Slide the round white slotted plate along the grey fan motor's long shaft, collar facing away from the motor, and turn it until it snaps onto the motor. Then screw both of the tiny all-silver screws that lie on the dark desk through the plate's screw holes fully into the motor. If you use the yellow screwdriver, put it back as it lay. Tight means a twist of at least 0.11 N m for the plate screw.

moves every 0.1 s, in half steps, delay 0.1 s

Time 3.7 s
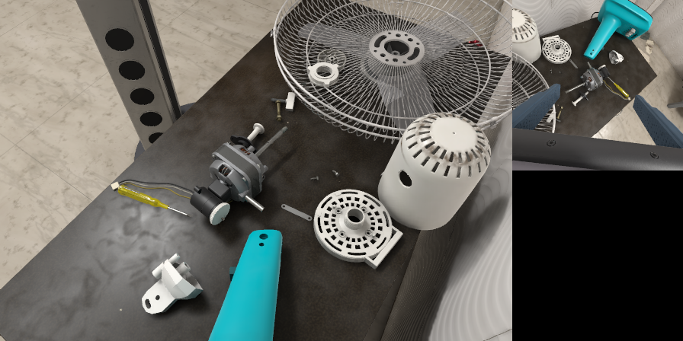C557 R497565366487578439405473486128e466460450

hold
R500504500
R500518500e500518500
R500534500e499536502
R500546500e501544498
R500552500e507542495
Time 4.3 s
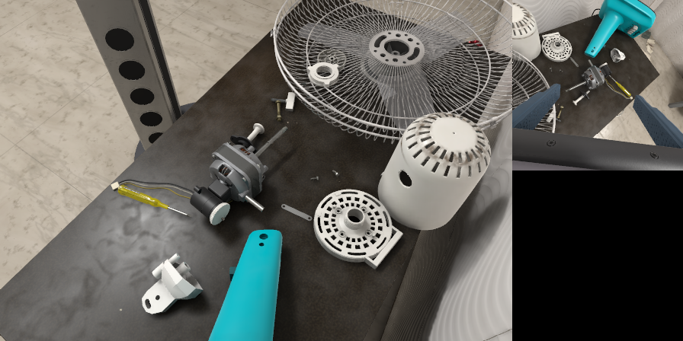C557 R497571366487578439405473486128e466464450

R500546500e504540495
R500540500e500540500
R500538500e499540502
R500538500e499540502
R500534500e496540505
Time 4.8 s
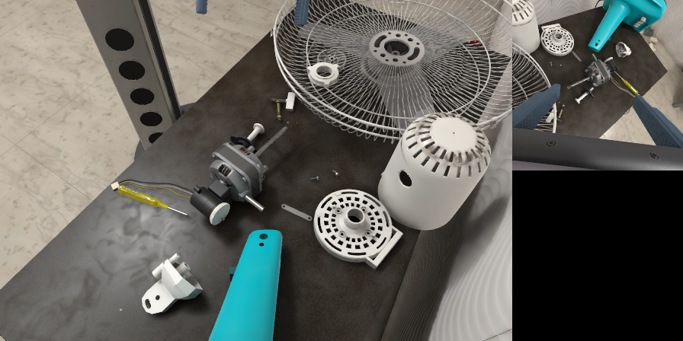C557 R497583366487578439405473486128e467475449

R500522500e492534507
R500506500
hold
hold
hold
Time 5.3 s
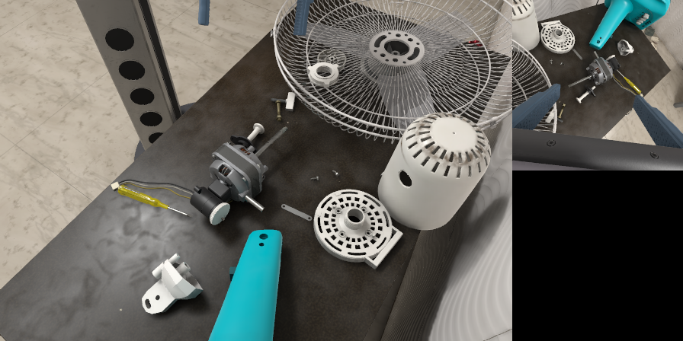C557 R497586366487578439405473486128e465482451

hold
R504504495501508496497
R508510486502518491489
R514516476503532487500
R521522468503544480490
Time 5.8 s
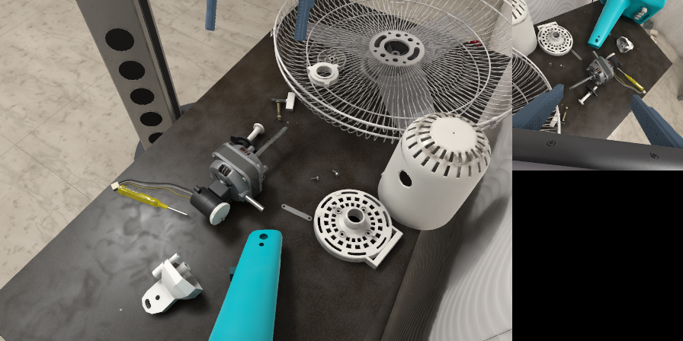C557 R498588364485579441403477495117e468482448

R526528462504554475500
R528530458504560473490
R529530457504560473500
R531528458504560473490
R532528457505560471500
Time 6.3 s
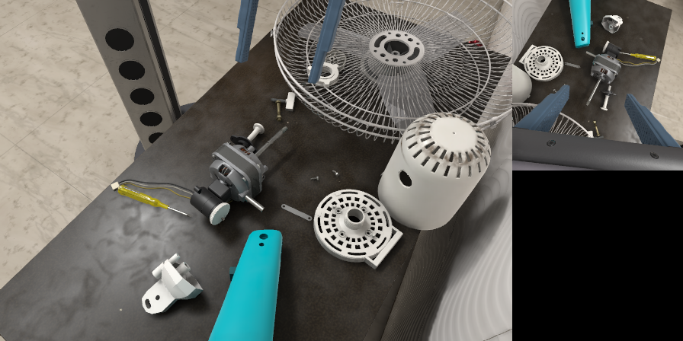C557 R505595353476586456411499546087e481488433

R532530457504560470490
R532530457503560471500
R534528458504560473490
R535528456504560473500
R535530456504560473491
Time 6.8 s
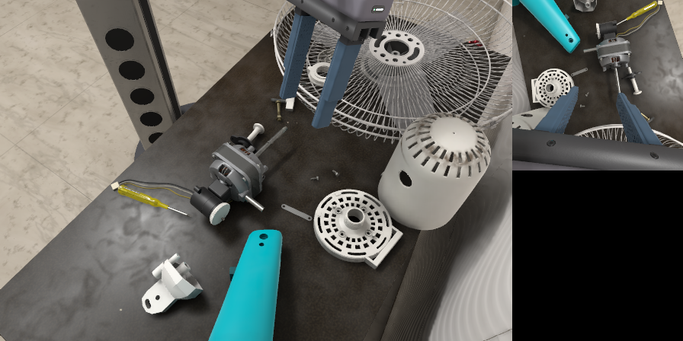C557 R514603341480594473454515587067e489499417

R536530455504560470500
R536528455504560470494
R536526455504560473500
R539528454504560473500
R539528452503560471500
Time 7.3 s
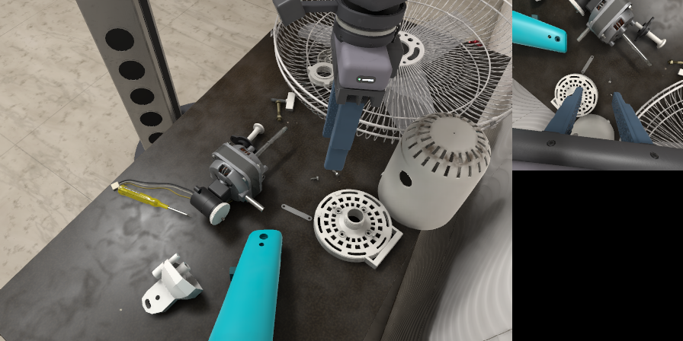C557 R524611329494599485514515598052e493515403

R537526453503558471500
R535524456504556473500
R532520459503550477500
R522516469501536483500
R513510480500522487500
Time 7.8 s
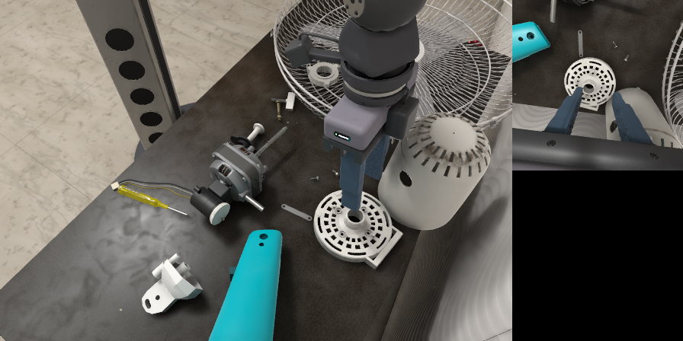C557 R533618317511599488563503577052e493532393

R507504491
hold
R500500500500500500500
hold
R500500500
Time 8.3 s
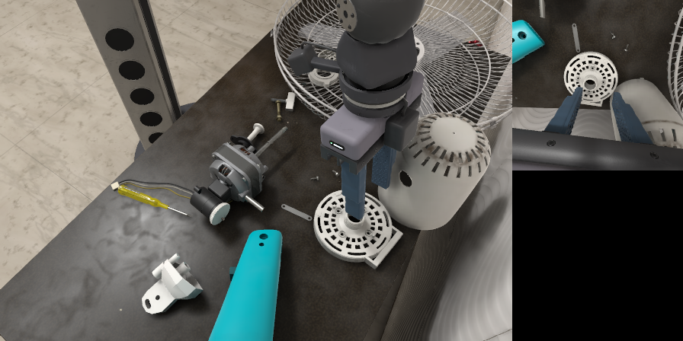C557 R535619315514598487569500573052e492535392

R500502500500500500496
R497506498
R494512495500500500496
R490520490
R487528487500502500497
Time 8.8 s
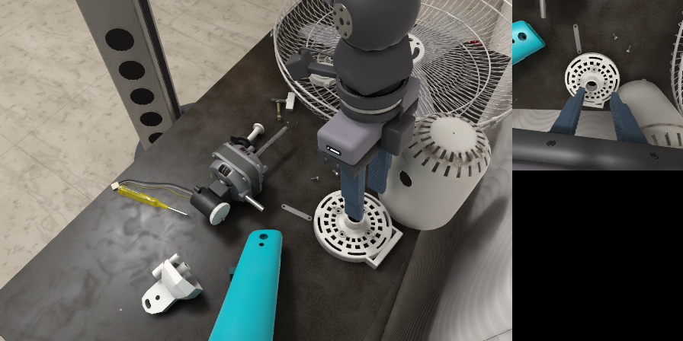C557 R534621314514598487568500573044e492536392

R489532488
R495532491
R501528493
R502522497
R501516498
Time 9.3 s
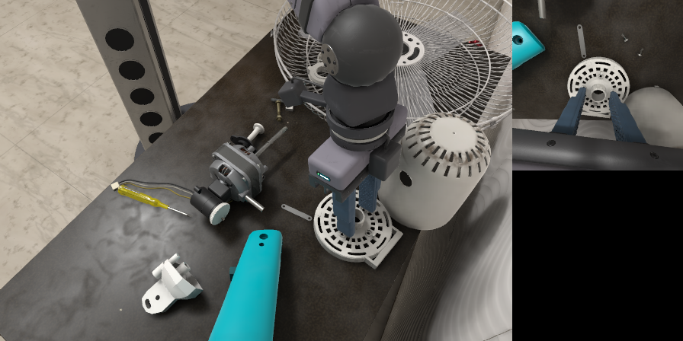C557 R532629312514598487569500572041e492544389

R501510498
R501506498
hold
hold
R500498500500500500460
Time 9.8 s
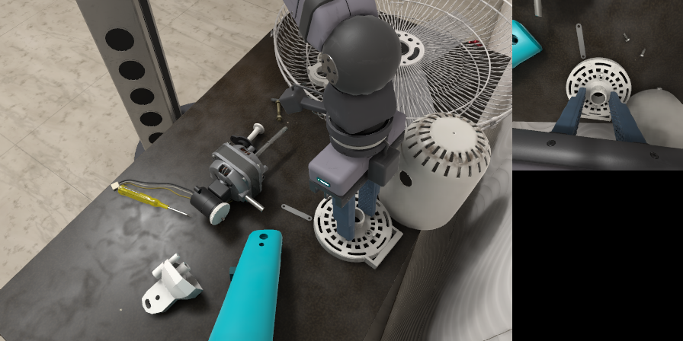C557 R532631312514598487569500572041e492546389

hold
R500500500
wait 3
R498492499
R497480498
R494462498499500502500
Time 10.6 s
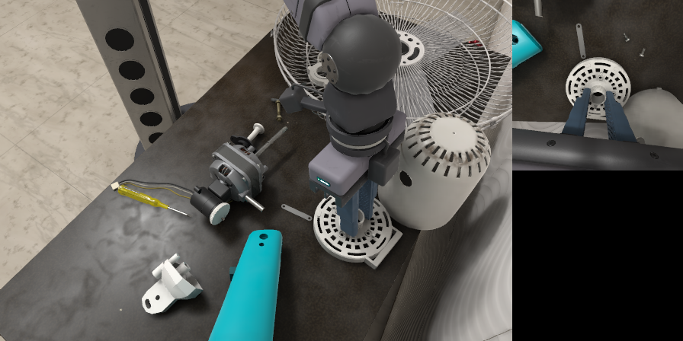C557 R532630312514598487569500572026e492546389

R490452502499498502500
R482454516496492505500
R475460528495488506500
R471468543493484509500
R465476554493482512500
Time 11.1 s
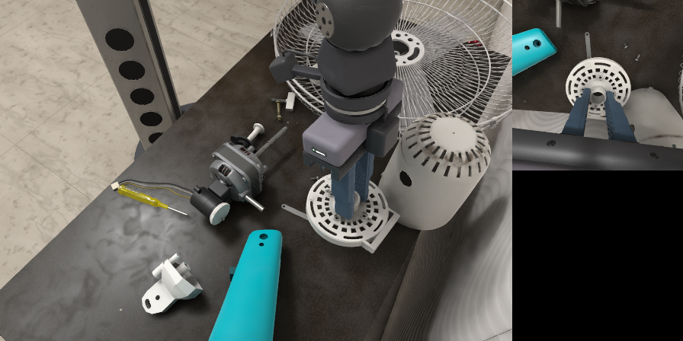C557 R528619314512598485565504576026e490530393

R460480563492480514500
R455480572490476515500
R450478578489472517500
R450480578491474518500
R453488575492476517500
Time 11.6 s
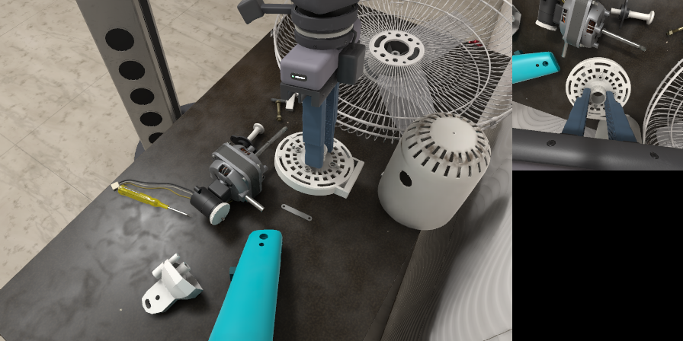C557 R517612332504597476546520586026e485505408

R462502564492482514500
R470514553493490512500
R479526539494496508500
R485530529495498506500
R491524518496500505500
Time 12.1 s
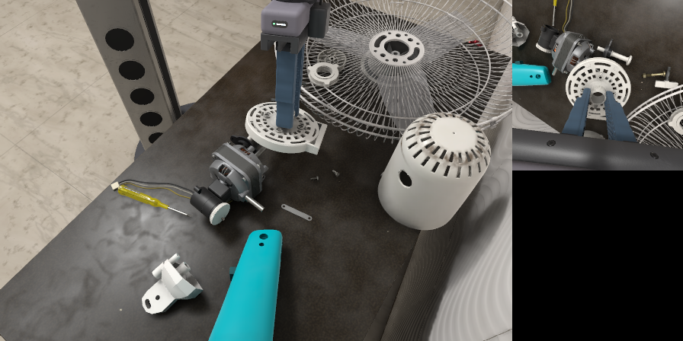C557 R508614348496595468531532590026e482495419

R494516511
hold
R499502502
hold
hold
R502502501499500502500
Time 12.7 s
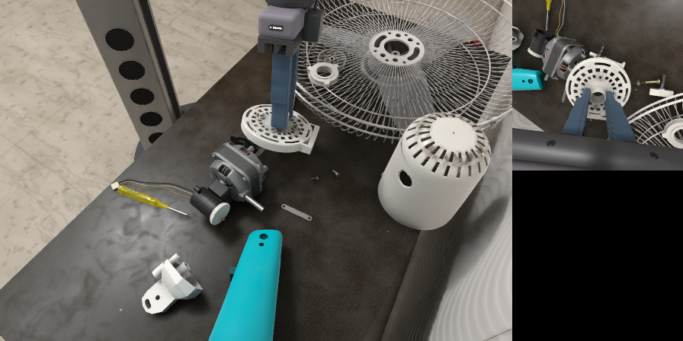C557 R507617351494594466530534589026e483495419

R503506502
R506512505499502502500
R508514506
R509516507499502502500
R509518507498502503500
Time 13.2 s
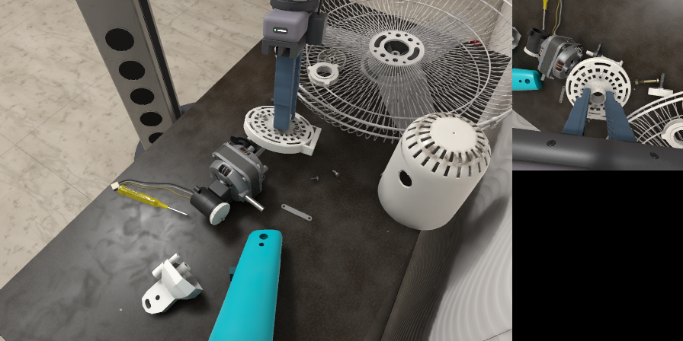C557 R508620351493594466530535589026e485496419

R506518505
R503516502499500502500
R502512501
hold
R500502500
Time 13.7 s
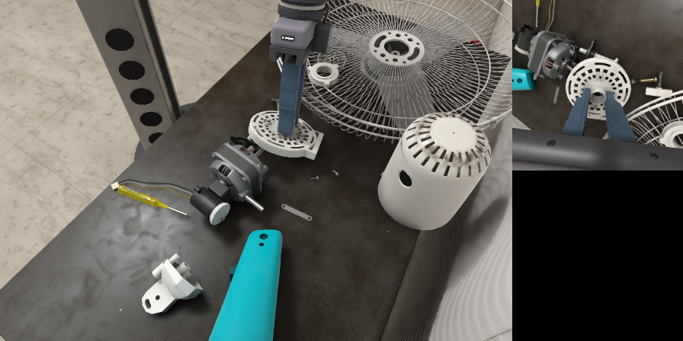C557 R509624353491593464530537588026e488499417

hold
hold
R500502500
hold
R500502500499500502500
R500504500
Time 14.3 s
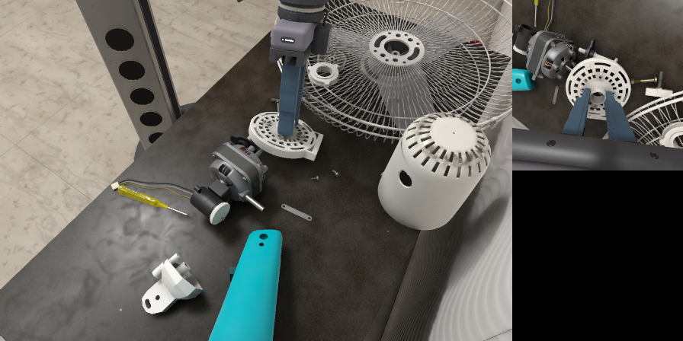C557 R509625353491593464530537588026e489499417

hold
R500504500
R500504500
R500504500
R500504500
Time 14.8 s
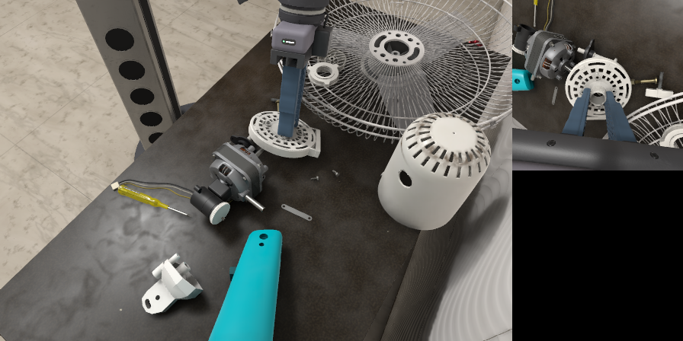C557 R509626353490593464530537588026e489499417

hold
R500504500
hold
R500500500
hold
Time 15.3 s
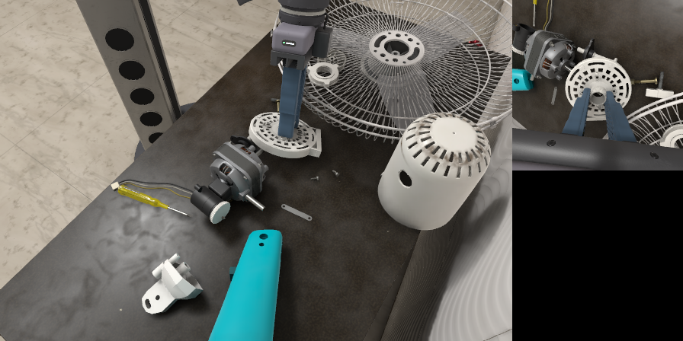C557 R509626353490593464530537588026e489500416

hold
hold
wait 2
R497498500497500500500
R496498499496500502500
R495496493493500505500
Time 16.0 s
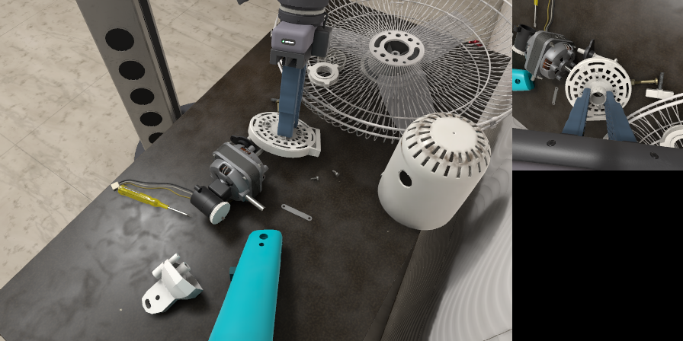C557 R509626353490592463530538587026e489499417

R495496491490500510500
R497494488487500513500
R495492483483500515500
R495492481479500519500
R494492482477500522500
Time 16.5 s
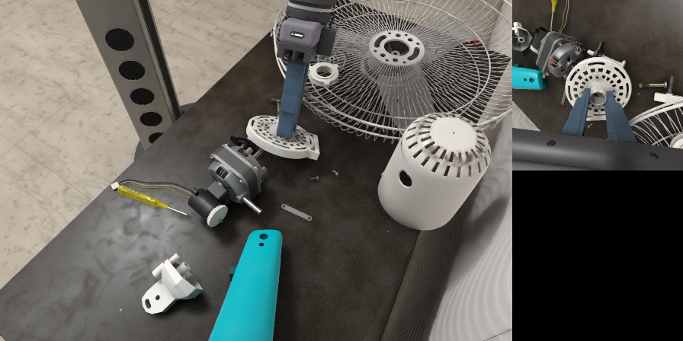C557 R508624350481586453525551582026e493501418

R493492484475500521500
R490494484477500522500
R490496484479500519500
R488498486482502516500
R487500487488502511500
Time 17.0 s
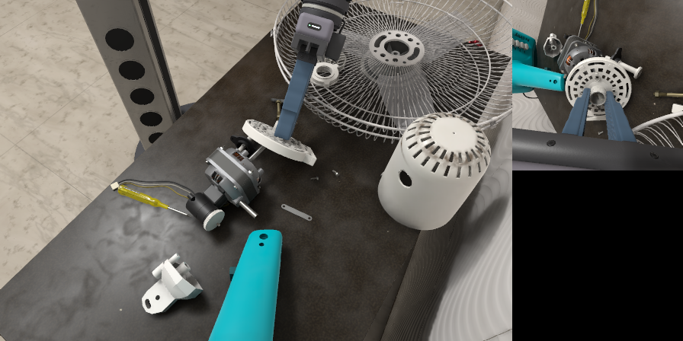C557 R506622346467570436514570570026e501506418

R486500489495500509500
R488502490498500506500
R491502493499500504500
hold
hold
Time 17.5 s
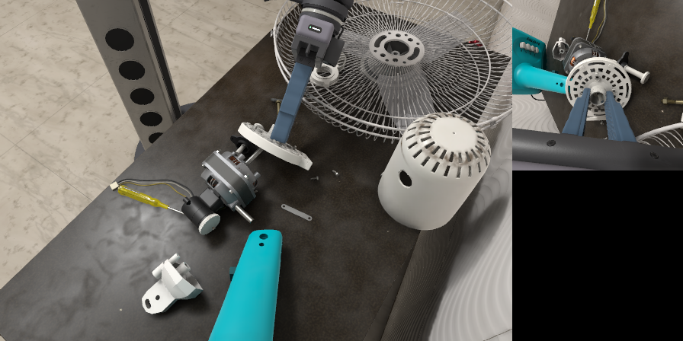C557 R505621344464565433511574566026e503509417

hold
R494500498500504503500
R493496497
R491490495502506501500
R491482493502508501500
R489478491502508501500
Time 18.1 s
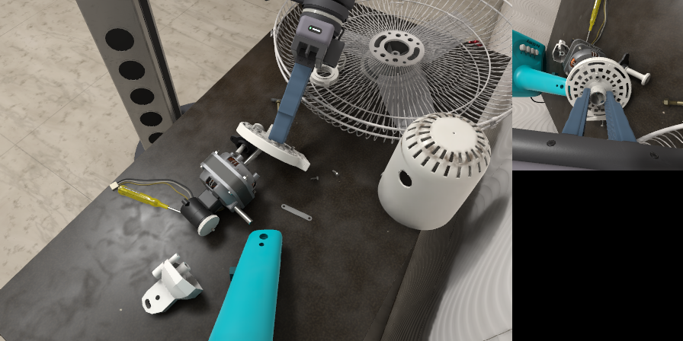C557 R504621344462566435512574567026e503509417

R488480490500506500500
R487482487500504500500
R487486487
R489486488498502499500
R489484491
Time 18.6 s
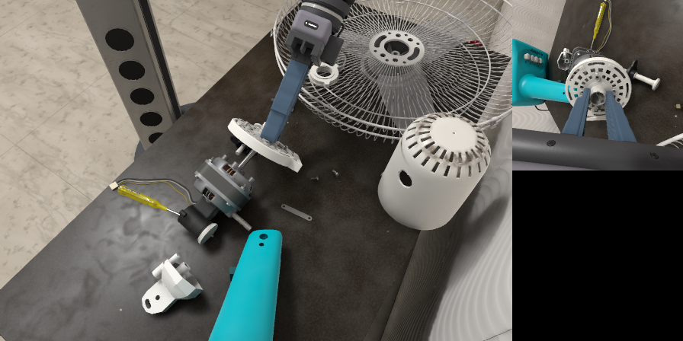C557 R501616341459566437516573567026e500507417

R492488494
R495492496
R497496498
hold
hold
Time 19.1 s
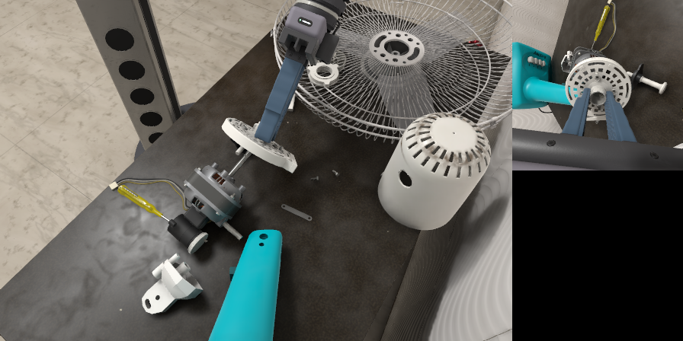C557 R499614339459566437517573566026e498505417

hold
hold
hold
hold
hold
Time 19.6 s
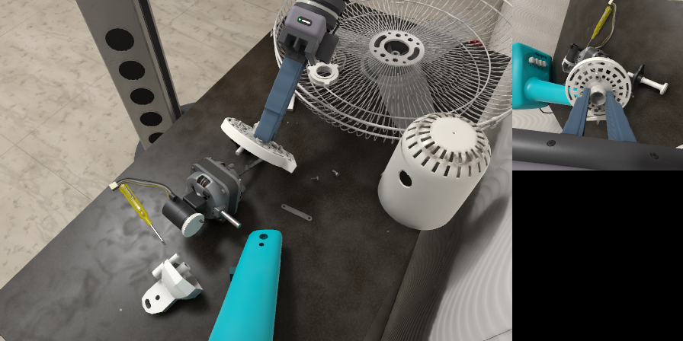C557 R499614339459566437516573566026e498505417

hold
hold
R502494501
R503486502
R506476505501502498500
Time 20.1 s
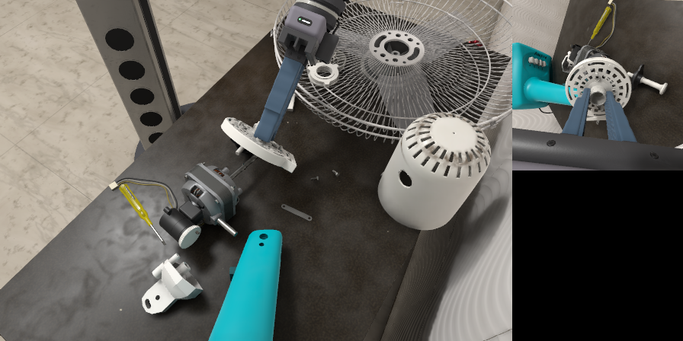C557 R499613339459566437516573566026e498505417

R510472503502504494500
R518480494507508488500
R524490486512512482500
R530500475516514474500
R534506471518516468500
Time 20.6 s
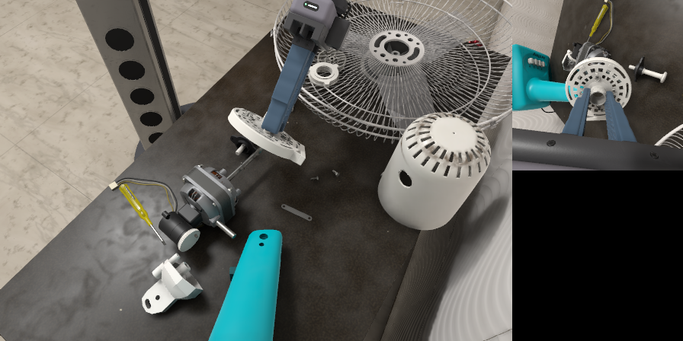C557 R503608338461573443527568568026e495502418

R533510468519520467500
R536510468519520467500
R536512468519518467500
R538510469518518465500
R539508467518520465500
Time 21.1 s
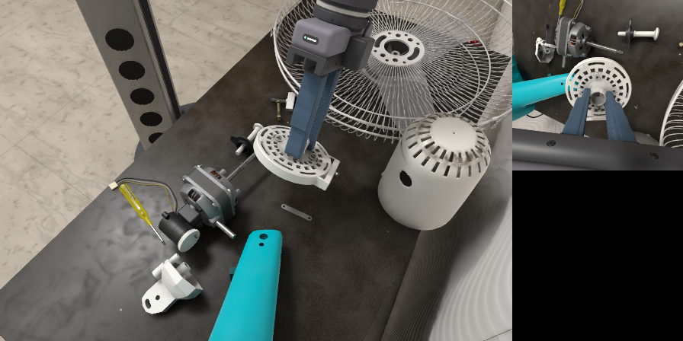C557 R513611330478590463556543571026e492506410

R539508467519520464500
R539510467519518467500
R538510469518518468500
R535516472513514474500
R530524473509510482500
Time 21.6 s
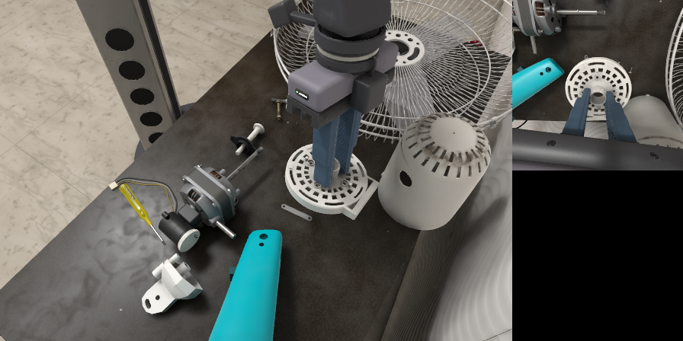C557 R523613320503598481577509563026e489518399

R524536476506506489500
R520544478
R519546479
R517544483
R513538487
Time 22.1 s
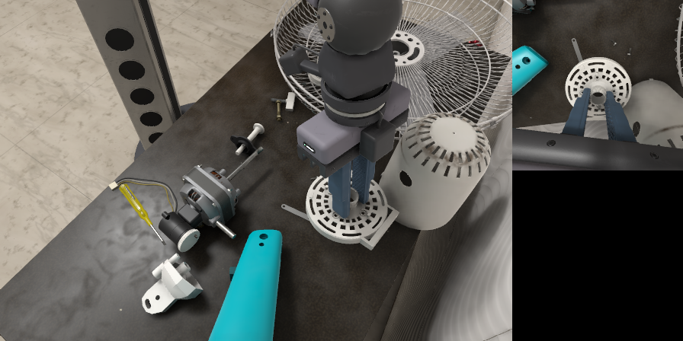C557 R529623314511598486580499559026e491535391

R507530491
R504522495
R501516498
R501508498
R500506500500500500519
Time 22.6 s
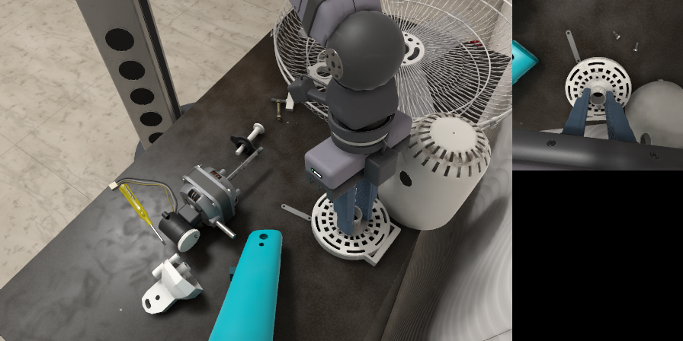C557 R531631312511598486580499559026e492544390

hold
hold
hold
hold
hold
R499494502
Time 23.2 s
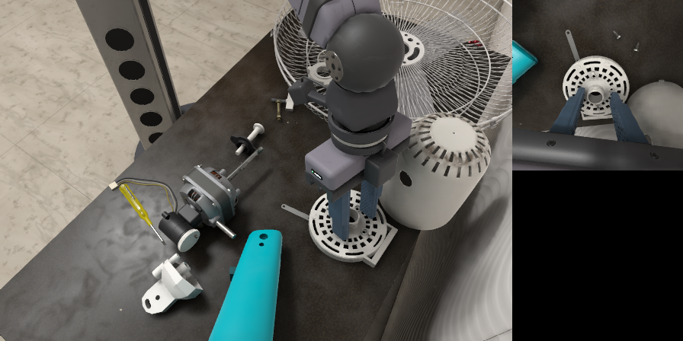C557 R531631312511598485580500559045e492545390

R495482503501502498504
R492460504498504499500
R482444506497510500511
R465436508497526500500
R448436507494542501514
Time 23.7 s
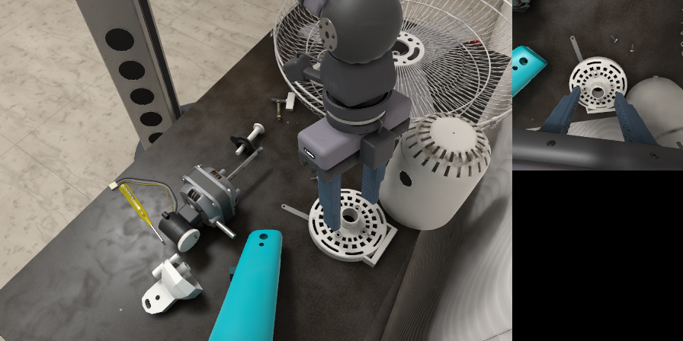C557 R528622313511598484584500554060e491535391

R433438507492556501500
R418440509489568501515
R412450511489574501500
R409464517490574502512
R409486524490574502500
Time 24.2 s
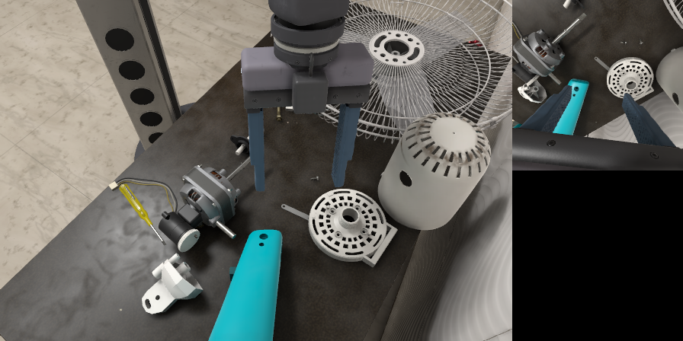C557 R508607316497596472600502498100e484512401

R408506532489574501503
R414520534489570501500
R424524534492562501500
R444520525494546501500
R465512515496530502500
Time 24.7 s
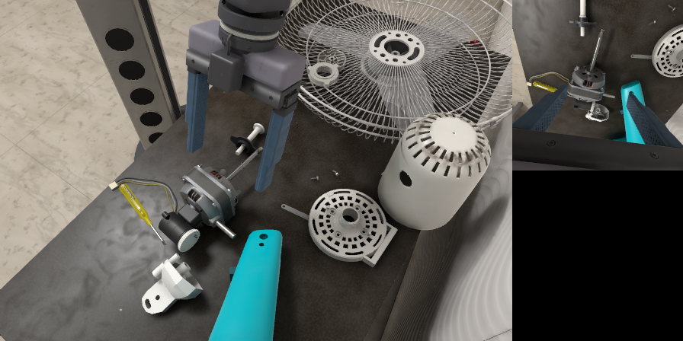C557 R485609325478593471579500439104e479504406

R483506509499514502500
hold
hold
hold
hold
R500508497500500500497
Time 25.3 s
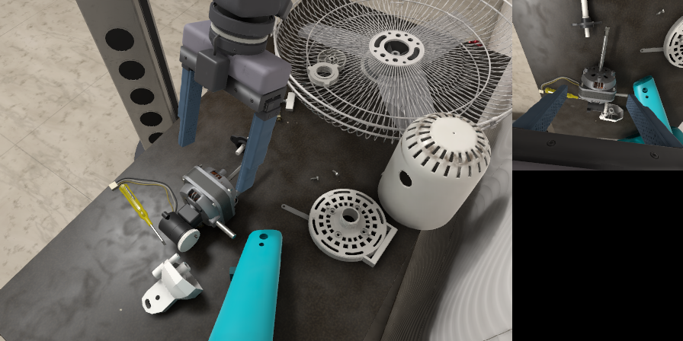C557 R482611326475593472573500432104e478503406

R495518493500500500494
R490532490
R487542487500498500497
R486548486
R487546484
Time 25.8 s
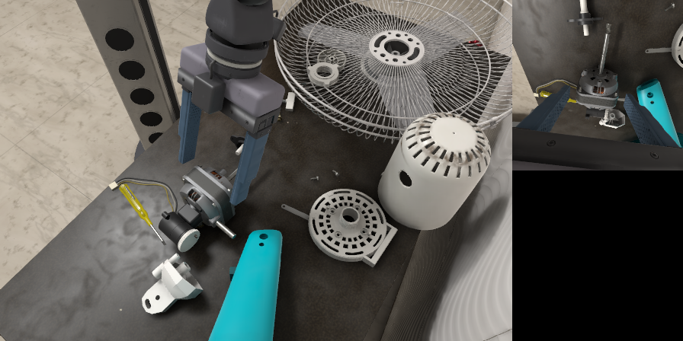C557 R480618324475593473574500433095e479507403

R488542486
R490536490
R493524492
R497514495
R497508498
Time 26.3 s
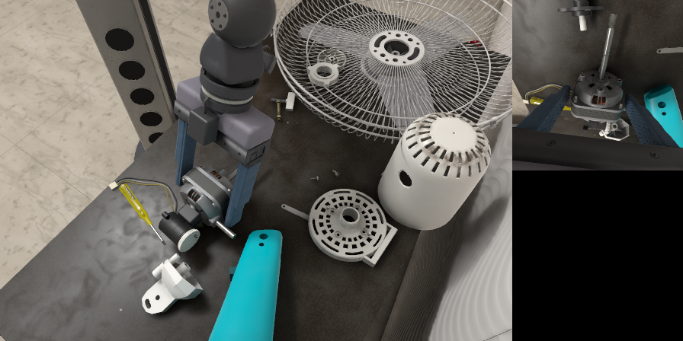C557 R477628321475593472574500433095e478513397

hold
hold
R502500501500500500460
R502498501500500500460
R500498500500500500460
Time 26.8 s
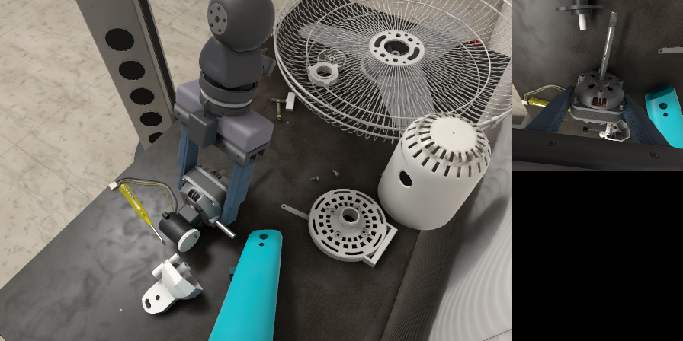C557 R477629321475593472574500433078e478514397

R500500500500500500490
R500498500500500500490
R500498500500500500490
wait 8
R500492500
R503488502
R508482509
R516476512500502500500
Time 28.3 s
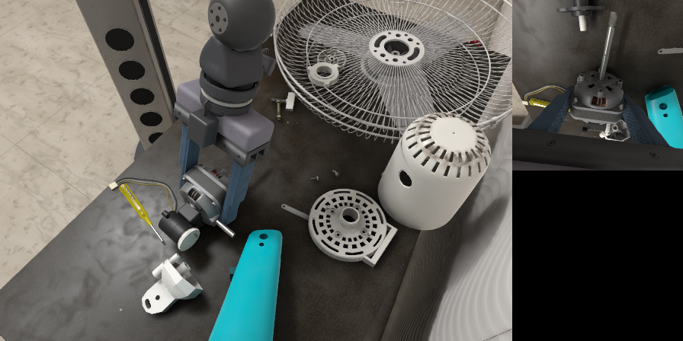C557 R477628321475593473574500432078e478514397

R525476520498506499500
R531486525497508500500
R535490530499508502500
R536484529500508500500
R528490525500506500500
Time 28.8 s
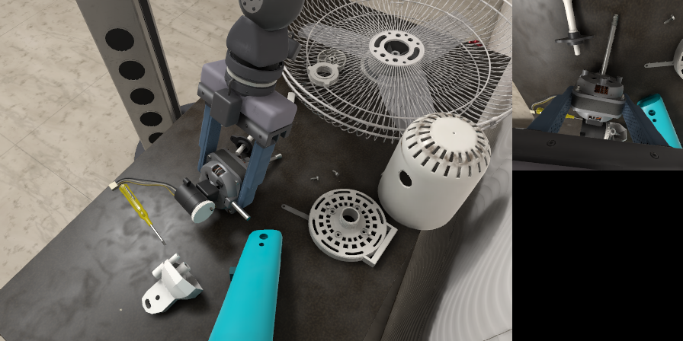C557 R484626327473593474569500428078e482511400

R519500518500504500500
R510506513
R505506507
R503506505
R503516505500500500520
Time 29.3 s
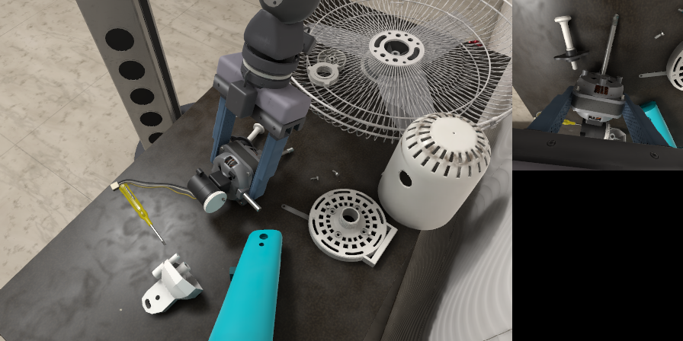C557 R488626330472593474568500426078e485511402

hold
hold
hold
hold
hold
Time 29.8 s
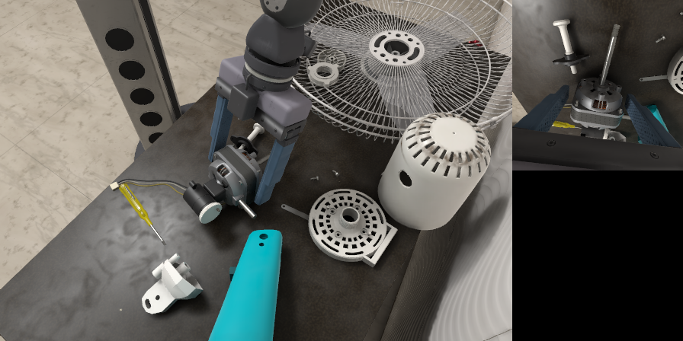C557 R488628331472593474568500426098e485512401

hold
hold
R500502500
hold
hold
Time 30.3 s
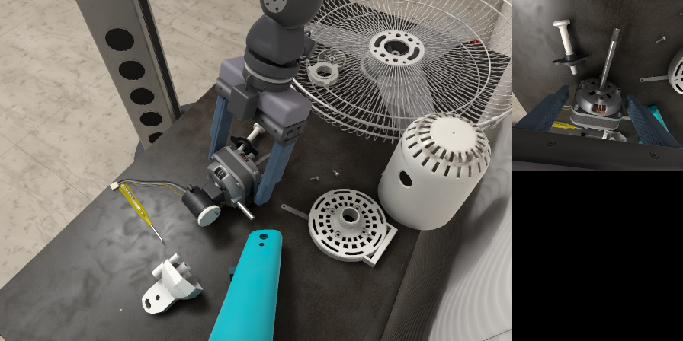C557 R488629331472593475568500426098e485512401

hold
hold
hold
hold
R500492503
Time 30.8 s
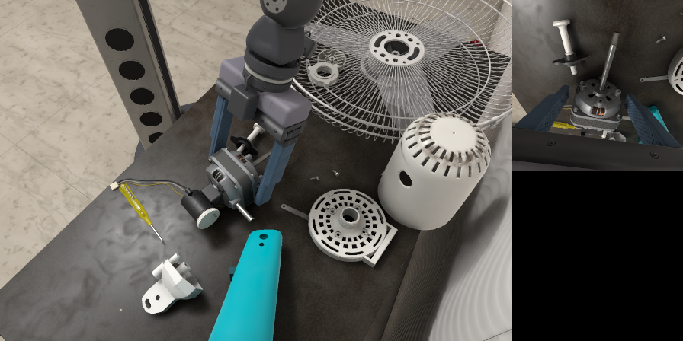C557 R488629331472593475568500426098e485512401

R503482505
R511464509
R516452512
R521448509501492498500
R527450501503482500490
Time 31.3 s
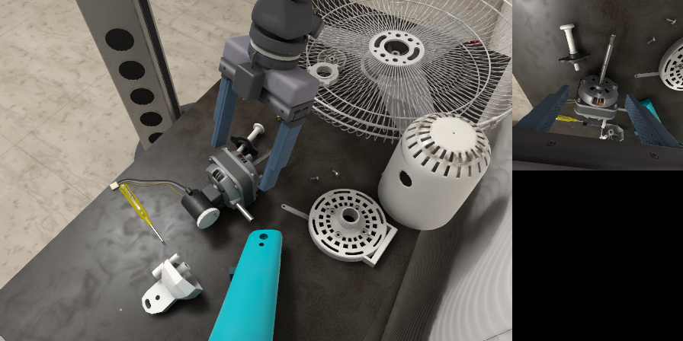C557 R491620333473593474568500427098e485508405

R533458488504464501500
R543468475507450501484
R547476466508440499500
R551480462510432500490
R552482460510428500500
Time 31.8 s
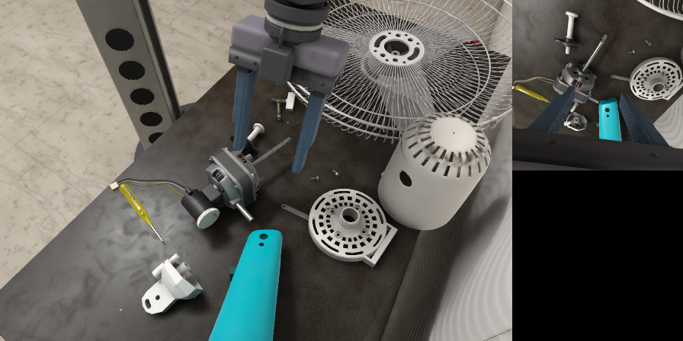C557 R502610328485594470592503462068e484504408

R553486463508428499490
R552496467508430499500
R552506473508430499494
R556518475508428499500
R555526480507428501500
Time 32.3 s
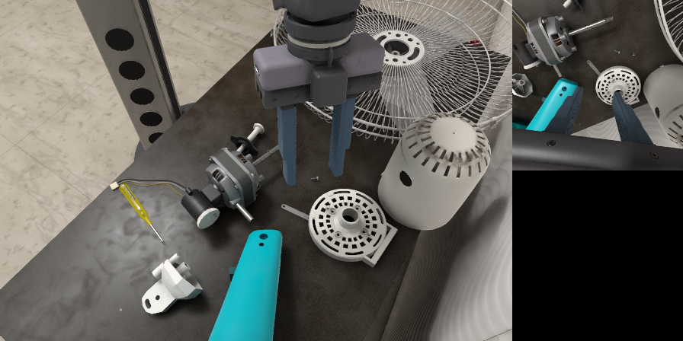C557 R517609318504597475596503528052e485511402

R551528482507434501500
R547524483507442501500
R533518488506456499500
R521512493503472500500
R508504496501488498500
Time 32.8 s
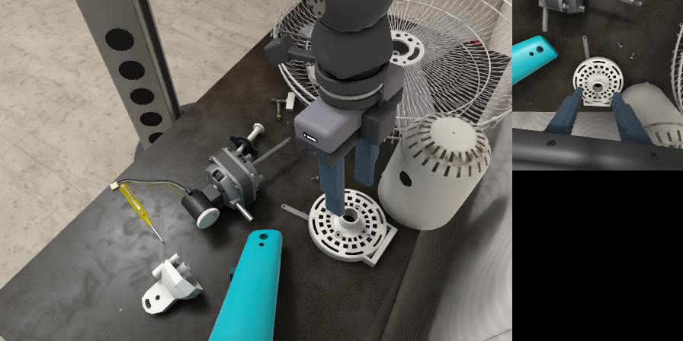C557 R528615314514598487569500572052e489529393

hold
R500500500498500499500
hold
hold
hold
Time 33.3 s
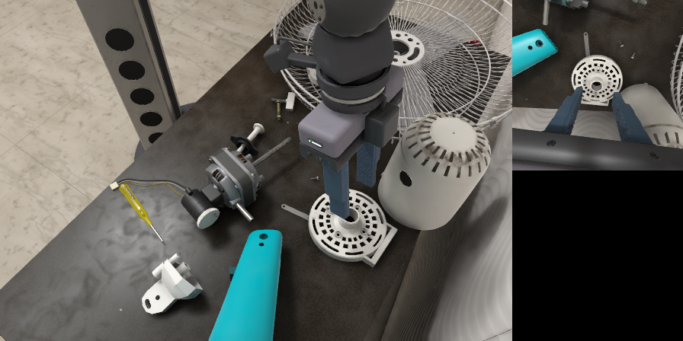C557 R529616314515598487567500575052e489531392

hold
R500498497
hold
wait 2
R501508498500498500497
R501516498500498500492
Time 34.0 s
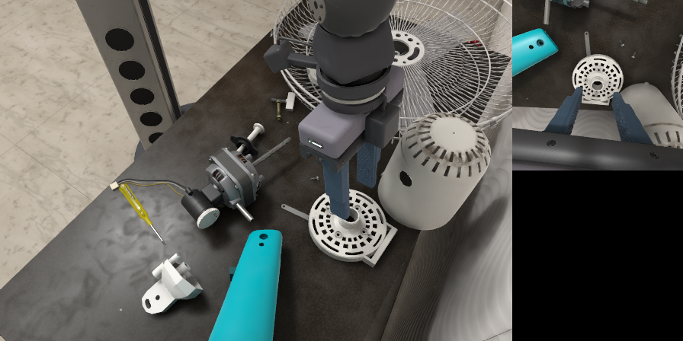C557 R529615314515598487567500574052e489531392

R502530497500496500500
R501538496500494500500
R502540494500494500500
R504536495500496500497
R505532497
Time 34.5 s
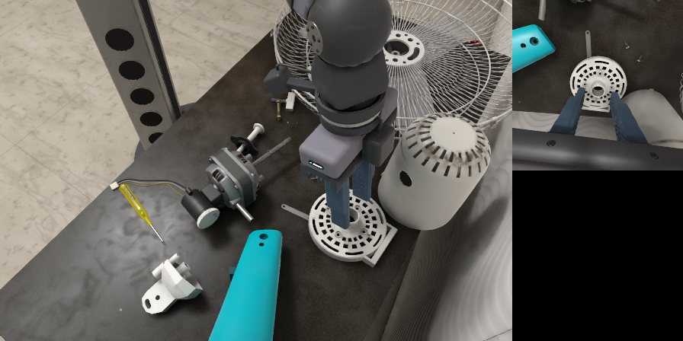C557 R529623313515598488564500577044e490537390

R504528498
R502518497
R502510497
hold
hold
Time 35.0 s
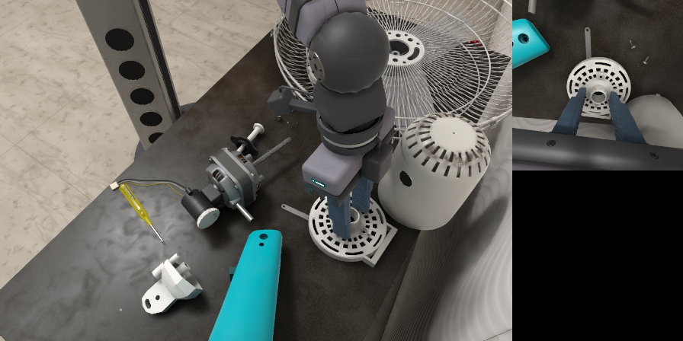C557 R530630312515598488563500578041e490543389

R500500500500500500460
hold
hold
hold
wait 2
R498492499
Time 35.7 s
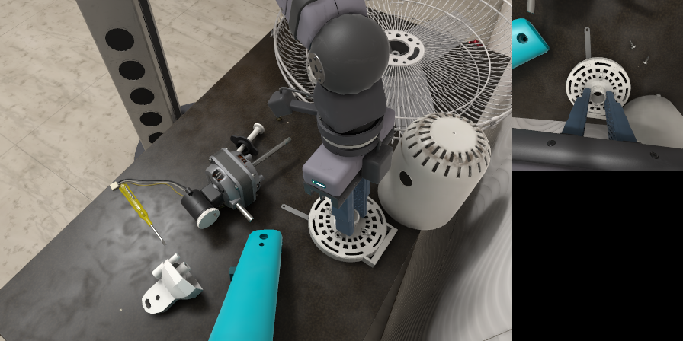C557 R530630312515598488563500578026e490543389

R496480499
R494464498
R490454502499498502500
R483452515496498505500
R476456530494498508500
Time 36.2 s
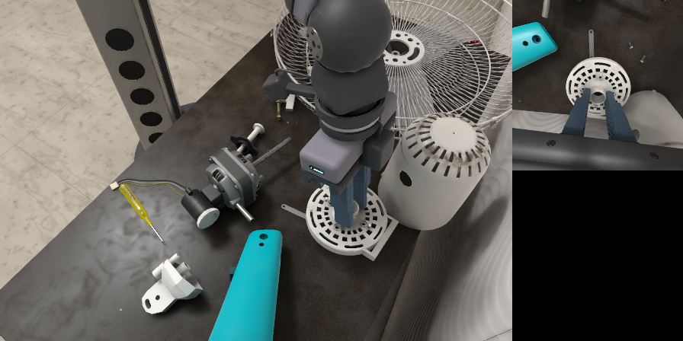C557 R528622312515598487562501578026e490538390

R472466547490496510500
R469476557488494511500
R465480567490492512500
R460480573489492514500
R459480577488494516500
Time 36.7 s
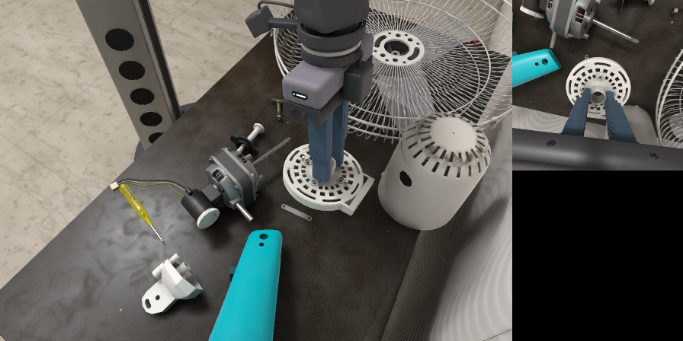C557 R520614326506597477558515580026e487512402

R460482576488494516500
R465494567490494515500
R472508557492496514500
R481520543493498509500
R487528533494500508500
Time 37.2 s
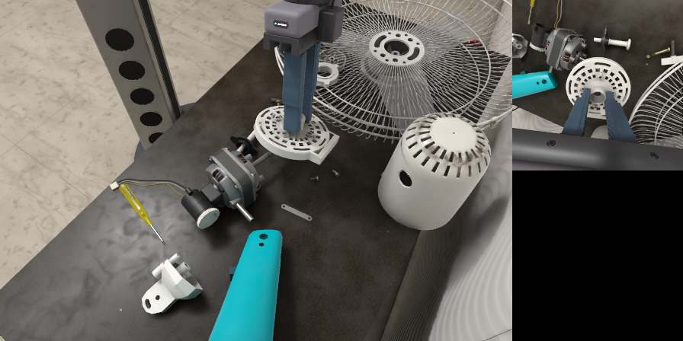C557 R511612344495594466551531580026e484496418

R492528522498500506500
R496522515499500504500
R497512507499500502500
hold
R500500500
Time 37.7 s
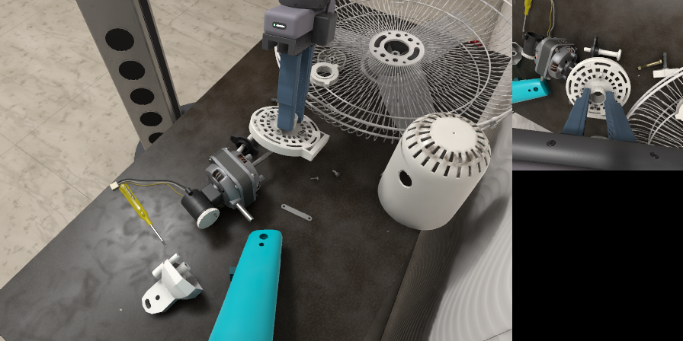C557 R510617349492593464549535580026e486497419

R500500500
hold
R500502500
R500504497499502502500
R499510494499504502500
R502516491499506502500
R503518490499508502500
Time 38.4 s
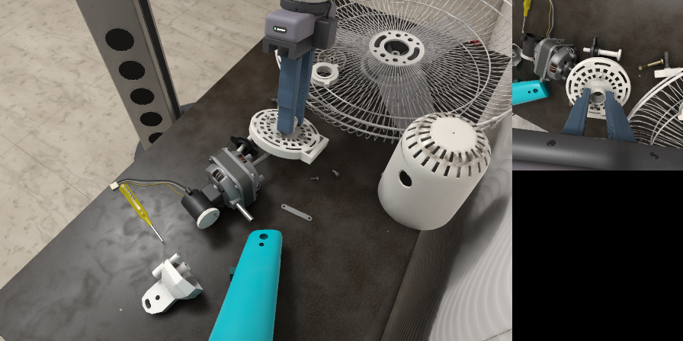C557 R510619348490593464551536578026e487497418

R502520491498506503500
R501518496498504503500
R500516497498502503500
R497512498495500506500
R494506495491500511500
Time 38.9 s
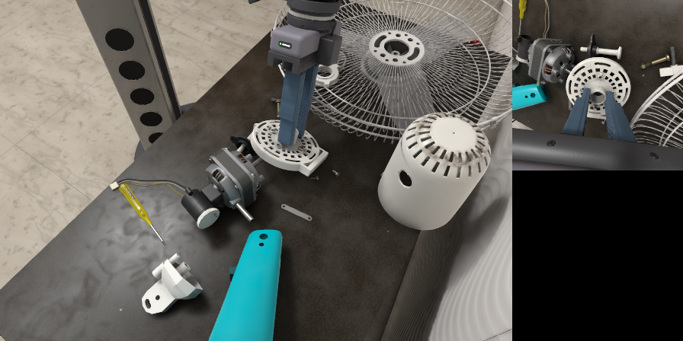C557 R510624346486592462553539575026e490501415

R491500493488500516500
R488496490485500519500
R486494489483500522500
R488494490481500523500
R488494490480500525500
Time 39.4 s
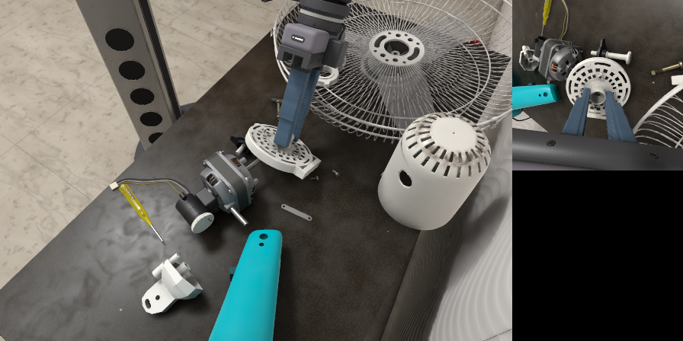C557 R508623345472582451545557569026e496504415

R486494489480500525500
R485494490483500522500
R485496490485500519500
R488498490489500514500
R490498490491500508500
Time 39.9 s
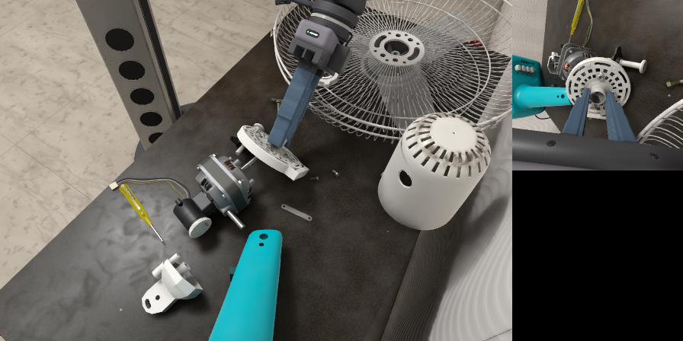C557 R504622342457566439532574559026e504511416

R491500493
R492500494499500502500
R495500496
R497500498499500502500
hold
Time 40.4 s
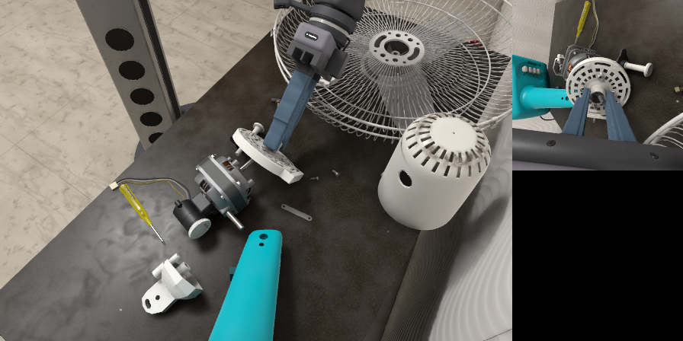C557 R503621340455564437530577557026e505512415

hold
R500498500502500497500
R498496499506500492500
R497490498513500487500
R497484498517500483500
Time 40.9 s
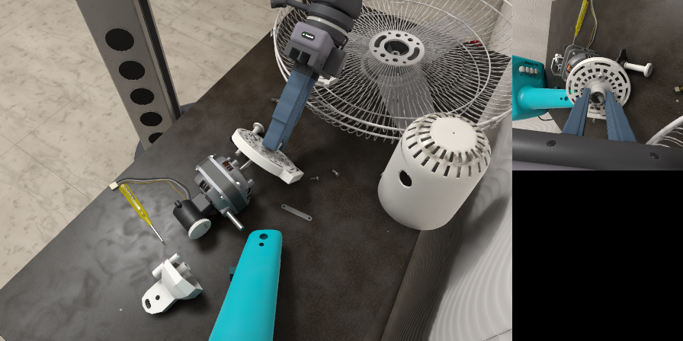C557 R502621340458567439532574559026e503511415

R497478500517500478500
R502476501519500477500
R511476509517502478500
R517480514515502481500
R525482517512500484500
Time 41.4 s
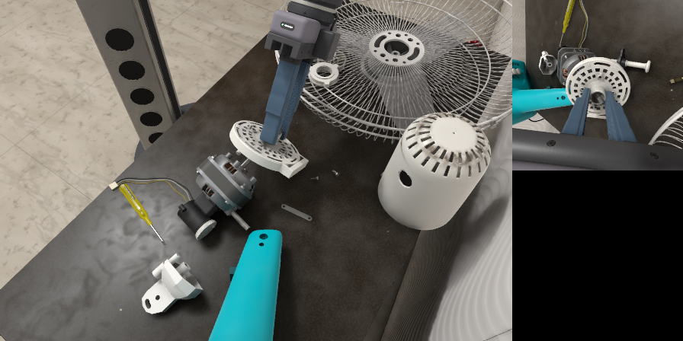C557 R503616341472582451545557569026e493501417

R525482517511500486500
R522482517512500484500
R516478512514500483500
R506476505514500483500
R501478498514500483500
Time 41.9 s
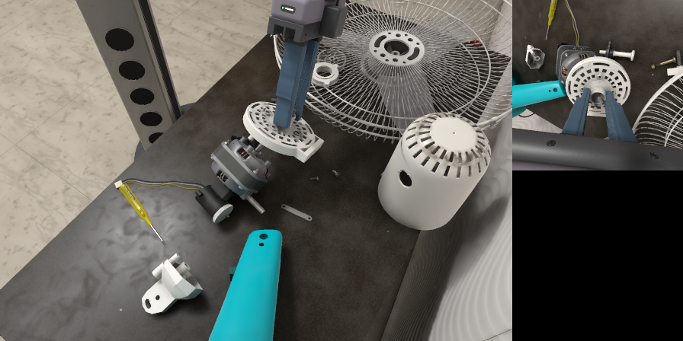C557 R508610345483590460551543574026e488497420

R497482495511500486500
R495488496507500491500
R498494499505502494500
R500496500
hold
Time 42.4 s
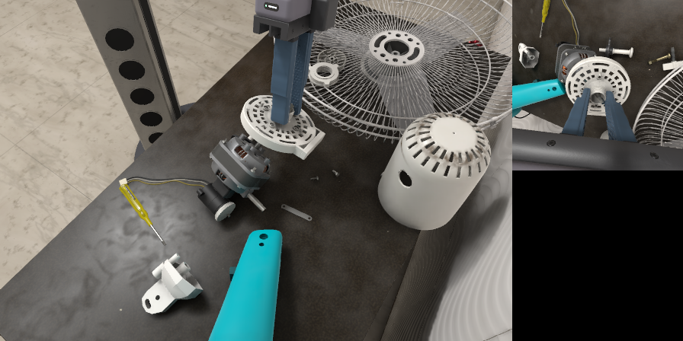C557 R508607344490593466554534577026e483494420

hold
hold
R500500503
R499500504
hold
R500500503502500497500
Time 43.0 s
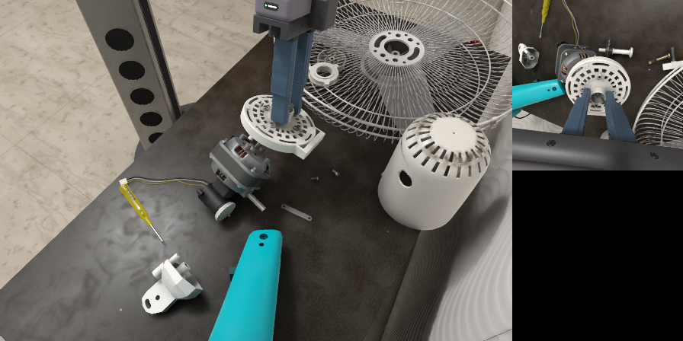C557 R507607344491593465554534577026e483494420

R500500503
hold
hold
R497496500505502497500
R493490497509502492500
R485484490512502484500
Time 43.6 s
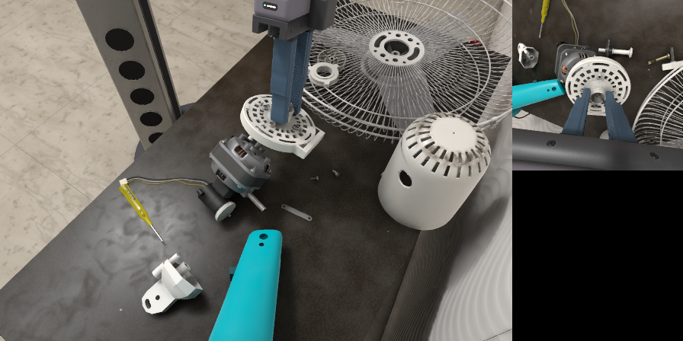C557 R507607344491594466554533577026e482494420

R477478484516500480500
R471474479522500476500
R469474475523502475500
R467476471520502475500
R464478471519500477500
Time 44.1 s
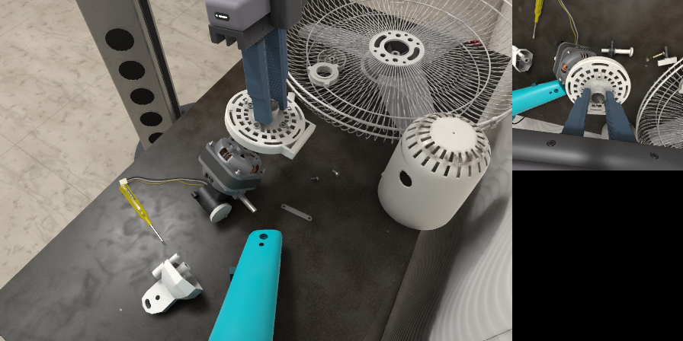C557 R501600339509598481559511580026e474494416

R463480470517500478500
R463480470515498481500
R466482473508494486500
R470484476500488490500
R477488481495480493500
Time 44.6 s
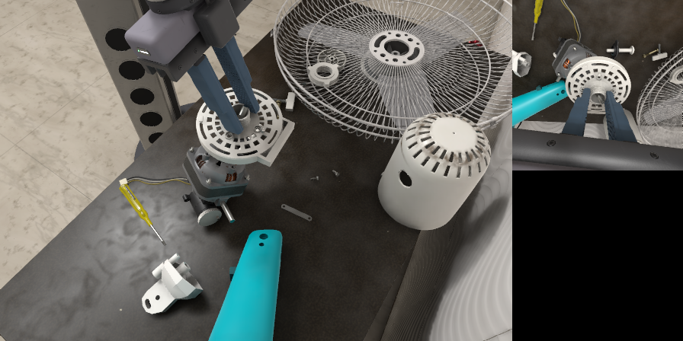C557 R492594332528596495557488582026e465500407

R483492486493472497500
R488494490494468498500
R491496493494466498500
R492498494494466498500
R493498497497466498500
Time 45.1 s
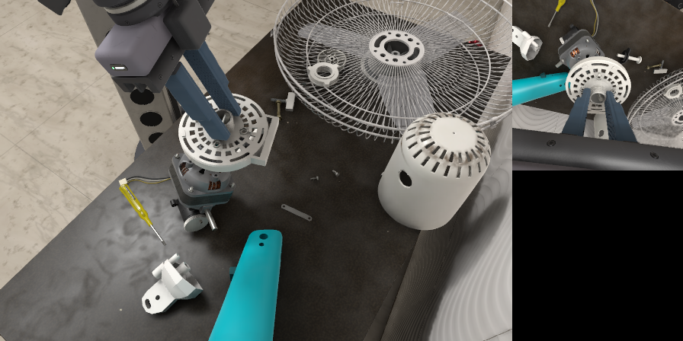C557 R488592328533594498533490594026e462504403

R493498497497466498500
R494500498497466498500
R494498498497466498500
R493498497498466499500
R494500498498466499500
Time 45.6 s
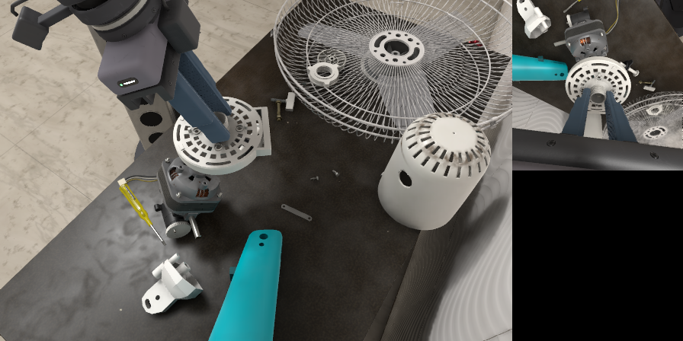C557 R486592327535594507500493600026e461510397

R494500498498466499500
R496500499498466499500
R496500499497466500500
R496500499497466500500
R496500499497466500500
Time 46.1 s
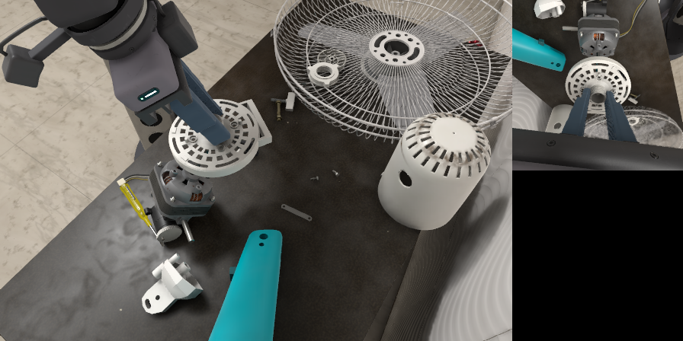C557 R485592327532593516468495594026e462518391

R497500498498468499500
R498500499498472499500
R500502500498480499500
R499500502500488500500
R500500500500494500500
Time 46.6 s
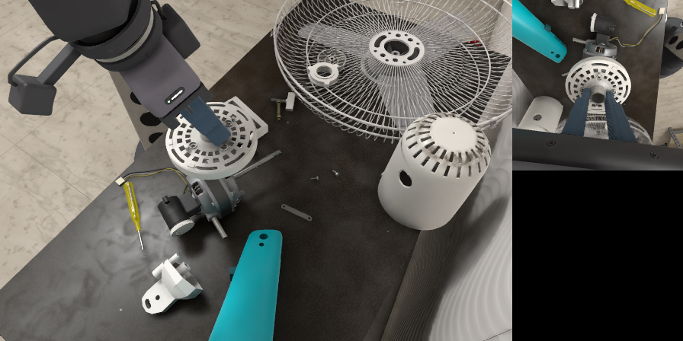C557 R484592327527594522443497582026e463528387

R500500500
hold
hold
hold
R507502498500506500500
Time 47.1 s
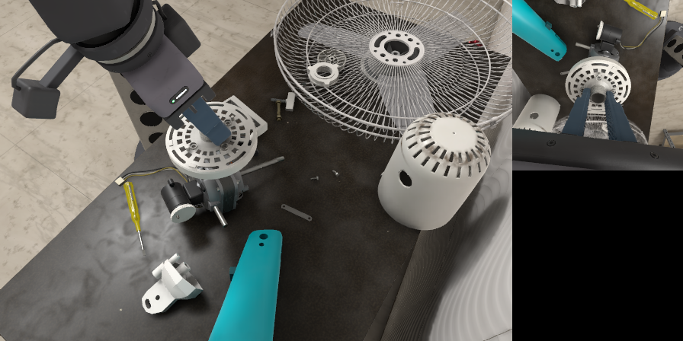C557 R484592327526594523441497581026e463529386

R514506496500514500500
R523510493500524500500
R533516491500534500500
R540520488500540500500
R544520487500544500500
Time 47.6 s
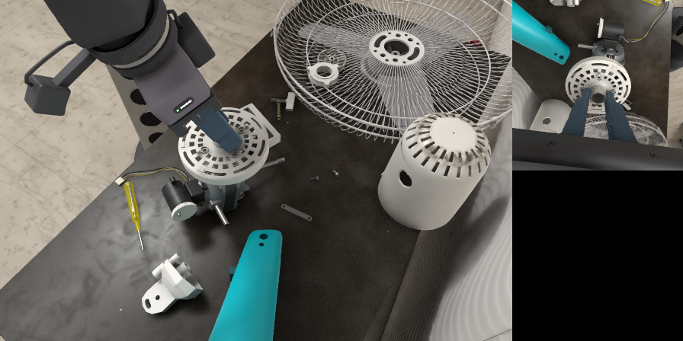C557 R489594325530594519456496590026e464525388

R545520485500546500500
R545520485498546499500
R544520487498546499500
R541520487500546500500
R542520485501546498500
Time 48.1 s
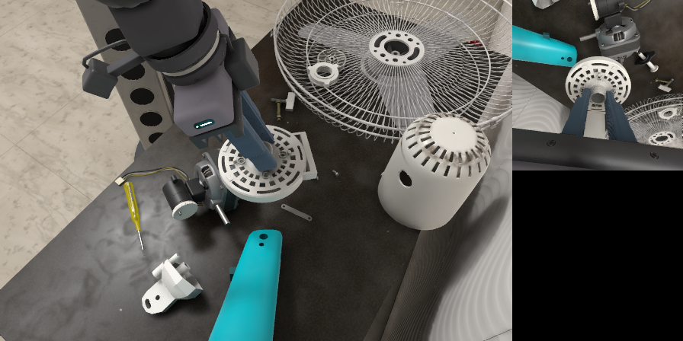C557 R501600321535593504498496600026e468517392

R542522485501546498500
R541522487500546500500
R542520485498546499500
R542520485498546499500
R541522487501546498500
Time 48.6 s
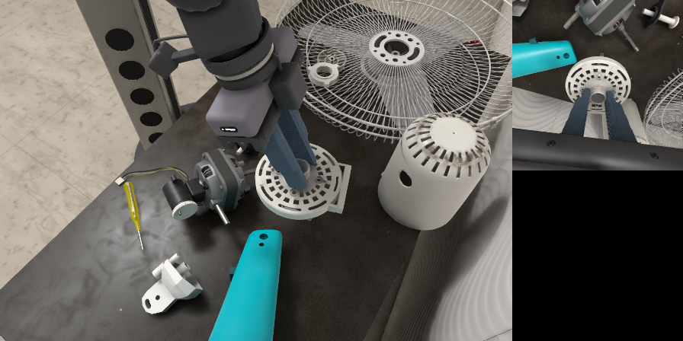C557 R513606317535593489541496591026e474514396

R540524488501542498500
R540530488500536500500
R537538489500524500500
R536544490500514500500
R535552492
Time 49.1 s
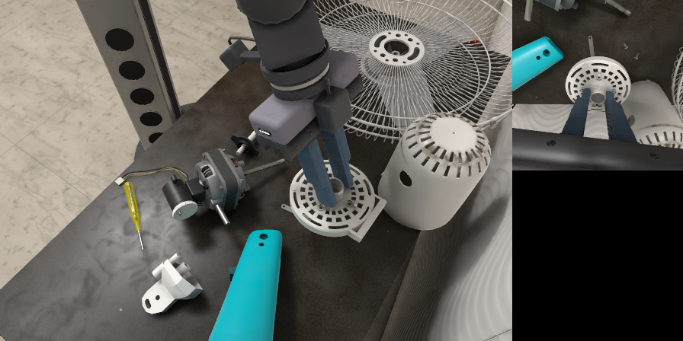C557 R524614314529593478570495572026e481517396

R533552493498502499500
R525546494
R518536497
R510526498500500500500
R504518498
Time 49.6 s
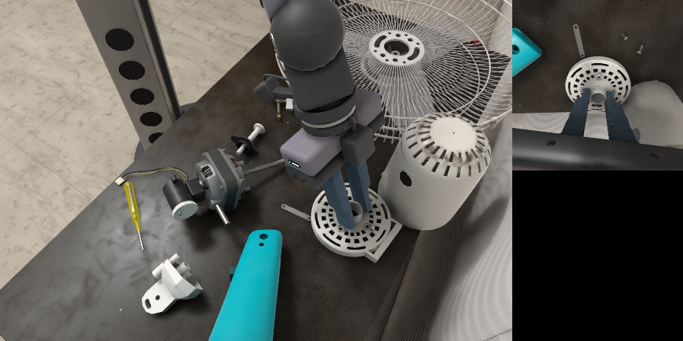C557 R531627312529593477572495569026e486527392

R500510500
R499508502499500502518
hold
hold
hold
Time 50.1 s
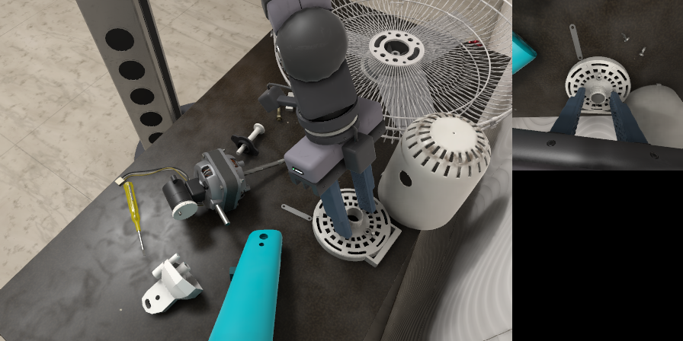C557 R532630312528593476572496569044e487529392

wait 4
R500500497
hold
hold
hold
R498490503
R493480505500500500504
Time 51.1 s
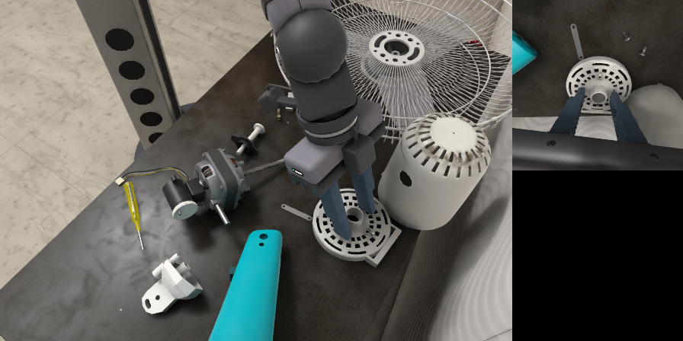C557 R532630312528593476572496569044e487529392

R488464508500502500500
R481454511500508500510
R471448510499524502500
R463450508499540502511
R457454509499554502500
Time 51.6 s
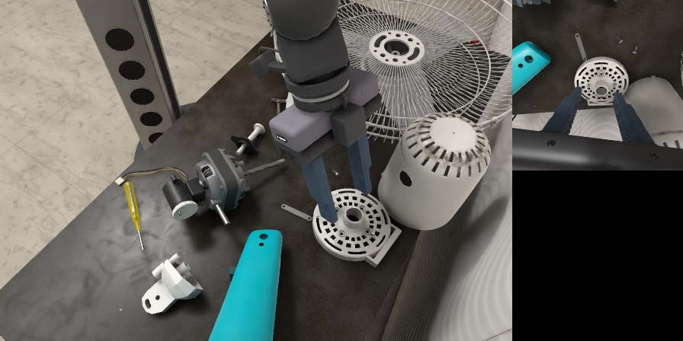C557 R526618314524593472580497560066e485519396

R450458508498564503511
R447458509498570503500
R446460510498574503510
R444466512498574503500
R445472515498574503510
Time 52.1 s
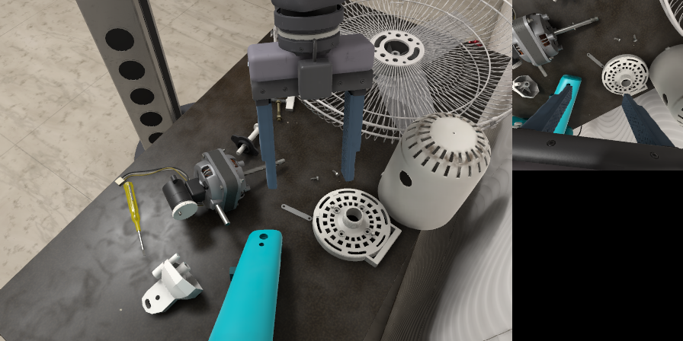C557 R512607317501592462600499501087e484506405

R445488520498574503500
R445504527498574503506
R447518534496572502500
R448524536496572502500
R451526535498568503500
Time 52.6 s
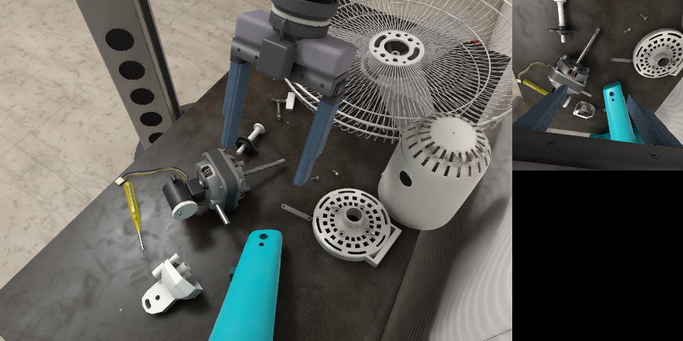C557 R497607325474591468578500438103e486505407

R457524532498560503500
R470516525499544502500
R480510515499528502500
R491506508499514502500
hold
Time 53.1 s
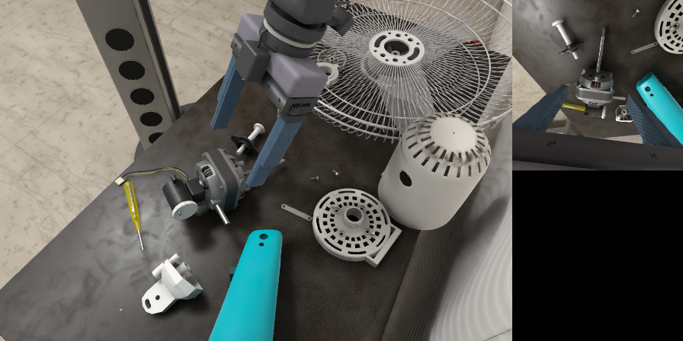C557 R489612331461590480545500411103e487509404

hold
hold
R495510496500498500497
R490522497499496502493
R481538495498496503500
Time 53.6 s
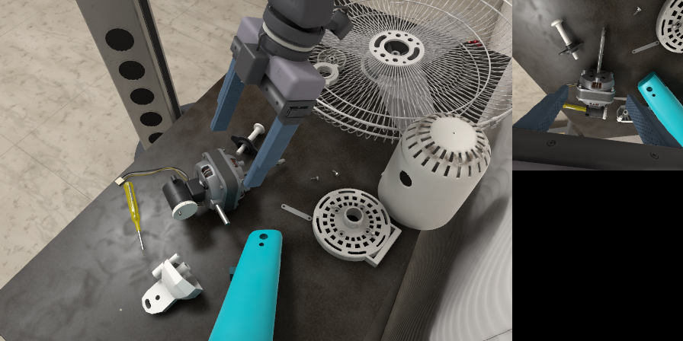C557 R488613331461590480545500411096e487510404

R478548492498496503500
R476552491
R480546489
R483534492
R489520494499500502497
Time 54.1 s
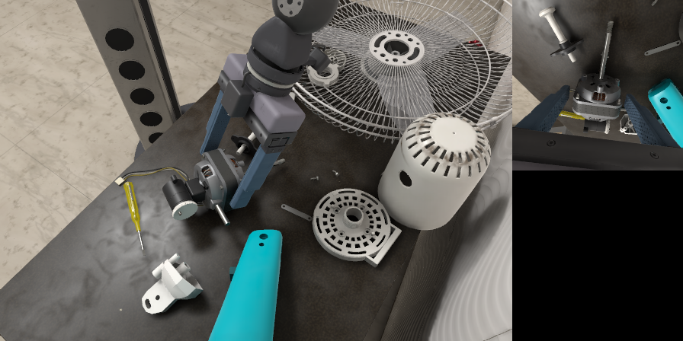C557 R482625329460589478547500412096e487515400

R497508498499500502497
hold
hold
R500500500500498500460
R500500500500500500460
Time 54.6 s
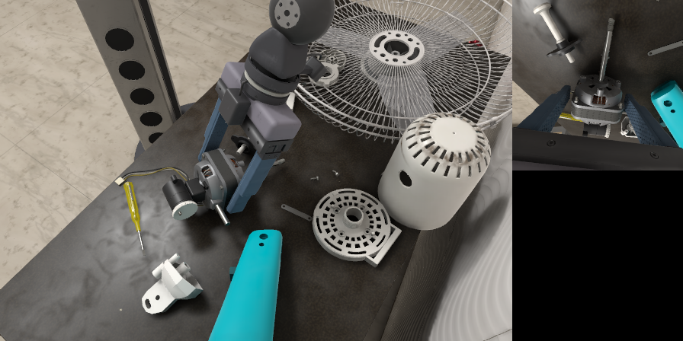C557 R481627328459588478547500412079e487516399

R500500500500500500490
R500500500500500500490
R500500500500500500490
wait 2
R500496500
R500492500501498498500
R504486501504496495500
R509480502505492494500
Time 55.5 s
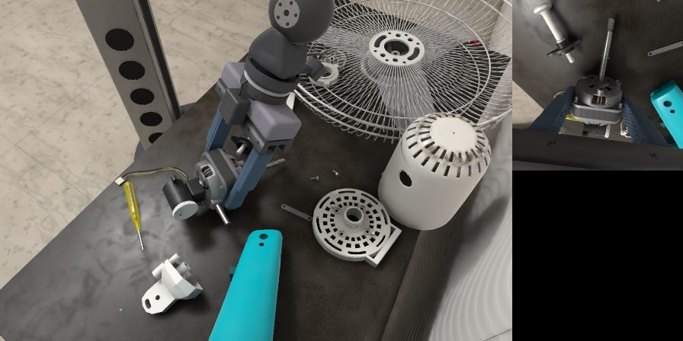C557 R481627328460589478548500412077e487516399

R514478501506488489500
R519484505510484485500
R522482508511482483500
R522484508511484483500
R516494505508488486500
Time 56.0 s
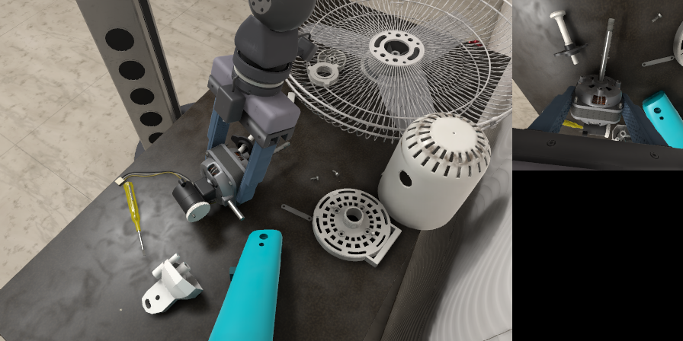C557 R485625330473595482559501419077e483512400

R510504503505492491500
R506506502501496496500
R503506502
R502502501500500500500
R500498500
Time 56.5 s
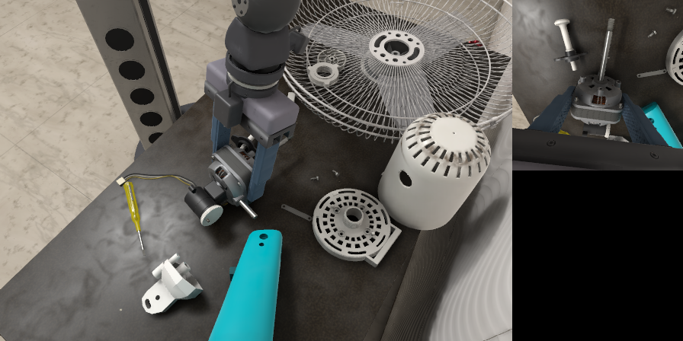C557 R488627330482597484564499423077e481512399

hold
R499496502
hold
hold
R499498502
R499508502500500500521
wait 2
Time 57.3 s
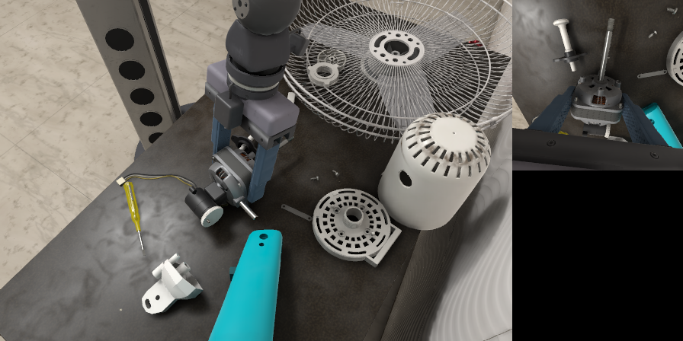C557 R488628330482597484564499423078e481513399

hold
hold
hold
hold
R502492501
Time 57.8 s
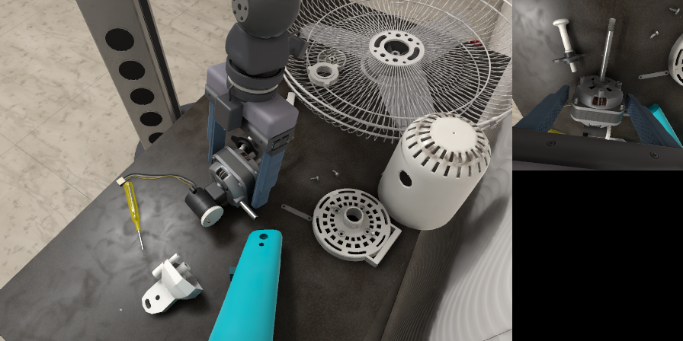C557 R488629330482597484564500423098e481513399

R505480504
R508462506
R511450509500498500500
R517446504500490500500
R524448499503478500490
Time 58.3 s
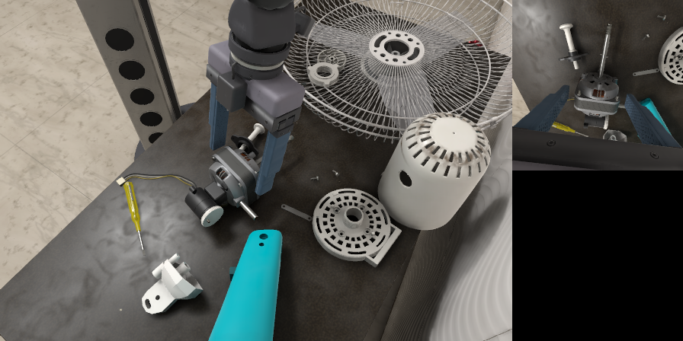C557 R490620332482597484565499424098e481509402

R535458485503462500500
R544470477502448501480
R552478470502436501500
R555480467503430500489
R556484465503428500500
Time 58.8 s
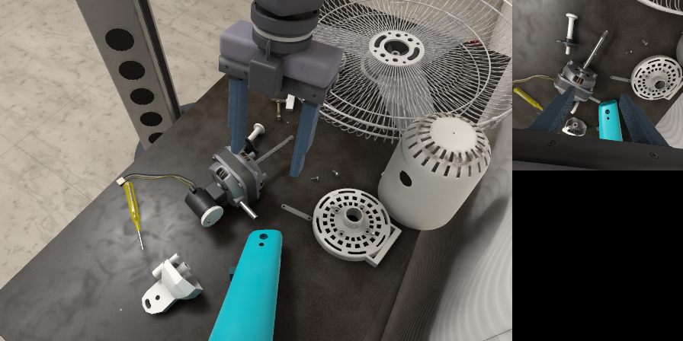C557 R501610326490597479592501461067e482507404

R556488468503428500490
R557496471503428500500
R557506474501428498494
R557518477501428498500
R556526481501428498500
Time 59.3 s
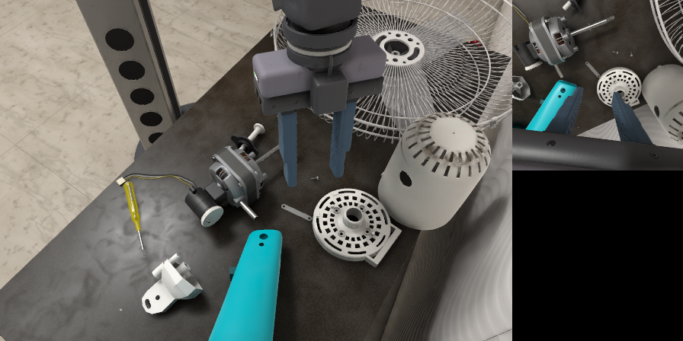C557 R517609318505598480596501528051e485514400

R552528483503432500500
R547524483501440498500
R534518489500456500500
R521510493500472500500
R510504498
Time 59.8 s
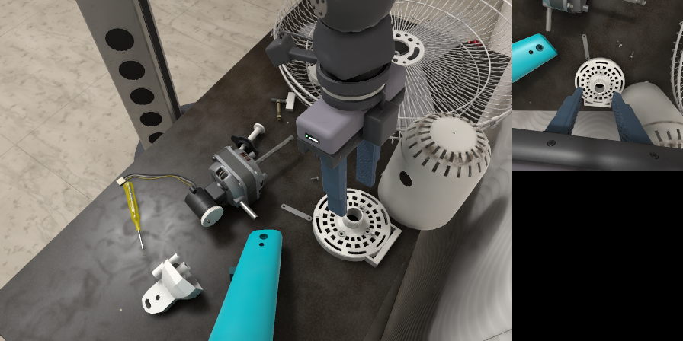C557 R529615314514598487569500573051e489529392

hold
R500498500498500499500
hold
R498500499500500500500
hold
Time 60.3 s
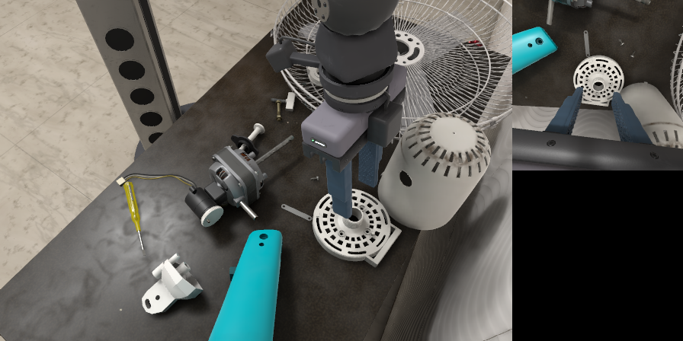C557 R529615314515598487566500575051e489531392

hold
R503506500500500500497
R503516500
R504530498500500500496
R505538497500500500493
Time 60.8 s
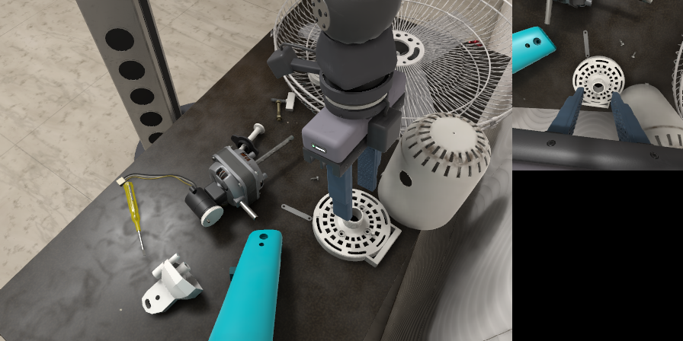C557 R530618314515598487566500575044e490533392

R507542495
R507540495
R505534497
R505526497
R504518498
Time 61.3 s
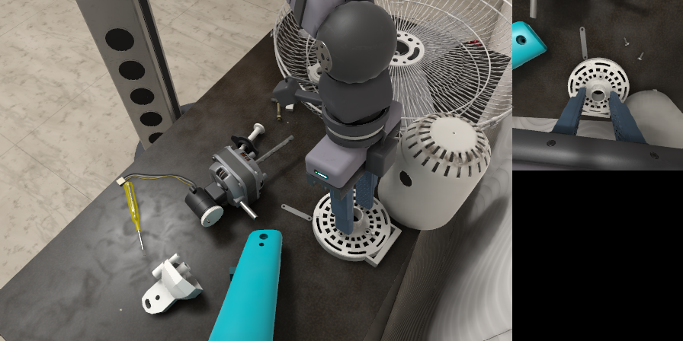C557 R531628313515598487566500575041e491541390

R501510498
R501504498
hold
R500500500
R500500500500500500460
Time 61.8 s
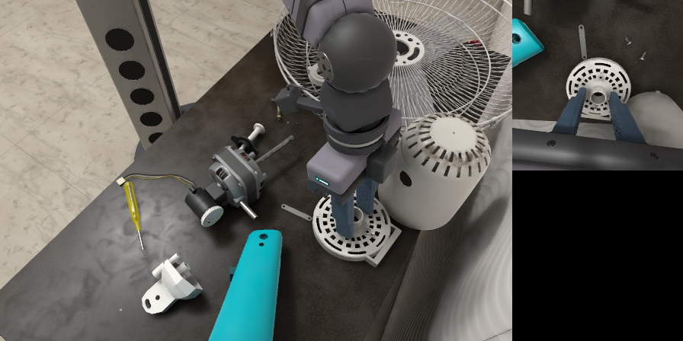C557 R532630312515598487566500575041e491544389

hold
hold
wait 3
R498492499
R497482498
R494464498
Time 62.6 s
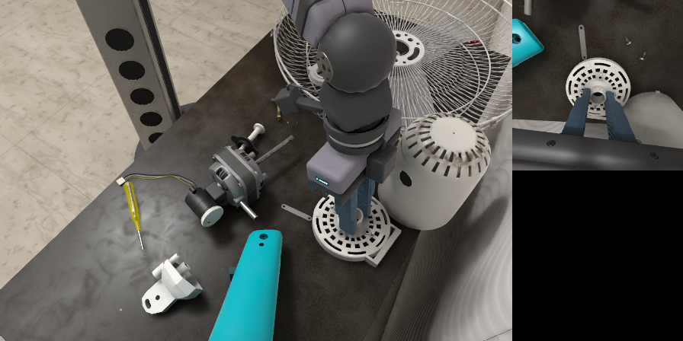C557 R532630312515598487566500575026e491543389

R489454501499500502500
R480452515496498505500
R473456530494498508500
R468464543491498511500
R462474554490498512500
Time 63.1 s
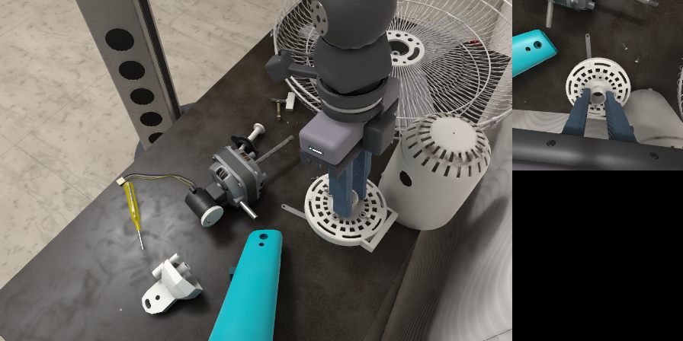C557 R528619315512598484566504575026e489528393

R457478563489498514500
R452478569489498517500
R453480572489496517500
R455484569489496517500
R463494560490498515500
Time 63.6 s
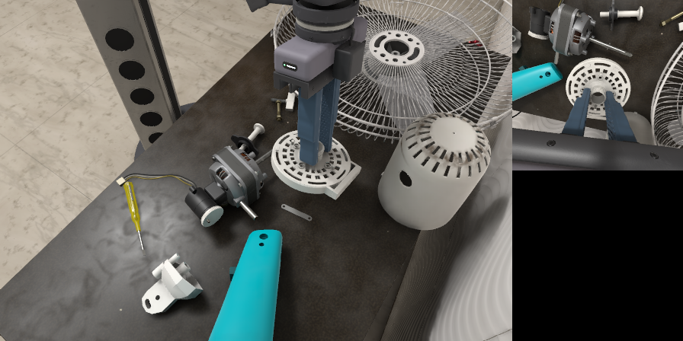C557 R516612332500596473562521576026e486504409

R473510550492500514500
R483524537494500511500
R490530528494500508500
R495526519496500505500
R497518513498500503500
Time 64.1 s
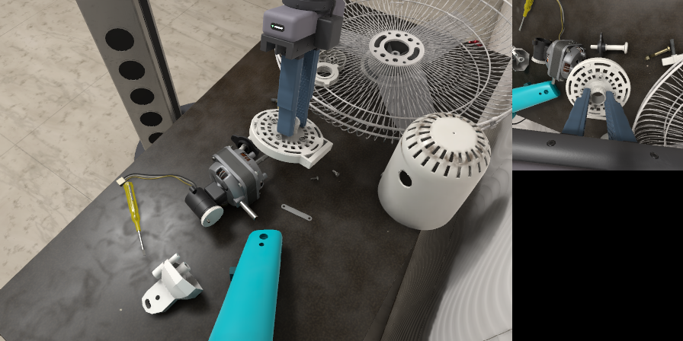C557 R510615344490593465558534574026e486498417

R498510506
R498504503
hold
hold
R500500500
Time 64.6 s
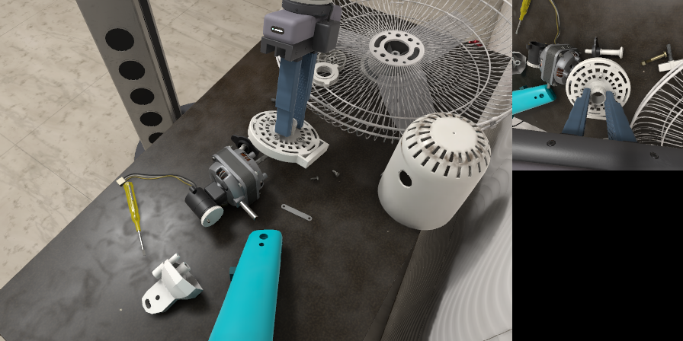C557 R509617346488593464558536573026e487498417

R502502501
R503508502
R506514505499500502500
R508518506498500503500
R508520506
R506520505499500502500
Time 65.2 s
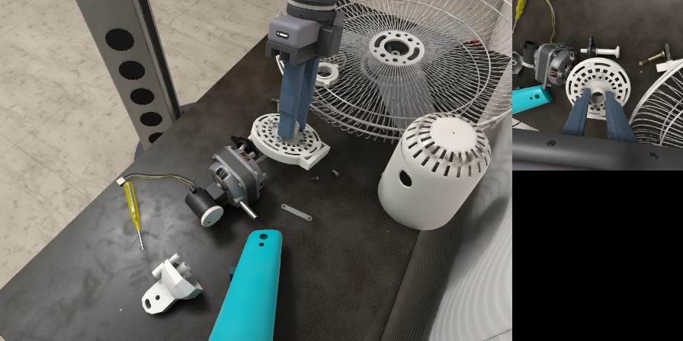C557 R510621347487592463557538573026e489500416

R502516501498500503500
R500512497496500505500
R495508496493500509500
R492504494489500514500
R489498491486500517500
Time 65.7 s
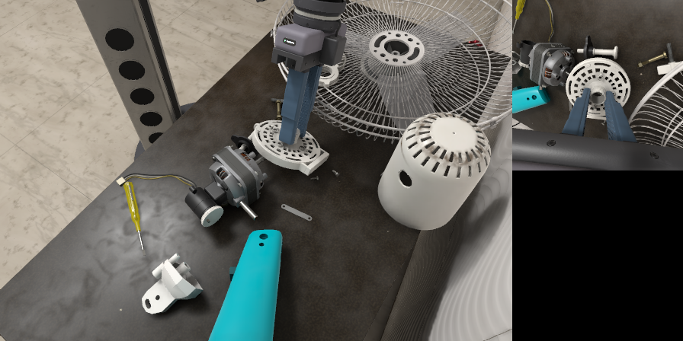C557 R511624347482589459555544571026e493502415

R486494489484500520500
R485492490481500523500
R488492490480500525500
R486494489480500525500
R486494489480500522500
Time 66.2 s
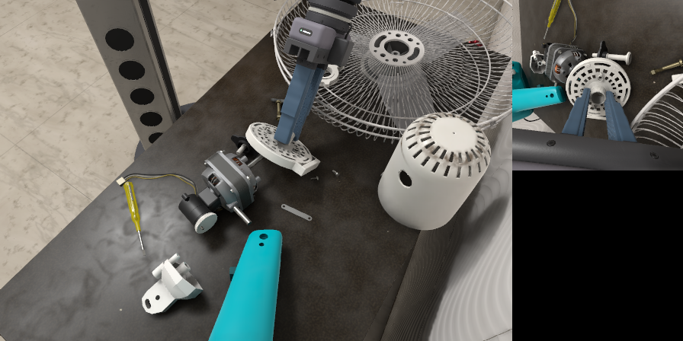C557 R508622345465576446544564563026e500506416

R488496490482500519500
R488496490488500516500
R488498490491500511500
R489498491495500506500
R492500494
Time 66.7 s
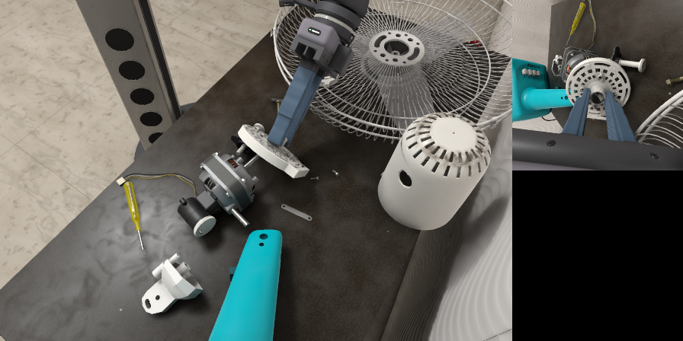C557 R504621342455563437533578554026e506513416

R494500495499500502500
hold
hold
hold
R498498499501502496500
R498496499502504491500
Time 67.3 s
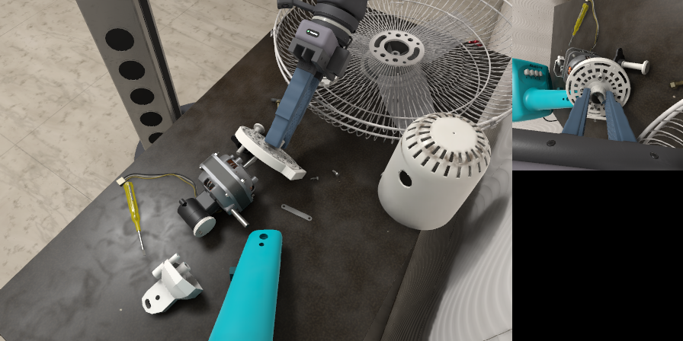C557 R503621342455562436533578553026e506513415

R497494498503508487500
R497490498505510481500
R498484496504510475500
R498482499506512474500
R502482504508512473500
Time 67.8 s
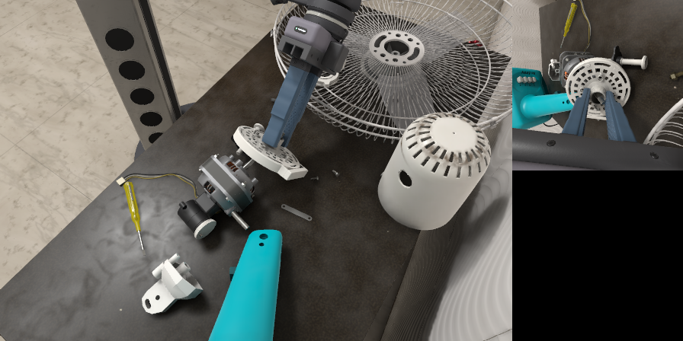C557 R503619341460570441547571553026e500508416

R507480508510512475500
R512476510509508479500
R517476514511504483500
R519476515512502484500
R518476512514500483500
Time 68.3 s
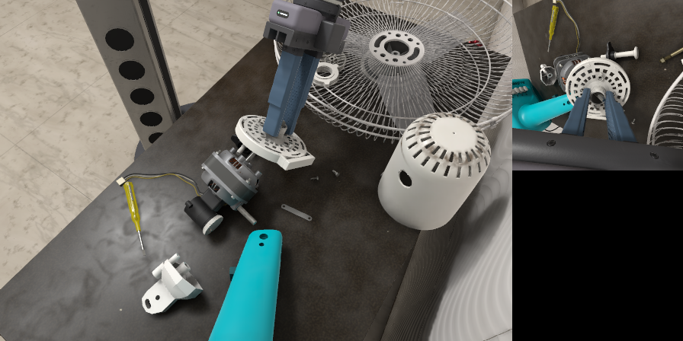C557 R505614343471582450565555553026e493500418

R509476507514500483500
R500476500515500481500
R491474493518500481500
R484472485517500478500
R479472481519500477500
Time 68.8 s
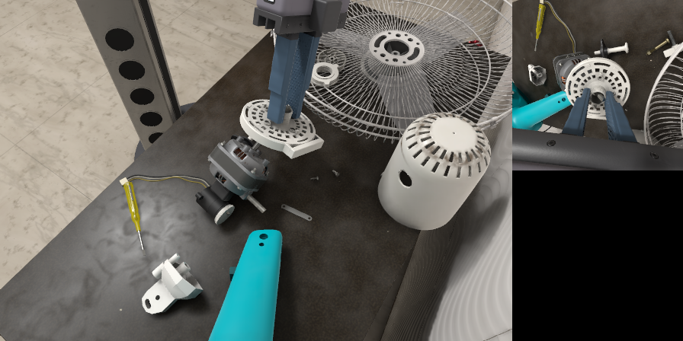C557 R506607344484591461572537559026e485495421

R477474481519500477500
R478478483517500478500
R483482483515500481500
R487488487511500486500
R493492492507498491500
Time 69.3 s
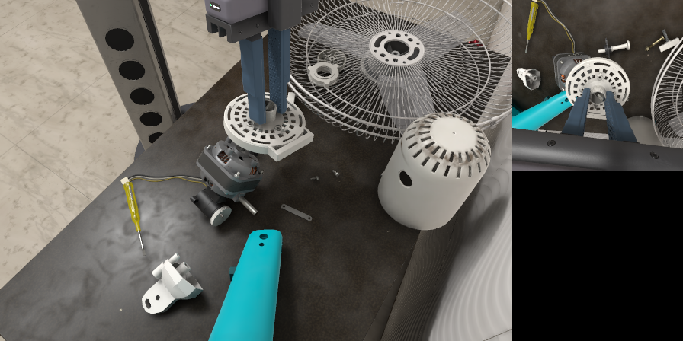C557 R501600339503597476577513562026e475493418

R497498498
R500500500502500497500
hold
hold
hold
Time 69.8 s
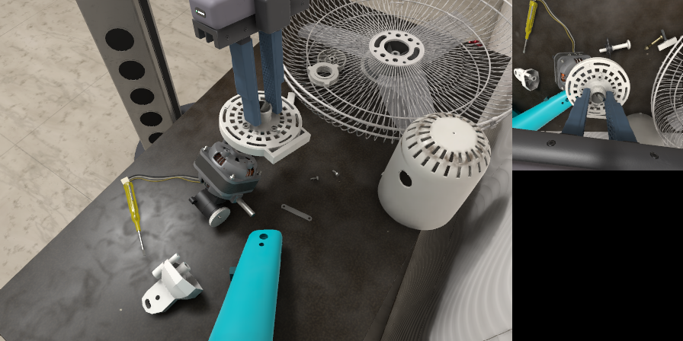C557 R499599338506598479577509563026e474494416

R498498499504500495500
R494496495506500492500
R486492489510500488500
R481488485514500483500
R477486481515500481500
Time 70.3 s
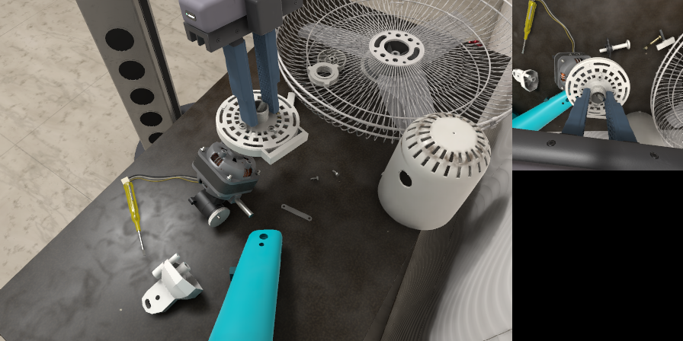C557 R498598337510598482577504563026e472495415

R475486477516500480500
R475488477516500480500
R475490477516500480500
R473492479518500481500
R472494478518502481500
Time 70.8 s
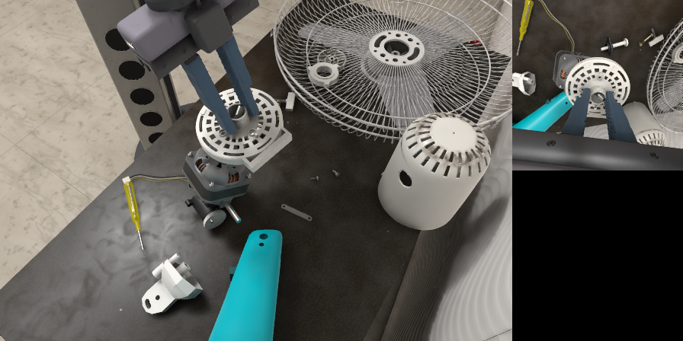C557 R491593331527596496576482563026e465501406

R473496479517502483500
R477500481514500483500
R483502483510500488500
R489504488506500492500
hold
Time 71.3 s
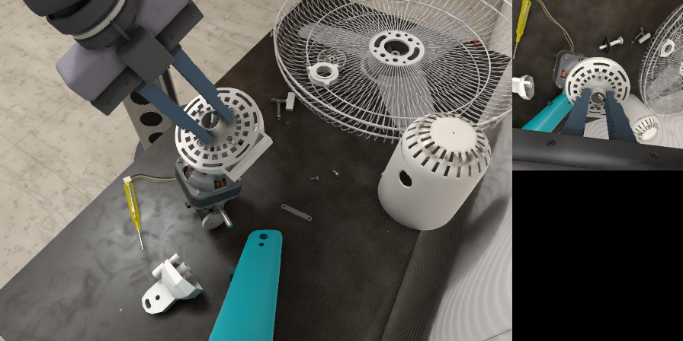C557 R485591326541591508571462559026e459513395

R498508499
hold
hold
R497506498499502502500
R495504496495500503500
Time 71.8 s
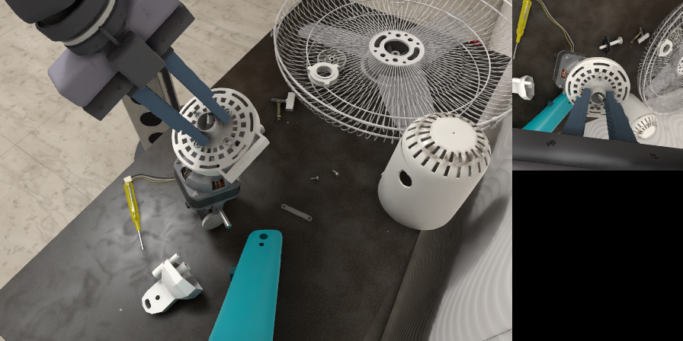C557 R484590325543590509571461559026e458514394

R493502497488496506500
R490500497483494509500
R488498498478488511500
R493498499478482511500
R496500499481478508500
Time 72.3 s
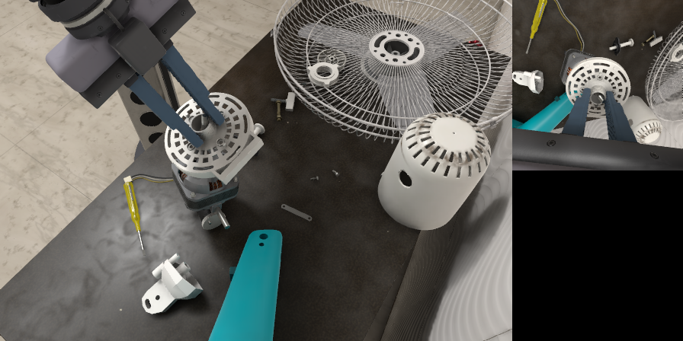C557 R482590325537593499570473567026e459507400

R496500499483474505500
R497500500485472506500
R497500500488472506500
R499500502489472504500
R499502502490470502500
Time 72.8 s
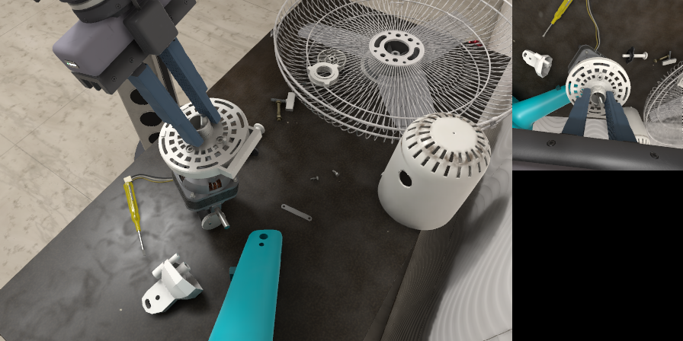C557 R481591325532594493552489585026e460503403

R499502502493470502500
R500502500496468502500
R499502502497468500500
R499502502497468500500
R499500502496468499500
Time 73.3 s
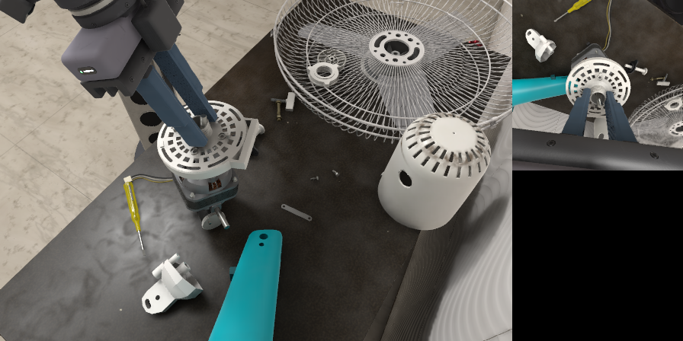C557 R481591325532595497525495597026e460505401

R500502500496468499500
R500502500497470500500
R499504502497470500500
R499502502497468500500
R497504500497468500500
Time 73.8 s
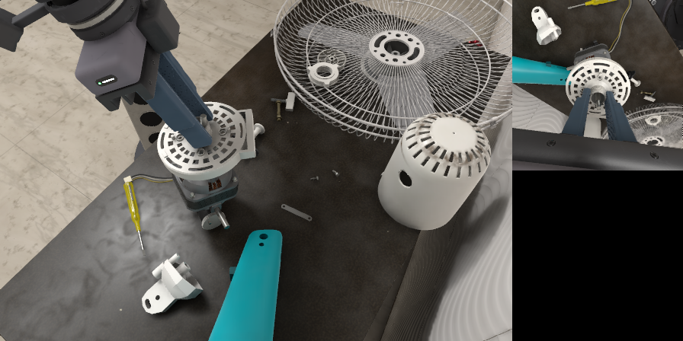C557 R481592325532595503495498600026e460509398

R500504500497468498500
R499504502497468498500
R497502500497472500500
R498502499497474500500
R500502500498480499500
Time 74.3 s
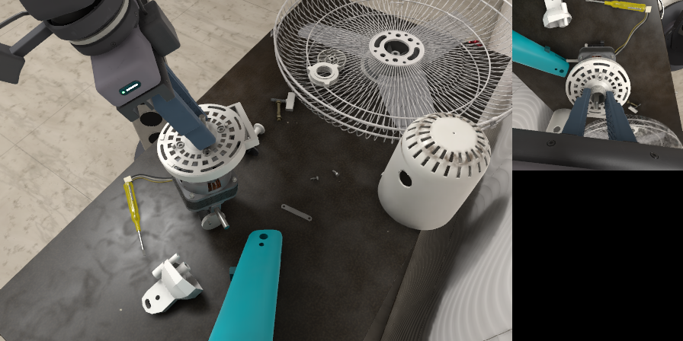C557 R480592326531595510465501594026e460514394

R500502500498488499500
hold
hold
R500502500
R498508499501500498500
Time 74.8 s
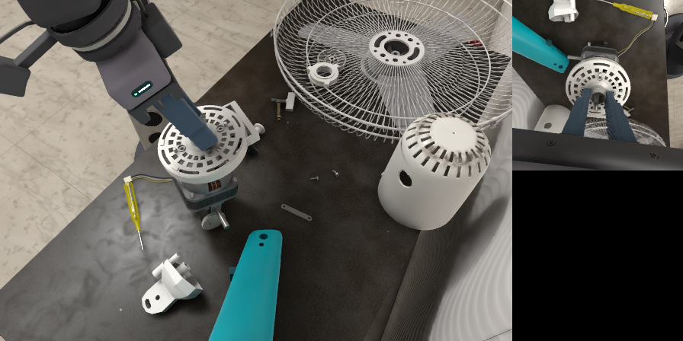C557 R481593326530595512456502590026e460516392

R497516498
R497522498502500497500
R497522498
R498522496501500498500
R498518496501500498500
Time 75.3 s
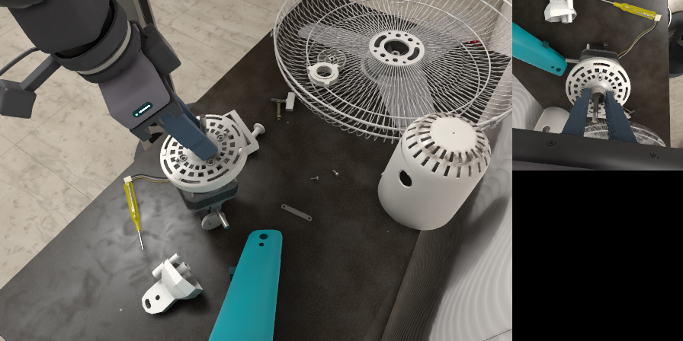C557 R480598325532594514456502590026e460519391

R497516498
R496510499
R498506499499500502500
R498506499498500506500
R498508499497500507500
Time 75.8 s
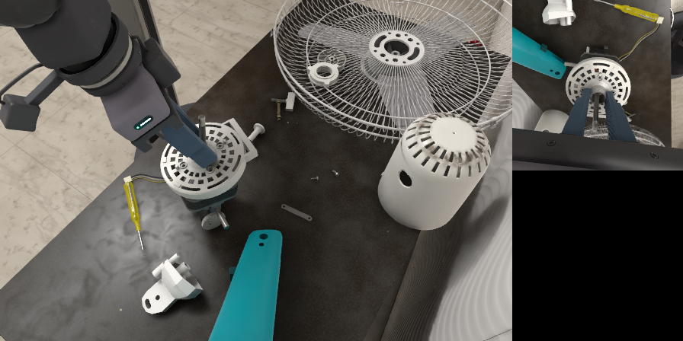C557 R480601325532594514456502590026e459521390

R500508500494500511500
R500510500493500512500
R502510501493500515500
R500508500493500515500
R500508500494500513500
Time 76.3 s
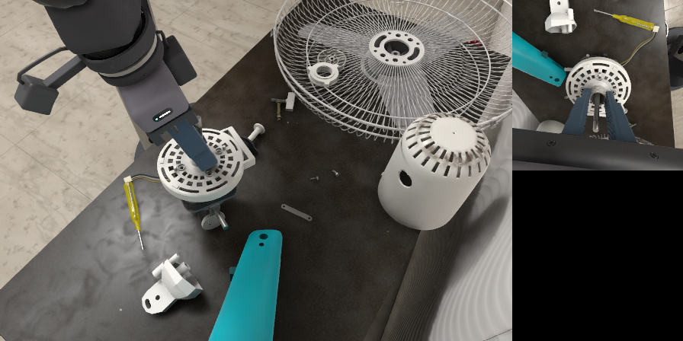C557 R479602324520598507456502590026e462516393

R498506499494500511500
R498506499497500507500
R497508500498500506500
hold
hold
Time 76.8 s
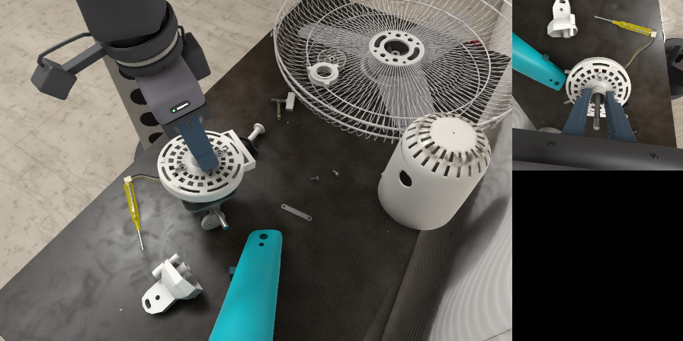C557 R480603324514599503455503589026e465513395

R496506499500502503506
hold
R497506500
hold
R500506503499500504500
R502506504498498506500
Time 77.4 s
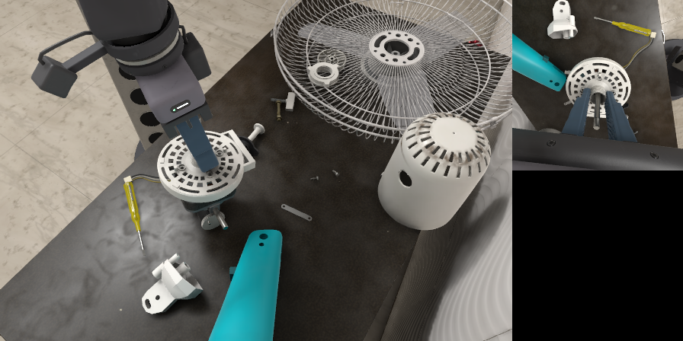C557 R479603324513599503456503590026e465512395

R508506506496498512500
R512506510492498517500
R516508512489496520500
R517510514489496520500
R518512512489496520500
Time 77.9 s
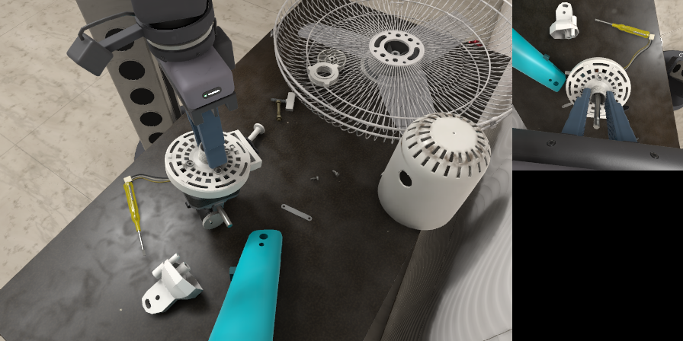C557 R482604326501600496454504589026e470508400

R518514512491498521500
R517516511490498522500
R517516511491498521500
R515512510489496520500
R515508510491496521500
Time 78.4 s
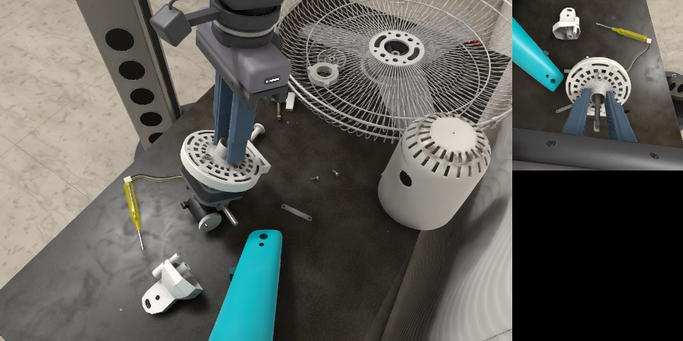C557 R488607329482597486451504587026e479505405

R514510508491496521500
R514508508489494520500
R511510509488494521500
R509510507490496522500
R509512507490496522500
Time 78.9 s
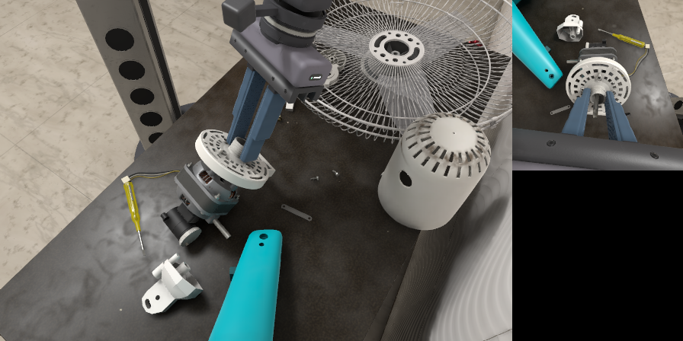C557 R491611332464590476446501584026e487507407

R509512507488496521500
R509514507488498521500
R511514506489498520500
R508514506487500520500
R508514506483502517500
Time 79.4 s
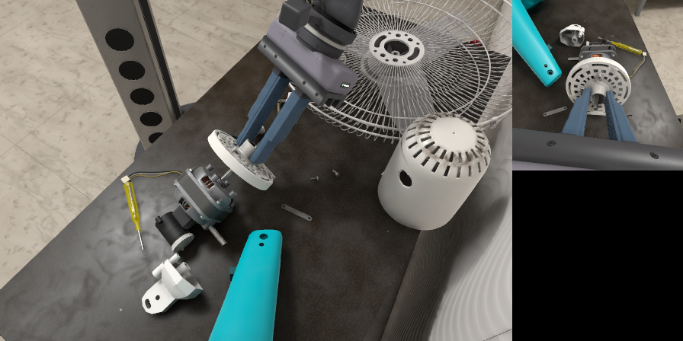C557 R494615334447578466444498583026e497513407

R506516505483502515500
R505514504483504512500
R505512504487504510500
R504510501488502508500
R502506501
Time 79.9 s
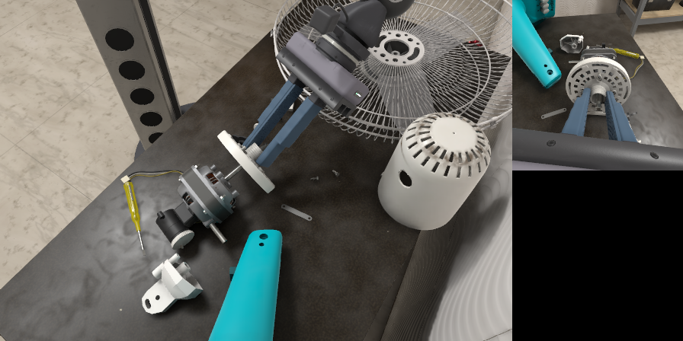C557 R496619335437564457446503584026e505521407

R500502503498500503500
hold
hold
hold
R499502502503500500507
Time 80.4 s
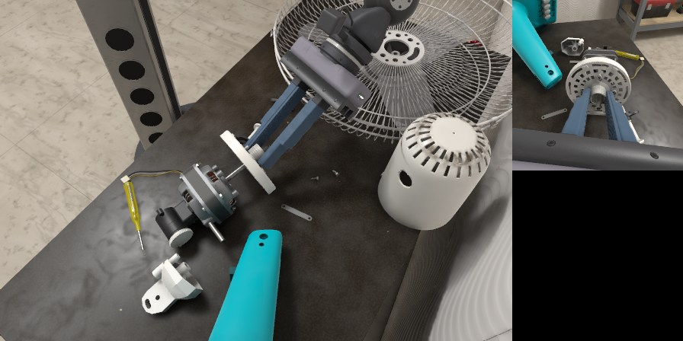C557 R496620335435561455446505584026e506523408

R499502502502500501500
R500502500500500503500
R498500499498502506500
R498500499494502511500
R498500499490500515500
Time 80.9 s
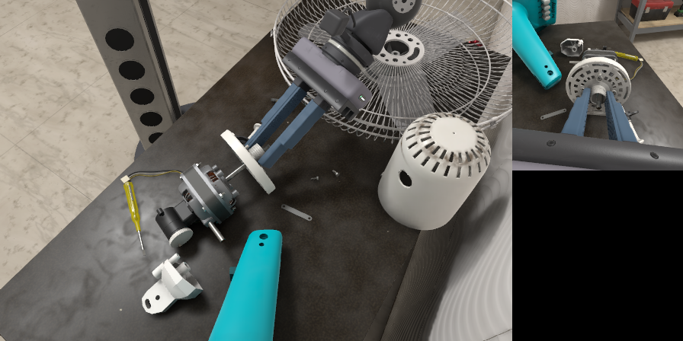C557 R496620335433558454447505585026e507524407

R498500499489500517500
R498498499490500515500
R497498498491500511500
R497498498494500508500
R498498499
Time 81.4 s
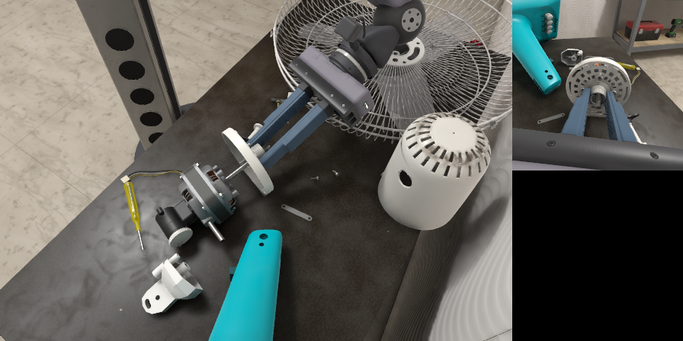C557 R496620335426545450446505584026e512532407

hold
R500498500499500502500
hold
R500498500499500502490
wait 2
R500498500501500498500
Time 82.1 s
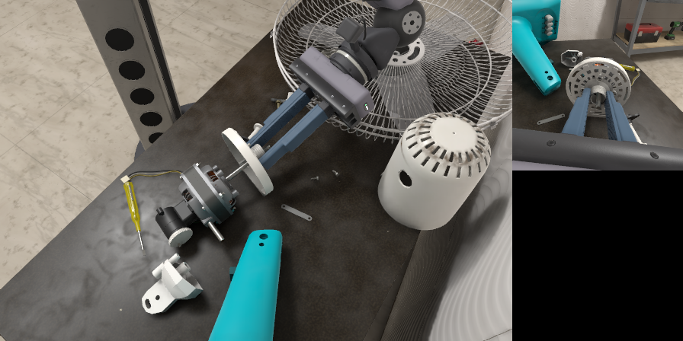C557 R496620335425544450447505584026e512533407

R500498500504500495500
R501496498506500489500
R503496500508500483500
R503496500511500480500
R503496500513502477500
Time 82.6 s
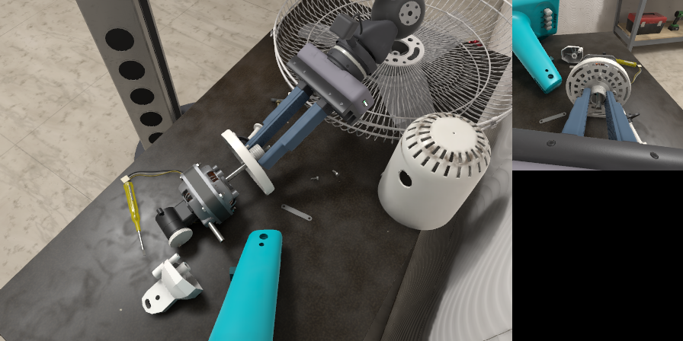C557 R496620335429552452447505585026e509528407

R504498498515504478500
R505498497513504477500
R507498498510504478500
R506498499509506476500
R504498501506508477500
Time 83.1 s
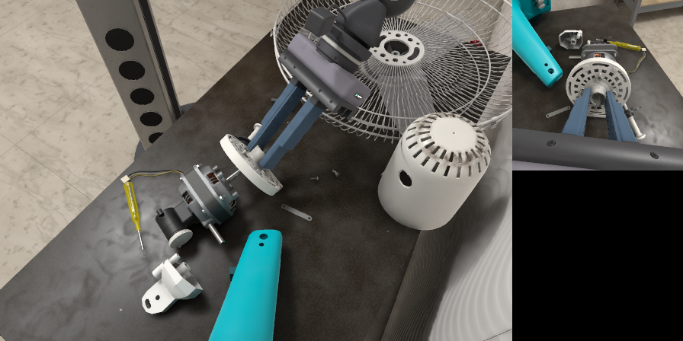C557 R497620334442572462451506587026e502519407

R503498500500508477500
R502498501496510479500
R502498501492514481500
R500496500490516484500
R501496498488516483500
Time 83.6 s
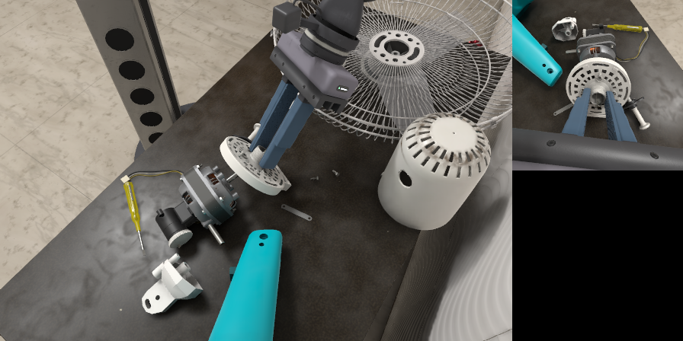C557 R498620334455582466461516591026e496513407

R502496501490516484500
R500496500491514485500
R500498500493510489500
R500496500495506493500
hold
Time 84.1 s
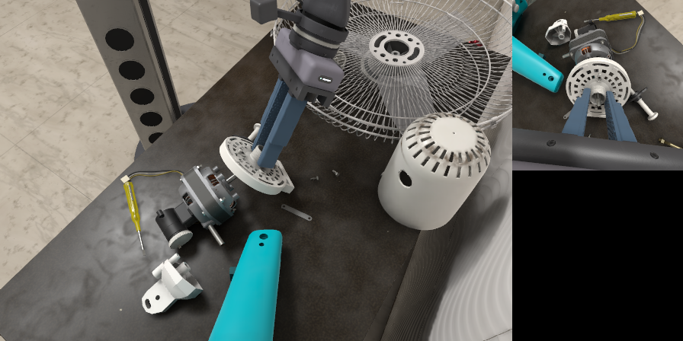C557 R498620334462585464477529593026e493509408

hold
R500498500
hold
hold
hold
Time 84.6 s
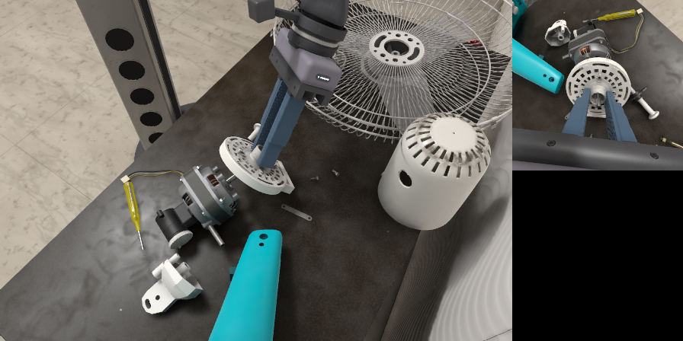C557 R498619334462585463478530593026e493509408

R500498500497504498500
R500498500494508495500
R500498500491512493500
R500498500488516490500
R501498498484520488500
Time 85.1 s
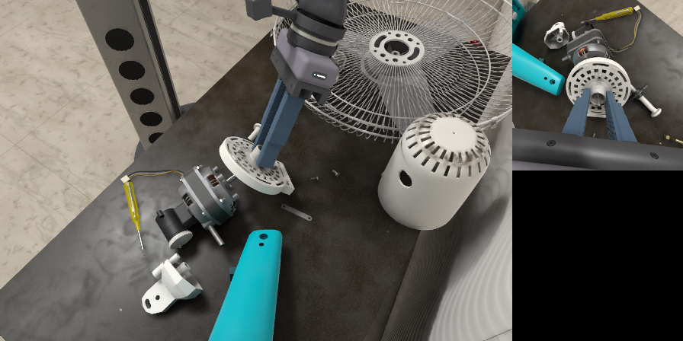C557 R498619334463585462484535592026e493508409

R501498498483520486500
R501498498483522486500
R500496500483522486500
R500496500483522486500
R500498500484522488500
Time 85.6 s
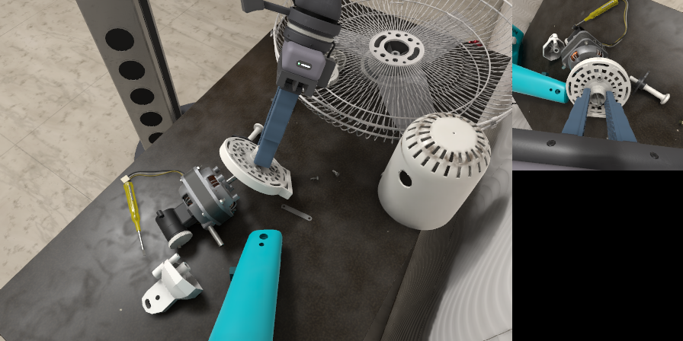C557 R498619334465583455507550586026e493507410

R500498500484524488500
R500500500483524486500
R500498500482522488500
R497498500482522488500
R497498500483522486500
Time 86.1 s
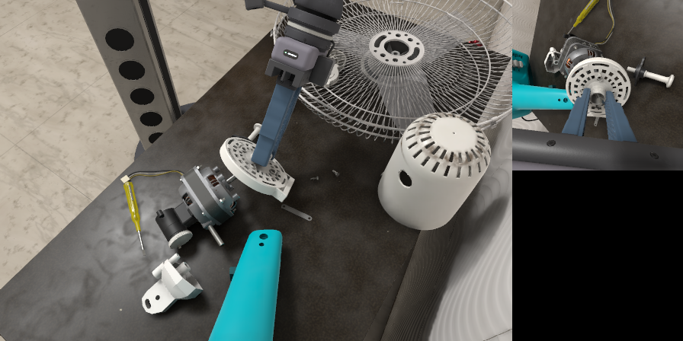C557 R498619333464578449531561573026e494507411

R498498499484524488500
R498498499484524488500
R498498499483524486500
R497498500483522486500
R497498500484522488500
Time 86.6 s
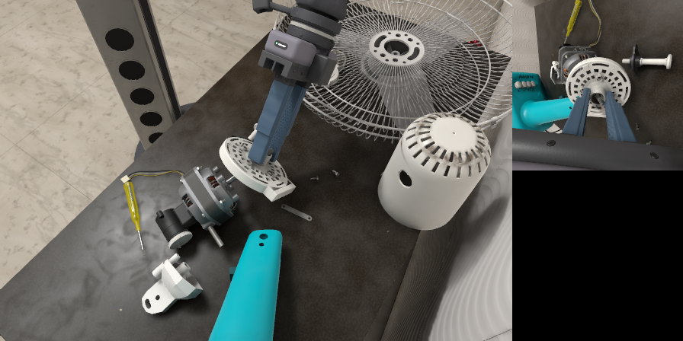C557 R498619333462574444552567553026e496508412

R497498500487522487500
R497500500487522487500
R497502500490516490500
R496502502496510492500
R497502500
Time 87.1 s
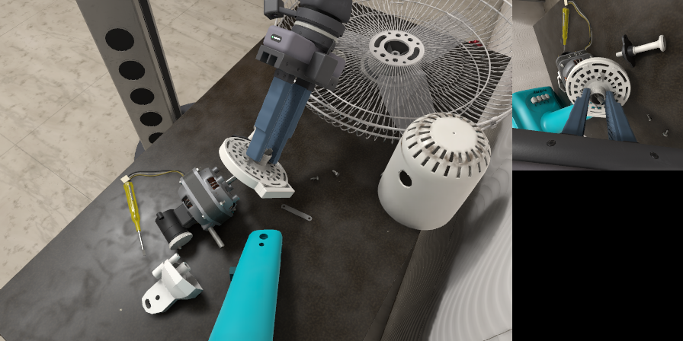C557 R498618333458569441566568532026e498509412

hold
hold
R500500503504502495500
R502496504506504492500
R507490508507504488500
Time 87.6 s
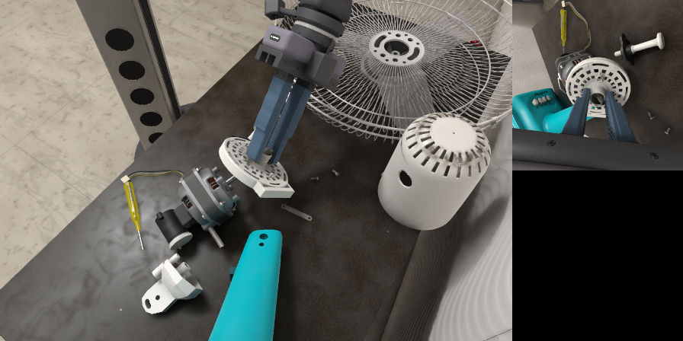C557 R498618333459570441568566531026e497509412

R514484511508502483500
R520480513508500483500
R522482515508500486500
R520484516507498491500
R520484516506496492500
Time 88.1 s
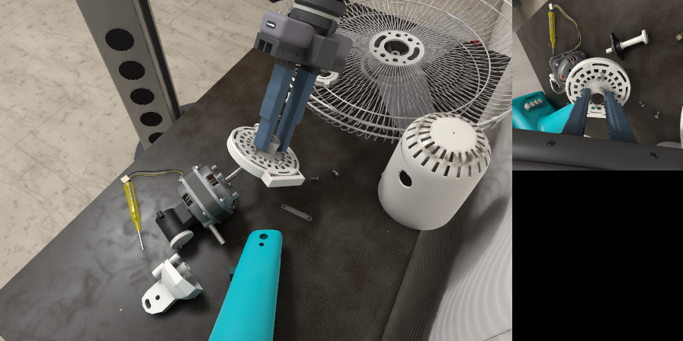C557 R502614336467579448577554534026e493503415

R519486518506496489500
R516488518507496488500
R504484514511494486500
R497478507514494483500
R487474500515492481500
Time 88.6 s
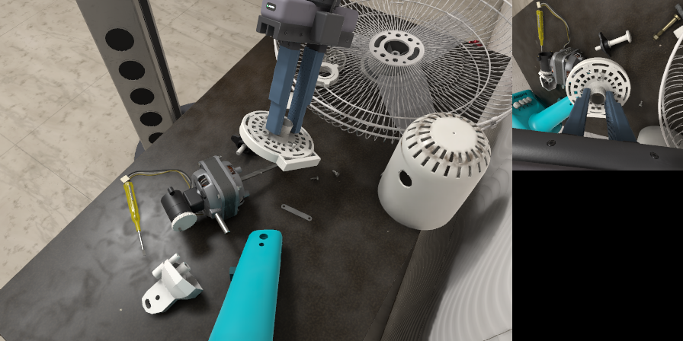C557 R506610340478585452580544541026e488497419

R480474497516492480500
R475474493517494478500
R474474487516494480500
R477478487515496481500
R480480487512496482500
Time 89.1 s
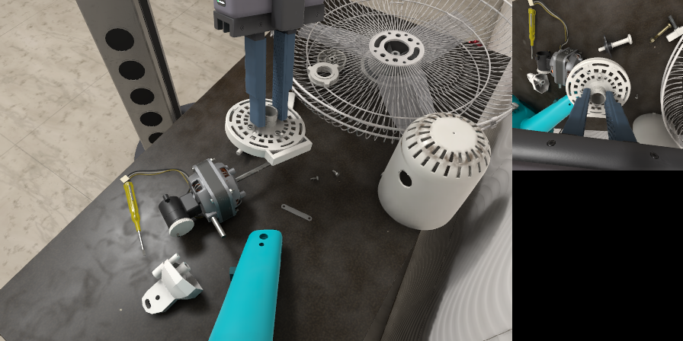C557 R500603339498594465584521550026e477492421

R488486490510498488500
R492492494506498492500
R497498498
hold
hold
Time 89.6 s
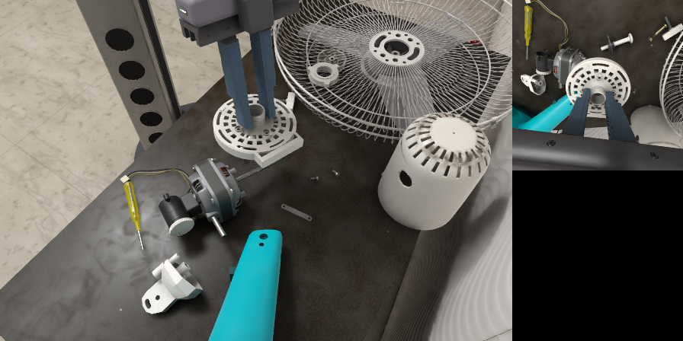C557 R497600336509596472584508553026e472492419

hold
hold
R497502507500492500500
R493506515500484500500
R487512526503470500500
R483520537504456501500
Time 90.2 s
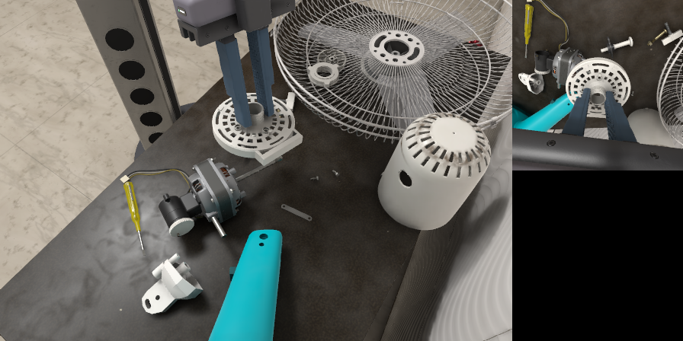C557 R496600338511596472581508558026e471492420

R481524546506446499500
R478524549504440498500
R477524551503438500500
R477526551504438501500
R477530551504438501500
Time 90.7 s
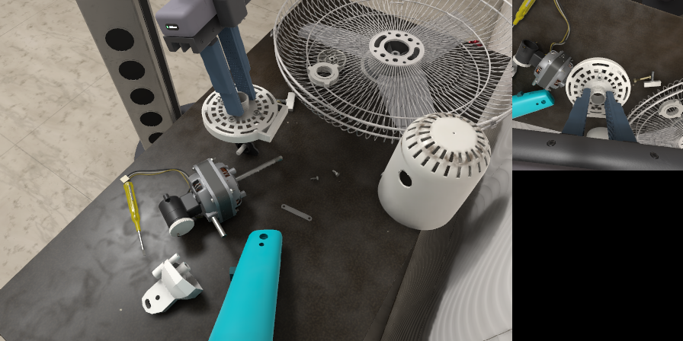C557 R491606350522596484543505590026e466490420

R476534550504438501500
R475534547504438501500
R477534545506438499500
R477536545506442499500
R477536541503446500500
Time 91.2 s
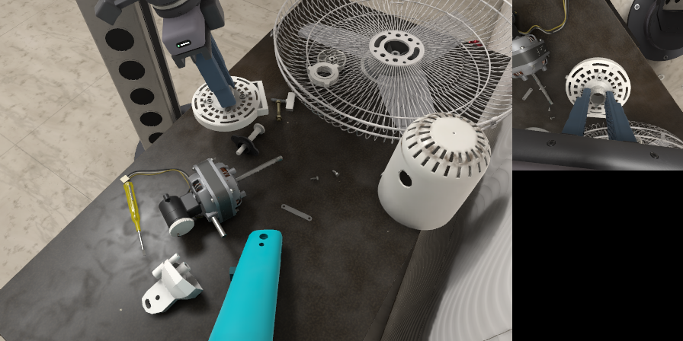C557 R485615364526597503486501599026e463493415

R482538532502456501500
R488538524502470501500
R494536513
R498530503500496500500
R498522499
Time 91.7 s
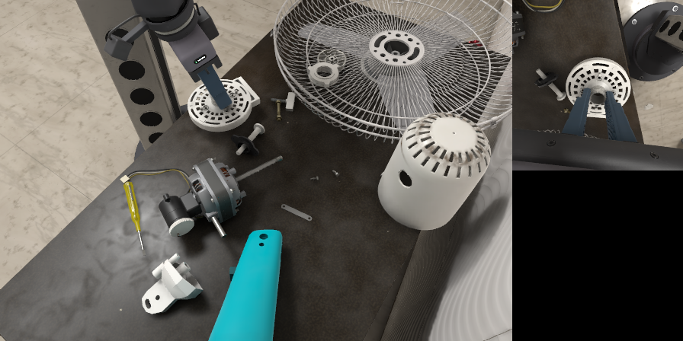C557 R481626371523596514453499589026e463497409

R501514498
R500506500
hold
hold
hold
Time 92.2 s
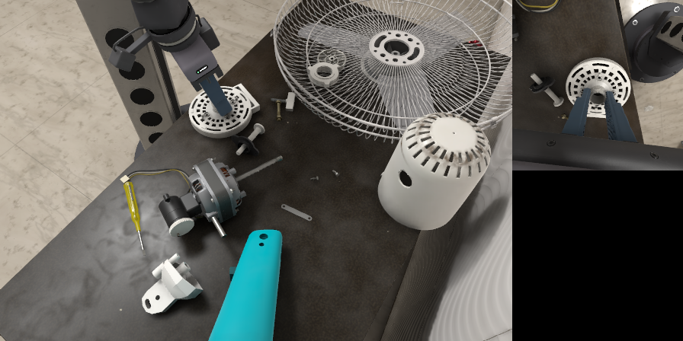C557 R481629371523596514453499588026e463499407

R500502500
R500504500
R500504500
R501504498
R500504500
R500504500
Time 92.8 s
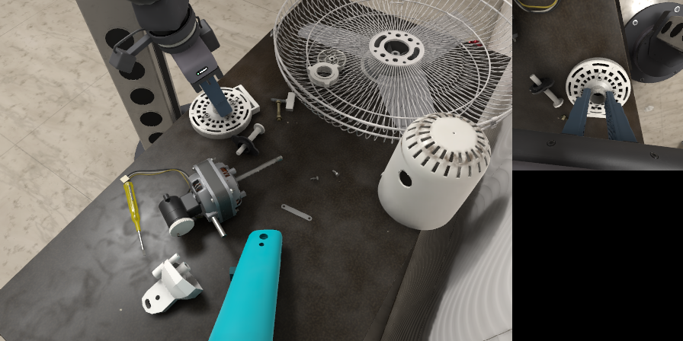C557 R481630371523596514453499588026e463500407

R500506500
R502506501
R500500500
hold
hold
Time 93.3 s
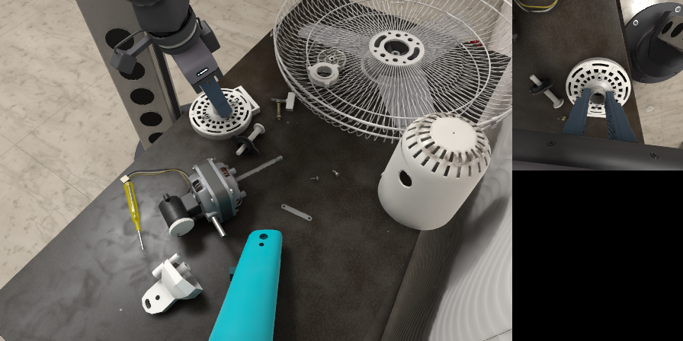C557 R481630371523596513453499588026e463500406

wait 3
R500500503500498500516
hold
R500500500
hold
R500498500500500500493
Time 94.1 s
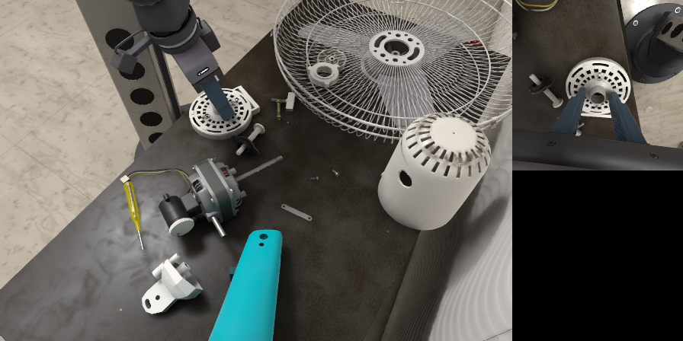C557 R481630371523596513452499588042e463500406

R500490500
R500476497500500500510
R501458493
R498446483500500500520
R496438466501500498500
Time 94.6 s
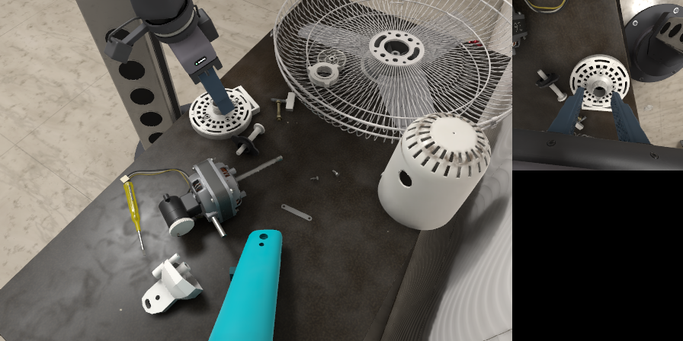C557 R481623370523596513452499588059e463497409

R495436445501500498515
R494438431
R494448421501500498515
R493460413
R493476410500498497511
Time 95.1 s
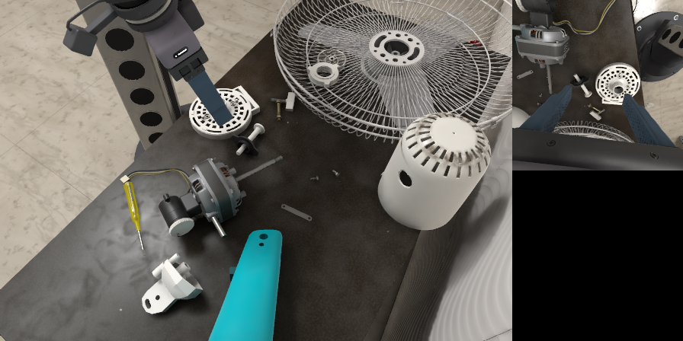C557 R479607353524596514452499588089e462498409

R494492405
R492502404498500499504
R493506410498500499500
R494506421
R497504443498500499500
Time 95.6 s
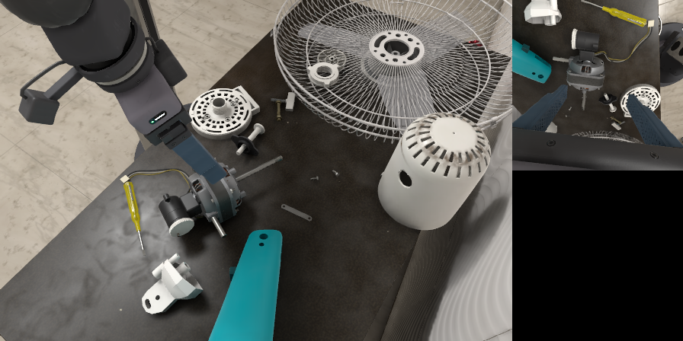C557 R477606329525596515451499587104e460516393

R498500465
R499498482
hold
R501500498
hold
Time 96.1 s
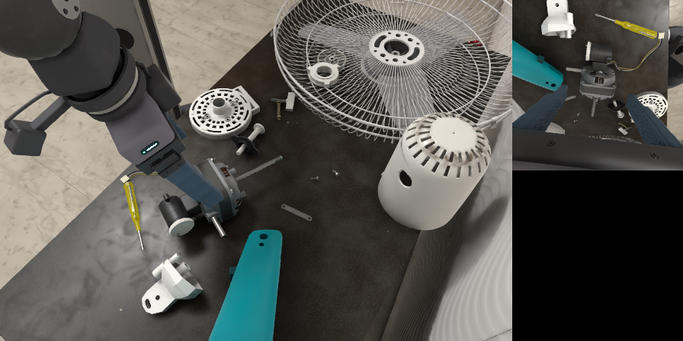C557 R476607322525596515451499587104e460528387

R502502501498500499497
R503512502
R506524502500498500495
R511542506
R514554508500500500497
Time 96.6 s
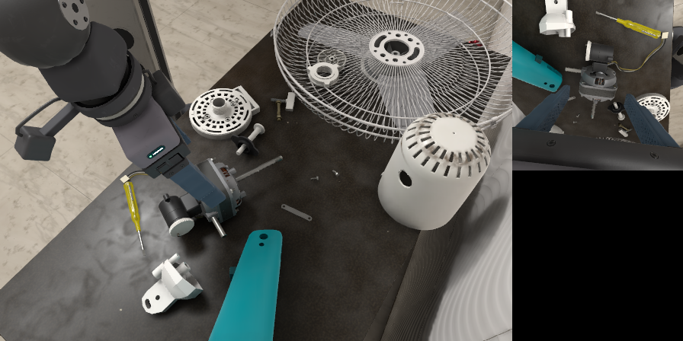C557 R477610322526596515450500587096e460527387

R517556511
R515554510
R512550507
R511540506
R507526503
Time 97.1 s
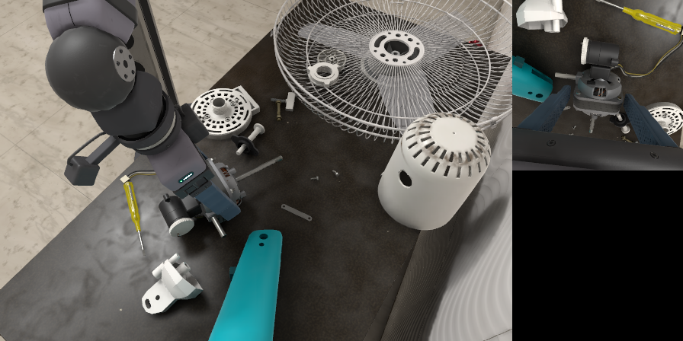C557 R481625325526596515451500587093e462530386

R505516504
R502508501
hold
R500500500500500500460
R500500500500500500460
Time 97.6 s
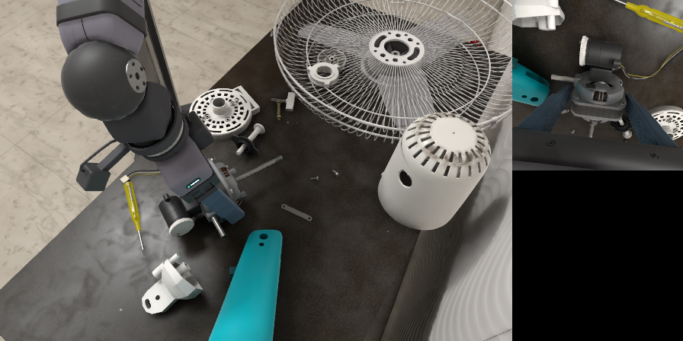C557 R482628325526596515451500587093e463531386

R500500500500500500460
R500500500500500500490
R500500500500500500490
R500500500500500500490
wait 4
R500496500
R504490501500498500500
R511486506500496500500
R521482512500494500500
R529480515500494500500
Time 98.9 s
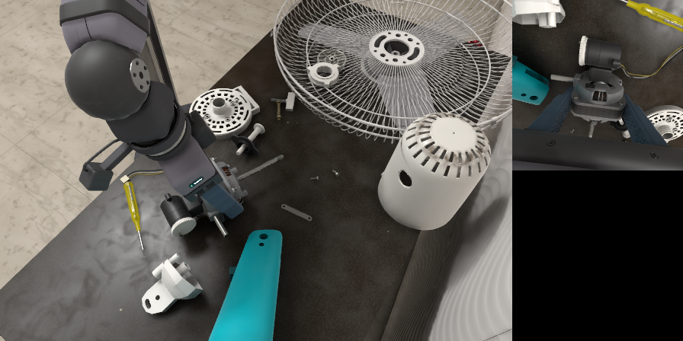C557 R483628326525596515449500586077e463530386

R533486516500492500500
R527488514501492498500
R518492509500494497500
R509496505
R502502504
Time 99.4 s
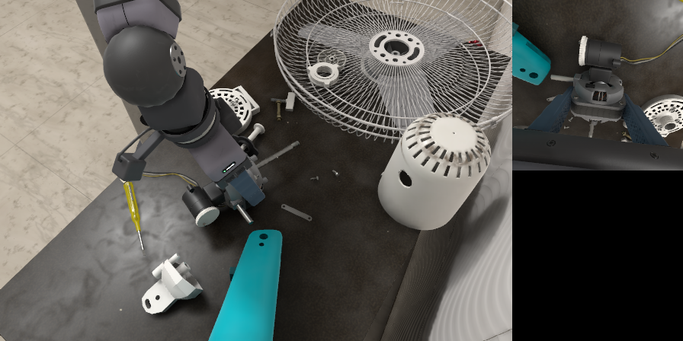C557 R490627330524596517444500583077e467527387

R500500500
R500504500500500500513
hold
hold
hold
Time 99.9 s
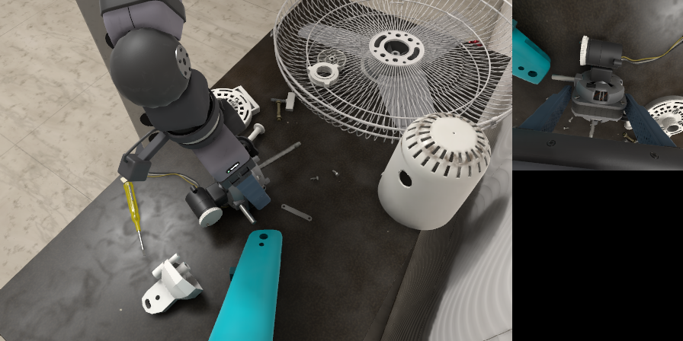C557 R491628330524596516444500583090e468528387

hold
hold
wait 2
R496490499
R493476497
R489456494500502500500
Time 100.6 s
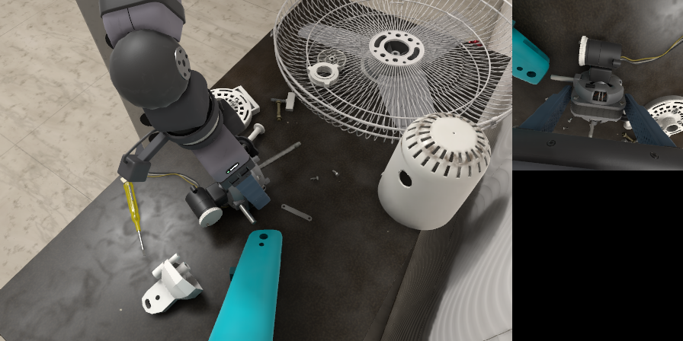C557 R491628330524596517444500583090e468528387

R487444494500504500500
R485444506502514501500
R485452519500528503491
R488466537500544503500
R490478551502556504483
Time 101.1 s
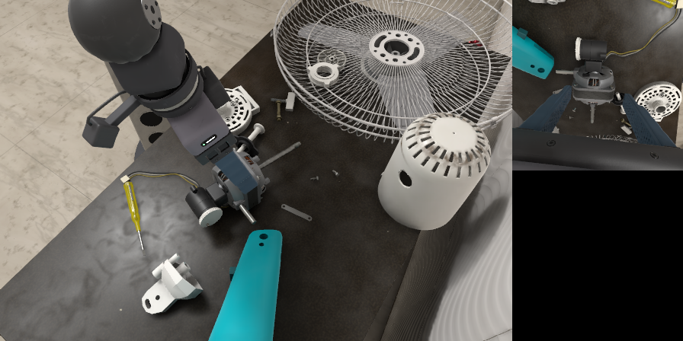C557 R487614331525596514454499589089e465518392

R489486558502560507500
R490490561502562507492
R490496561502562507500
R490502561503564505492
R490510561503564505500
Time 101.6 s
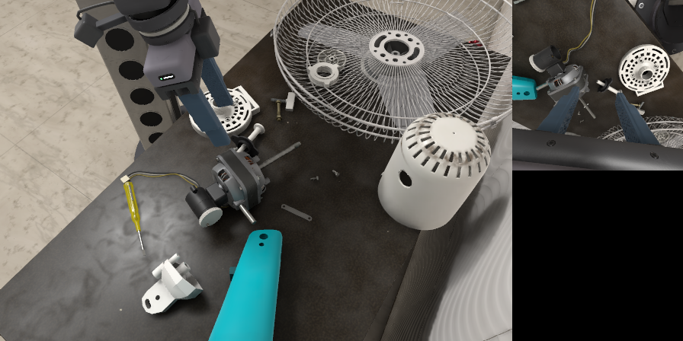C557 R484610346524597500509498600064e464498409

R487516561502562507495
R487518561502562507500
R488518560502562504500
R488518557502558504500
R490516551502554504500
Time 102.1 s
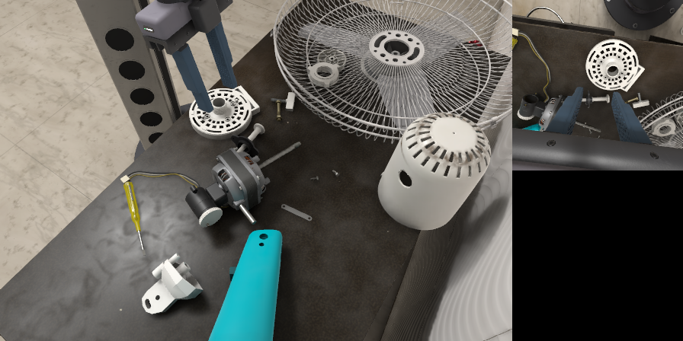C557 R481614363516598488564499577051e464489423

R493510538502540504500
R494506523503524502500
R497504510502512501500
hold
hold
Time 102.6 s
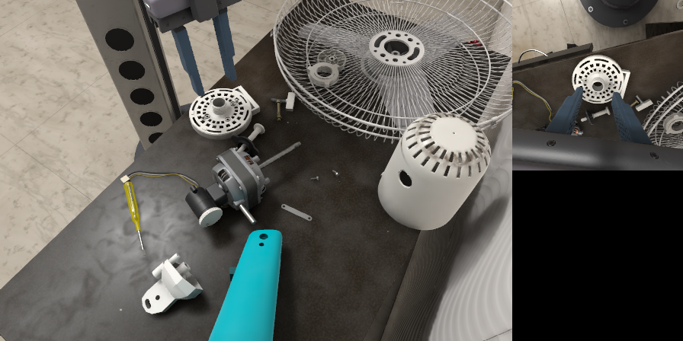C557 R479617372509598485585500553051e465487428

R500500500
R500502500500500500497
R500506500
R501514498500498500493
R502526497
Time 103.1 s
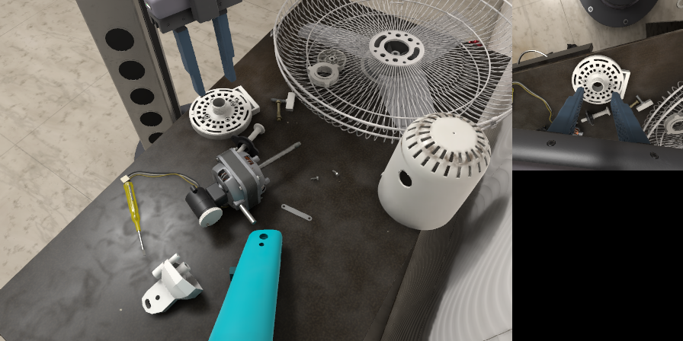C557 R479618372509598485585500552048e465487428

R502536494500500500497
R503538493
R502536494
R504530495500500500500
R502524497
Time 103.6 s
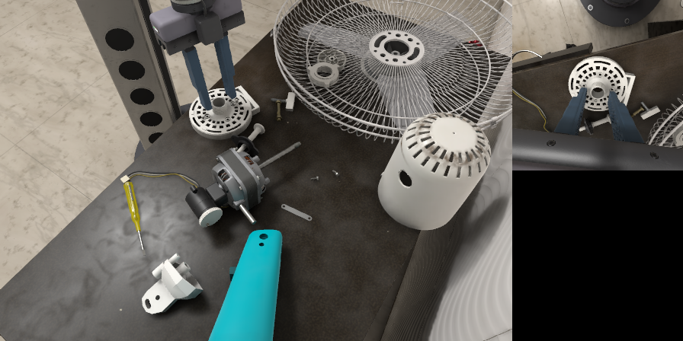C557 R480626370509598485585500553038e467491419

R502516497
R501510498
hold
hold
hold
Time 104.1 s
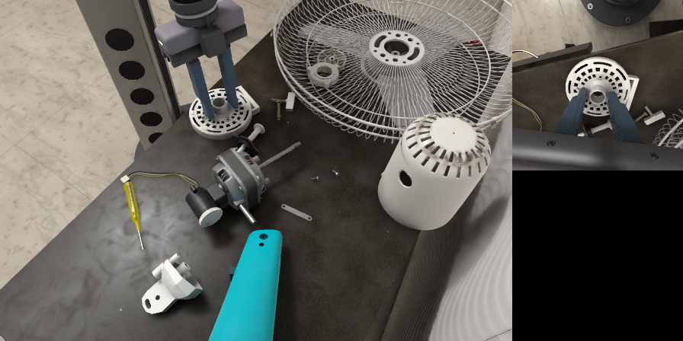C557 R481631370509599485585500553038e468493416

R500500500500500500463
hold
hold
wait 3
R500490500
R500480500
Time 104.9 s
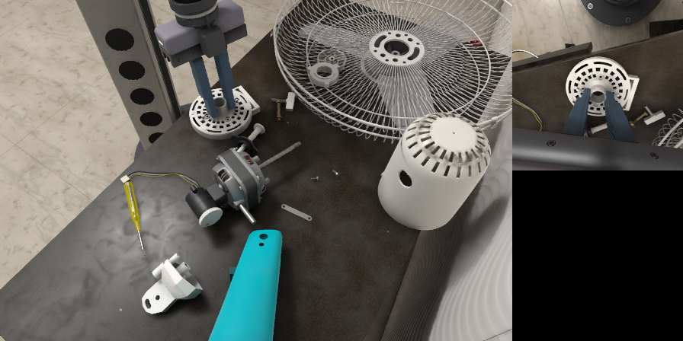C557 R481631370509598485585500553025e468493416

R500464500
R501452498500496500500
R509450495500486503500
R517456488501476506500
R528472481502466510500
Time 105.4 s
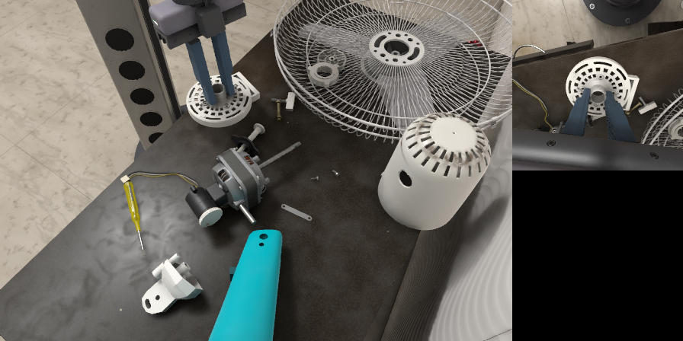C557 R481620369509599485582501557025e467489423

R534484476502456510500
R538490474501450511500
R540490473501446511500
R540492473501446511500
R539492470501448511500
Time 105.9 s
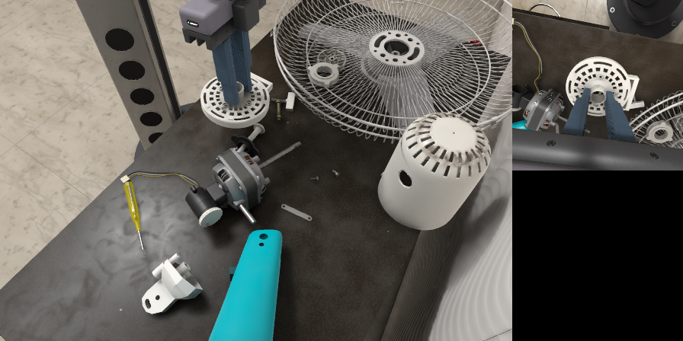C557 R491615363504599490551506586025e472491421

R539490470500448510500
R540490473500448510500
R540492473501448511500
R539492470500448513500
R539492470500448513500
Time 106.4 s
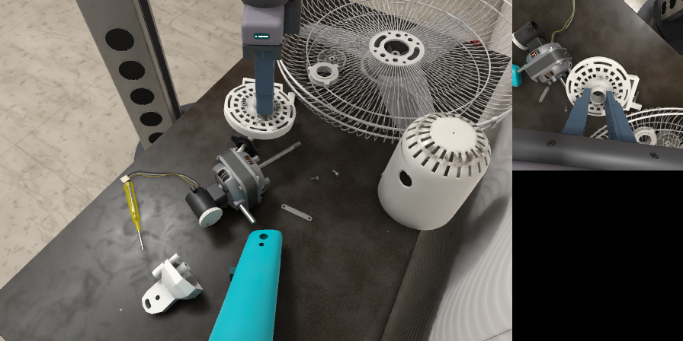C557 R501613355497600492503508600025e479496416

R538492472501450511500
R533502475500460510500
R526512477497470510500
R519522482495482509500
R514528486495492509500
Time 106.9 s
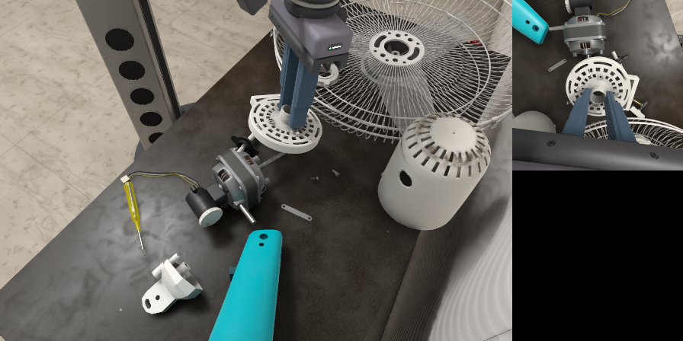C557 R511613347490599489461506592025e486502411

R507526491
R505516494498500503500
hold
R501502498
hold
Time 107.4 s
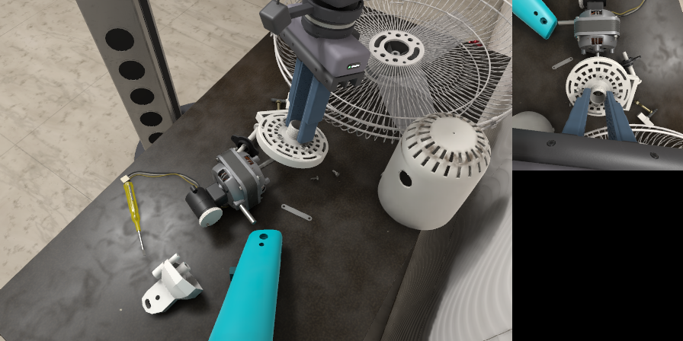C557 R513618345485598487458506590025e490506409

hold
R502502501
R503506502499500502500
R505514504
R506518505499500502500
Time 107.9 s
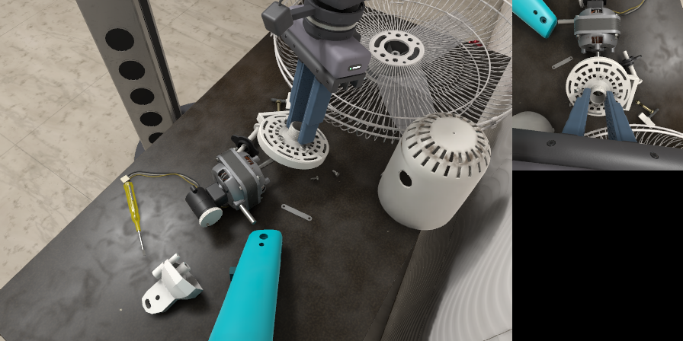C557 R513619345485598486457506590025e491507409

R506520505499500502500
R505518504
R502516501498500503500
R500514500498500503500
R498510499496500505500
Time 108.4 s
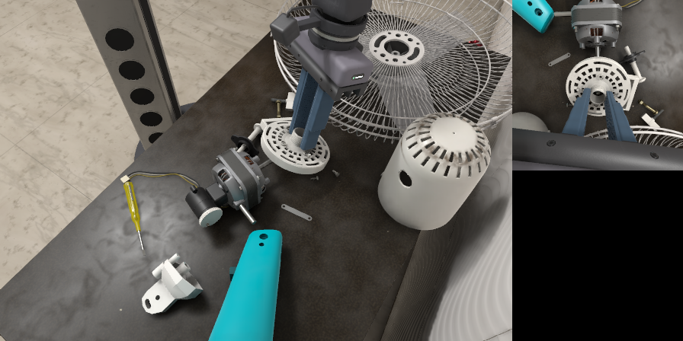C557 R515624346483597484457507590025e493509408

R495506496494500508500
R494504498494500508500
R496502499495500506500
hold
R498500499
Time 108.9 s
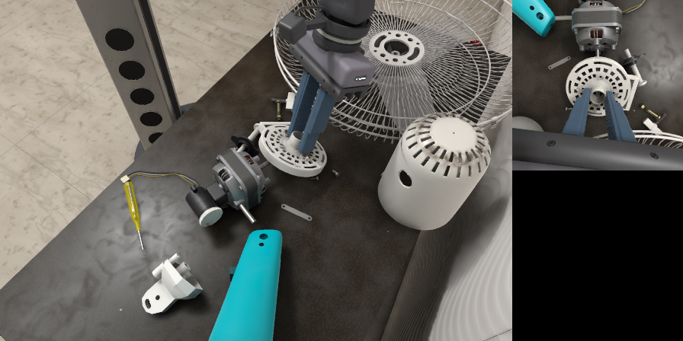C557 R514625345477595480457509590025e495510408

hold
hold
R498500499500500503500
R495498496497500507500
R492496494493500512500
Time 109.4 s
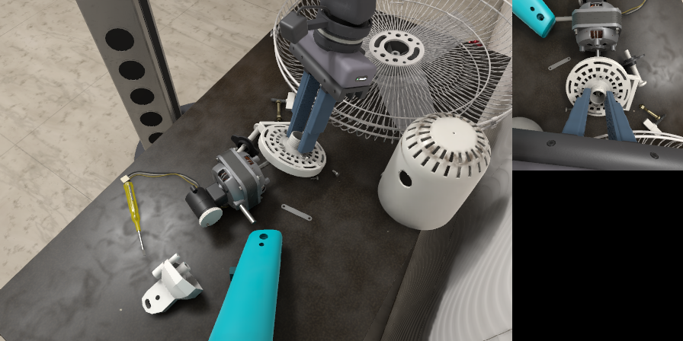C557 R513625345476595480457508590025e495511408

R486494492486500517500
R486494492483500522500
R488494493483500525500
R488494490484500526500
R486494489483500525500
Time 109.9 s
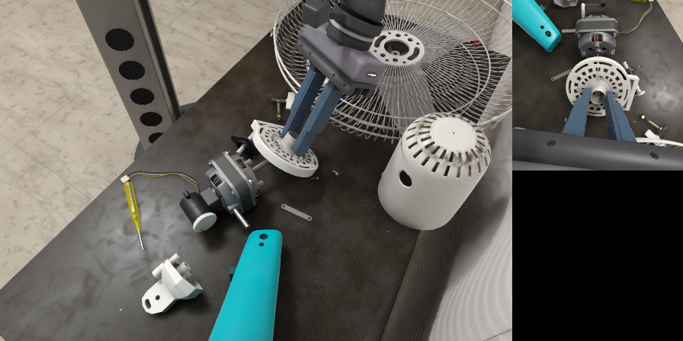C557 R510624344459586468455511589025e501513410

R486496489484500520500
R488496490488500516500
R488498490493500512500
R489498491497500507500
R492500494498498503500
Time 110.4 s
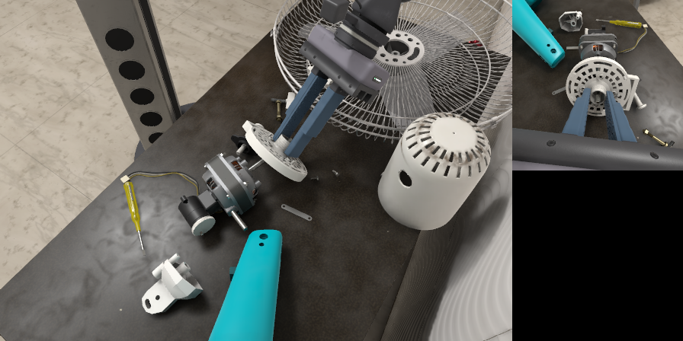C557 R507623341446574460453513587025e506519410

R494500498
R497500500
hold
hold
R498498499500502497500
R498496499499504494500
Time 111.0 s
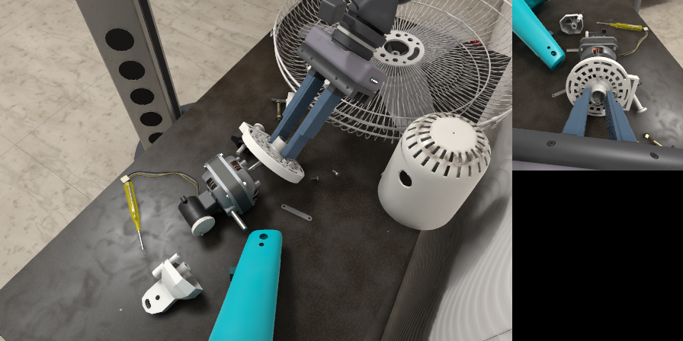C557 R506623340446573459452514587025e506519410

R500492497499506492500
R500490497497510488500
R498488496493514484500
R497490498488516483500
R498492499485520483500
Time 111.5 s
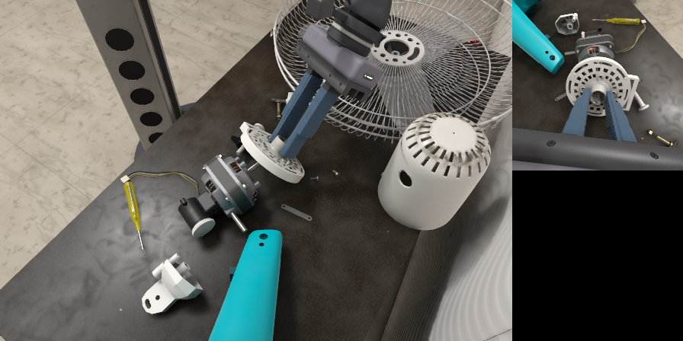C557 R506621339451578461461521590025e503515410

R498492499483522483500
R500492497483520483500
R498494499484520485500
R500496500484522485500
R500496500483522486500
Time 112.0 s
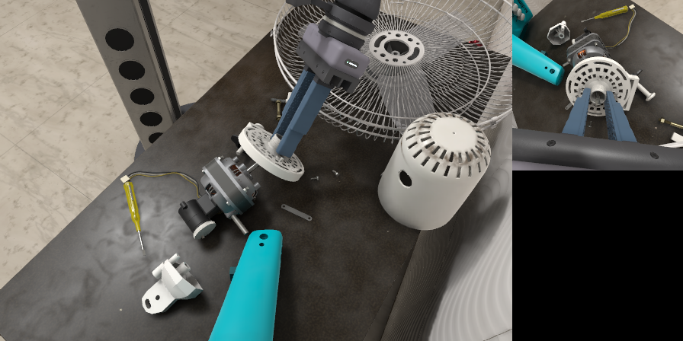C557 R505620339456579458483539590025e501512411

R500494497483522486500
R500494497484522485500
R498496499484522485500
R500496500483522486500
R500496500483522486500
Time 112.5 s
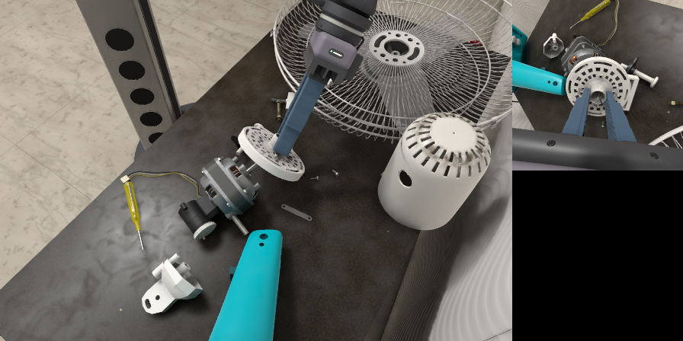C557 R505619338457578454509554584025e500510412

R498496499484522485500
R498496499484522485500
R498496499484524485500
R498496499484524485500
R498496499486522486500
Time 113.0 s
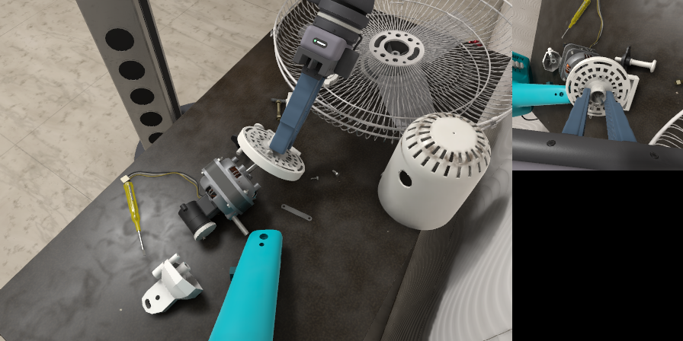C557 R505618338458577451534563570025e500510413

R498496499486522486500
R498496499486524486500
R497498500486522486500
R497498500487520487500
R497498500493516489500
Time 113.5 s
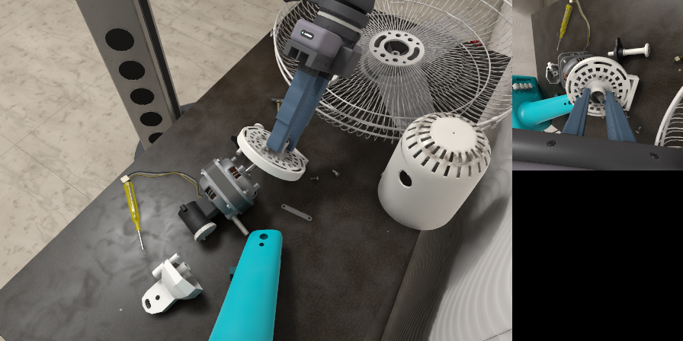C557 R505618337458575449555566551026e500510413

R497500500498510493500
hold
R499502502502502497500
R499502502502502497500
hold
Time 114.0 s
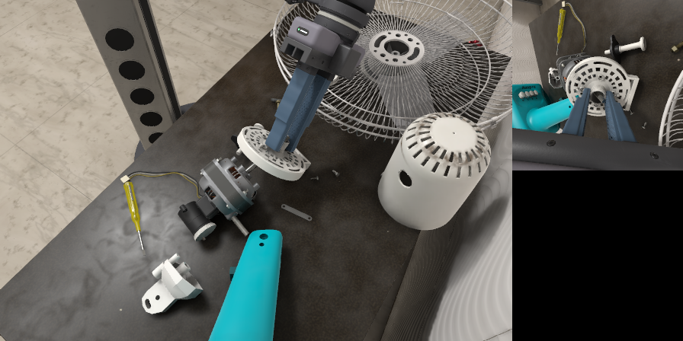C557 R505617337457574448562566543026e500510413

hold
R497498500504500495500
R494494498505500494500
R490488497509500489500
R489484494511500486500
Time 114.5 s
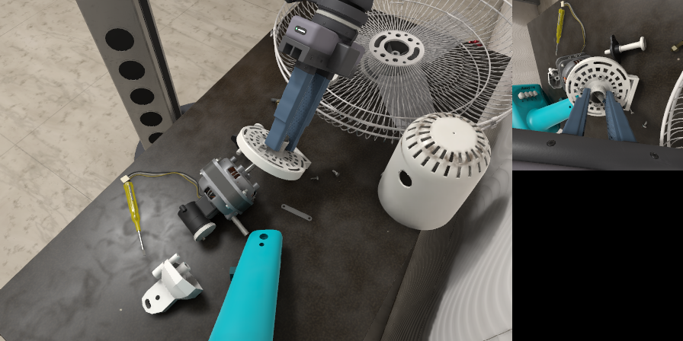C557 R505617337459575449563564543026e499509413

R486480492512500484500
R486480492514500483500
R485480490512502482500
R483480492512502482500
R482480491514500483500
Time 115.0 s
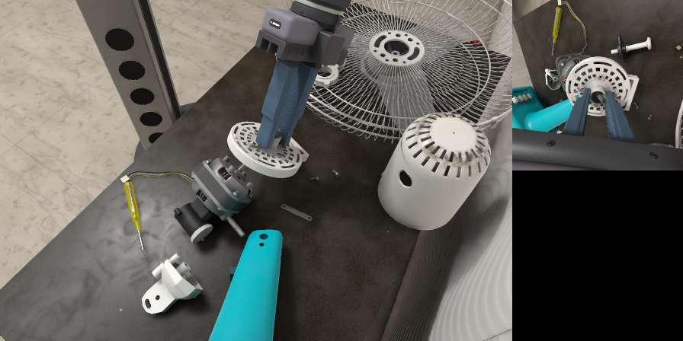C557 R502611335470584456571551549026e490502414

R482482491515500481500
R483484489514502483500
R482484488514502483500
R480484489514500483500
R479486488514500483500
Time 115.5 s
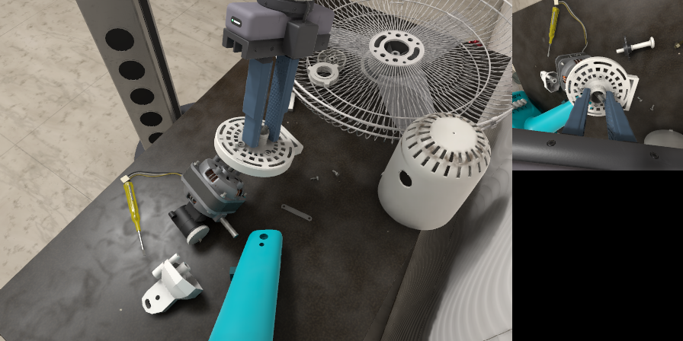C557 R498606332483592465577535553026e482498414

R480488489512502484500
R483490489513502487500
R488494493510500490500
R493498497506500492500
hold
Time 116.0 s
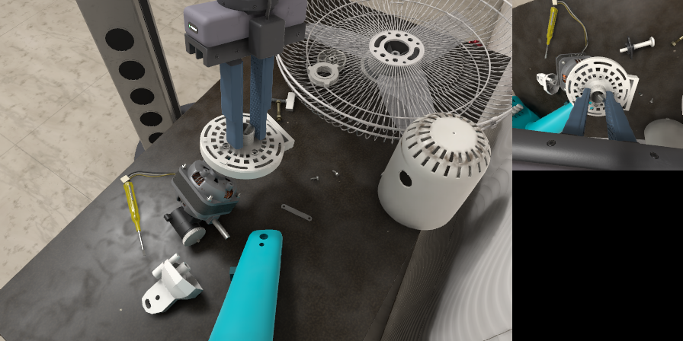C557 R493601329494596474581520556026e476498412

hold
hold
R496502499504500495500
R493500497506500492500
R489496494509500492500
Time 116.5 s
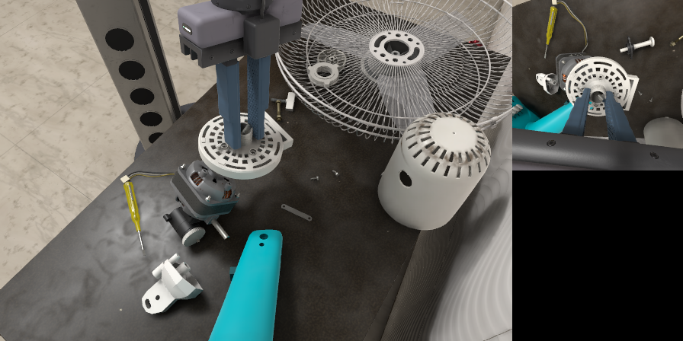C557 R493601329496596474581518556026e475497412

R486494492512500489500
R485492490511502486500
R483492489511502483500
R482492488512500484500
R483492486512500484500
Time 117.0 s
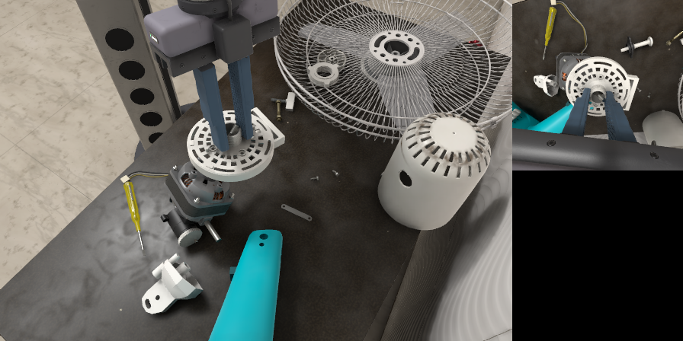C557 R489598327505598481582506556026e471499409

R483492486511500486500
R482492488510500485500
R482494488510500485500
R480494487511500486500
R481496485511500486500
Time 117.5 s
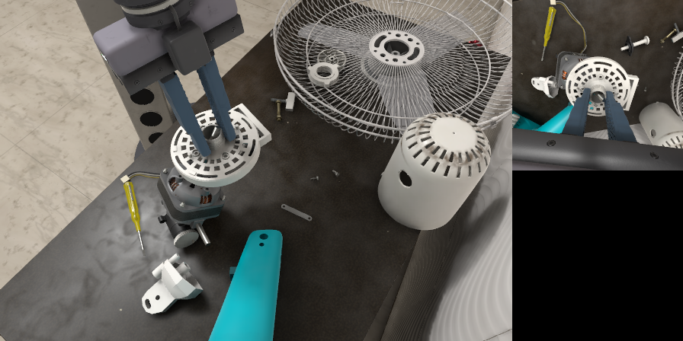C557 R484595323518598489582491557026e465503403

R481496485510500485500
R480498487508500486500
R480498487510500488500
R481500485509500489500
R483500486507500491500
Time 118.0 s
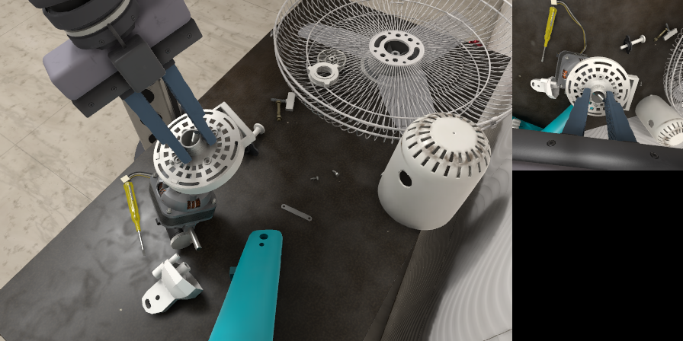C557 R479592320529596497580477555026e460511396

R486502492506500492500
R492504494
R497504495501500498500
hold
hold
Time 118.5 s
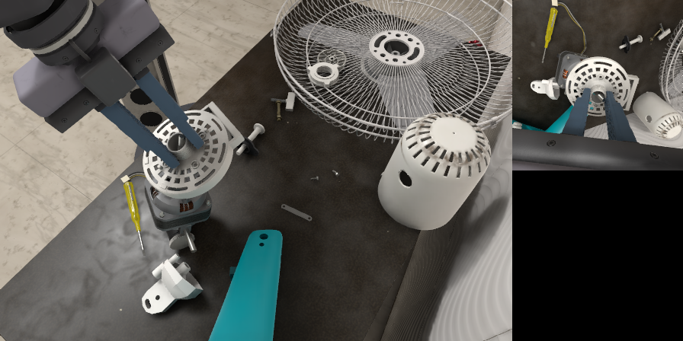C557 R476591318534594502579470554026e457517392

hold
R495504496497500500500
R492504494496502502500
R488502493496504505500
R486498492494506508500
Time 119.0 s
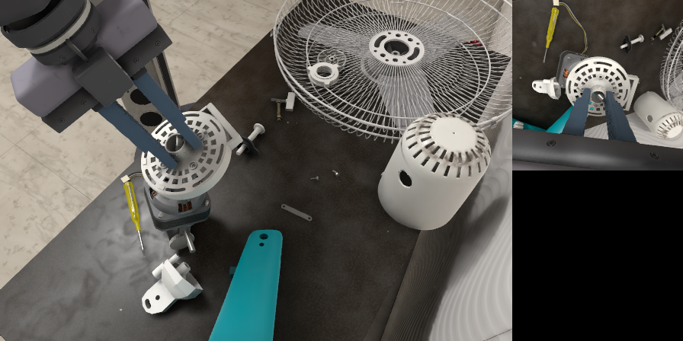C557 R475591317534594500579471554026e457516393

R488498493491508511500
R488498493491510511500
R489500494493512509500
R489502494493512509500
R493504497493512509500
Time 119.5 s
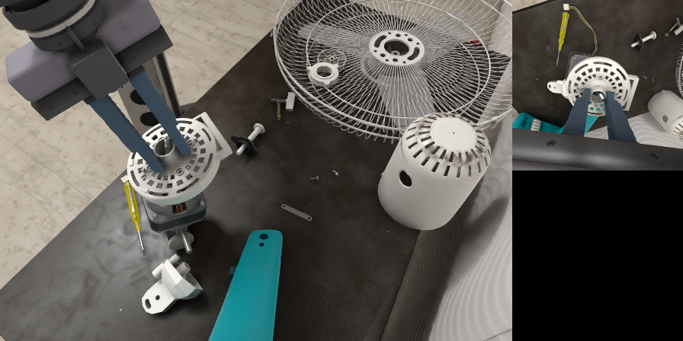C557 R472591316525596492586482548025e458510397

R494504498495512509500
R496504499498508506500
R497504498499506502500
hold
hold
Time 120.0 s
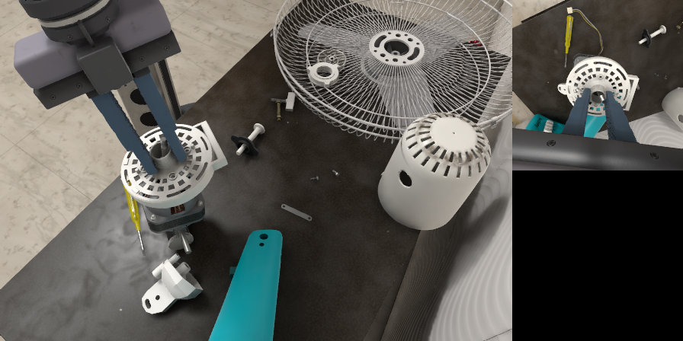C557 R470592315518597486591489541025e459507400

hold
R497502500499500502500
R497504500498500503500
R499506502498500503500
R497508500496500505500
R497510500496500505500
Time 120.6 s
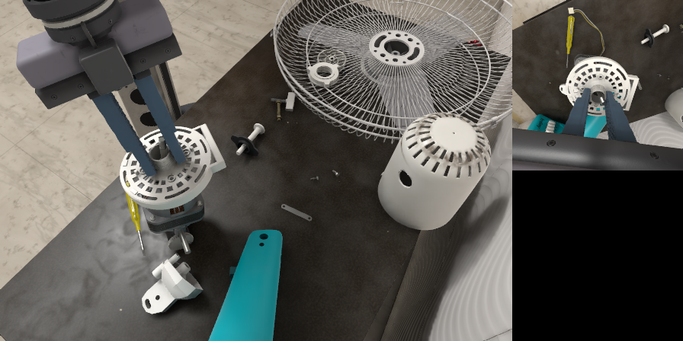C557 R470593315517597484591491540025e460506400

R498510499498500503500
R497512498499500504500
R497512498
R497512498499500502500
R496510499499500502500
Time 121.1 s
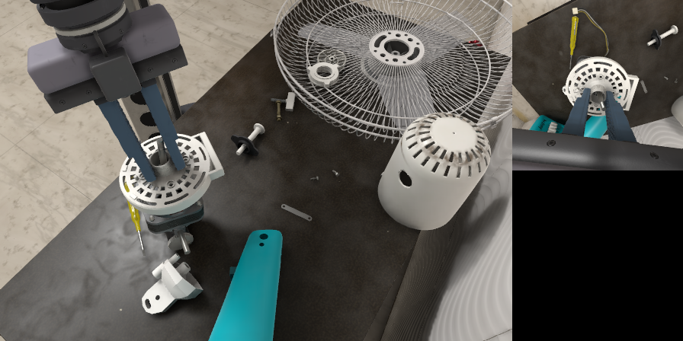C557 R469596315513598482591495540025e461506401

R496510499499500502500
R498512499499500502500
R498512499500500503500
R498512499500500503500
R497510498499500502500
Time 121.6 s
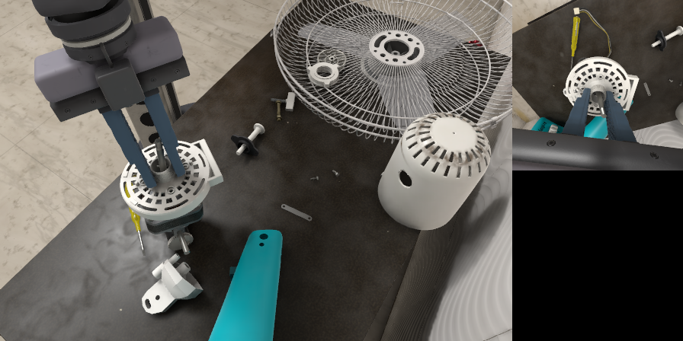C557 R468599315511598481591497541025e461506400

R498508499
R498504499499500502500
hold
hold
R500502500
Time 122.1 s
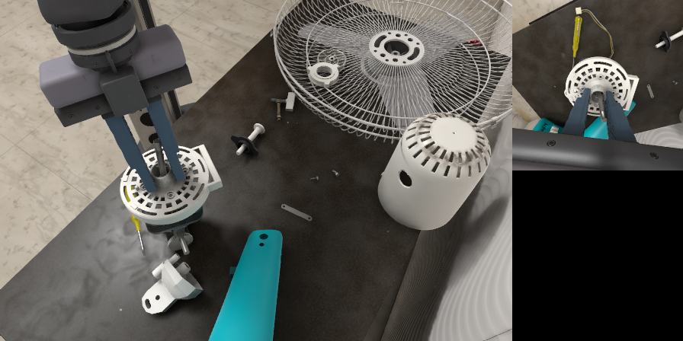C557 R468601314509598481591499541025e461506400

R500502500501502498500
R502504501
R500506500501502498500
R500506500
R500506500
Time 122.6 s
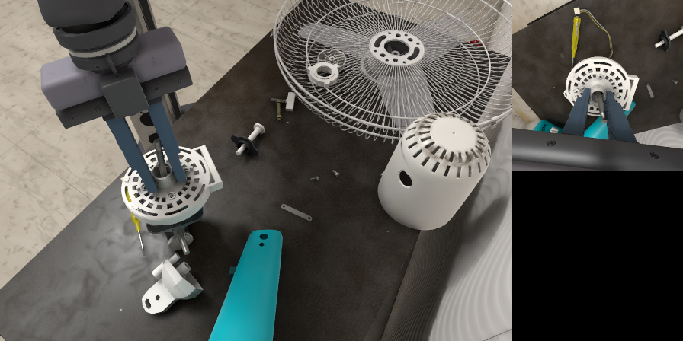C557 R468602314510598481592498540025e461507399

R502506501502500501500
R502508501500500503500
R502510501499500504500
R502510501498500506500
R503510502498500506500
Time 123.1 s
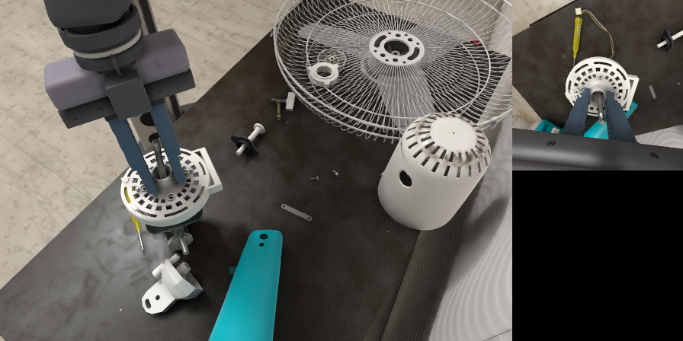C557 R468602314507598480592501539025e462507400

R504512501498500506500
R502512501499500504500
R502512501499500504500
hold
R500512500500500503500
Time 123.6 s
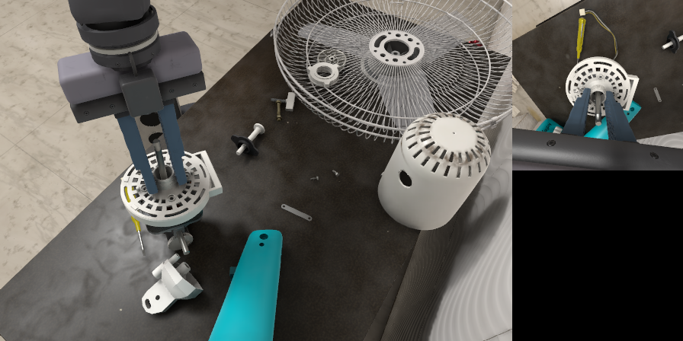C557 R468603314501597477592508538025e464506401

hold
hold
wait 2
R500512500
R498514499
R497514498501498496500
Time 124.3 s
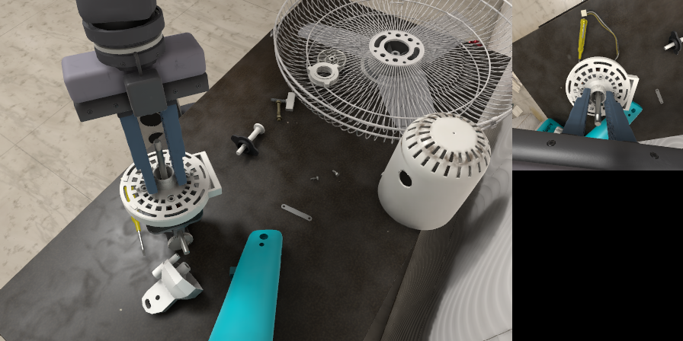C557 R468603314499597477592510538025e465506401

R497514498
R497514498
R497512498501500498500
R496512499502500497500
R496510499
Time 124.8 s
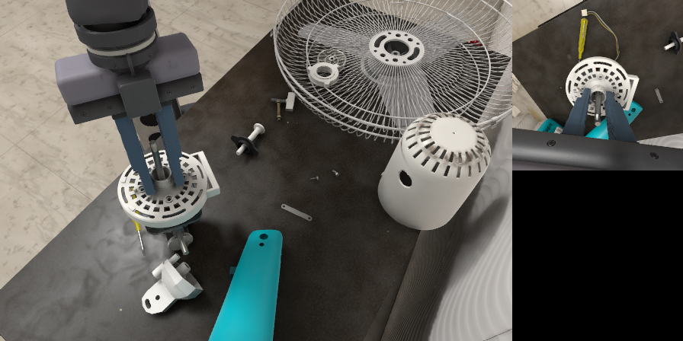C557 R467603314501597478592508539025e464506400

R497508500502500497500
R497506500
R497504500
R498504499501500498500
R498502499
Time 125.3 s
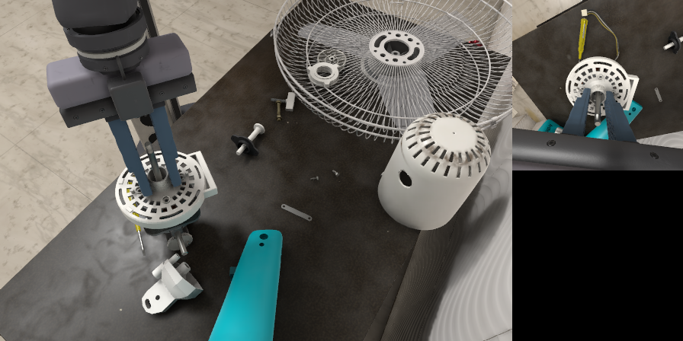C557 R466603313503598479592506539025e463506400

R500502500501500498500
R500502500
hold
hold
R500502500500500500510
R500502500500500500504
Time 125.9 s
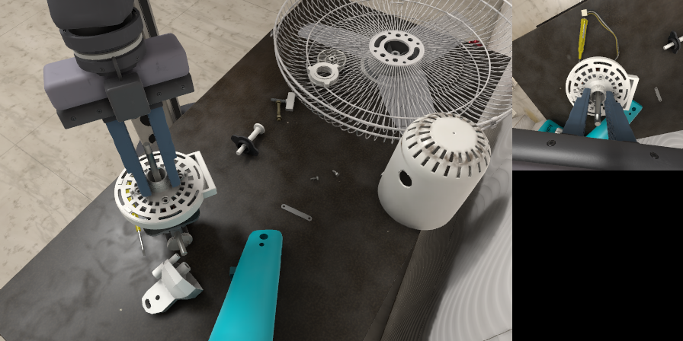C557 R466603313504598479592505539025e462507400

R500500500
R498494499
R500486500
R502480501
R502476501
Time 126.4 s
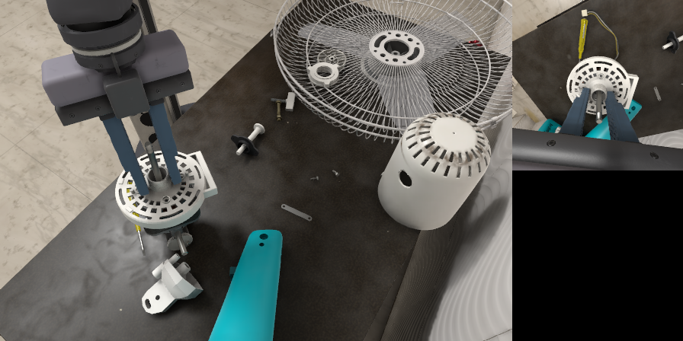C557 R466601313504598479592505539030e462506400

R502476501
R500480500
R502488501
R500492500
hold
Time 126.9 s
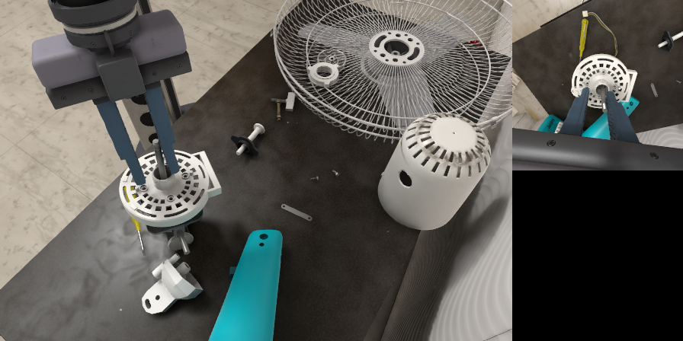C557 R467596314504598479592505539030e462505402

hold
R498500499500500500470
hold
hold
hold
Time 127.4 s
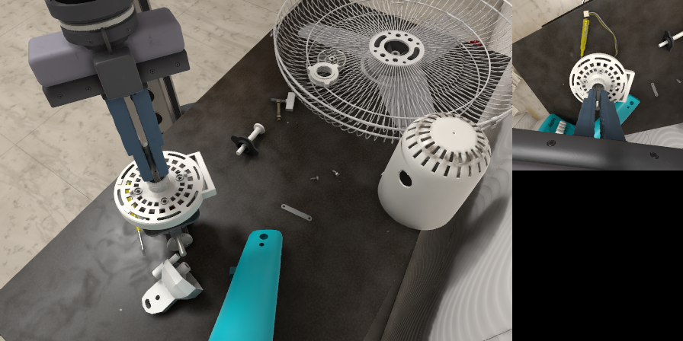C557 R466596313504598479592505539008e462505402

hold
hold
hold
R503502502500496500500
R506502505500492503500
R509504507498484506500
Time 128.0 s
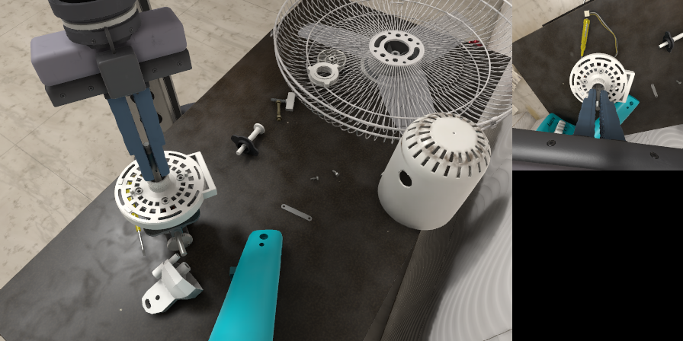C557 R467596314503598478591506541007e462504402

R512504510498478509500
R517506511498474512500
R518506512497472513500
R517506514497472513500
R517508514500472513500
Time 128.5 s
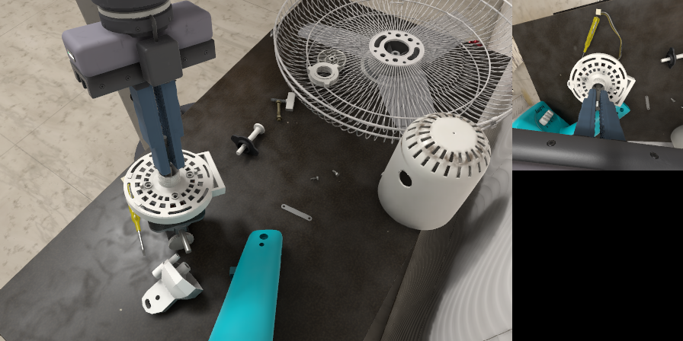C557 R471596316497597474579518559007e466501405

R518508512500470513500
R517508514502470514500
R517510514502472514500
R517510514502472514500
R517510514503472515500
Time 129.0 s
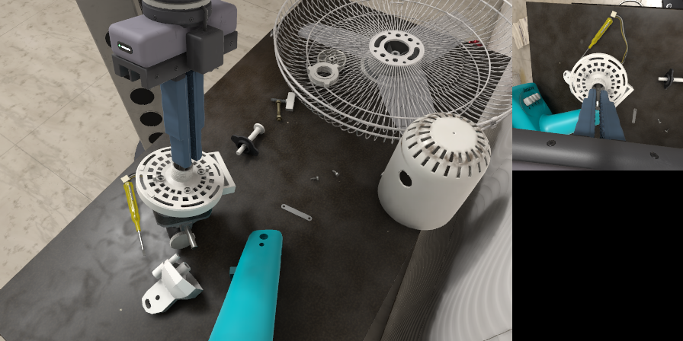C557 R476597319489595471556530577007e470499408

R518510512504474514500
R517512511504474514500
R516512512505474517500
R516512512506474518500
R516510512507474516500
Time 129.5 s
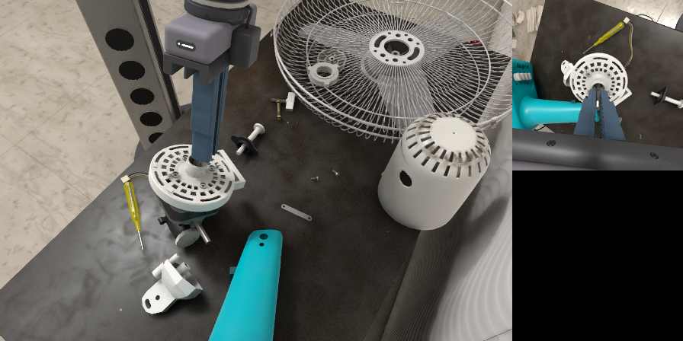C557 R481600322480593469528536589007e474499410

R514510511507474516500
R516510512507476516500
R516510512509476517500
R516510512509476517500
R514510511509478517500
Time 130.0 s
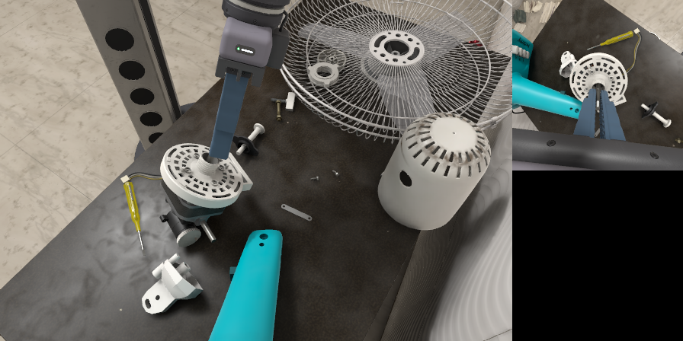C557 R485602325471590467499534594008e480500410

R514510511509478517500
R514510511511478519500
R514510511512478520500
R514512511512478520500
R514512511511480519500
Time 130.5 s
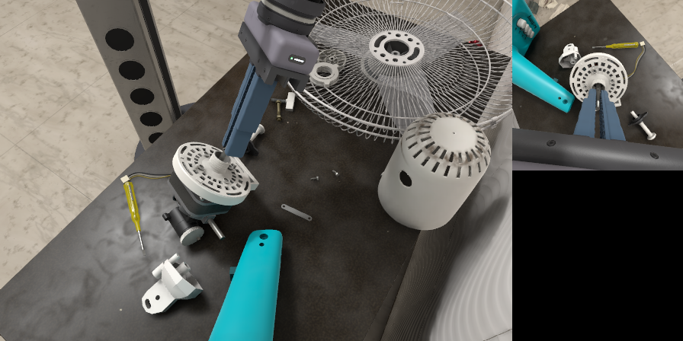C557 R489605328460585466472524593008e486504409

R514512511509480520500
R516514512508482522500
R516516512505486522500
R517516511504490521500
R517516511501494518500
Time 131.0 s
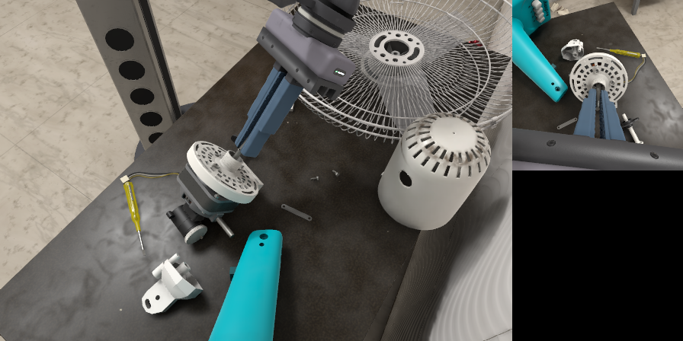C557 R493609331448577463453510588008e494510408

R517516511496498515500
R511512509495500509500
R508506506498500503500
R503500502500500500500
hold
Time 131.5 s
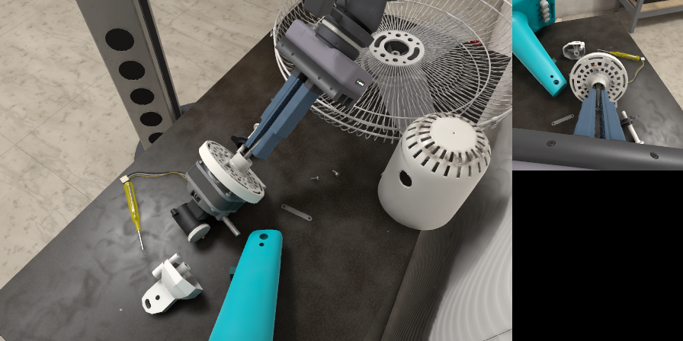C557 R496613332440569459450508586008e501516408

R502498501501502498500
hold
hold
R503500502
R505500504500500500500
R508502506500500503500
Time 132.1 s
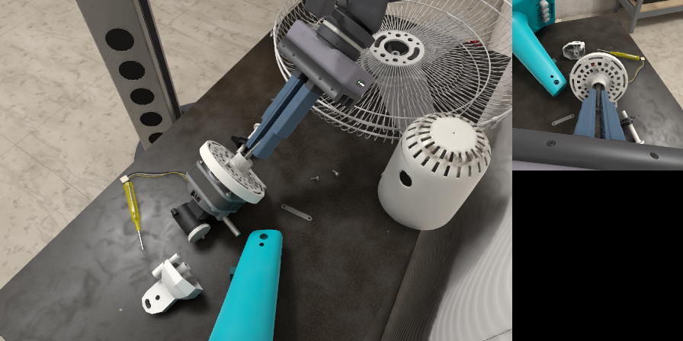C557 R496613332440569459450508586007e501517408

R511504506499500504500
R511504506498500503500
R511504506498500503500
R508504506499500502500
R505502504499500502500
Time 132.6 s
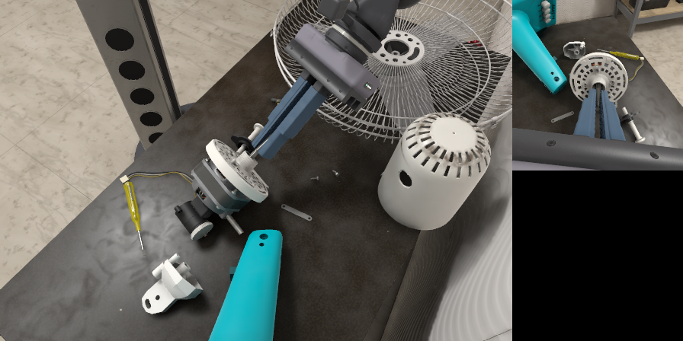C557 R498614333437565458450507586008e504520408

R503502502499500502500
hold
hold
R502498501
hold
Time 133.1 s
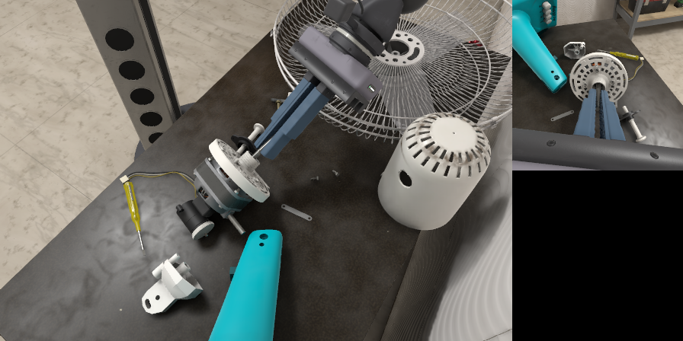C557 R499615334435563457450507586007e506522408

hold
hold
hold
R503496502
hold
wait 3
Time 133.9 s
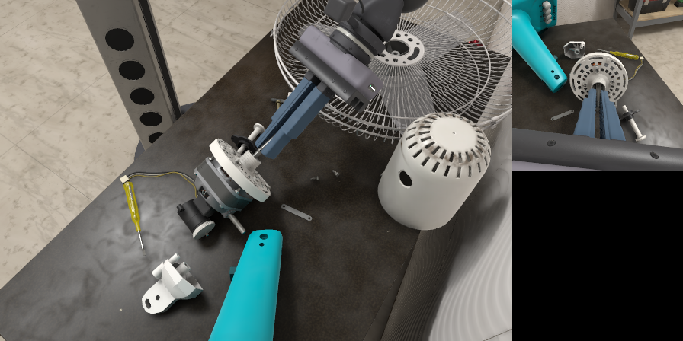C557 R499615334435563457450507586007e506521408

hold
R502498501500500500500
R503500502499500502500
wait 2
R502498501500500500500
hold
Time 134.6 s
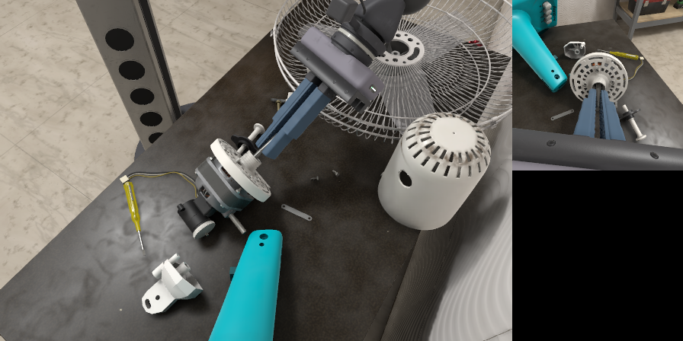C557 R499615334435562457450507586007e506522408

R502500501499500502500
hold
hold
R500498503
hold
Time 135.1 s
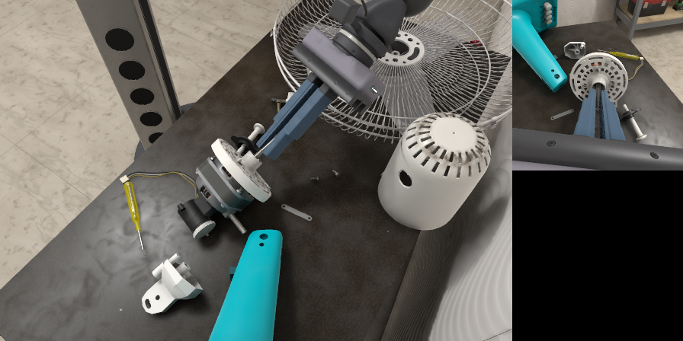C557 R500616334434561456450507586007e507523408

R502498501500500500500
R502498501
hold
R502500501500500500500
hold
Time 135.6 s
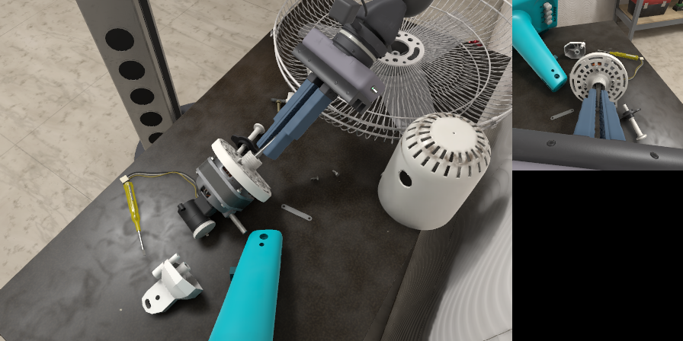C557 R500616334434561456450507586007e507523408

R502498501500500500500
R502498501500500500500
hold
hold
R502498501500500500500
hold
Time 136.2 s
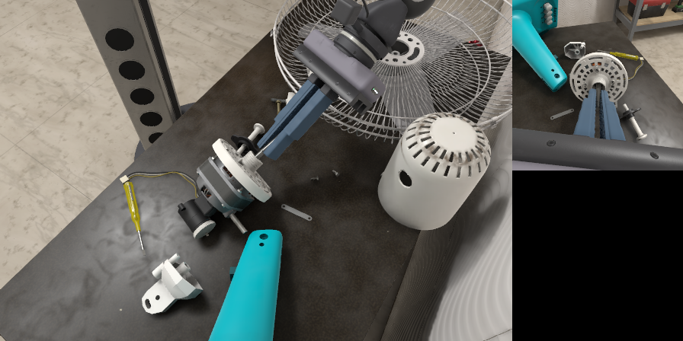C557 R500616334433560456449507586007e508524408

R502500501
R502500501500500500500
hold
R502498501500500500500
R500500500
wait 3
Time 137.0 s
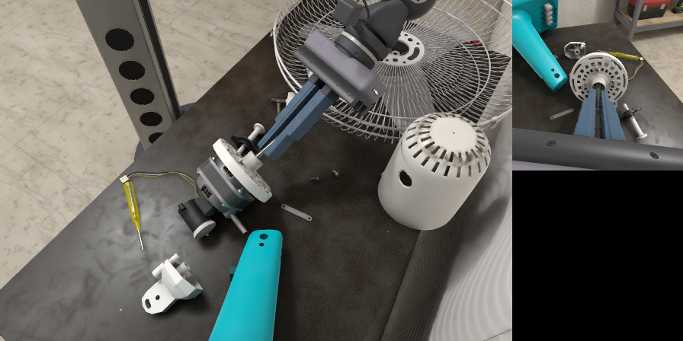C557 R500616334433559456450507586007e508525408

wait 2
R502498501500500500510
R502498501500500500505
hold
R500500500
hold
R499502502
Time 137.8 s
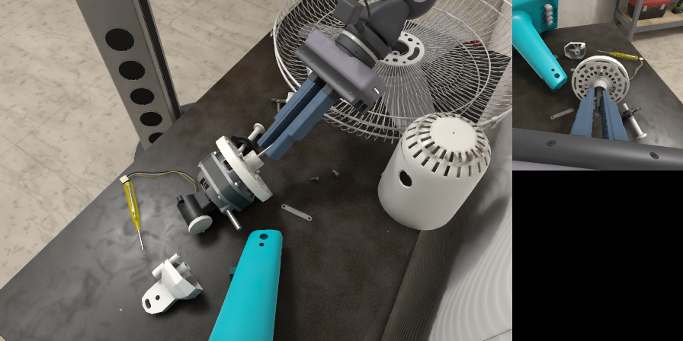C557 R500616335433559455449507586013e508524408

hold
R498500503499498502500
R499500504
R499502504497498500500
R499502504497498500500
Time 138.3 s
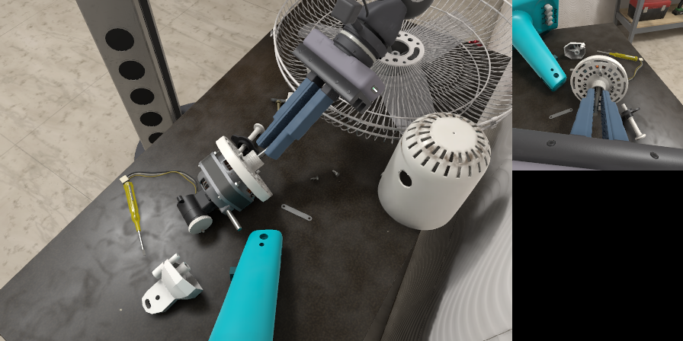C557 R500616335433559455449508585012e508524409

R498502506499498502500
R499502504498498503500
R499502504
R499502504499498502500
R499502504497498500500
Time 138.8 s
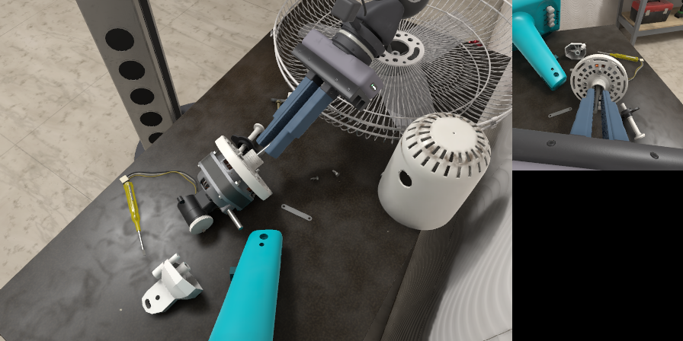C557 R500617336433557452447509584013e509524410

R499502504497498500500
R499502504499498502500
R498502503499498502500
R498502503
R499502504499500502500
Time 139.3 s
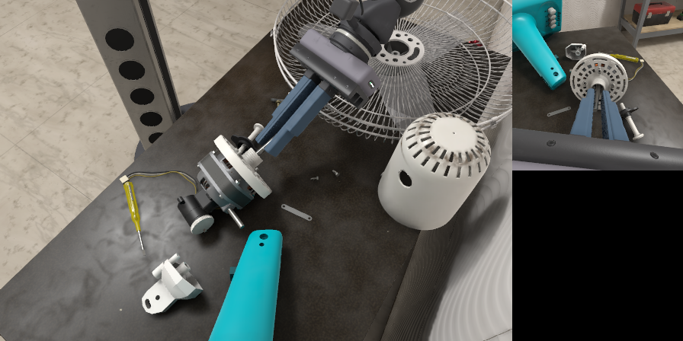C557 R499617337434555449445510583013e509523410

hold
R500502503499498502500
R498502503
hold
R499500502
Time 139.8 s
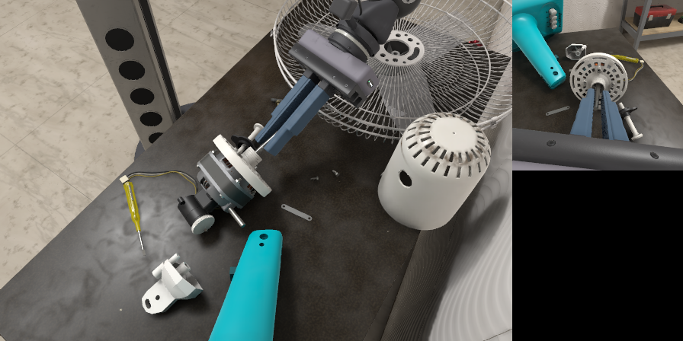C557 R499618338434554448444510582013e510523411

hold
hold
R499500502500500500517
hold
hold
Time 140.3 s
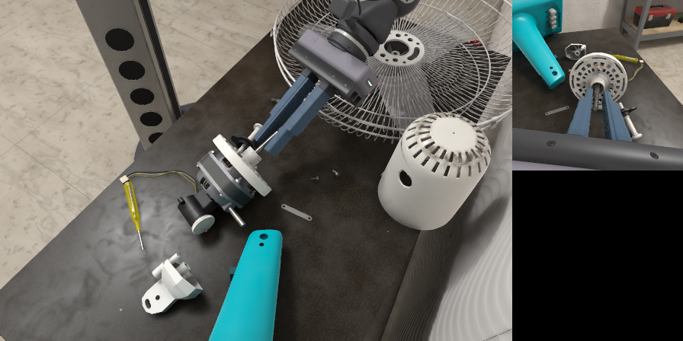C557 R499618338433554448444510582030e510523411

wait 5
R498502499
hold
hold
hold
R500494500502500497500
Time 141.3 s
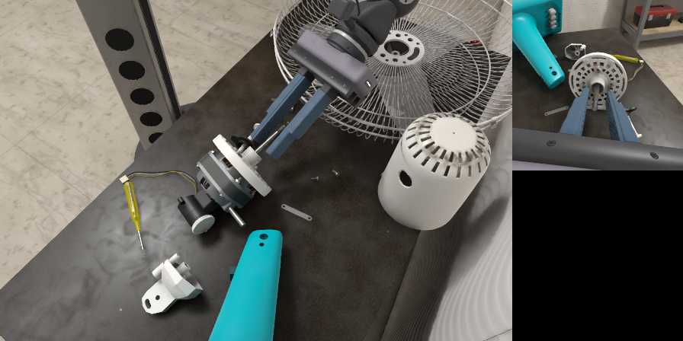C557 R499618338434554448444510582030e510523411

R502486501506500492500
R502468501513500480500
R503454500518502468500
R506450499517512457500
R513456500512524450500
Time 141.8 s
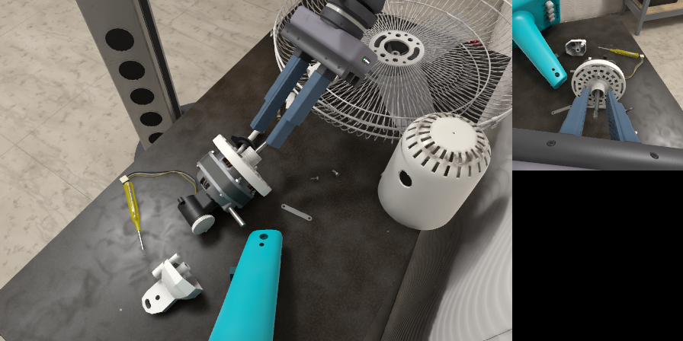C557 R499610338444570455447512584030e502512412

R522472495496540451500
R526488493484556456500
R531500494478566460500
R532502492476568460497
R532504492477570461500
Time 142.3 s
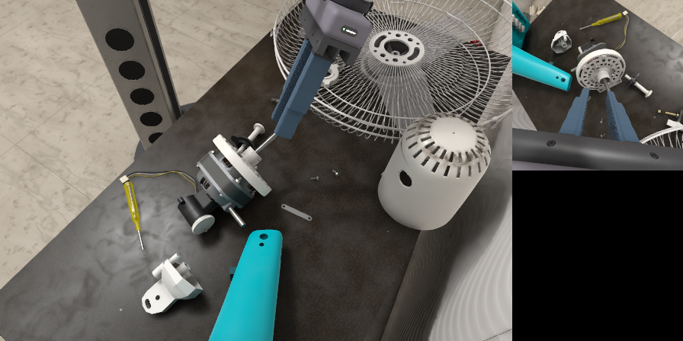C557 R506605337462586468501536593028e494505413

R532504492479572463500
R532504492480572464500
R529506493482572465500
R526512493483574466500
R522518495485576468500
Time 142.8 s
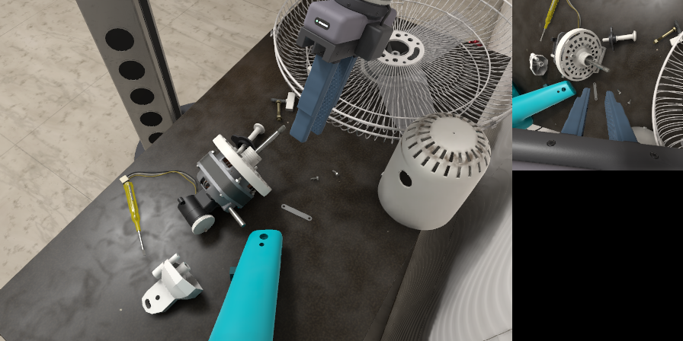C557 R515606334472592473570539560027e494508410

R517524498488578470500
R516526500493578471500
R516530500494578472500
R514530498494578475497
R513530500496580476500
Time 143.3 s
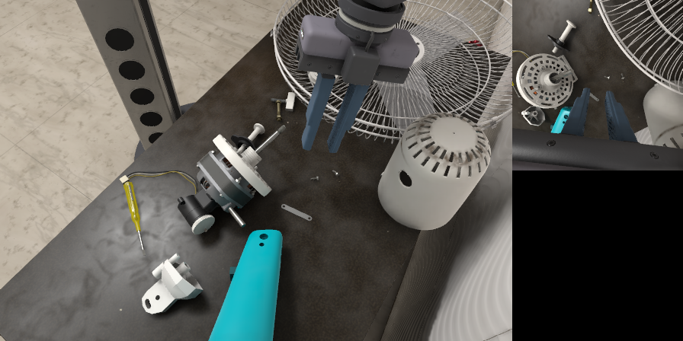C557 R519614334481597482598518491026e495513406

R513530500498580478500
R510530500499580479500
R507532501501582480500
R507530501502582481500
R506530502503580484500
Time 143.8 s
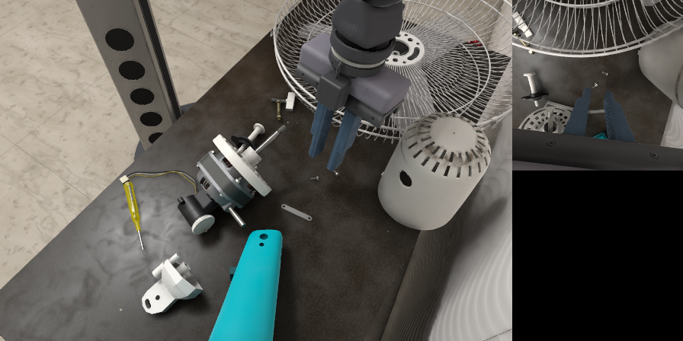C557 R522622334491599492565500424024e494520400

R505528504504576485500
R503524502504568488500
R502518501505550491500
R503512500502530494500
R500506500501514498500
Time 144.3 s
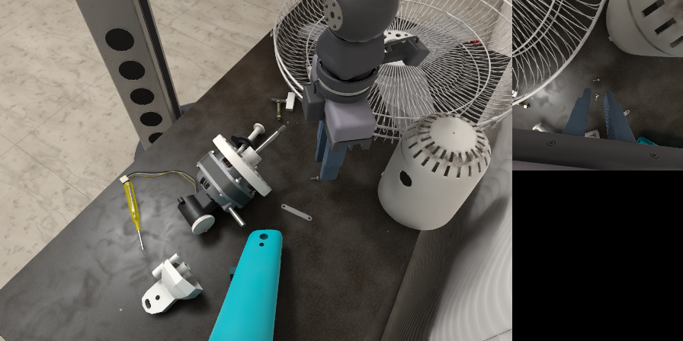C557 R523628334500600499510499400024e492524396

hold
R500500500
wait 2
R500504500
R498508499500500500495
R498516499
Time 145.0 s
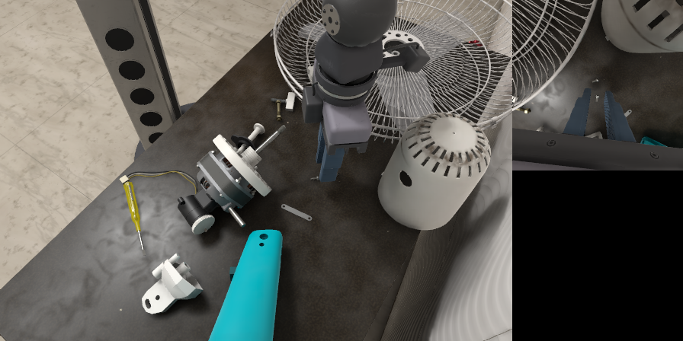C557 R523629334500600500506500400023e492525396

R500520497500502500500
R498522499
R498518499
R498512499
R500506500498500499497
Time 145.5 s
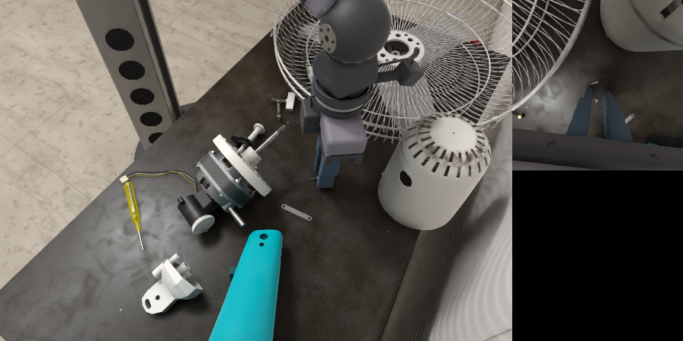C557 R523634334500600500505500400019e493528395

R500504500
R500500500500500500500
hold
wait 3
R500502500
hold
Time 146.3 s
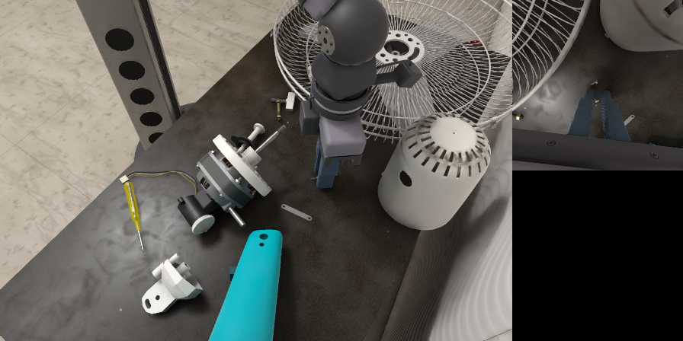C557 R523635334500600500505500400016e493528395

R500504500
hold
R500502500
R500502500
R500504500
hold
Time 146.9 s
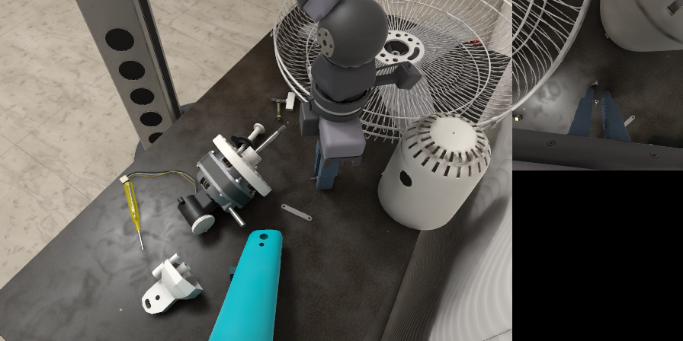C557 R523636334500600500505500400016e493529395

R500500500
hold
hold
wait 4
R500500500500500500484
hold
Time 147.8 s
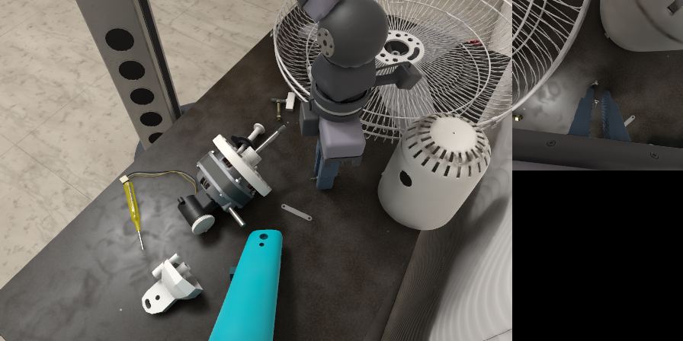C557 R523636334500600500505500400016e493529395

hold
hold
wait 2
R502490501
R500480500
R499462502
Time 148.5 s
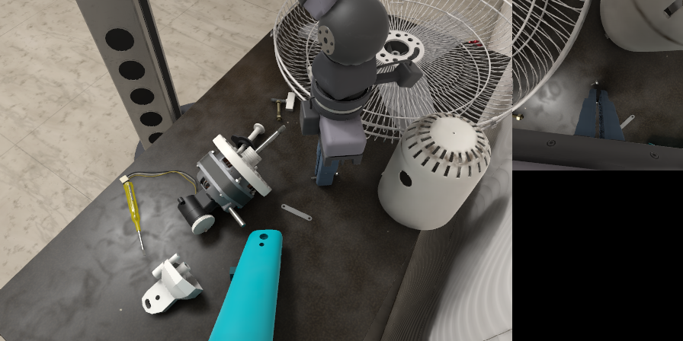C557 R523634334500600500505500400006e493528395

R497448500501496498500
R489432501502488497500
R480420502504482495500
R475410503505472491500
R466408504504466488500
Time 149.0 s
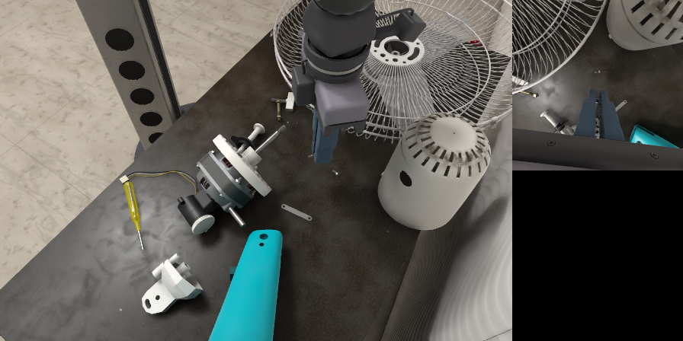C557 R520617334503600501516501401006e489519398

R455422505504464488500
R447442506506462489500
R437474506506464489500
R429500505505468491500
R438520504503474493500
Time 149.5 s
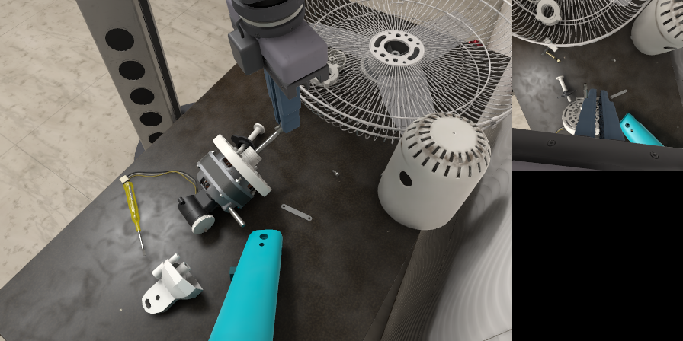C557 R505601336513599508548501412006e478509401

R456532501501482496500
R476538498501492498500
R488536498
R497528498
R500518500
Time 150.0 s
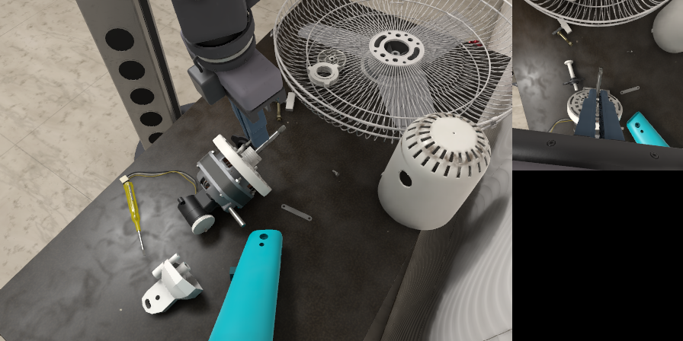C557 R497610336515598511557500418006e473511398

R500508500
hold
hold
hold
R498498499500498500500
R497500498
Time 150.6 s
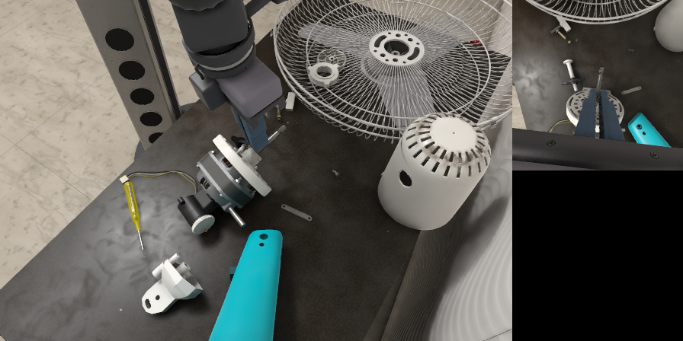C557 R497612336515598511557500418006e473512397

R495502496
R494502495
R492502494
R492502494498498499500
hold
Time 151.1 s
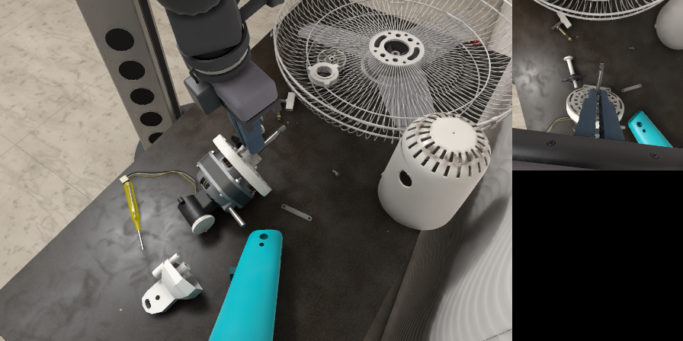C557 R495612335515598511558500419006e472512396

R498500499
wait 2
R498500499
R498502499502502501500
R498502499
R498502499
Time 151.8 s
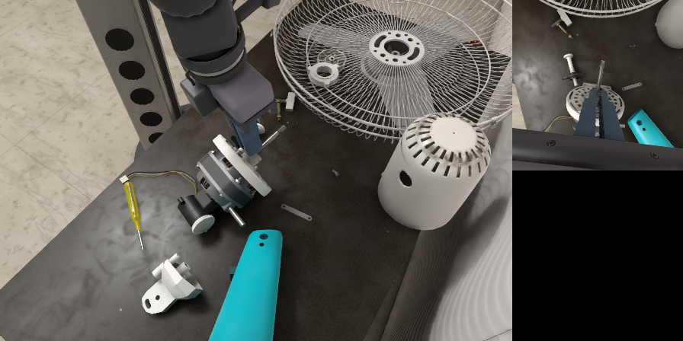C557 R494612334515598510558500419006e472513396

hold
R498500499
R498500499
R498502499
hold
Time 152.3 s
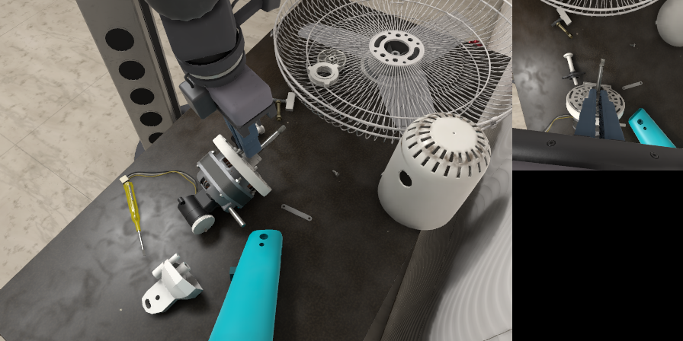C557 R494612334515598511558500419006e472513396

R497500500
hold
R498500499
hold
hold
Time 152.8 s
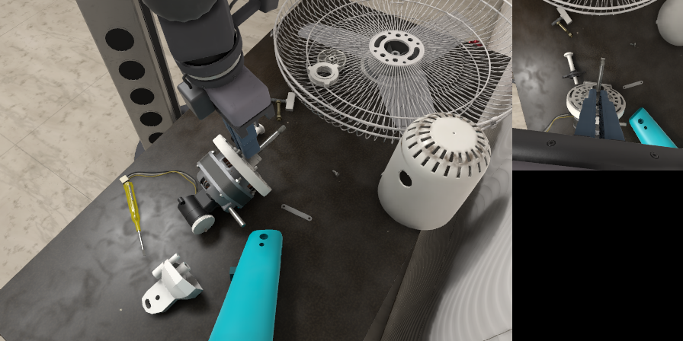C557 R494613334515598511558500419006e471513396

R500502500
hold
R498500499
hold
hold
R498500499
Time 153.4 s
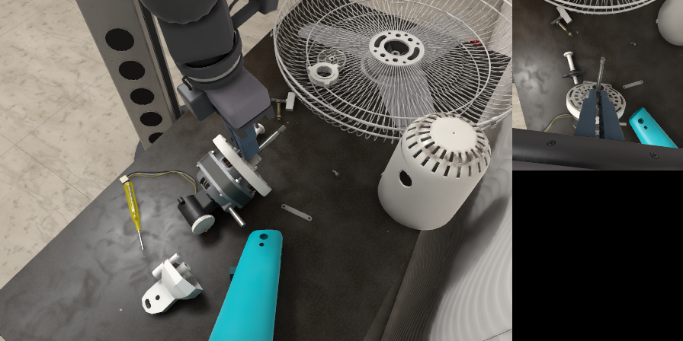C557 R493613333515598511558500419006e471514395

hold
R498500499
hold
R500500500
hold
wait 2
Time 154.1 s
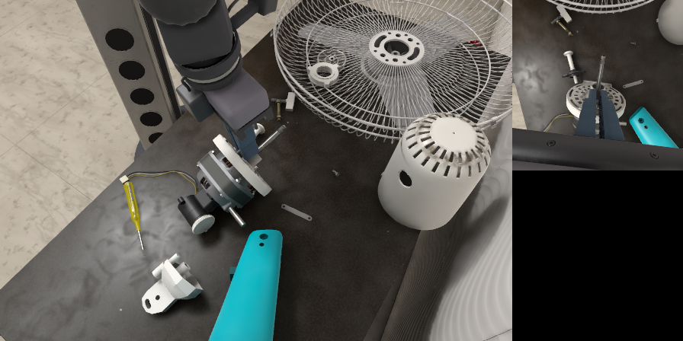C557 R493613333515598511558500419006e471514395

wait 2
R500500500500500500510
R500498500
hold
R500496500
R500492500500500500504
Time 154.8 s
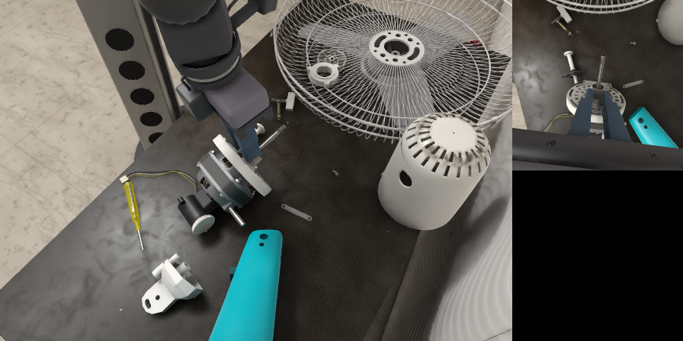C557 R493613333515598511558500419016e471514395

R506480502500502500500
R512466504500506500500
R530460504500520503500
R549462503501536506503
R570476502501554508500
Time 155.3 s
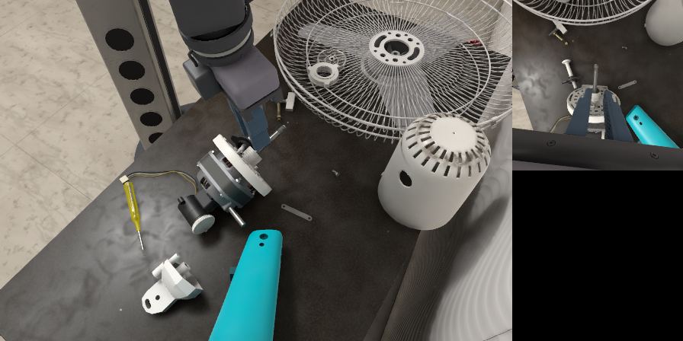C557 R498605334515598509549501413023e472511398

R584494501502570510500
R588516499502578510500
R582536499501582511500
R572554499501582511500
R562570499500582510500
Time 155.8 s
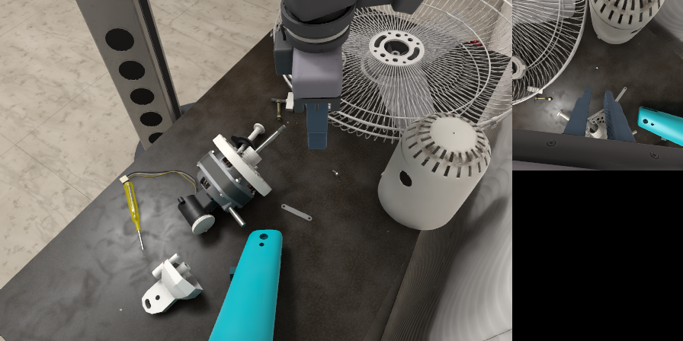C557 R520608334509600503482504402023e484514399

R550576499500578510500
R536572500500572510500
R518558499499556507500
R507542501499536504500
R500522500499520502500
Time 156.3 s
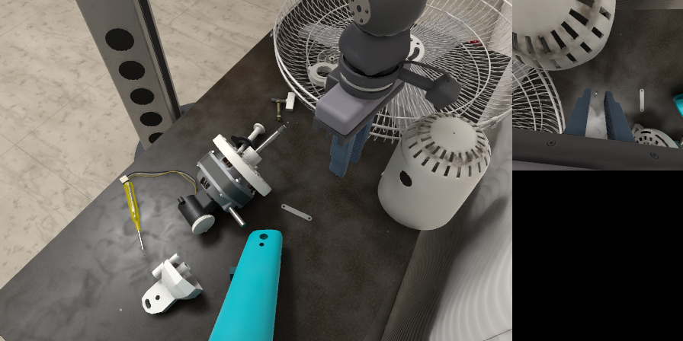C557 R530626334500600500428501431023e495528396

hold
R500500500
hold
hold
R500502500
R501506498500498500495
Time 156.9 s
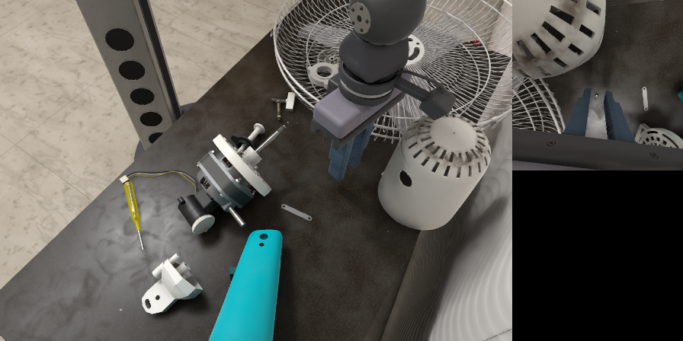C557 R530628334500600500424500435023e495529396

R503514500
R503520500500498500494
R500522500500498500500
R500522500500498500500
R500516500500498500500
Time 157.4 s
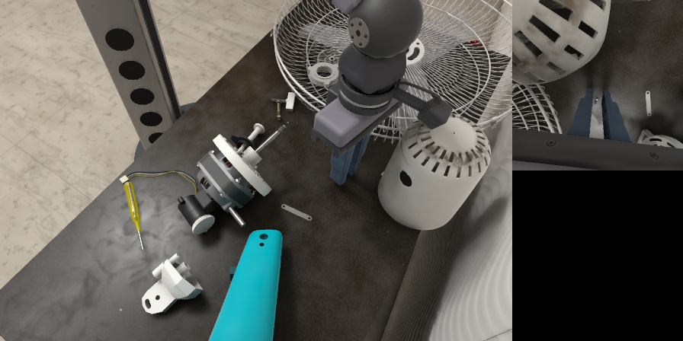C557 R530633334500600500425500434016e496532395

R500508500
R500504500
hold
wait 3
R500502500
R500504500
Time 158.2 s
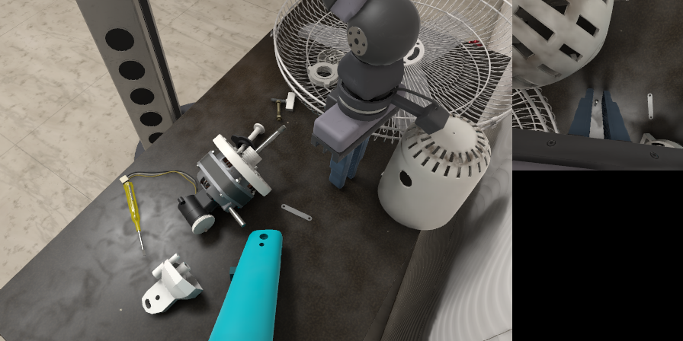C557 R530635334500600500425500433016e496533395

hold
R500502500
R500502500
R500504500
hold
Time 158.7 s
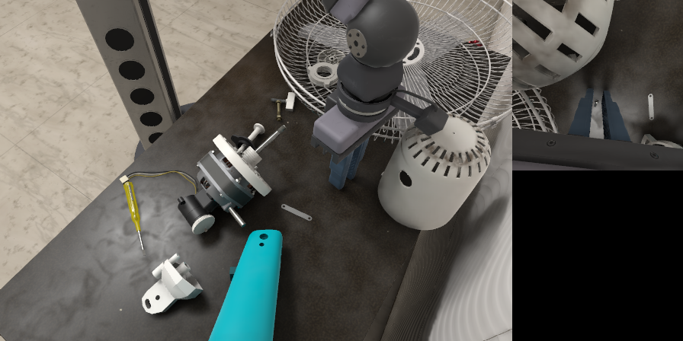C557 R530635334500600500425500433016e496534395

hold
R500500500
R500498500500500500484
hold
hold
hold
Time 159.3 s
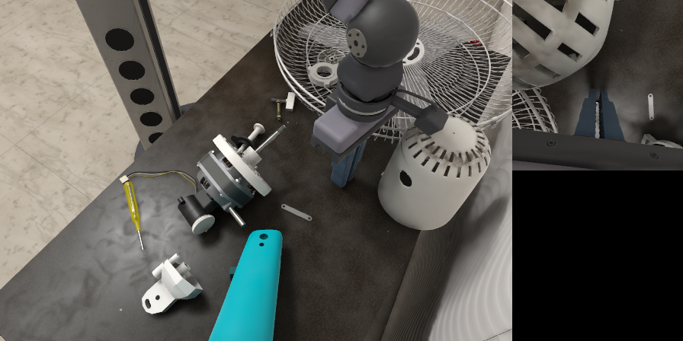C557 R530635334500600500425500433006e496534395

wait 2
R500490500
R500478500
R500462500502498497500
R499450502503492493500
R493442505505482481500
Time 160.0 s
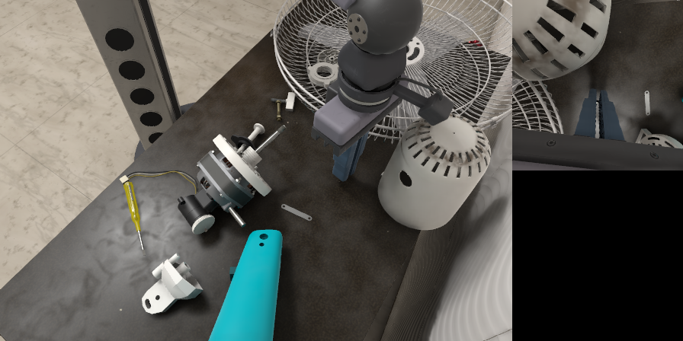C557 R531629334502600501426502432006e496531395

R490442510505470468500
R487448513502460456500
R483452515497456446500
R482452513488458444500
R481450511477462448500
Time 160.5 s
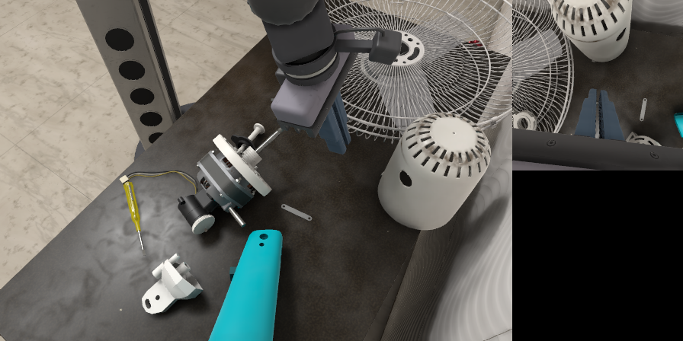C557 R527615337537593506457523413006e482516397

R480452509468468454500
R475458508460476458500
R470462509455480464500
R464470510450486476500
R460480509446492487500
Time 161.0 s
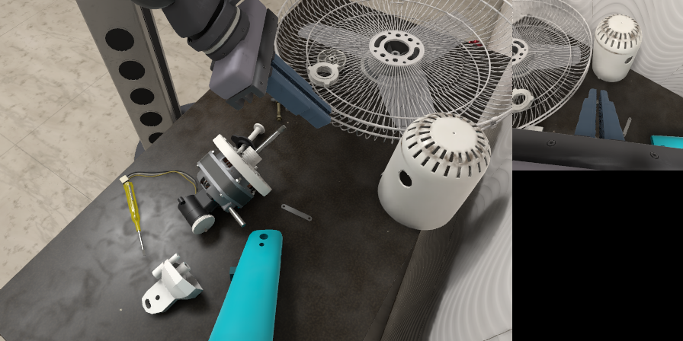C557 R519603339569571489485499401006e466503403

R455488508444494493500
R453496508445494505500
R451504507446496516500
R451512510447496524500
R451520510451494532500
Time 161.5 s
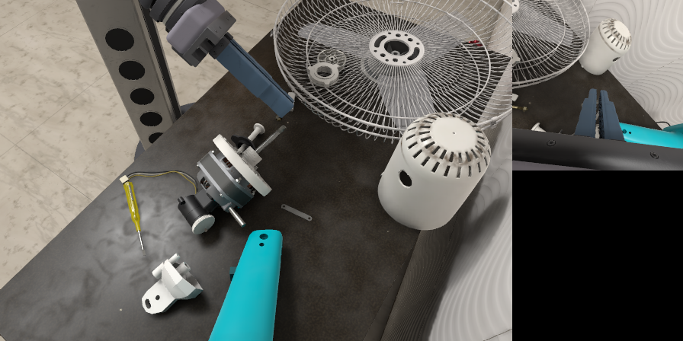C557 R506602342568561459492450414006e460495412

R454526507456494539500
R461532504463494537500
R468540502470492535500
R478542495482494526500
R492542491492498514500
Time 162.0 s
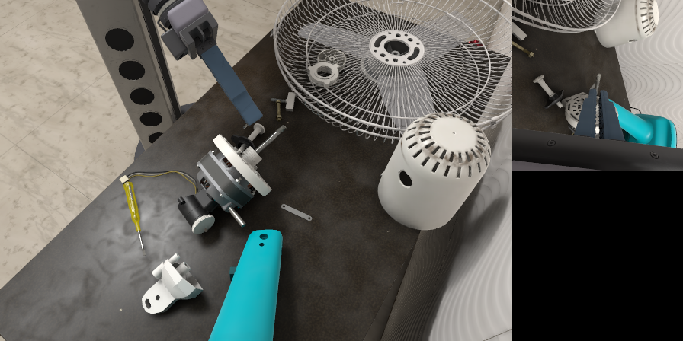C557 R496610344551562441517425436006e460494414

R499534492
R501522493
R501510496
hold
hold
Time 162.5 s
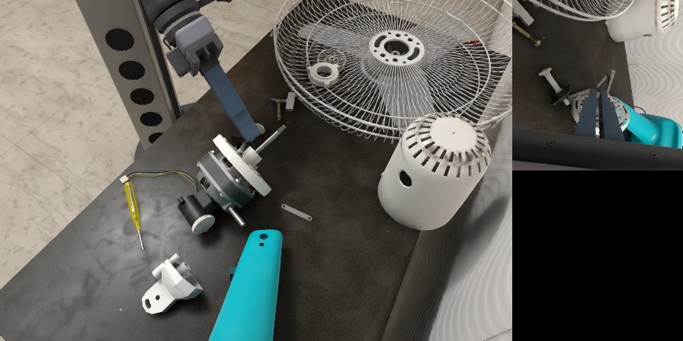C557 R495617342549563440520425437006e461499407

hold
R498500499499498502500
R496502499
R493502497499496502500
R491504495500494503500
R493504497500496503500
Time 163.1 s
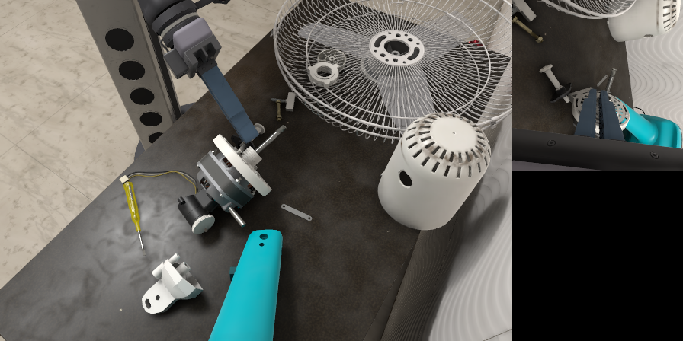C557 R494617342550563441523424439006e460500407

R493504497499498502500
R495502496
hold
R500500500
hold
hold
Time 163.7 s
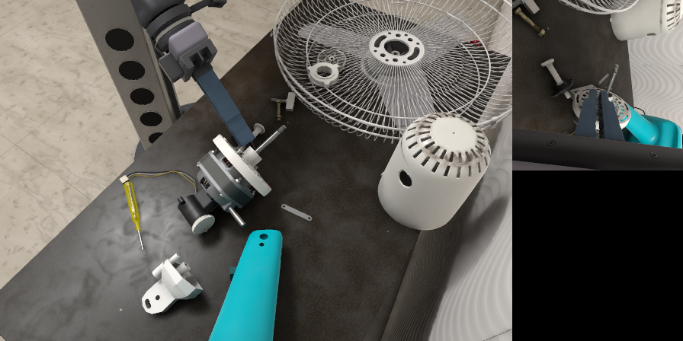C557 R493618341550563441524424439006e459500406

R500502500
R500504500498502499500
R500504497
hold
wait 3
R497500500502500501500
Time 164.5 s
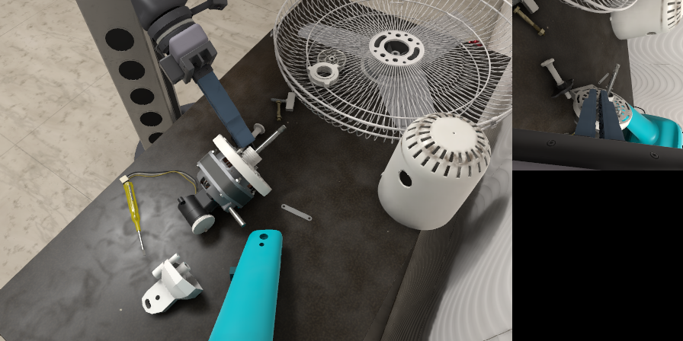C557 R493619341550563440523424440006e459501405

hold
R497500500
hold
R498500499
hold
hold
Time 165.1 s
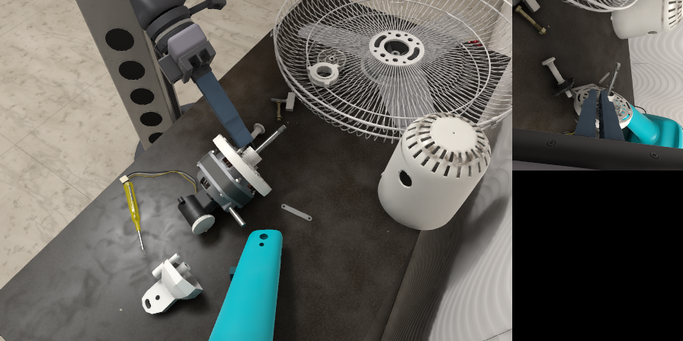C557 R492619341550563441524424439006e458501405

hold
R498502499
hold
R498500499
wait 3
R498500499
hold
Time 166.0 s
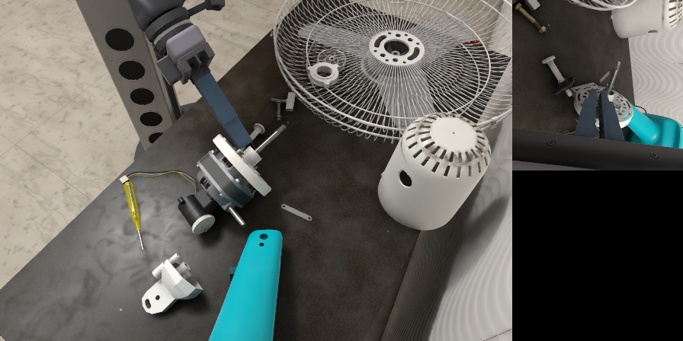C557 R492619340550563441524424439006e458501405

R498500499
hold
R498500499
hold
R497502498
R500500500
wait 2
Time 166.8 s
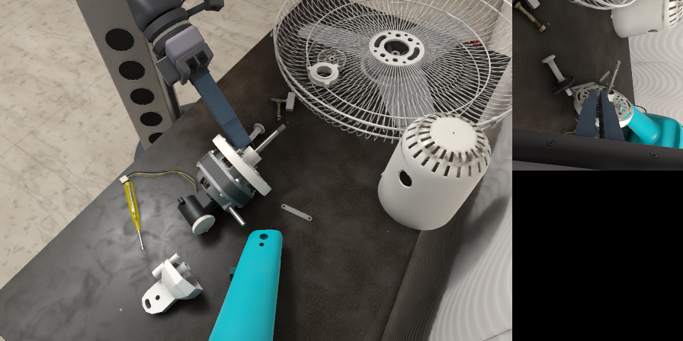C557 R491619340550563441524424439006e458501405

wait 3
R500500500500500500510
R500500500500500500507
hold
hold
R500498500
R499496504
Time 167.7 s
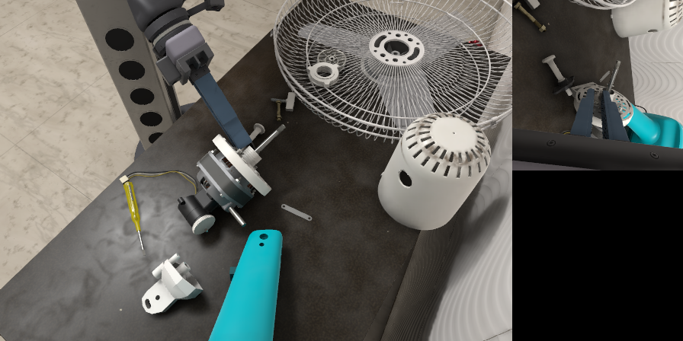C557 R491619340550563441524424439013e458501405

R498488509500500500504
R497476513
R494462513500496503508
R491446511502490507500
R488442506503482512508
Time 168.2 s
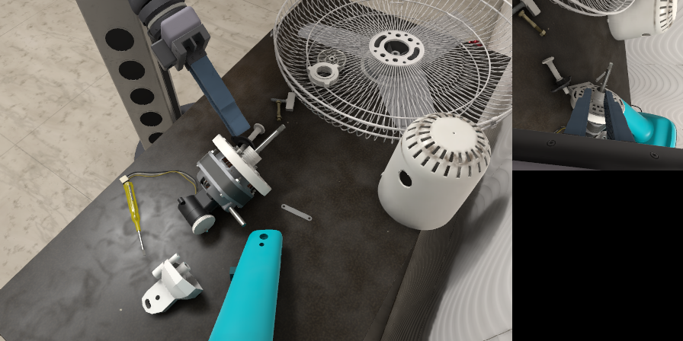C557 R490612343550564442526425439022e458497410

R481448498503474518500
R475458490504468521500
R470464486504464524509
R466476485503462528500
R458488485503458531500
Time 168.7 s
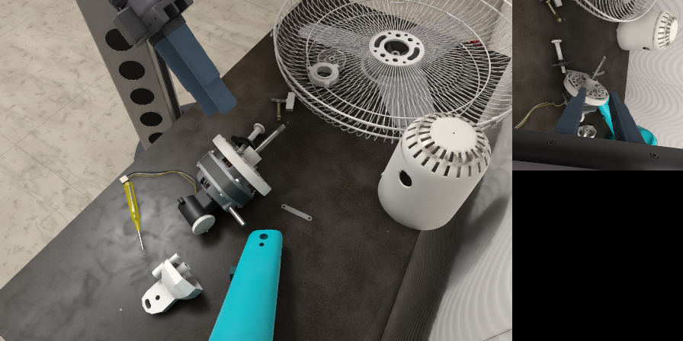C557 R484599341550575458555434449039e456489422

R454498484505454532508
R437518480507446539500
R418540475508436547507
R408552470507432549500
R407556469507432549500
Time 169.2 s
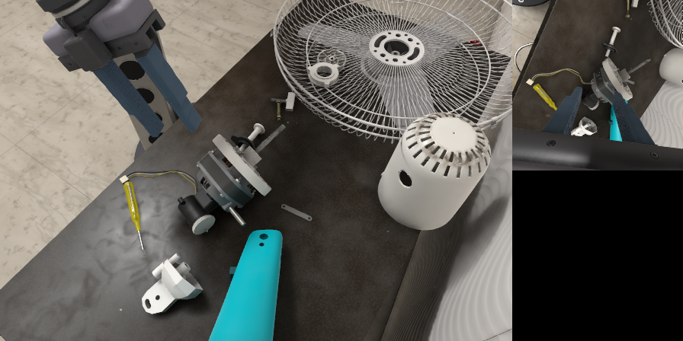C557 R467603335534593485592464485054e453496412

R413552471507436546500
R422546473505442542500
R442532479503456531500
R466520485502472520500
R483510492500486510500
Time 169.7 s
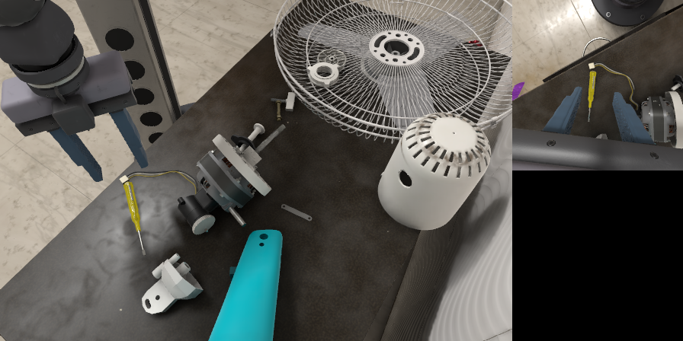C557 R447615328503600500595498533054e453511397

hold
hold
hold
R502510501500502500497
R500522503
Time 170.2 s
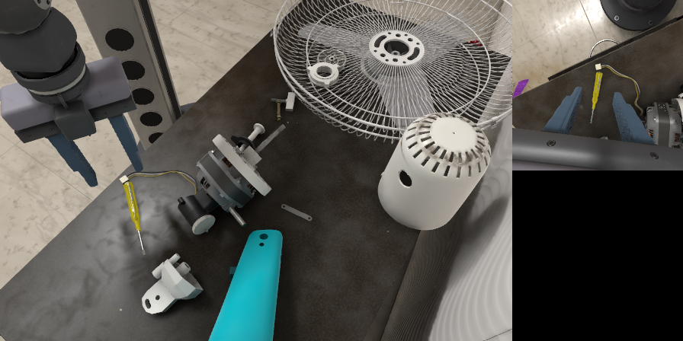C557 R445616327500600500593500536054e454512396

R498538503500500500497
R496550505
R496554505500502500497
R498552503
R499542502500500500497
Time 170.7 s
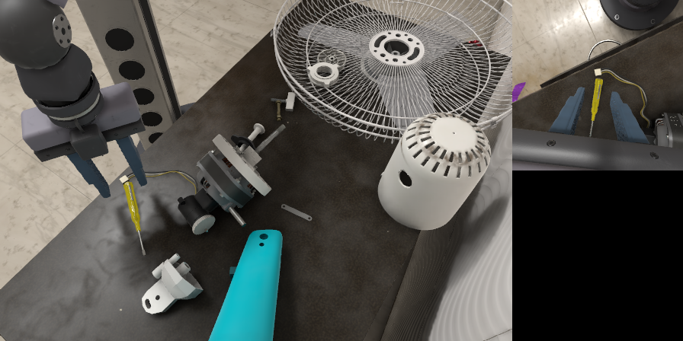C557 R445628329500600500594500535045e453516393

R499532502
R500520500500500500497
R500512500
R500506500499500502497
hold
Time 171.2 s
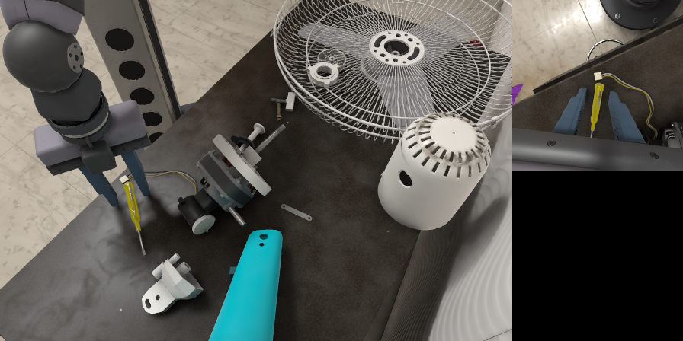C557 R445634329500600501594500535036e453520391

R501500498500500500497
hold
R500500500500500500497
hold
R500498500500500500497
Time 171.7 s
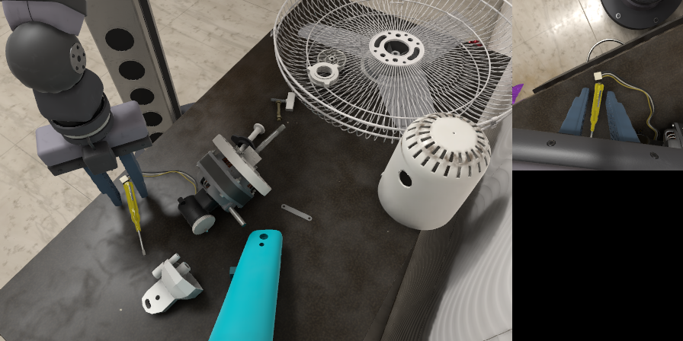C557 R445635329499600500594501535030e453520391

R500500500
R500500500500500500497
hold
R500500500500500500497
hold
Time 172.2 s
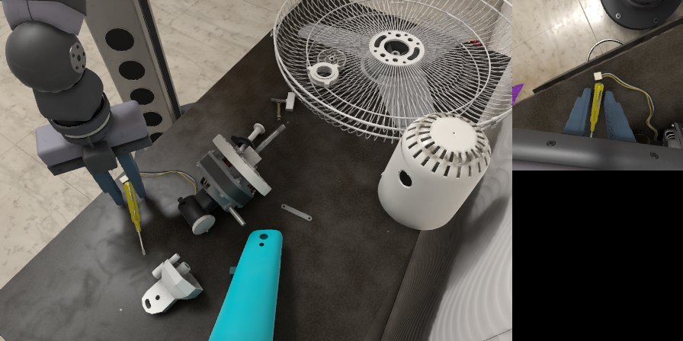C557 R445635329499600500594501535021e453520391

R500500500500500500497
hold
R500500500500500500497
hold
R500500500500500500497
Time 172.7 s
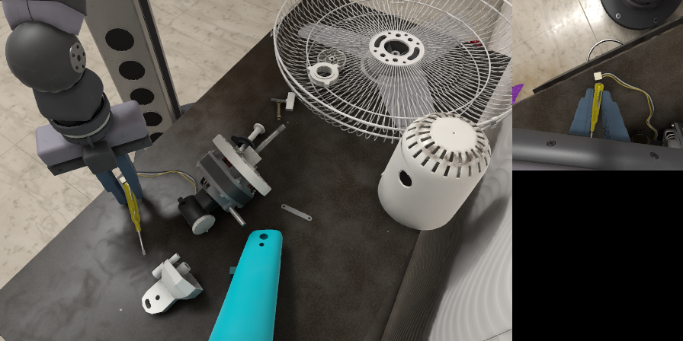C557 R445635329499600500594501535015e453520391

hold
R500500500500500500497
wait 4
R500496500
R500490500
R500476500
R500460500
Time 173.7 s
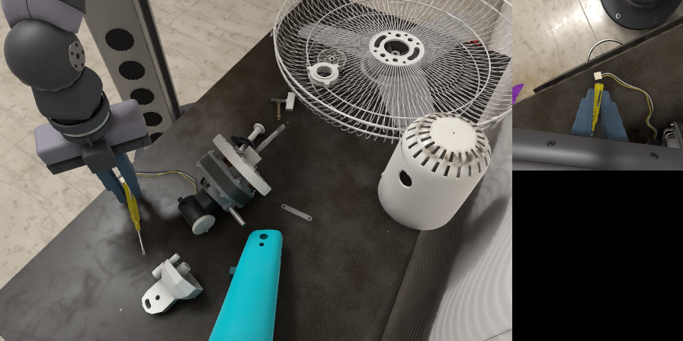C557 R445634329499600500594501535012e453520391

R500442500
R500432500500498503500
R499432502502492510500
R498440503505482519500
R496454502508472532500
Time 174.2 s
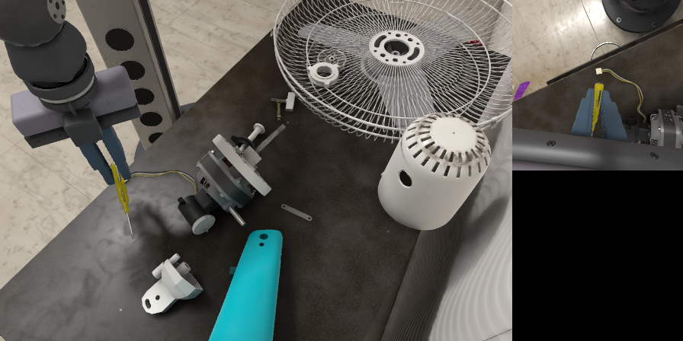C557 R444618329496600501593503537012e455512396

R495466503511464544500
R492472504511460550500
R492472501510460554500
R493472499511460557500
R496470499511460557500
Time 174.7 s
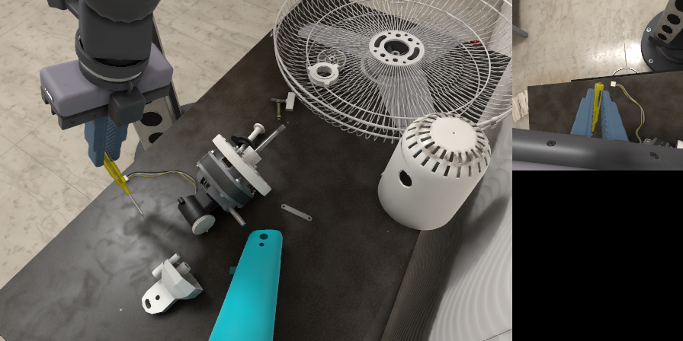C557 R443608330456590502568532566012e467511397

R494466498509460556500
R495466496509460556500
R498466496509460556500
R502466494509458556500
R503468493509456553500
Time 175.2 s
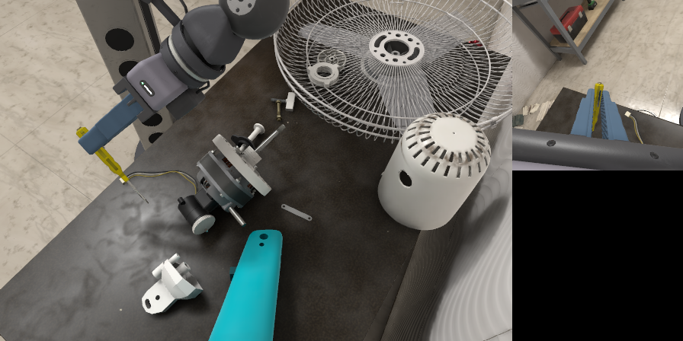C557 R442599329419556484516547587012e481513398

R506474492510456552500
R511482493511456550500
R516490493511454550500
R521498493512450546500
R525506494513448541500
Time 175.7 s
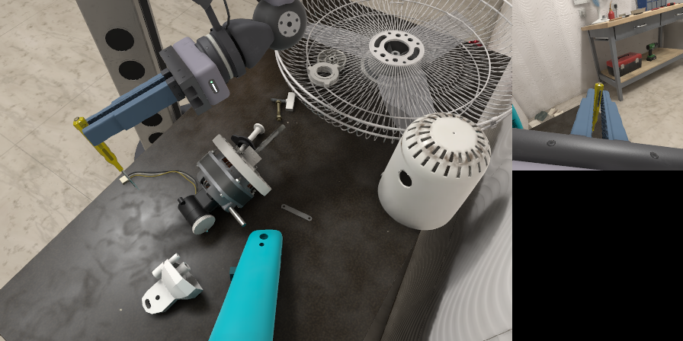C557 R444593327415517451457531585012e488517399

R529510495512444536500
R532518495512442530500
R531524497509446520500
R528530500508456512500
R520534501505470507500
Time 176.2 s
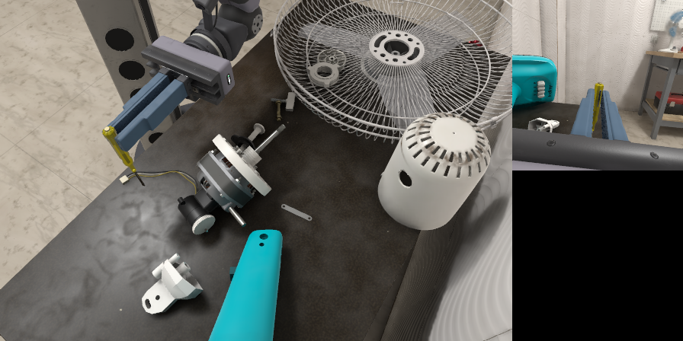C557 R452597326447502415415503553012e486520396

R511534499503484502500
R506526499
R500516500
hold
hold
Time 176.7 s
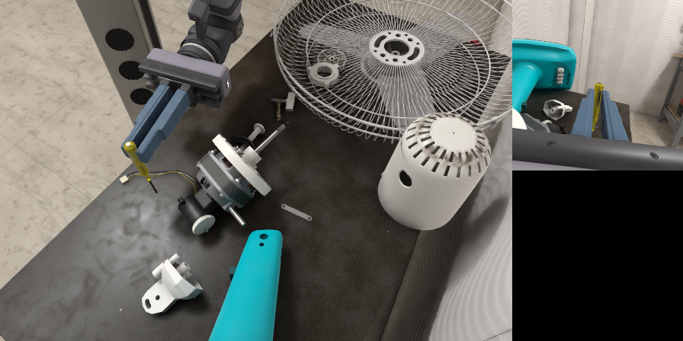C557 R455605327460504408408499540012e484526392

hold
R500500500
R500504500
R500506500
R500506500
R500504500
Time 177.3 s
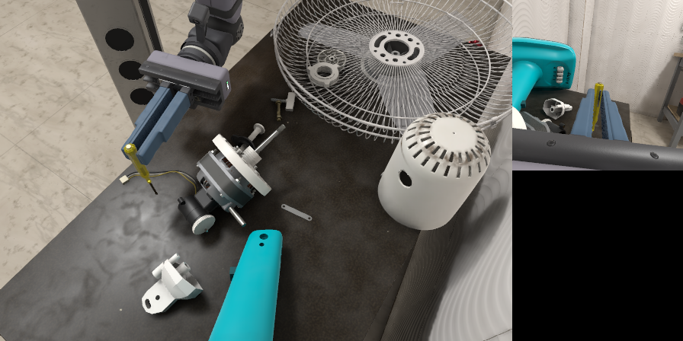C557 R455606326460504408408499540012e484527392

R500504500
R500504500
R500504500
R500504500
R500504500
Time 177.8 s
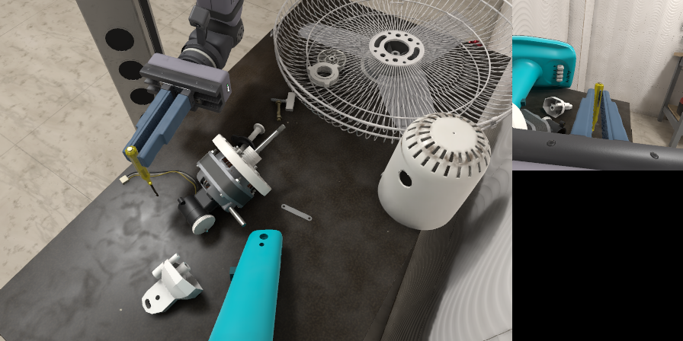C557 R455607326460504408408499540012e484528391

R500504500
R500506500
hold
R500504500
R500504500
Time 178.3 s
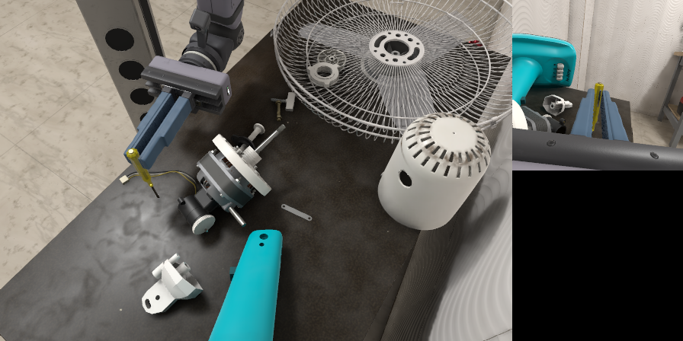C557 R455608326460504408408499540012e485529391

R500506500
R500500500
hold
hold
hold
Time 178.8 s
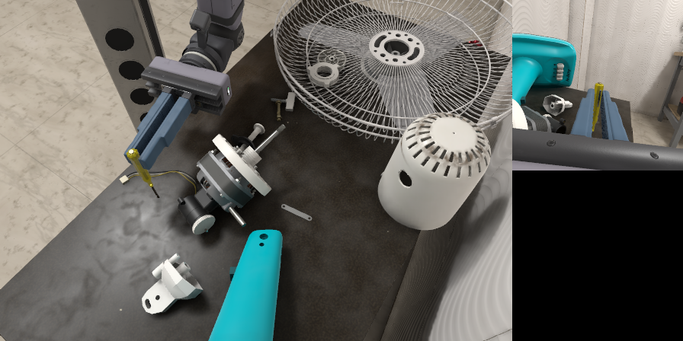C557 R455608326460504408408499540012e485529391

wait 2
R502500507497500500500
R506500515494500501500
R507502516
R507502516
R506504518503500500500
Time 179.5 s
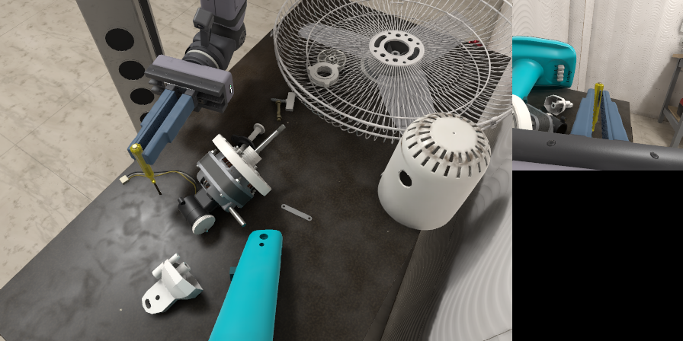C557 R456608329460501408408500540012e487531391

R508506519505500497500
R509508520512500494500
R509510520521500493500
R509514520526500490507
R507516521528500487500
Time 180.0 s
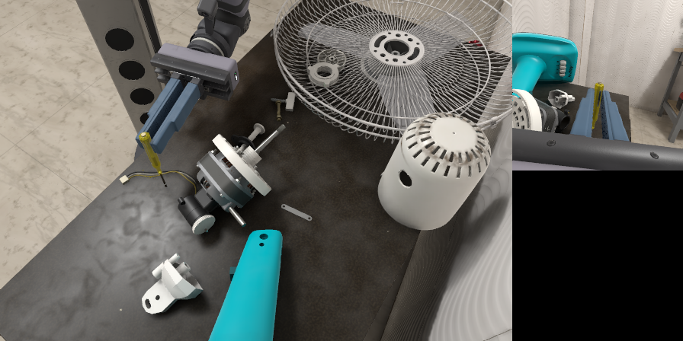C557 R458609334460509409408500540013e489526394

R507516521531500487500
R508518519533500488500
R508518519533500488500
R507520521533500488500
R507520521534500486500
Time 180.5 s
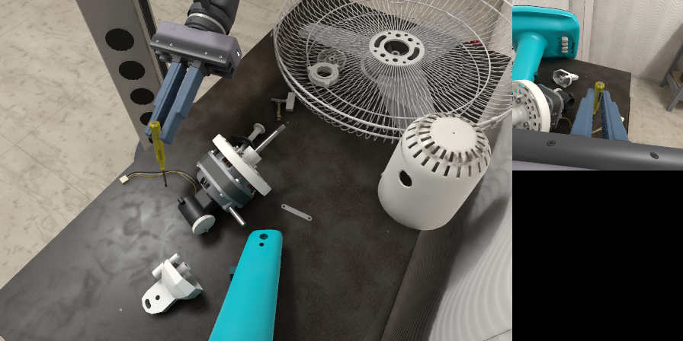C557 R460611339463536414408500540013e486509403

R506520518534500486500
R506516515531500487500
R506514515527500488500
R506512512526500490500
R502512510523500490500
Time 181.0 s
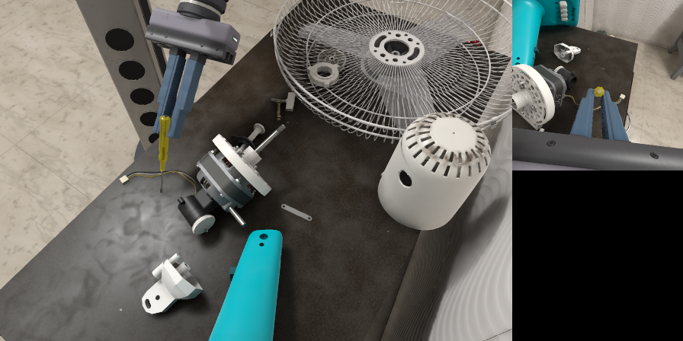C557 R462615344469562428408500540013e478497413

R502508507520500491500
R502506504519500492500
R502504501515500494500
R500504500511500496500
R500502500505500497500
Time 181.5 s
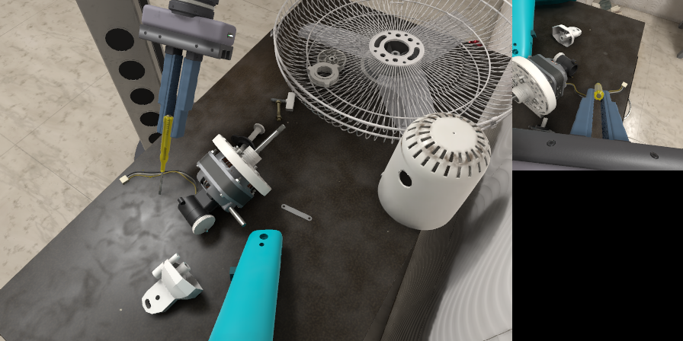C557 R463617345474576440408500540013e473493417

hold
hold
R500502500503500500490
R500500500
R498498499500500500500
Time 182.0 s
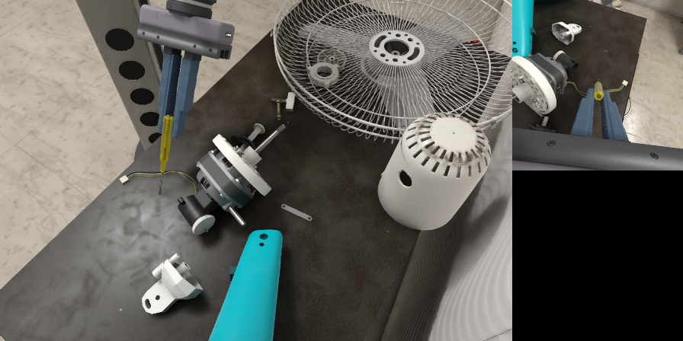C557 R463617345475577442408500540012e472493418

R500496500
R500492500
R500488500
R500478500
R500464500
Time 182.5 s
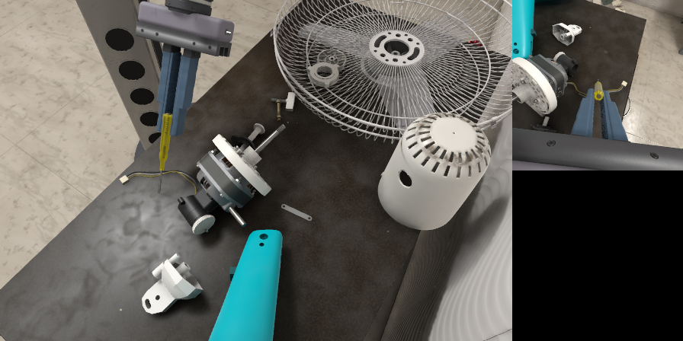C557 R463615345475577442408500540012e472492419

R507448501499502502500
R519438502498504503500
R540436504492510507500
R561438508487516510500
R577440510486520512500
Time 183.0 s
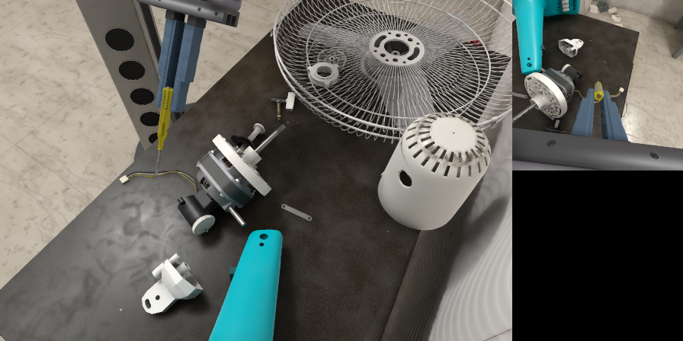C557 R468601346471575441410499543012e471487430

R585444512484524513500
R588452514482524513500
R590462516482524513500
R588482514482524513500
R587506513482524513500
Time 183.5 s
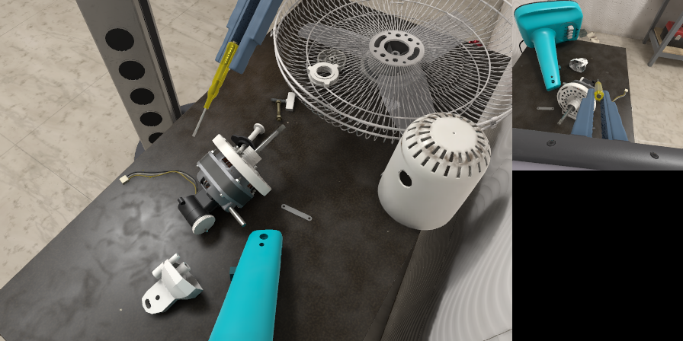C557 R491587349449560439421497562012e487491431

R587528513482522513500
R587542513482522513500
R569544509486518512500
R549542503488514508500
R521534493492508504500
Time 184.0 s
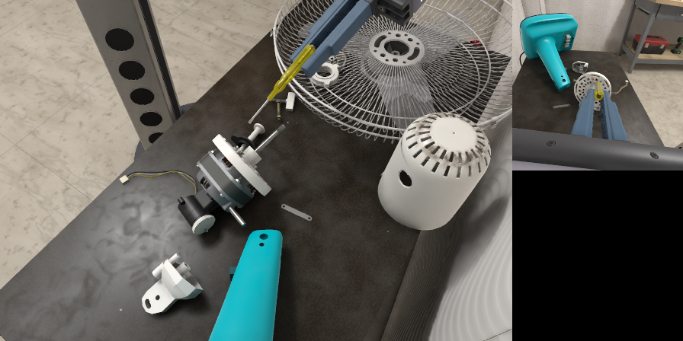C557 R514594353430543444437498577012e514515424

R500530487496504502500
R485526483
R481522485
R486516489
R491510493
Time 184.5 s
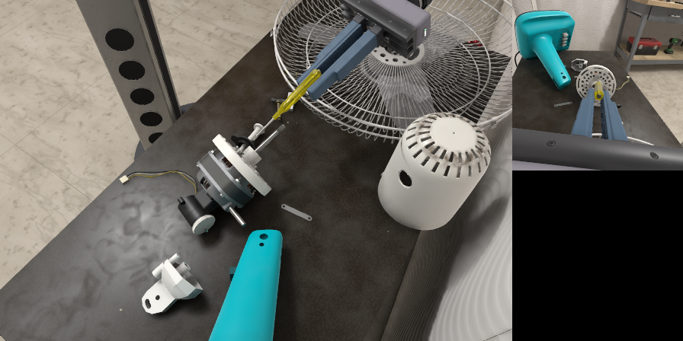C557 R514602350426539445440500580012e518525421

R495504496
hold
hold
R497500500528484522500
R494498498557470543500
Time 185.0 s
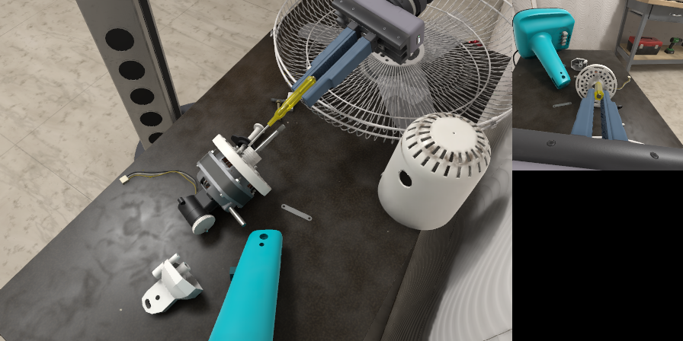C557 R513603349426540445440500580012e518525420

R494498498565464550500
R494498498567464551500
R493496499567464551500
R494496498562466547500
R497498498539480528500
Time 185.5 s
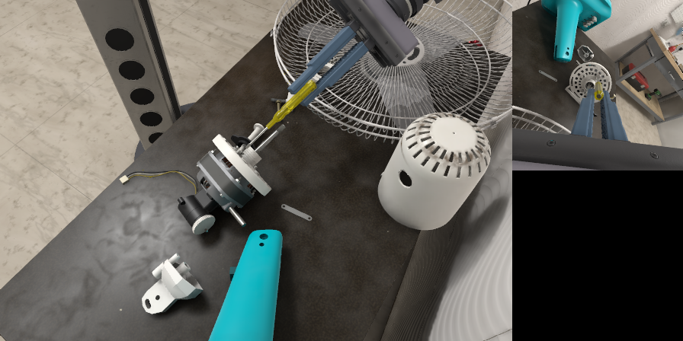C557 R511603349426539445436434538012e517524420

R498498499514494511500
hold
hold
hold
R498502499
R497502498
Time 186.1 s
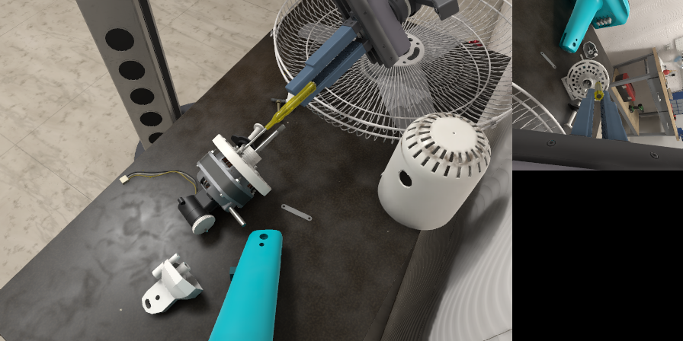C557 R511602348426539445443421520012e516523419

R497502498
hold
R497502500
R496502499
hold
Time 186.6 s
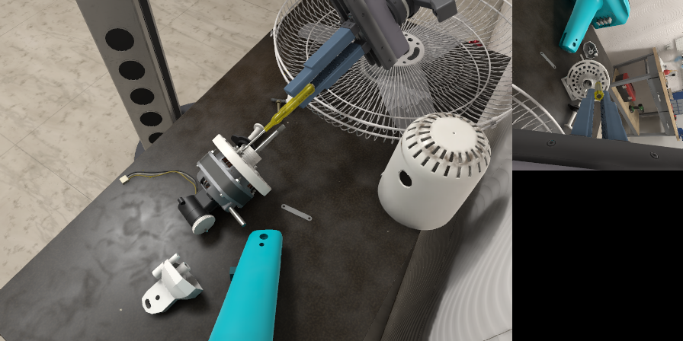C557 R510603348426539445443421520012e516524419

R498500499
R498500499
hold
R500500500
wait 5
R504500501464518474500
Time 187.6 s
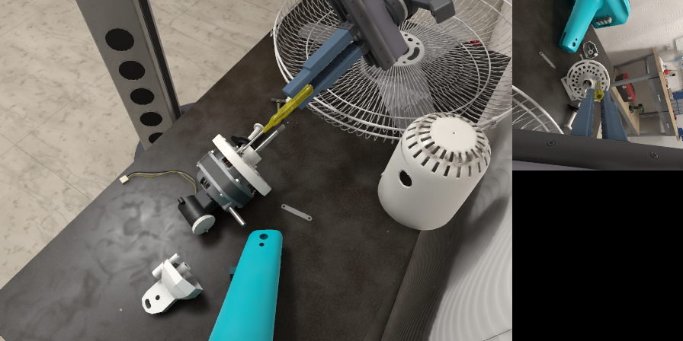C557 R510603348426539445443421520012e516523419

R507500501430536447500
R508502499418544437500
R505502497416546435500
R504502495415546437500
R504500495415544437500
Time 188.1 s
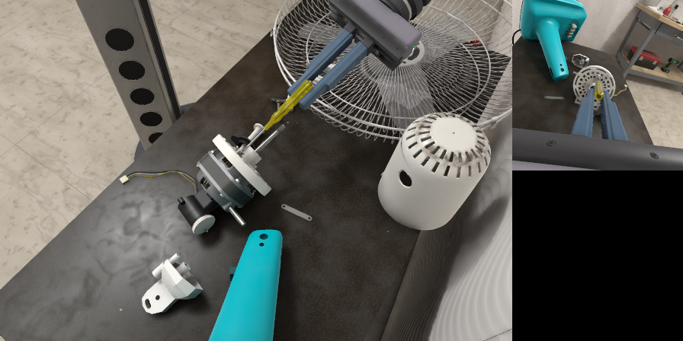C557 R511603347426540445436487576012e517524419

R504498495418544437500
R505496497422542440500
R502498497450526463500
hold
hold
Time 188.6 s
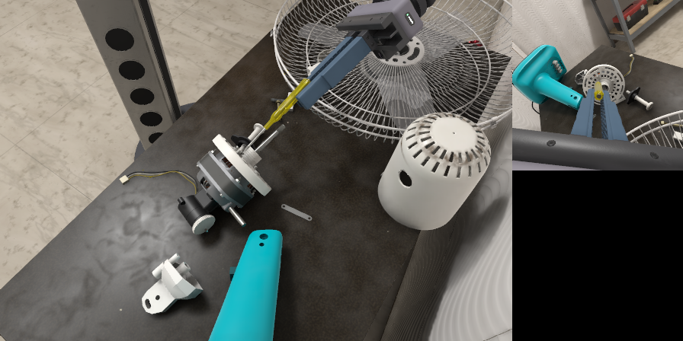C557 R512603346426539445474559577012e517525419

R500500500500500500500
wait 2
R497504500508496506500
R496506499514494508500
R494504498511496506500
R497502498503498502500
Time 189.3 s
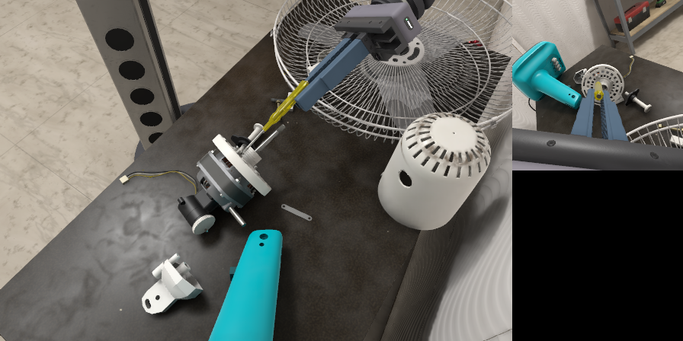C557 R511604346426540445470553579012e517526418

R498500499497500498500
R497498498494502495500
R497498498495502496500
R497498498494502498500
R498500499491504495500
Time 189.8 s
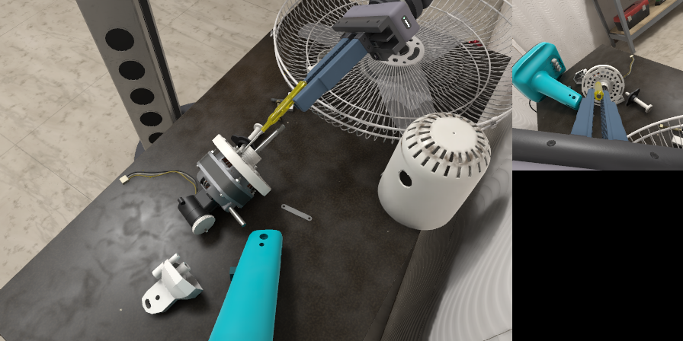C557 R511603346427540445472556578012e516525418

R500500500485508490500
R501500498463520473500
R501498498441532455500
R500496497432538448500
R500496497430538447500
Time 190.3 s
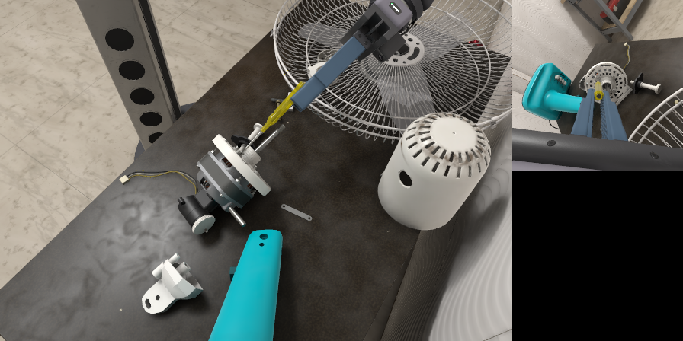C557 R511603345426539445502583556012e517525418

R498496499430538447500
R500496500436534452500
R503498502475514480500
R506498505520490513500
R506500505554470541500
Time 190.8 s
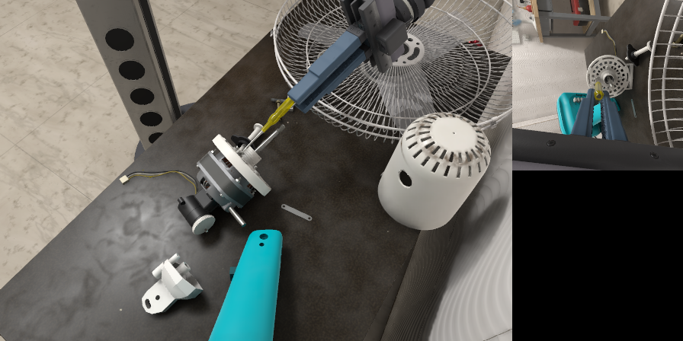C557 R511602345426539445539591512012e516525418

R503502505575458557500
R502504504584454565500
R500504503586454566500
R499504504586454566500
R499502504587454567500
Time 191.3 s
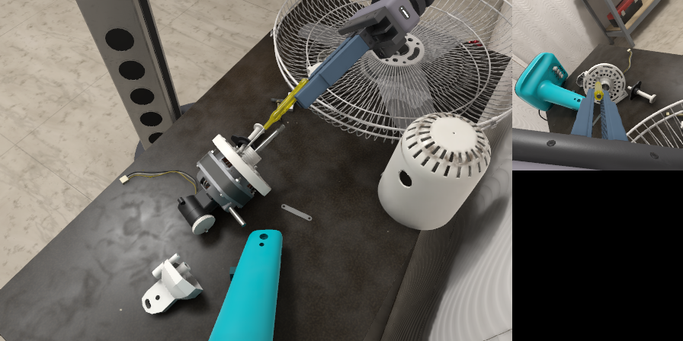C557 R512603347427539445475560576012e517525419

R498500503587454567500
R498500503586454566500
R498498503586454566500
R496498505586454566500
R496498502588454566500
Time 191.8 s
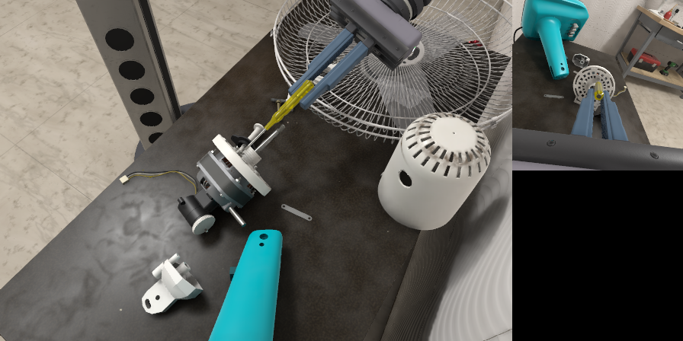C557 R511603348426539445433464564012e517525419

R497496500588454566500
R497496500586454566500
R497496500579456561500
R498496499551472538500
hold
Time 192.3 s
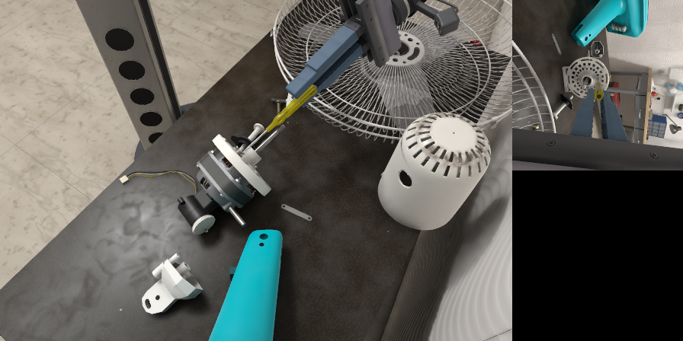C557 R510602348427539445462409486012e516523419

hold
R499500502500500500500
hold
hold
R497502500
R493504499
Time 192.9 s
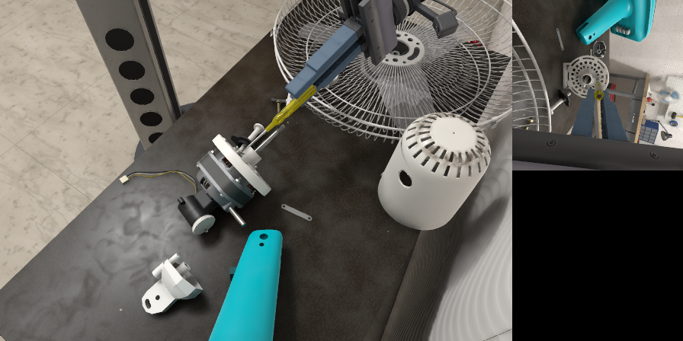C557 R510602348427540445464408482012e516523419

hold
R497502498
R500502497497502498500
R500502497495504496500
R500502497495504496500
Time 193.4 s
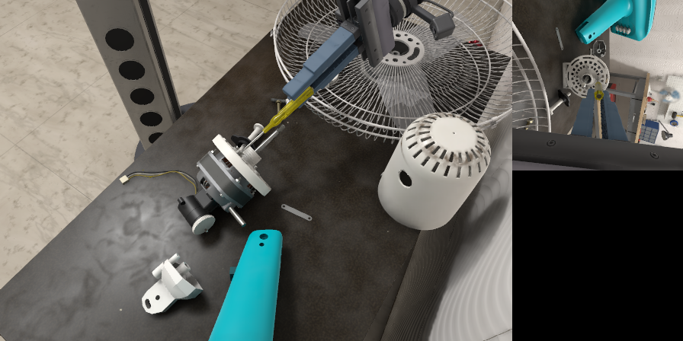C557 R509603348427539445464408483012e516523419

R500502497495502496500
R498502499492502494500
R498502499484508488500
R500502497459522468500
R500504497433536449500
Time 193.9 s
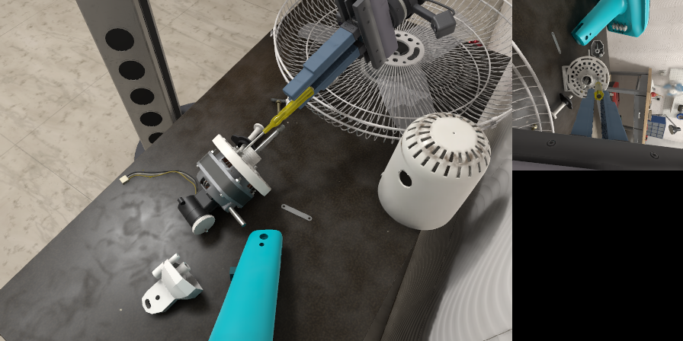C557 R509603348426539445457410493012e516523419

R501506496424540442500
R501504496421542439500
R501504496421542439500
R501504496421542439500
R502502494421544439500
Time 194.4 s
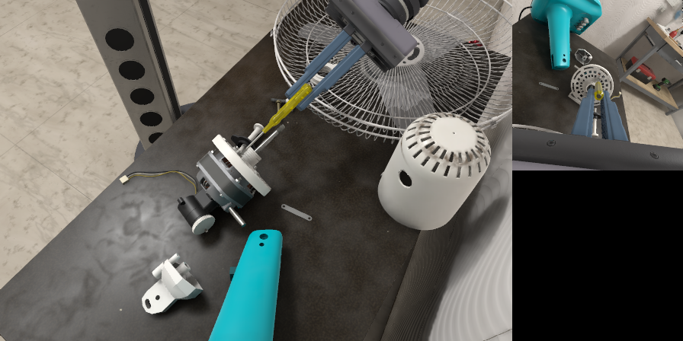C557 R510604347427540445432461562012e516524419

R502500494422544440500
R499500494422542440500
R499498494421542439500
R499498494421542439500
R499498494422542440500
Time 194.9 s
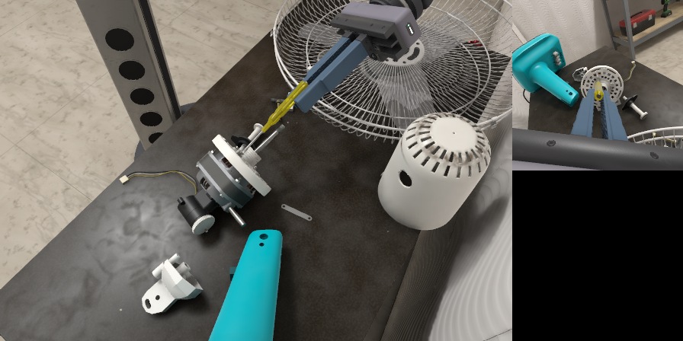C557 R511603346427540445468551580012e517525418

R498496496422542440500
R497496498428538445500
R500496500469516478500
R505498504517492514500
R506502505554472541500
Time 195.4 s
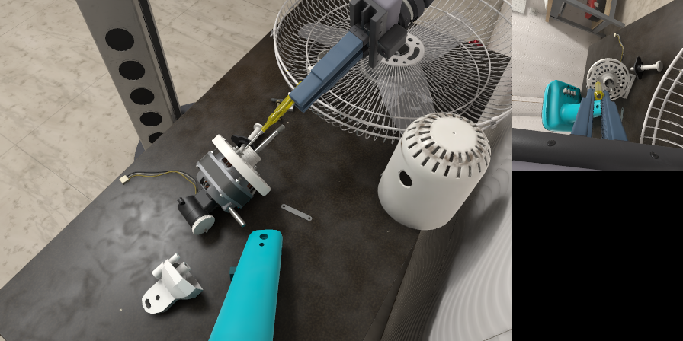C557 R511602345426539445520591537012e516525418

R505504507576458558500
R501504506584454565500
R499502504586454566500
R499502504586454566500
R499502504587454564500
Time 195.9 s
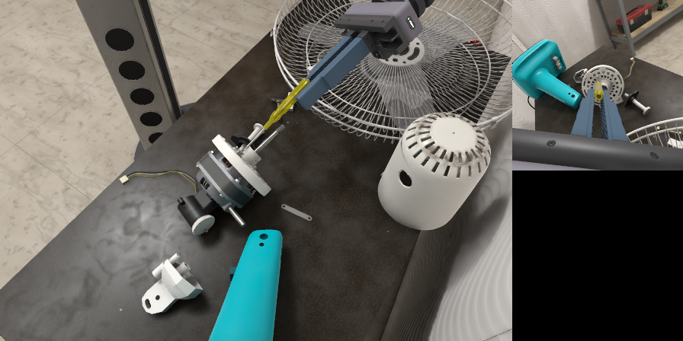C557 R512603346426539445461542582012e517525419

R496500505588454566500
R495500503587454567500
R495498503587454567500
R496498505586454566500
R498496503587454564500
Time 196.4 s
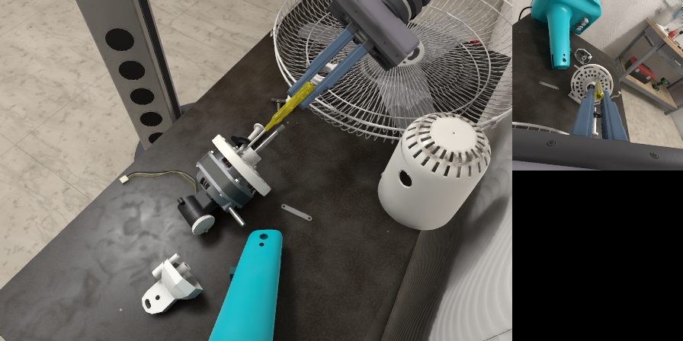C557 R511603348426539445433444550012e517524419

R497494500588452566500
R496494499587452567500
R497494500579456561500
R500496500550474537500
R500500500517492514500
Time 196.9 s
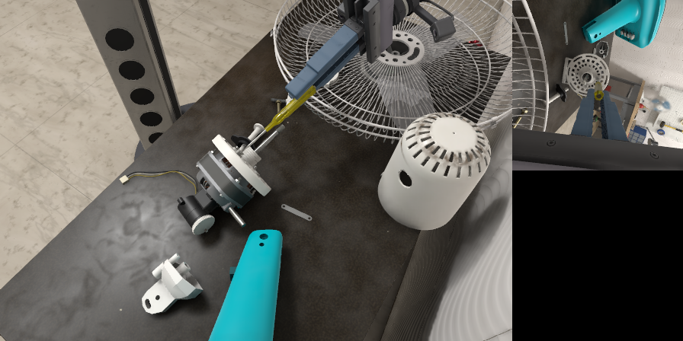C557 R510602348427539445479409463012e516522420

hold
R500500500500500500500
hold
R500500500497502498500
R497504498481510485500
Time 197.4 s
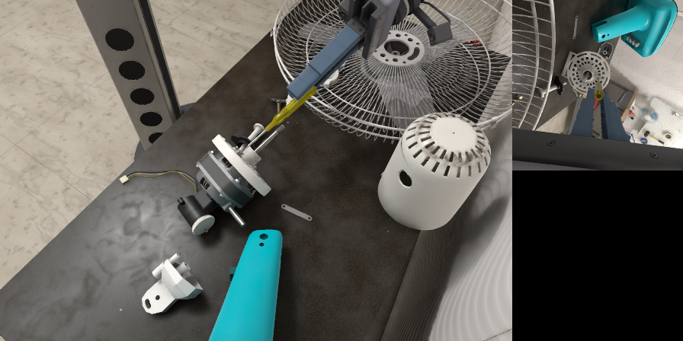C557 R510602348426539445486412455012e516522420

R494506495466518475500
R495504496474514482500
R497502498489506491500
R498502499495502496500
R500502497495502496500
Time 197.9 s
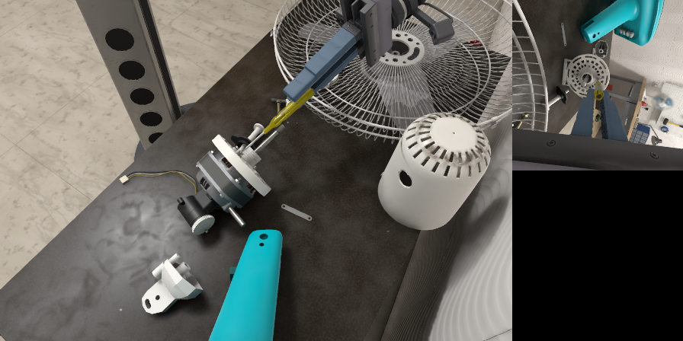C557 R509602347426539445470408474012e516523419

R501502496495502496500
R501502496495502496500
R501502498492502494500
R500502500484506488500
R500502500459520468500
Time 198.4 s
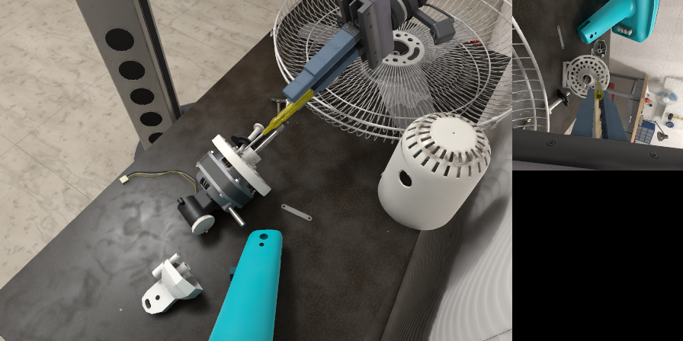C557 R509603347426539445466408481012e516524419

R501504498432536448500
R504504498421542439500
R505504497419542438500
R504504495419542438500
R505502494418542437500
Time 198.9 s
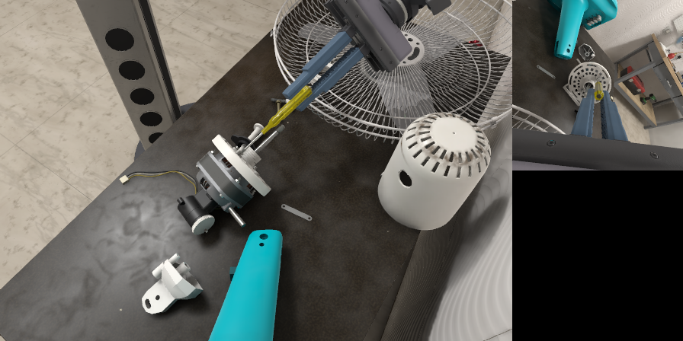C557 R510604347426539445434440545012e516524418

R505502494416542438500
R505500494416542438500
R503498493416542438500
R502496494419542438500
R501496496419542438500
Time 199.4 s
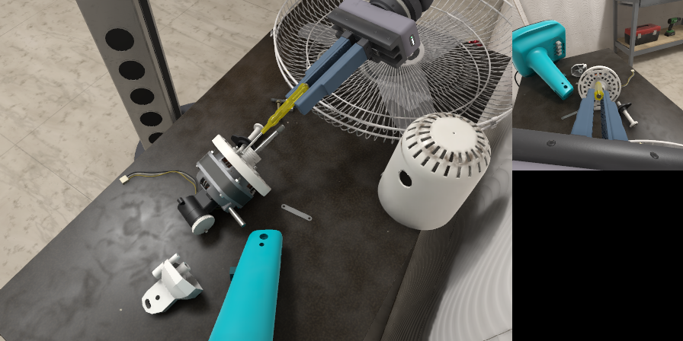C557 R511604346426539445455531583012e517526418

R501496496416544438500
R500496497418544439500
R500494497427538444500
R502496501469516475500
R507498503516492512500
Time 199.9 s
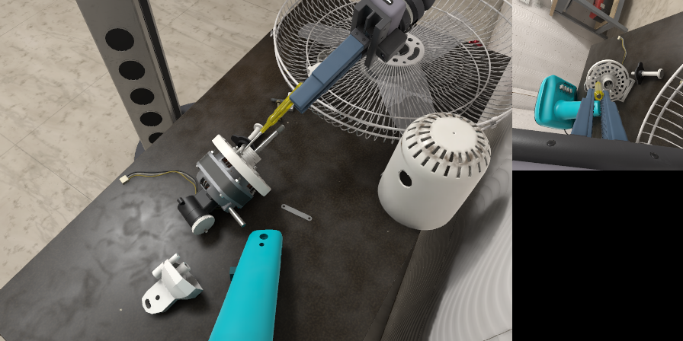C557 R511603345426539445519590539012e516525418

R508502506553470542500
R503502505576458558500
R501502506584456565500
R499504504586456566500
R498504506586454566500
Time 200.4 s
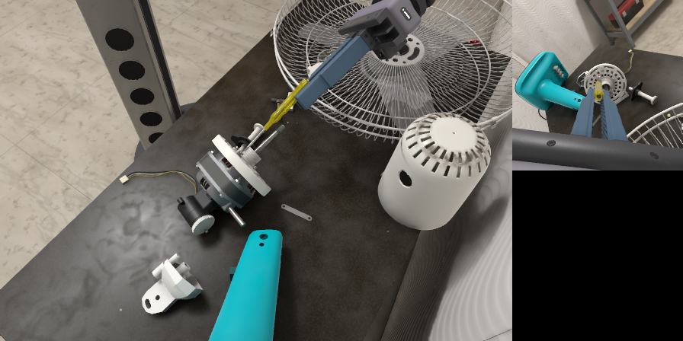C557 R512603346426539445474559576012e517526418

R496502505587454564500
R496500505588454566500
R496500505587454567500
R496498505586452566500
R496496502587454564500
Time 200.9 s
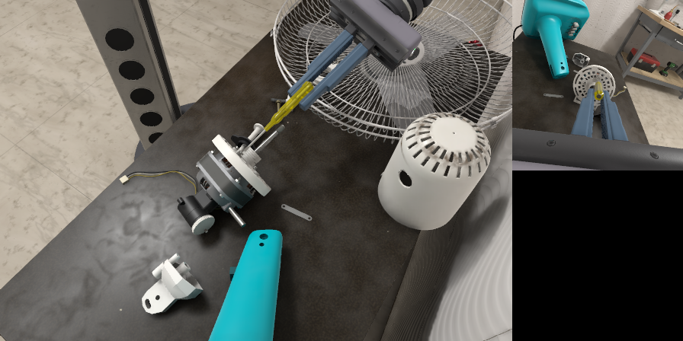C557 R511603347426539445433462564012e517525419

R496496502588454566500
R497496500587454567500
R497494500586454566500
R497494500579456561500
R498496499551472538500
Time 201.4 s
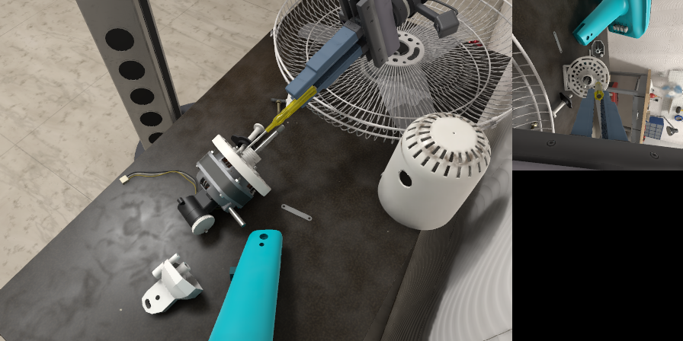C557 R510602348426539445467408479012e516523419

hold
hold
hold
R496502499503498502500
R491502498506498505500
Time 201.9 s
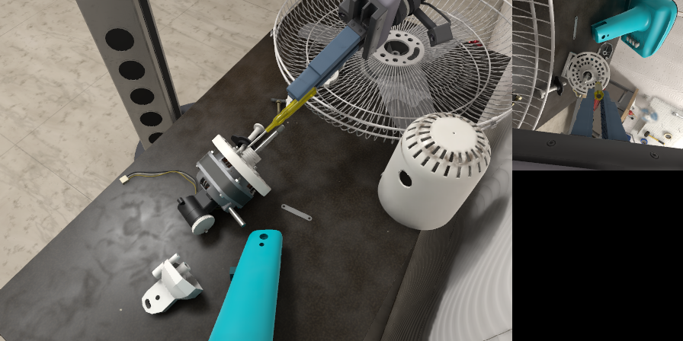C557 R510602348427540445486412455012e516523419

R493500497
R497500498
R500502497497500498500
R500504497494502495500
R501504496495502496500
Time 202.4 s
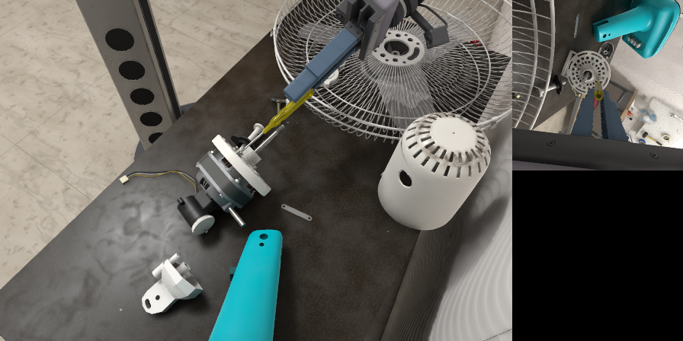C557 R509602347426540445487412454012e515522419

R501504496495502496500
R498502499492504494500
R499500502484508488500
R499502502460520470500
R502504501436534452500
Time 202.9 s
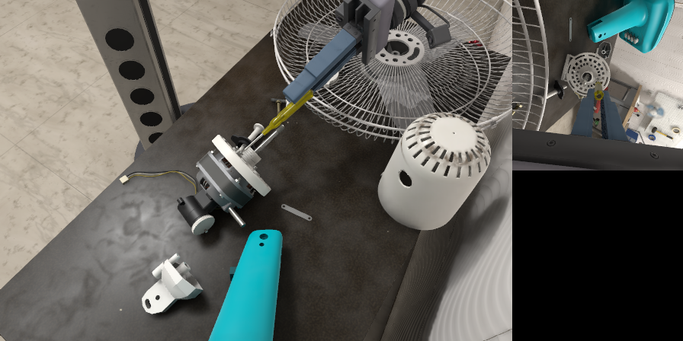C557 R509602347426540445477409466012e516523419

R503506500425540443500
R504506498422542440500
R504506498424540442500
R502504497424540442500
R504504495422540440500
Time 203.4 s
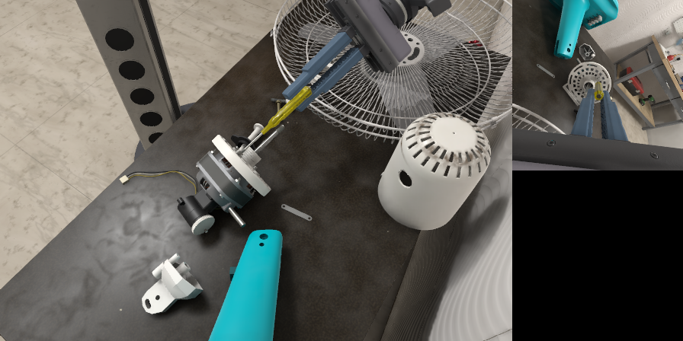C557 R509604347426539445435438543012e516524418

R504502495422540440500
R505502494422540440500
R505500494422540440500
R502498494422540440500
R502498494424540442500
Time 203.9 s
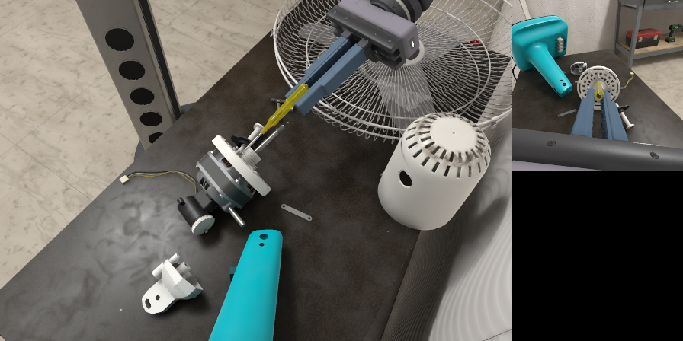C557 R510604346426539445451524584012e517526418

R502496494424540442500
R501496496422540440500
R501496496422540440500
R500496497422540440500
R500496497422542440500
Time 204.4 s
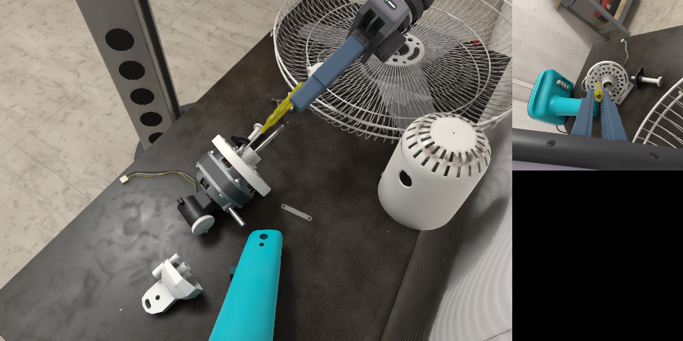C557 R511603345426540445512587547012e516525418

R500496497432536448500
R504498501472514478500
R507498503516490512500
R509500505553470540500
R505504504576458558500
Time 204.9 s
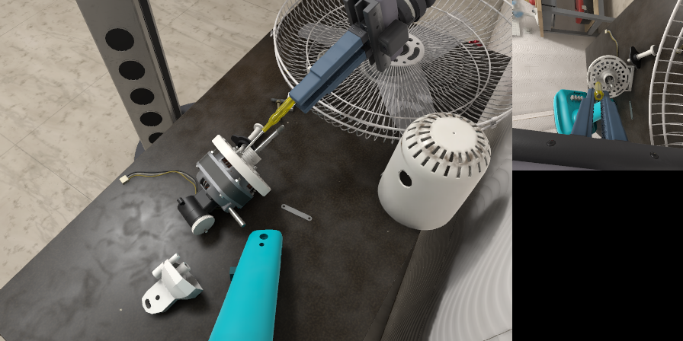C557 R511602345426539445533592522012e516525418

R502504504586454566500
R499506504586454566500
R498504506586454566500
R498502506586454566500
R499502504587454567500
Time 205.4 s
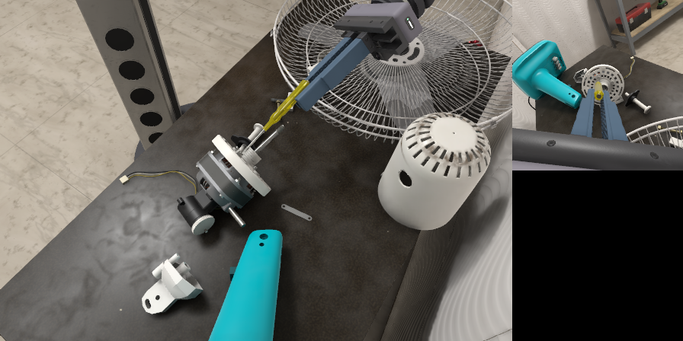C557 R512603346427539445462544582012e517525419

R496502505587454567500
R496500505586454566500
R496498505587454564500
R495498503588454566500
R496496502587454567500
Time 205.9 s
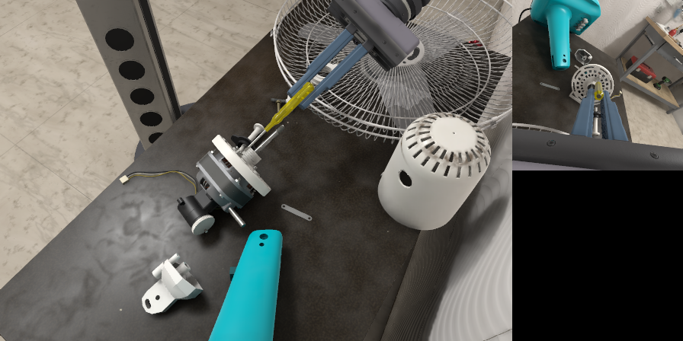C557 R511603348427540445433446551012e517524419

R496494502586454566500
R497494500581456562500
R498496499551472538500
hold
R499500502503500502500
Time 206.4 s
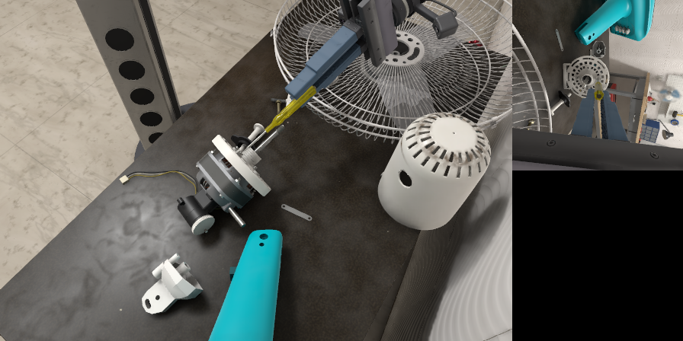C557 R510602348427539445464408483012e516523419

hold
hold
R497500498503498502500
R493502497506496505500
R494502498505496504500
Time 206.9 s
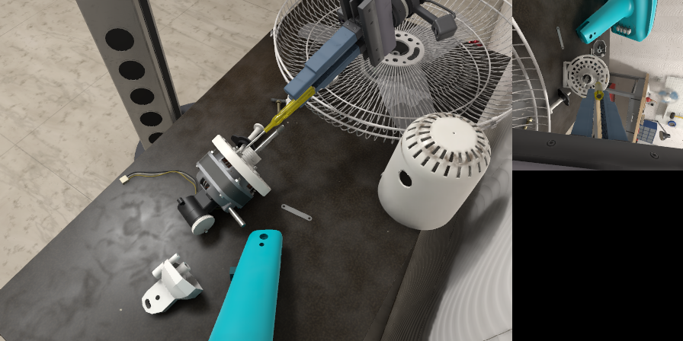C557 R509602348426539445466408480012e516523419

R497502498
R500502497497502498500
R501502496495504496500
R501502496495502496500
R500502497495502496500
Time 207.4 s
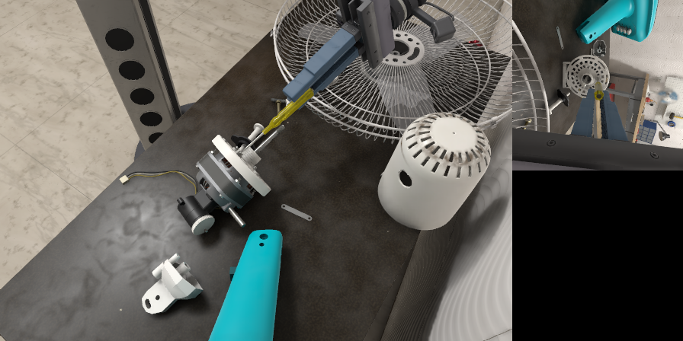C557 R509603347426539445465408481012e516523419

R500502500492502494500
R500502500483506486500
R502502501459522468500
R504504498434536448500
R504504498422540440500
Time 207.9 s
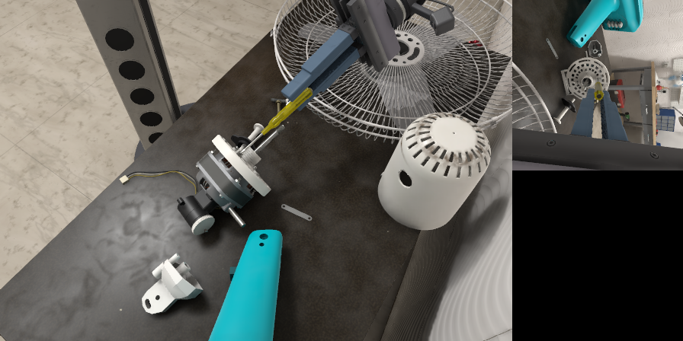C557 R509603347426540445448415508012e516523419

R505504497421540439500
R505504497421542439500
R505502494419542438500
R505502494419542438500
R505500494419542438500
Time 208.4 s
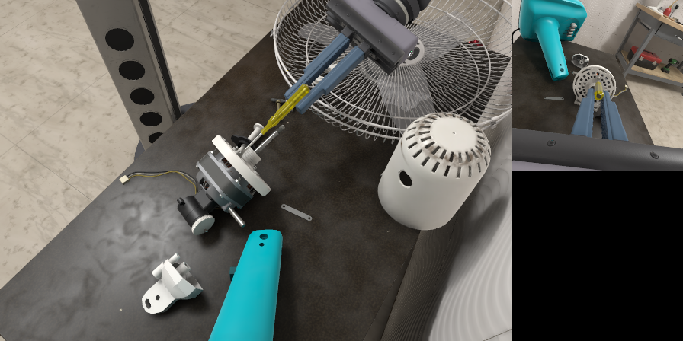C557 R510604346426540445436486575012e516525418

R504498495418542439500
R502498494418542439500
R501496496421542439500
R501496496421542439500
R500496497419544438500
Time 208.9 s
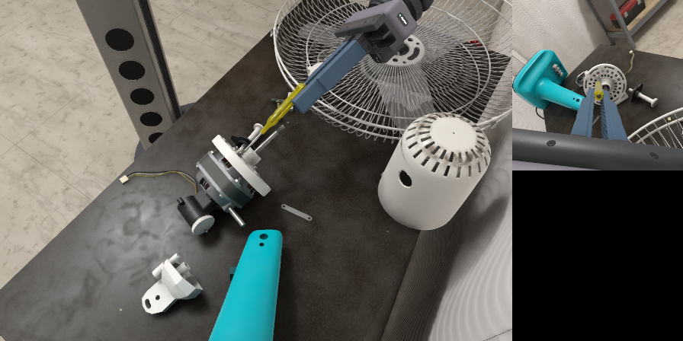C557 R511603345427539445486571569012e516525418

R500496497430538444500
R504496501470516476500
R506498505517492511500
R508502506554470541500
R503502505576458558500
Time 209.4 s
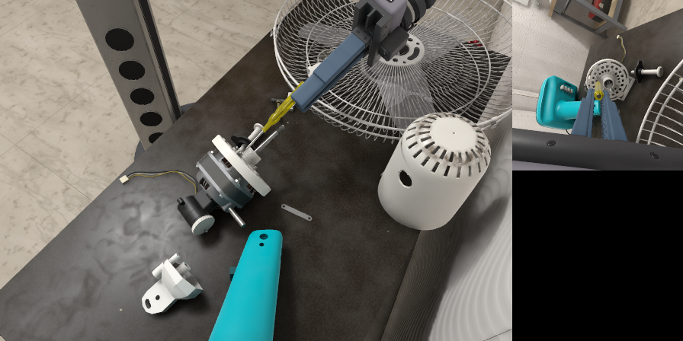C557 R512603345426540445510587549012e516525418

R501504506584454565500
R498504506586454566500
R498502506586454566500
R496502505586454566500
R496500505586454566500
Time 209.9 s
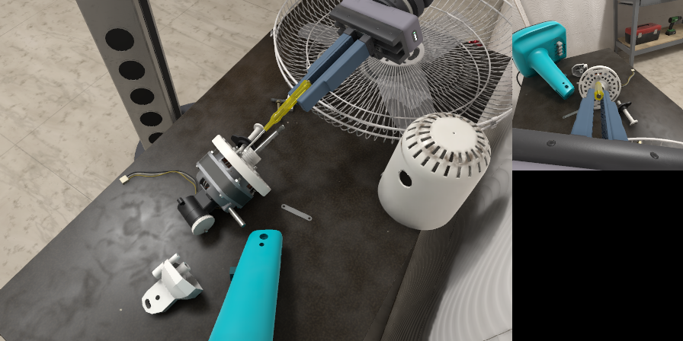C557 R512603347427539445445513582012e517525419

R496498505587454567500
R496498505586454566500
R496498502586454566500
R497496500586454566500
R496494502587454567500
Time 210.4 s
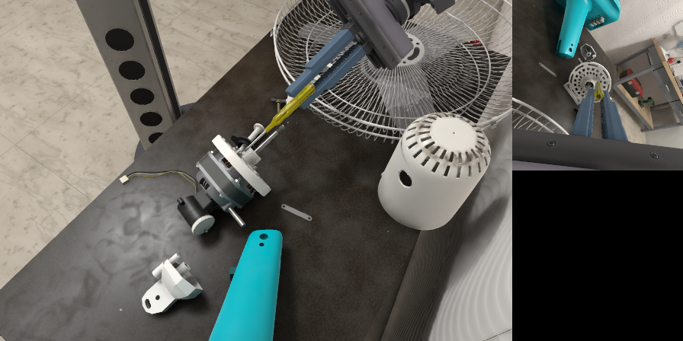C557 R511603348427539445440424525012e517524419

R497494500587454567500
R498494499581458562500
R498496499551474538500
R498500499518490512500
hold
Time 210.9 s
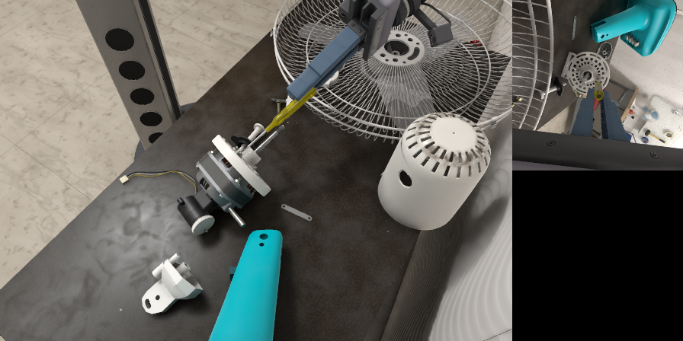C557 R510602348426539445486412456012e516523419

R500500500500500500500
hold
R500500500502500501500
R496500499505498504500
R493502497508496506500
R493502497506496505500
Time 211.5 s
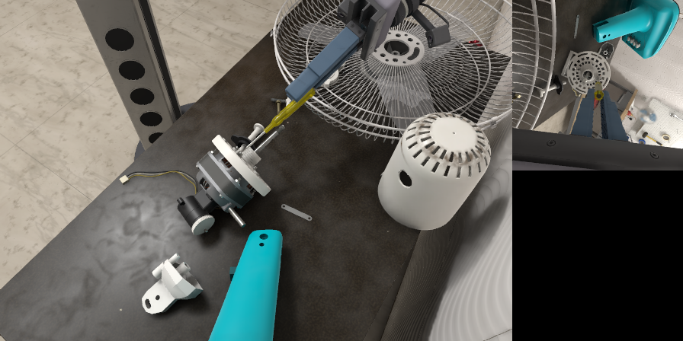C557 R509602347426539445488413453012e516523419

R497502498
R500502497498502499500
R500504497495504496500
R500504497494502495500
R500504497495502496500
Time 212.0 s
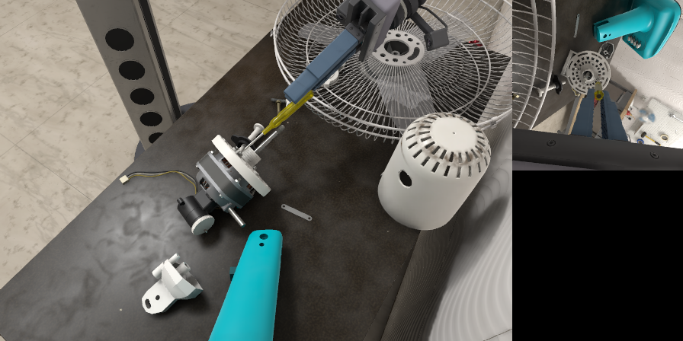C557 R509602347426539445488412453012e516523419

R498502499492504494500
R500500500484508488500
R500502500461520469500
R502504501435534450500
R503506500424540442500
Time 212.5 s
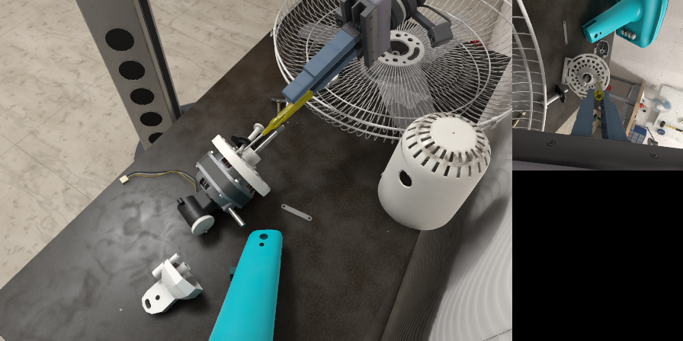C557 R509603347426539445468408477012e516523418

R504506498422540440500
R504504498422540440500
R505504497422540440500
R504502495422540440500
R505502494422540440500
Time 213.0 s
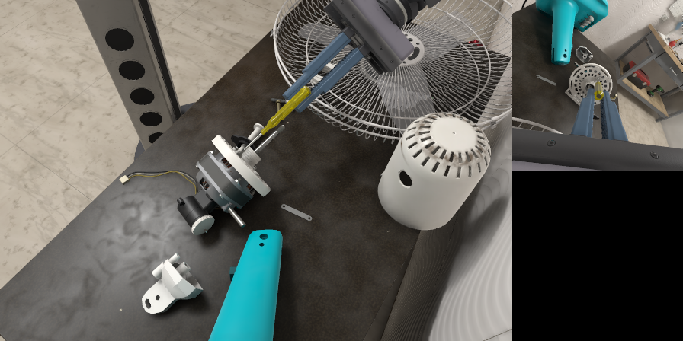C557 R510604347426539445433451556012e516525418

R505500494422540440500
R505500494422540440500
R504498495419540441500
R502498494421540442500
R501496496422542440500
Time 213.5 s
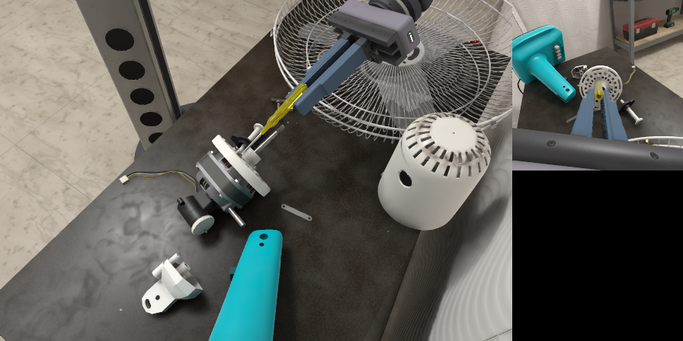C557 R511604345427539445459540582012e516525418

R501496496422542440500
R500496497422542440500
R500496497422542440500
R498496499422540440500
R500496500430536447500
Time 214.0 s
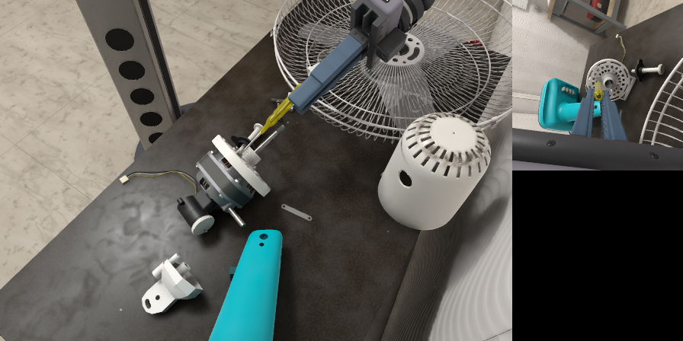C557 R510603344426539445524591533012e516525418

R503498502470516476500
R507498503517490511500
R509500505554470541500
R505502504576460558500
R502506504584456565500
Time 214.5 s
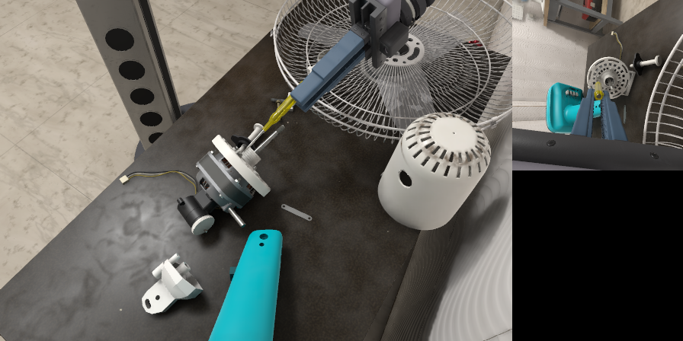C557 R512602345427539445520590538012e516525418

R499506504586454566500
R499504504587452567500
R499504504587454567500
R499502504586454566500
R496502505587454564500
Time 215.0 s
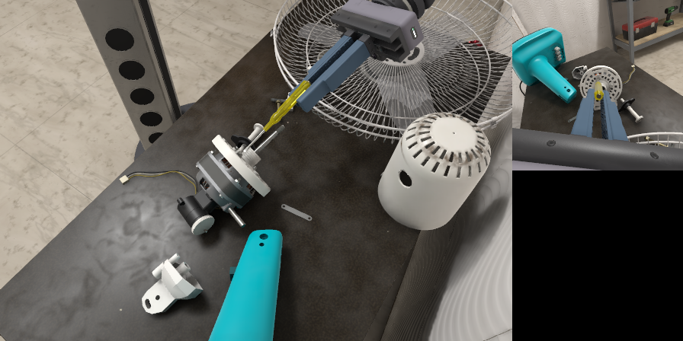C557 R512604346426539445450524583012e517526418

R496500505587454564500
R495498503586454566500
R495496503587454567500
R496496502587454567500
R496496502587454567500
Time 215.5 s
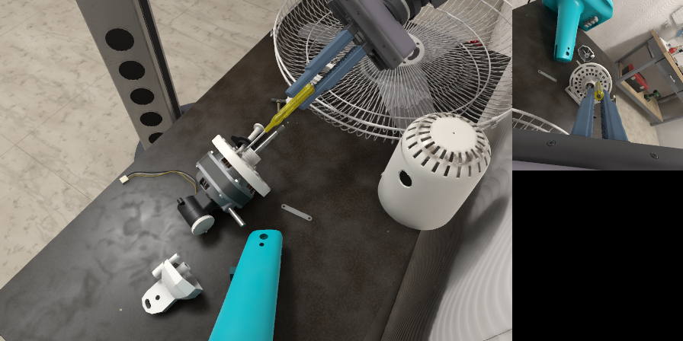C557 R510603347426539445437431535012e517524419

R497496500581456562500
R499496502550472537500
R500498500518490512500
R500500500
hold
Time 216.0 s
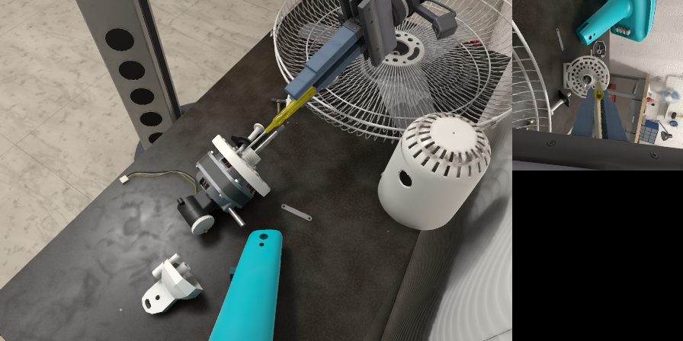C557 R510602348427540445464408482012e516523419

hold
R496502499497502498500
R493502499495504496500
R494502498
R497502498498500499500
R500502497496500499500
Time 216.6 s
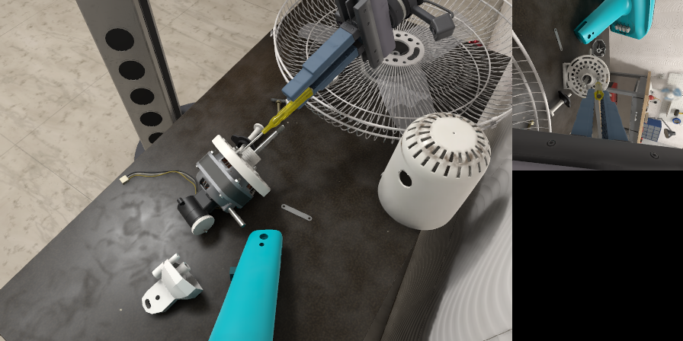C557 R509603347426540445462409485012e516523419

R501502496494502495500
R501502496494502495500
R501502496495502496500
R500502497492504494500
R497502500484508488500
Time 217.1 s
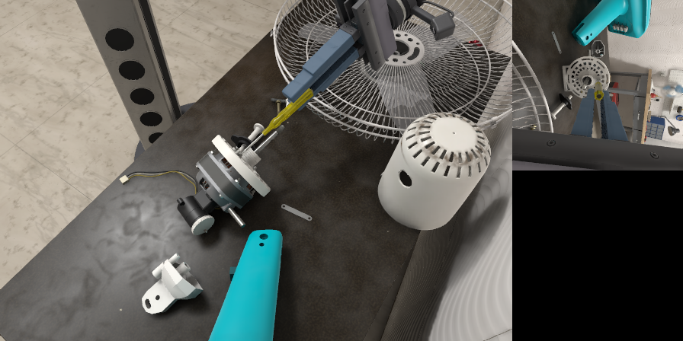C557 R509603347427539445459409489012e516524419

R497504500460522470500
R498504499436536452500
R500504497425542443500
R500504497422542440500
R501504496421544439500
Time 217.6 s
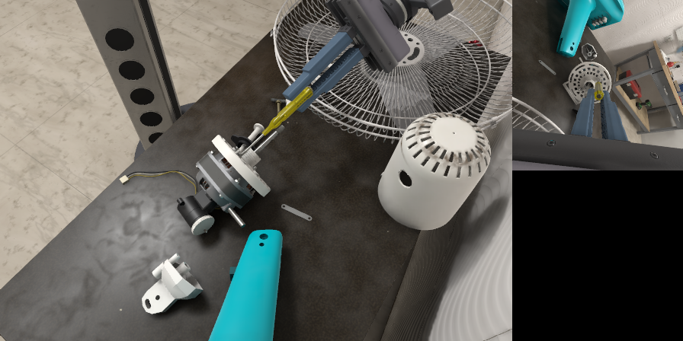C557 R510604347427540445436433537012e516524418

R501504496422544440500
R501502496422542440500
R501502496422542440500
R499500494422542440500
R499500494422542440500
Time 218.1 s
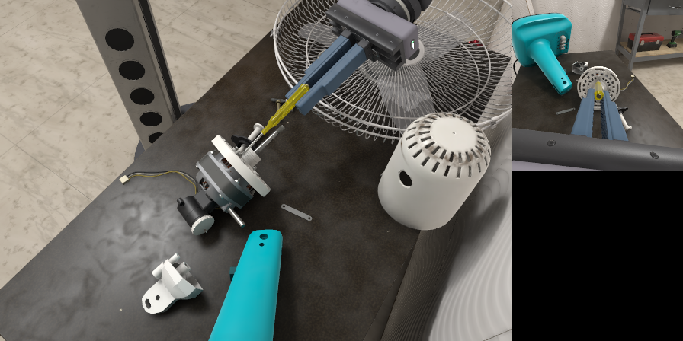C557 R511604346427539444447518583012e517525418

R498498496422542440500
R498498496423542439500
R497498495423542439500
R497498498431538445500
R500498500470516476500
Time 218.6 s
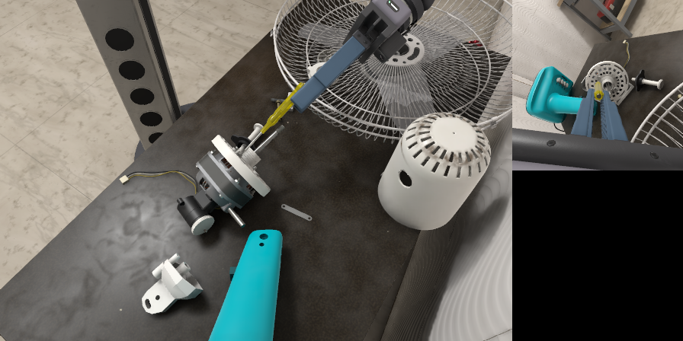C557 R511603345426539445508586550012e516525418

R505500504518492512500
R506502505554472541500
R505502507576458558500
R501502506584454565500
R499504504586454566500
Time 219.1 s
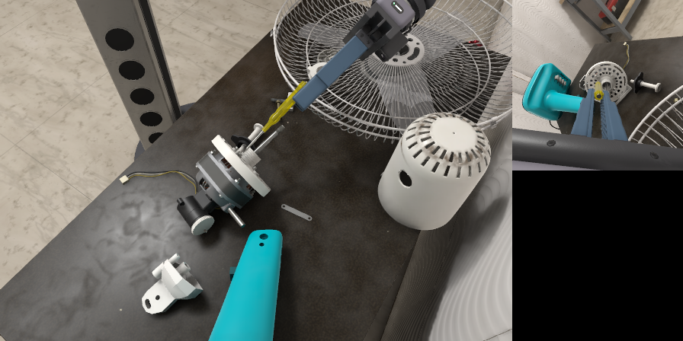C557 R512603345426539445489573567012e517526418

R499504504587454567500
R498502506587454567500
R496500505587454564500
R496498505587454564500
R495498503586454566500
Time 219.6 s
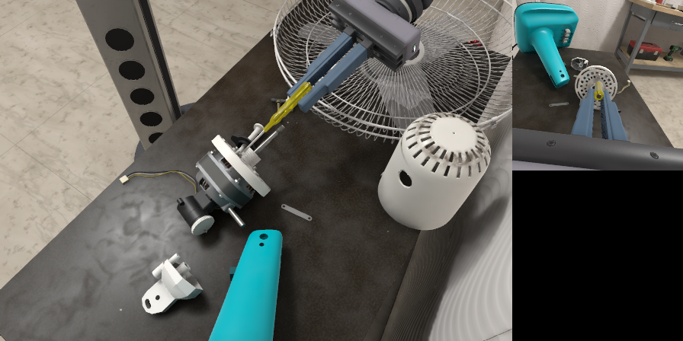C557 R511604347426539445435482574012e517525419

R495498503587452567500
R496496502588452566500
R497494500588454566500
R497494500586454566500
R498494499581456562500
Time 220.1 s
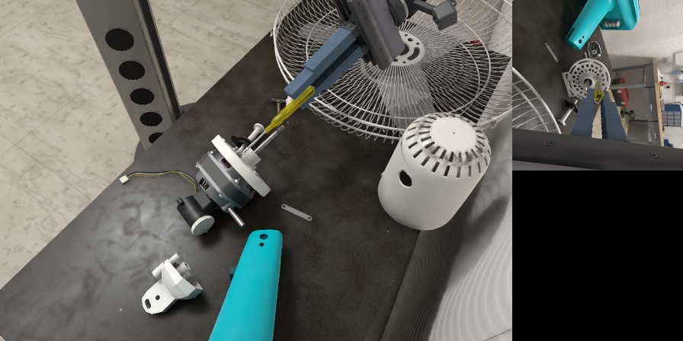C557 R510603348427540445454411497012e516523419

R498496499551474538500
R500498500517492514500
R500500500
hold
R497502500497502498500
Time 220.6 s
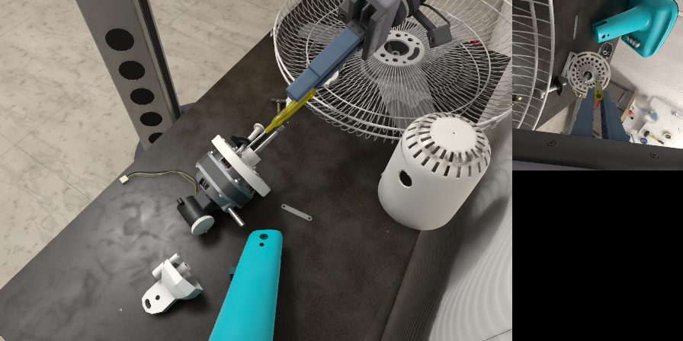C557 R510602347426539445486412455012e516523419

R496502499480510484500
R494504498466518473500
R494502498473514479500
R497502498
R500502497494502498500
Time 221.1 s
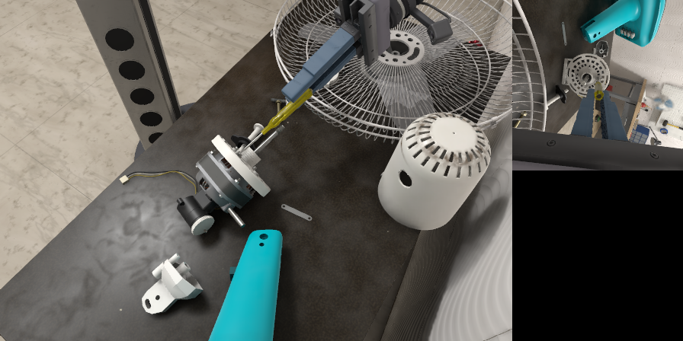C557 R509602347427540445470408473012e515522419

R501504496494504498500
R501502496495502496500
R500502497495502496500
R500500500492502494500
R500500500484508488500
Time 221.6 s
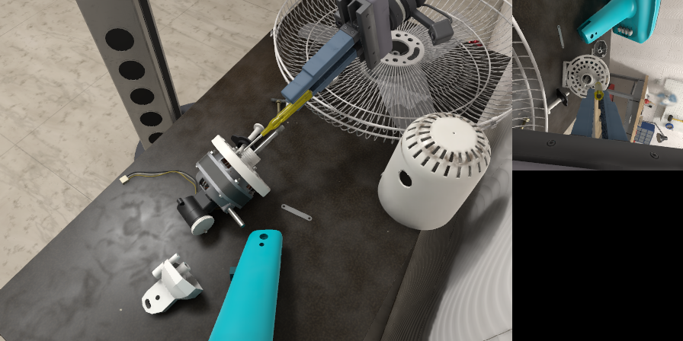C557 R509603347426539445467408479012e516523418

R501502498459522468500
R503504500433536449500
R504506498419542441500
R504504498419542438500
R504502495419542438500
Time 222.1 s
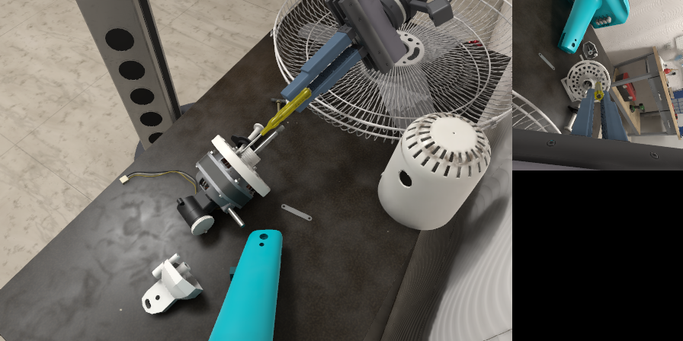C557 R509604347426539445439427530012e516524418

R504502495418542437500
R505502494416542438500
R505500494416542438500
R503498493418542437500
R502496494419542438500
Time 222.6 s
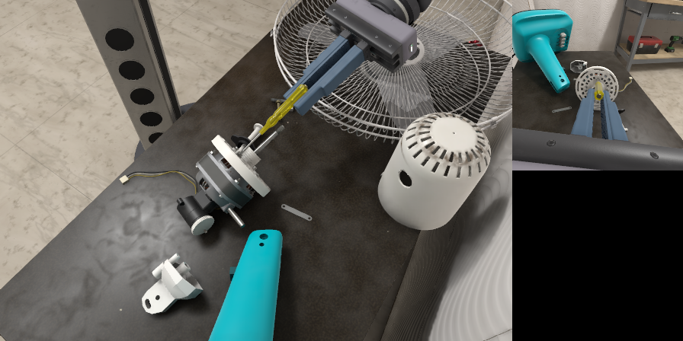C557 R510604346426539445445512583012e516525418

R501496496418544439500
R501496496418544439500
R500496497418542439500
R498496499427538444500
R503496502469516475500
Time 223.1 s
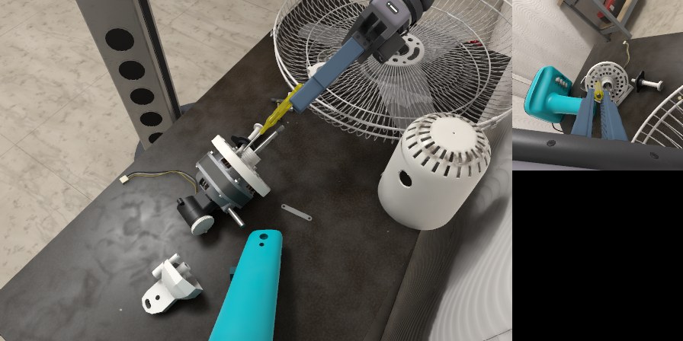C557 R510603344426539445507585552012e516525418

R506498505516492512500
R508500506554472541500
R503504505576460558500
R501504506584454565500
R499504504586454566500
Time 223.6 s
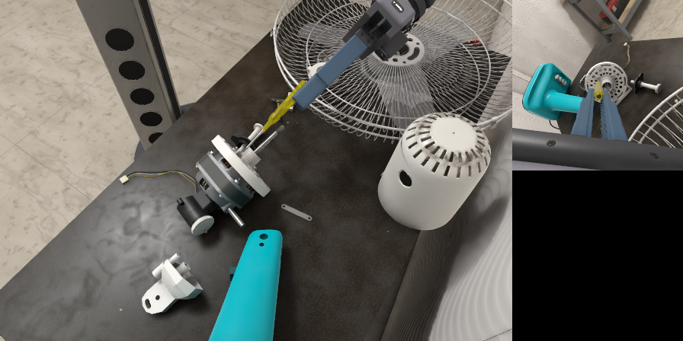C557 R511603345426539445489573567012e517525418

R499502504586454566500
R496502505586454566500
R496500505587454564500
R496498505588454566500
R495498503587454567500
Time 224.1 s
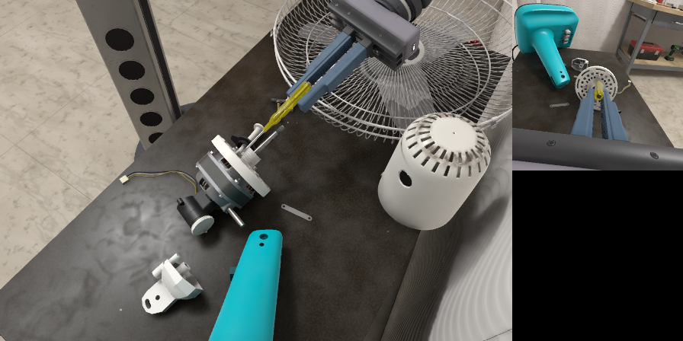C557 R511603347427539445435483574012e517525419

R495498503587452567500
R496496502587454567500
R496494502586454566500
R497494500587454564500
R498494499582458561500
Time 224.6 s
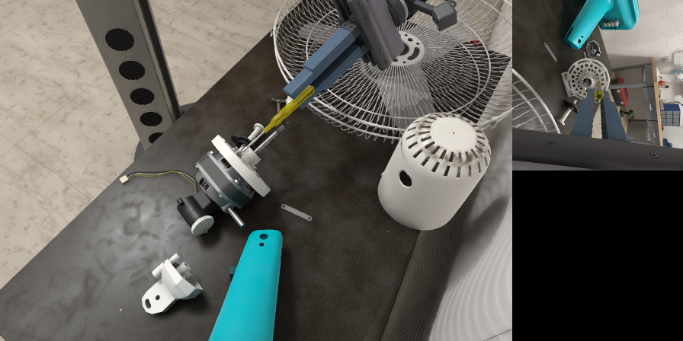C557 R510603348426539445455411497012e516523419

R498498499551474538500
R500500500517490514500
hold
hold
R497500498506496505500
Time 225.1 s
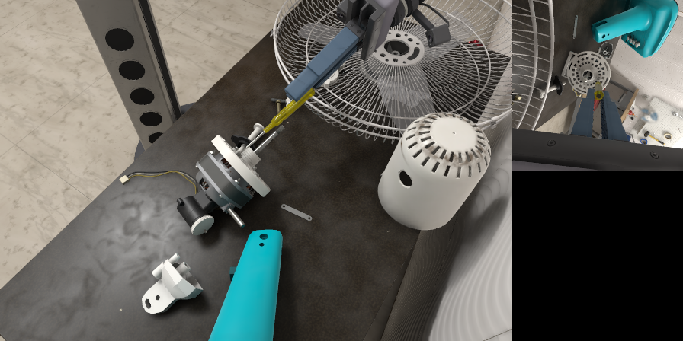C557 R509602348426540445486412455012e516523419

R493502497511494509500
R493502497508496506500
R497502498
R500502497498502499500
R501504496495502496500
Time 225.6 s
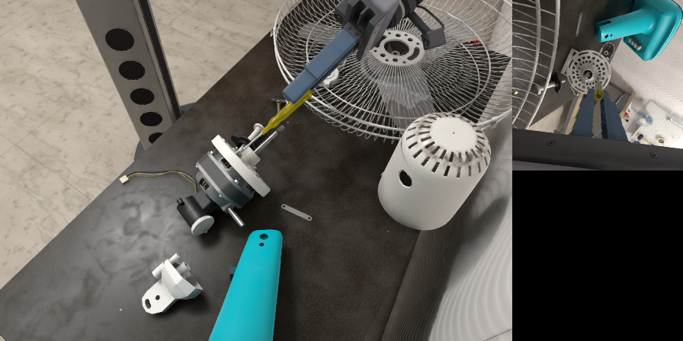C557 R508602347426539445491414450012e515522419

R501504496494502495500
R500504497494502495500
R500502500492504494500
R500500500484508488500
R500502500461520469500
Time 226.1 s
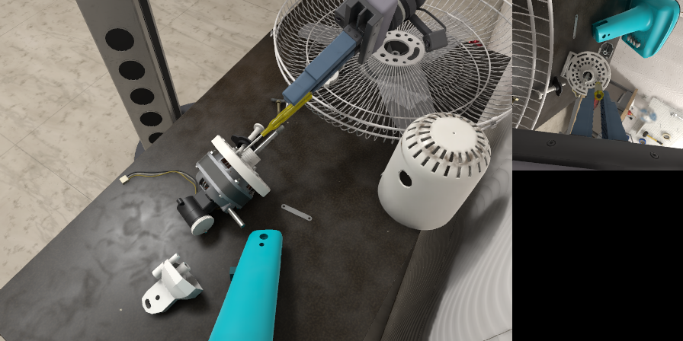C557 R508603347426539445487411455012e516523418

R502504501436534449500
R503506500424540442500
R504506498422542440500
R504504498422540440500
R502504497422540440500
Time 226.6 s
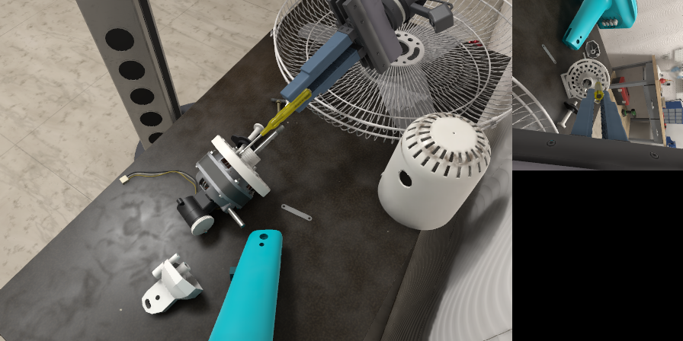C557 R509604347426539445444419518012e516524418

R504502495422540440500
R505502494422540440500
R505500494422540440500
R504500495422540440500
R502498494422540440500
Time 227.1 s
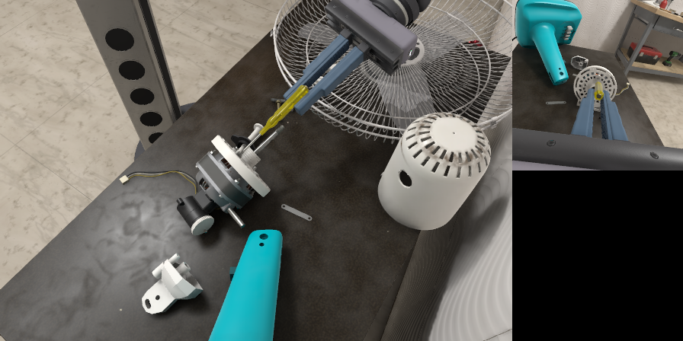C557 R510604346426540445439494579012e516525418

R502498494421542442500
R502496494419542441500
R501496496422540440500
R500494497422540440500
R500496497422542440500
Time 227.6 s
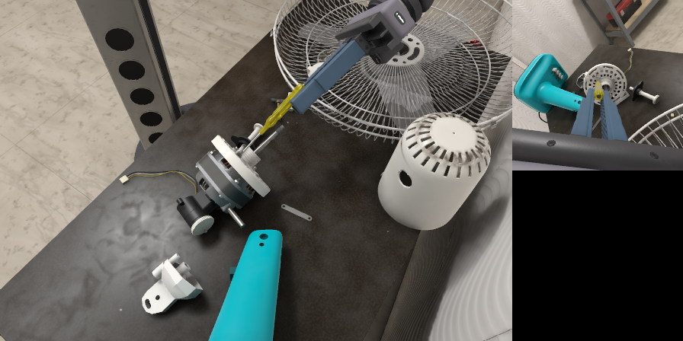C557 R510603345426540445491574566012e516525418

R498496499422542440500
R498496499428538445500
R503496502470516476500
R507498503517490514500
R506500505553470542500
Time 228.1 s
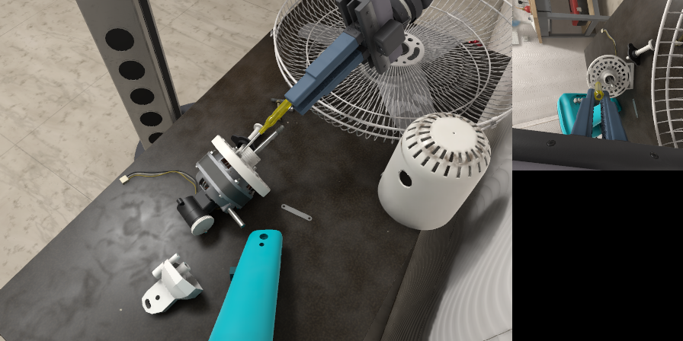C557 R510602344426540445542590509012e516524418

R503504505576458558500
R502506504586454566500
R502504504586454566500
R500504503586454566500
R499504504586454566500
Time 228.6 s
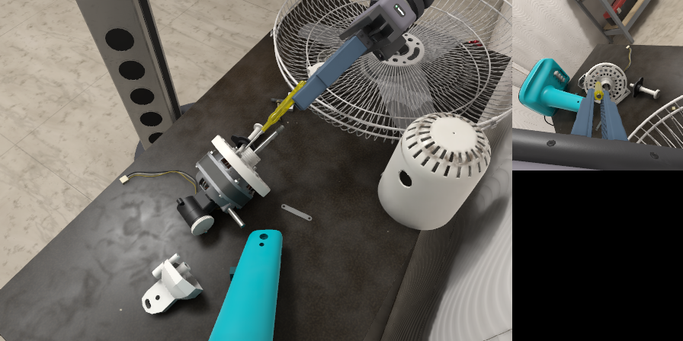C557 R511603346427539445482567572012e517525418

R498502506587454567500
R498500506587454567500
R496500505586454566500
R495500503587454564500
R495498503588454566500
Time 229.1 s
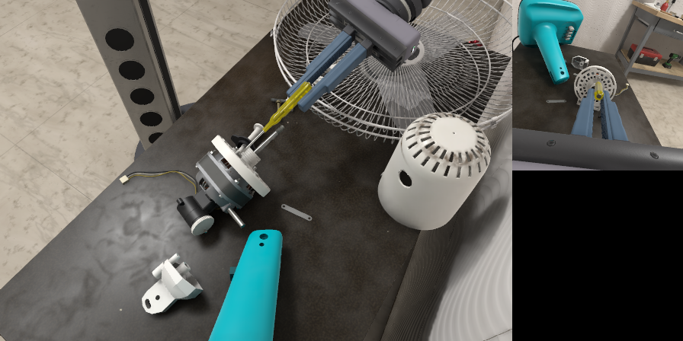C557 R511603347426539445434473570012e517525419

R495496503587454567500
R496496502586454566500
R497494500581456562500
R497496500550472537500
R500498500518490512500
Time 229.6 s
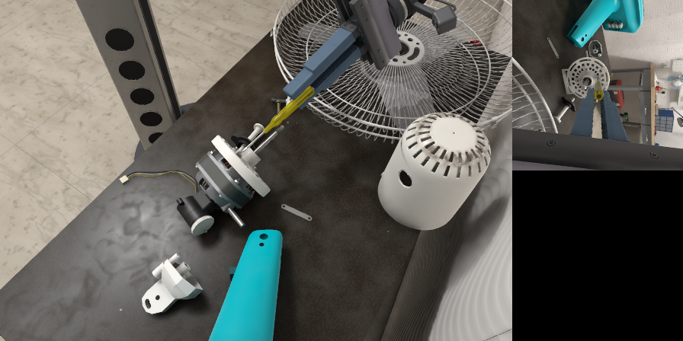C557 R510603348426539445459409491012e516523419

R500500500
hold
R500500500499500502500
R497502498505498504500
R494502498509496507500
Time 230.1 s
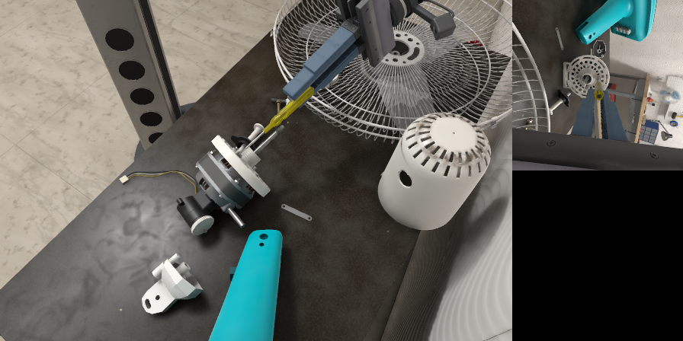C557 R509602348427539445464408482012e516523419

R494502498
R497502498
R500502497498500499500
R500502497495502496500
R501502496494502495500
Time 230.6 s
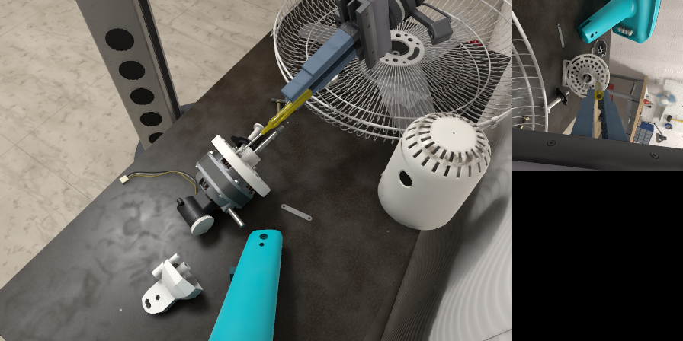C557 R508603347426539445468408478012e516523419

R499504494494502495500
R497502498492504494500
R499500502484508488500
R500502500459522468500
R503504500433536449500
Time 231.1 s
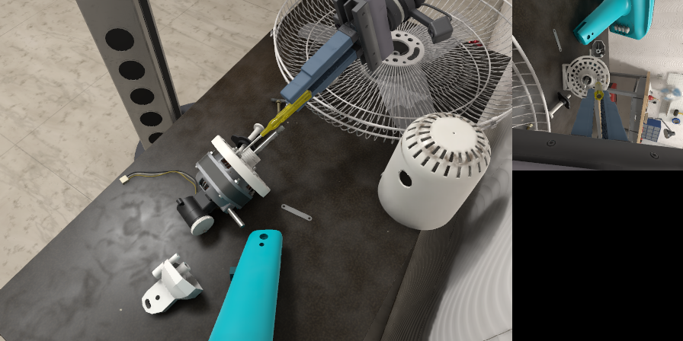C557 R508603347426539445461409488012e516523418

R504506498422542440500
R504504498421542439500
R504504495419542438500
R504502495419542438500
R504502495419542438500
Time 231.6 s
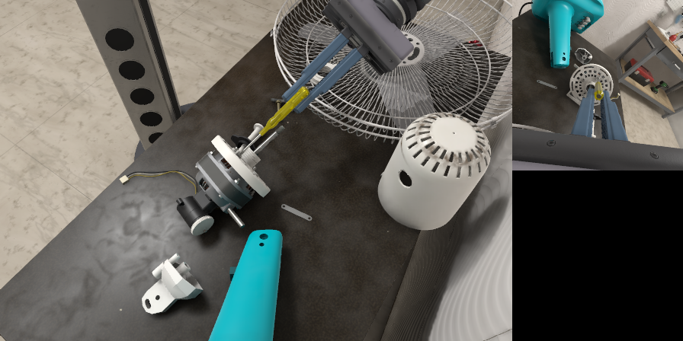C557 R509604346426539445432458561012e516525418

R505500494419542438500
R504500495421542439500
R502498494421542439500
R501496496419542438500
R501496496419542438500
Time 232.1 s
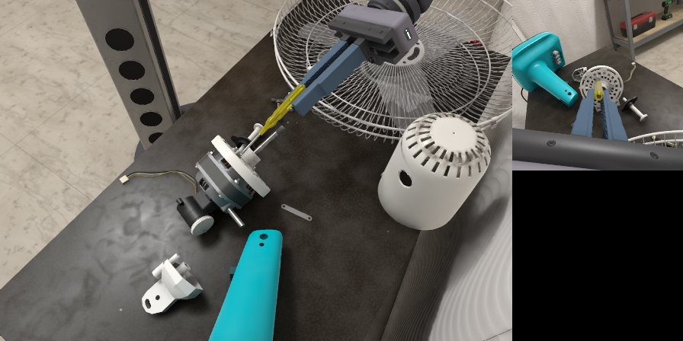C557 R510604345426539445466549580012e516526418

R501496496419544438500
R501496496428538443500
R504496501469516475500
R506498505517490511500
R508502506554470541500
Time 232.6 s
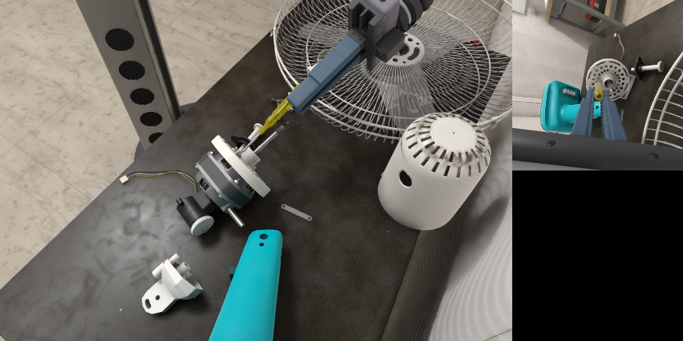C557 R510603344426539445521591537012e516525417

R502502507576458558500
R501504506584454565500
R499504504586454566500
R498504506586454566500
R496502505586454566500
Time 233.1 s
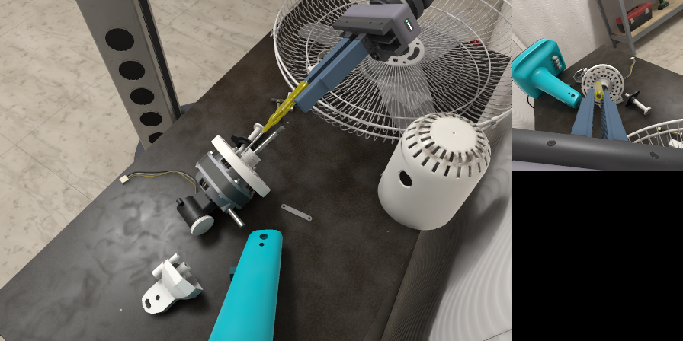C557 R511604346427540445461542582012e517525418

R496498505586454566500
R495498506587454567500
R495498506586454566500
R495498503586454566500
R496496502587454567500
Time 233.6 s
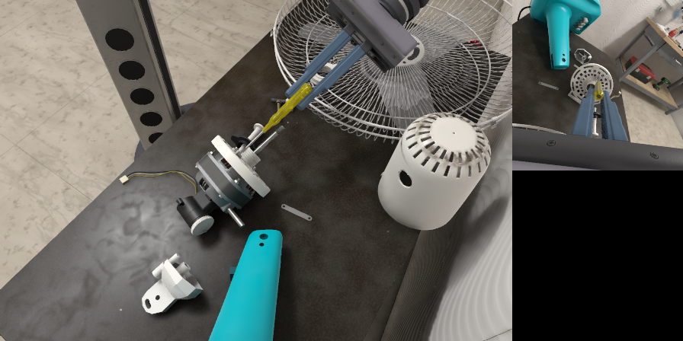C557 R510604347426539445433445550012e516524419

R497494500587454567500
R497494500588454566500
R496494499581456559500
R498496499550472537500
R500498500519490515500
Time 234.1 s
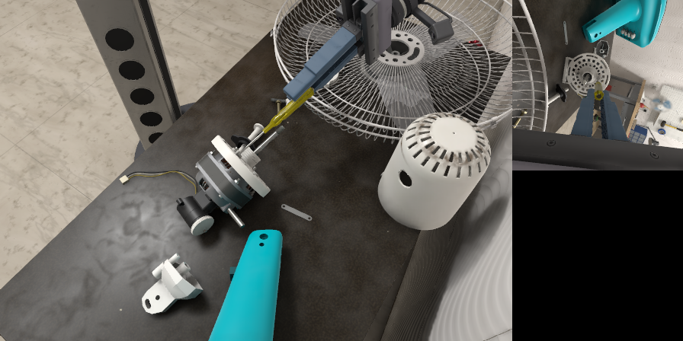C557 R509602348427540445479409463012e516522419

hold
hold
R497502498506498505500
R495502493512494510500
R495502493
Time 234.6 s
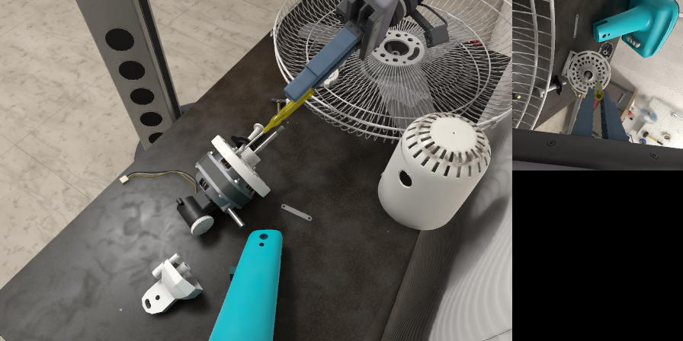C557 R509602347426539445488412453012e516523419

R497500498
R498502499498500499500
R500502497495502496500
R500504497494502495500
R500504497495502496500
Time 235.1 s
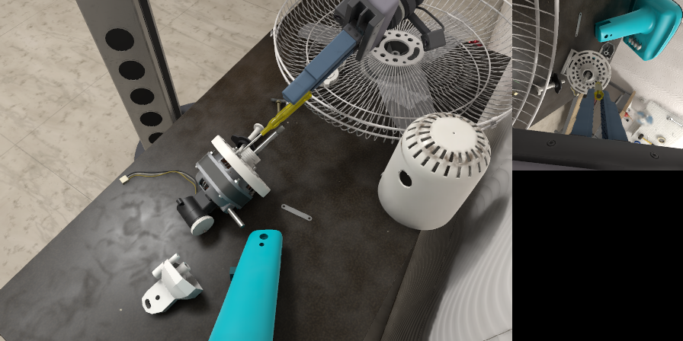C557 R508602347426539445490413451012e515523418

R500504497492504494500
R497502498484508488500
R498502499459520468500
R500504500435534450500
R503504500424542442500
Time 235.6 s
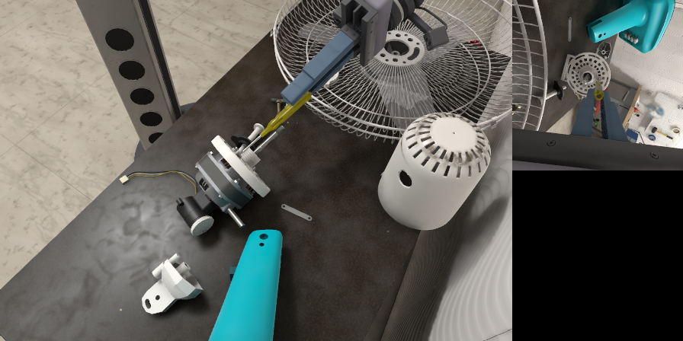C557 R508603347427539445475409468012e515523418

R504504498422542440500
R502504497422540440500
R502504497421540442500
R504504495421540442500
R504502495422542440500
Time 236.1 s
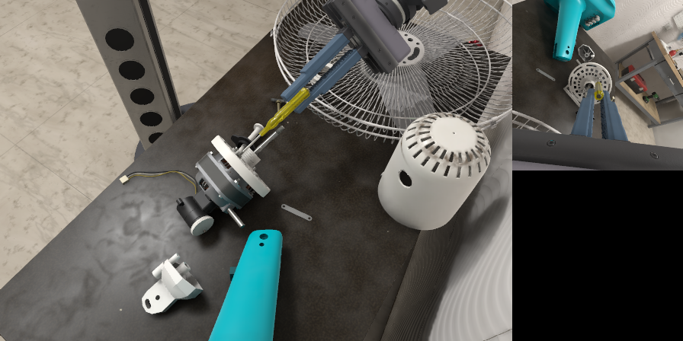C557 R509604346426539445434442548012e516524418

R504500495421540439500
R502500494421540439500
R502498494422540440500
R502498494422542440500
R502498494421542442500
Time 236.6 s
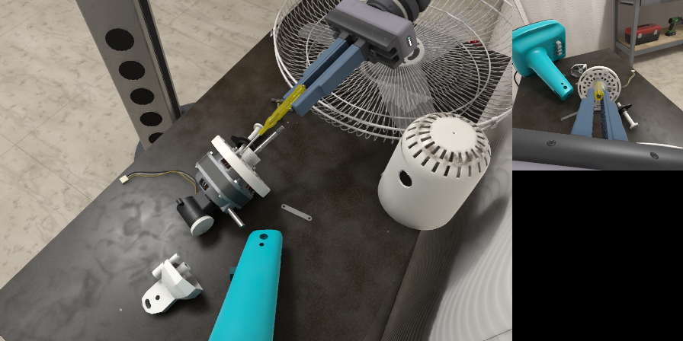C557 R510604345426540445454530583012e516525418

R501496496421542442500
R501494496421540439500
R498494496421540439500
R500494497422542440500
R498496499430538447500
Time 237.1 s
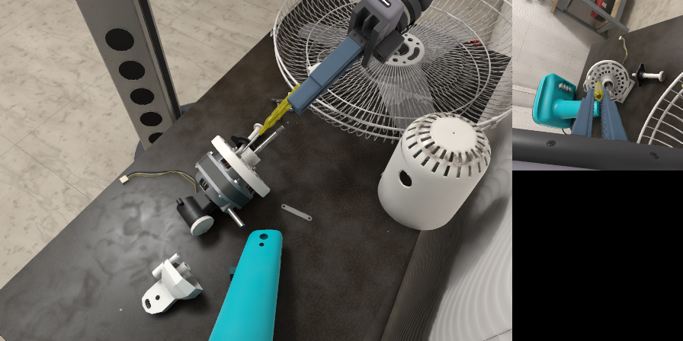C557 R510603344427540445518590540012e516525417

R503498502469516478500
R506498505517490514500
R506500505554470541500
R505504504576458558500
R502506504584454565500
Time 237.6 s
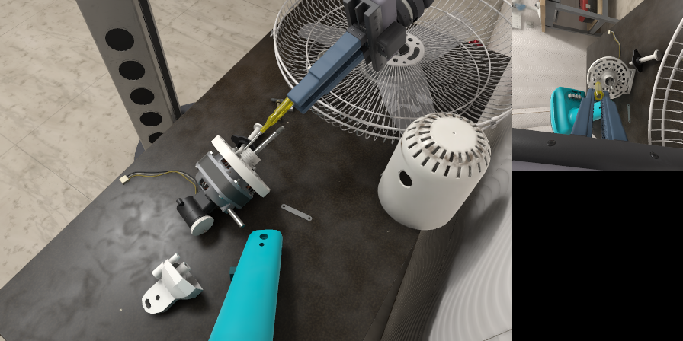C557 R511602345427539445526592530012e516525418

R502504504586454566500
R499502504586454566500
R499504504587454567500
R498504506587454567500
R498502506586454566500
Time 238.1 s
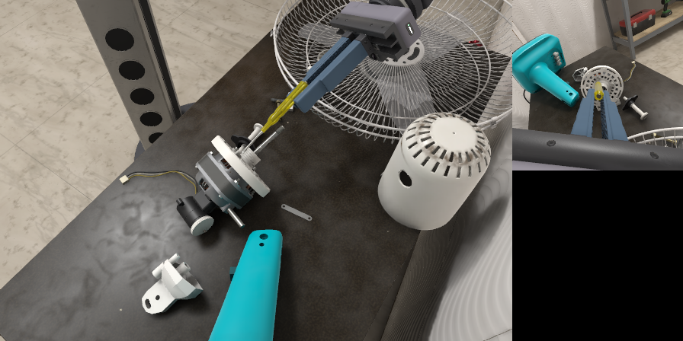C557 R511603346427539445456534583012e517525418

R496498505586454566500
R495498503586454566500
R495498503587454567500
R495496503587454567500
R496496502588454566500
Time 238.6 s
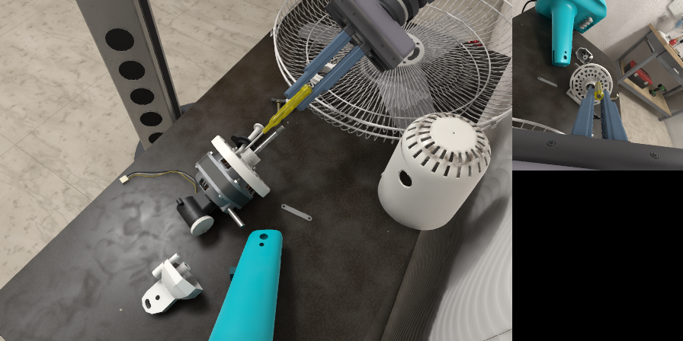C557 R510603347426539445435438543012e516524419

R497496500581458559500
R499496502550474537500
R500498500517490514500
R500500500503498502500
hold
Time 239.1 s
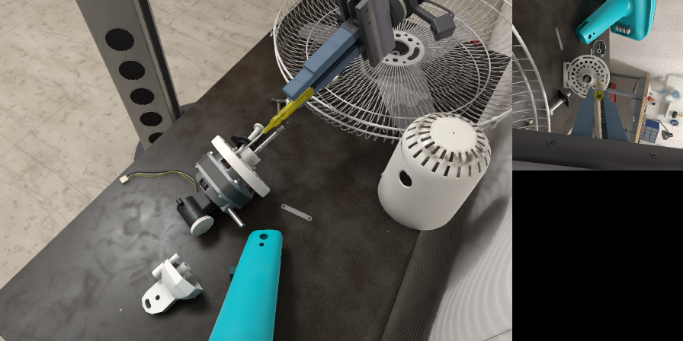C557 R509602347427540445464408482012e516523419

R500500500502500501500
R497500498506496505500
R493502497511494509500
R493502497508496506500
R497502498
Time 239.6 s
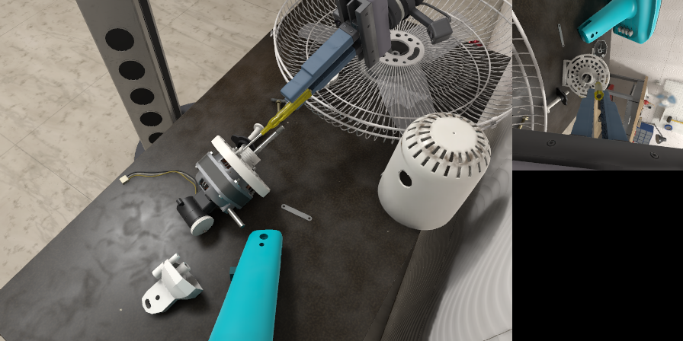C557 R508603347426539445469408476012e515523419

R500502497498500499500
R501504496495502496500
R501504496494502495500
R501502496495502496500
R498502496492504494500
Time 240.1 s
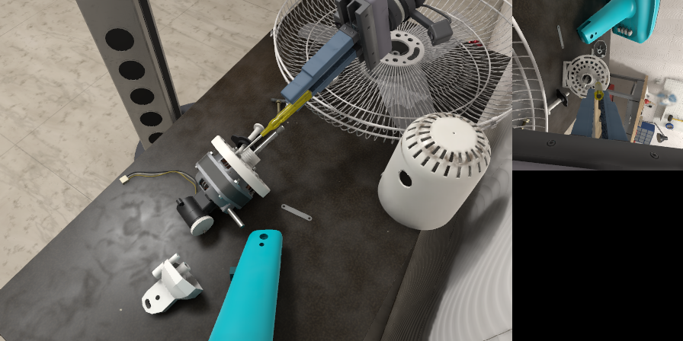C557 R508603347426539445467408479012e516523418

R500500500483508486500
R500502500457522468500
R503504500433536449500
R504506498422542440500
R504504498419542438500
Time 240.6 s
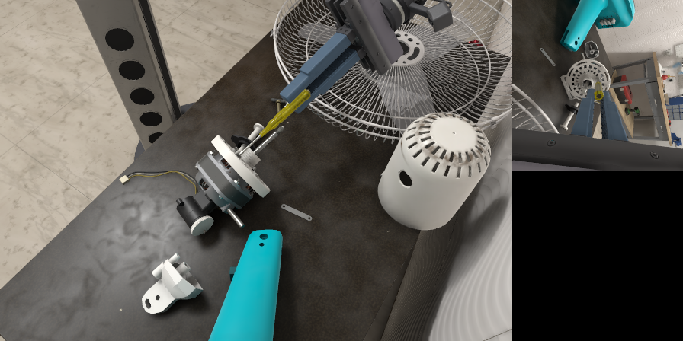C557 R509604346426539445442422522012e516524418

R502504497418542437500
R504504495419542438500
R505502494419542438500
R505500494419542438500
R502498494419542438500
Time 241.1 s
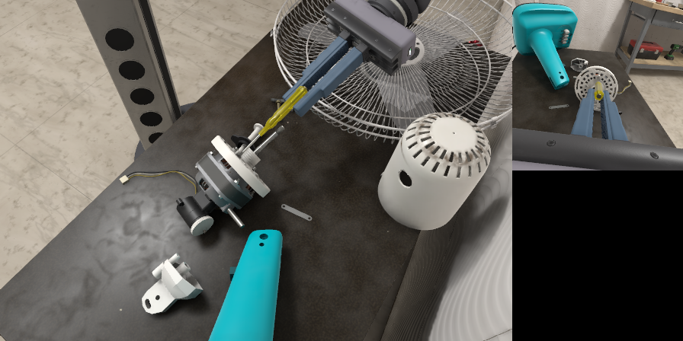C557 R510604345426539445441503581012e516525418

R502498494418544437500
R501496496419542438500
R501496496419542438500
R501496496419544438500
R501496496427540444500
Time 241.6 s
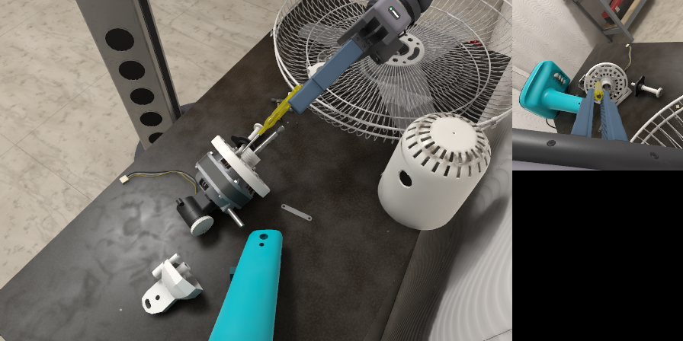C557 R510603344426539445500581558012e516525417

R504498501469516475500
R506498505517490511500
R508500506554470541500
R503502505576458558500
R501504506584454565500
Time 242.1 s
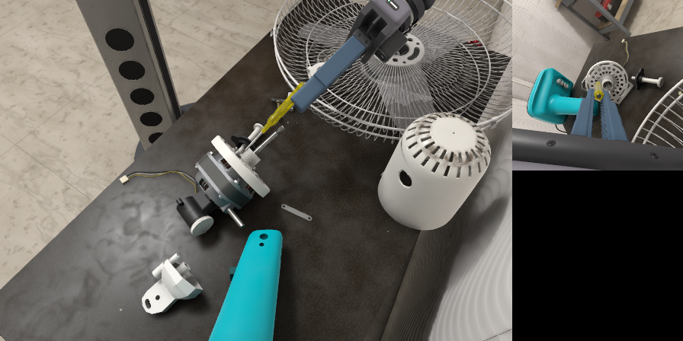C557 R511603345426539445496579562012e516525418

R498504506586454566500
R498504506586454566500
R498502506587454567500
R496500505587454567500
R495498506586454566500
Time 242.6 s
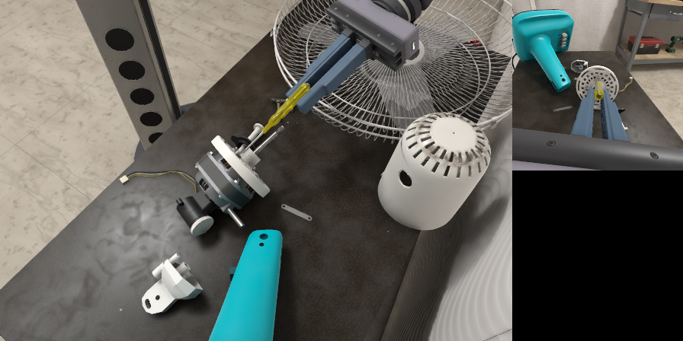C557 R511604346426539445438492578012e517525418

R495498503587454564500
R496496502587454564500
R496496502587454567500
R496494502587454567500
R497494500587454567500
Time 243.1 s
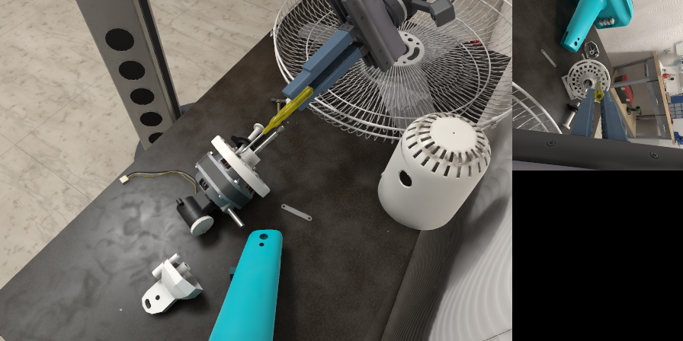C557 R509603347426539445449414507012e516524419

R497494500581456562500
R498498499550472537500
R500500500518490512500
hold
hold
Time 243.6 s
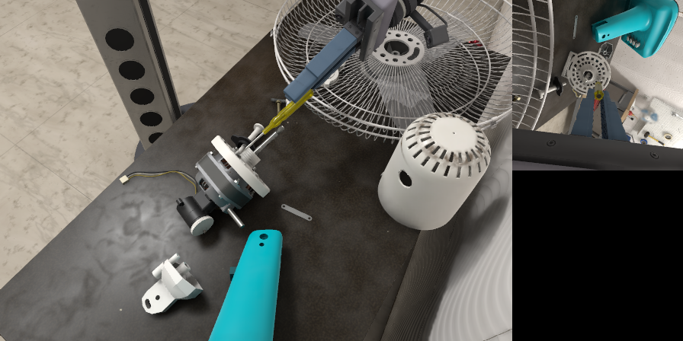C557 R509602347427540445486412455012e515522419

R497500498506498505500
R494500495511494509500
R494502495508496506500
R497502498
R500502497498500499500
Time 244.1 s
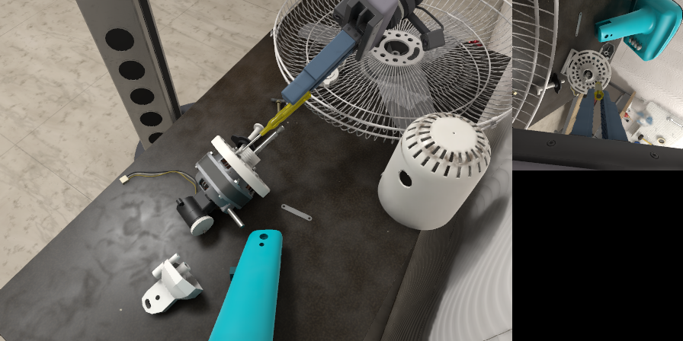C557 R508602347426540445491414450012e515522418

R500504497495502496500
R500504497494502495500
R500504497495502496500
R497502498492504494500
R498500499484508488500
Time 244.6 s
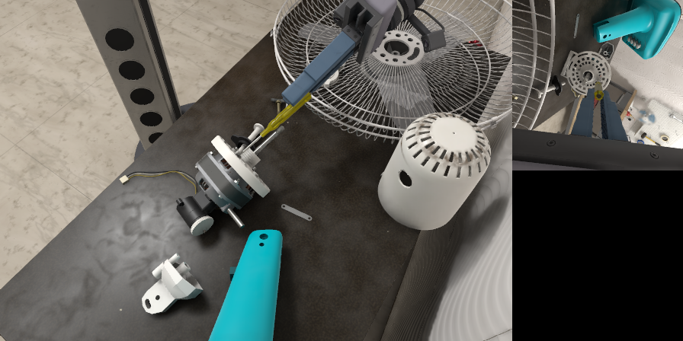C557 R508603346426539445488412454012e515523418

R500502500459522468500
R502504501435536450500
R503506500425540443500
R503506500422540440500
R504506498421542439500
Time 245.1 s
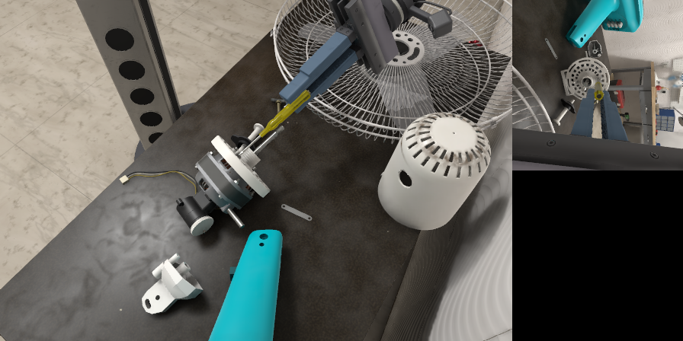C557 R508604346426539445448415509012e516524418

R505504497422542440500
R504504495422540440500
R504502495421540439500
R504500495421540439500
R505500494422540440500
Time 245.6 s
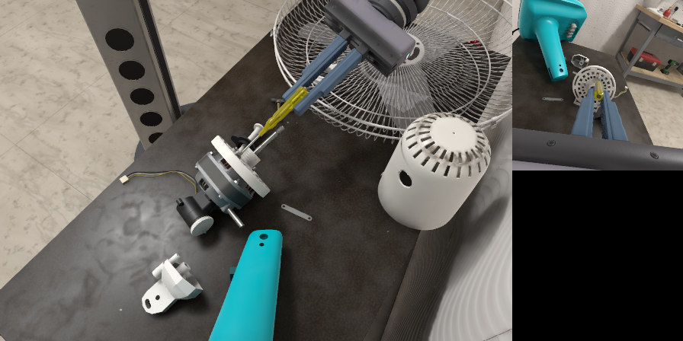C557 R509604346426539445436485575012e516525418

R503498493422540440500
R502498494422542440500
R501496496422542440500
R500496497422540440500
R500496497422540440500
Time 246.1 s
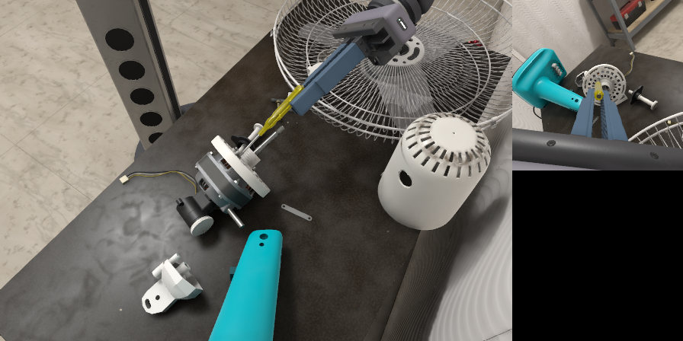C557 R510604344426539445484569571012e516526417

R500496497422542440500
R500496497422542440500
R498496499431536445500
R502496501470514476500
R507498503517490511500
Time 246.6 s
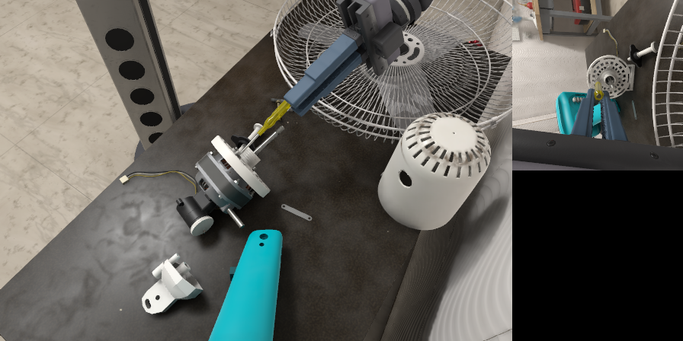C557 R509602344426539445542590508012e516525417

R509502505554470541500
R506504505576460558500
R502504504584456565500
R499504504586454566500
R498504506586454566500
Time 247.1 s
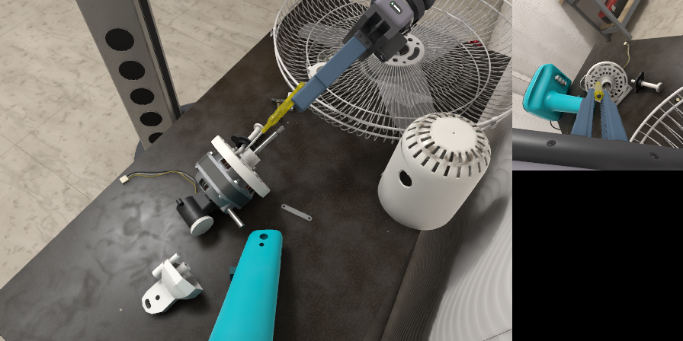C557 R511603345426540445490574567012e516525418

R499504504586454566500
R498504506586454566500
R496502505587452567500
R496498505587454564500
R496498505587454564500
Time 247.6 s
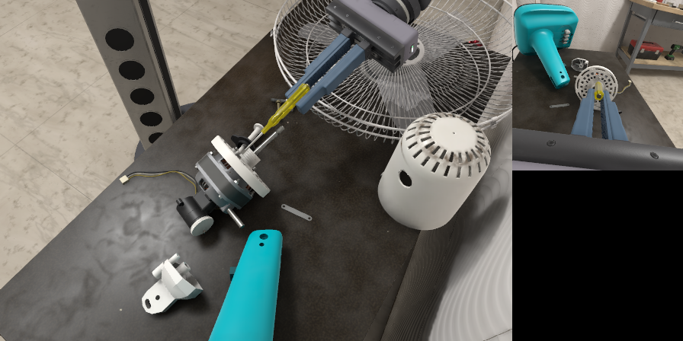C557 R510604346427539445435483574012e517525418

R495498503587454567500
R495496503587452567500
R496496502587454567500
R496494502581456562500
R499496502550474537500
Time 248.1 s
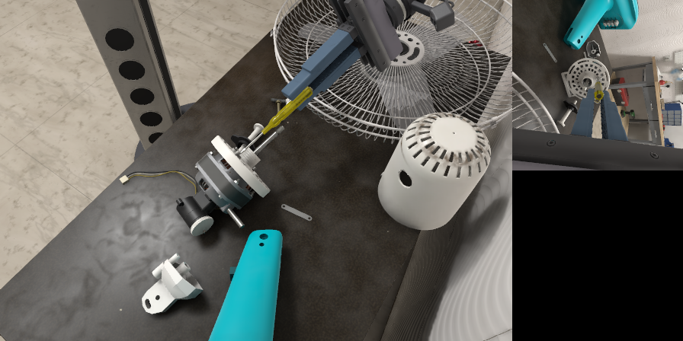C557 R509603347426539445454411499012e516523419

R500498500518492512500
R500500500503498502500
hold
hold
R497500498506498505500
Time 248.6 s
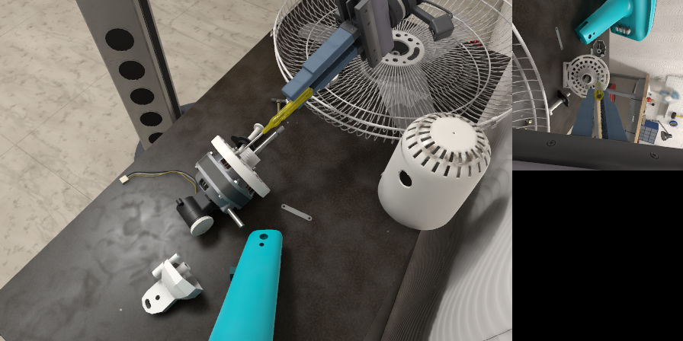C557 R509602347427539445464408482012e516523419

R494502495512494510500
hold
R498502496
R500502497497500498500
R500502497495502496500
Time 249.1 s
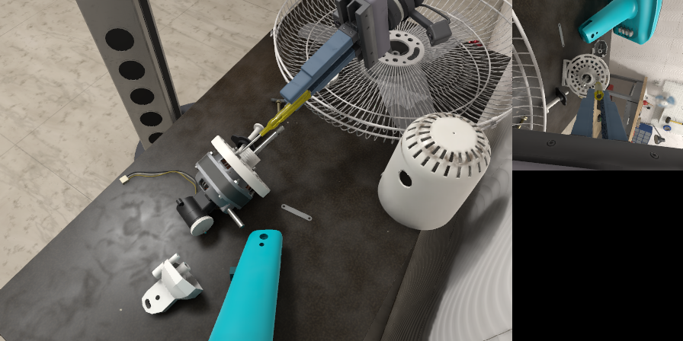C557 R508603347426539445469408476012e515523418

R501502496495502496500
R501502496495502496500
R500502497492504494500
R500500500483508486500
R500502500456522465500
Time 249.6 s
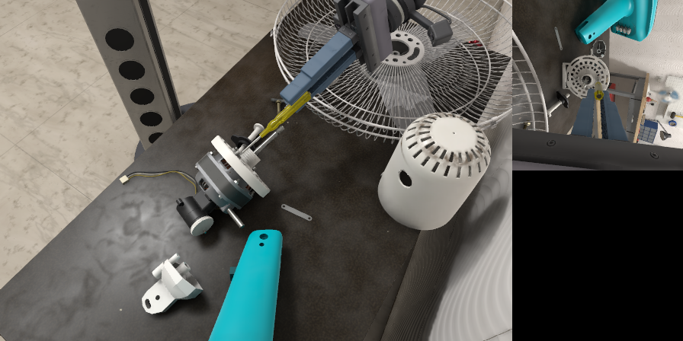C557 R508603346426539445464408484012e516524418

R503504500430536447500
R504504498418544437500
R505504497416546435500
R505504497414544434500
R505502497413544436500
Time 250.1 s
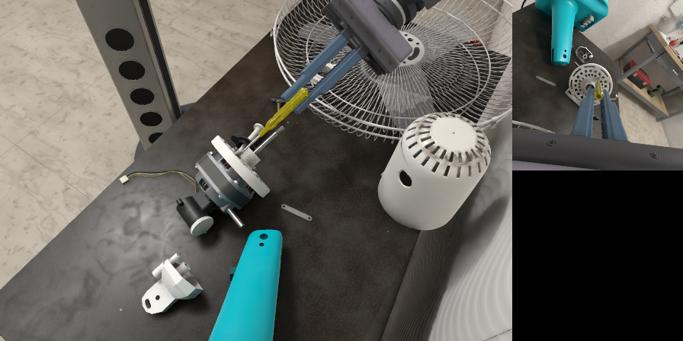C557 R509604346426540446433452556012e516524418

R505502494414544434500
R505500494414546434500
R502498494415546437500
R501498496422542440500
R500498497452526461500
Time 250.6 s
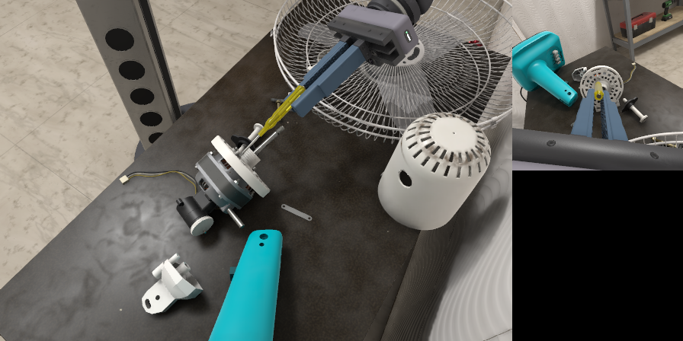C557 R510604344426539445465548581012e516526417

R500500500483508486500
hold
hold
R501500498491506493500
R501498498480512484500
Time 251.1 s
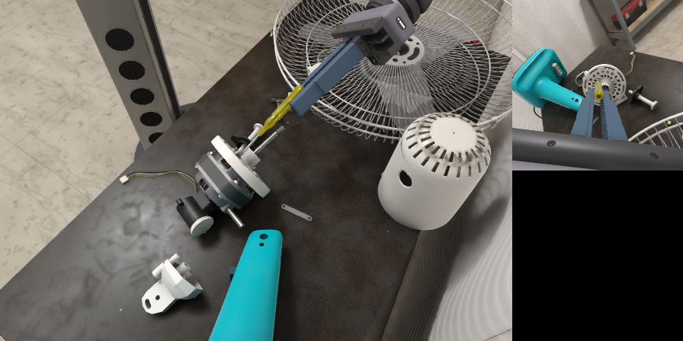C557 R510604344426539445478563574012e516526417

R501498498477512481500
R500498500477512481500
R500498500477512481500
R501498498477512481500
R501500498478512483500
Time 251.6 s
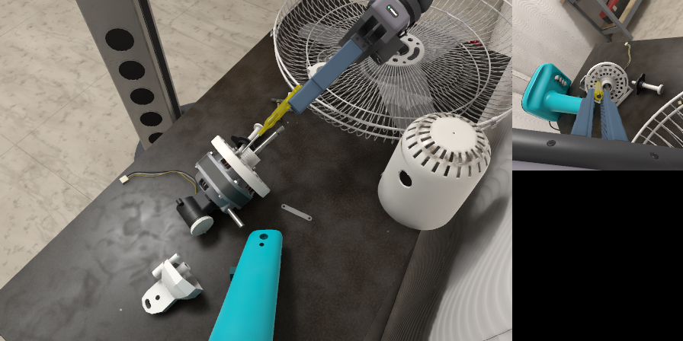C557 R510603344426539445498580559012e516525417

R501500498478512483500
R500500500477512481500
R500498500477512481500
R500498500477512481500
R501500498478510483500
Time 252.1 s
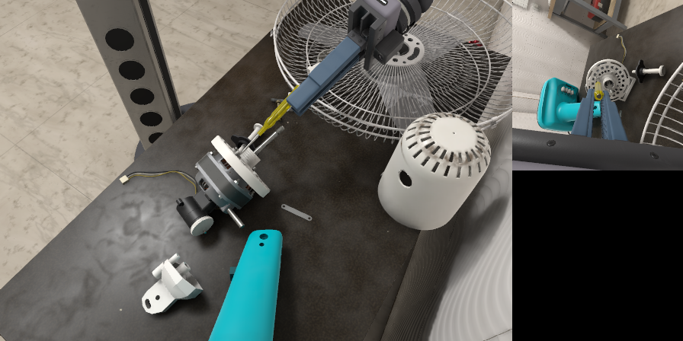C557 R510603344426539445519590539012e516525417

R501500498488506490500
hold
hold
R500500500
hold
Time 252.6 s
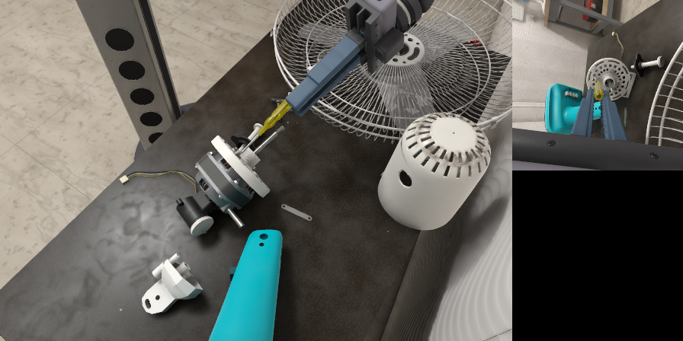C557 R510603344426539445526592531012e516526417

R500500500503498500500
R504500501515492510500
R507500503534482525500
R508502506557468543500
R504502508575458557500
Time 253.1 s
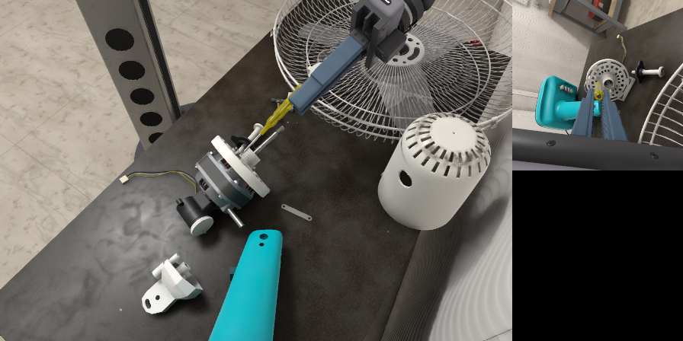C557 R511603344427540445510586549012e516525417

R499502507584454565500
R499504504586454566500
R498504506586454566500
R498502506586454566500
R496500505586454566500
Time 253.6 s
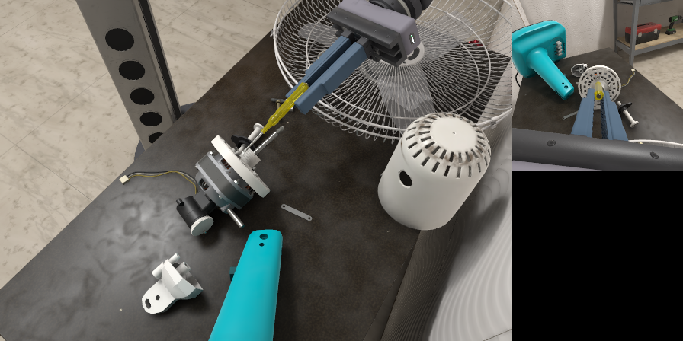C557 R511604346427540445445513582012e516525418

R495498503586454566500
R495498503587454567500
R496496505587452567500
R496496502586452566500
R496494502586454566500
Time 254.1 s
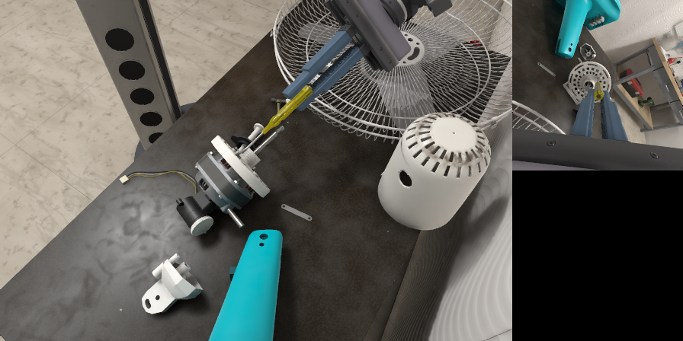C557 R510603347427539445440424525012e516524419

R497494500586456566500
R498496499581458562500
R498498499551474538500
R500498500518490512500
R500498500503498502500
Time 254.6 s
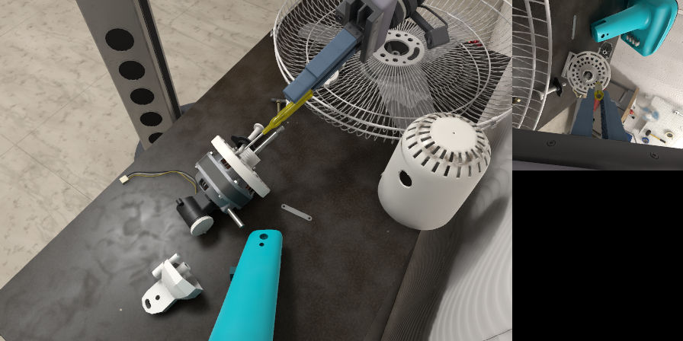C557 R509602347426539445486411456012e516523419

R500500500
hold
R500500500500500500500
R497502498505498504500
R494502495508496506500
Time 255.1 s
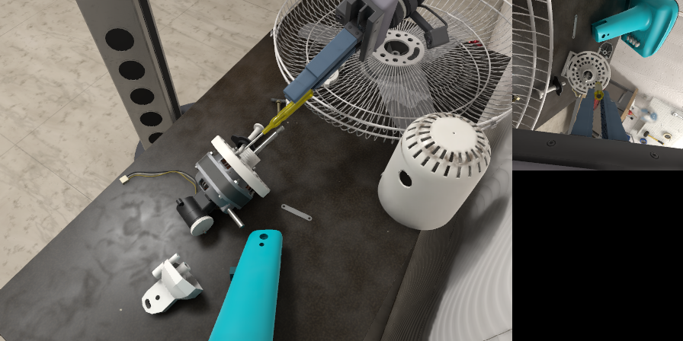C557 R509602347426539445487412455012e516523419

R494502495506496505500
R497502498
R498502499497502498500
R500504497494504495500
hold
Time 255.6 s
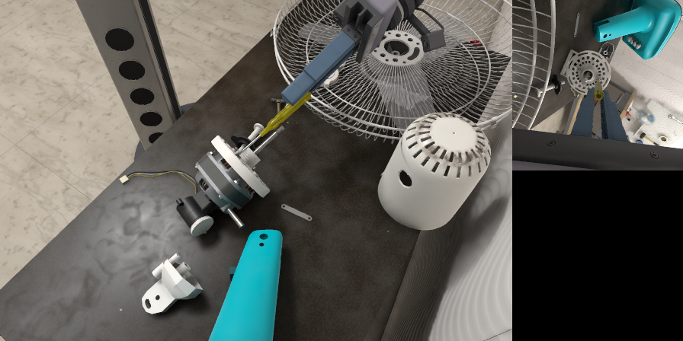C557 R508602346426539445489412453012e515523418

R498504496495502496500
R498502496493504492500
R497502498490504490500
R497500500492504494500
R500500500
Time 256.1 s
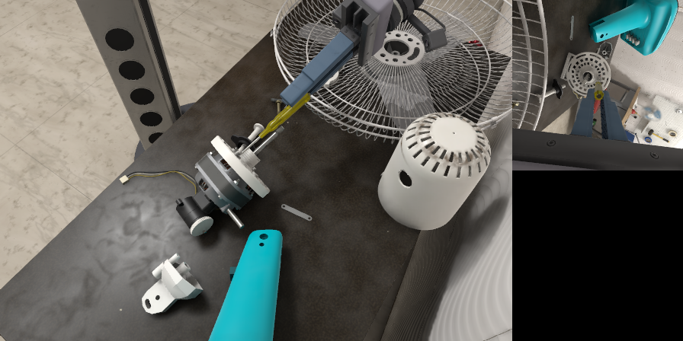C557 R508603346427539445482410459012e515523418

hold
hold
R500500500489506491500
R500502500477512481500
R500502500473514479500
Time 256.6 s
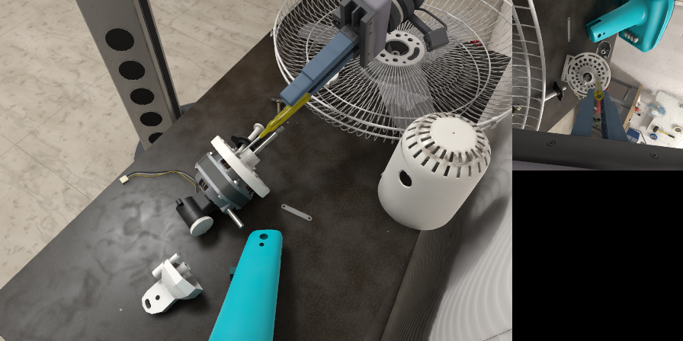C557 R508603346426539445477409466012e515523418

R500502500472514480500
R500502500472514480500
R500502500475514480500
R501502498475514480500
R501502498473514479500
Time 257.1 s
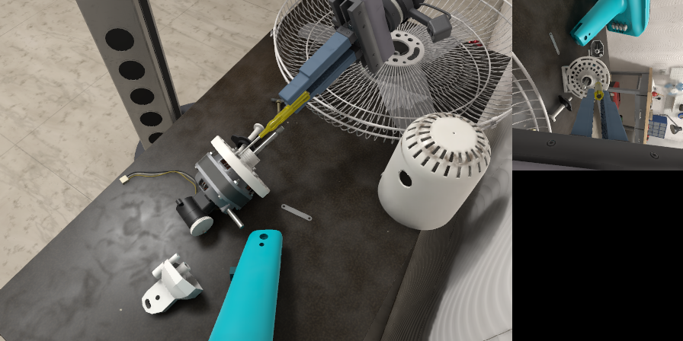C557 R508603346426540445456410494012e515523418

R501502498472514480500
R501502498473514479500
R501502498475512480500
R500502500474512482500
R501502498472514480500
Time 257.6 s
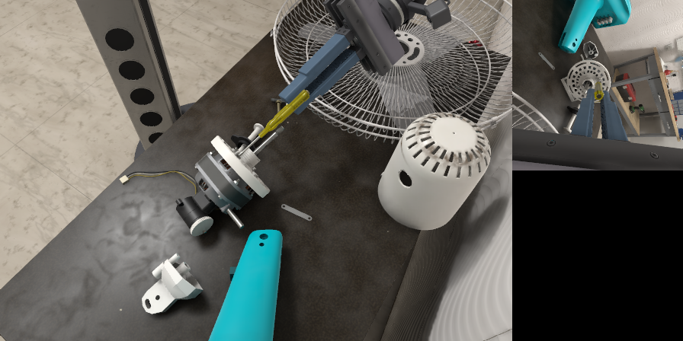C557 R508604346426539445441422523012e516524418

R501502498473514479500
R501502498473512479500
R501502498475512480500
R501502498475514480500
R501502498473514479500
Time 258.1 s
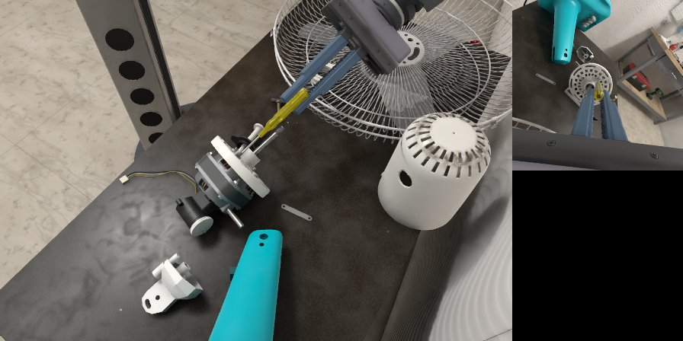C557 R509604346426539445433443549012e516524418

R501502498473514479500
R501500498475514480500
R501500498475514480500
R501500498473514479500
R501500498473514479500
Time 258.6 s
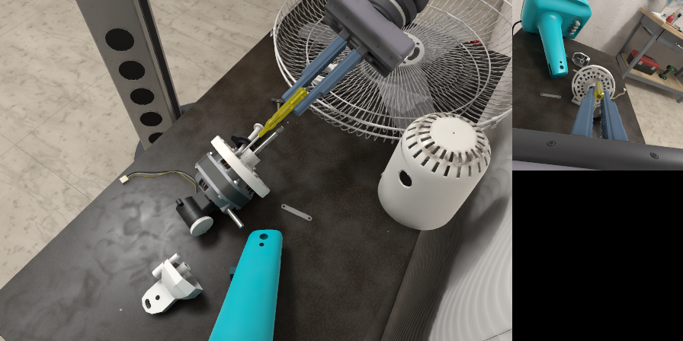C557 R509604345426540445433471569012e516525418

R501500498472514480500
R501502498474514482500
R501500498475514480500
R501500498473514479500
R501500498473514479500
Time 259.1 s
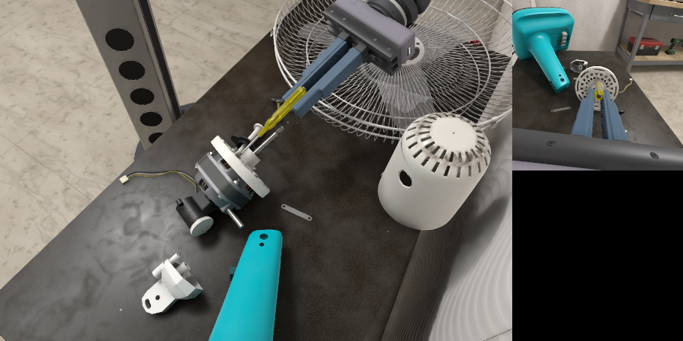C557 R509604345426539445441503581012e516525417

R501500498475514480500
R501500498475514480500
R501500498473512479500
R501500498473514479500
R501500498473514479500
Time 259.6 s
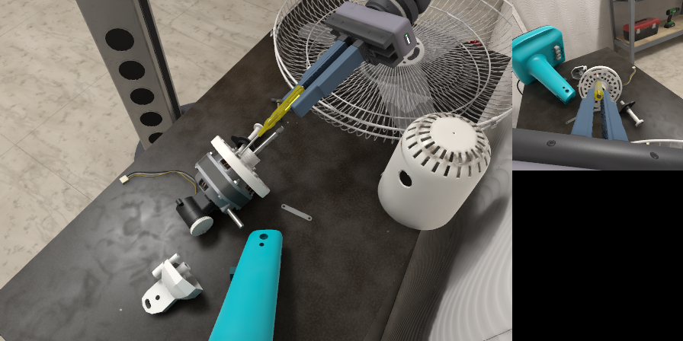C557 R509604345427539445456534583012e516525417

R501500498475514480500
R501500498475514480500
R501498498475514480500
R501500498480510484500
R500500500507496503500
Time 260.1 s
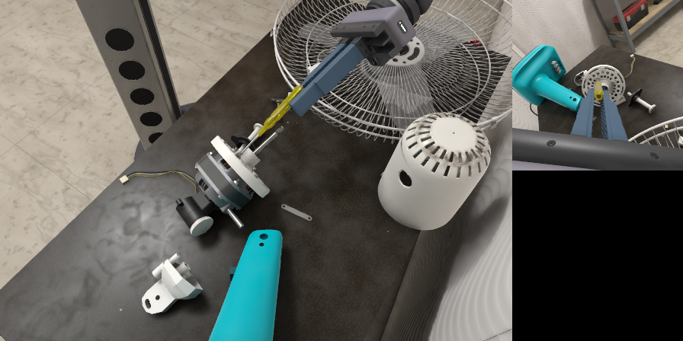C557 R510604344426539445475560576012e516526417

hold
hold
hold
hold
R500500500495502496500
R500500500489506494500
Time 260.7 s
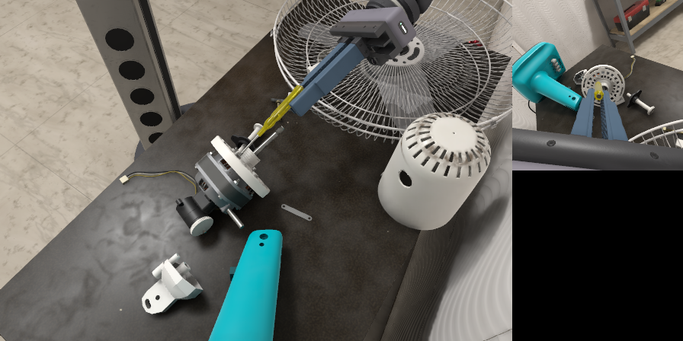C557 R510604344426540445472556578012e516525417

hold
R500500500497502498500
hold
R500500500500500500500
hold
R500500500497502498500
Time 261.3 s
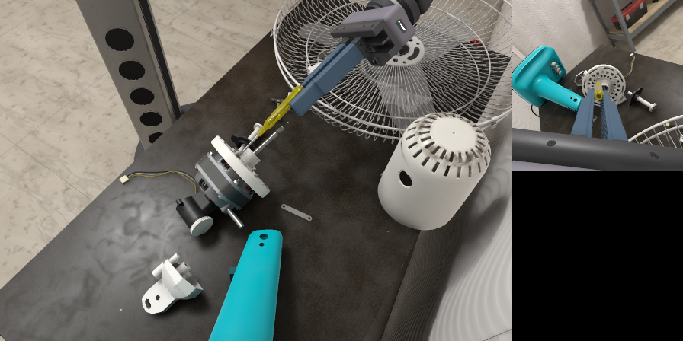C557 R510604344426539445475560576012e516526417

R500500500494504495500
hold
hold
R500500500506496505500
R502500501512494507500
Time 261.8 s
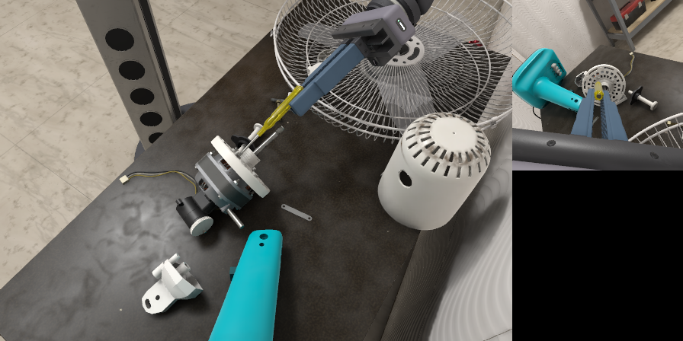C557 R510604344426539445476561575012e516526417

R505496504509496505500
R508496506505498504500
R508496509509496507500
R505500509520490516500
R501500511536484529500
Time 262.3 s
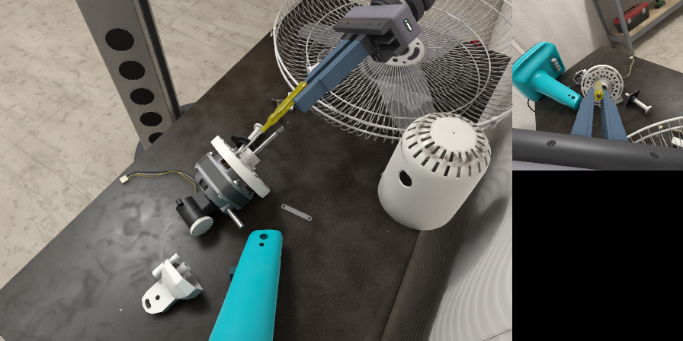C557 R511603346426539446469551580012e517526418

R500500516552476541500
R499502517562470547500
R495504516568468549500
R493506515572466550500
R493506515572464550500
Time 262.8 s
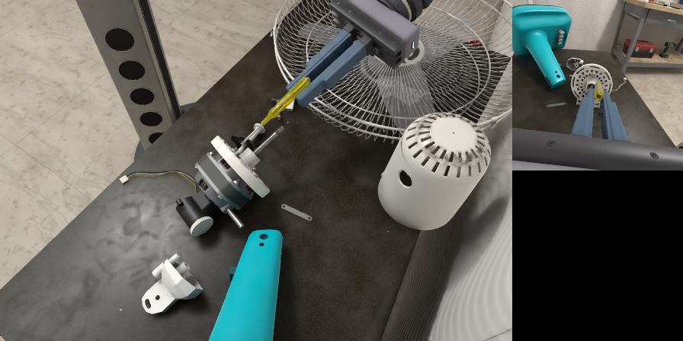C557 R511604350424538447439487578012e518526419

R494506513572464550500
R496508512571464552500
R497510510570464551500
R495510509571464549500
R495508506568466547500
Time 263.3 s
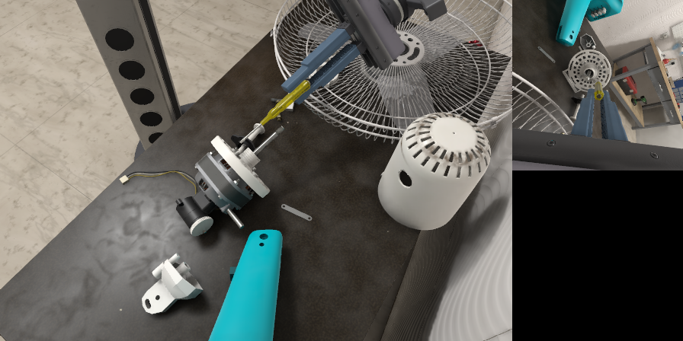C557 R509606353424538447444420522012e518526420

R496508502559470542500
R497506500545478531500
R497504500528488520500
R499502502512494510500
R500502500
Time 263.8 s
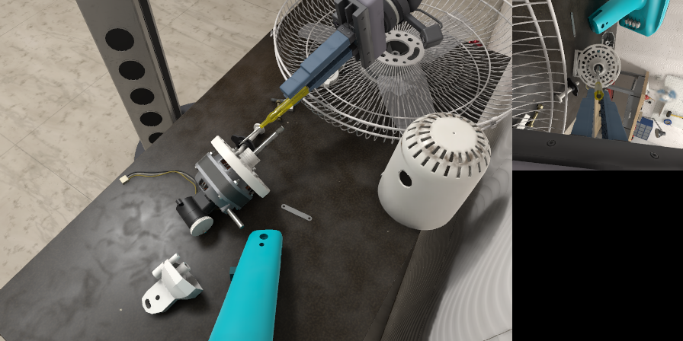C557 R508608354424538448470408476012e518526420

hold
hold
R497502498506498502500
R494504495509496505500
R494504495506496505500
R497504498
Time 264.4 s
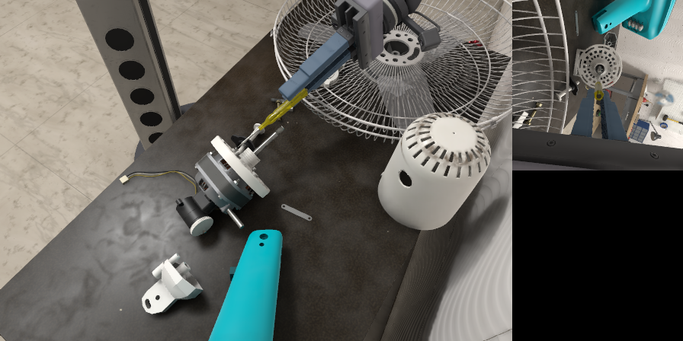C557 R508609353424539448473408471012e518526420

R498502499497502498500
R500502497494504495500
R500504497495502496500
R500504497495502496500
R501502498492504494500
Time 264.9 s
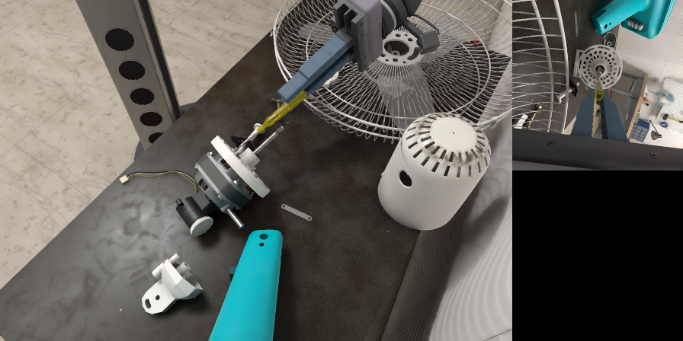C557 R507609353424538448472408473012e518527419

R500500500483508486500
R500502500457520468500
R503504500429534451500
R504506498417542441500
R504504498413542438500
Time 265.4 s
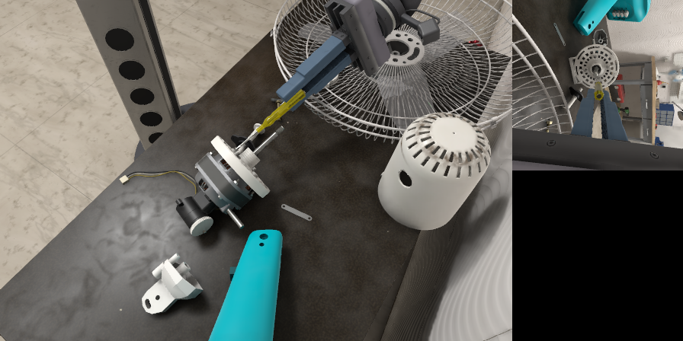C557 R507610353424538448450414510012e518527419

R504502495413542438500
R504502495413542438500
R505502494413542438500
R505500494413542438500
R505498494413542438500
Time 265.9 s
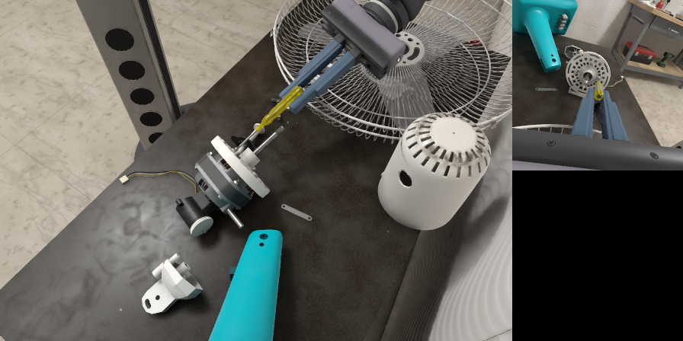C557 R508611352424538448440489579012e519528419

R502498494412544440500
R501498496412544440500
R501496496415542440500
R500496497415542440500
R500496497421538445500
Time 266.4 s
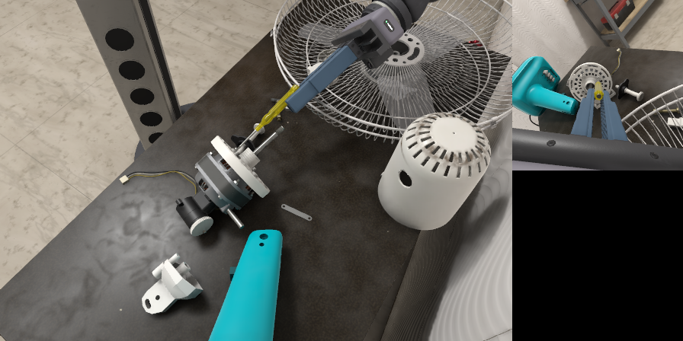C557 R509610351424538447493576565012e519529419

R503496502466516475500
R506498505517492511500
R506500505556472539500
R503504505579460555500
R501504506587456562500
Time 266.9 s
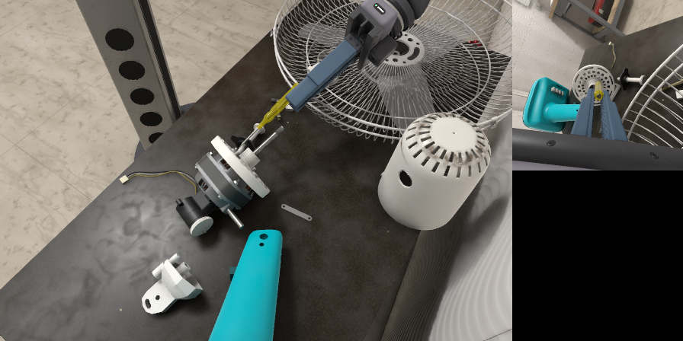C557 R510609351424538447504584555012e519529419

R499504504590456564500
R498502506590456564500
R498500506588456563500
R496500505588454563500
R496500505590454564500
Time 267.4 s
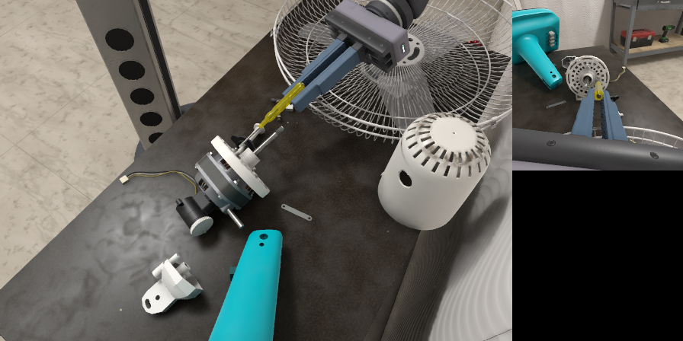C557 R510610353424538447444502583012e519529420

R496498505590456564500
R495496503588456563500
R496496502589456561500
R497494500591456562500
R497494500590454564500
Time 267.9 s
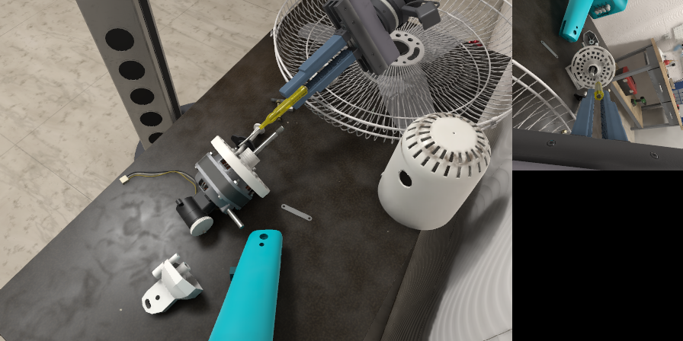C557 R509609354424538447446418519012e519527420

R498494499583458559500
R498498499551474536500
R498500499518490512500
R500500500503498502500
hold
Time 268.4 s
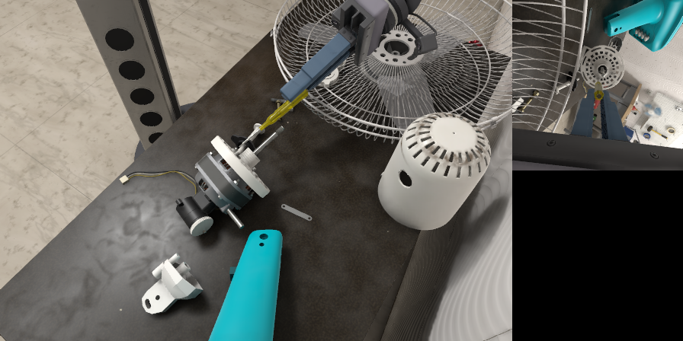C557 R508608354424538447486411456012e518526420

hold
R496500499508496506500
R493500497512494510500
R495502496509496507500
R497502498
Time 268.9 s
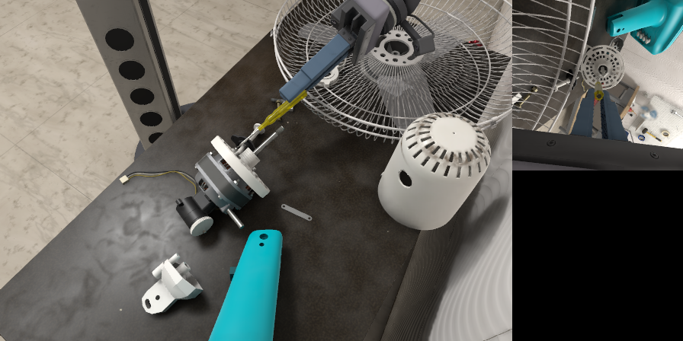C557 R507608353424538447490413451012e518526420

R500502497497500498500
R500502497494502495500
R500502497495502496500
R501502498495502496500
R502502501492504494500
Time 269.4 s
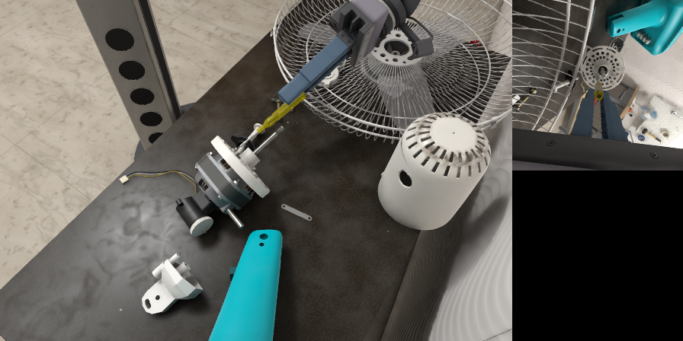C557 R507609353424538447489413453012e518526419

R500502500484508488500
R500502500458520469500
R502504501433532452500
R503506500421538445500
R504506498420540443500
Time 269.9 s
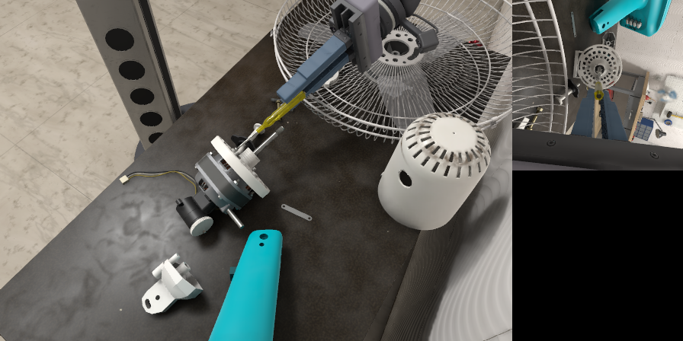C557 R507609353424538447464408485012e518527420

R505504497421540442500
R505502497419540441500
R505502497418540442500
R504502495418540442500
R504500495418540442500
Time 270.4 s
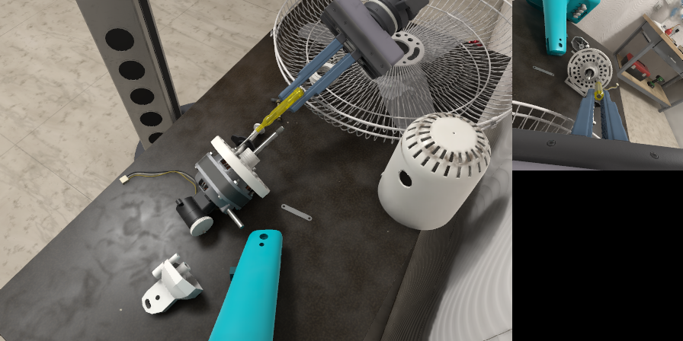C557 R508610352424538448435457563012e519528419

R504500495420538443500
R502498494418540442500
R502498494418540442500
R502496494420540443500
R502496494418540445500
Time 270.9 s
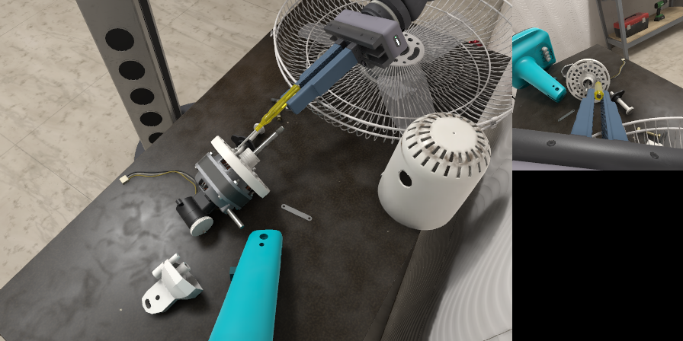C557 R509610351424539448468547582012e519528419

R501496496420540443500
R498494499420540443500
R498494499418540442500
R498496499428536450500
R503496502469516478500
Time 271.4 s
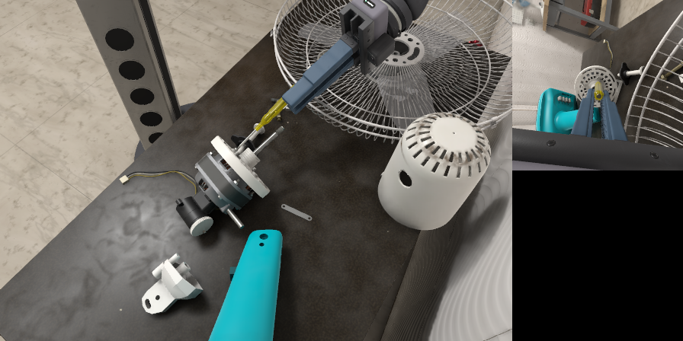C557 R509609350424538447530592524012e518528419

R506498505518490512500
R506500505556470539500
R505504504577460557500
R503506502588456563500
R502506504590456564500
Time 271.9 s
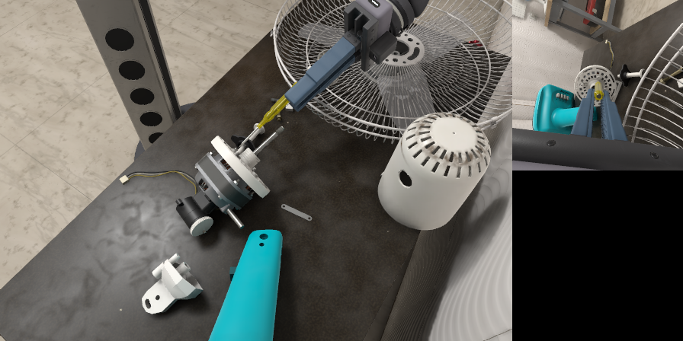C557 R510609351424538447513588545012e519528419

R499504504588456563500
R498502506588456563500
R498502506590454564500
R496502505590454564500
R496500505588456563500
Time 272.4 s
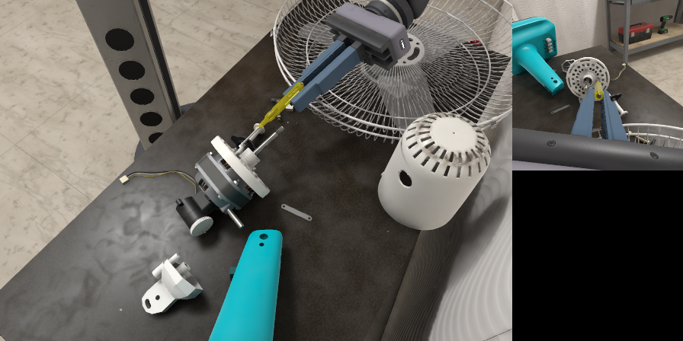C557 R510610353424538447448514584012e519529420

R496498505590456564500
R496498505590454564500
R496496502589456561500
R496496502589456561500
R497496500583458559500
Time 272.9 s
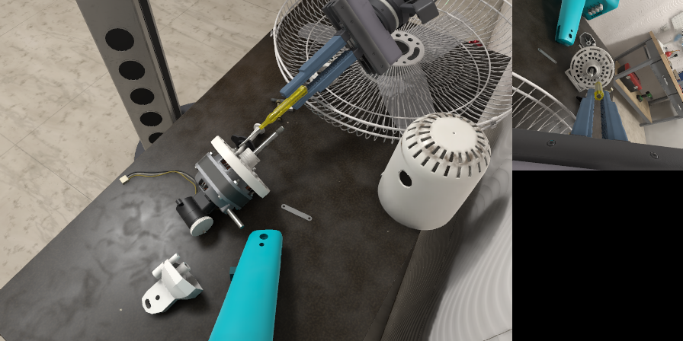C557 R509609354424538447442424529012e519527420

R499496502552474537500
R499498502518490512500
R500500500503498502500
hold
hold
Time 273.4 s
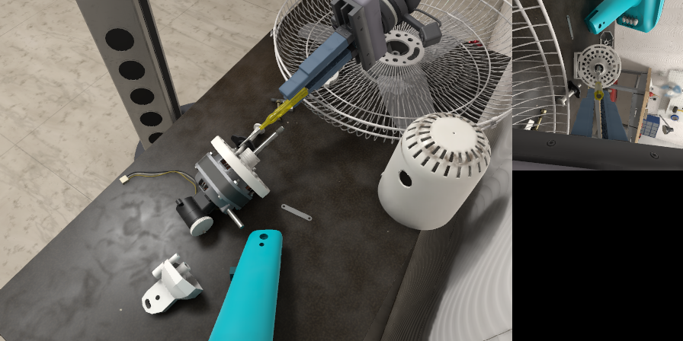C557 R508609354424538447465408484012e518526420

R496500499506498505500
R493500497511494509500
R494502495
hold
R500502497498502499500
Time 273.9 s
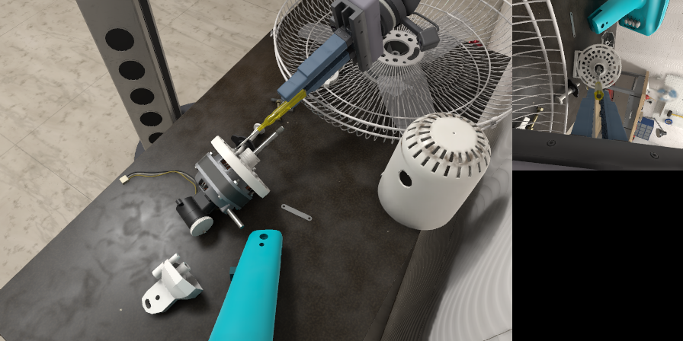C557 R507609353424538447469407478012e518526420

R501502498495502496500
R501502498494502495500
R501502498495502496500
R501500498492504494500
R500500500484508488500
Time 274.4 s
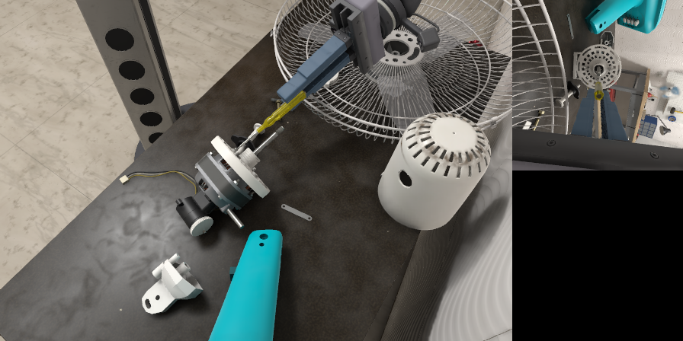C557 R507609353424538448466408482012e518527419

R500502500458520469500
R503504500431534452500
R504506498418540442500
R505504497417540441500
R504502495417540441500
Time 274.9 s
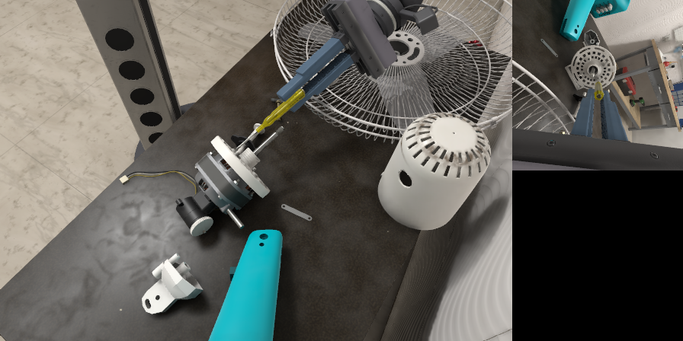C557 R508610353424538448440427534012e518527419

R505502494417542441500
R505500494415542440500
R504500495417540441500
R504498495415540443500
R502498494415540443500
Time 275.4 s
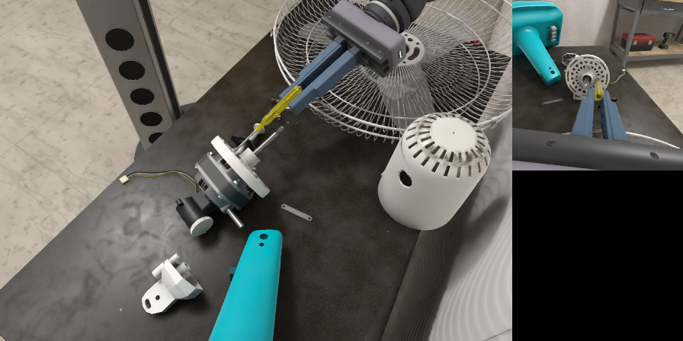C557 R509610352424539448448513585012e519529419

R502496494415540440500
R501494496415542440500
R501496496417542441500
R500496497426538448500
R502498501468516477500
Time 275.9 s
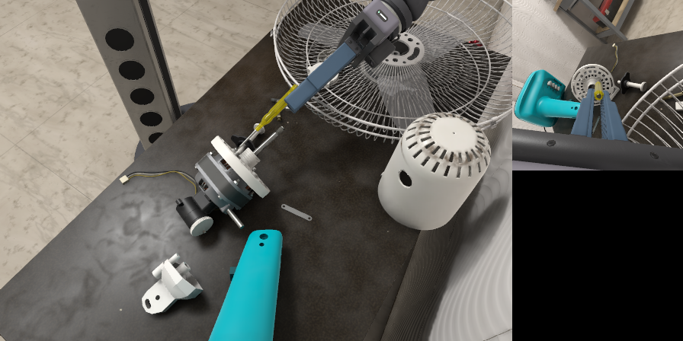C557 R509609350424538447508586551012e519529419

R506498505517490511500
R508500506556472539500
R505504507579460555500
R501504506588456563500
R498502506590456564500
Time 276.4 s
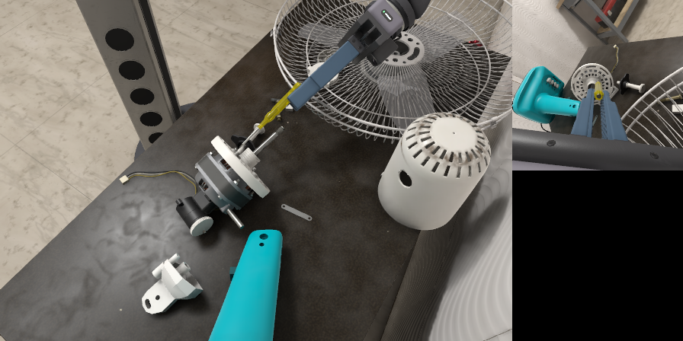C557 R510609351424538447490574567012e519529419

R498504506590456564500
R496502505588456563500
R496500505588454563500
R496498505590454564500
R496498505590454564500
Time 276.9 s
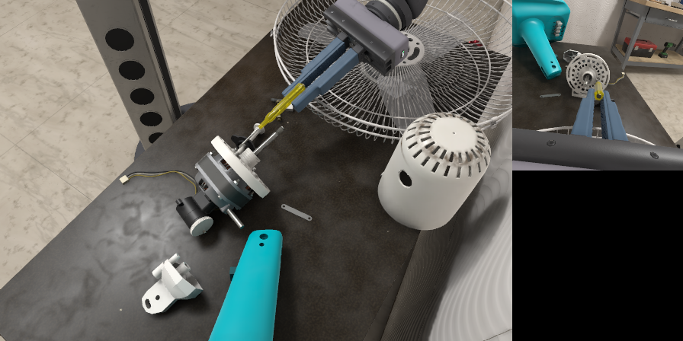C557 R509610353424538447438482576012e519528420

R495498503590456564500
R496496502590456564500
R497494500589456561500
R497494500589456561500
R497496500583458559500
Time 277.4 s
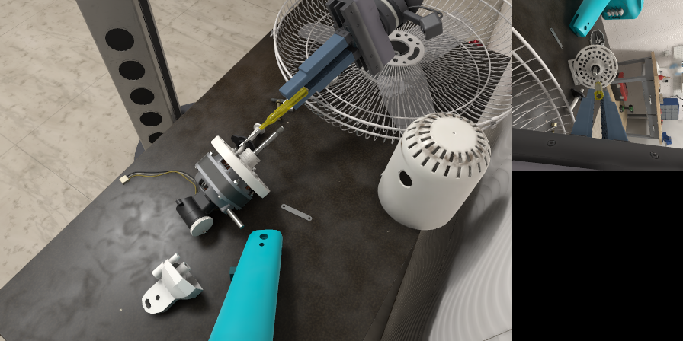C557 R508609354424538447455410499012e519527420

R498498499552474537500
R500498500518490512500
R500498500503498502500
hold
hold
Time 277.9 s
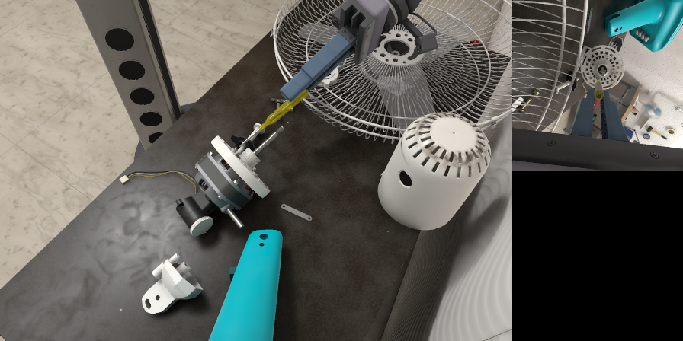C557 R508608354424538447486411456012e518526420

R497502498506496505500
R493502497512494510500
R493502497509496507500
R497502498
R501502498497502498500
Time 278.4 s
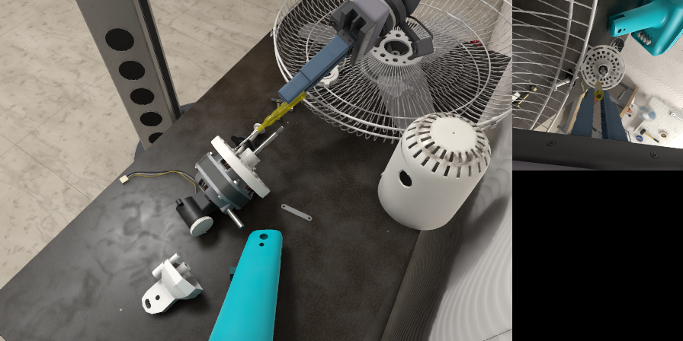C557 R507609353424538447491414450012e518526420

R500502497494502495500
R500502497495502496500
R500504497495502496500
R500502500492504494500
R502500501484508488500
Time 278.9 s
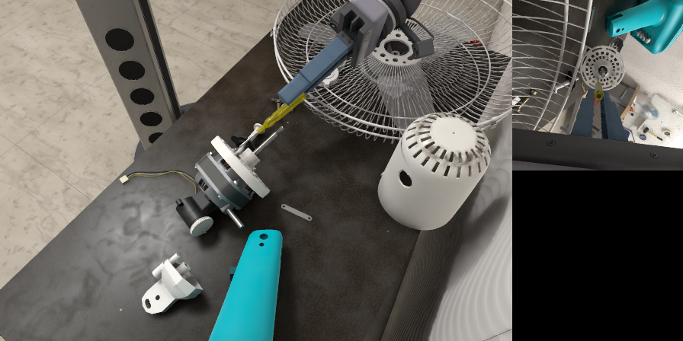C557 R507609353424538448488412454012e518527419

R502502501458520469500
R502504501433532452500
R503506500421538445500
R504506498420540443500
R504504495420540443500
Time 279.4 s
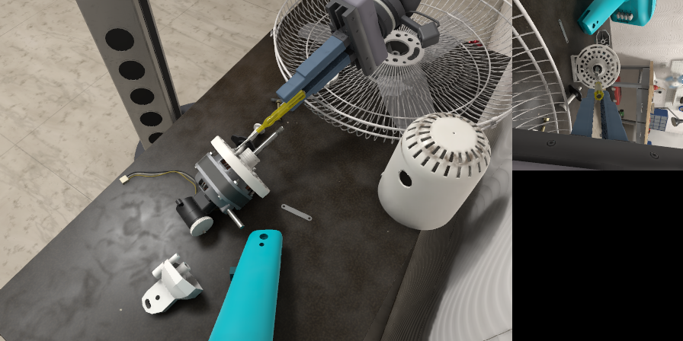C557 R507610353424538447454411503012e518527419

R504504495419540441500
R504502495418538442500
R504502495420538443500
R504500495418540442500
R502498494418540442500
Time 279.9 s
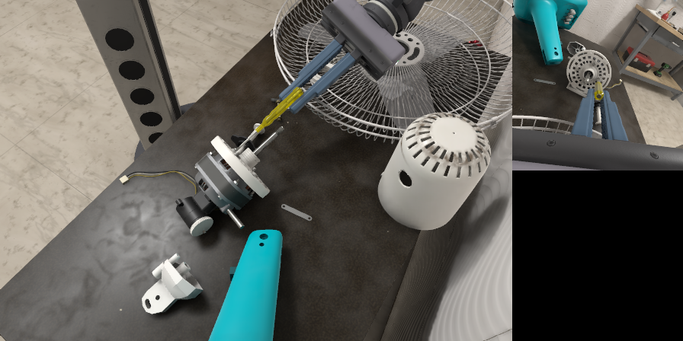C557 R508611352424538448437475573012e519528419

R502498494420540443500
R502498494420540443500
R501496496418540445500
R501496496418540442500
R501494496420540443500
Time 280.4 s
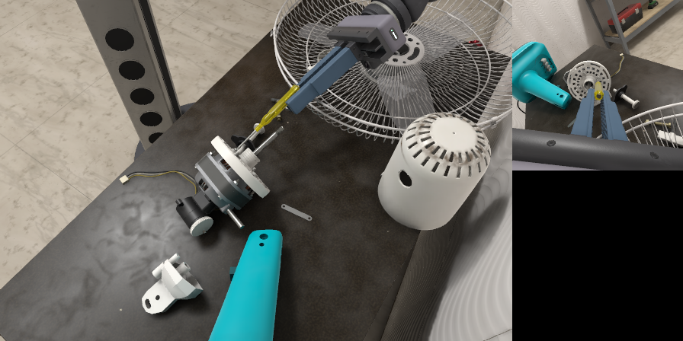C557 R509610351424538447479562575012e519529419

R500496497420540443500
R498496499420540443500
R498496499426536448500
R502496501469516478500
R507498503518490512500
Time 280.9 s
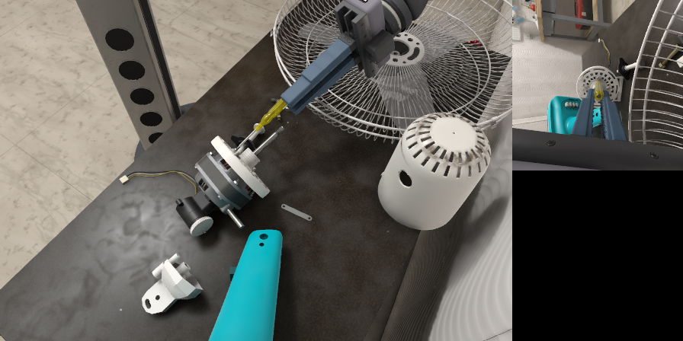C557 R509609350424538447539591509012e518528418

R509500505556470539500
R506504505579460555500
R502506504587456562500
R499504504588456563500
R499504504590456564500
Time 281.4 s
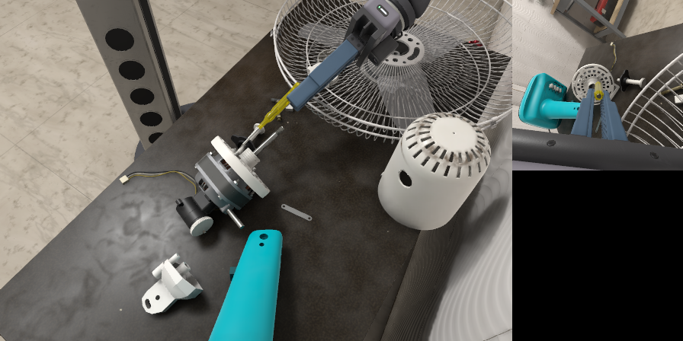C557 R510609351424539447499580560012e519528419

R499504504590454564500
R498502506590454564500
R496500505590454564500
R496500505588456563500
R496500505588456563500
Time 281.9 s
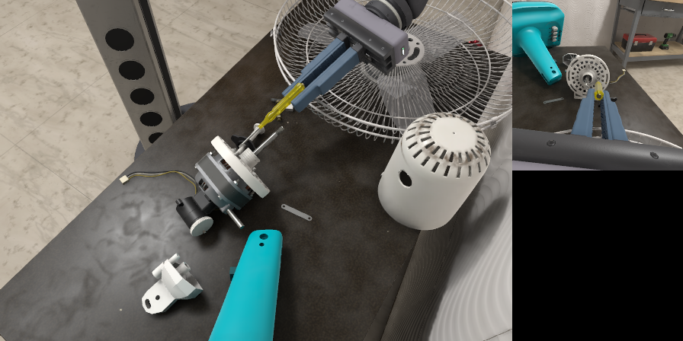C557 R510610353424538447441493580012e519528420

R496498505588454563500
R495496503590454564500
R496494502590456564500
R497496500583458559500
R497498500552474537500
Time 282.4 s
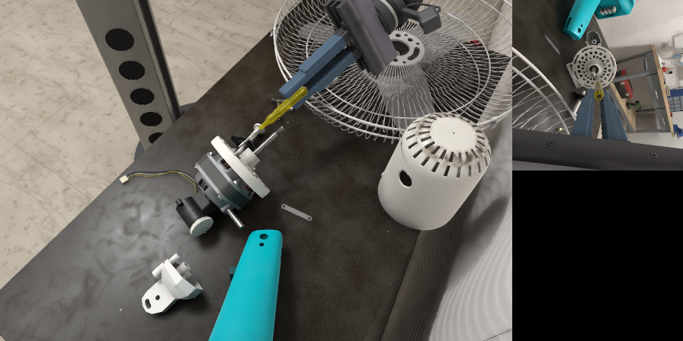C557 R508609354424538447450414510012e519527420

hold
R500500500503500502500
hold
hold
R497500498509494505500
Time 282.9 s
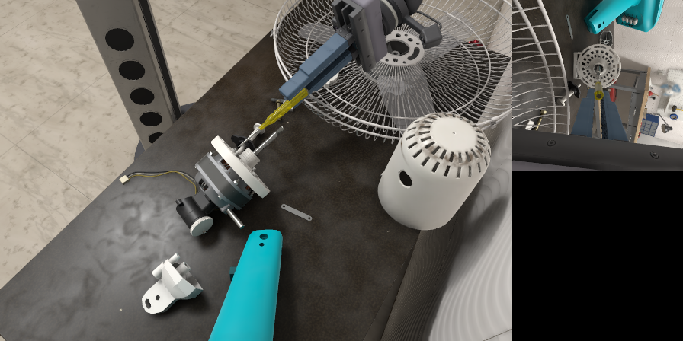C557 R508609354424538447465408484012e519527420

R493500497517490511500
R493500497512494510500
R497502498
R500502497497502498500
R500502497494502495500
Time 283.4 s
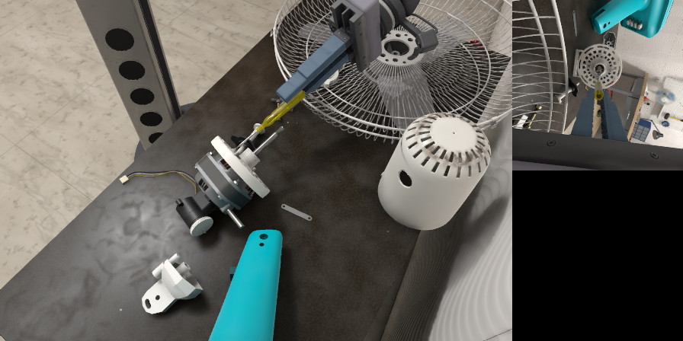C557 R507609353424538447471408475012e518526420

R501502496495502496500
R501504496495502496500
R500502500492504494500
R502500501483508486500
R502502501457520468500
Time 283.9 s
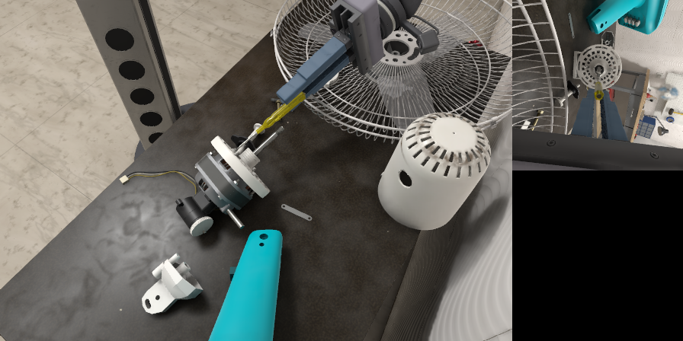C557 R507609353424538448467408481012e518527419

R501504498429534451500
R504506498418540442500
R504504495415542440500
R504504495415542440500
R504502495415542440500
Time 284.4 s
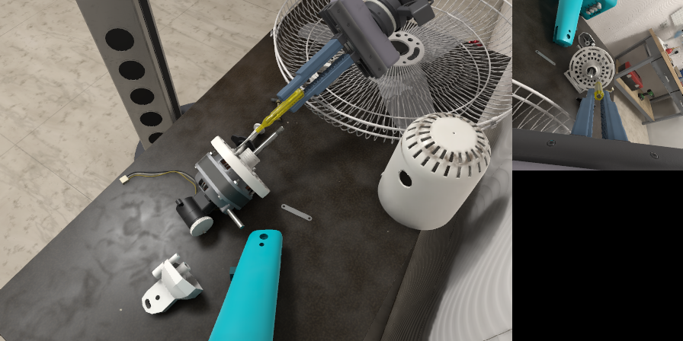C557 R508610353424538447437439548012e519528419

R504502495415540440500
R504500495415540440500
R503498493415542440500
R503498493415542440500
R502496494417542441500
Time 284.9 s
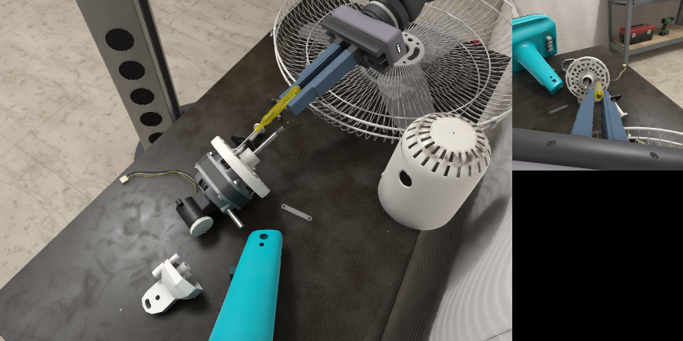C557 R509611351424538447457531585012e519529419

R501496496415542440500
R500496497415542440500
R500496497423538446500
R504496501468516477500
R506498505517492511500
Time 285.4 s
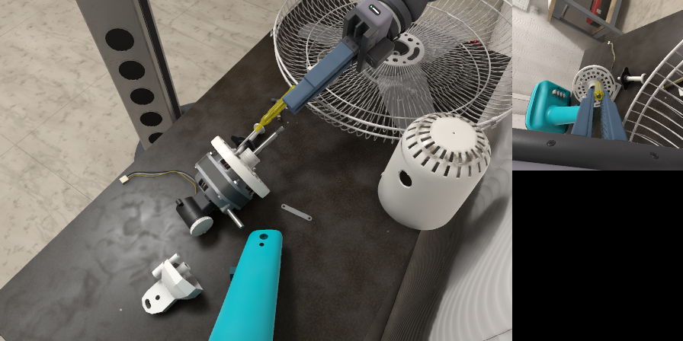C557 R509609350424538447519591538012e518529418

R507502508556472539500
R503502505579460555500
R501504506588456563500
R499504504588454563500
R499502504588454563500
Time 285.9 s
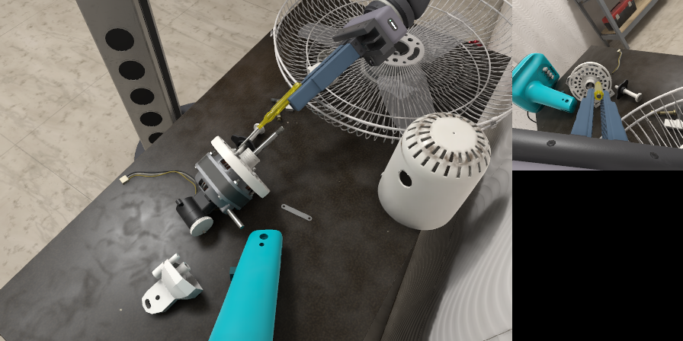C557 R510610352424538448477559577012e519529419

R496500505590456564500
R496500505590456564500
R496500505590454564500
R496498505590454564500
R496496505588456563500
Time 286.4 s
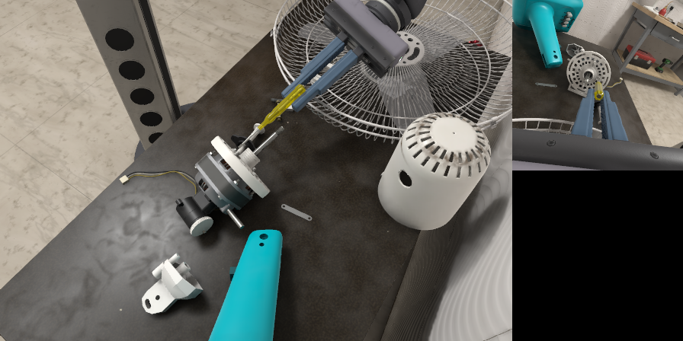C557 R509610353424538447435462566012e519528420

R496496502588456563500
R496496502591456562500
R497494500591456562500
R498494499583458559500
R498498499552474537500
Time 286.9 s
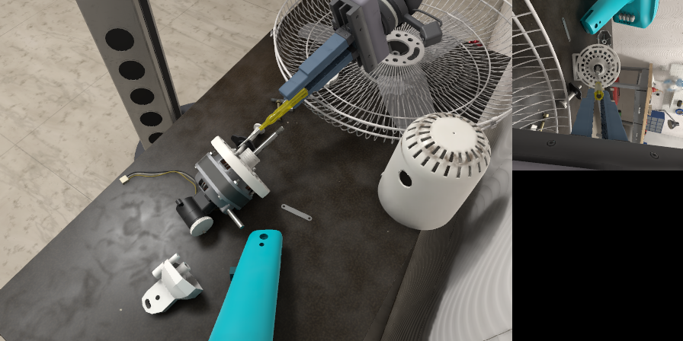C557 R508609354424538448467408480012e518526420

hold
R500500500503498502500
hold
hold
R497500498506496505500
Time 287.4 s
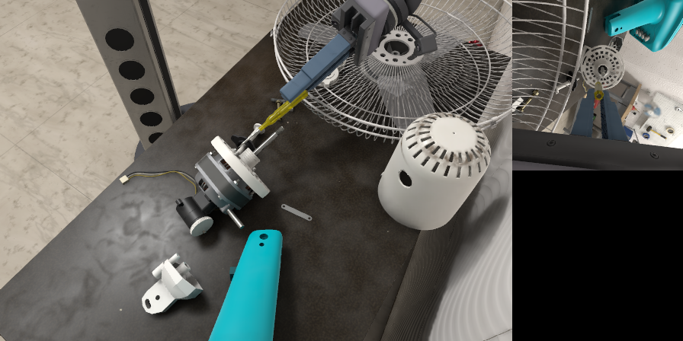C557 R508608354424538447486411456012e518526420

R494500495512494510500
R494500495509496507500
R497502498
R498502499497500498500
R501504498494502495500
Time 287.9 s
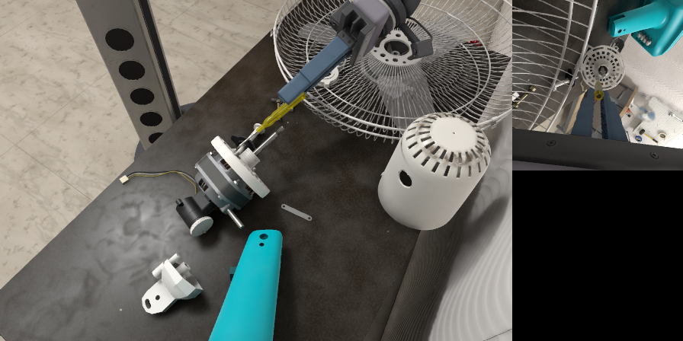C557 R507609353424538447492414450012e518526419

R501504498495504496500
R500502497495504496500
R500500500492502494500
R500500500483506486500
R502502501458520469500
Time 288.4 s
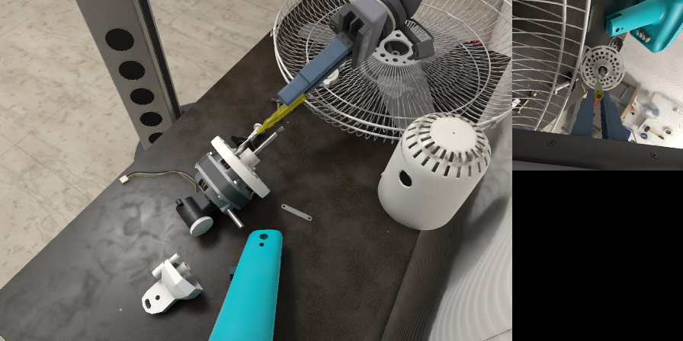C557 R507609353424538447487411456012e518527419

R503504500433534452500
R503506500423538446500
R504506498420538443500
R504504498419540441500
R504502495419540441500
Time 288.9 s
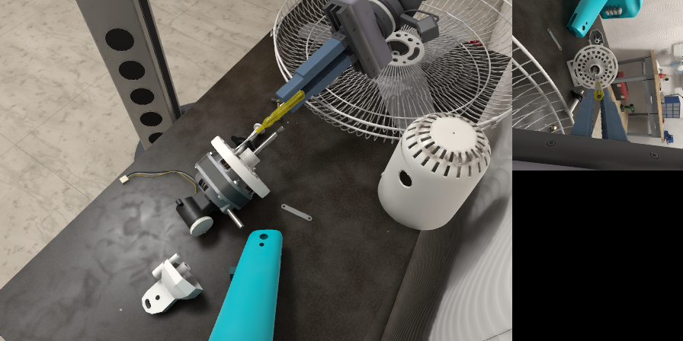C557 R507610353424537447446418519012e519528419

R504502495418540442500
R504502495418538442500
R505502494420538443500
R505500494420538443500
R502498494418540442500
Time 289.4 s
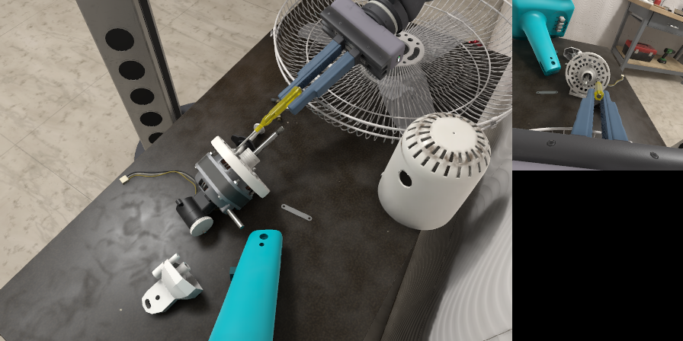C557 R508611352424539448441493581012e519529419

R501496496418540442500
R501496496418540442500
R501496496418540445500
R501496496418540445500
R500494497420540443500
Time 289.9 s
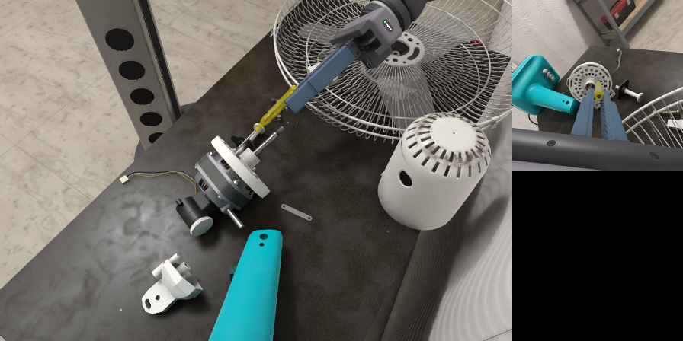C557 R509610351424538447492575566012e518529418

R498494499420540443500
R498496499426536448500
R503498502469516478500
R506498505518490512500
R506500505556470539500
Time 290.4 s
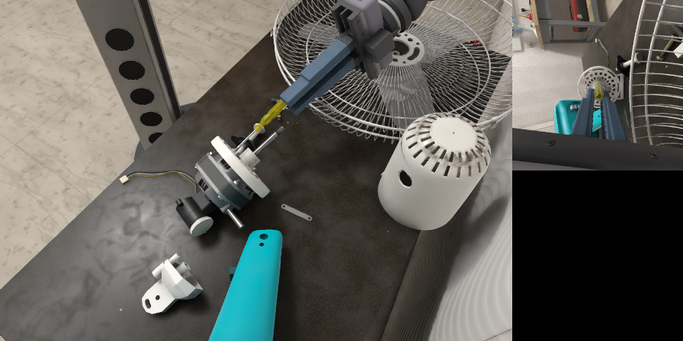C557 R509609350424538447541591507012e518528418

R505502504579460555500
R503504502587458562500
R502506504588456563500
R499506504590454564500
R498504506590454564500
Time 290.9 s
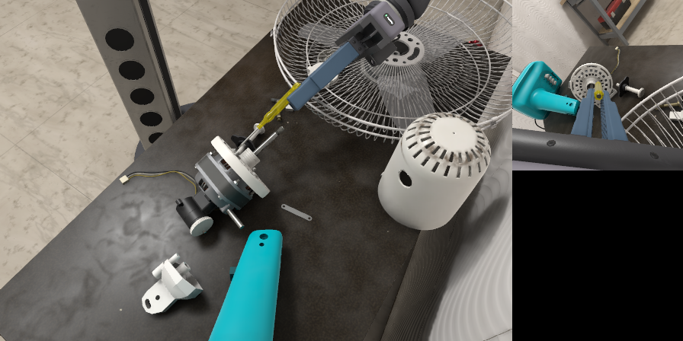C557 R510609351424538447484568572012e519529419

R498502506590456564500
R498500506588456563500
R496500505588456563500
R495498503590454564500
R496498502590454564500
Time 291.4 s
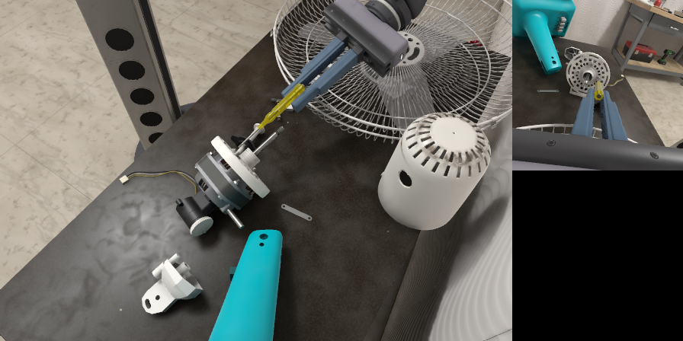C557 R509610353424538447436473572012e519528420

R498496503588456563500
R498496503591456562500
R496496502585458557500
R497496500552474537500
R500498500517490514500
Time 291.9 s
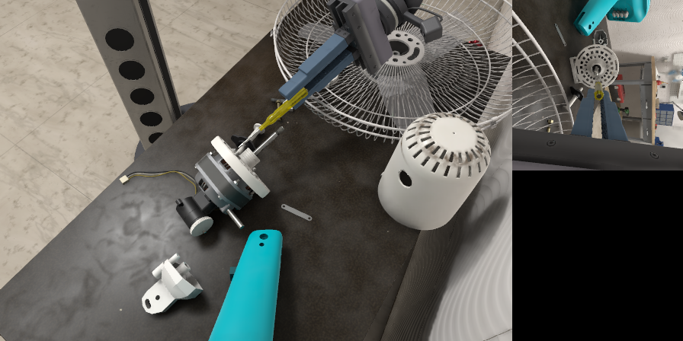C557 R508609354424539447459409493012e518526420

hold
R500500500500500500500
hold
R498500499502500501500
R496502499506498505500
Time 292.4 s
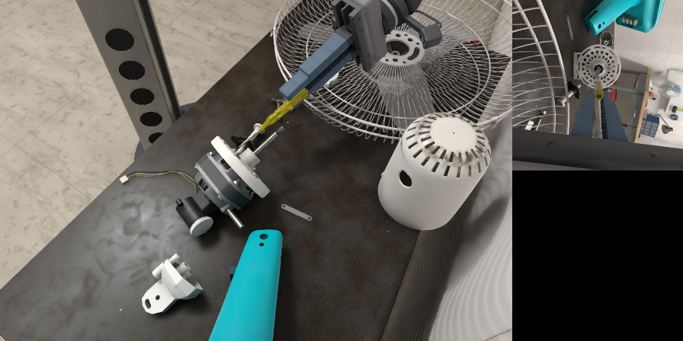C557 R508609354424538447465408484012e518526420

R493502497509496507500
R494502498506496505500
R497502498
R500500497497500498500
R501502496495502496500
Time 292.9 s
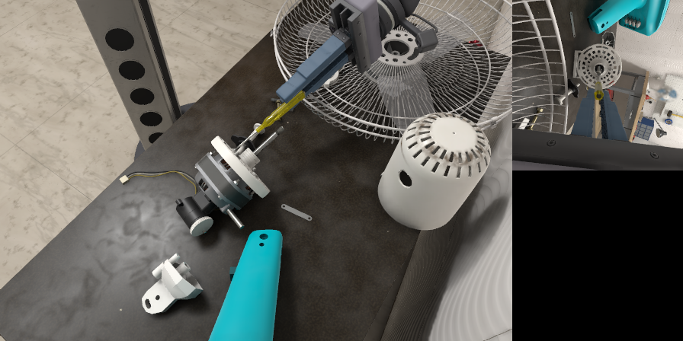C557 R507609353424538447469407479012e518526420

R501502496495504496500
R501502498495502496500
R500500500492502494500
R502500501483506486500
R503502500457520468500
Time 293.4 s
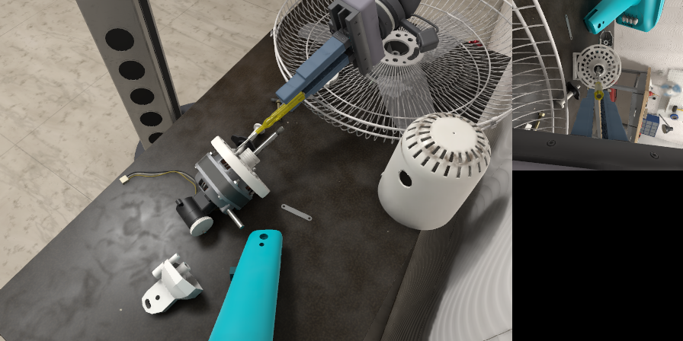C557 R507609353424538447463408486012e518527419

R503504500432534451500
R504504498420540443500
R505504497417542441500
R505504497417542441500
R504502495415540440500
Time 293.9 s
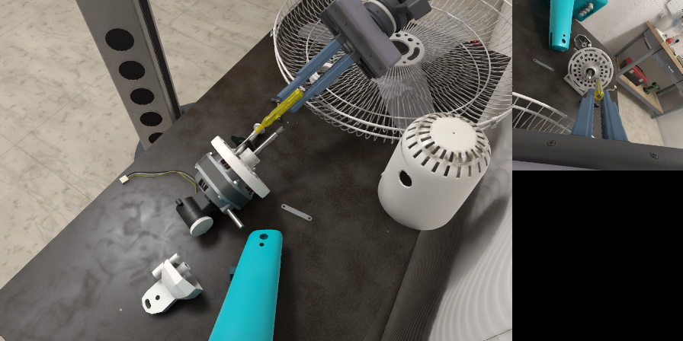C557 R508610352424538448436449557012e518528419

R504500495417540441500
R505500494417540441500
R503498493417542441500
R502498494417540441500
R501496496417540441500
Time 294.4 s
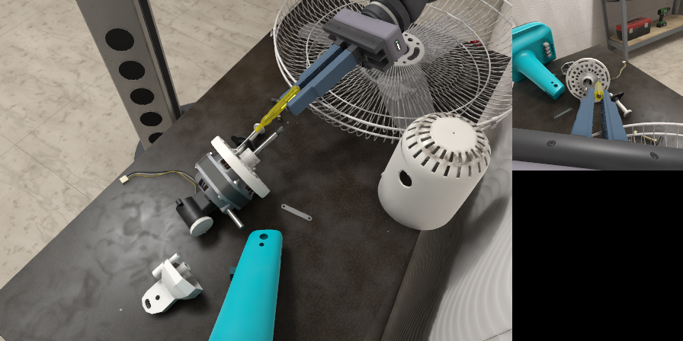C557 R509610351424539448463541584012e519529419

R501496496415542443500
R501496496417542441500
R500494497424538447500
R503496502468516477500
R506498505517492511500
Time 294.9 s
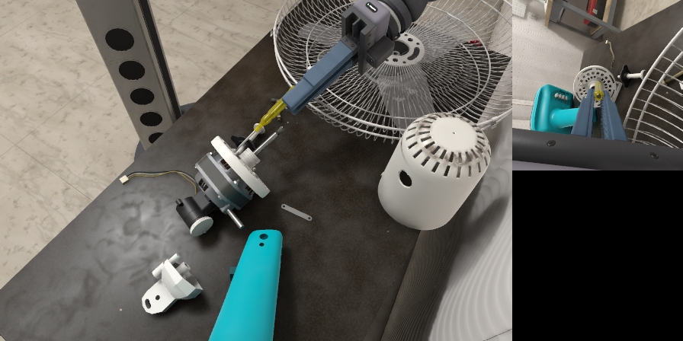C557 R509609350424538447522591535012e518528418

R505502507556472539500
R503502505577460557500
R501504506587456562500
R501504506590456564500
R499502504590456564500
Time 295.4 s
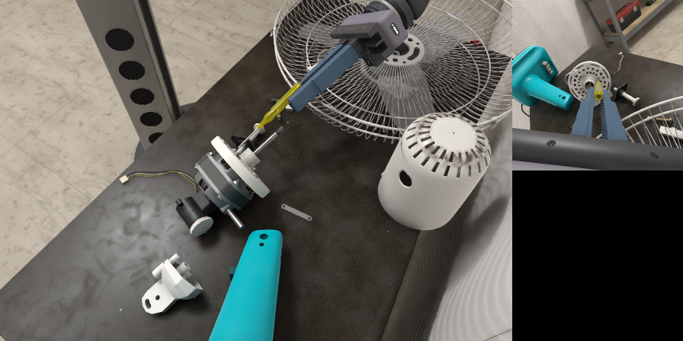C557 R510610352424538447470551581012e519529419

R496502505590454564500
R495500506588454563500
R496500505588454563500
R498498503591456562500
R496496505590456564500
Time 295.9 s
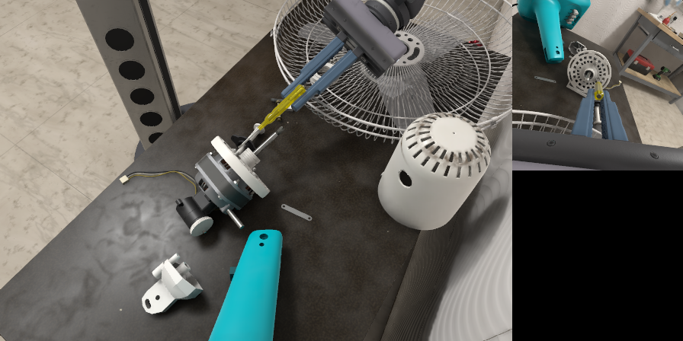C557 R509610353424538447435453560012e519528420

R496496502590456564500
R497496500590454564500
R497494500591456562500
R497494500583458559500
R497498500552474537500
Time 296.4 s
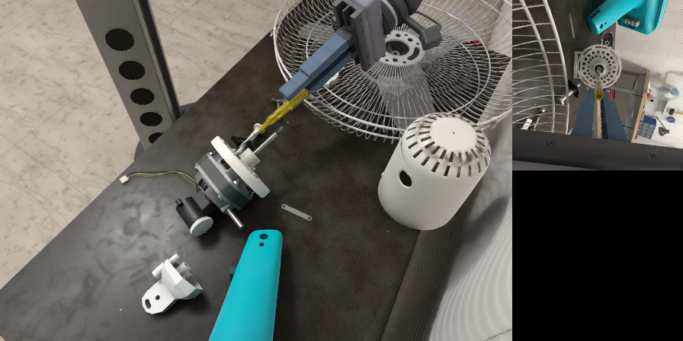C557 R508609354424538447473408472012e518526420

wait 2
R500500500500500500500
hold
R500500500502498501500
R497500498508496506500
R495500493514494511500
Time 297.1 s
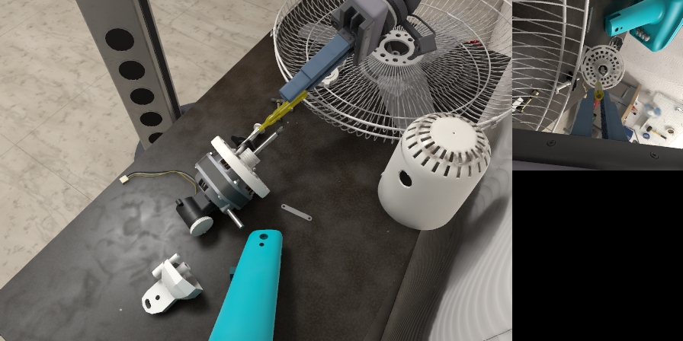C557 R508609354424538447486411456012e518526420

R495500493509494507500
R497502498503498502500
R500502500498502499500
R501502498495504496500
R500502497494502495500
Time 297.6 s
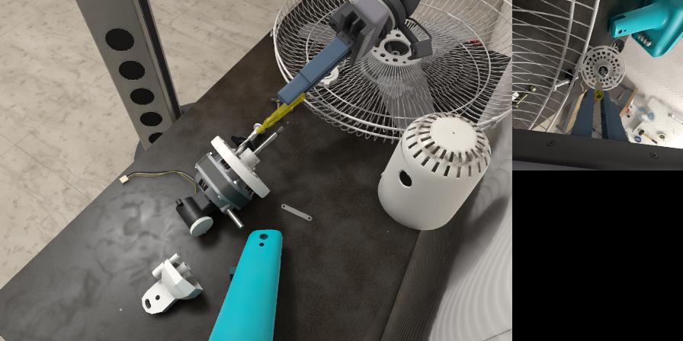C557 R507609353424538447492414450012e518526419

R500502500495502496500
R500502500492504494500
R500500500484508488500
R500502500458520469500
R502504501433532452500
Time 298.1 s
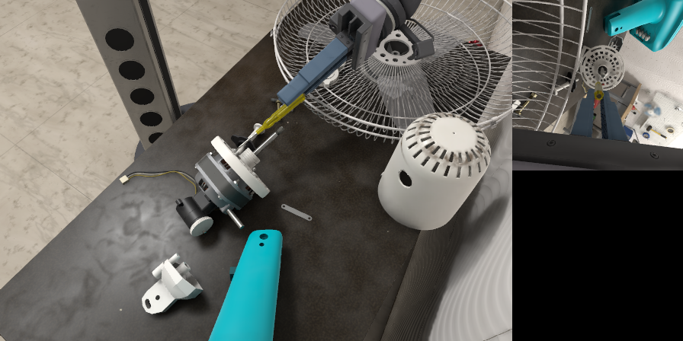C557 R507609352424538448484411458012e518527419

R503506500421538445500
R504506498418540442500
R504504498418540442500
R504504495419540441500
R504502495419540441500
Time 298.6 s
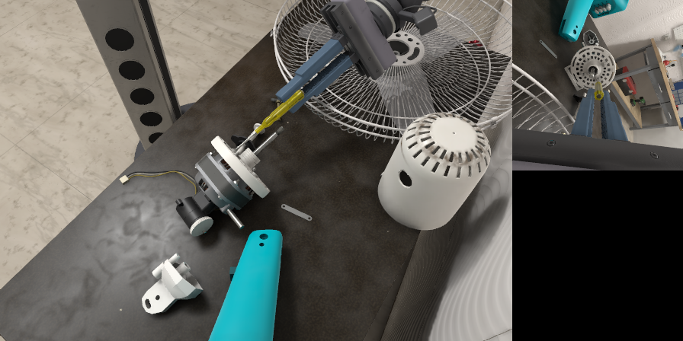C557 R507610353424538448440428535012e518528419

R504502495418540442500
R504502495418538442500
R504500495418538442500
R502498494420540443500
R502496494420542443500
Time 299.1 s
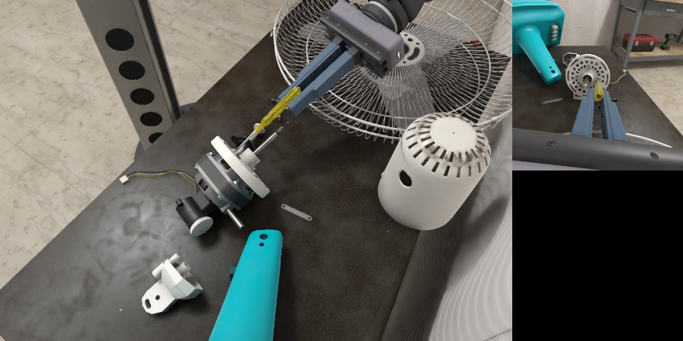C557 R508611352424539447447512584012e518528419

R501496496420540443500
R500496497417540444500
R500496497417540444500
R500494497420542443500
R498494499420540443500
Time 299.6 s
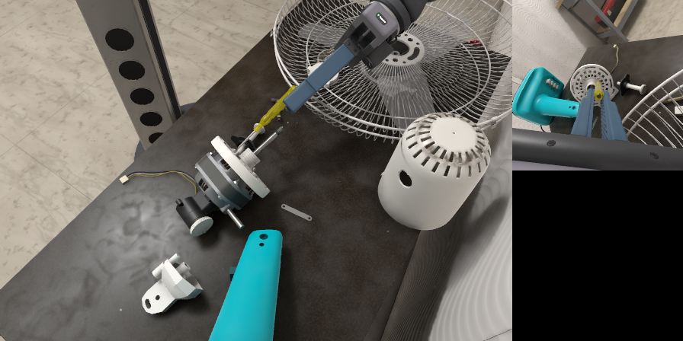C557 R509610350424538447505584554012e518528418

R498496499426536448500
R503496502468516479500
R507498503518492512500
R506502505557472541500
R505502504579460555500
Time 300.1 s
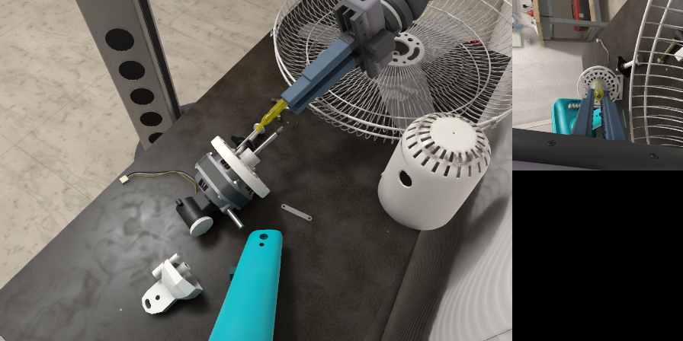C557 R509609351424538447536592515012e518528419

R502504504587456562500
R501504506588456563500
R499504504590456564500
R499504504590456564500
R496502505590454564500
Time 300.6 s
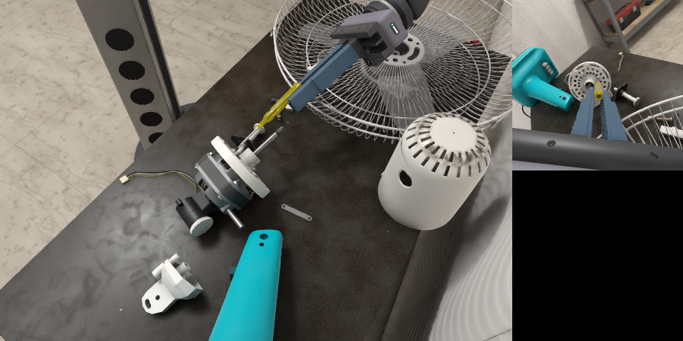C557 R510610352424538447471552580012e519529419

R496502505588454563500
R496500505589456561500
R496498505591456562500
R498498503590456564500
R498496503588454563500
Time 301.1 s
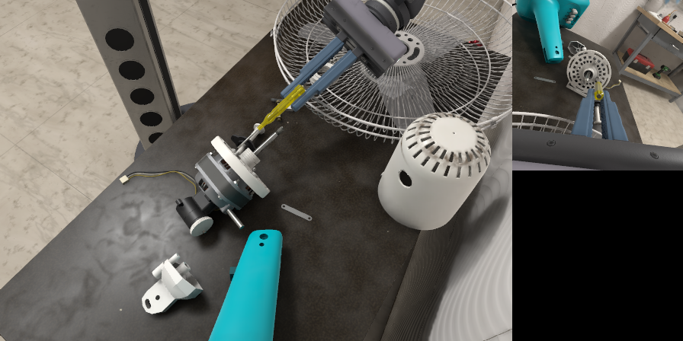C557 R509610353424538447435454560012e519528420

R498496503588454563500
R497494500583458559500
R497498500552474537500
R498500499518492512500
R500500500
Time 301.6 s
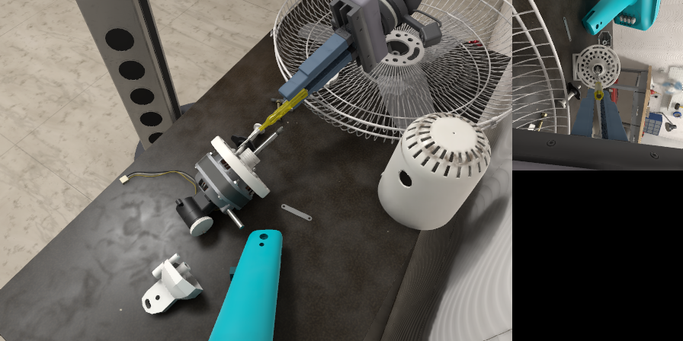C557 R508609353424538447464408485012e518526420

hold
R500500500502500501500
R496500499508496506500
R493500497514492511500
R495502496511494509500
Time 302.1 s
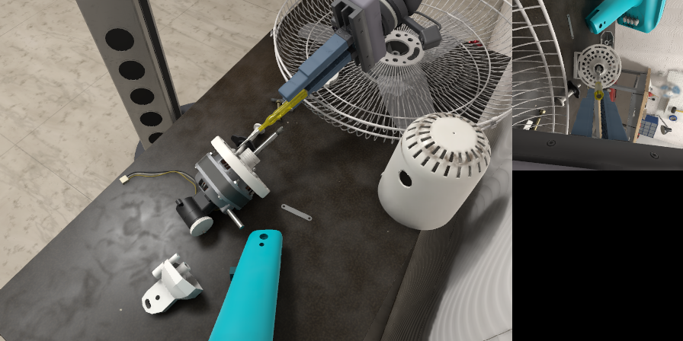C557 R508609353424538448467408481012e518526420

R497502498503498502500
R498502499497502498500
R500502497494502495500
R501502496495502496500
R501502496495502496500
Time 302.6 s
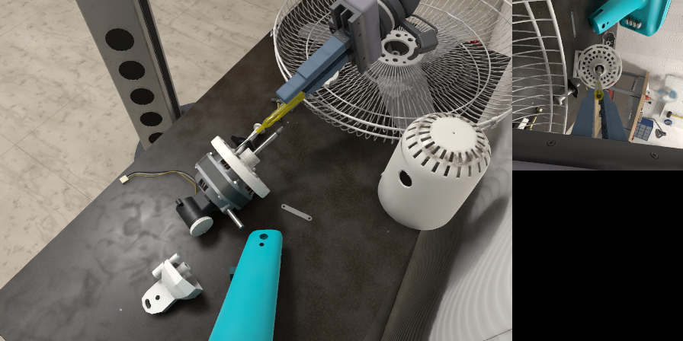C557 R507609353424538447469408478012e518526419

R501500498492504494500
R500500500483508486500
R502502501457520468500
R503504500429534451500
R504506498418540442500
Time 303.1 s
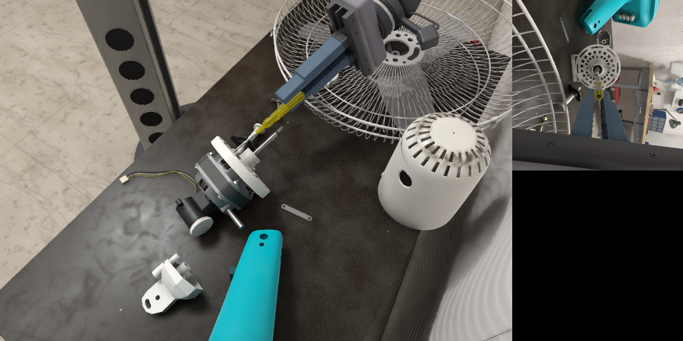C557 R507610353424539448456410498012e518527419

R505504497417540441500
R505504497415542440500
R505502494415542440500
R504500495415540440500
R504500495417540441500
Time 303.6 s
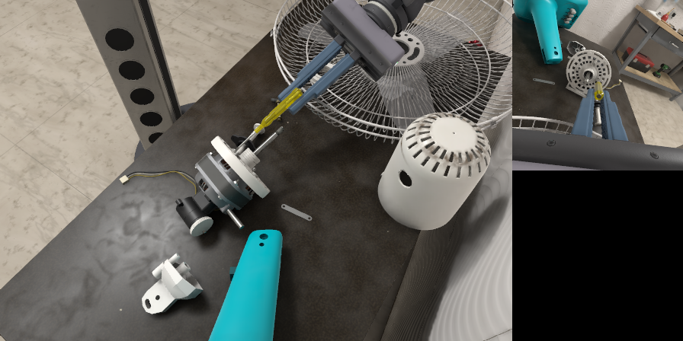C557 R508611352424538448437474573012e519529419

R503498493415542440500
R502498494414542441500
R501496496414542441500
R501496496417542441500
R500494497415542440500
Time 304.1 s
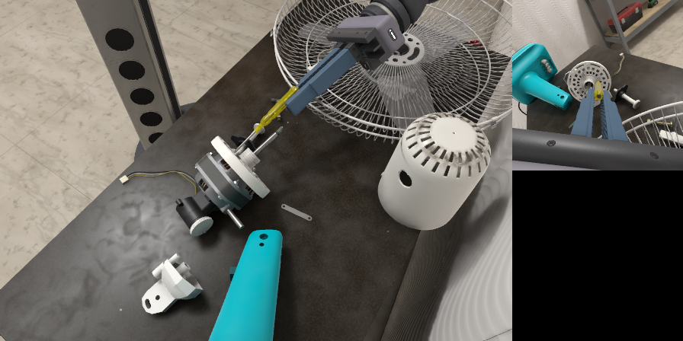C557 R509610351424538447481564574012e519529418

R500496497423538446500
R504496501468516477500
R507498503518490512500
R507502508556472539500
R502504507577460557500
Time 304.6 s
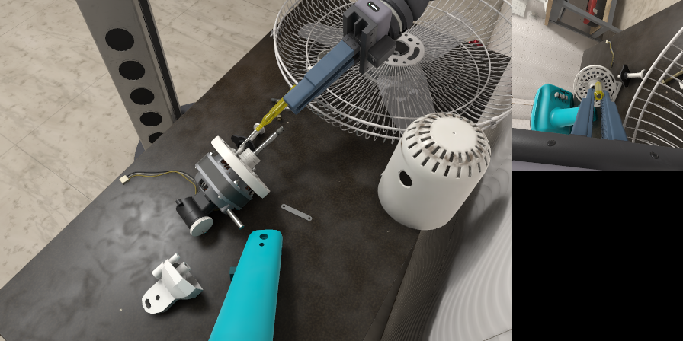C557 R509609350424539447515589543012e518528419

R501504506587456562500
R499504504588456563500
R498502506590456564500
R498502506590454564500
R496500505590454564500
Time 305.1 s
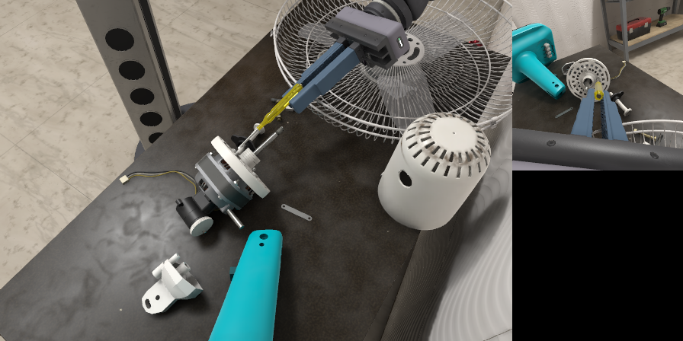C557 R509610352424538447453523585012e519529419

R496498505588456563500
R496498505590456564500
R495496503590456564500
R496496502591454562500
R497494500589456561500
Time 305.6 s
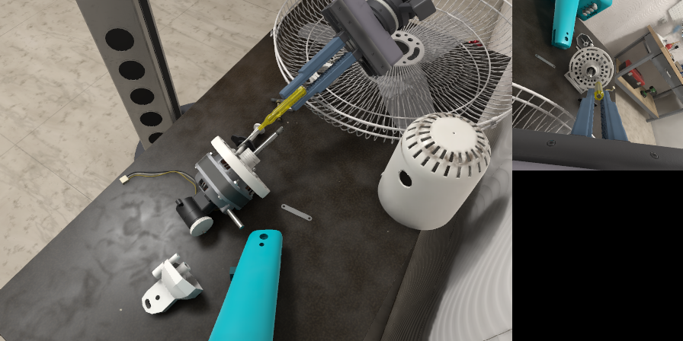C557 R508610353424538447440429536012e519528420

R497494500588456563500
R497496500583458559500
R498498499552474537500
R500498500518490512500
R500500500503498502500
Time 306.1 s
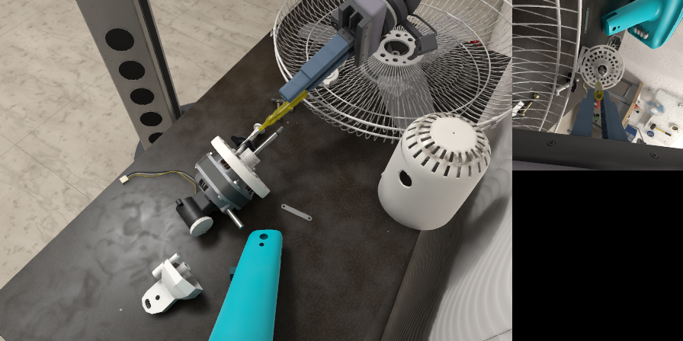C557 R508609353424538447484411458012e518526420

hold
R500500500502500501500
R497500498508496506500
R494500495512494510500
R494500495
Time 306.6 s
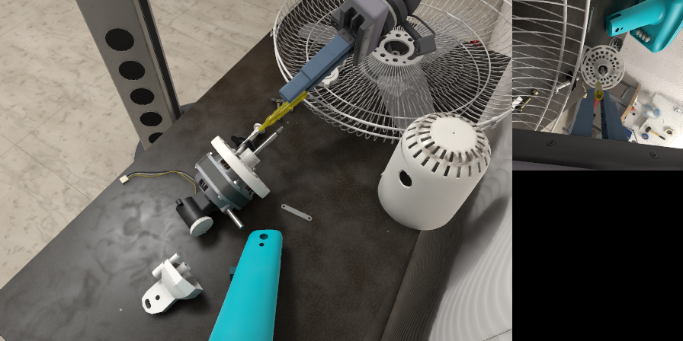C557 R507608353424538447488412454012e518526420

R497502498
R500502500498500499500
R501502498495502496500
R502502497495502496500
R501502498495502496500
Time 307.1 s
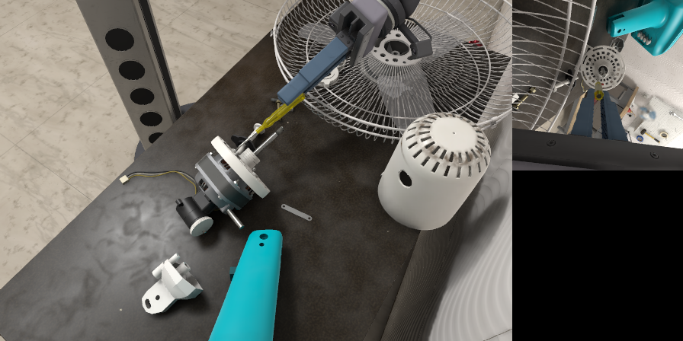C557 R507609352424538447490413452012e518526419

R500502500492504494500
R499500502484508488500
R499502502458520469500
R500504500433532452500
R503506500421540445500
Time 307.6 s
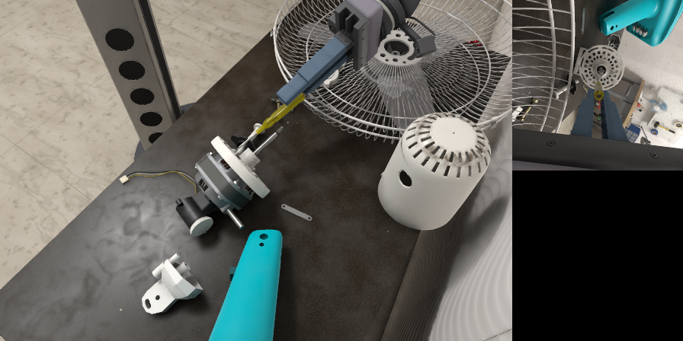C557 R507609353424538447475408470012e518526419

R504506498420540443500
R504504498420540443500
R504502495419540441500
R504502495419540441500
R504502495418538442500
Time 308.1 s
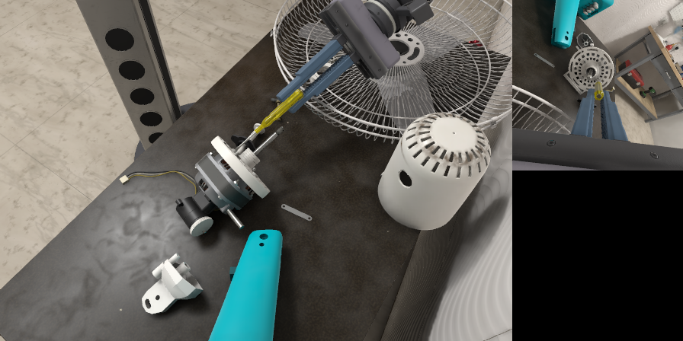C557 R507610352424538448436442550012e518528419

R504502495420538443500
R505500494420540443500
R503498493420540443500
R502498494417540444500
R501496496417540444500
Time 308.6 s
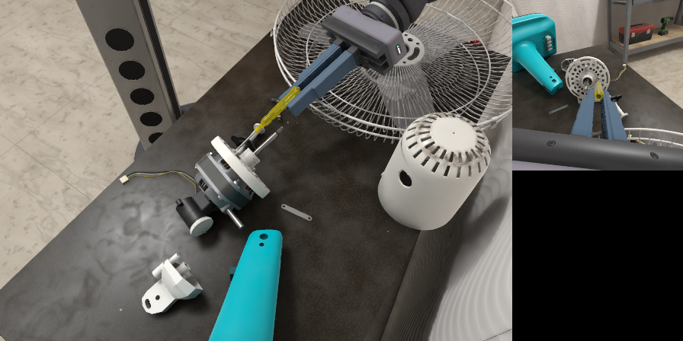C557 R508611351424539448457530585012e518529418

R500496497420540443500
R500494497420540443500
R500496497420540443500
R498496499420540443500
R498496499426536448500
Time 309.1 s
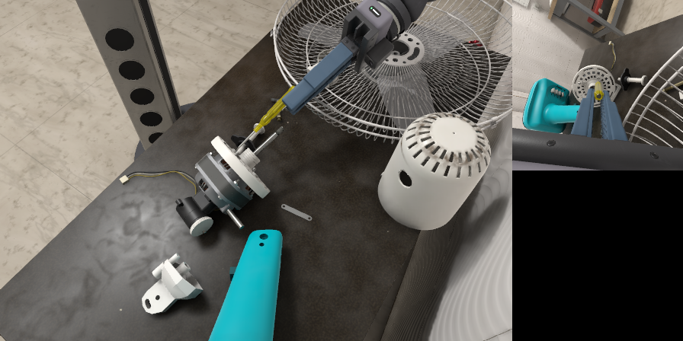C557 R508609350424538447518590540012e518528418

R503496502469516478500
R507498503518492512500
R507500503556472539500
R503502505579460555500
R502504504588456563500
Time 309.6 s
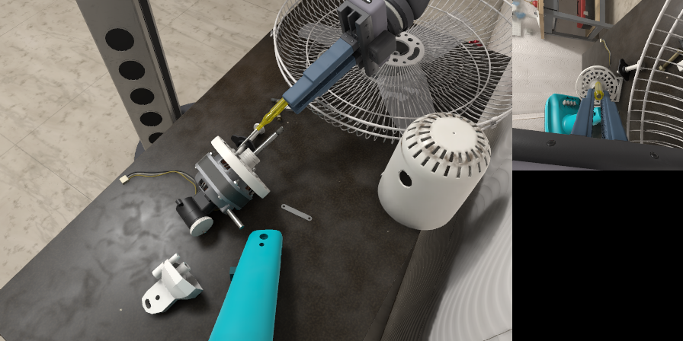C557 R509609351424538447527592529012e518528419

R502506504588456563500
R499506504588454563500
R498502506590454564500
R498500506590456564500
R499502504590456564500
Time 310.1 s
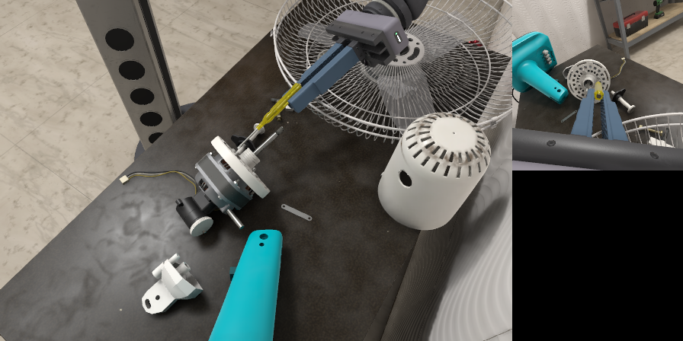C557 R509610352424538447458534584012e519528419

R496500505590454564500
R495498503590454564500
R495498503591456562500
R496498502591456562500
R496496502588454563500
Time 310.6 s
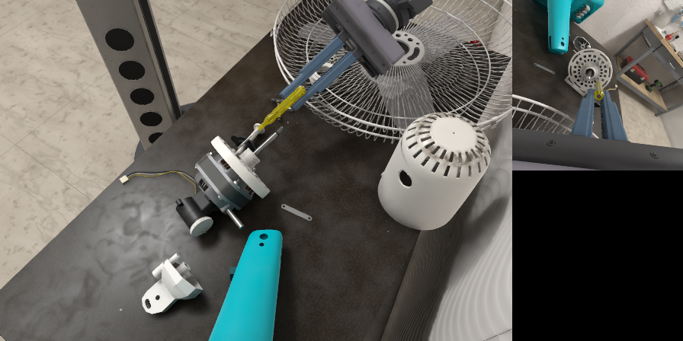C557 R508610353424538447437437545012e519528420

R499494502582458558500
R499496502552474537500
hold
R500500500503498502500
R500500500
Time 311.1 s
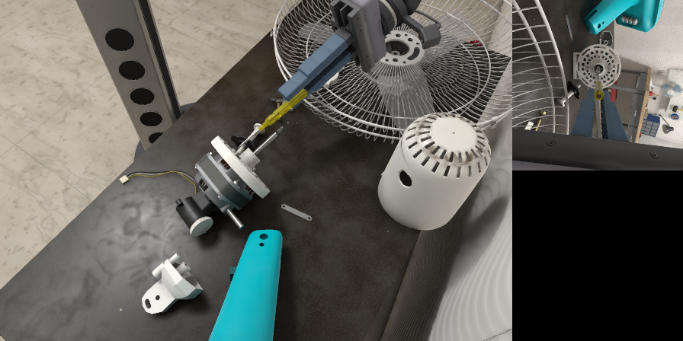C557 R508609353424538447464408484012e518526420

hold
R498500499502500501500
R497500498508496506500
R494502498512494510500
R494502498509496507500
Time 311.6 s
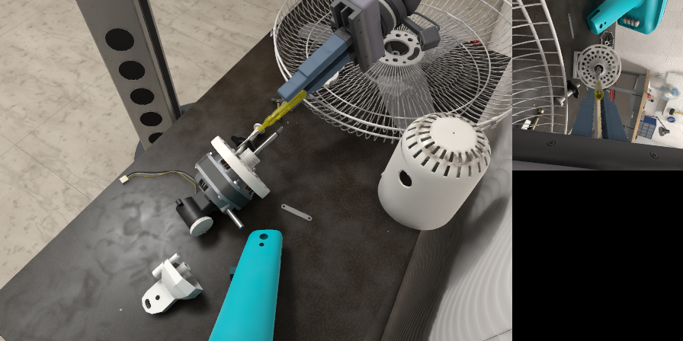C557 R507609353424538447468408479012e518526420

R497502498
R500502497498500499500
R500502497495502496500
R500502497494502495500
R502502497495502496500
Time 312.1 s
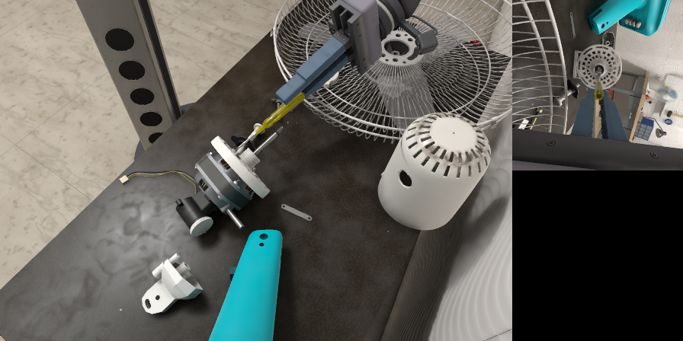C557 R507609352424538447469407479012e518527419

R501500498492504494500
R500500500483508486500
R502502501457520468500
R503504500431534452500
R504504498418540442500
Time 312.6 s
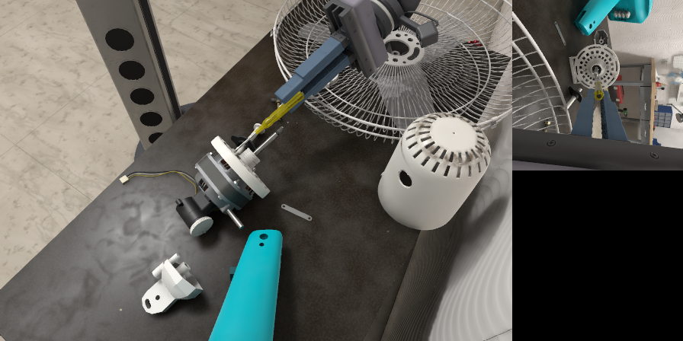C557 R507610352424538447452413507012e518527419

R504504498415540440500
R505502497415540440500
R507502495417542441500
R505500494415542440500
R502500494415540440500
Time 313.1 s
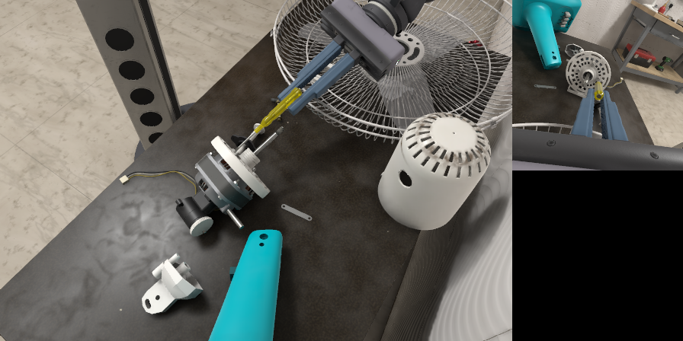C557 R508611352424538448439483577012e519528419

R502498494417540441500
R502498494417542441500
R501498496414542441500
R501496496415542443500
R500496497417542441500
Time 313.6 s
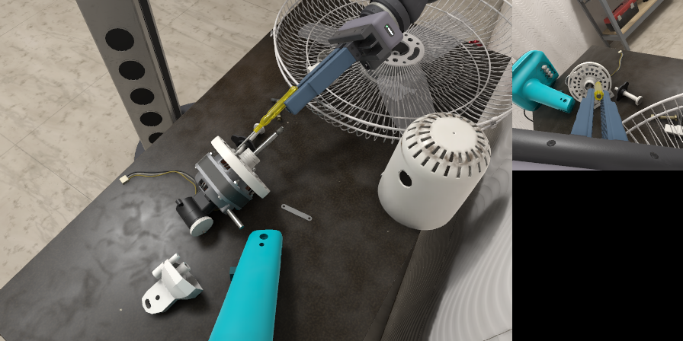C557 R508610351424538447487571569012e518529418

R500494497423538446500
R502496501466516475500
R506498505517492511500
R508502506557472541500
R505504507577460557500
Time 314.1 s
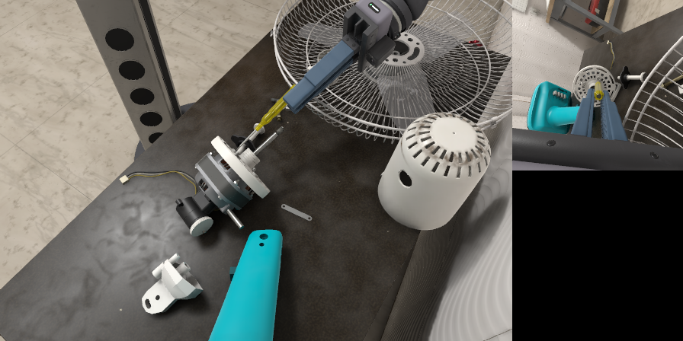C557 R509609351424539447511587548012e518528419

R501504506587456562500
R499502504590456564500
R496502505590456564500
R496502505588454563500
R498500506589454561500
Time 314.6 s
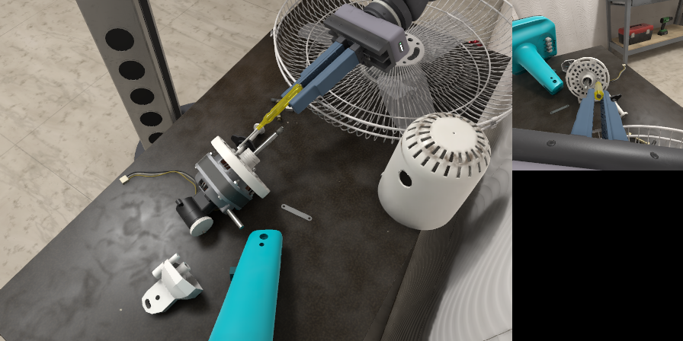C557 R509610352424538447448513584012e519529419

R498498506590456564500
R496498505590456564500
R496498502590456564500
R496496502589456561500
R496494502589454561500
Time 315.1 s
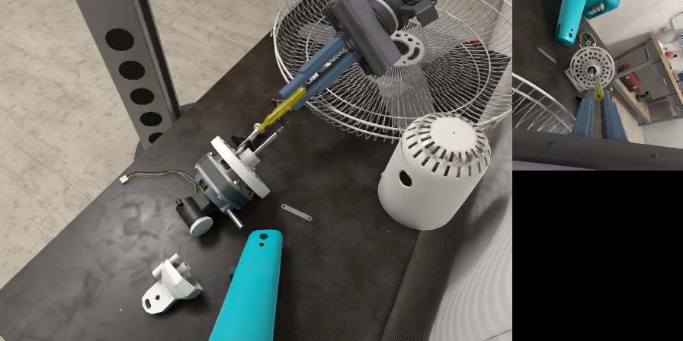C557 R508610353424538448443423527012e519528420

R497494500588454563500
R498494499583458559500
R498498499552474537500
hold
R500500500503498502500
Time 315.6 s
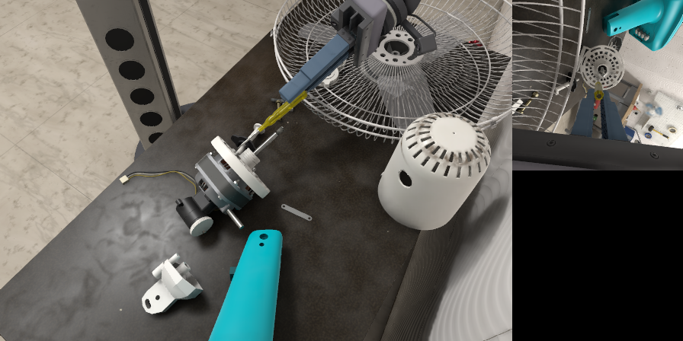C557 R507609353424538447485411456012e518526420

hold
hold
R497500498508496506500
R493500497516492512500
R493502497
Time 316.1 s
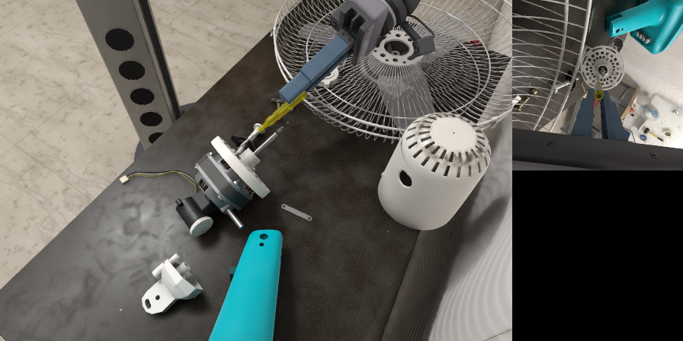C557 R507609353424538447490413452012e518526420

hold
R500502497498502499500
R501502498495502496500
R501502498495502496500
R500502497495502496500
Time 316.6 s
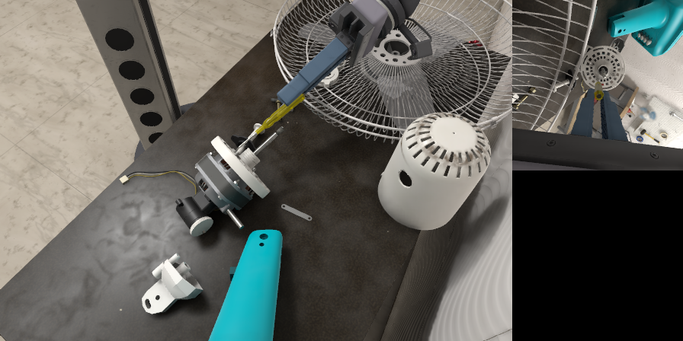C557 R507609352424538447490413451012e518526419

R498502499492504494500
R499500502486506489500
R502500501472514480500
R502502501458520472500
R500504500454524468500
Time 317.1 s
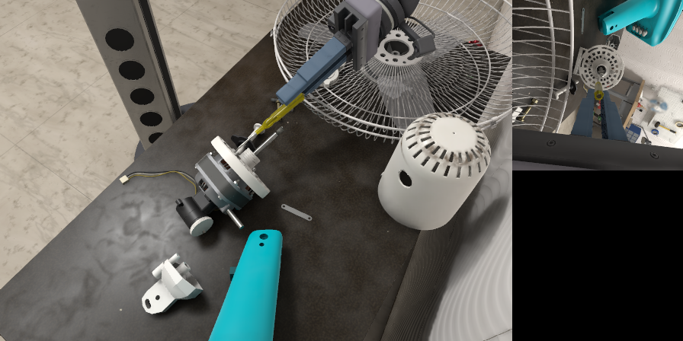C557 R507609352424538447476408468012e518526419

R500504500458522469500
R501502498475514480500
R500502500491504493500
hold
hold
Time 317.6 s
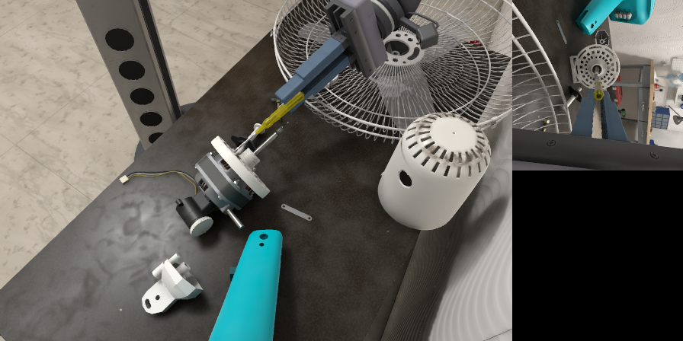C557 R507610353424538447457410496012e518527419

R501500498489506491500
R501502498477512484500
R501502498472512480500
R501502498472512480500
R501500498472512480500
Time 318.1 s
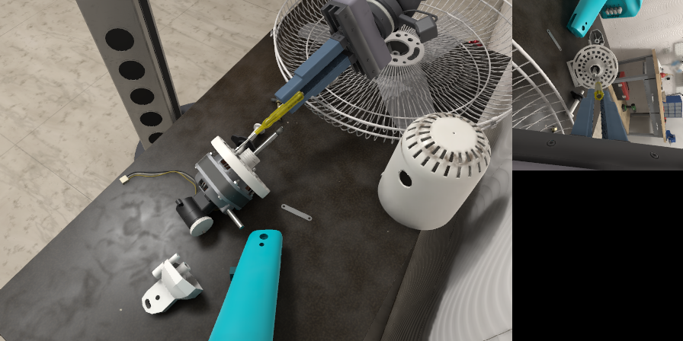C557 R507610352424538447448416515012e518527419

R501502498472512480500
R501502498472512480500
R502500497472514480500
R502500497474514482500
R501500498472512480500
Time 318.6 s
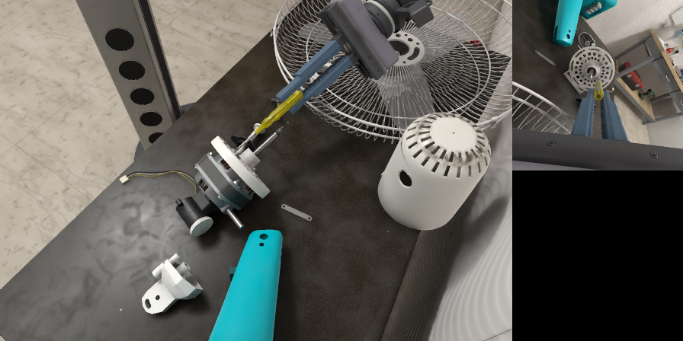C557 R507610352424538448438434542012e518528419

R501502498472512480500
R502500497472512480500
R502500497472512480500
R502500497474512482500
R502500497474512482500
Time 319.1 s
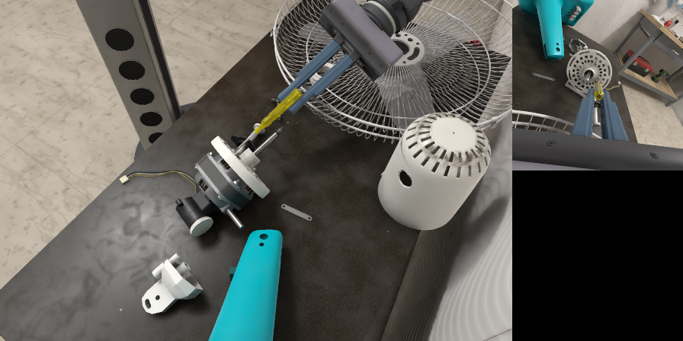C557 R507611352424539448435460565012e518528419

R502500497471512482500
R501500498471512482500
R501500498472512480500
R502500497472512480500
R502500497471512482500
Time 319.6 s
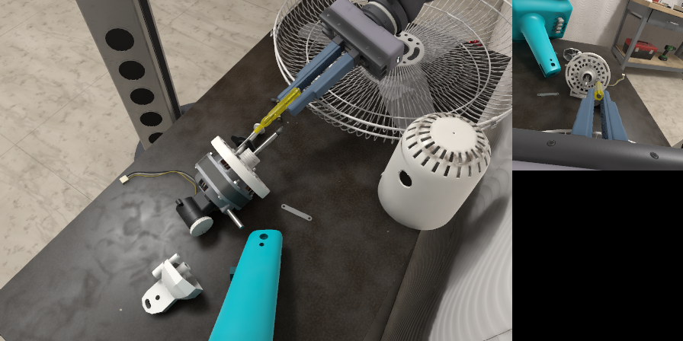C557 R508611351424539448440491580012e518528419

R502500497471512482500
R501498498474512482500
R501498498474512482500
R500498497471514482500
R500500497471514482500
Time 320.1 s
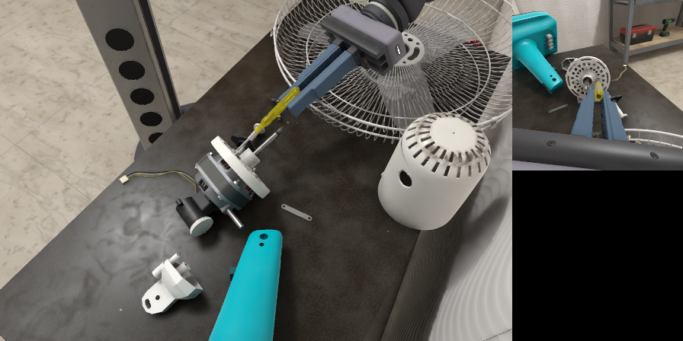C557 R508611351424539447452523585012e518528419

R500498497474514482500
R500498497474512482500
R498498499471512482500
R500500500471514482500
R501498498474514482500
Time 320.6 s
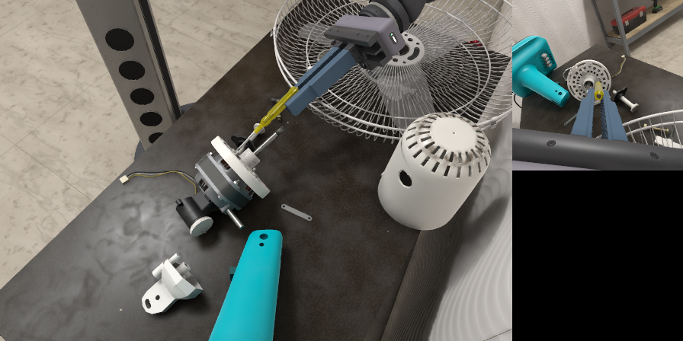C557 R508610351425539447470552580012e518528418

R500498497474514482500
R498498499472514480500
R500498500471514482500
R500498500473514483500
R498498499474514482500
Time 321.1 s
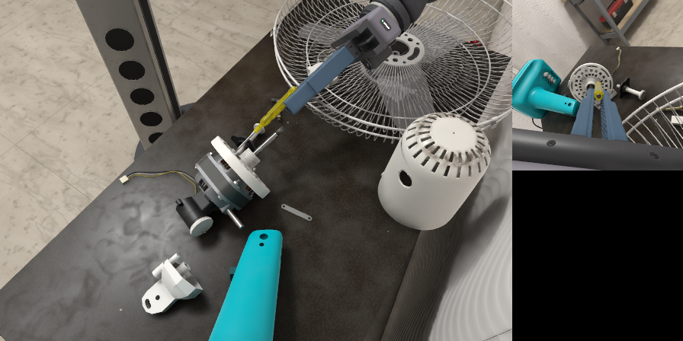C557 R508610350424538447492575566012e518529418

R498498499474514482500
R498498499473514483500
R498498499473514483500
R498498499472514480500
R498498499472514480500
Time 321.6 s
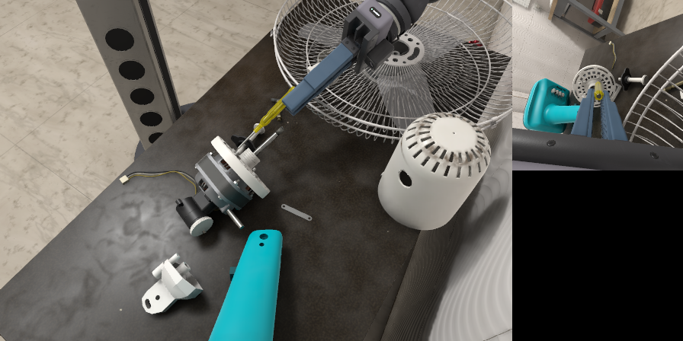C557 R508610350424538447514589544012e518529418

R500498500474514482500
R500498500474514482500
R499498502472514480500
R499498502472514480500
R500500500505498504500
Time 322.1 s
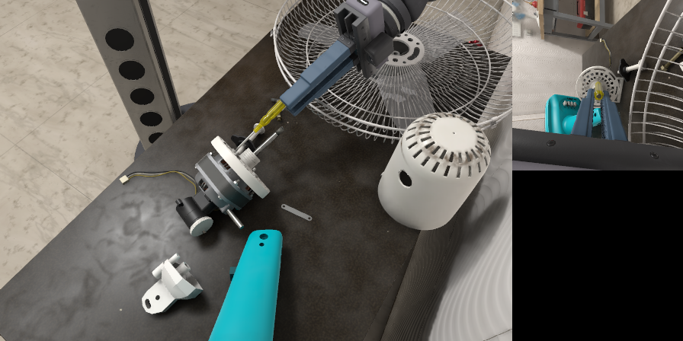C557 R508609350424538447534592517012e518528418

hold
hold
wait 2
R500502500497502498500
R500502503495502496500
R500502503497502498500
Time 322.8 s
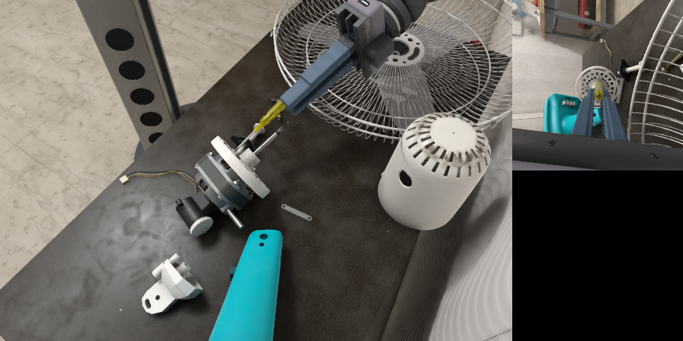C557 R508609350424538448532592521012e518528418

hold
hold
hold
R500500500497502498500
R500500500494504495500
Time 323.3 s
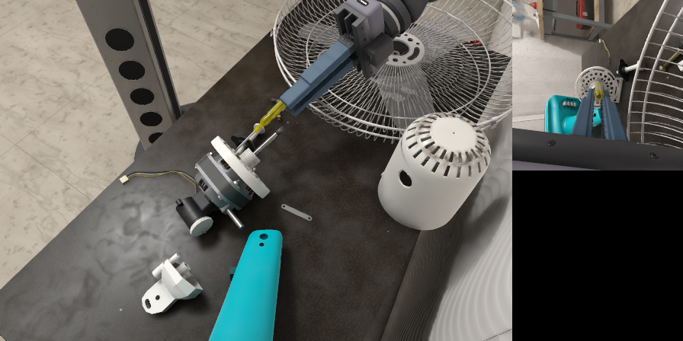C557 R508609350424538448533592519012e518528418

R500500500495502496500
hold
hold
R498500499495502496500
R498500499492504494500
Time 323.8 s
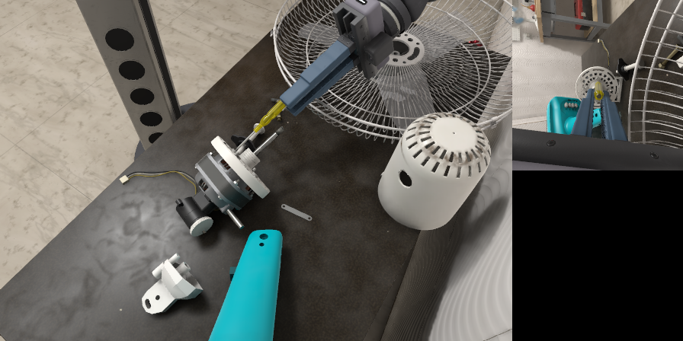C557 R508609350424538448535592516012e518528418

hold
hold
R500500500506496505500
R500500500514492511500
R501500498511494509500
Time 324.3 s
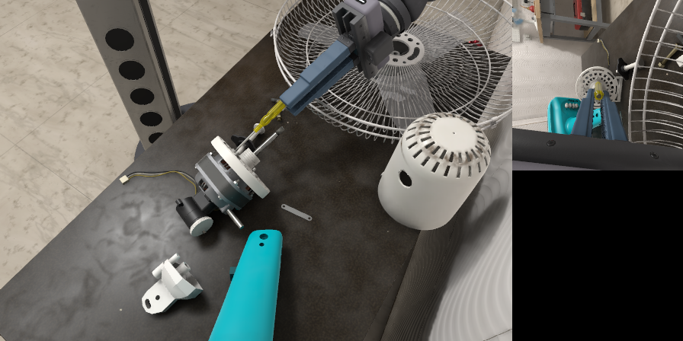C557 R508609350424538447535592517012e518528418

R504498501505498504500
R508494506
R514488511
R520476516502500501500
R525464517
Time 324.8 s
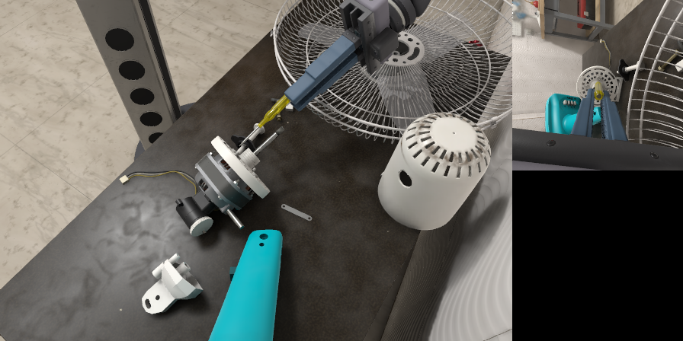C557 R511607352424538448532592521012e519528419

R520450513504502498500
R508442506511506496500
R486438492524512489500
R465438477535516482500
R450438463541516474500
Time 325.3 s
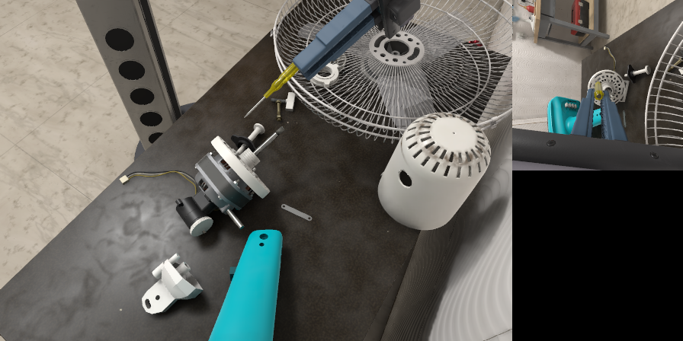C557 R512593353424549458539587531012e515519421

R443438457545512469500
R441440453543506465500
R440444450538500462500
R438460446534492461500
R437482442531486461500
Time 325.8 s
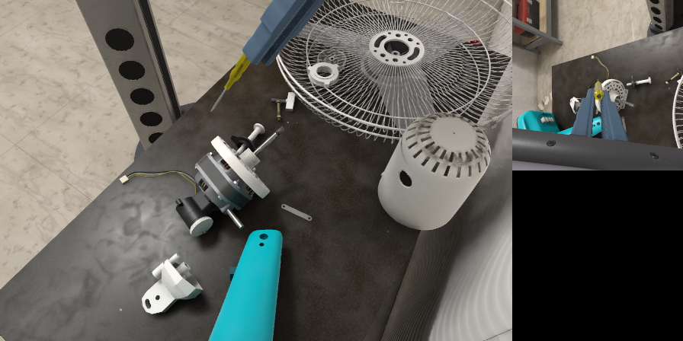C557 R496577340444582488564552556012e495507411

R432508438528482461500
R429528435524480460500
R428536433518476461500
R430540431511472460500
R439542436503472464500
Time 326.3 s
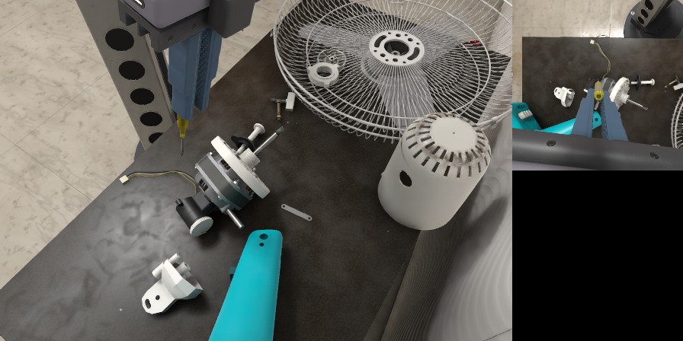C557 R477581323480598502564511576012e477513397

R448544446498474470500
R468548464497482482500
R481554479498490490500
R493556492
R500558497
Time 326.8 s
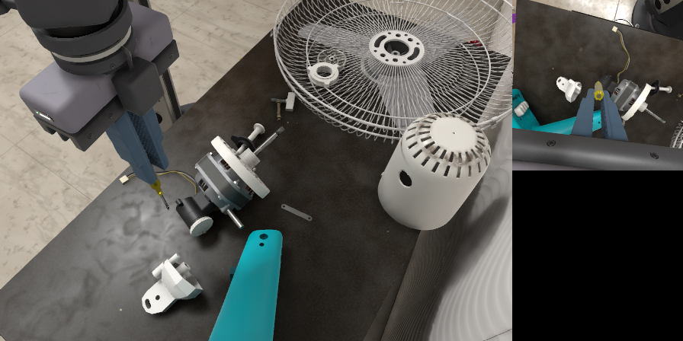C557 R466595312500600500551500586012e464524389

R500556500
R500548500
R500534500
R502522501
R500510500
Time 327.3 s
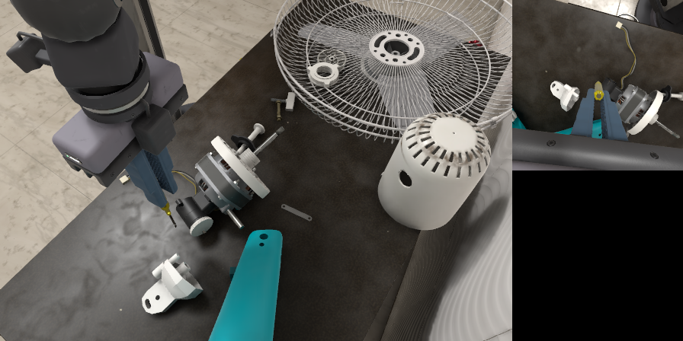C557 R466607312500600500551500586012e464526388

hold
hold
hold
R500502500501500498508
R500506500
R500508500
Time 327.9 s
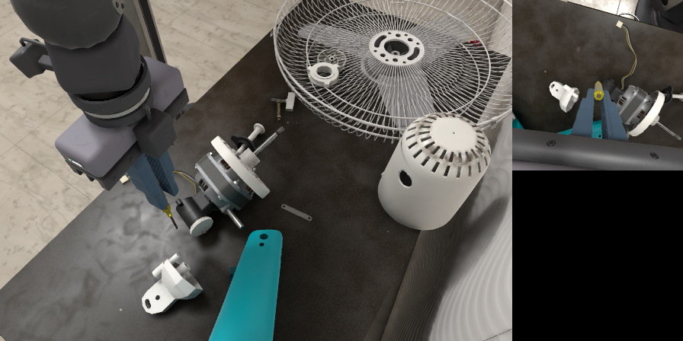C557 R466609312500600500551500586012e464526387

R500506500
R500504500
R500504500
R500504500
R500504500
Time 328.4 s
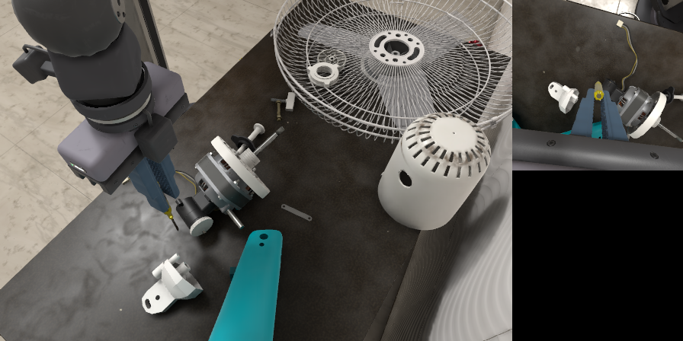C557 R466610312500600500551499586012e464527387

R500506500
R500500500
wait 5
R499500502
R498500503
R492502504
R488502506499498502500
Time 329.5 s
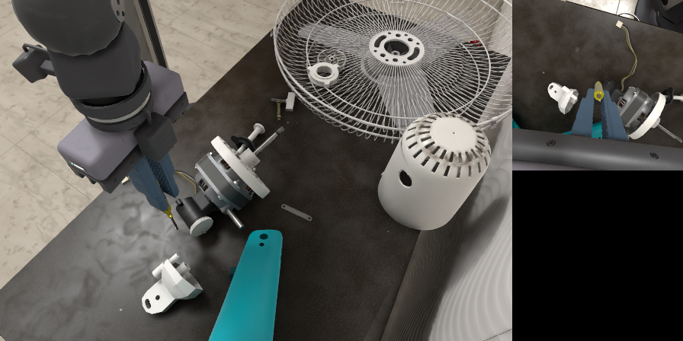C557 R466610313500600500551499586012e464526387

R485504509
R487504510
R485506509
R484506510
R479510514
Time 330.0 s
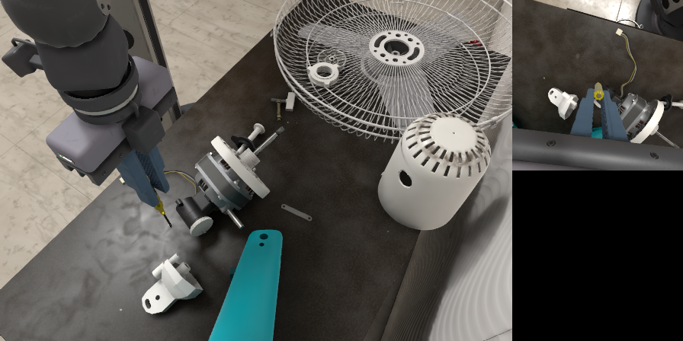C557 R462610315500600499550500587013e462522389

R472514516502500501508
R467520519
R465526521
R465528521
R465530518
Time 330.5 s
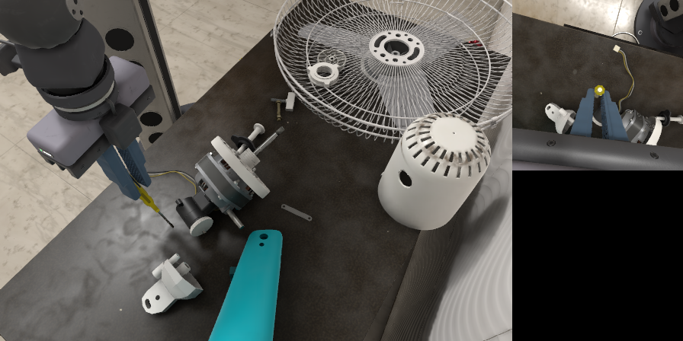C557 R454614320500600500550500587013e459518391

R468534518
R472536516
R476536514
R480534512
R485526509
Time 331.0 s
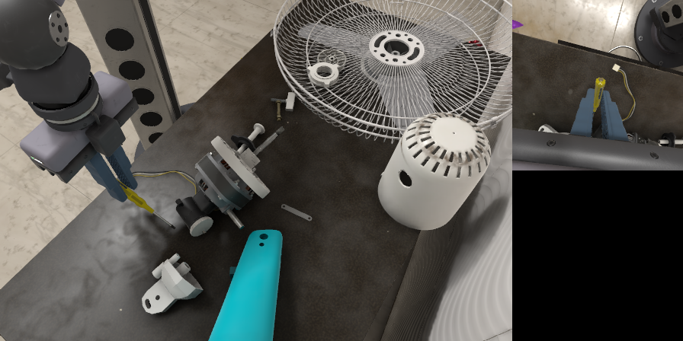C557 R446624324500600500550500587013e454518392

R492516504
hold
hold
R500500500
hold
hold
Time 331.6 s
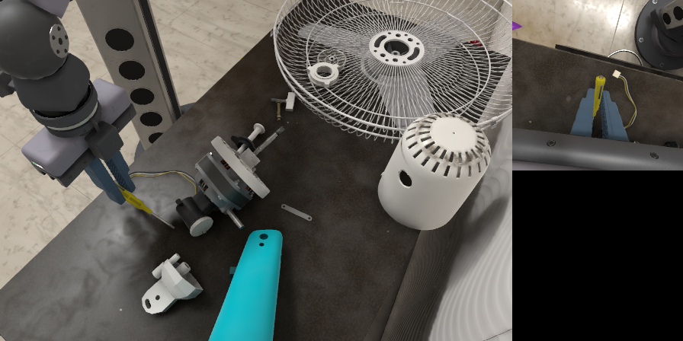C557 R445627325500600500550500587012e453519391

R497504500
R497510500
R496518502
R495524503
R496526505
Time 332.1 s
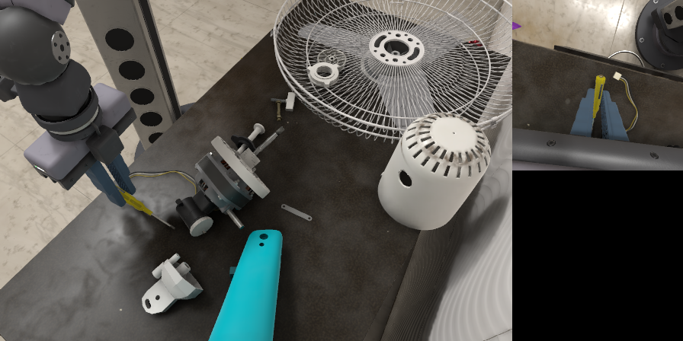C557 R444629325500600500550500587013e453520391

R498524503
R500516500
R500508500
R500504500
hold
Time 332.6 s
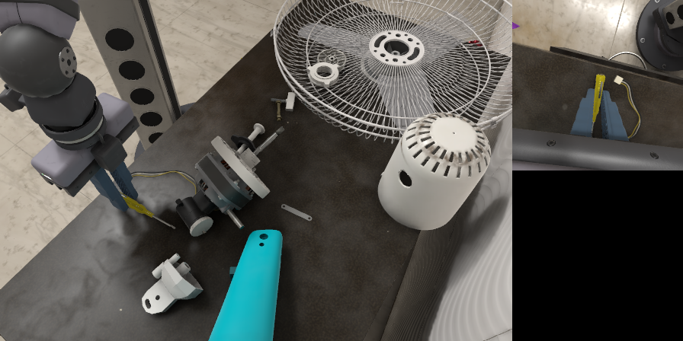C557 R444633326500600500550500587013e453522390

hold
hold
hold
R500504500
R500506500
R500506500
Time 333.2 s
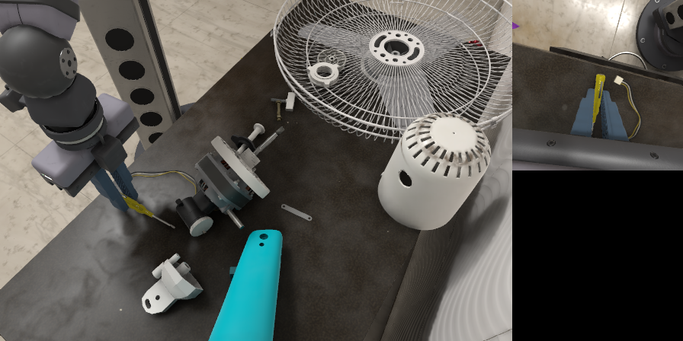C557 R444634326500600500550500587013e453522390

R500506500
R500500500
hold
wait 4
R501500498
R504500498498502499500
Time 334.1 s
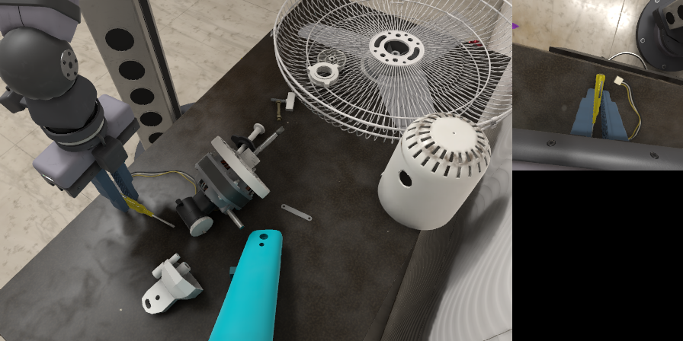C557 R444634326500600500550500587012e453522389

R508498499
R511498499
R510500498
hold
R503502500
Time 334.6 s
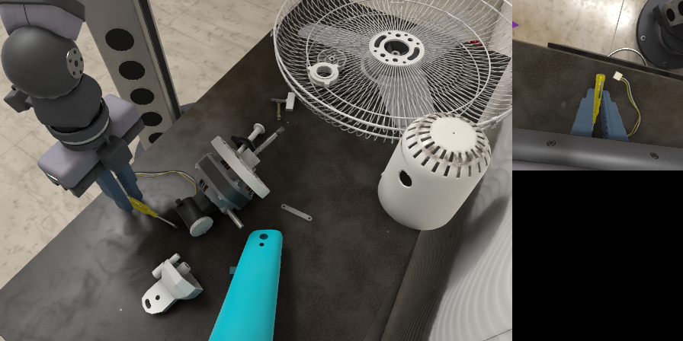C557 R446634325500600499551500586012e453522390

hold
R500502500
hold
hold
R500502500500500500516
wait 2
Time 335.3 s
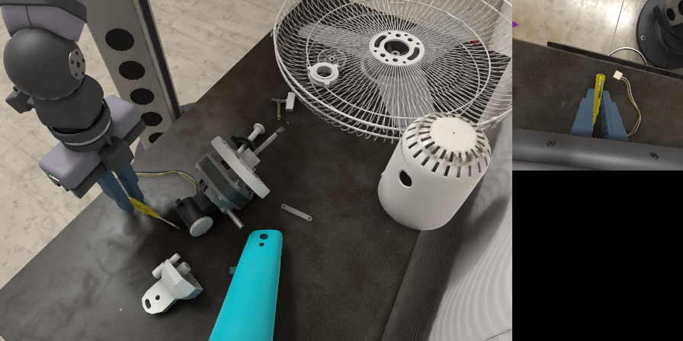C557 R446634325500600500551500586020e454522389

hold
R500494500
R500488500
R500476500500500500510
R500462500498500499500
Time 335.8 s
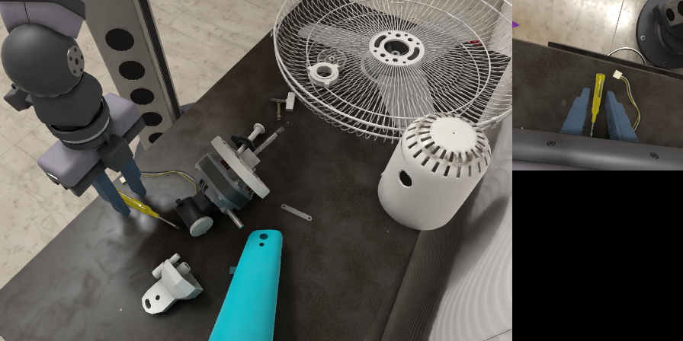C557 R446633325500600500551500586028e454522390

R500446503493500499515
R502434504486500502500
R503424505479500504510
R502418507473500502500
R504420508470500502509
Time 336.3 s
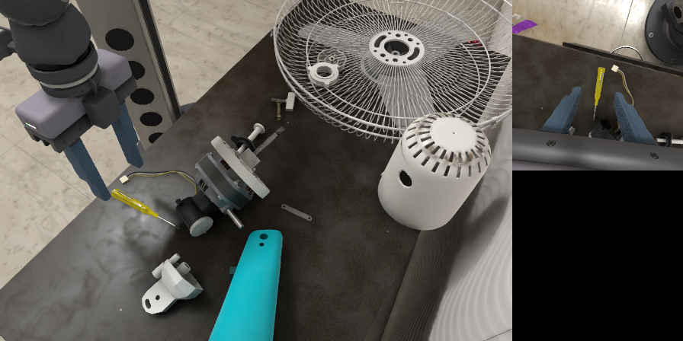C557 R446616326499599486551512585058e455508399

R504424508472500503500
R503440505479500504503
R502458504486500502500
R502478501493500499500
R500492500
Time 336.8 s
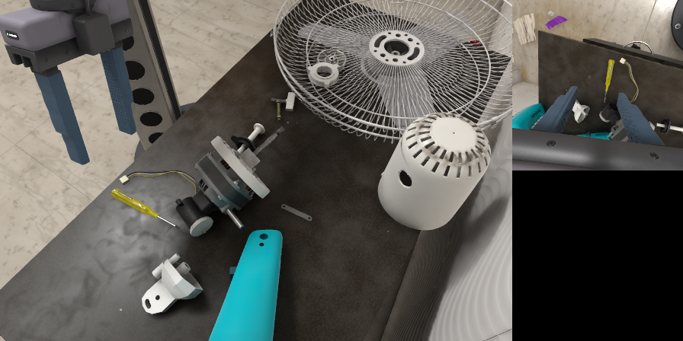C557 R447599328497594466550531581070e456493416

hold
hold
hold
R500500500
hold
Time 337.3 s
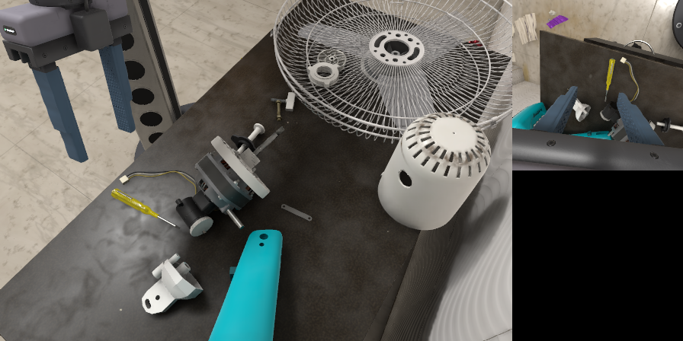C557 R447599328497594466551531581070e456492417

hold
hold
hold
hold
hold
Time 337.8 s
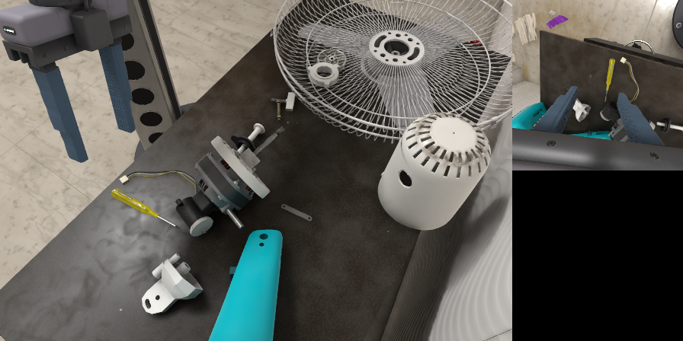C557 R447599328497594466551531581070e456492417

done
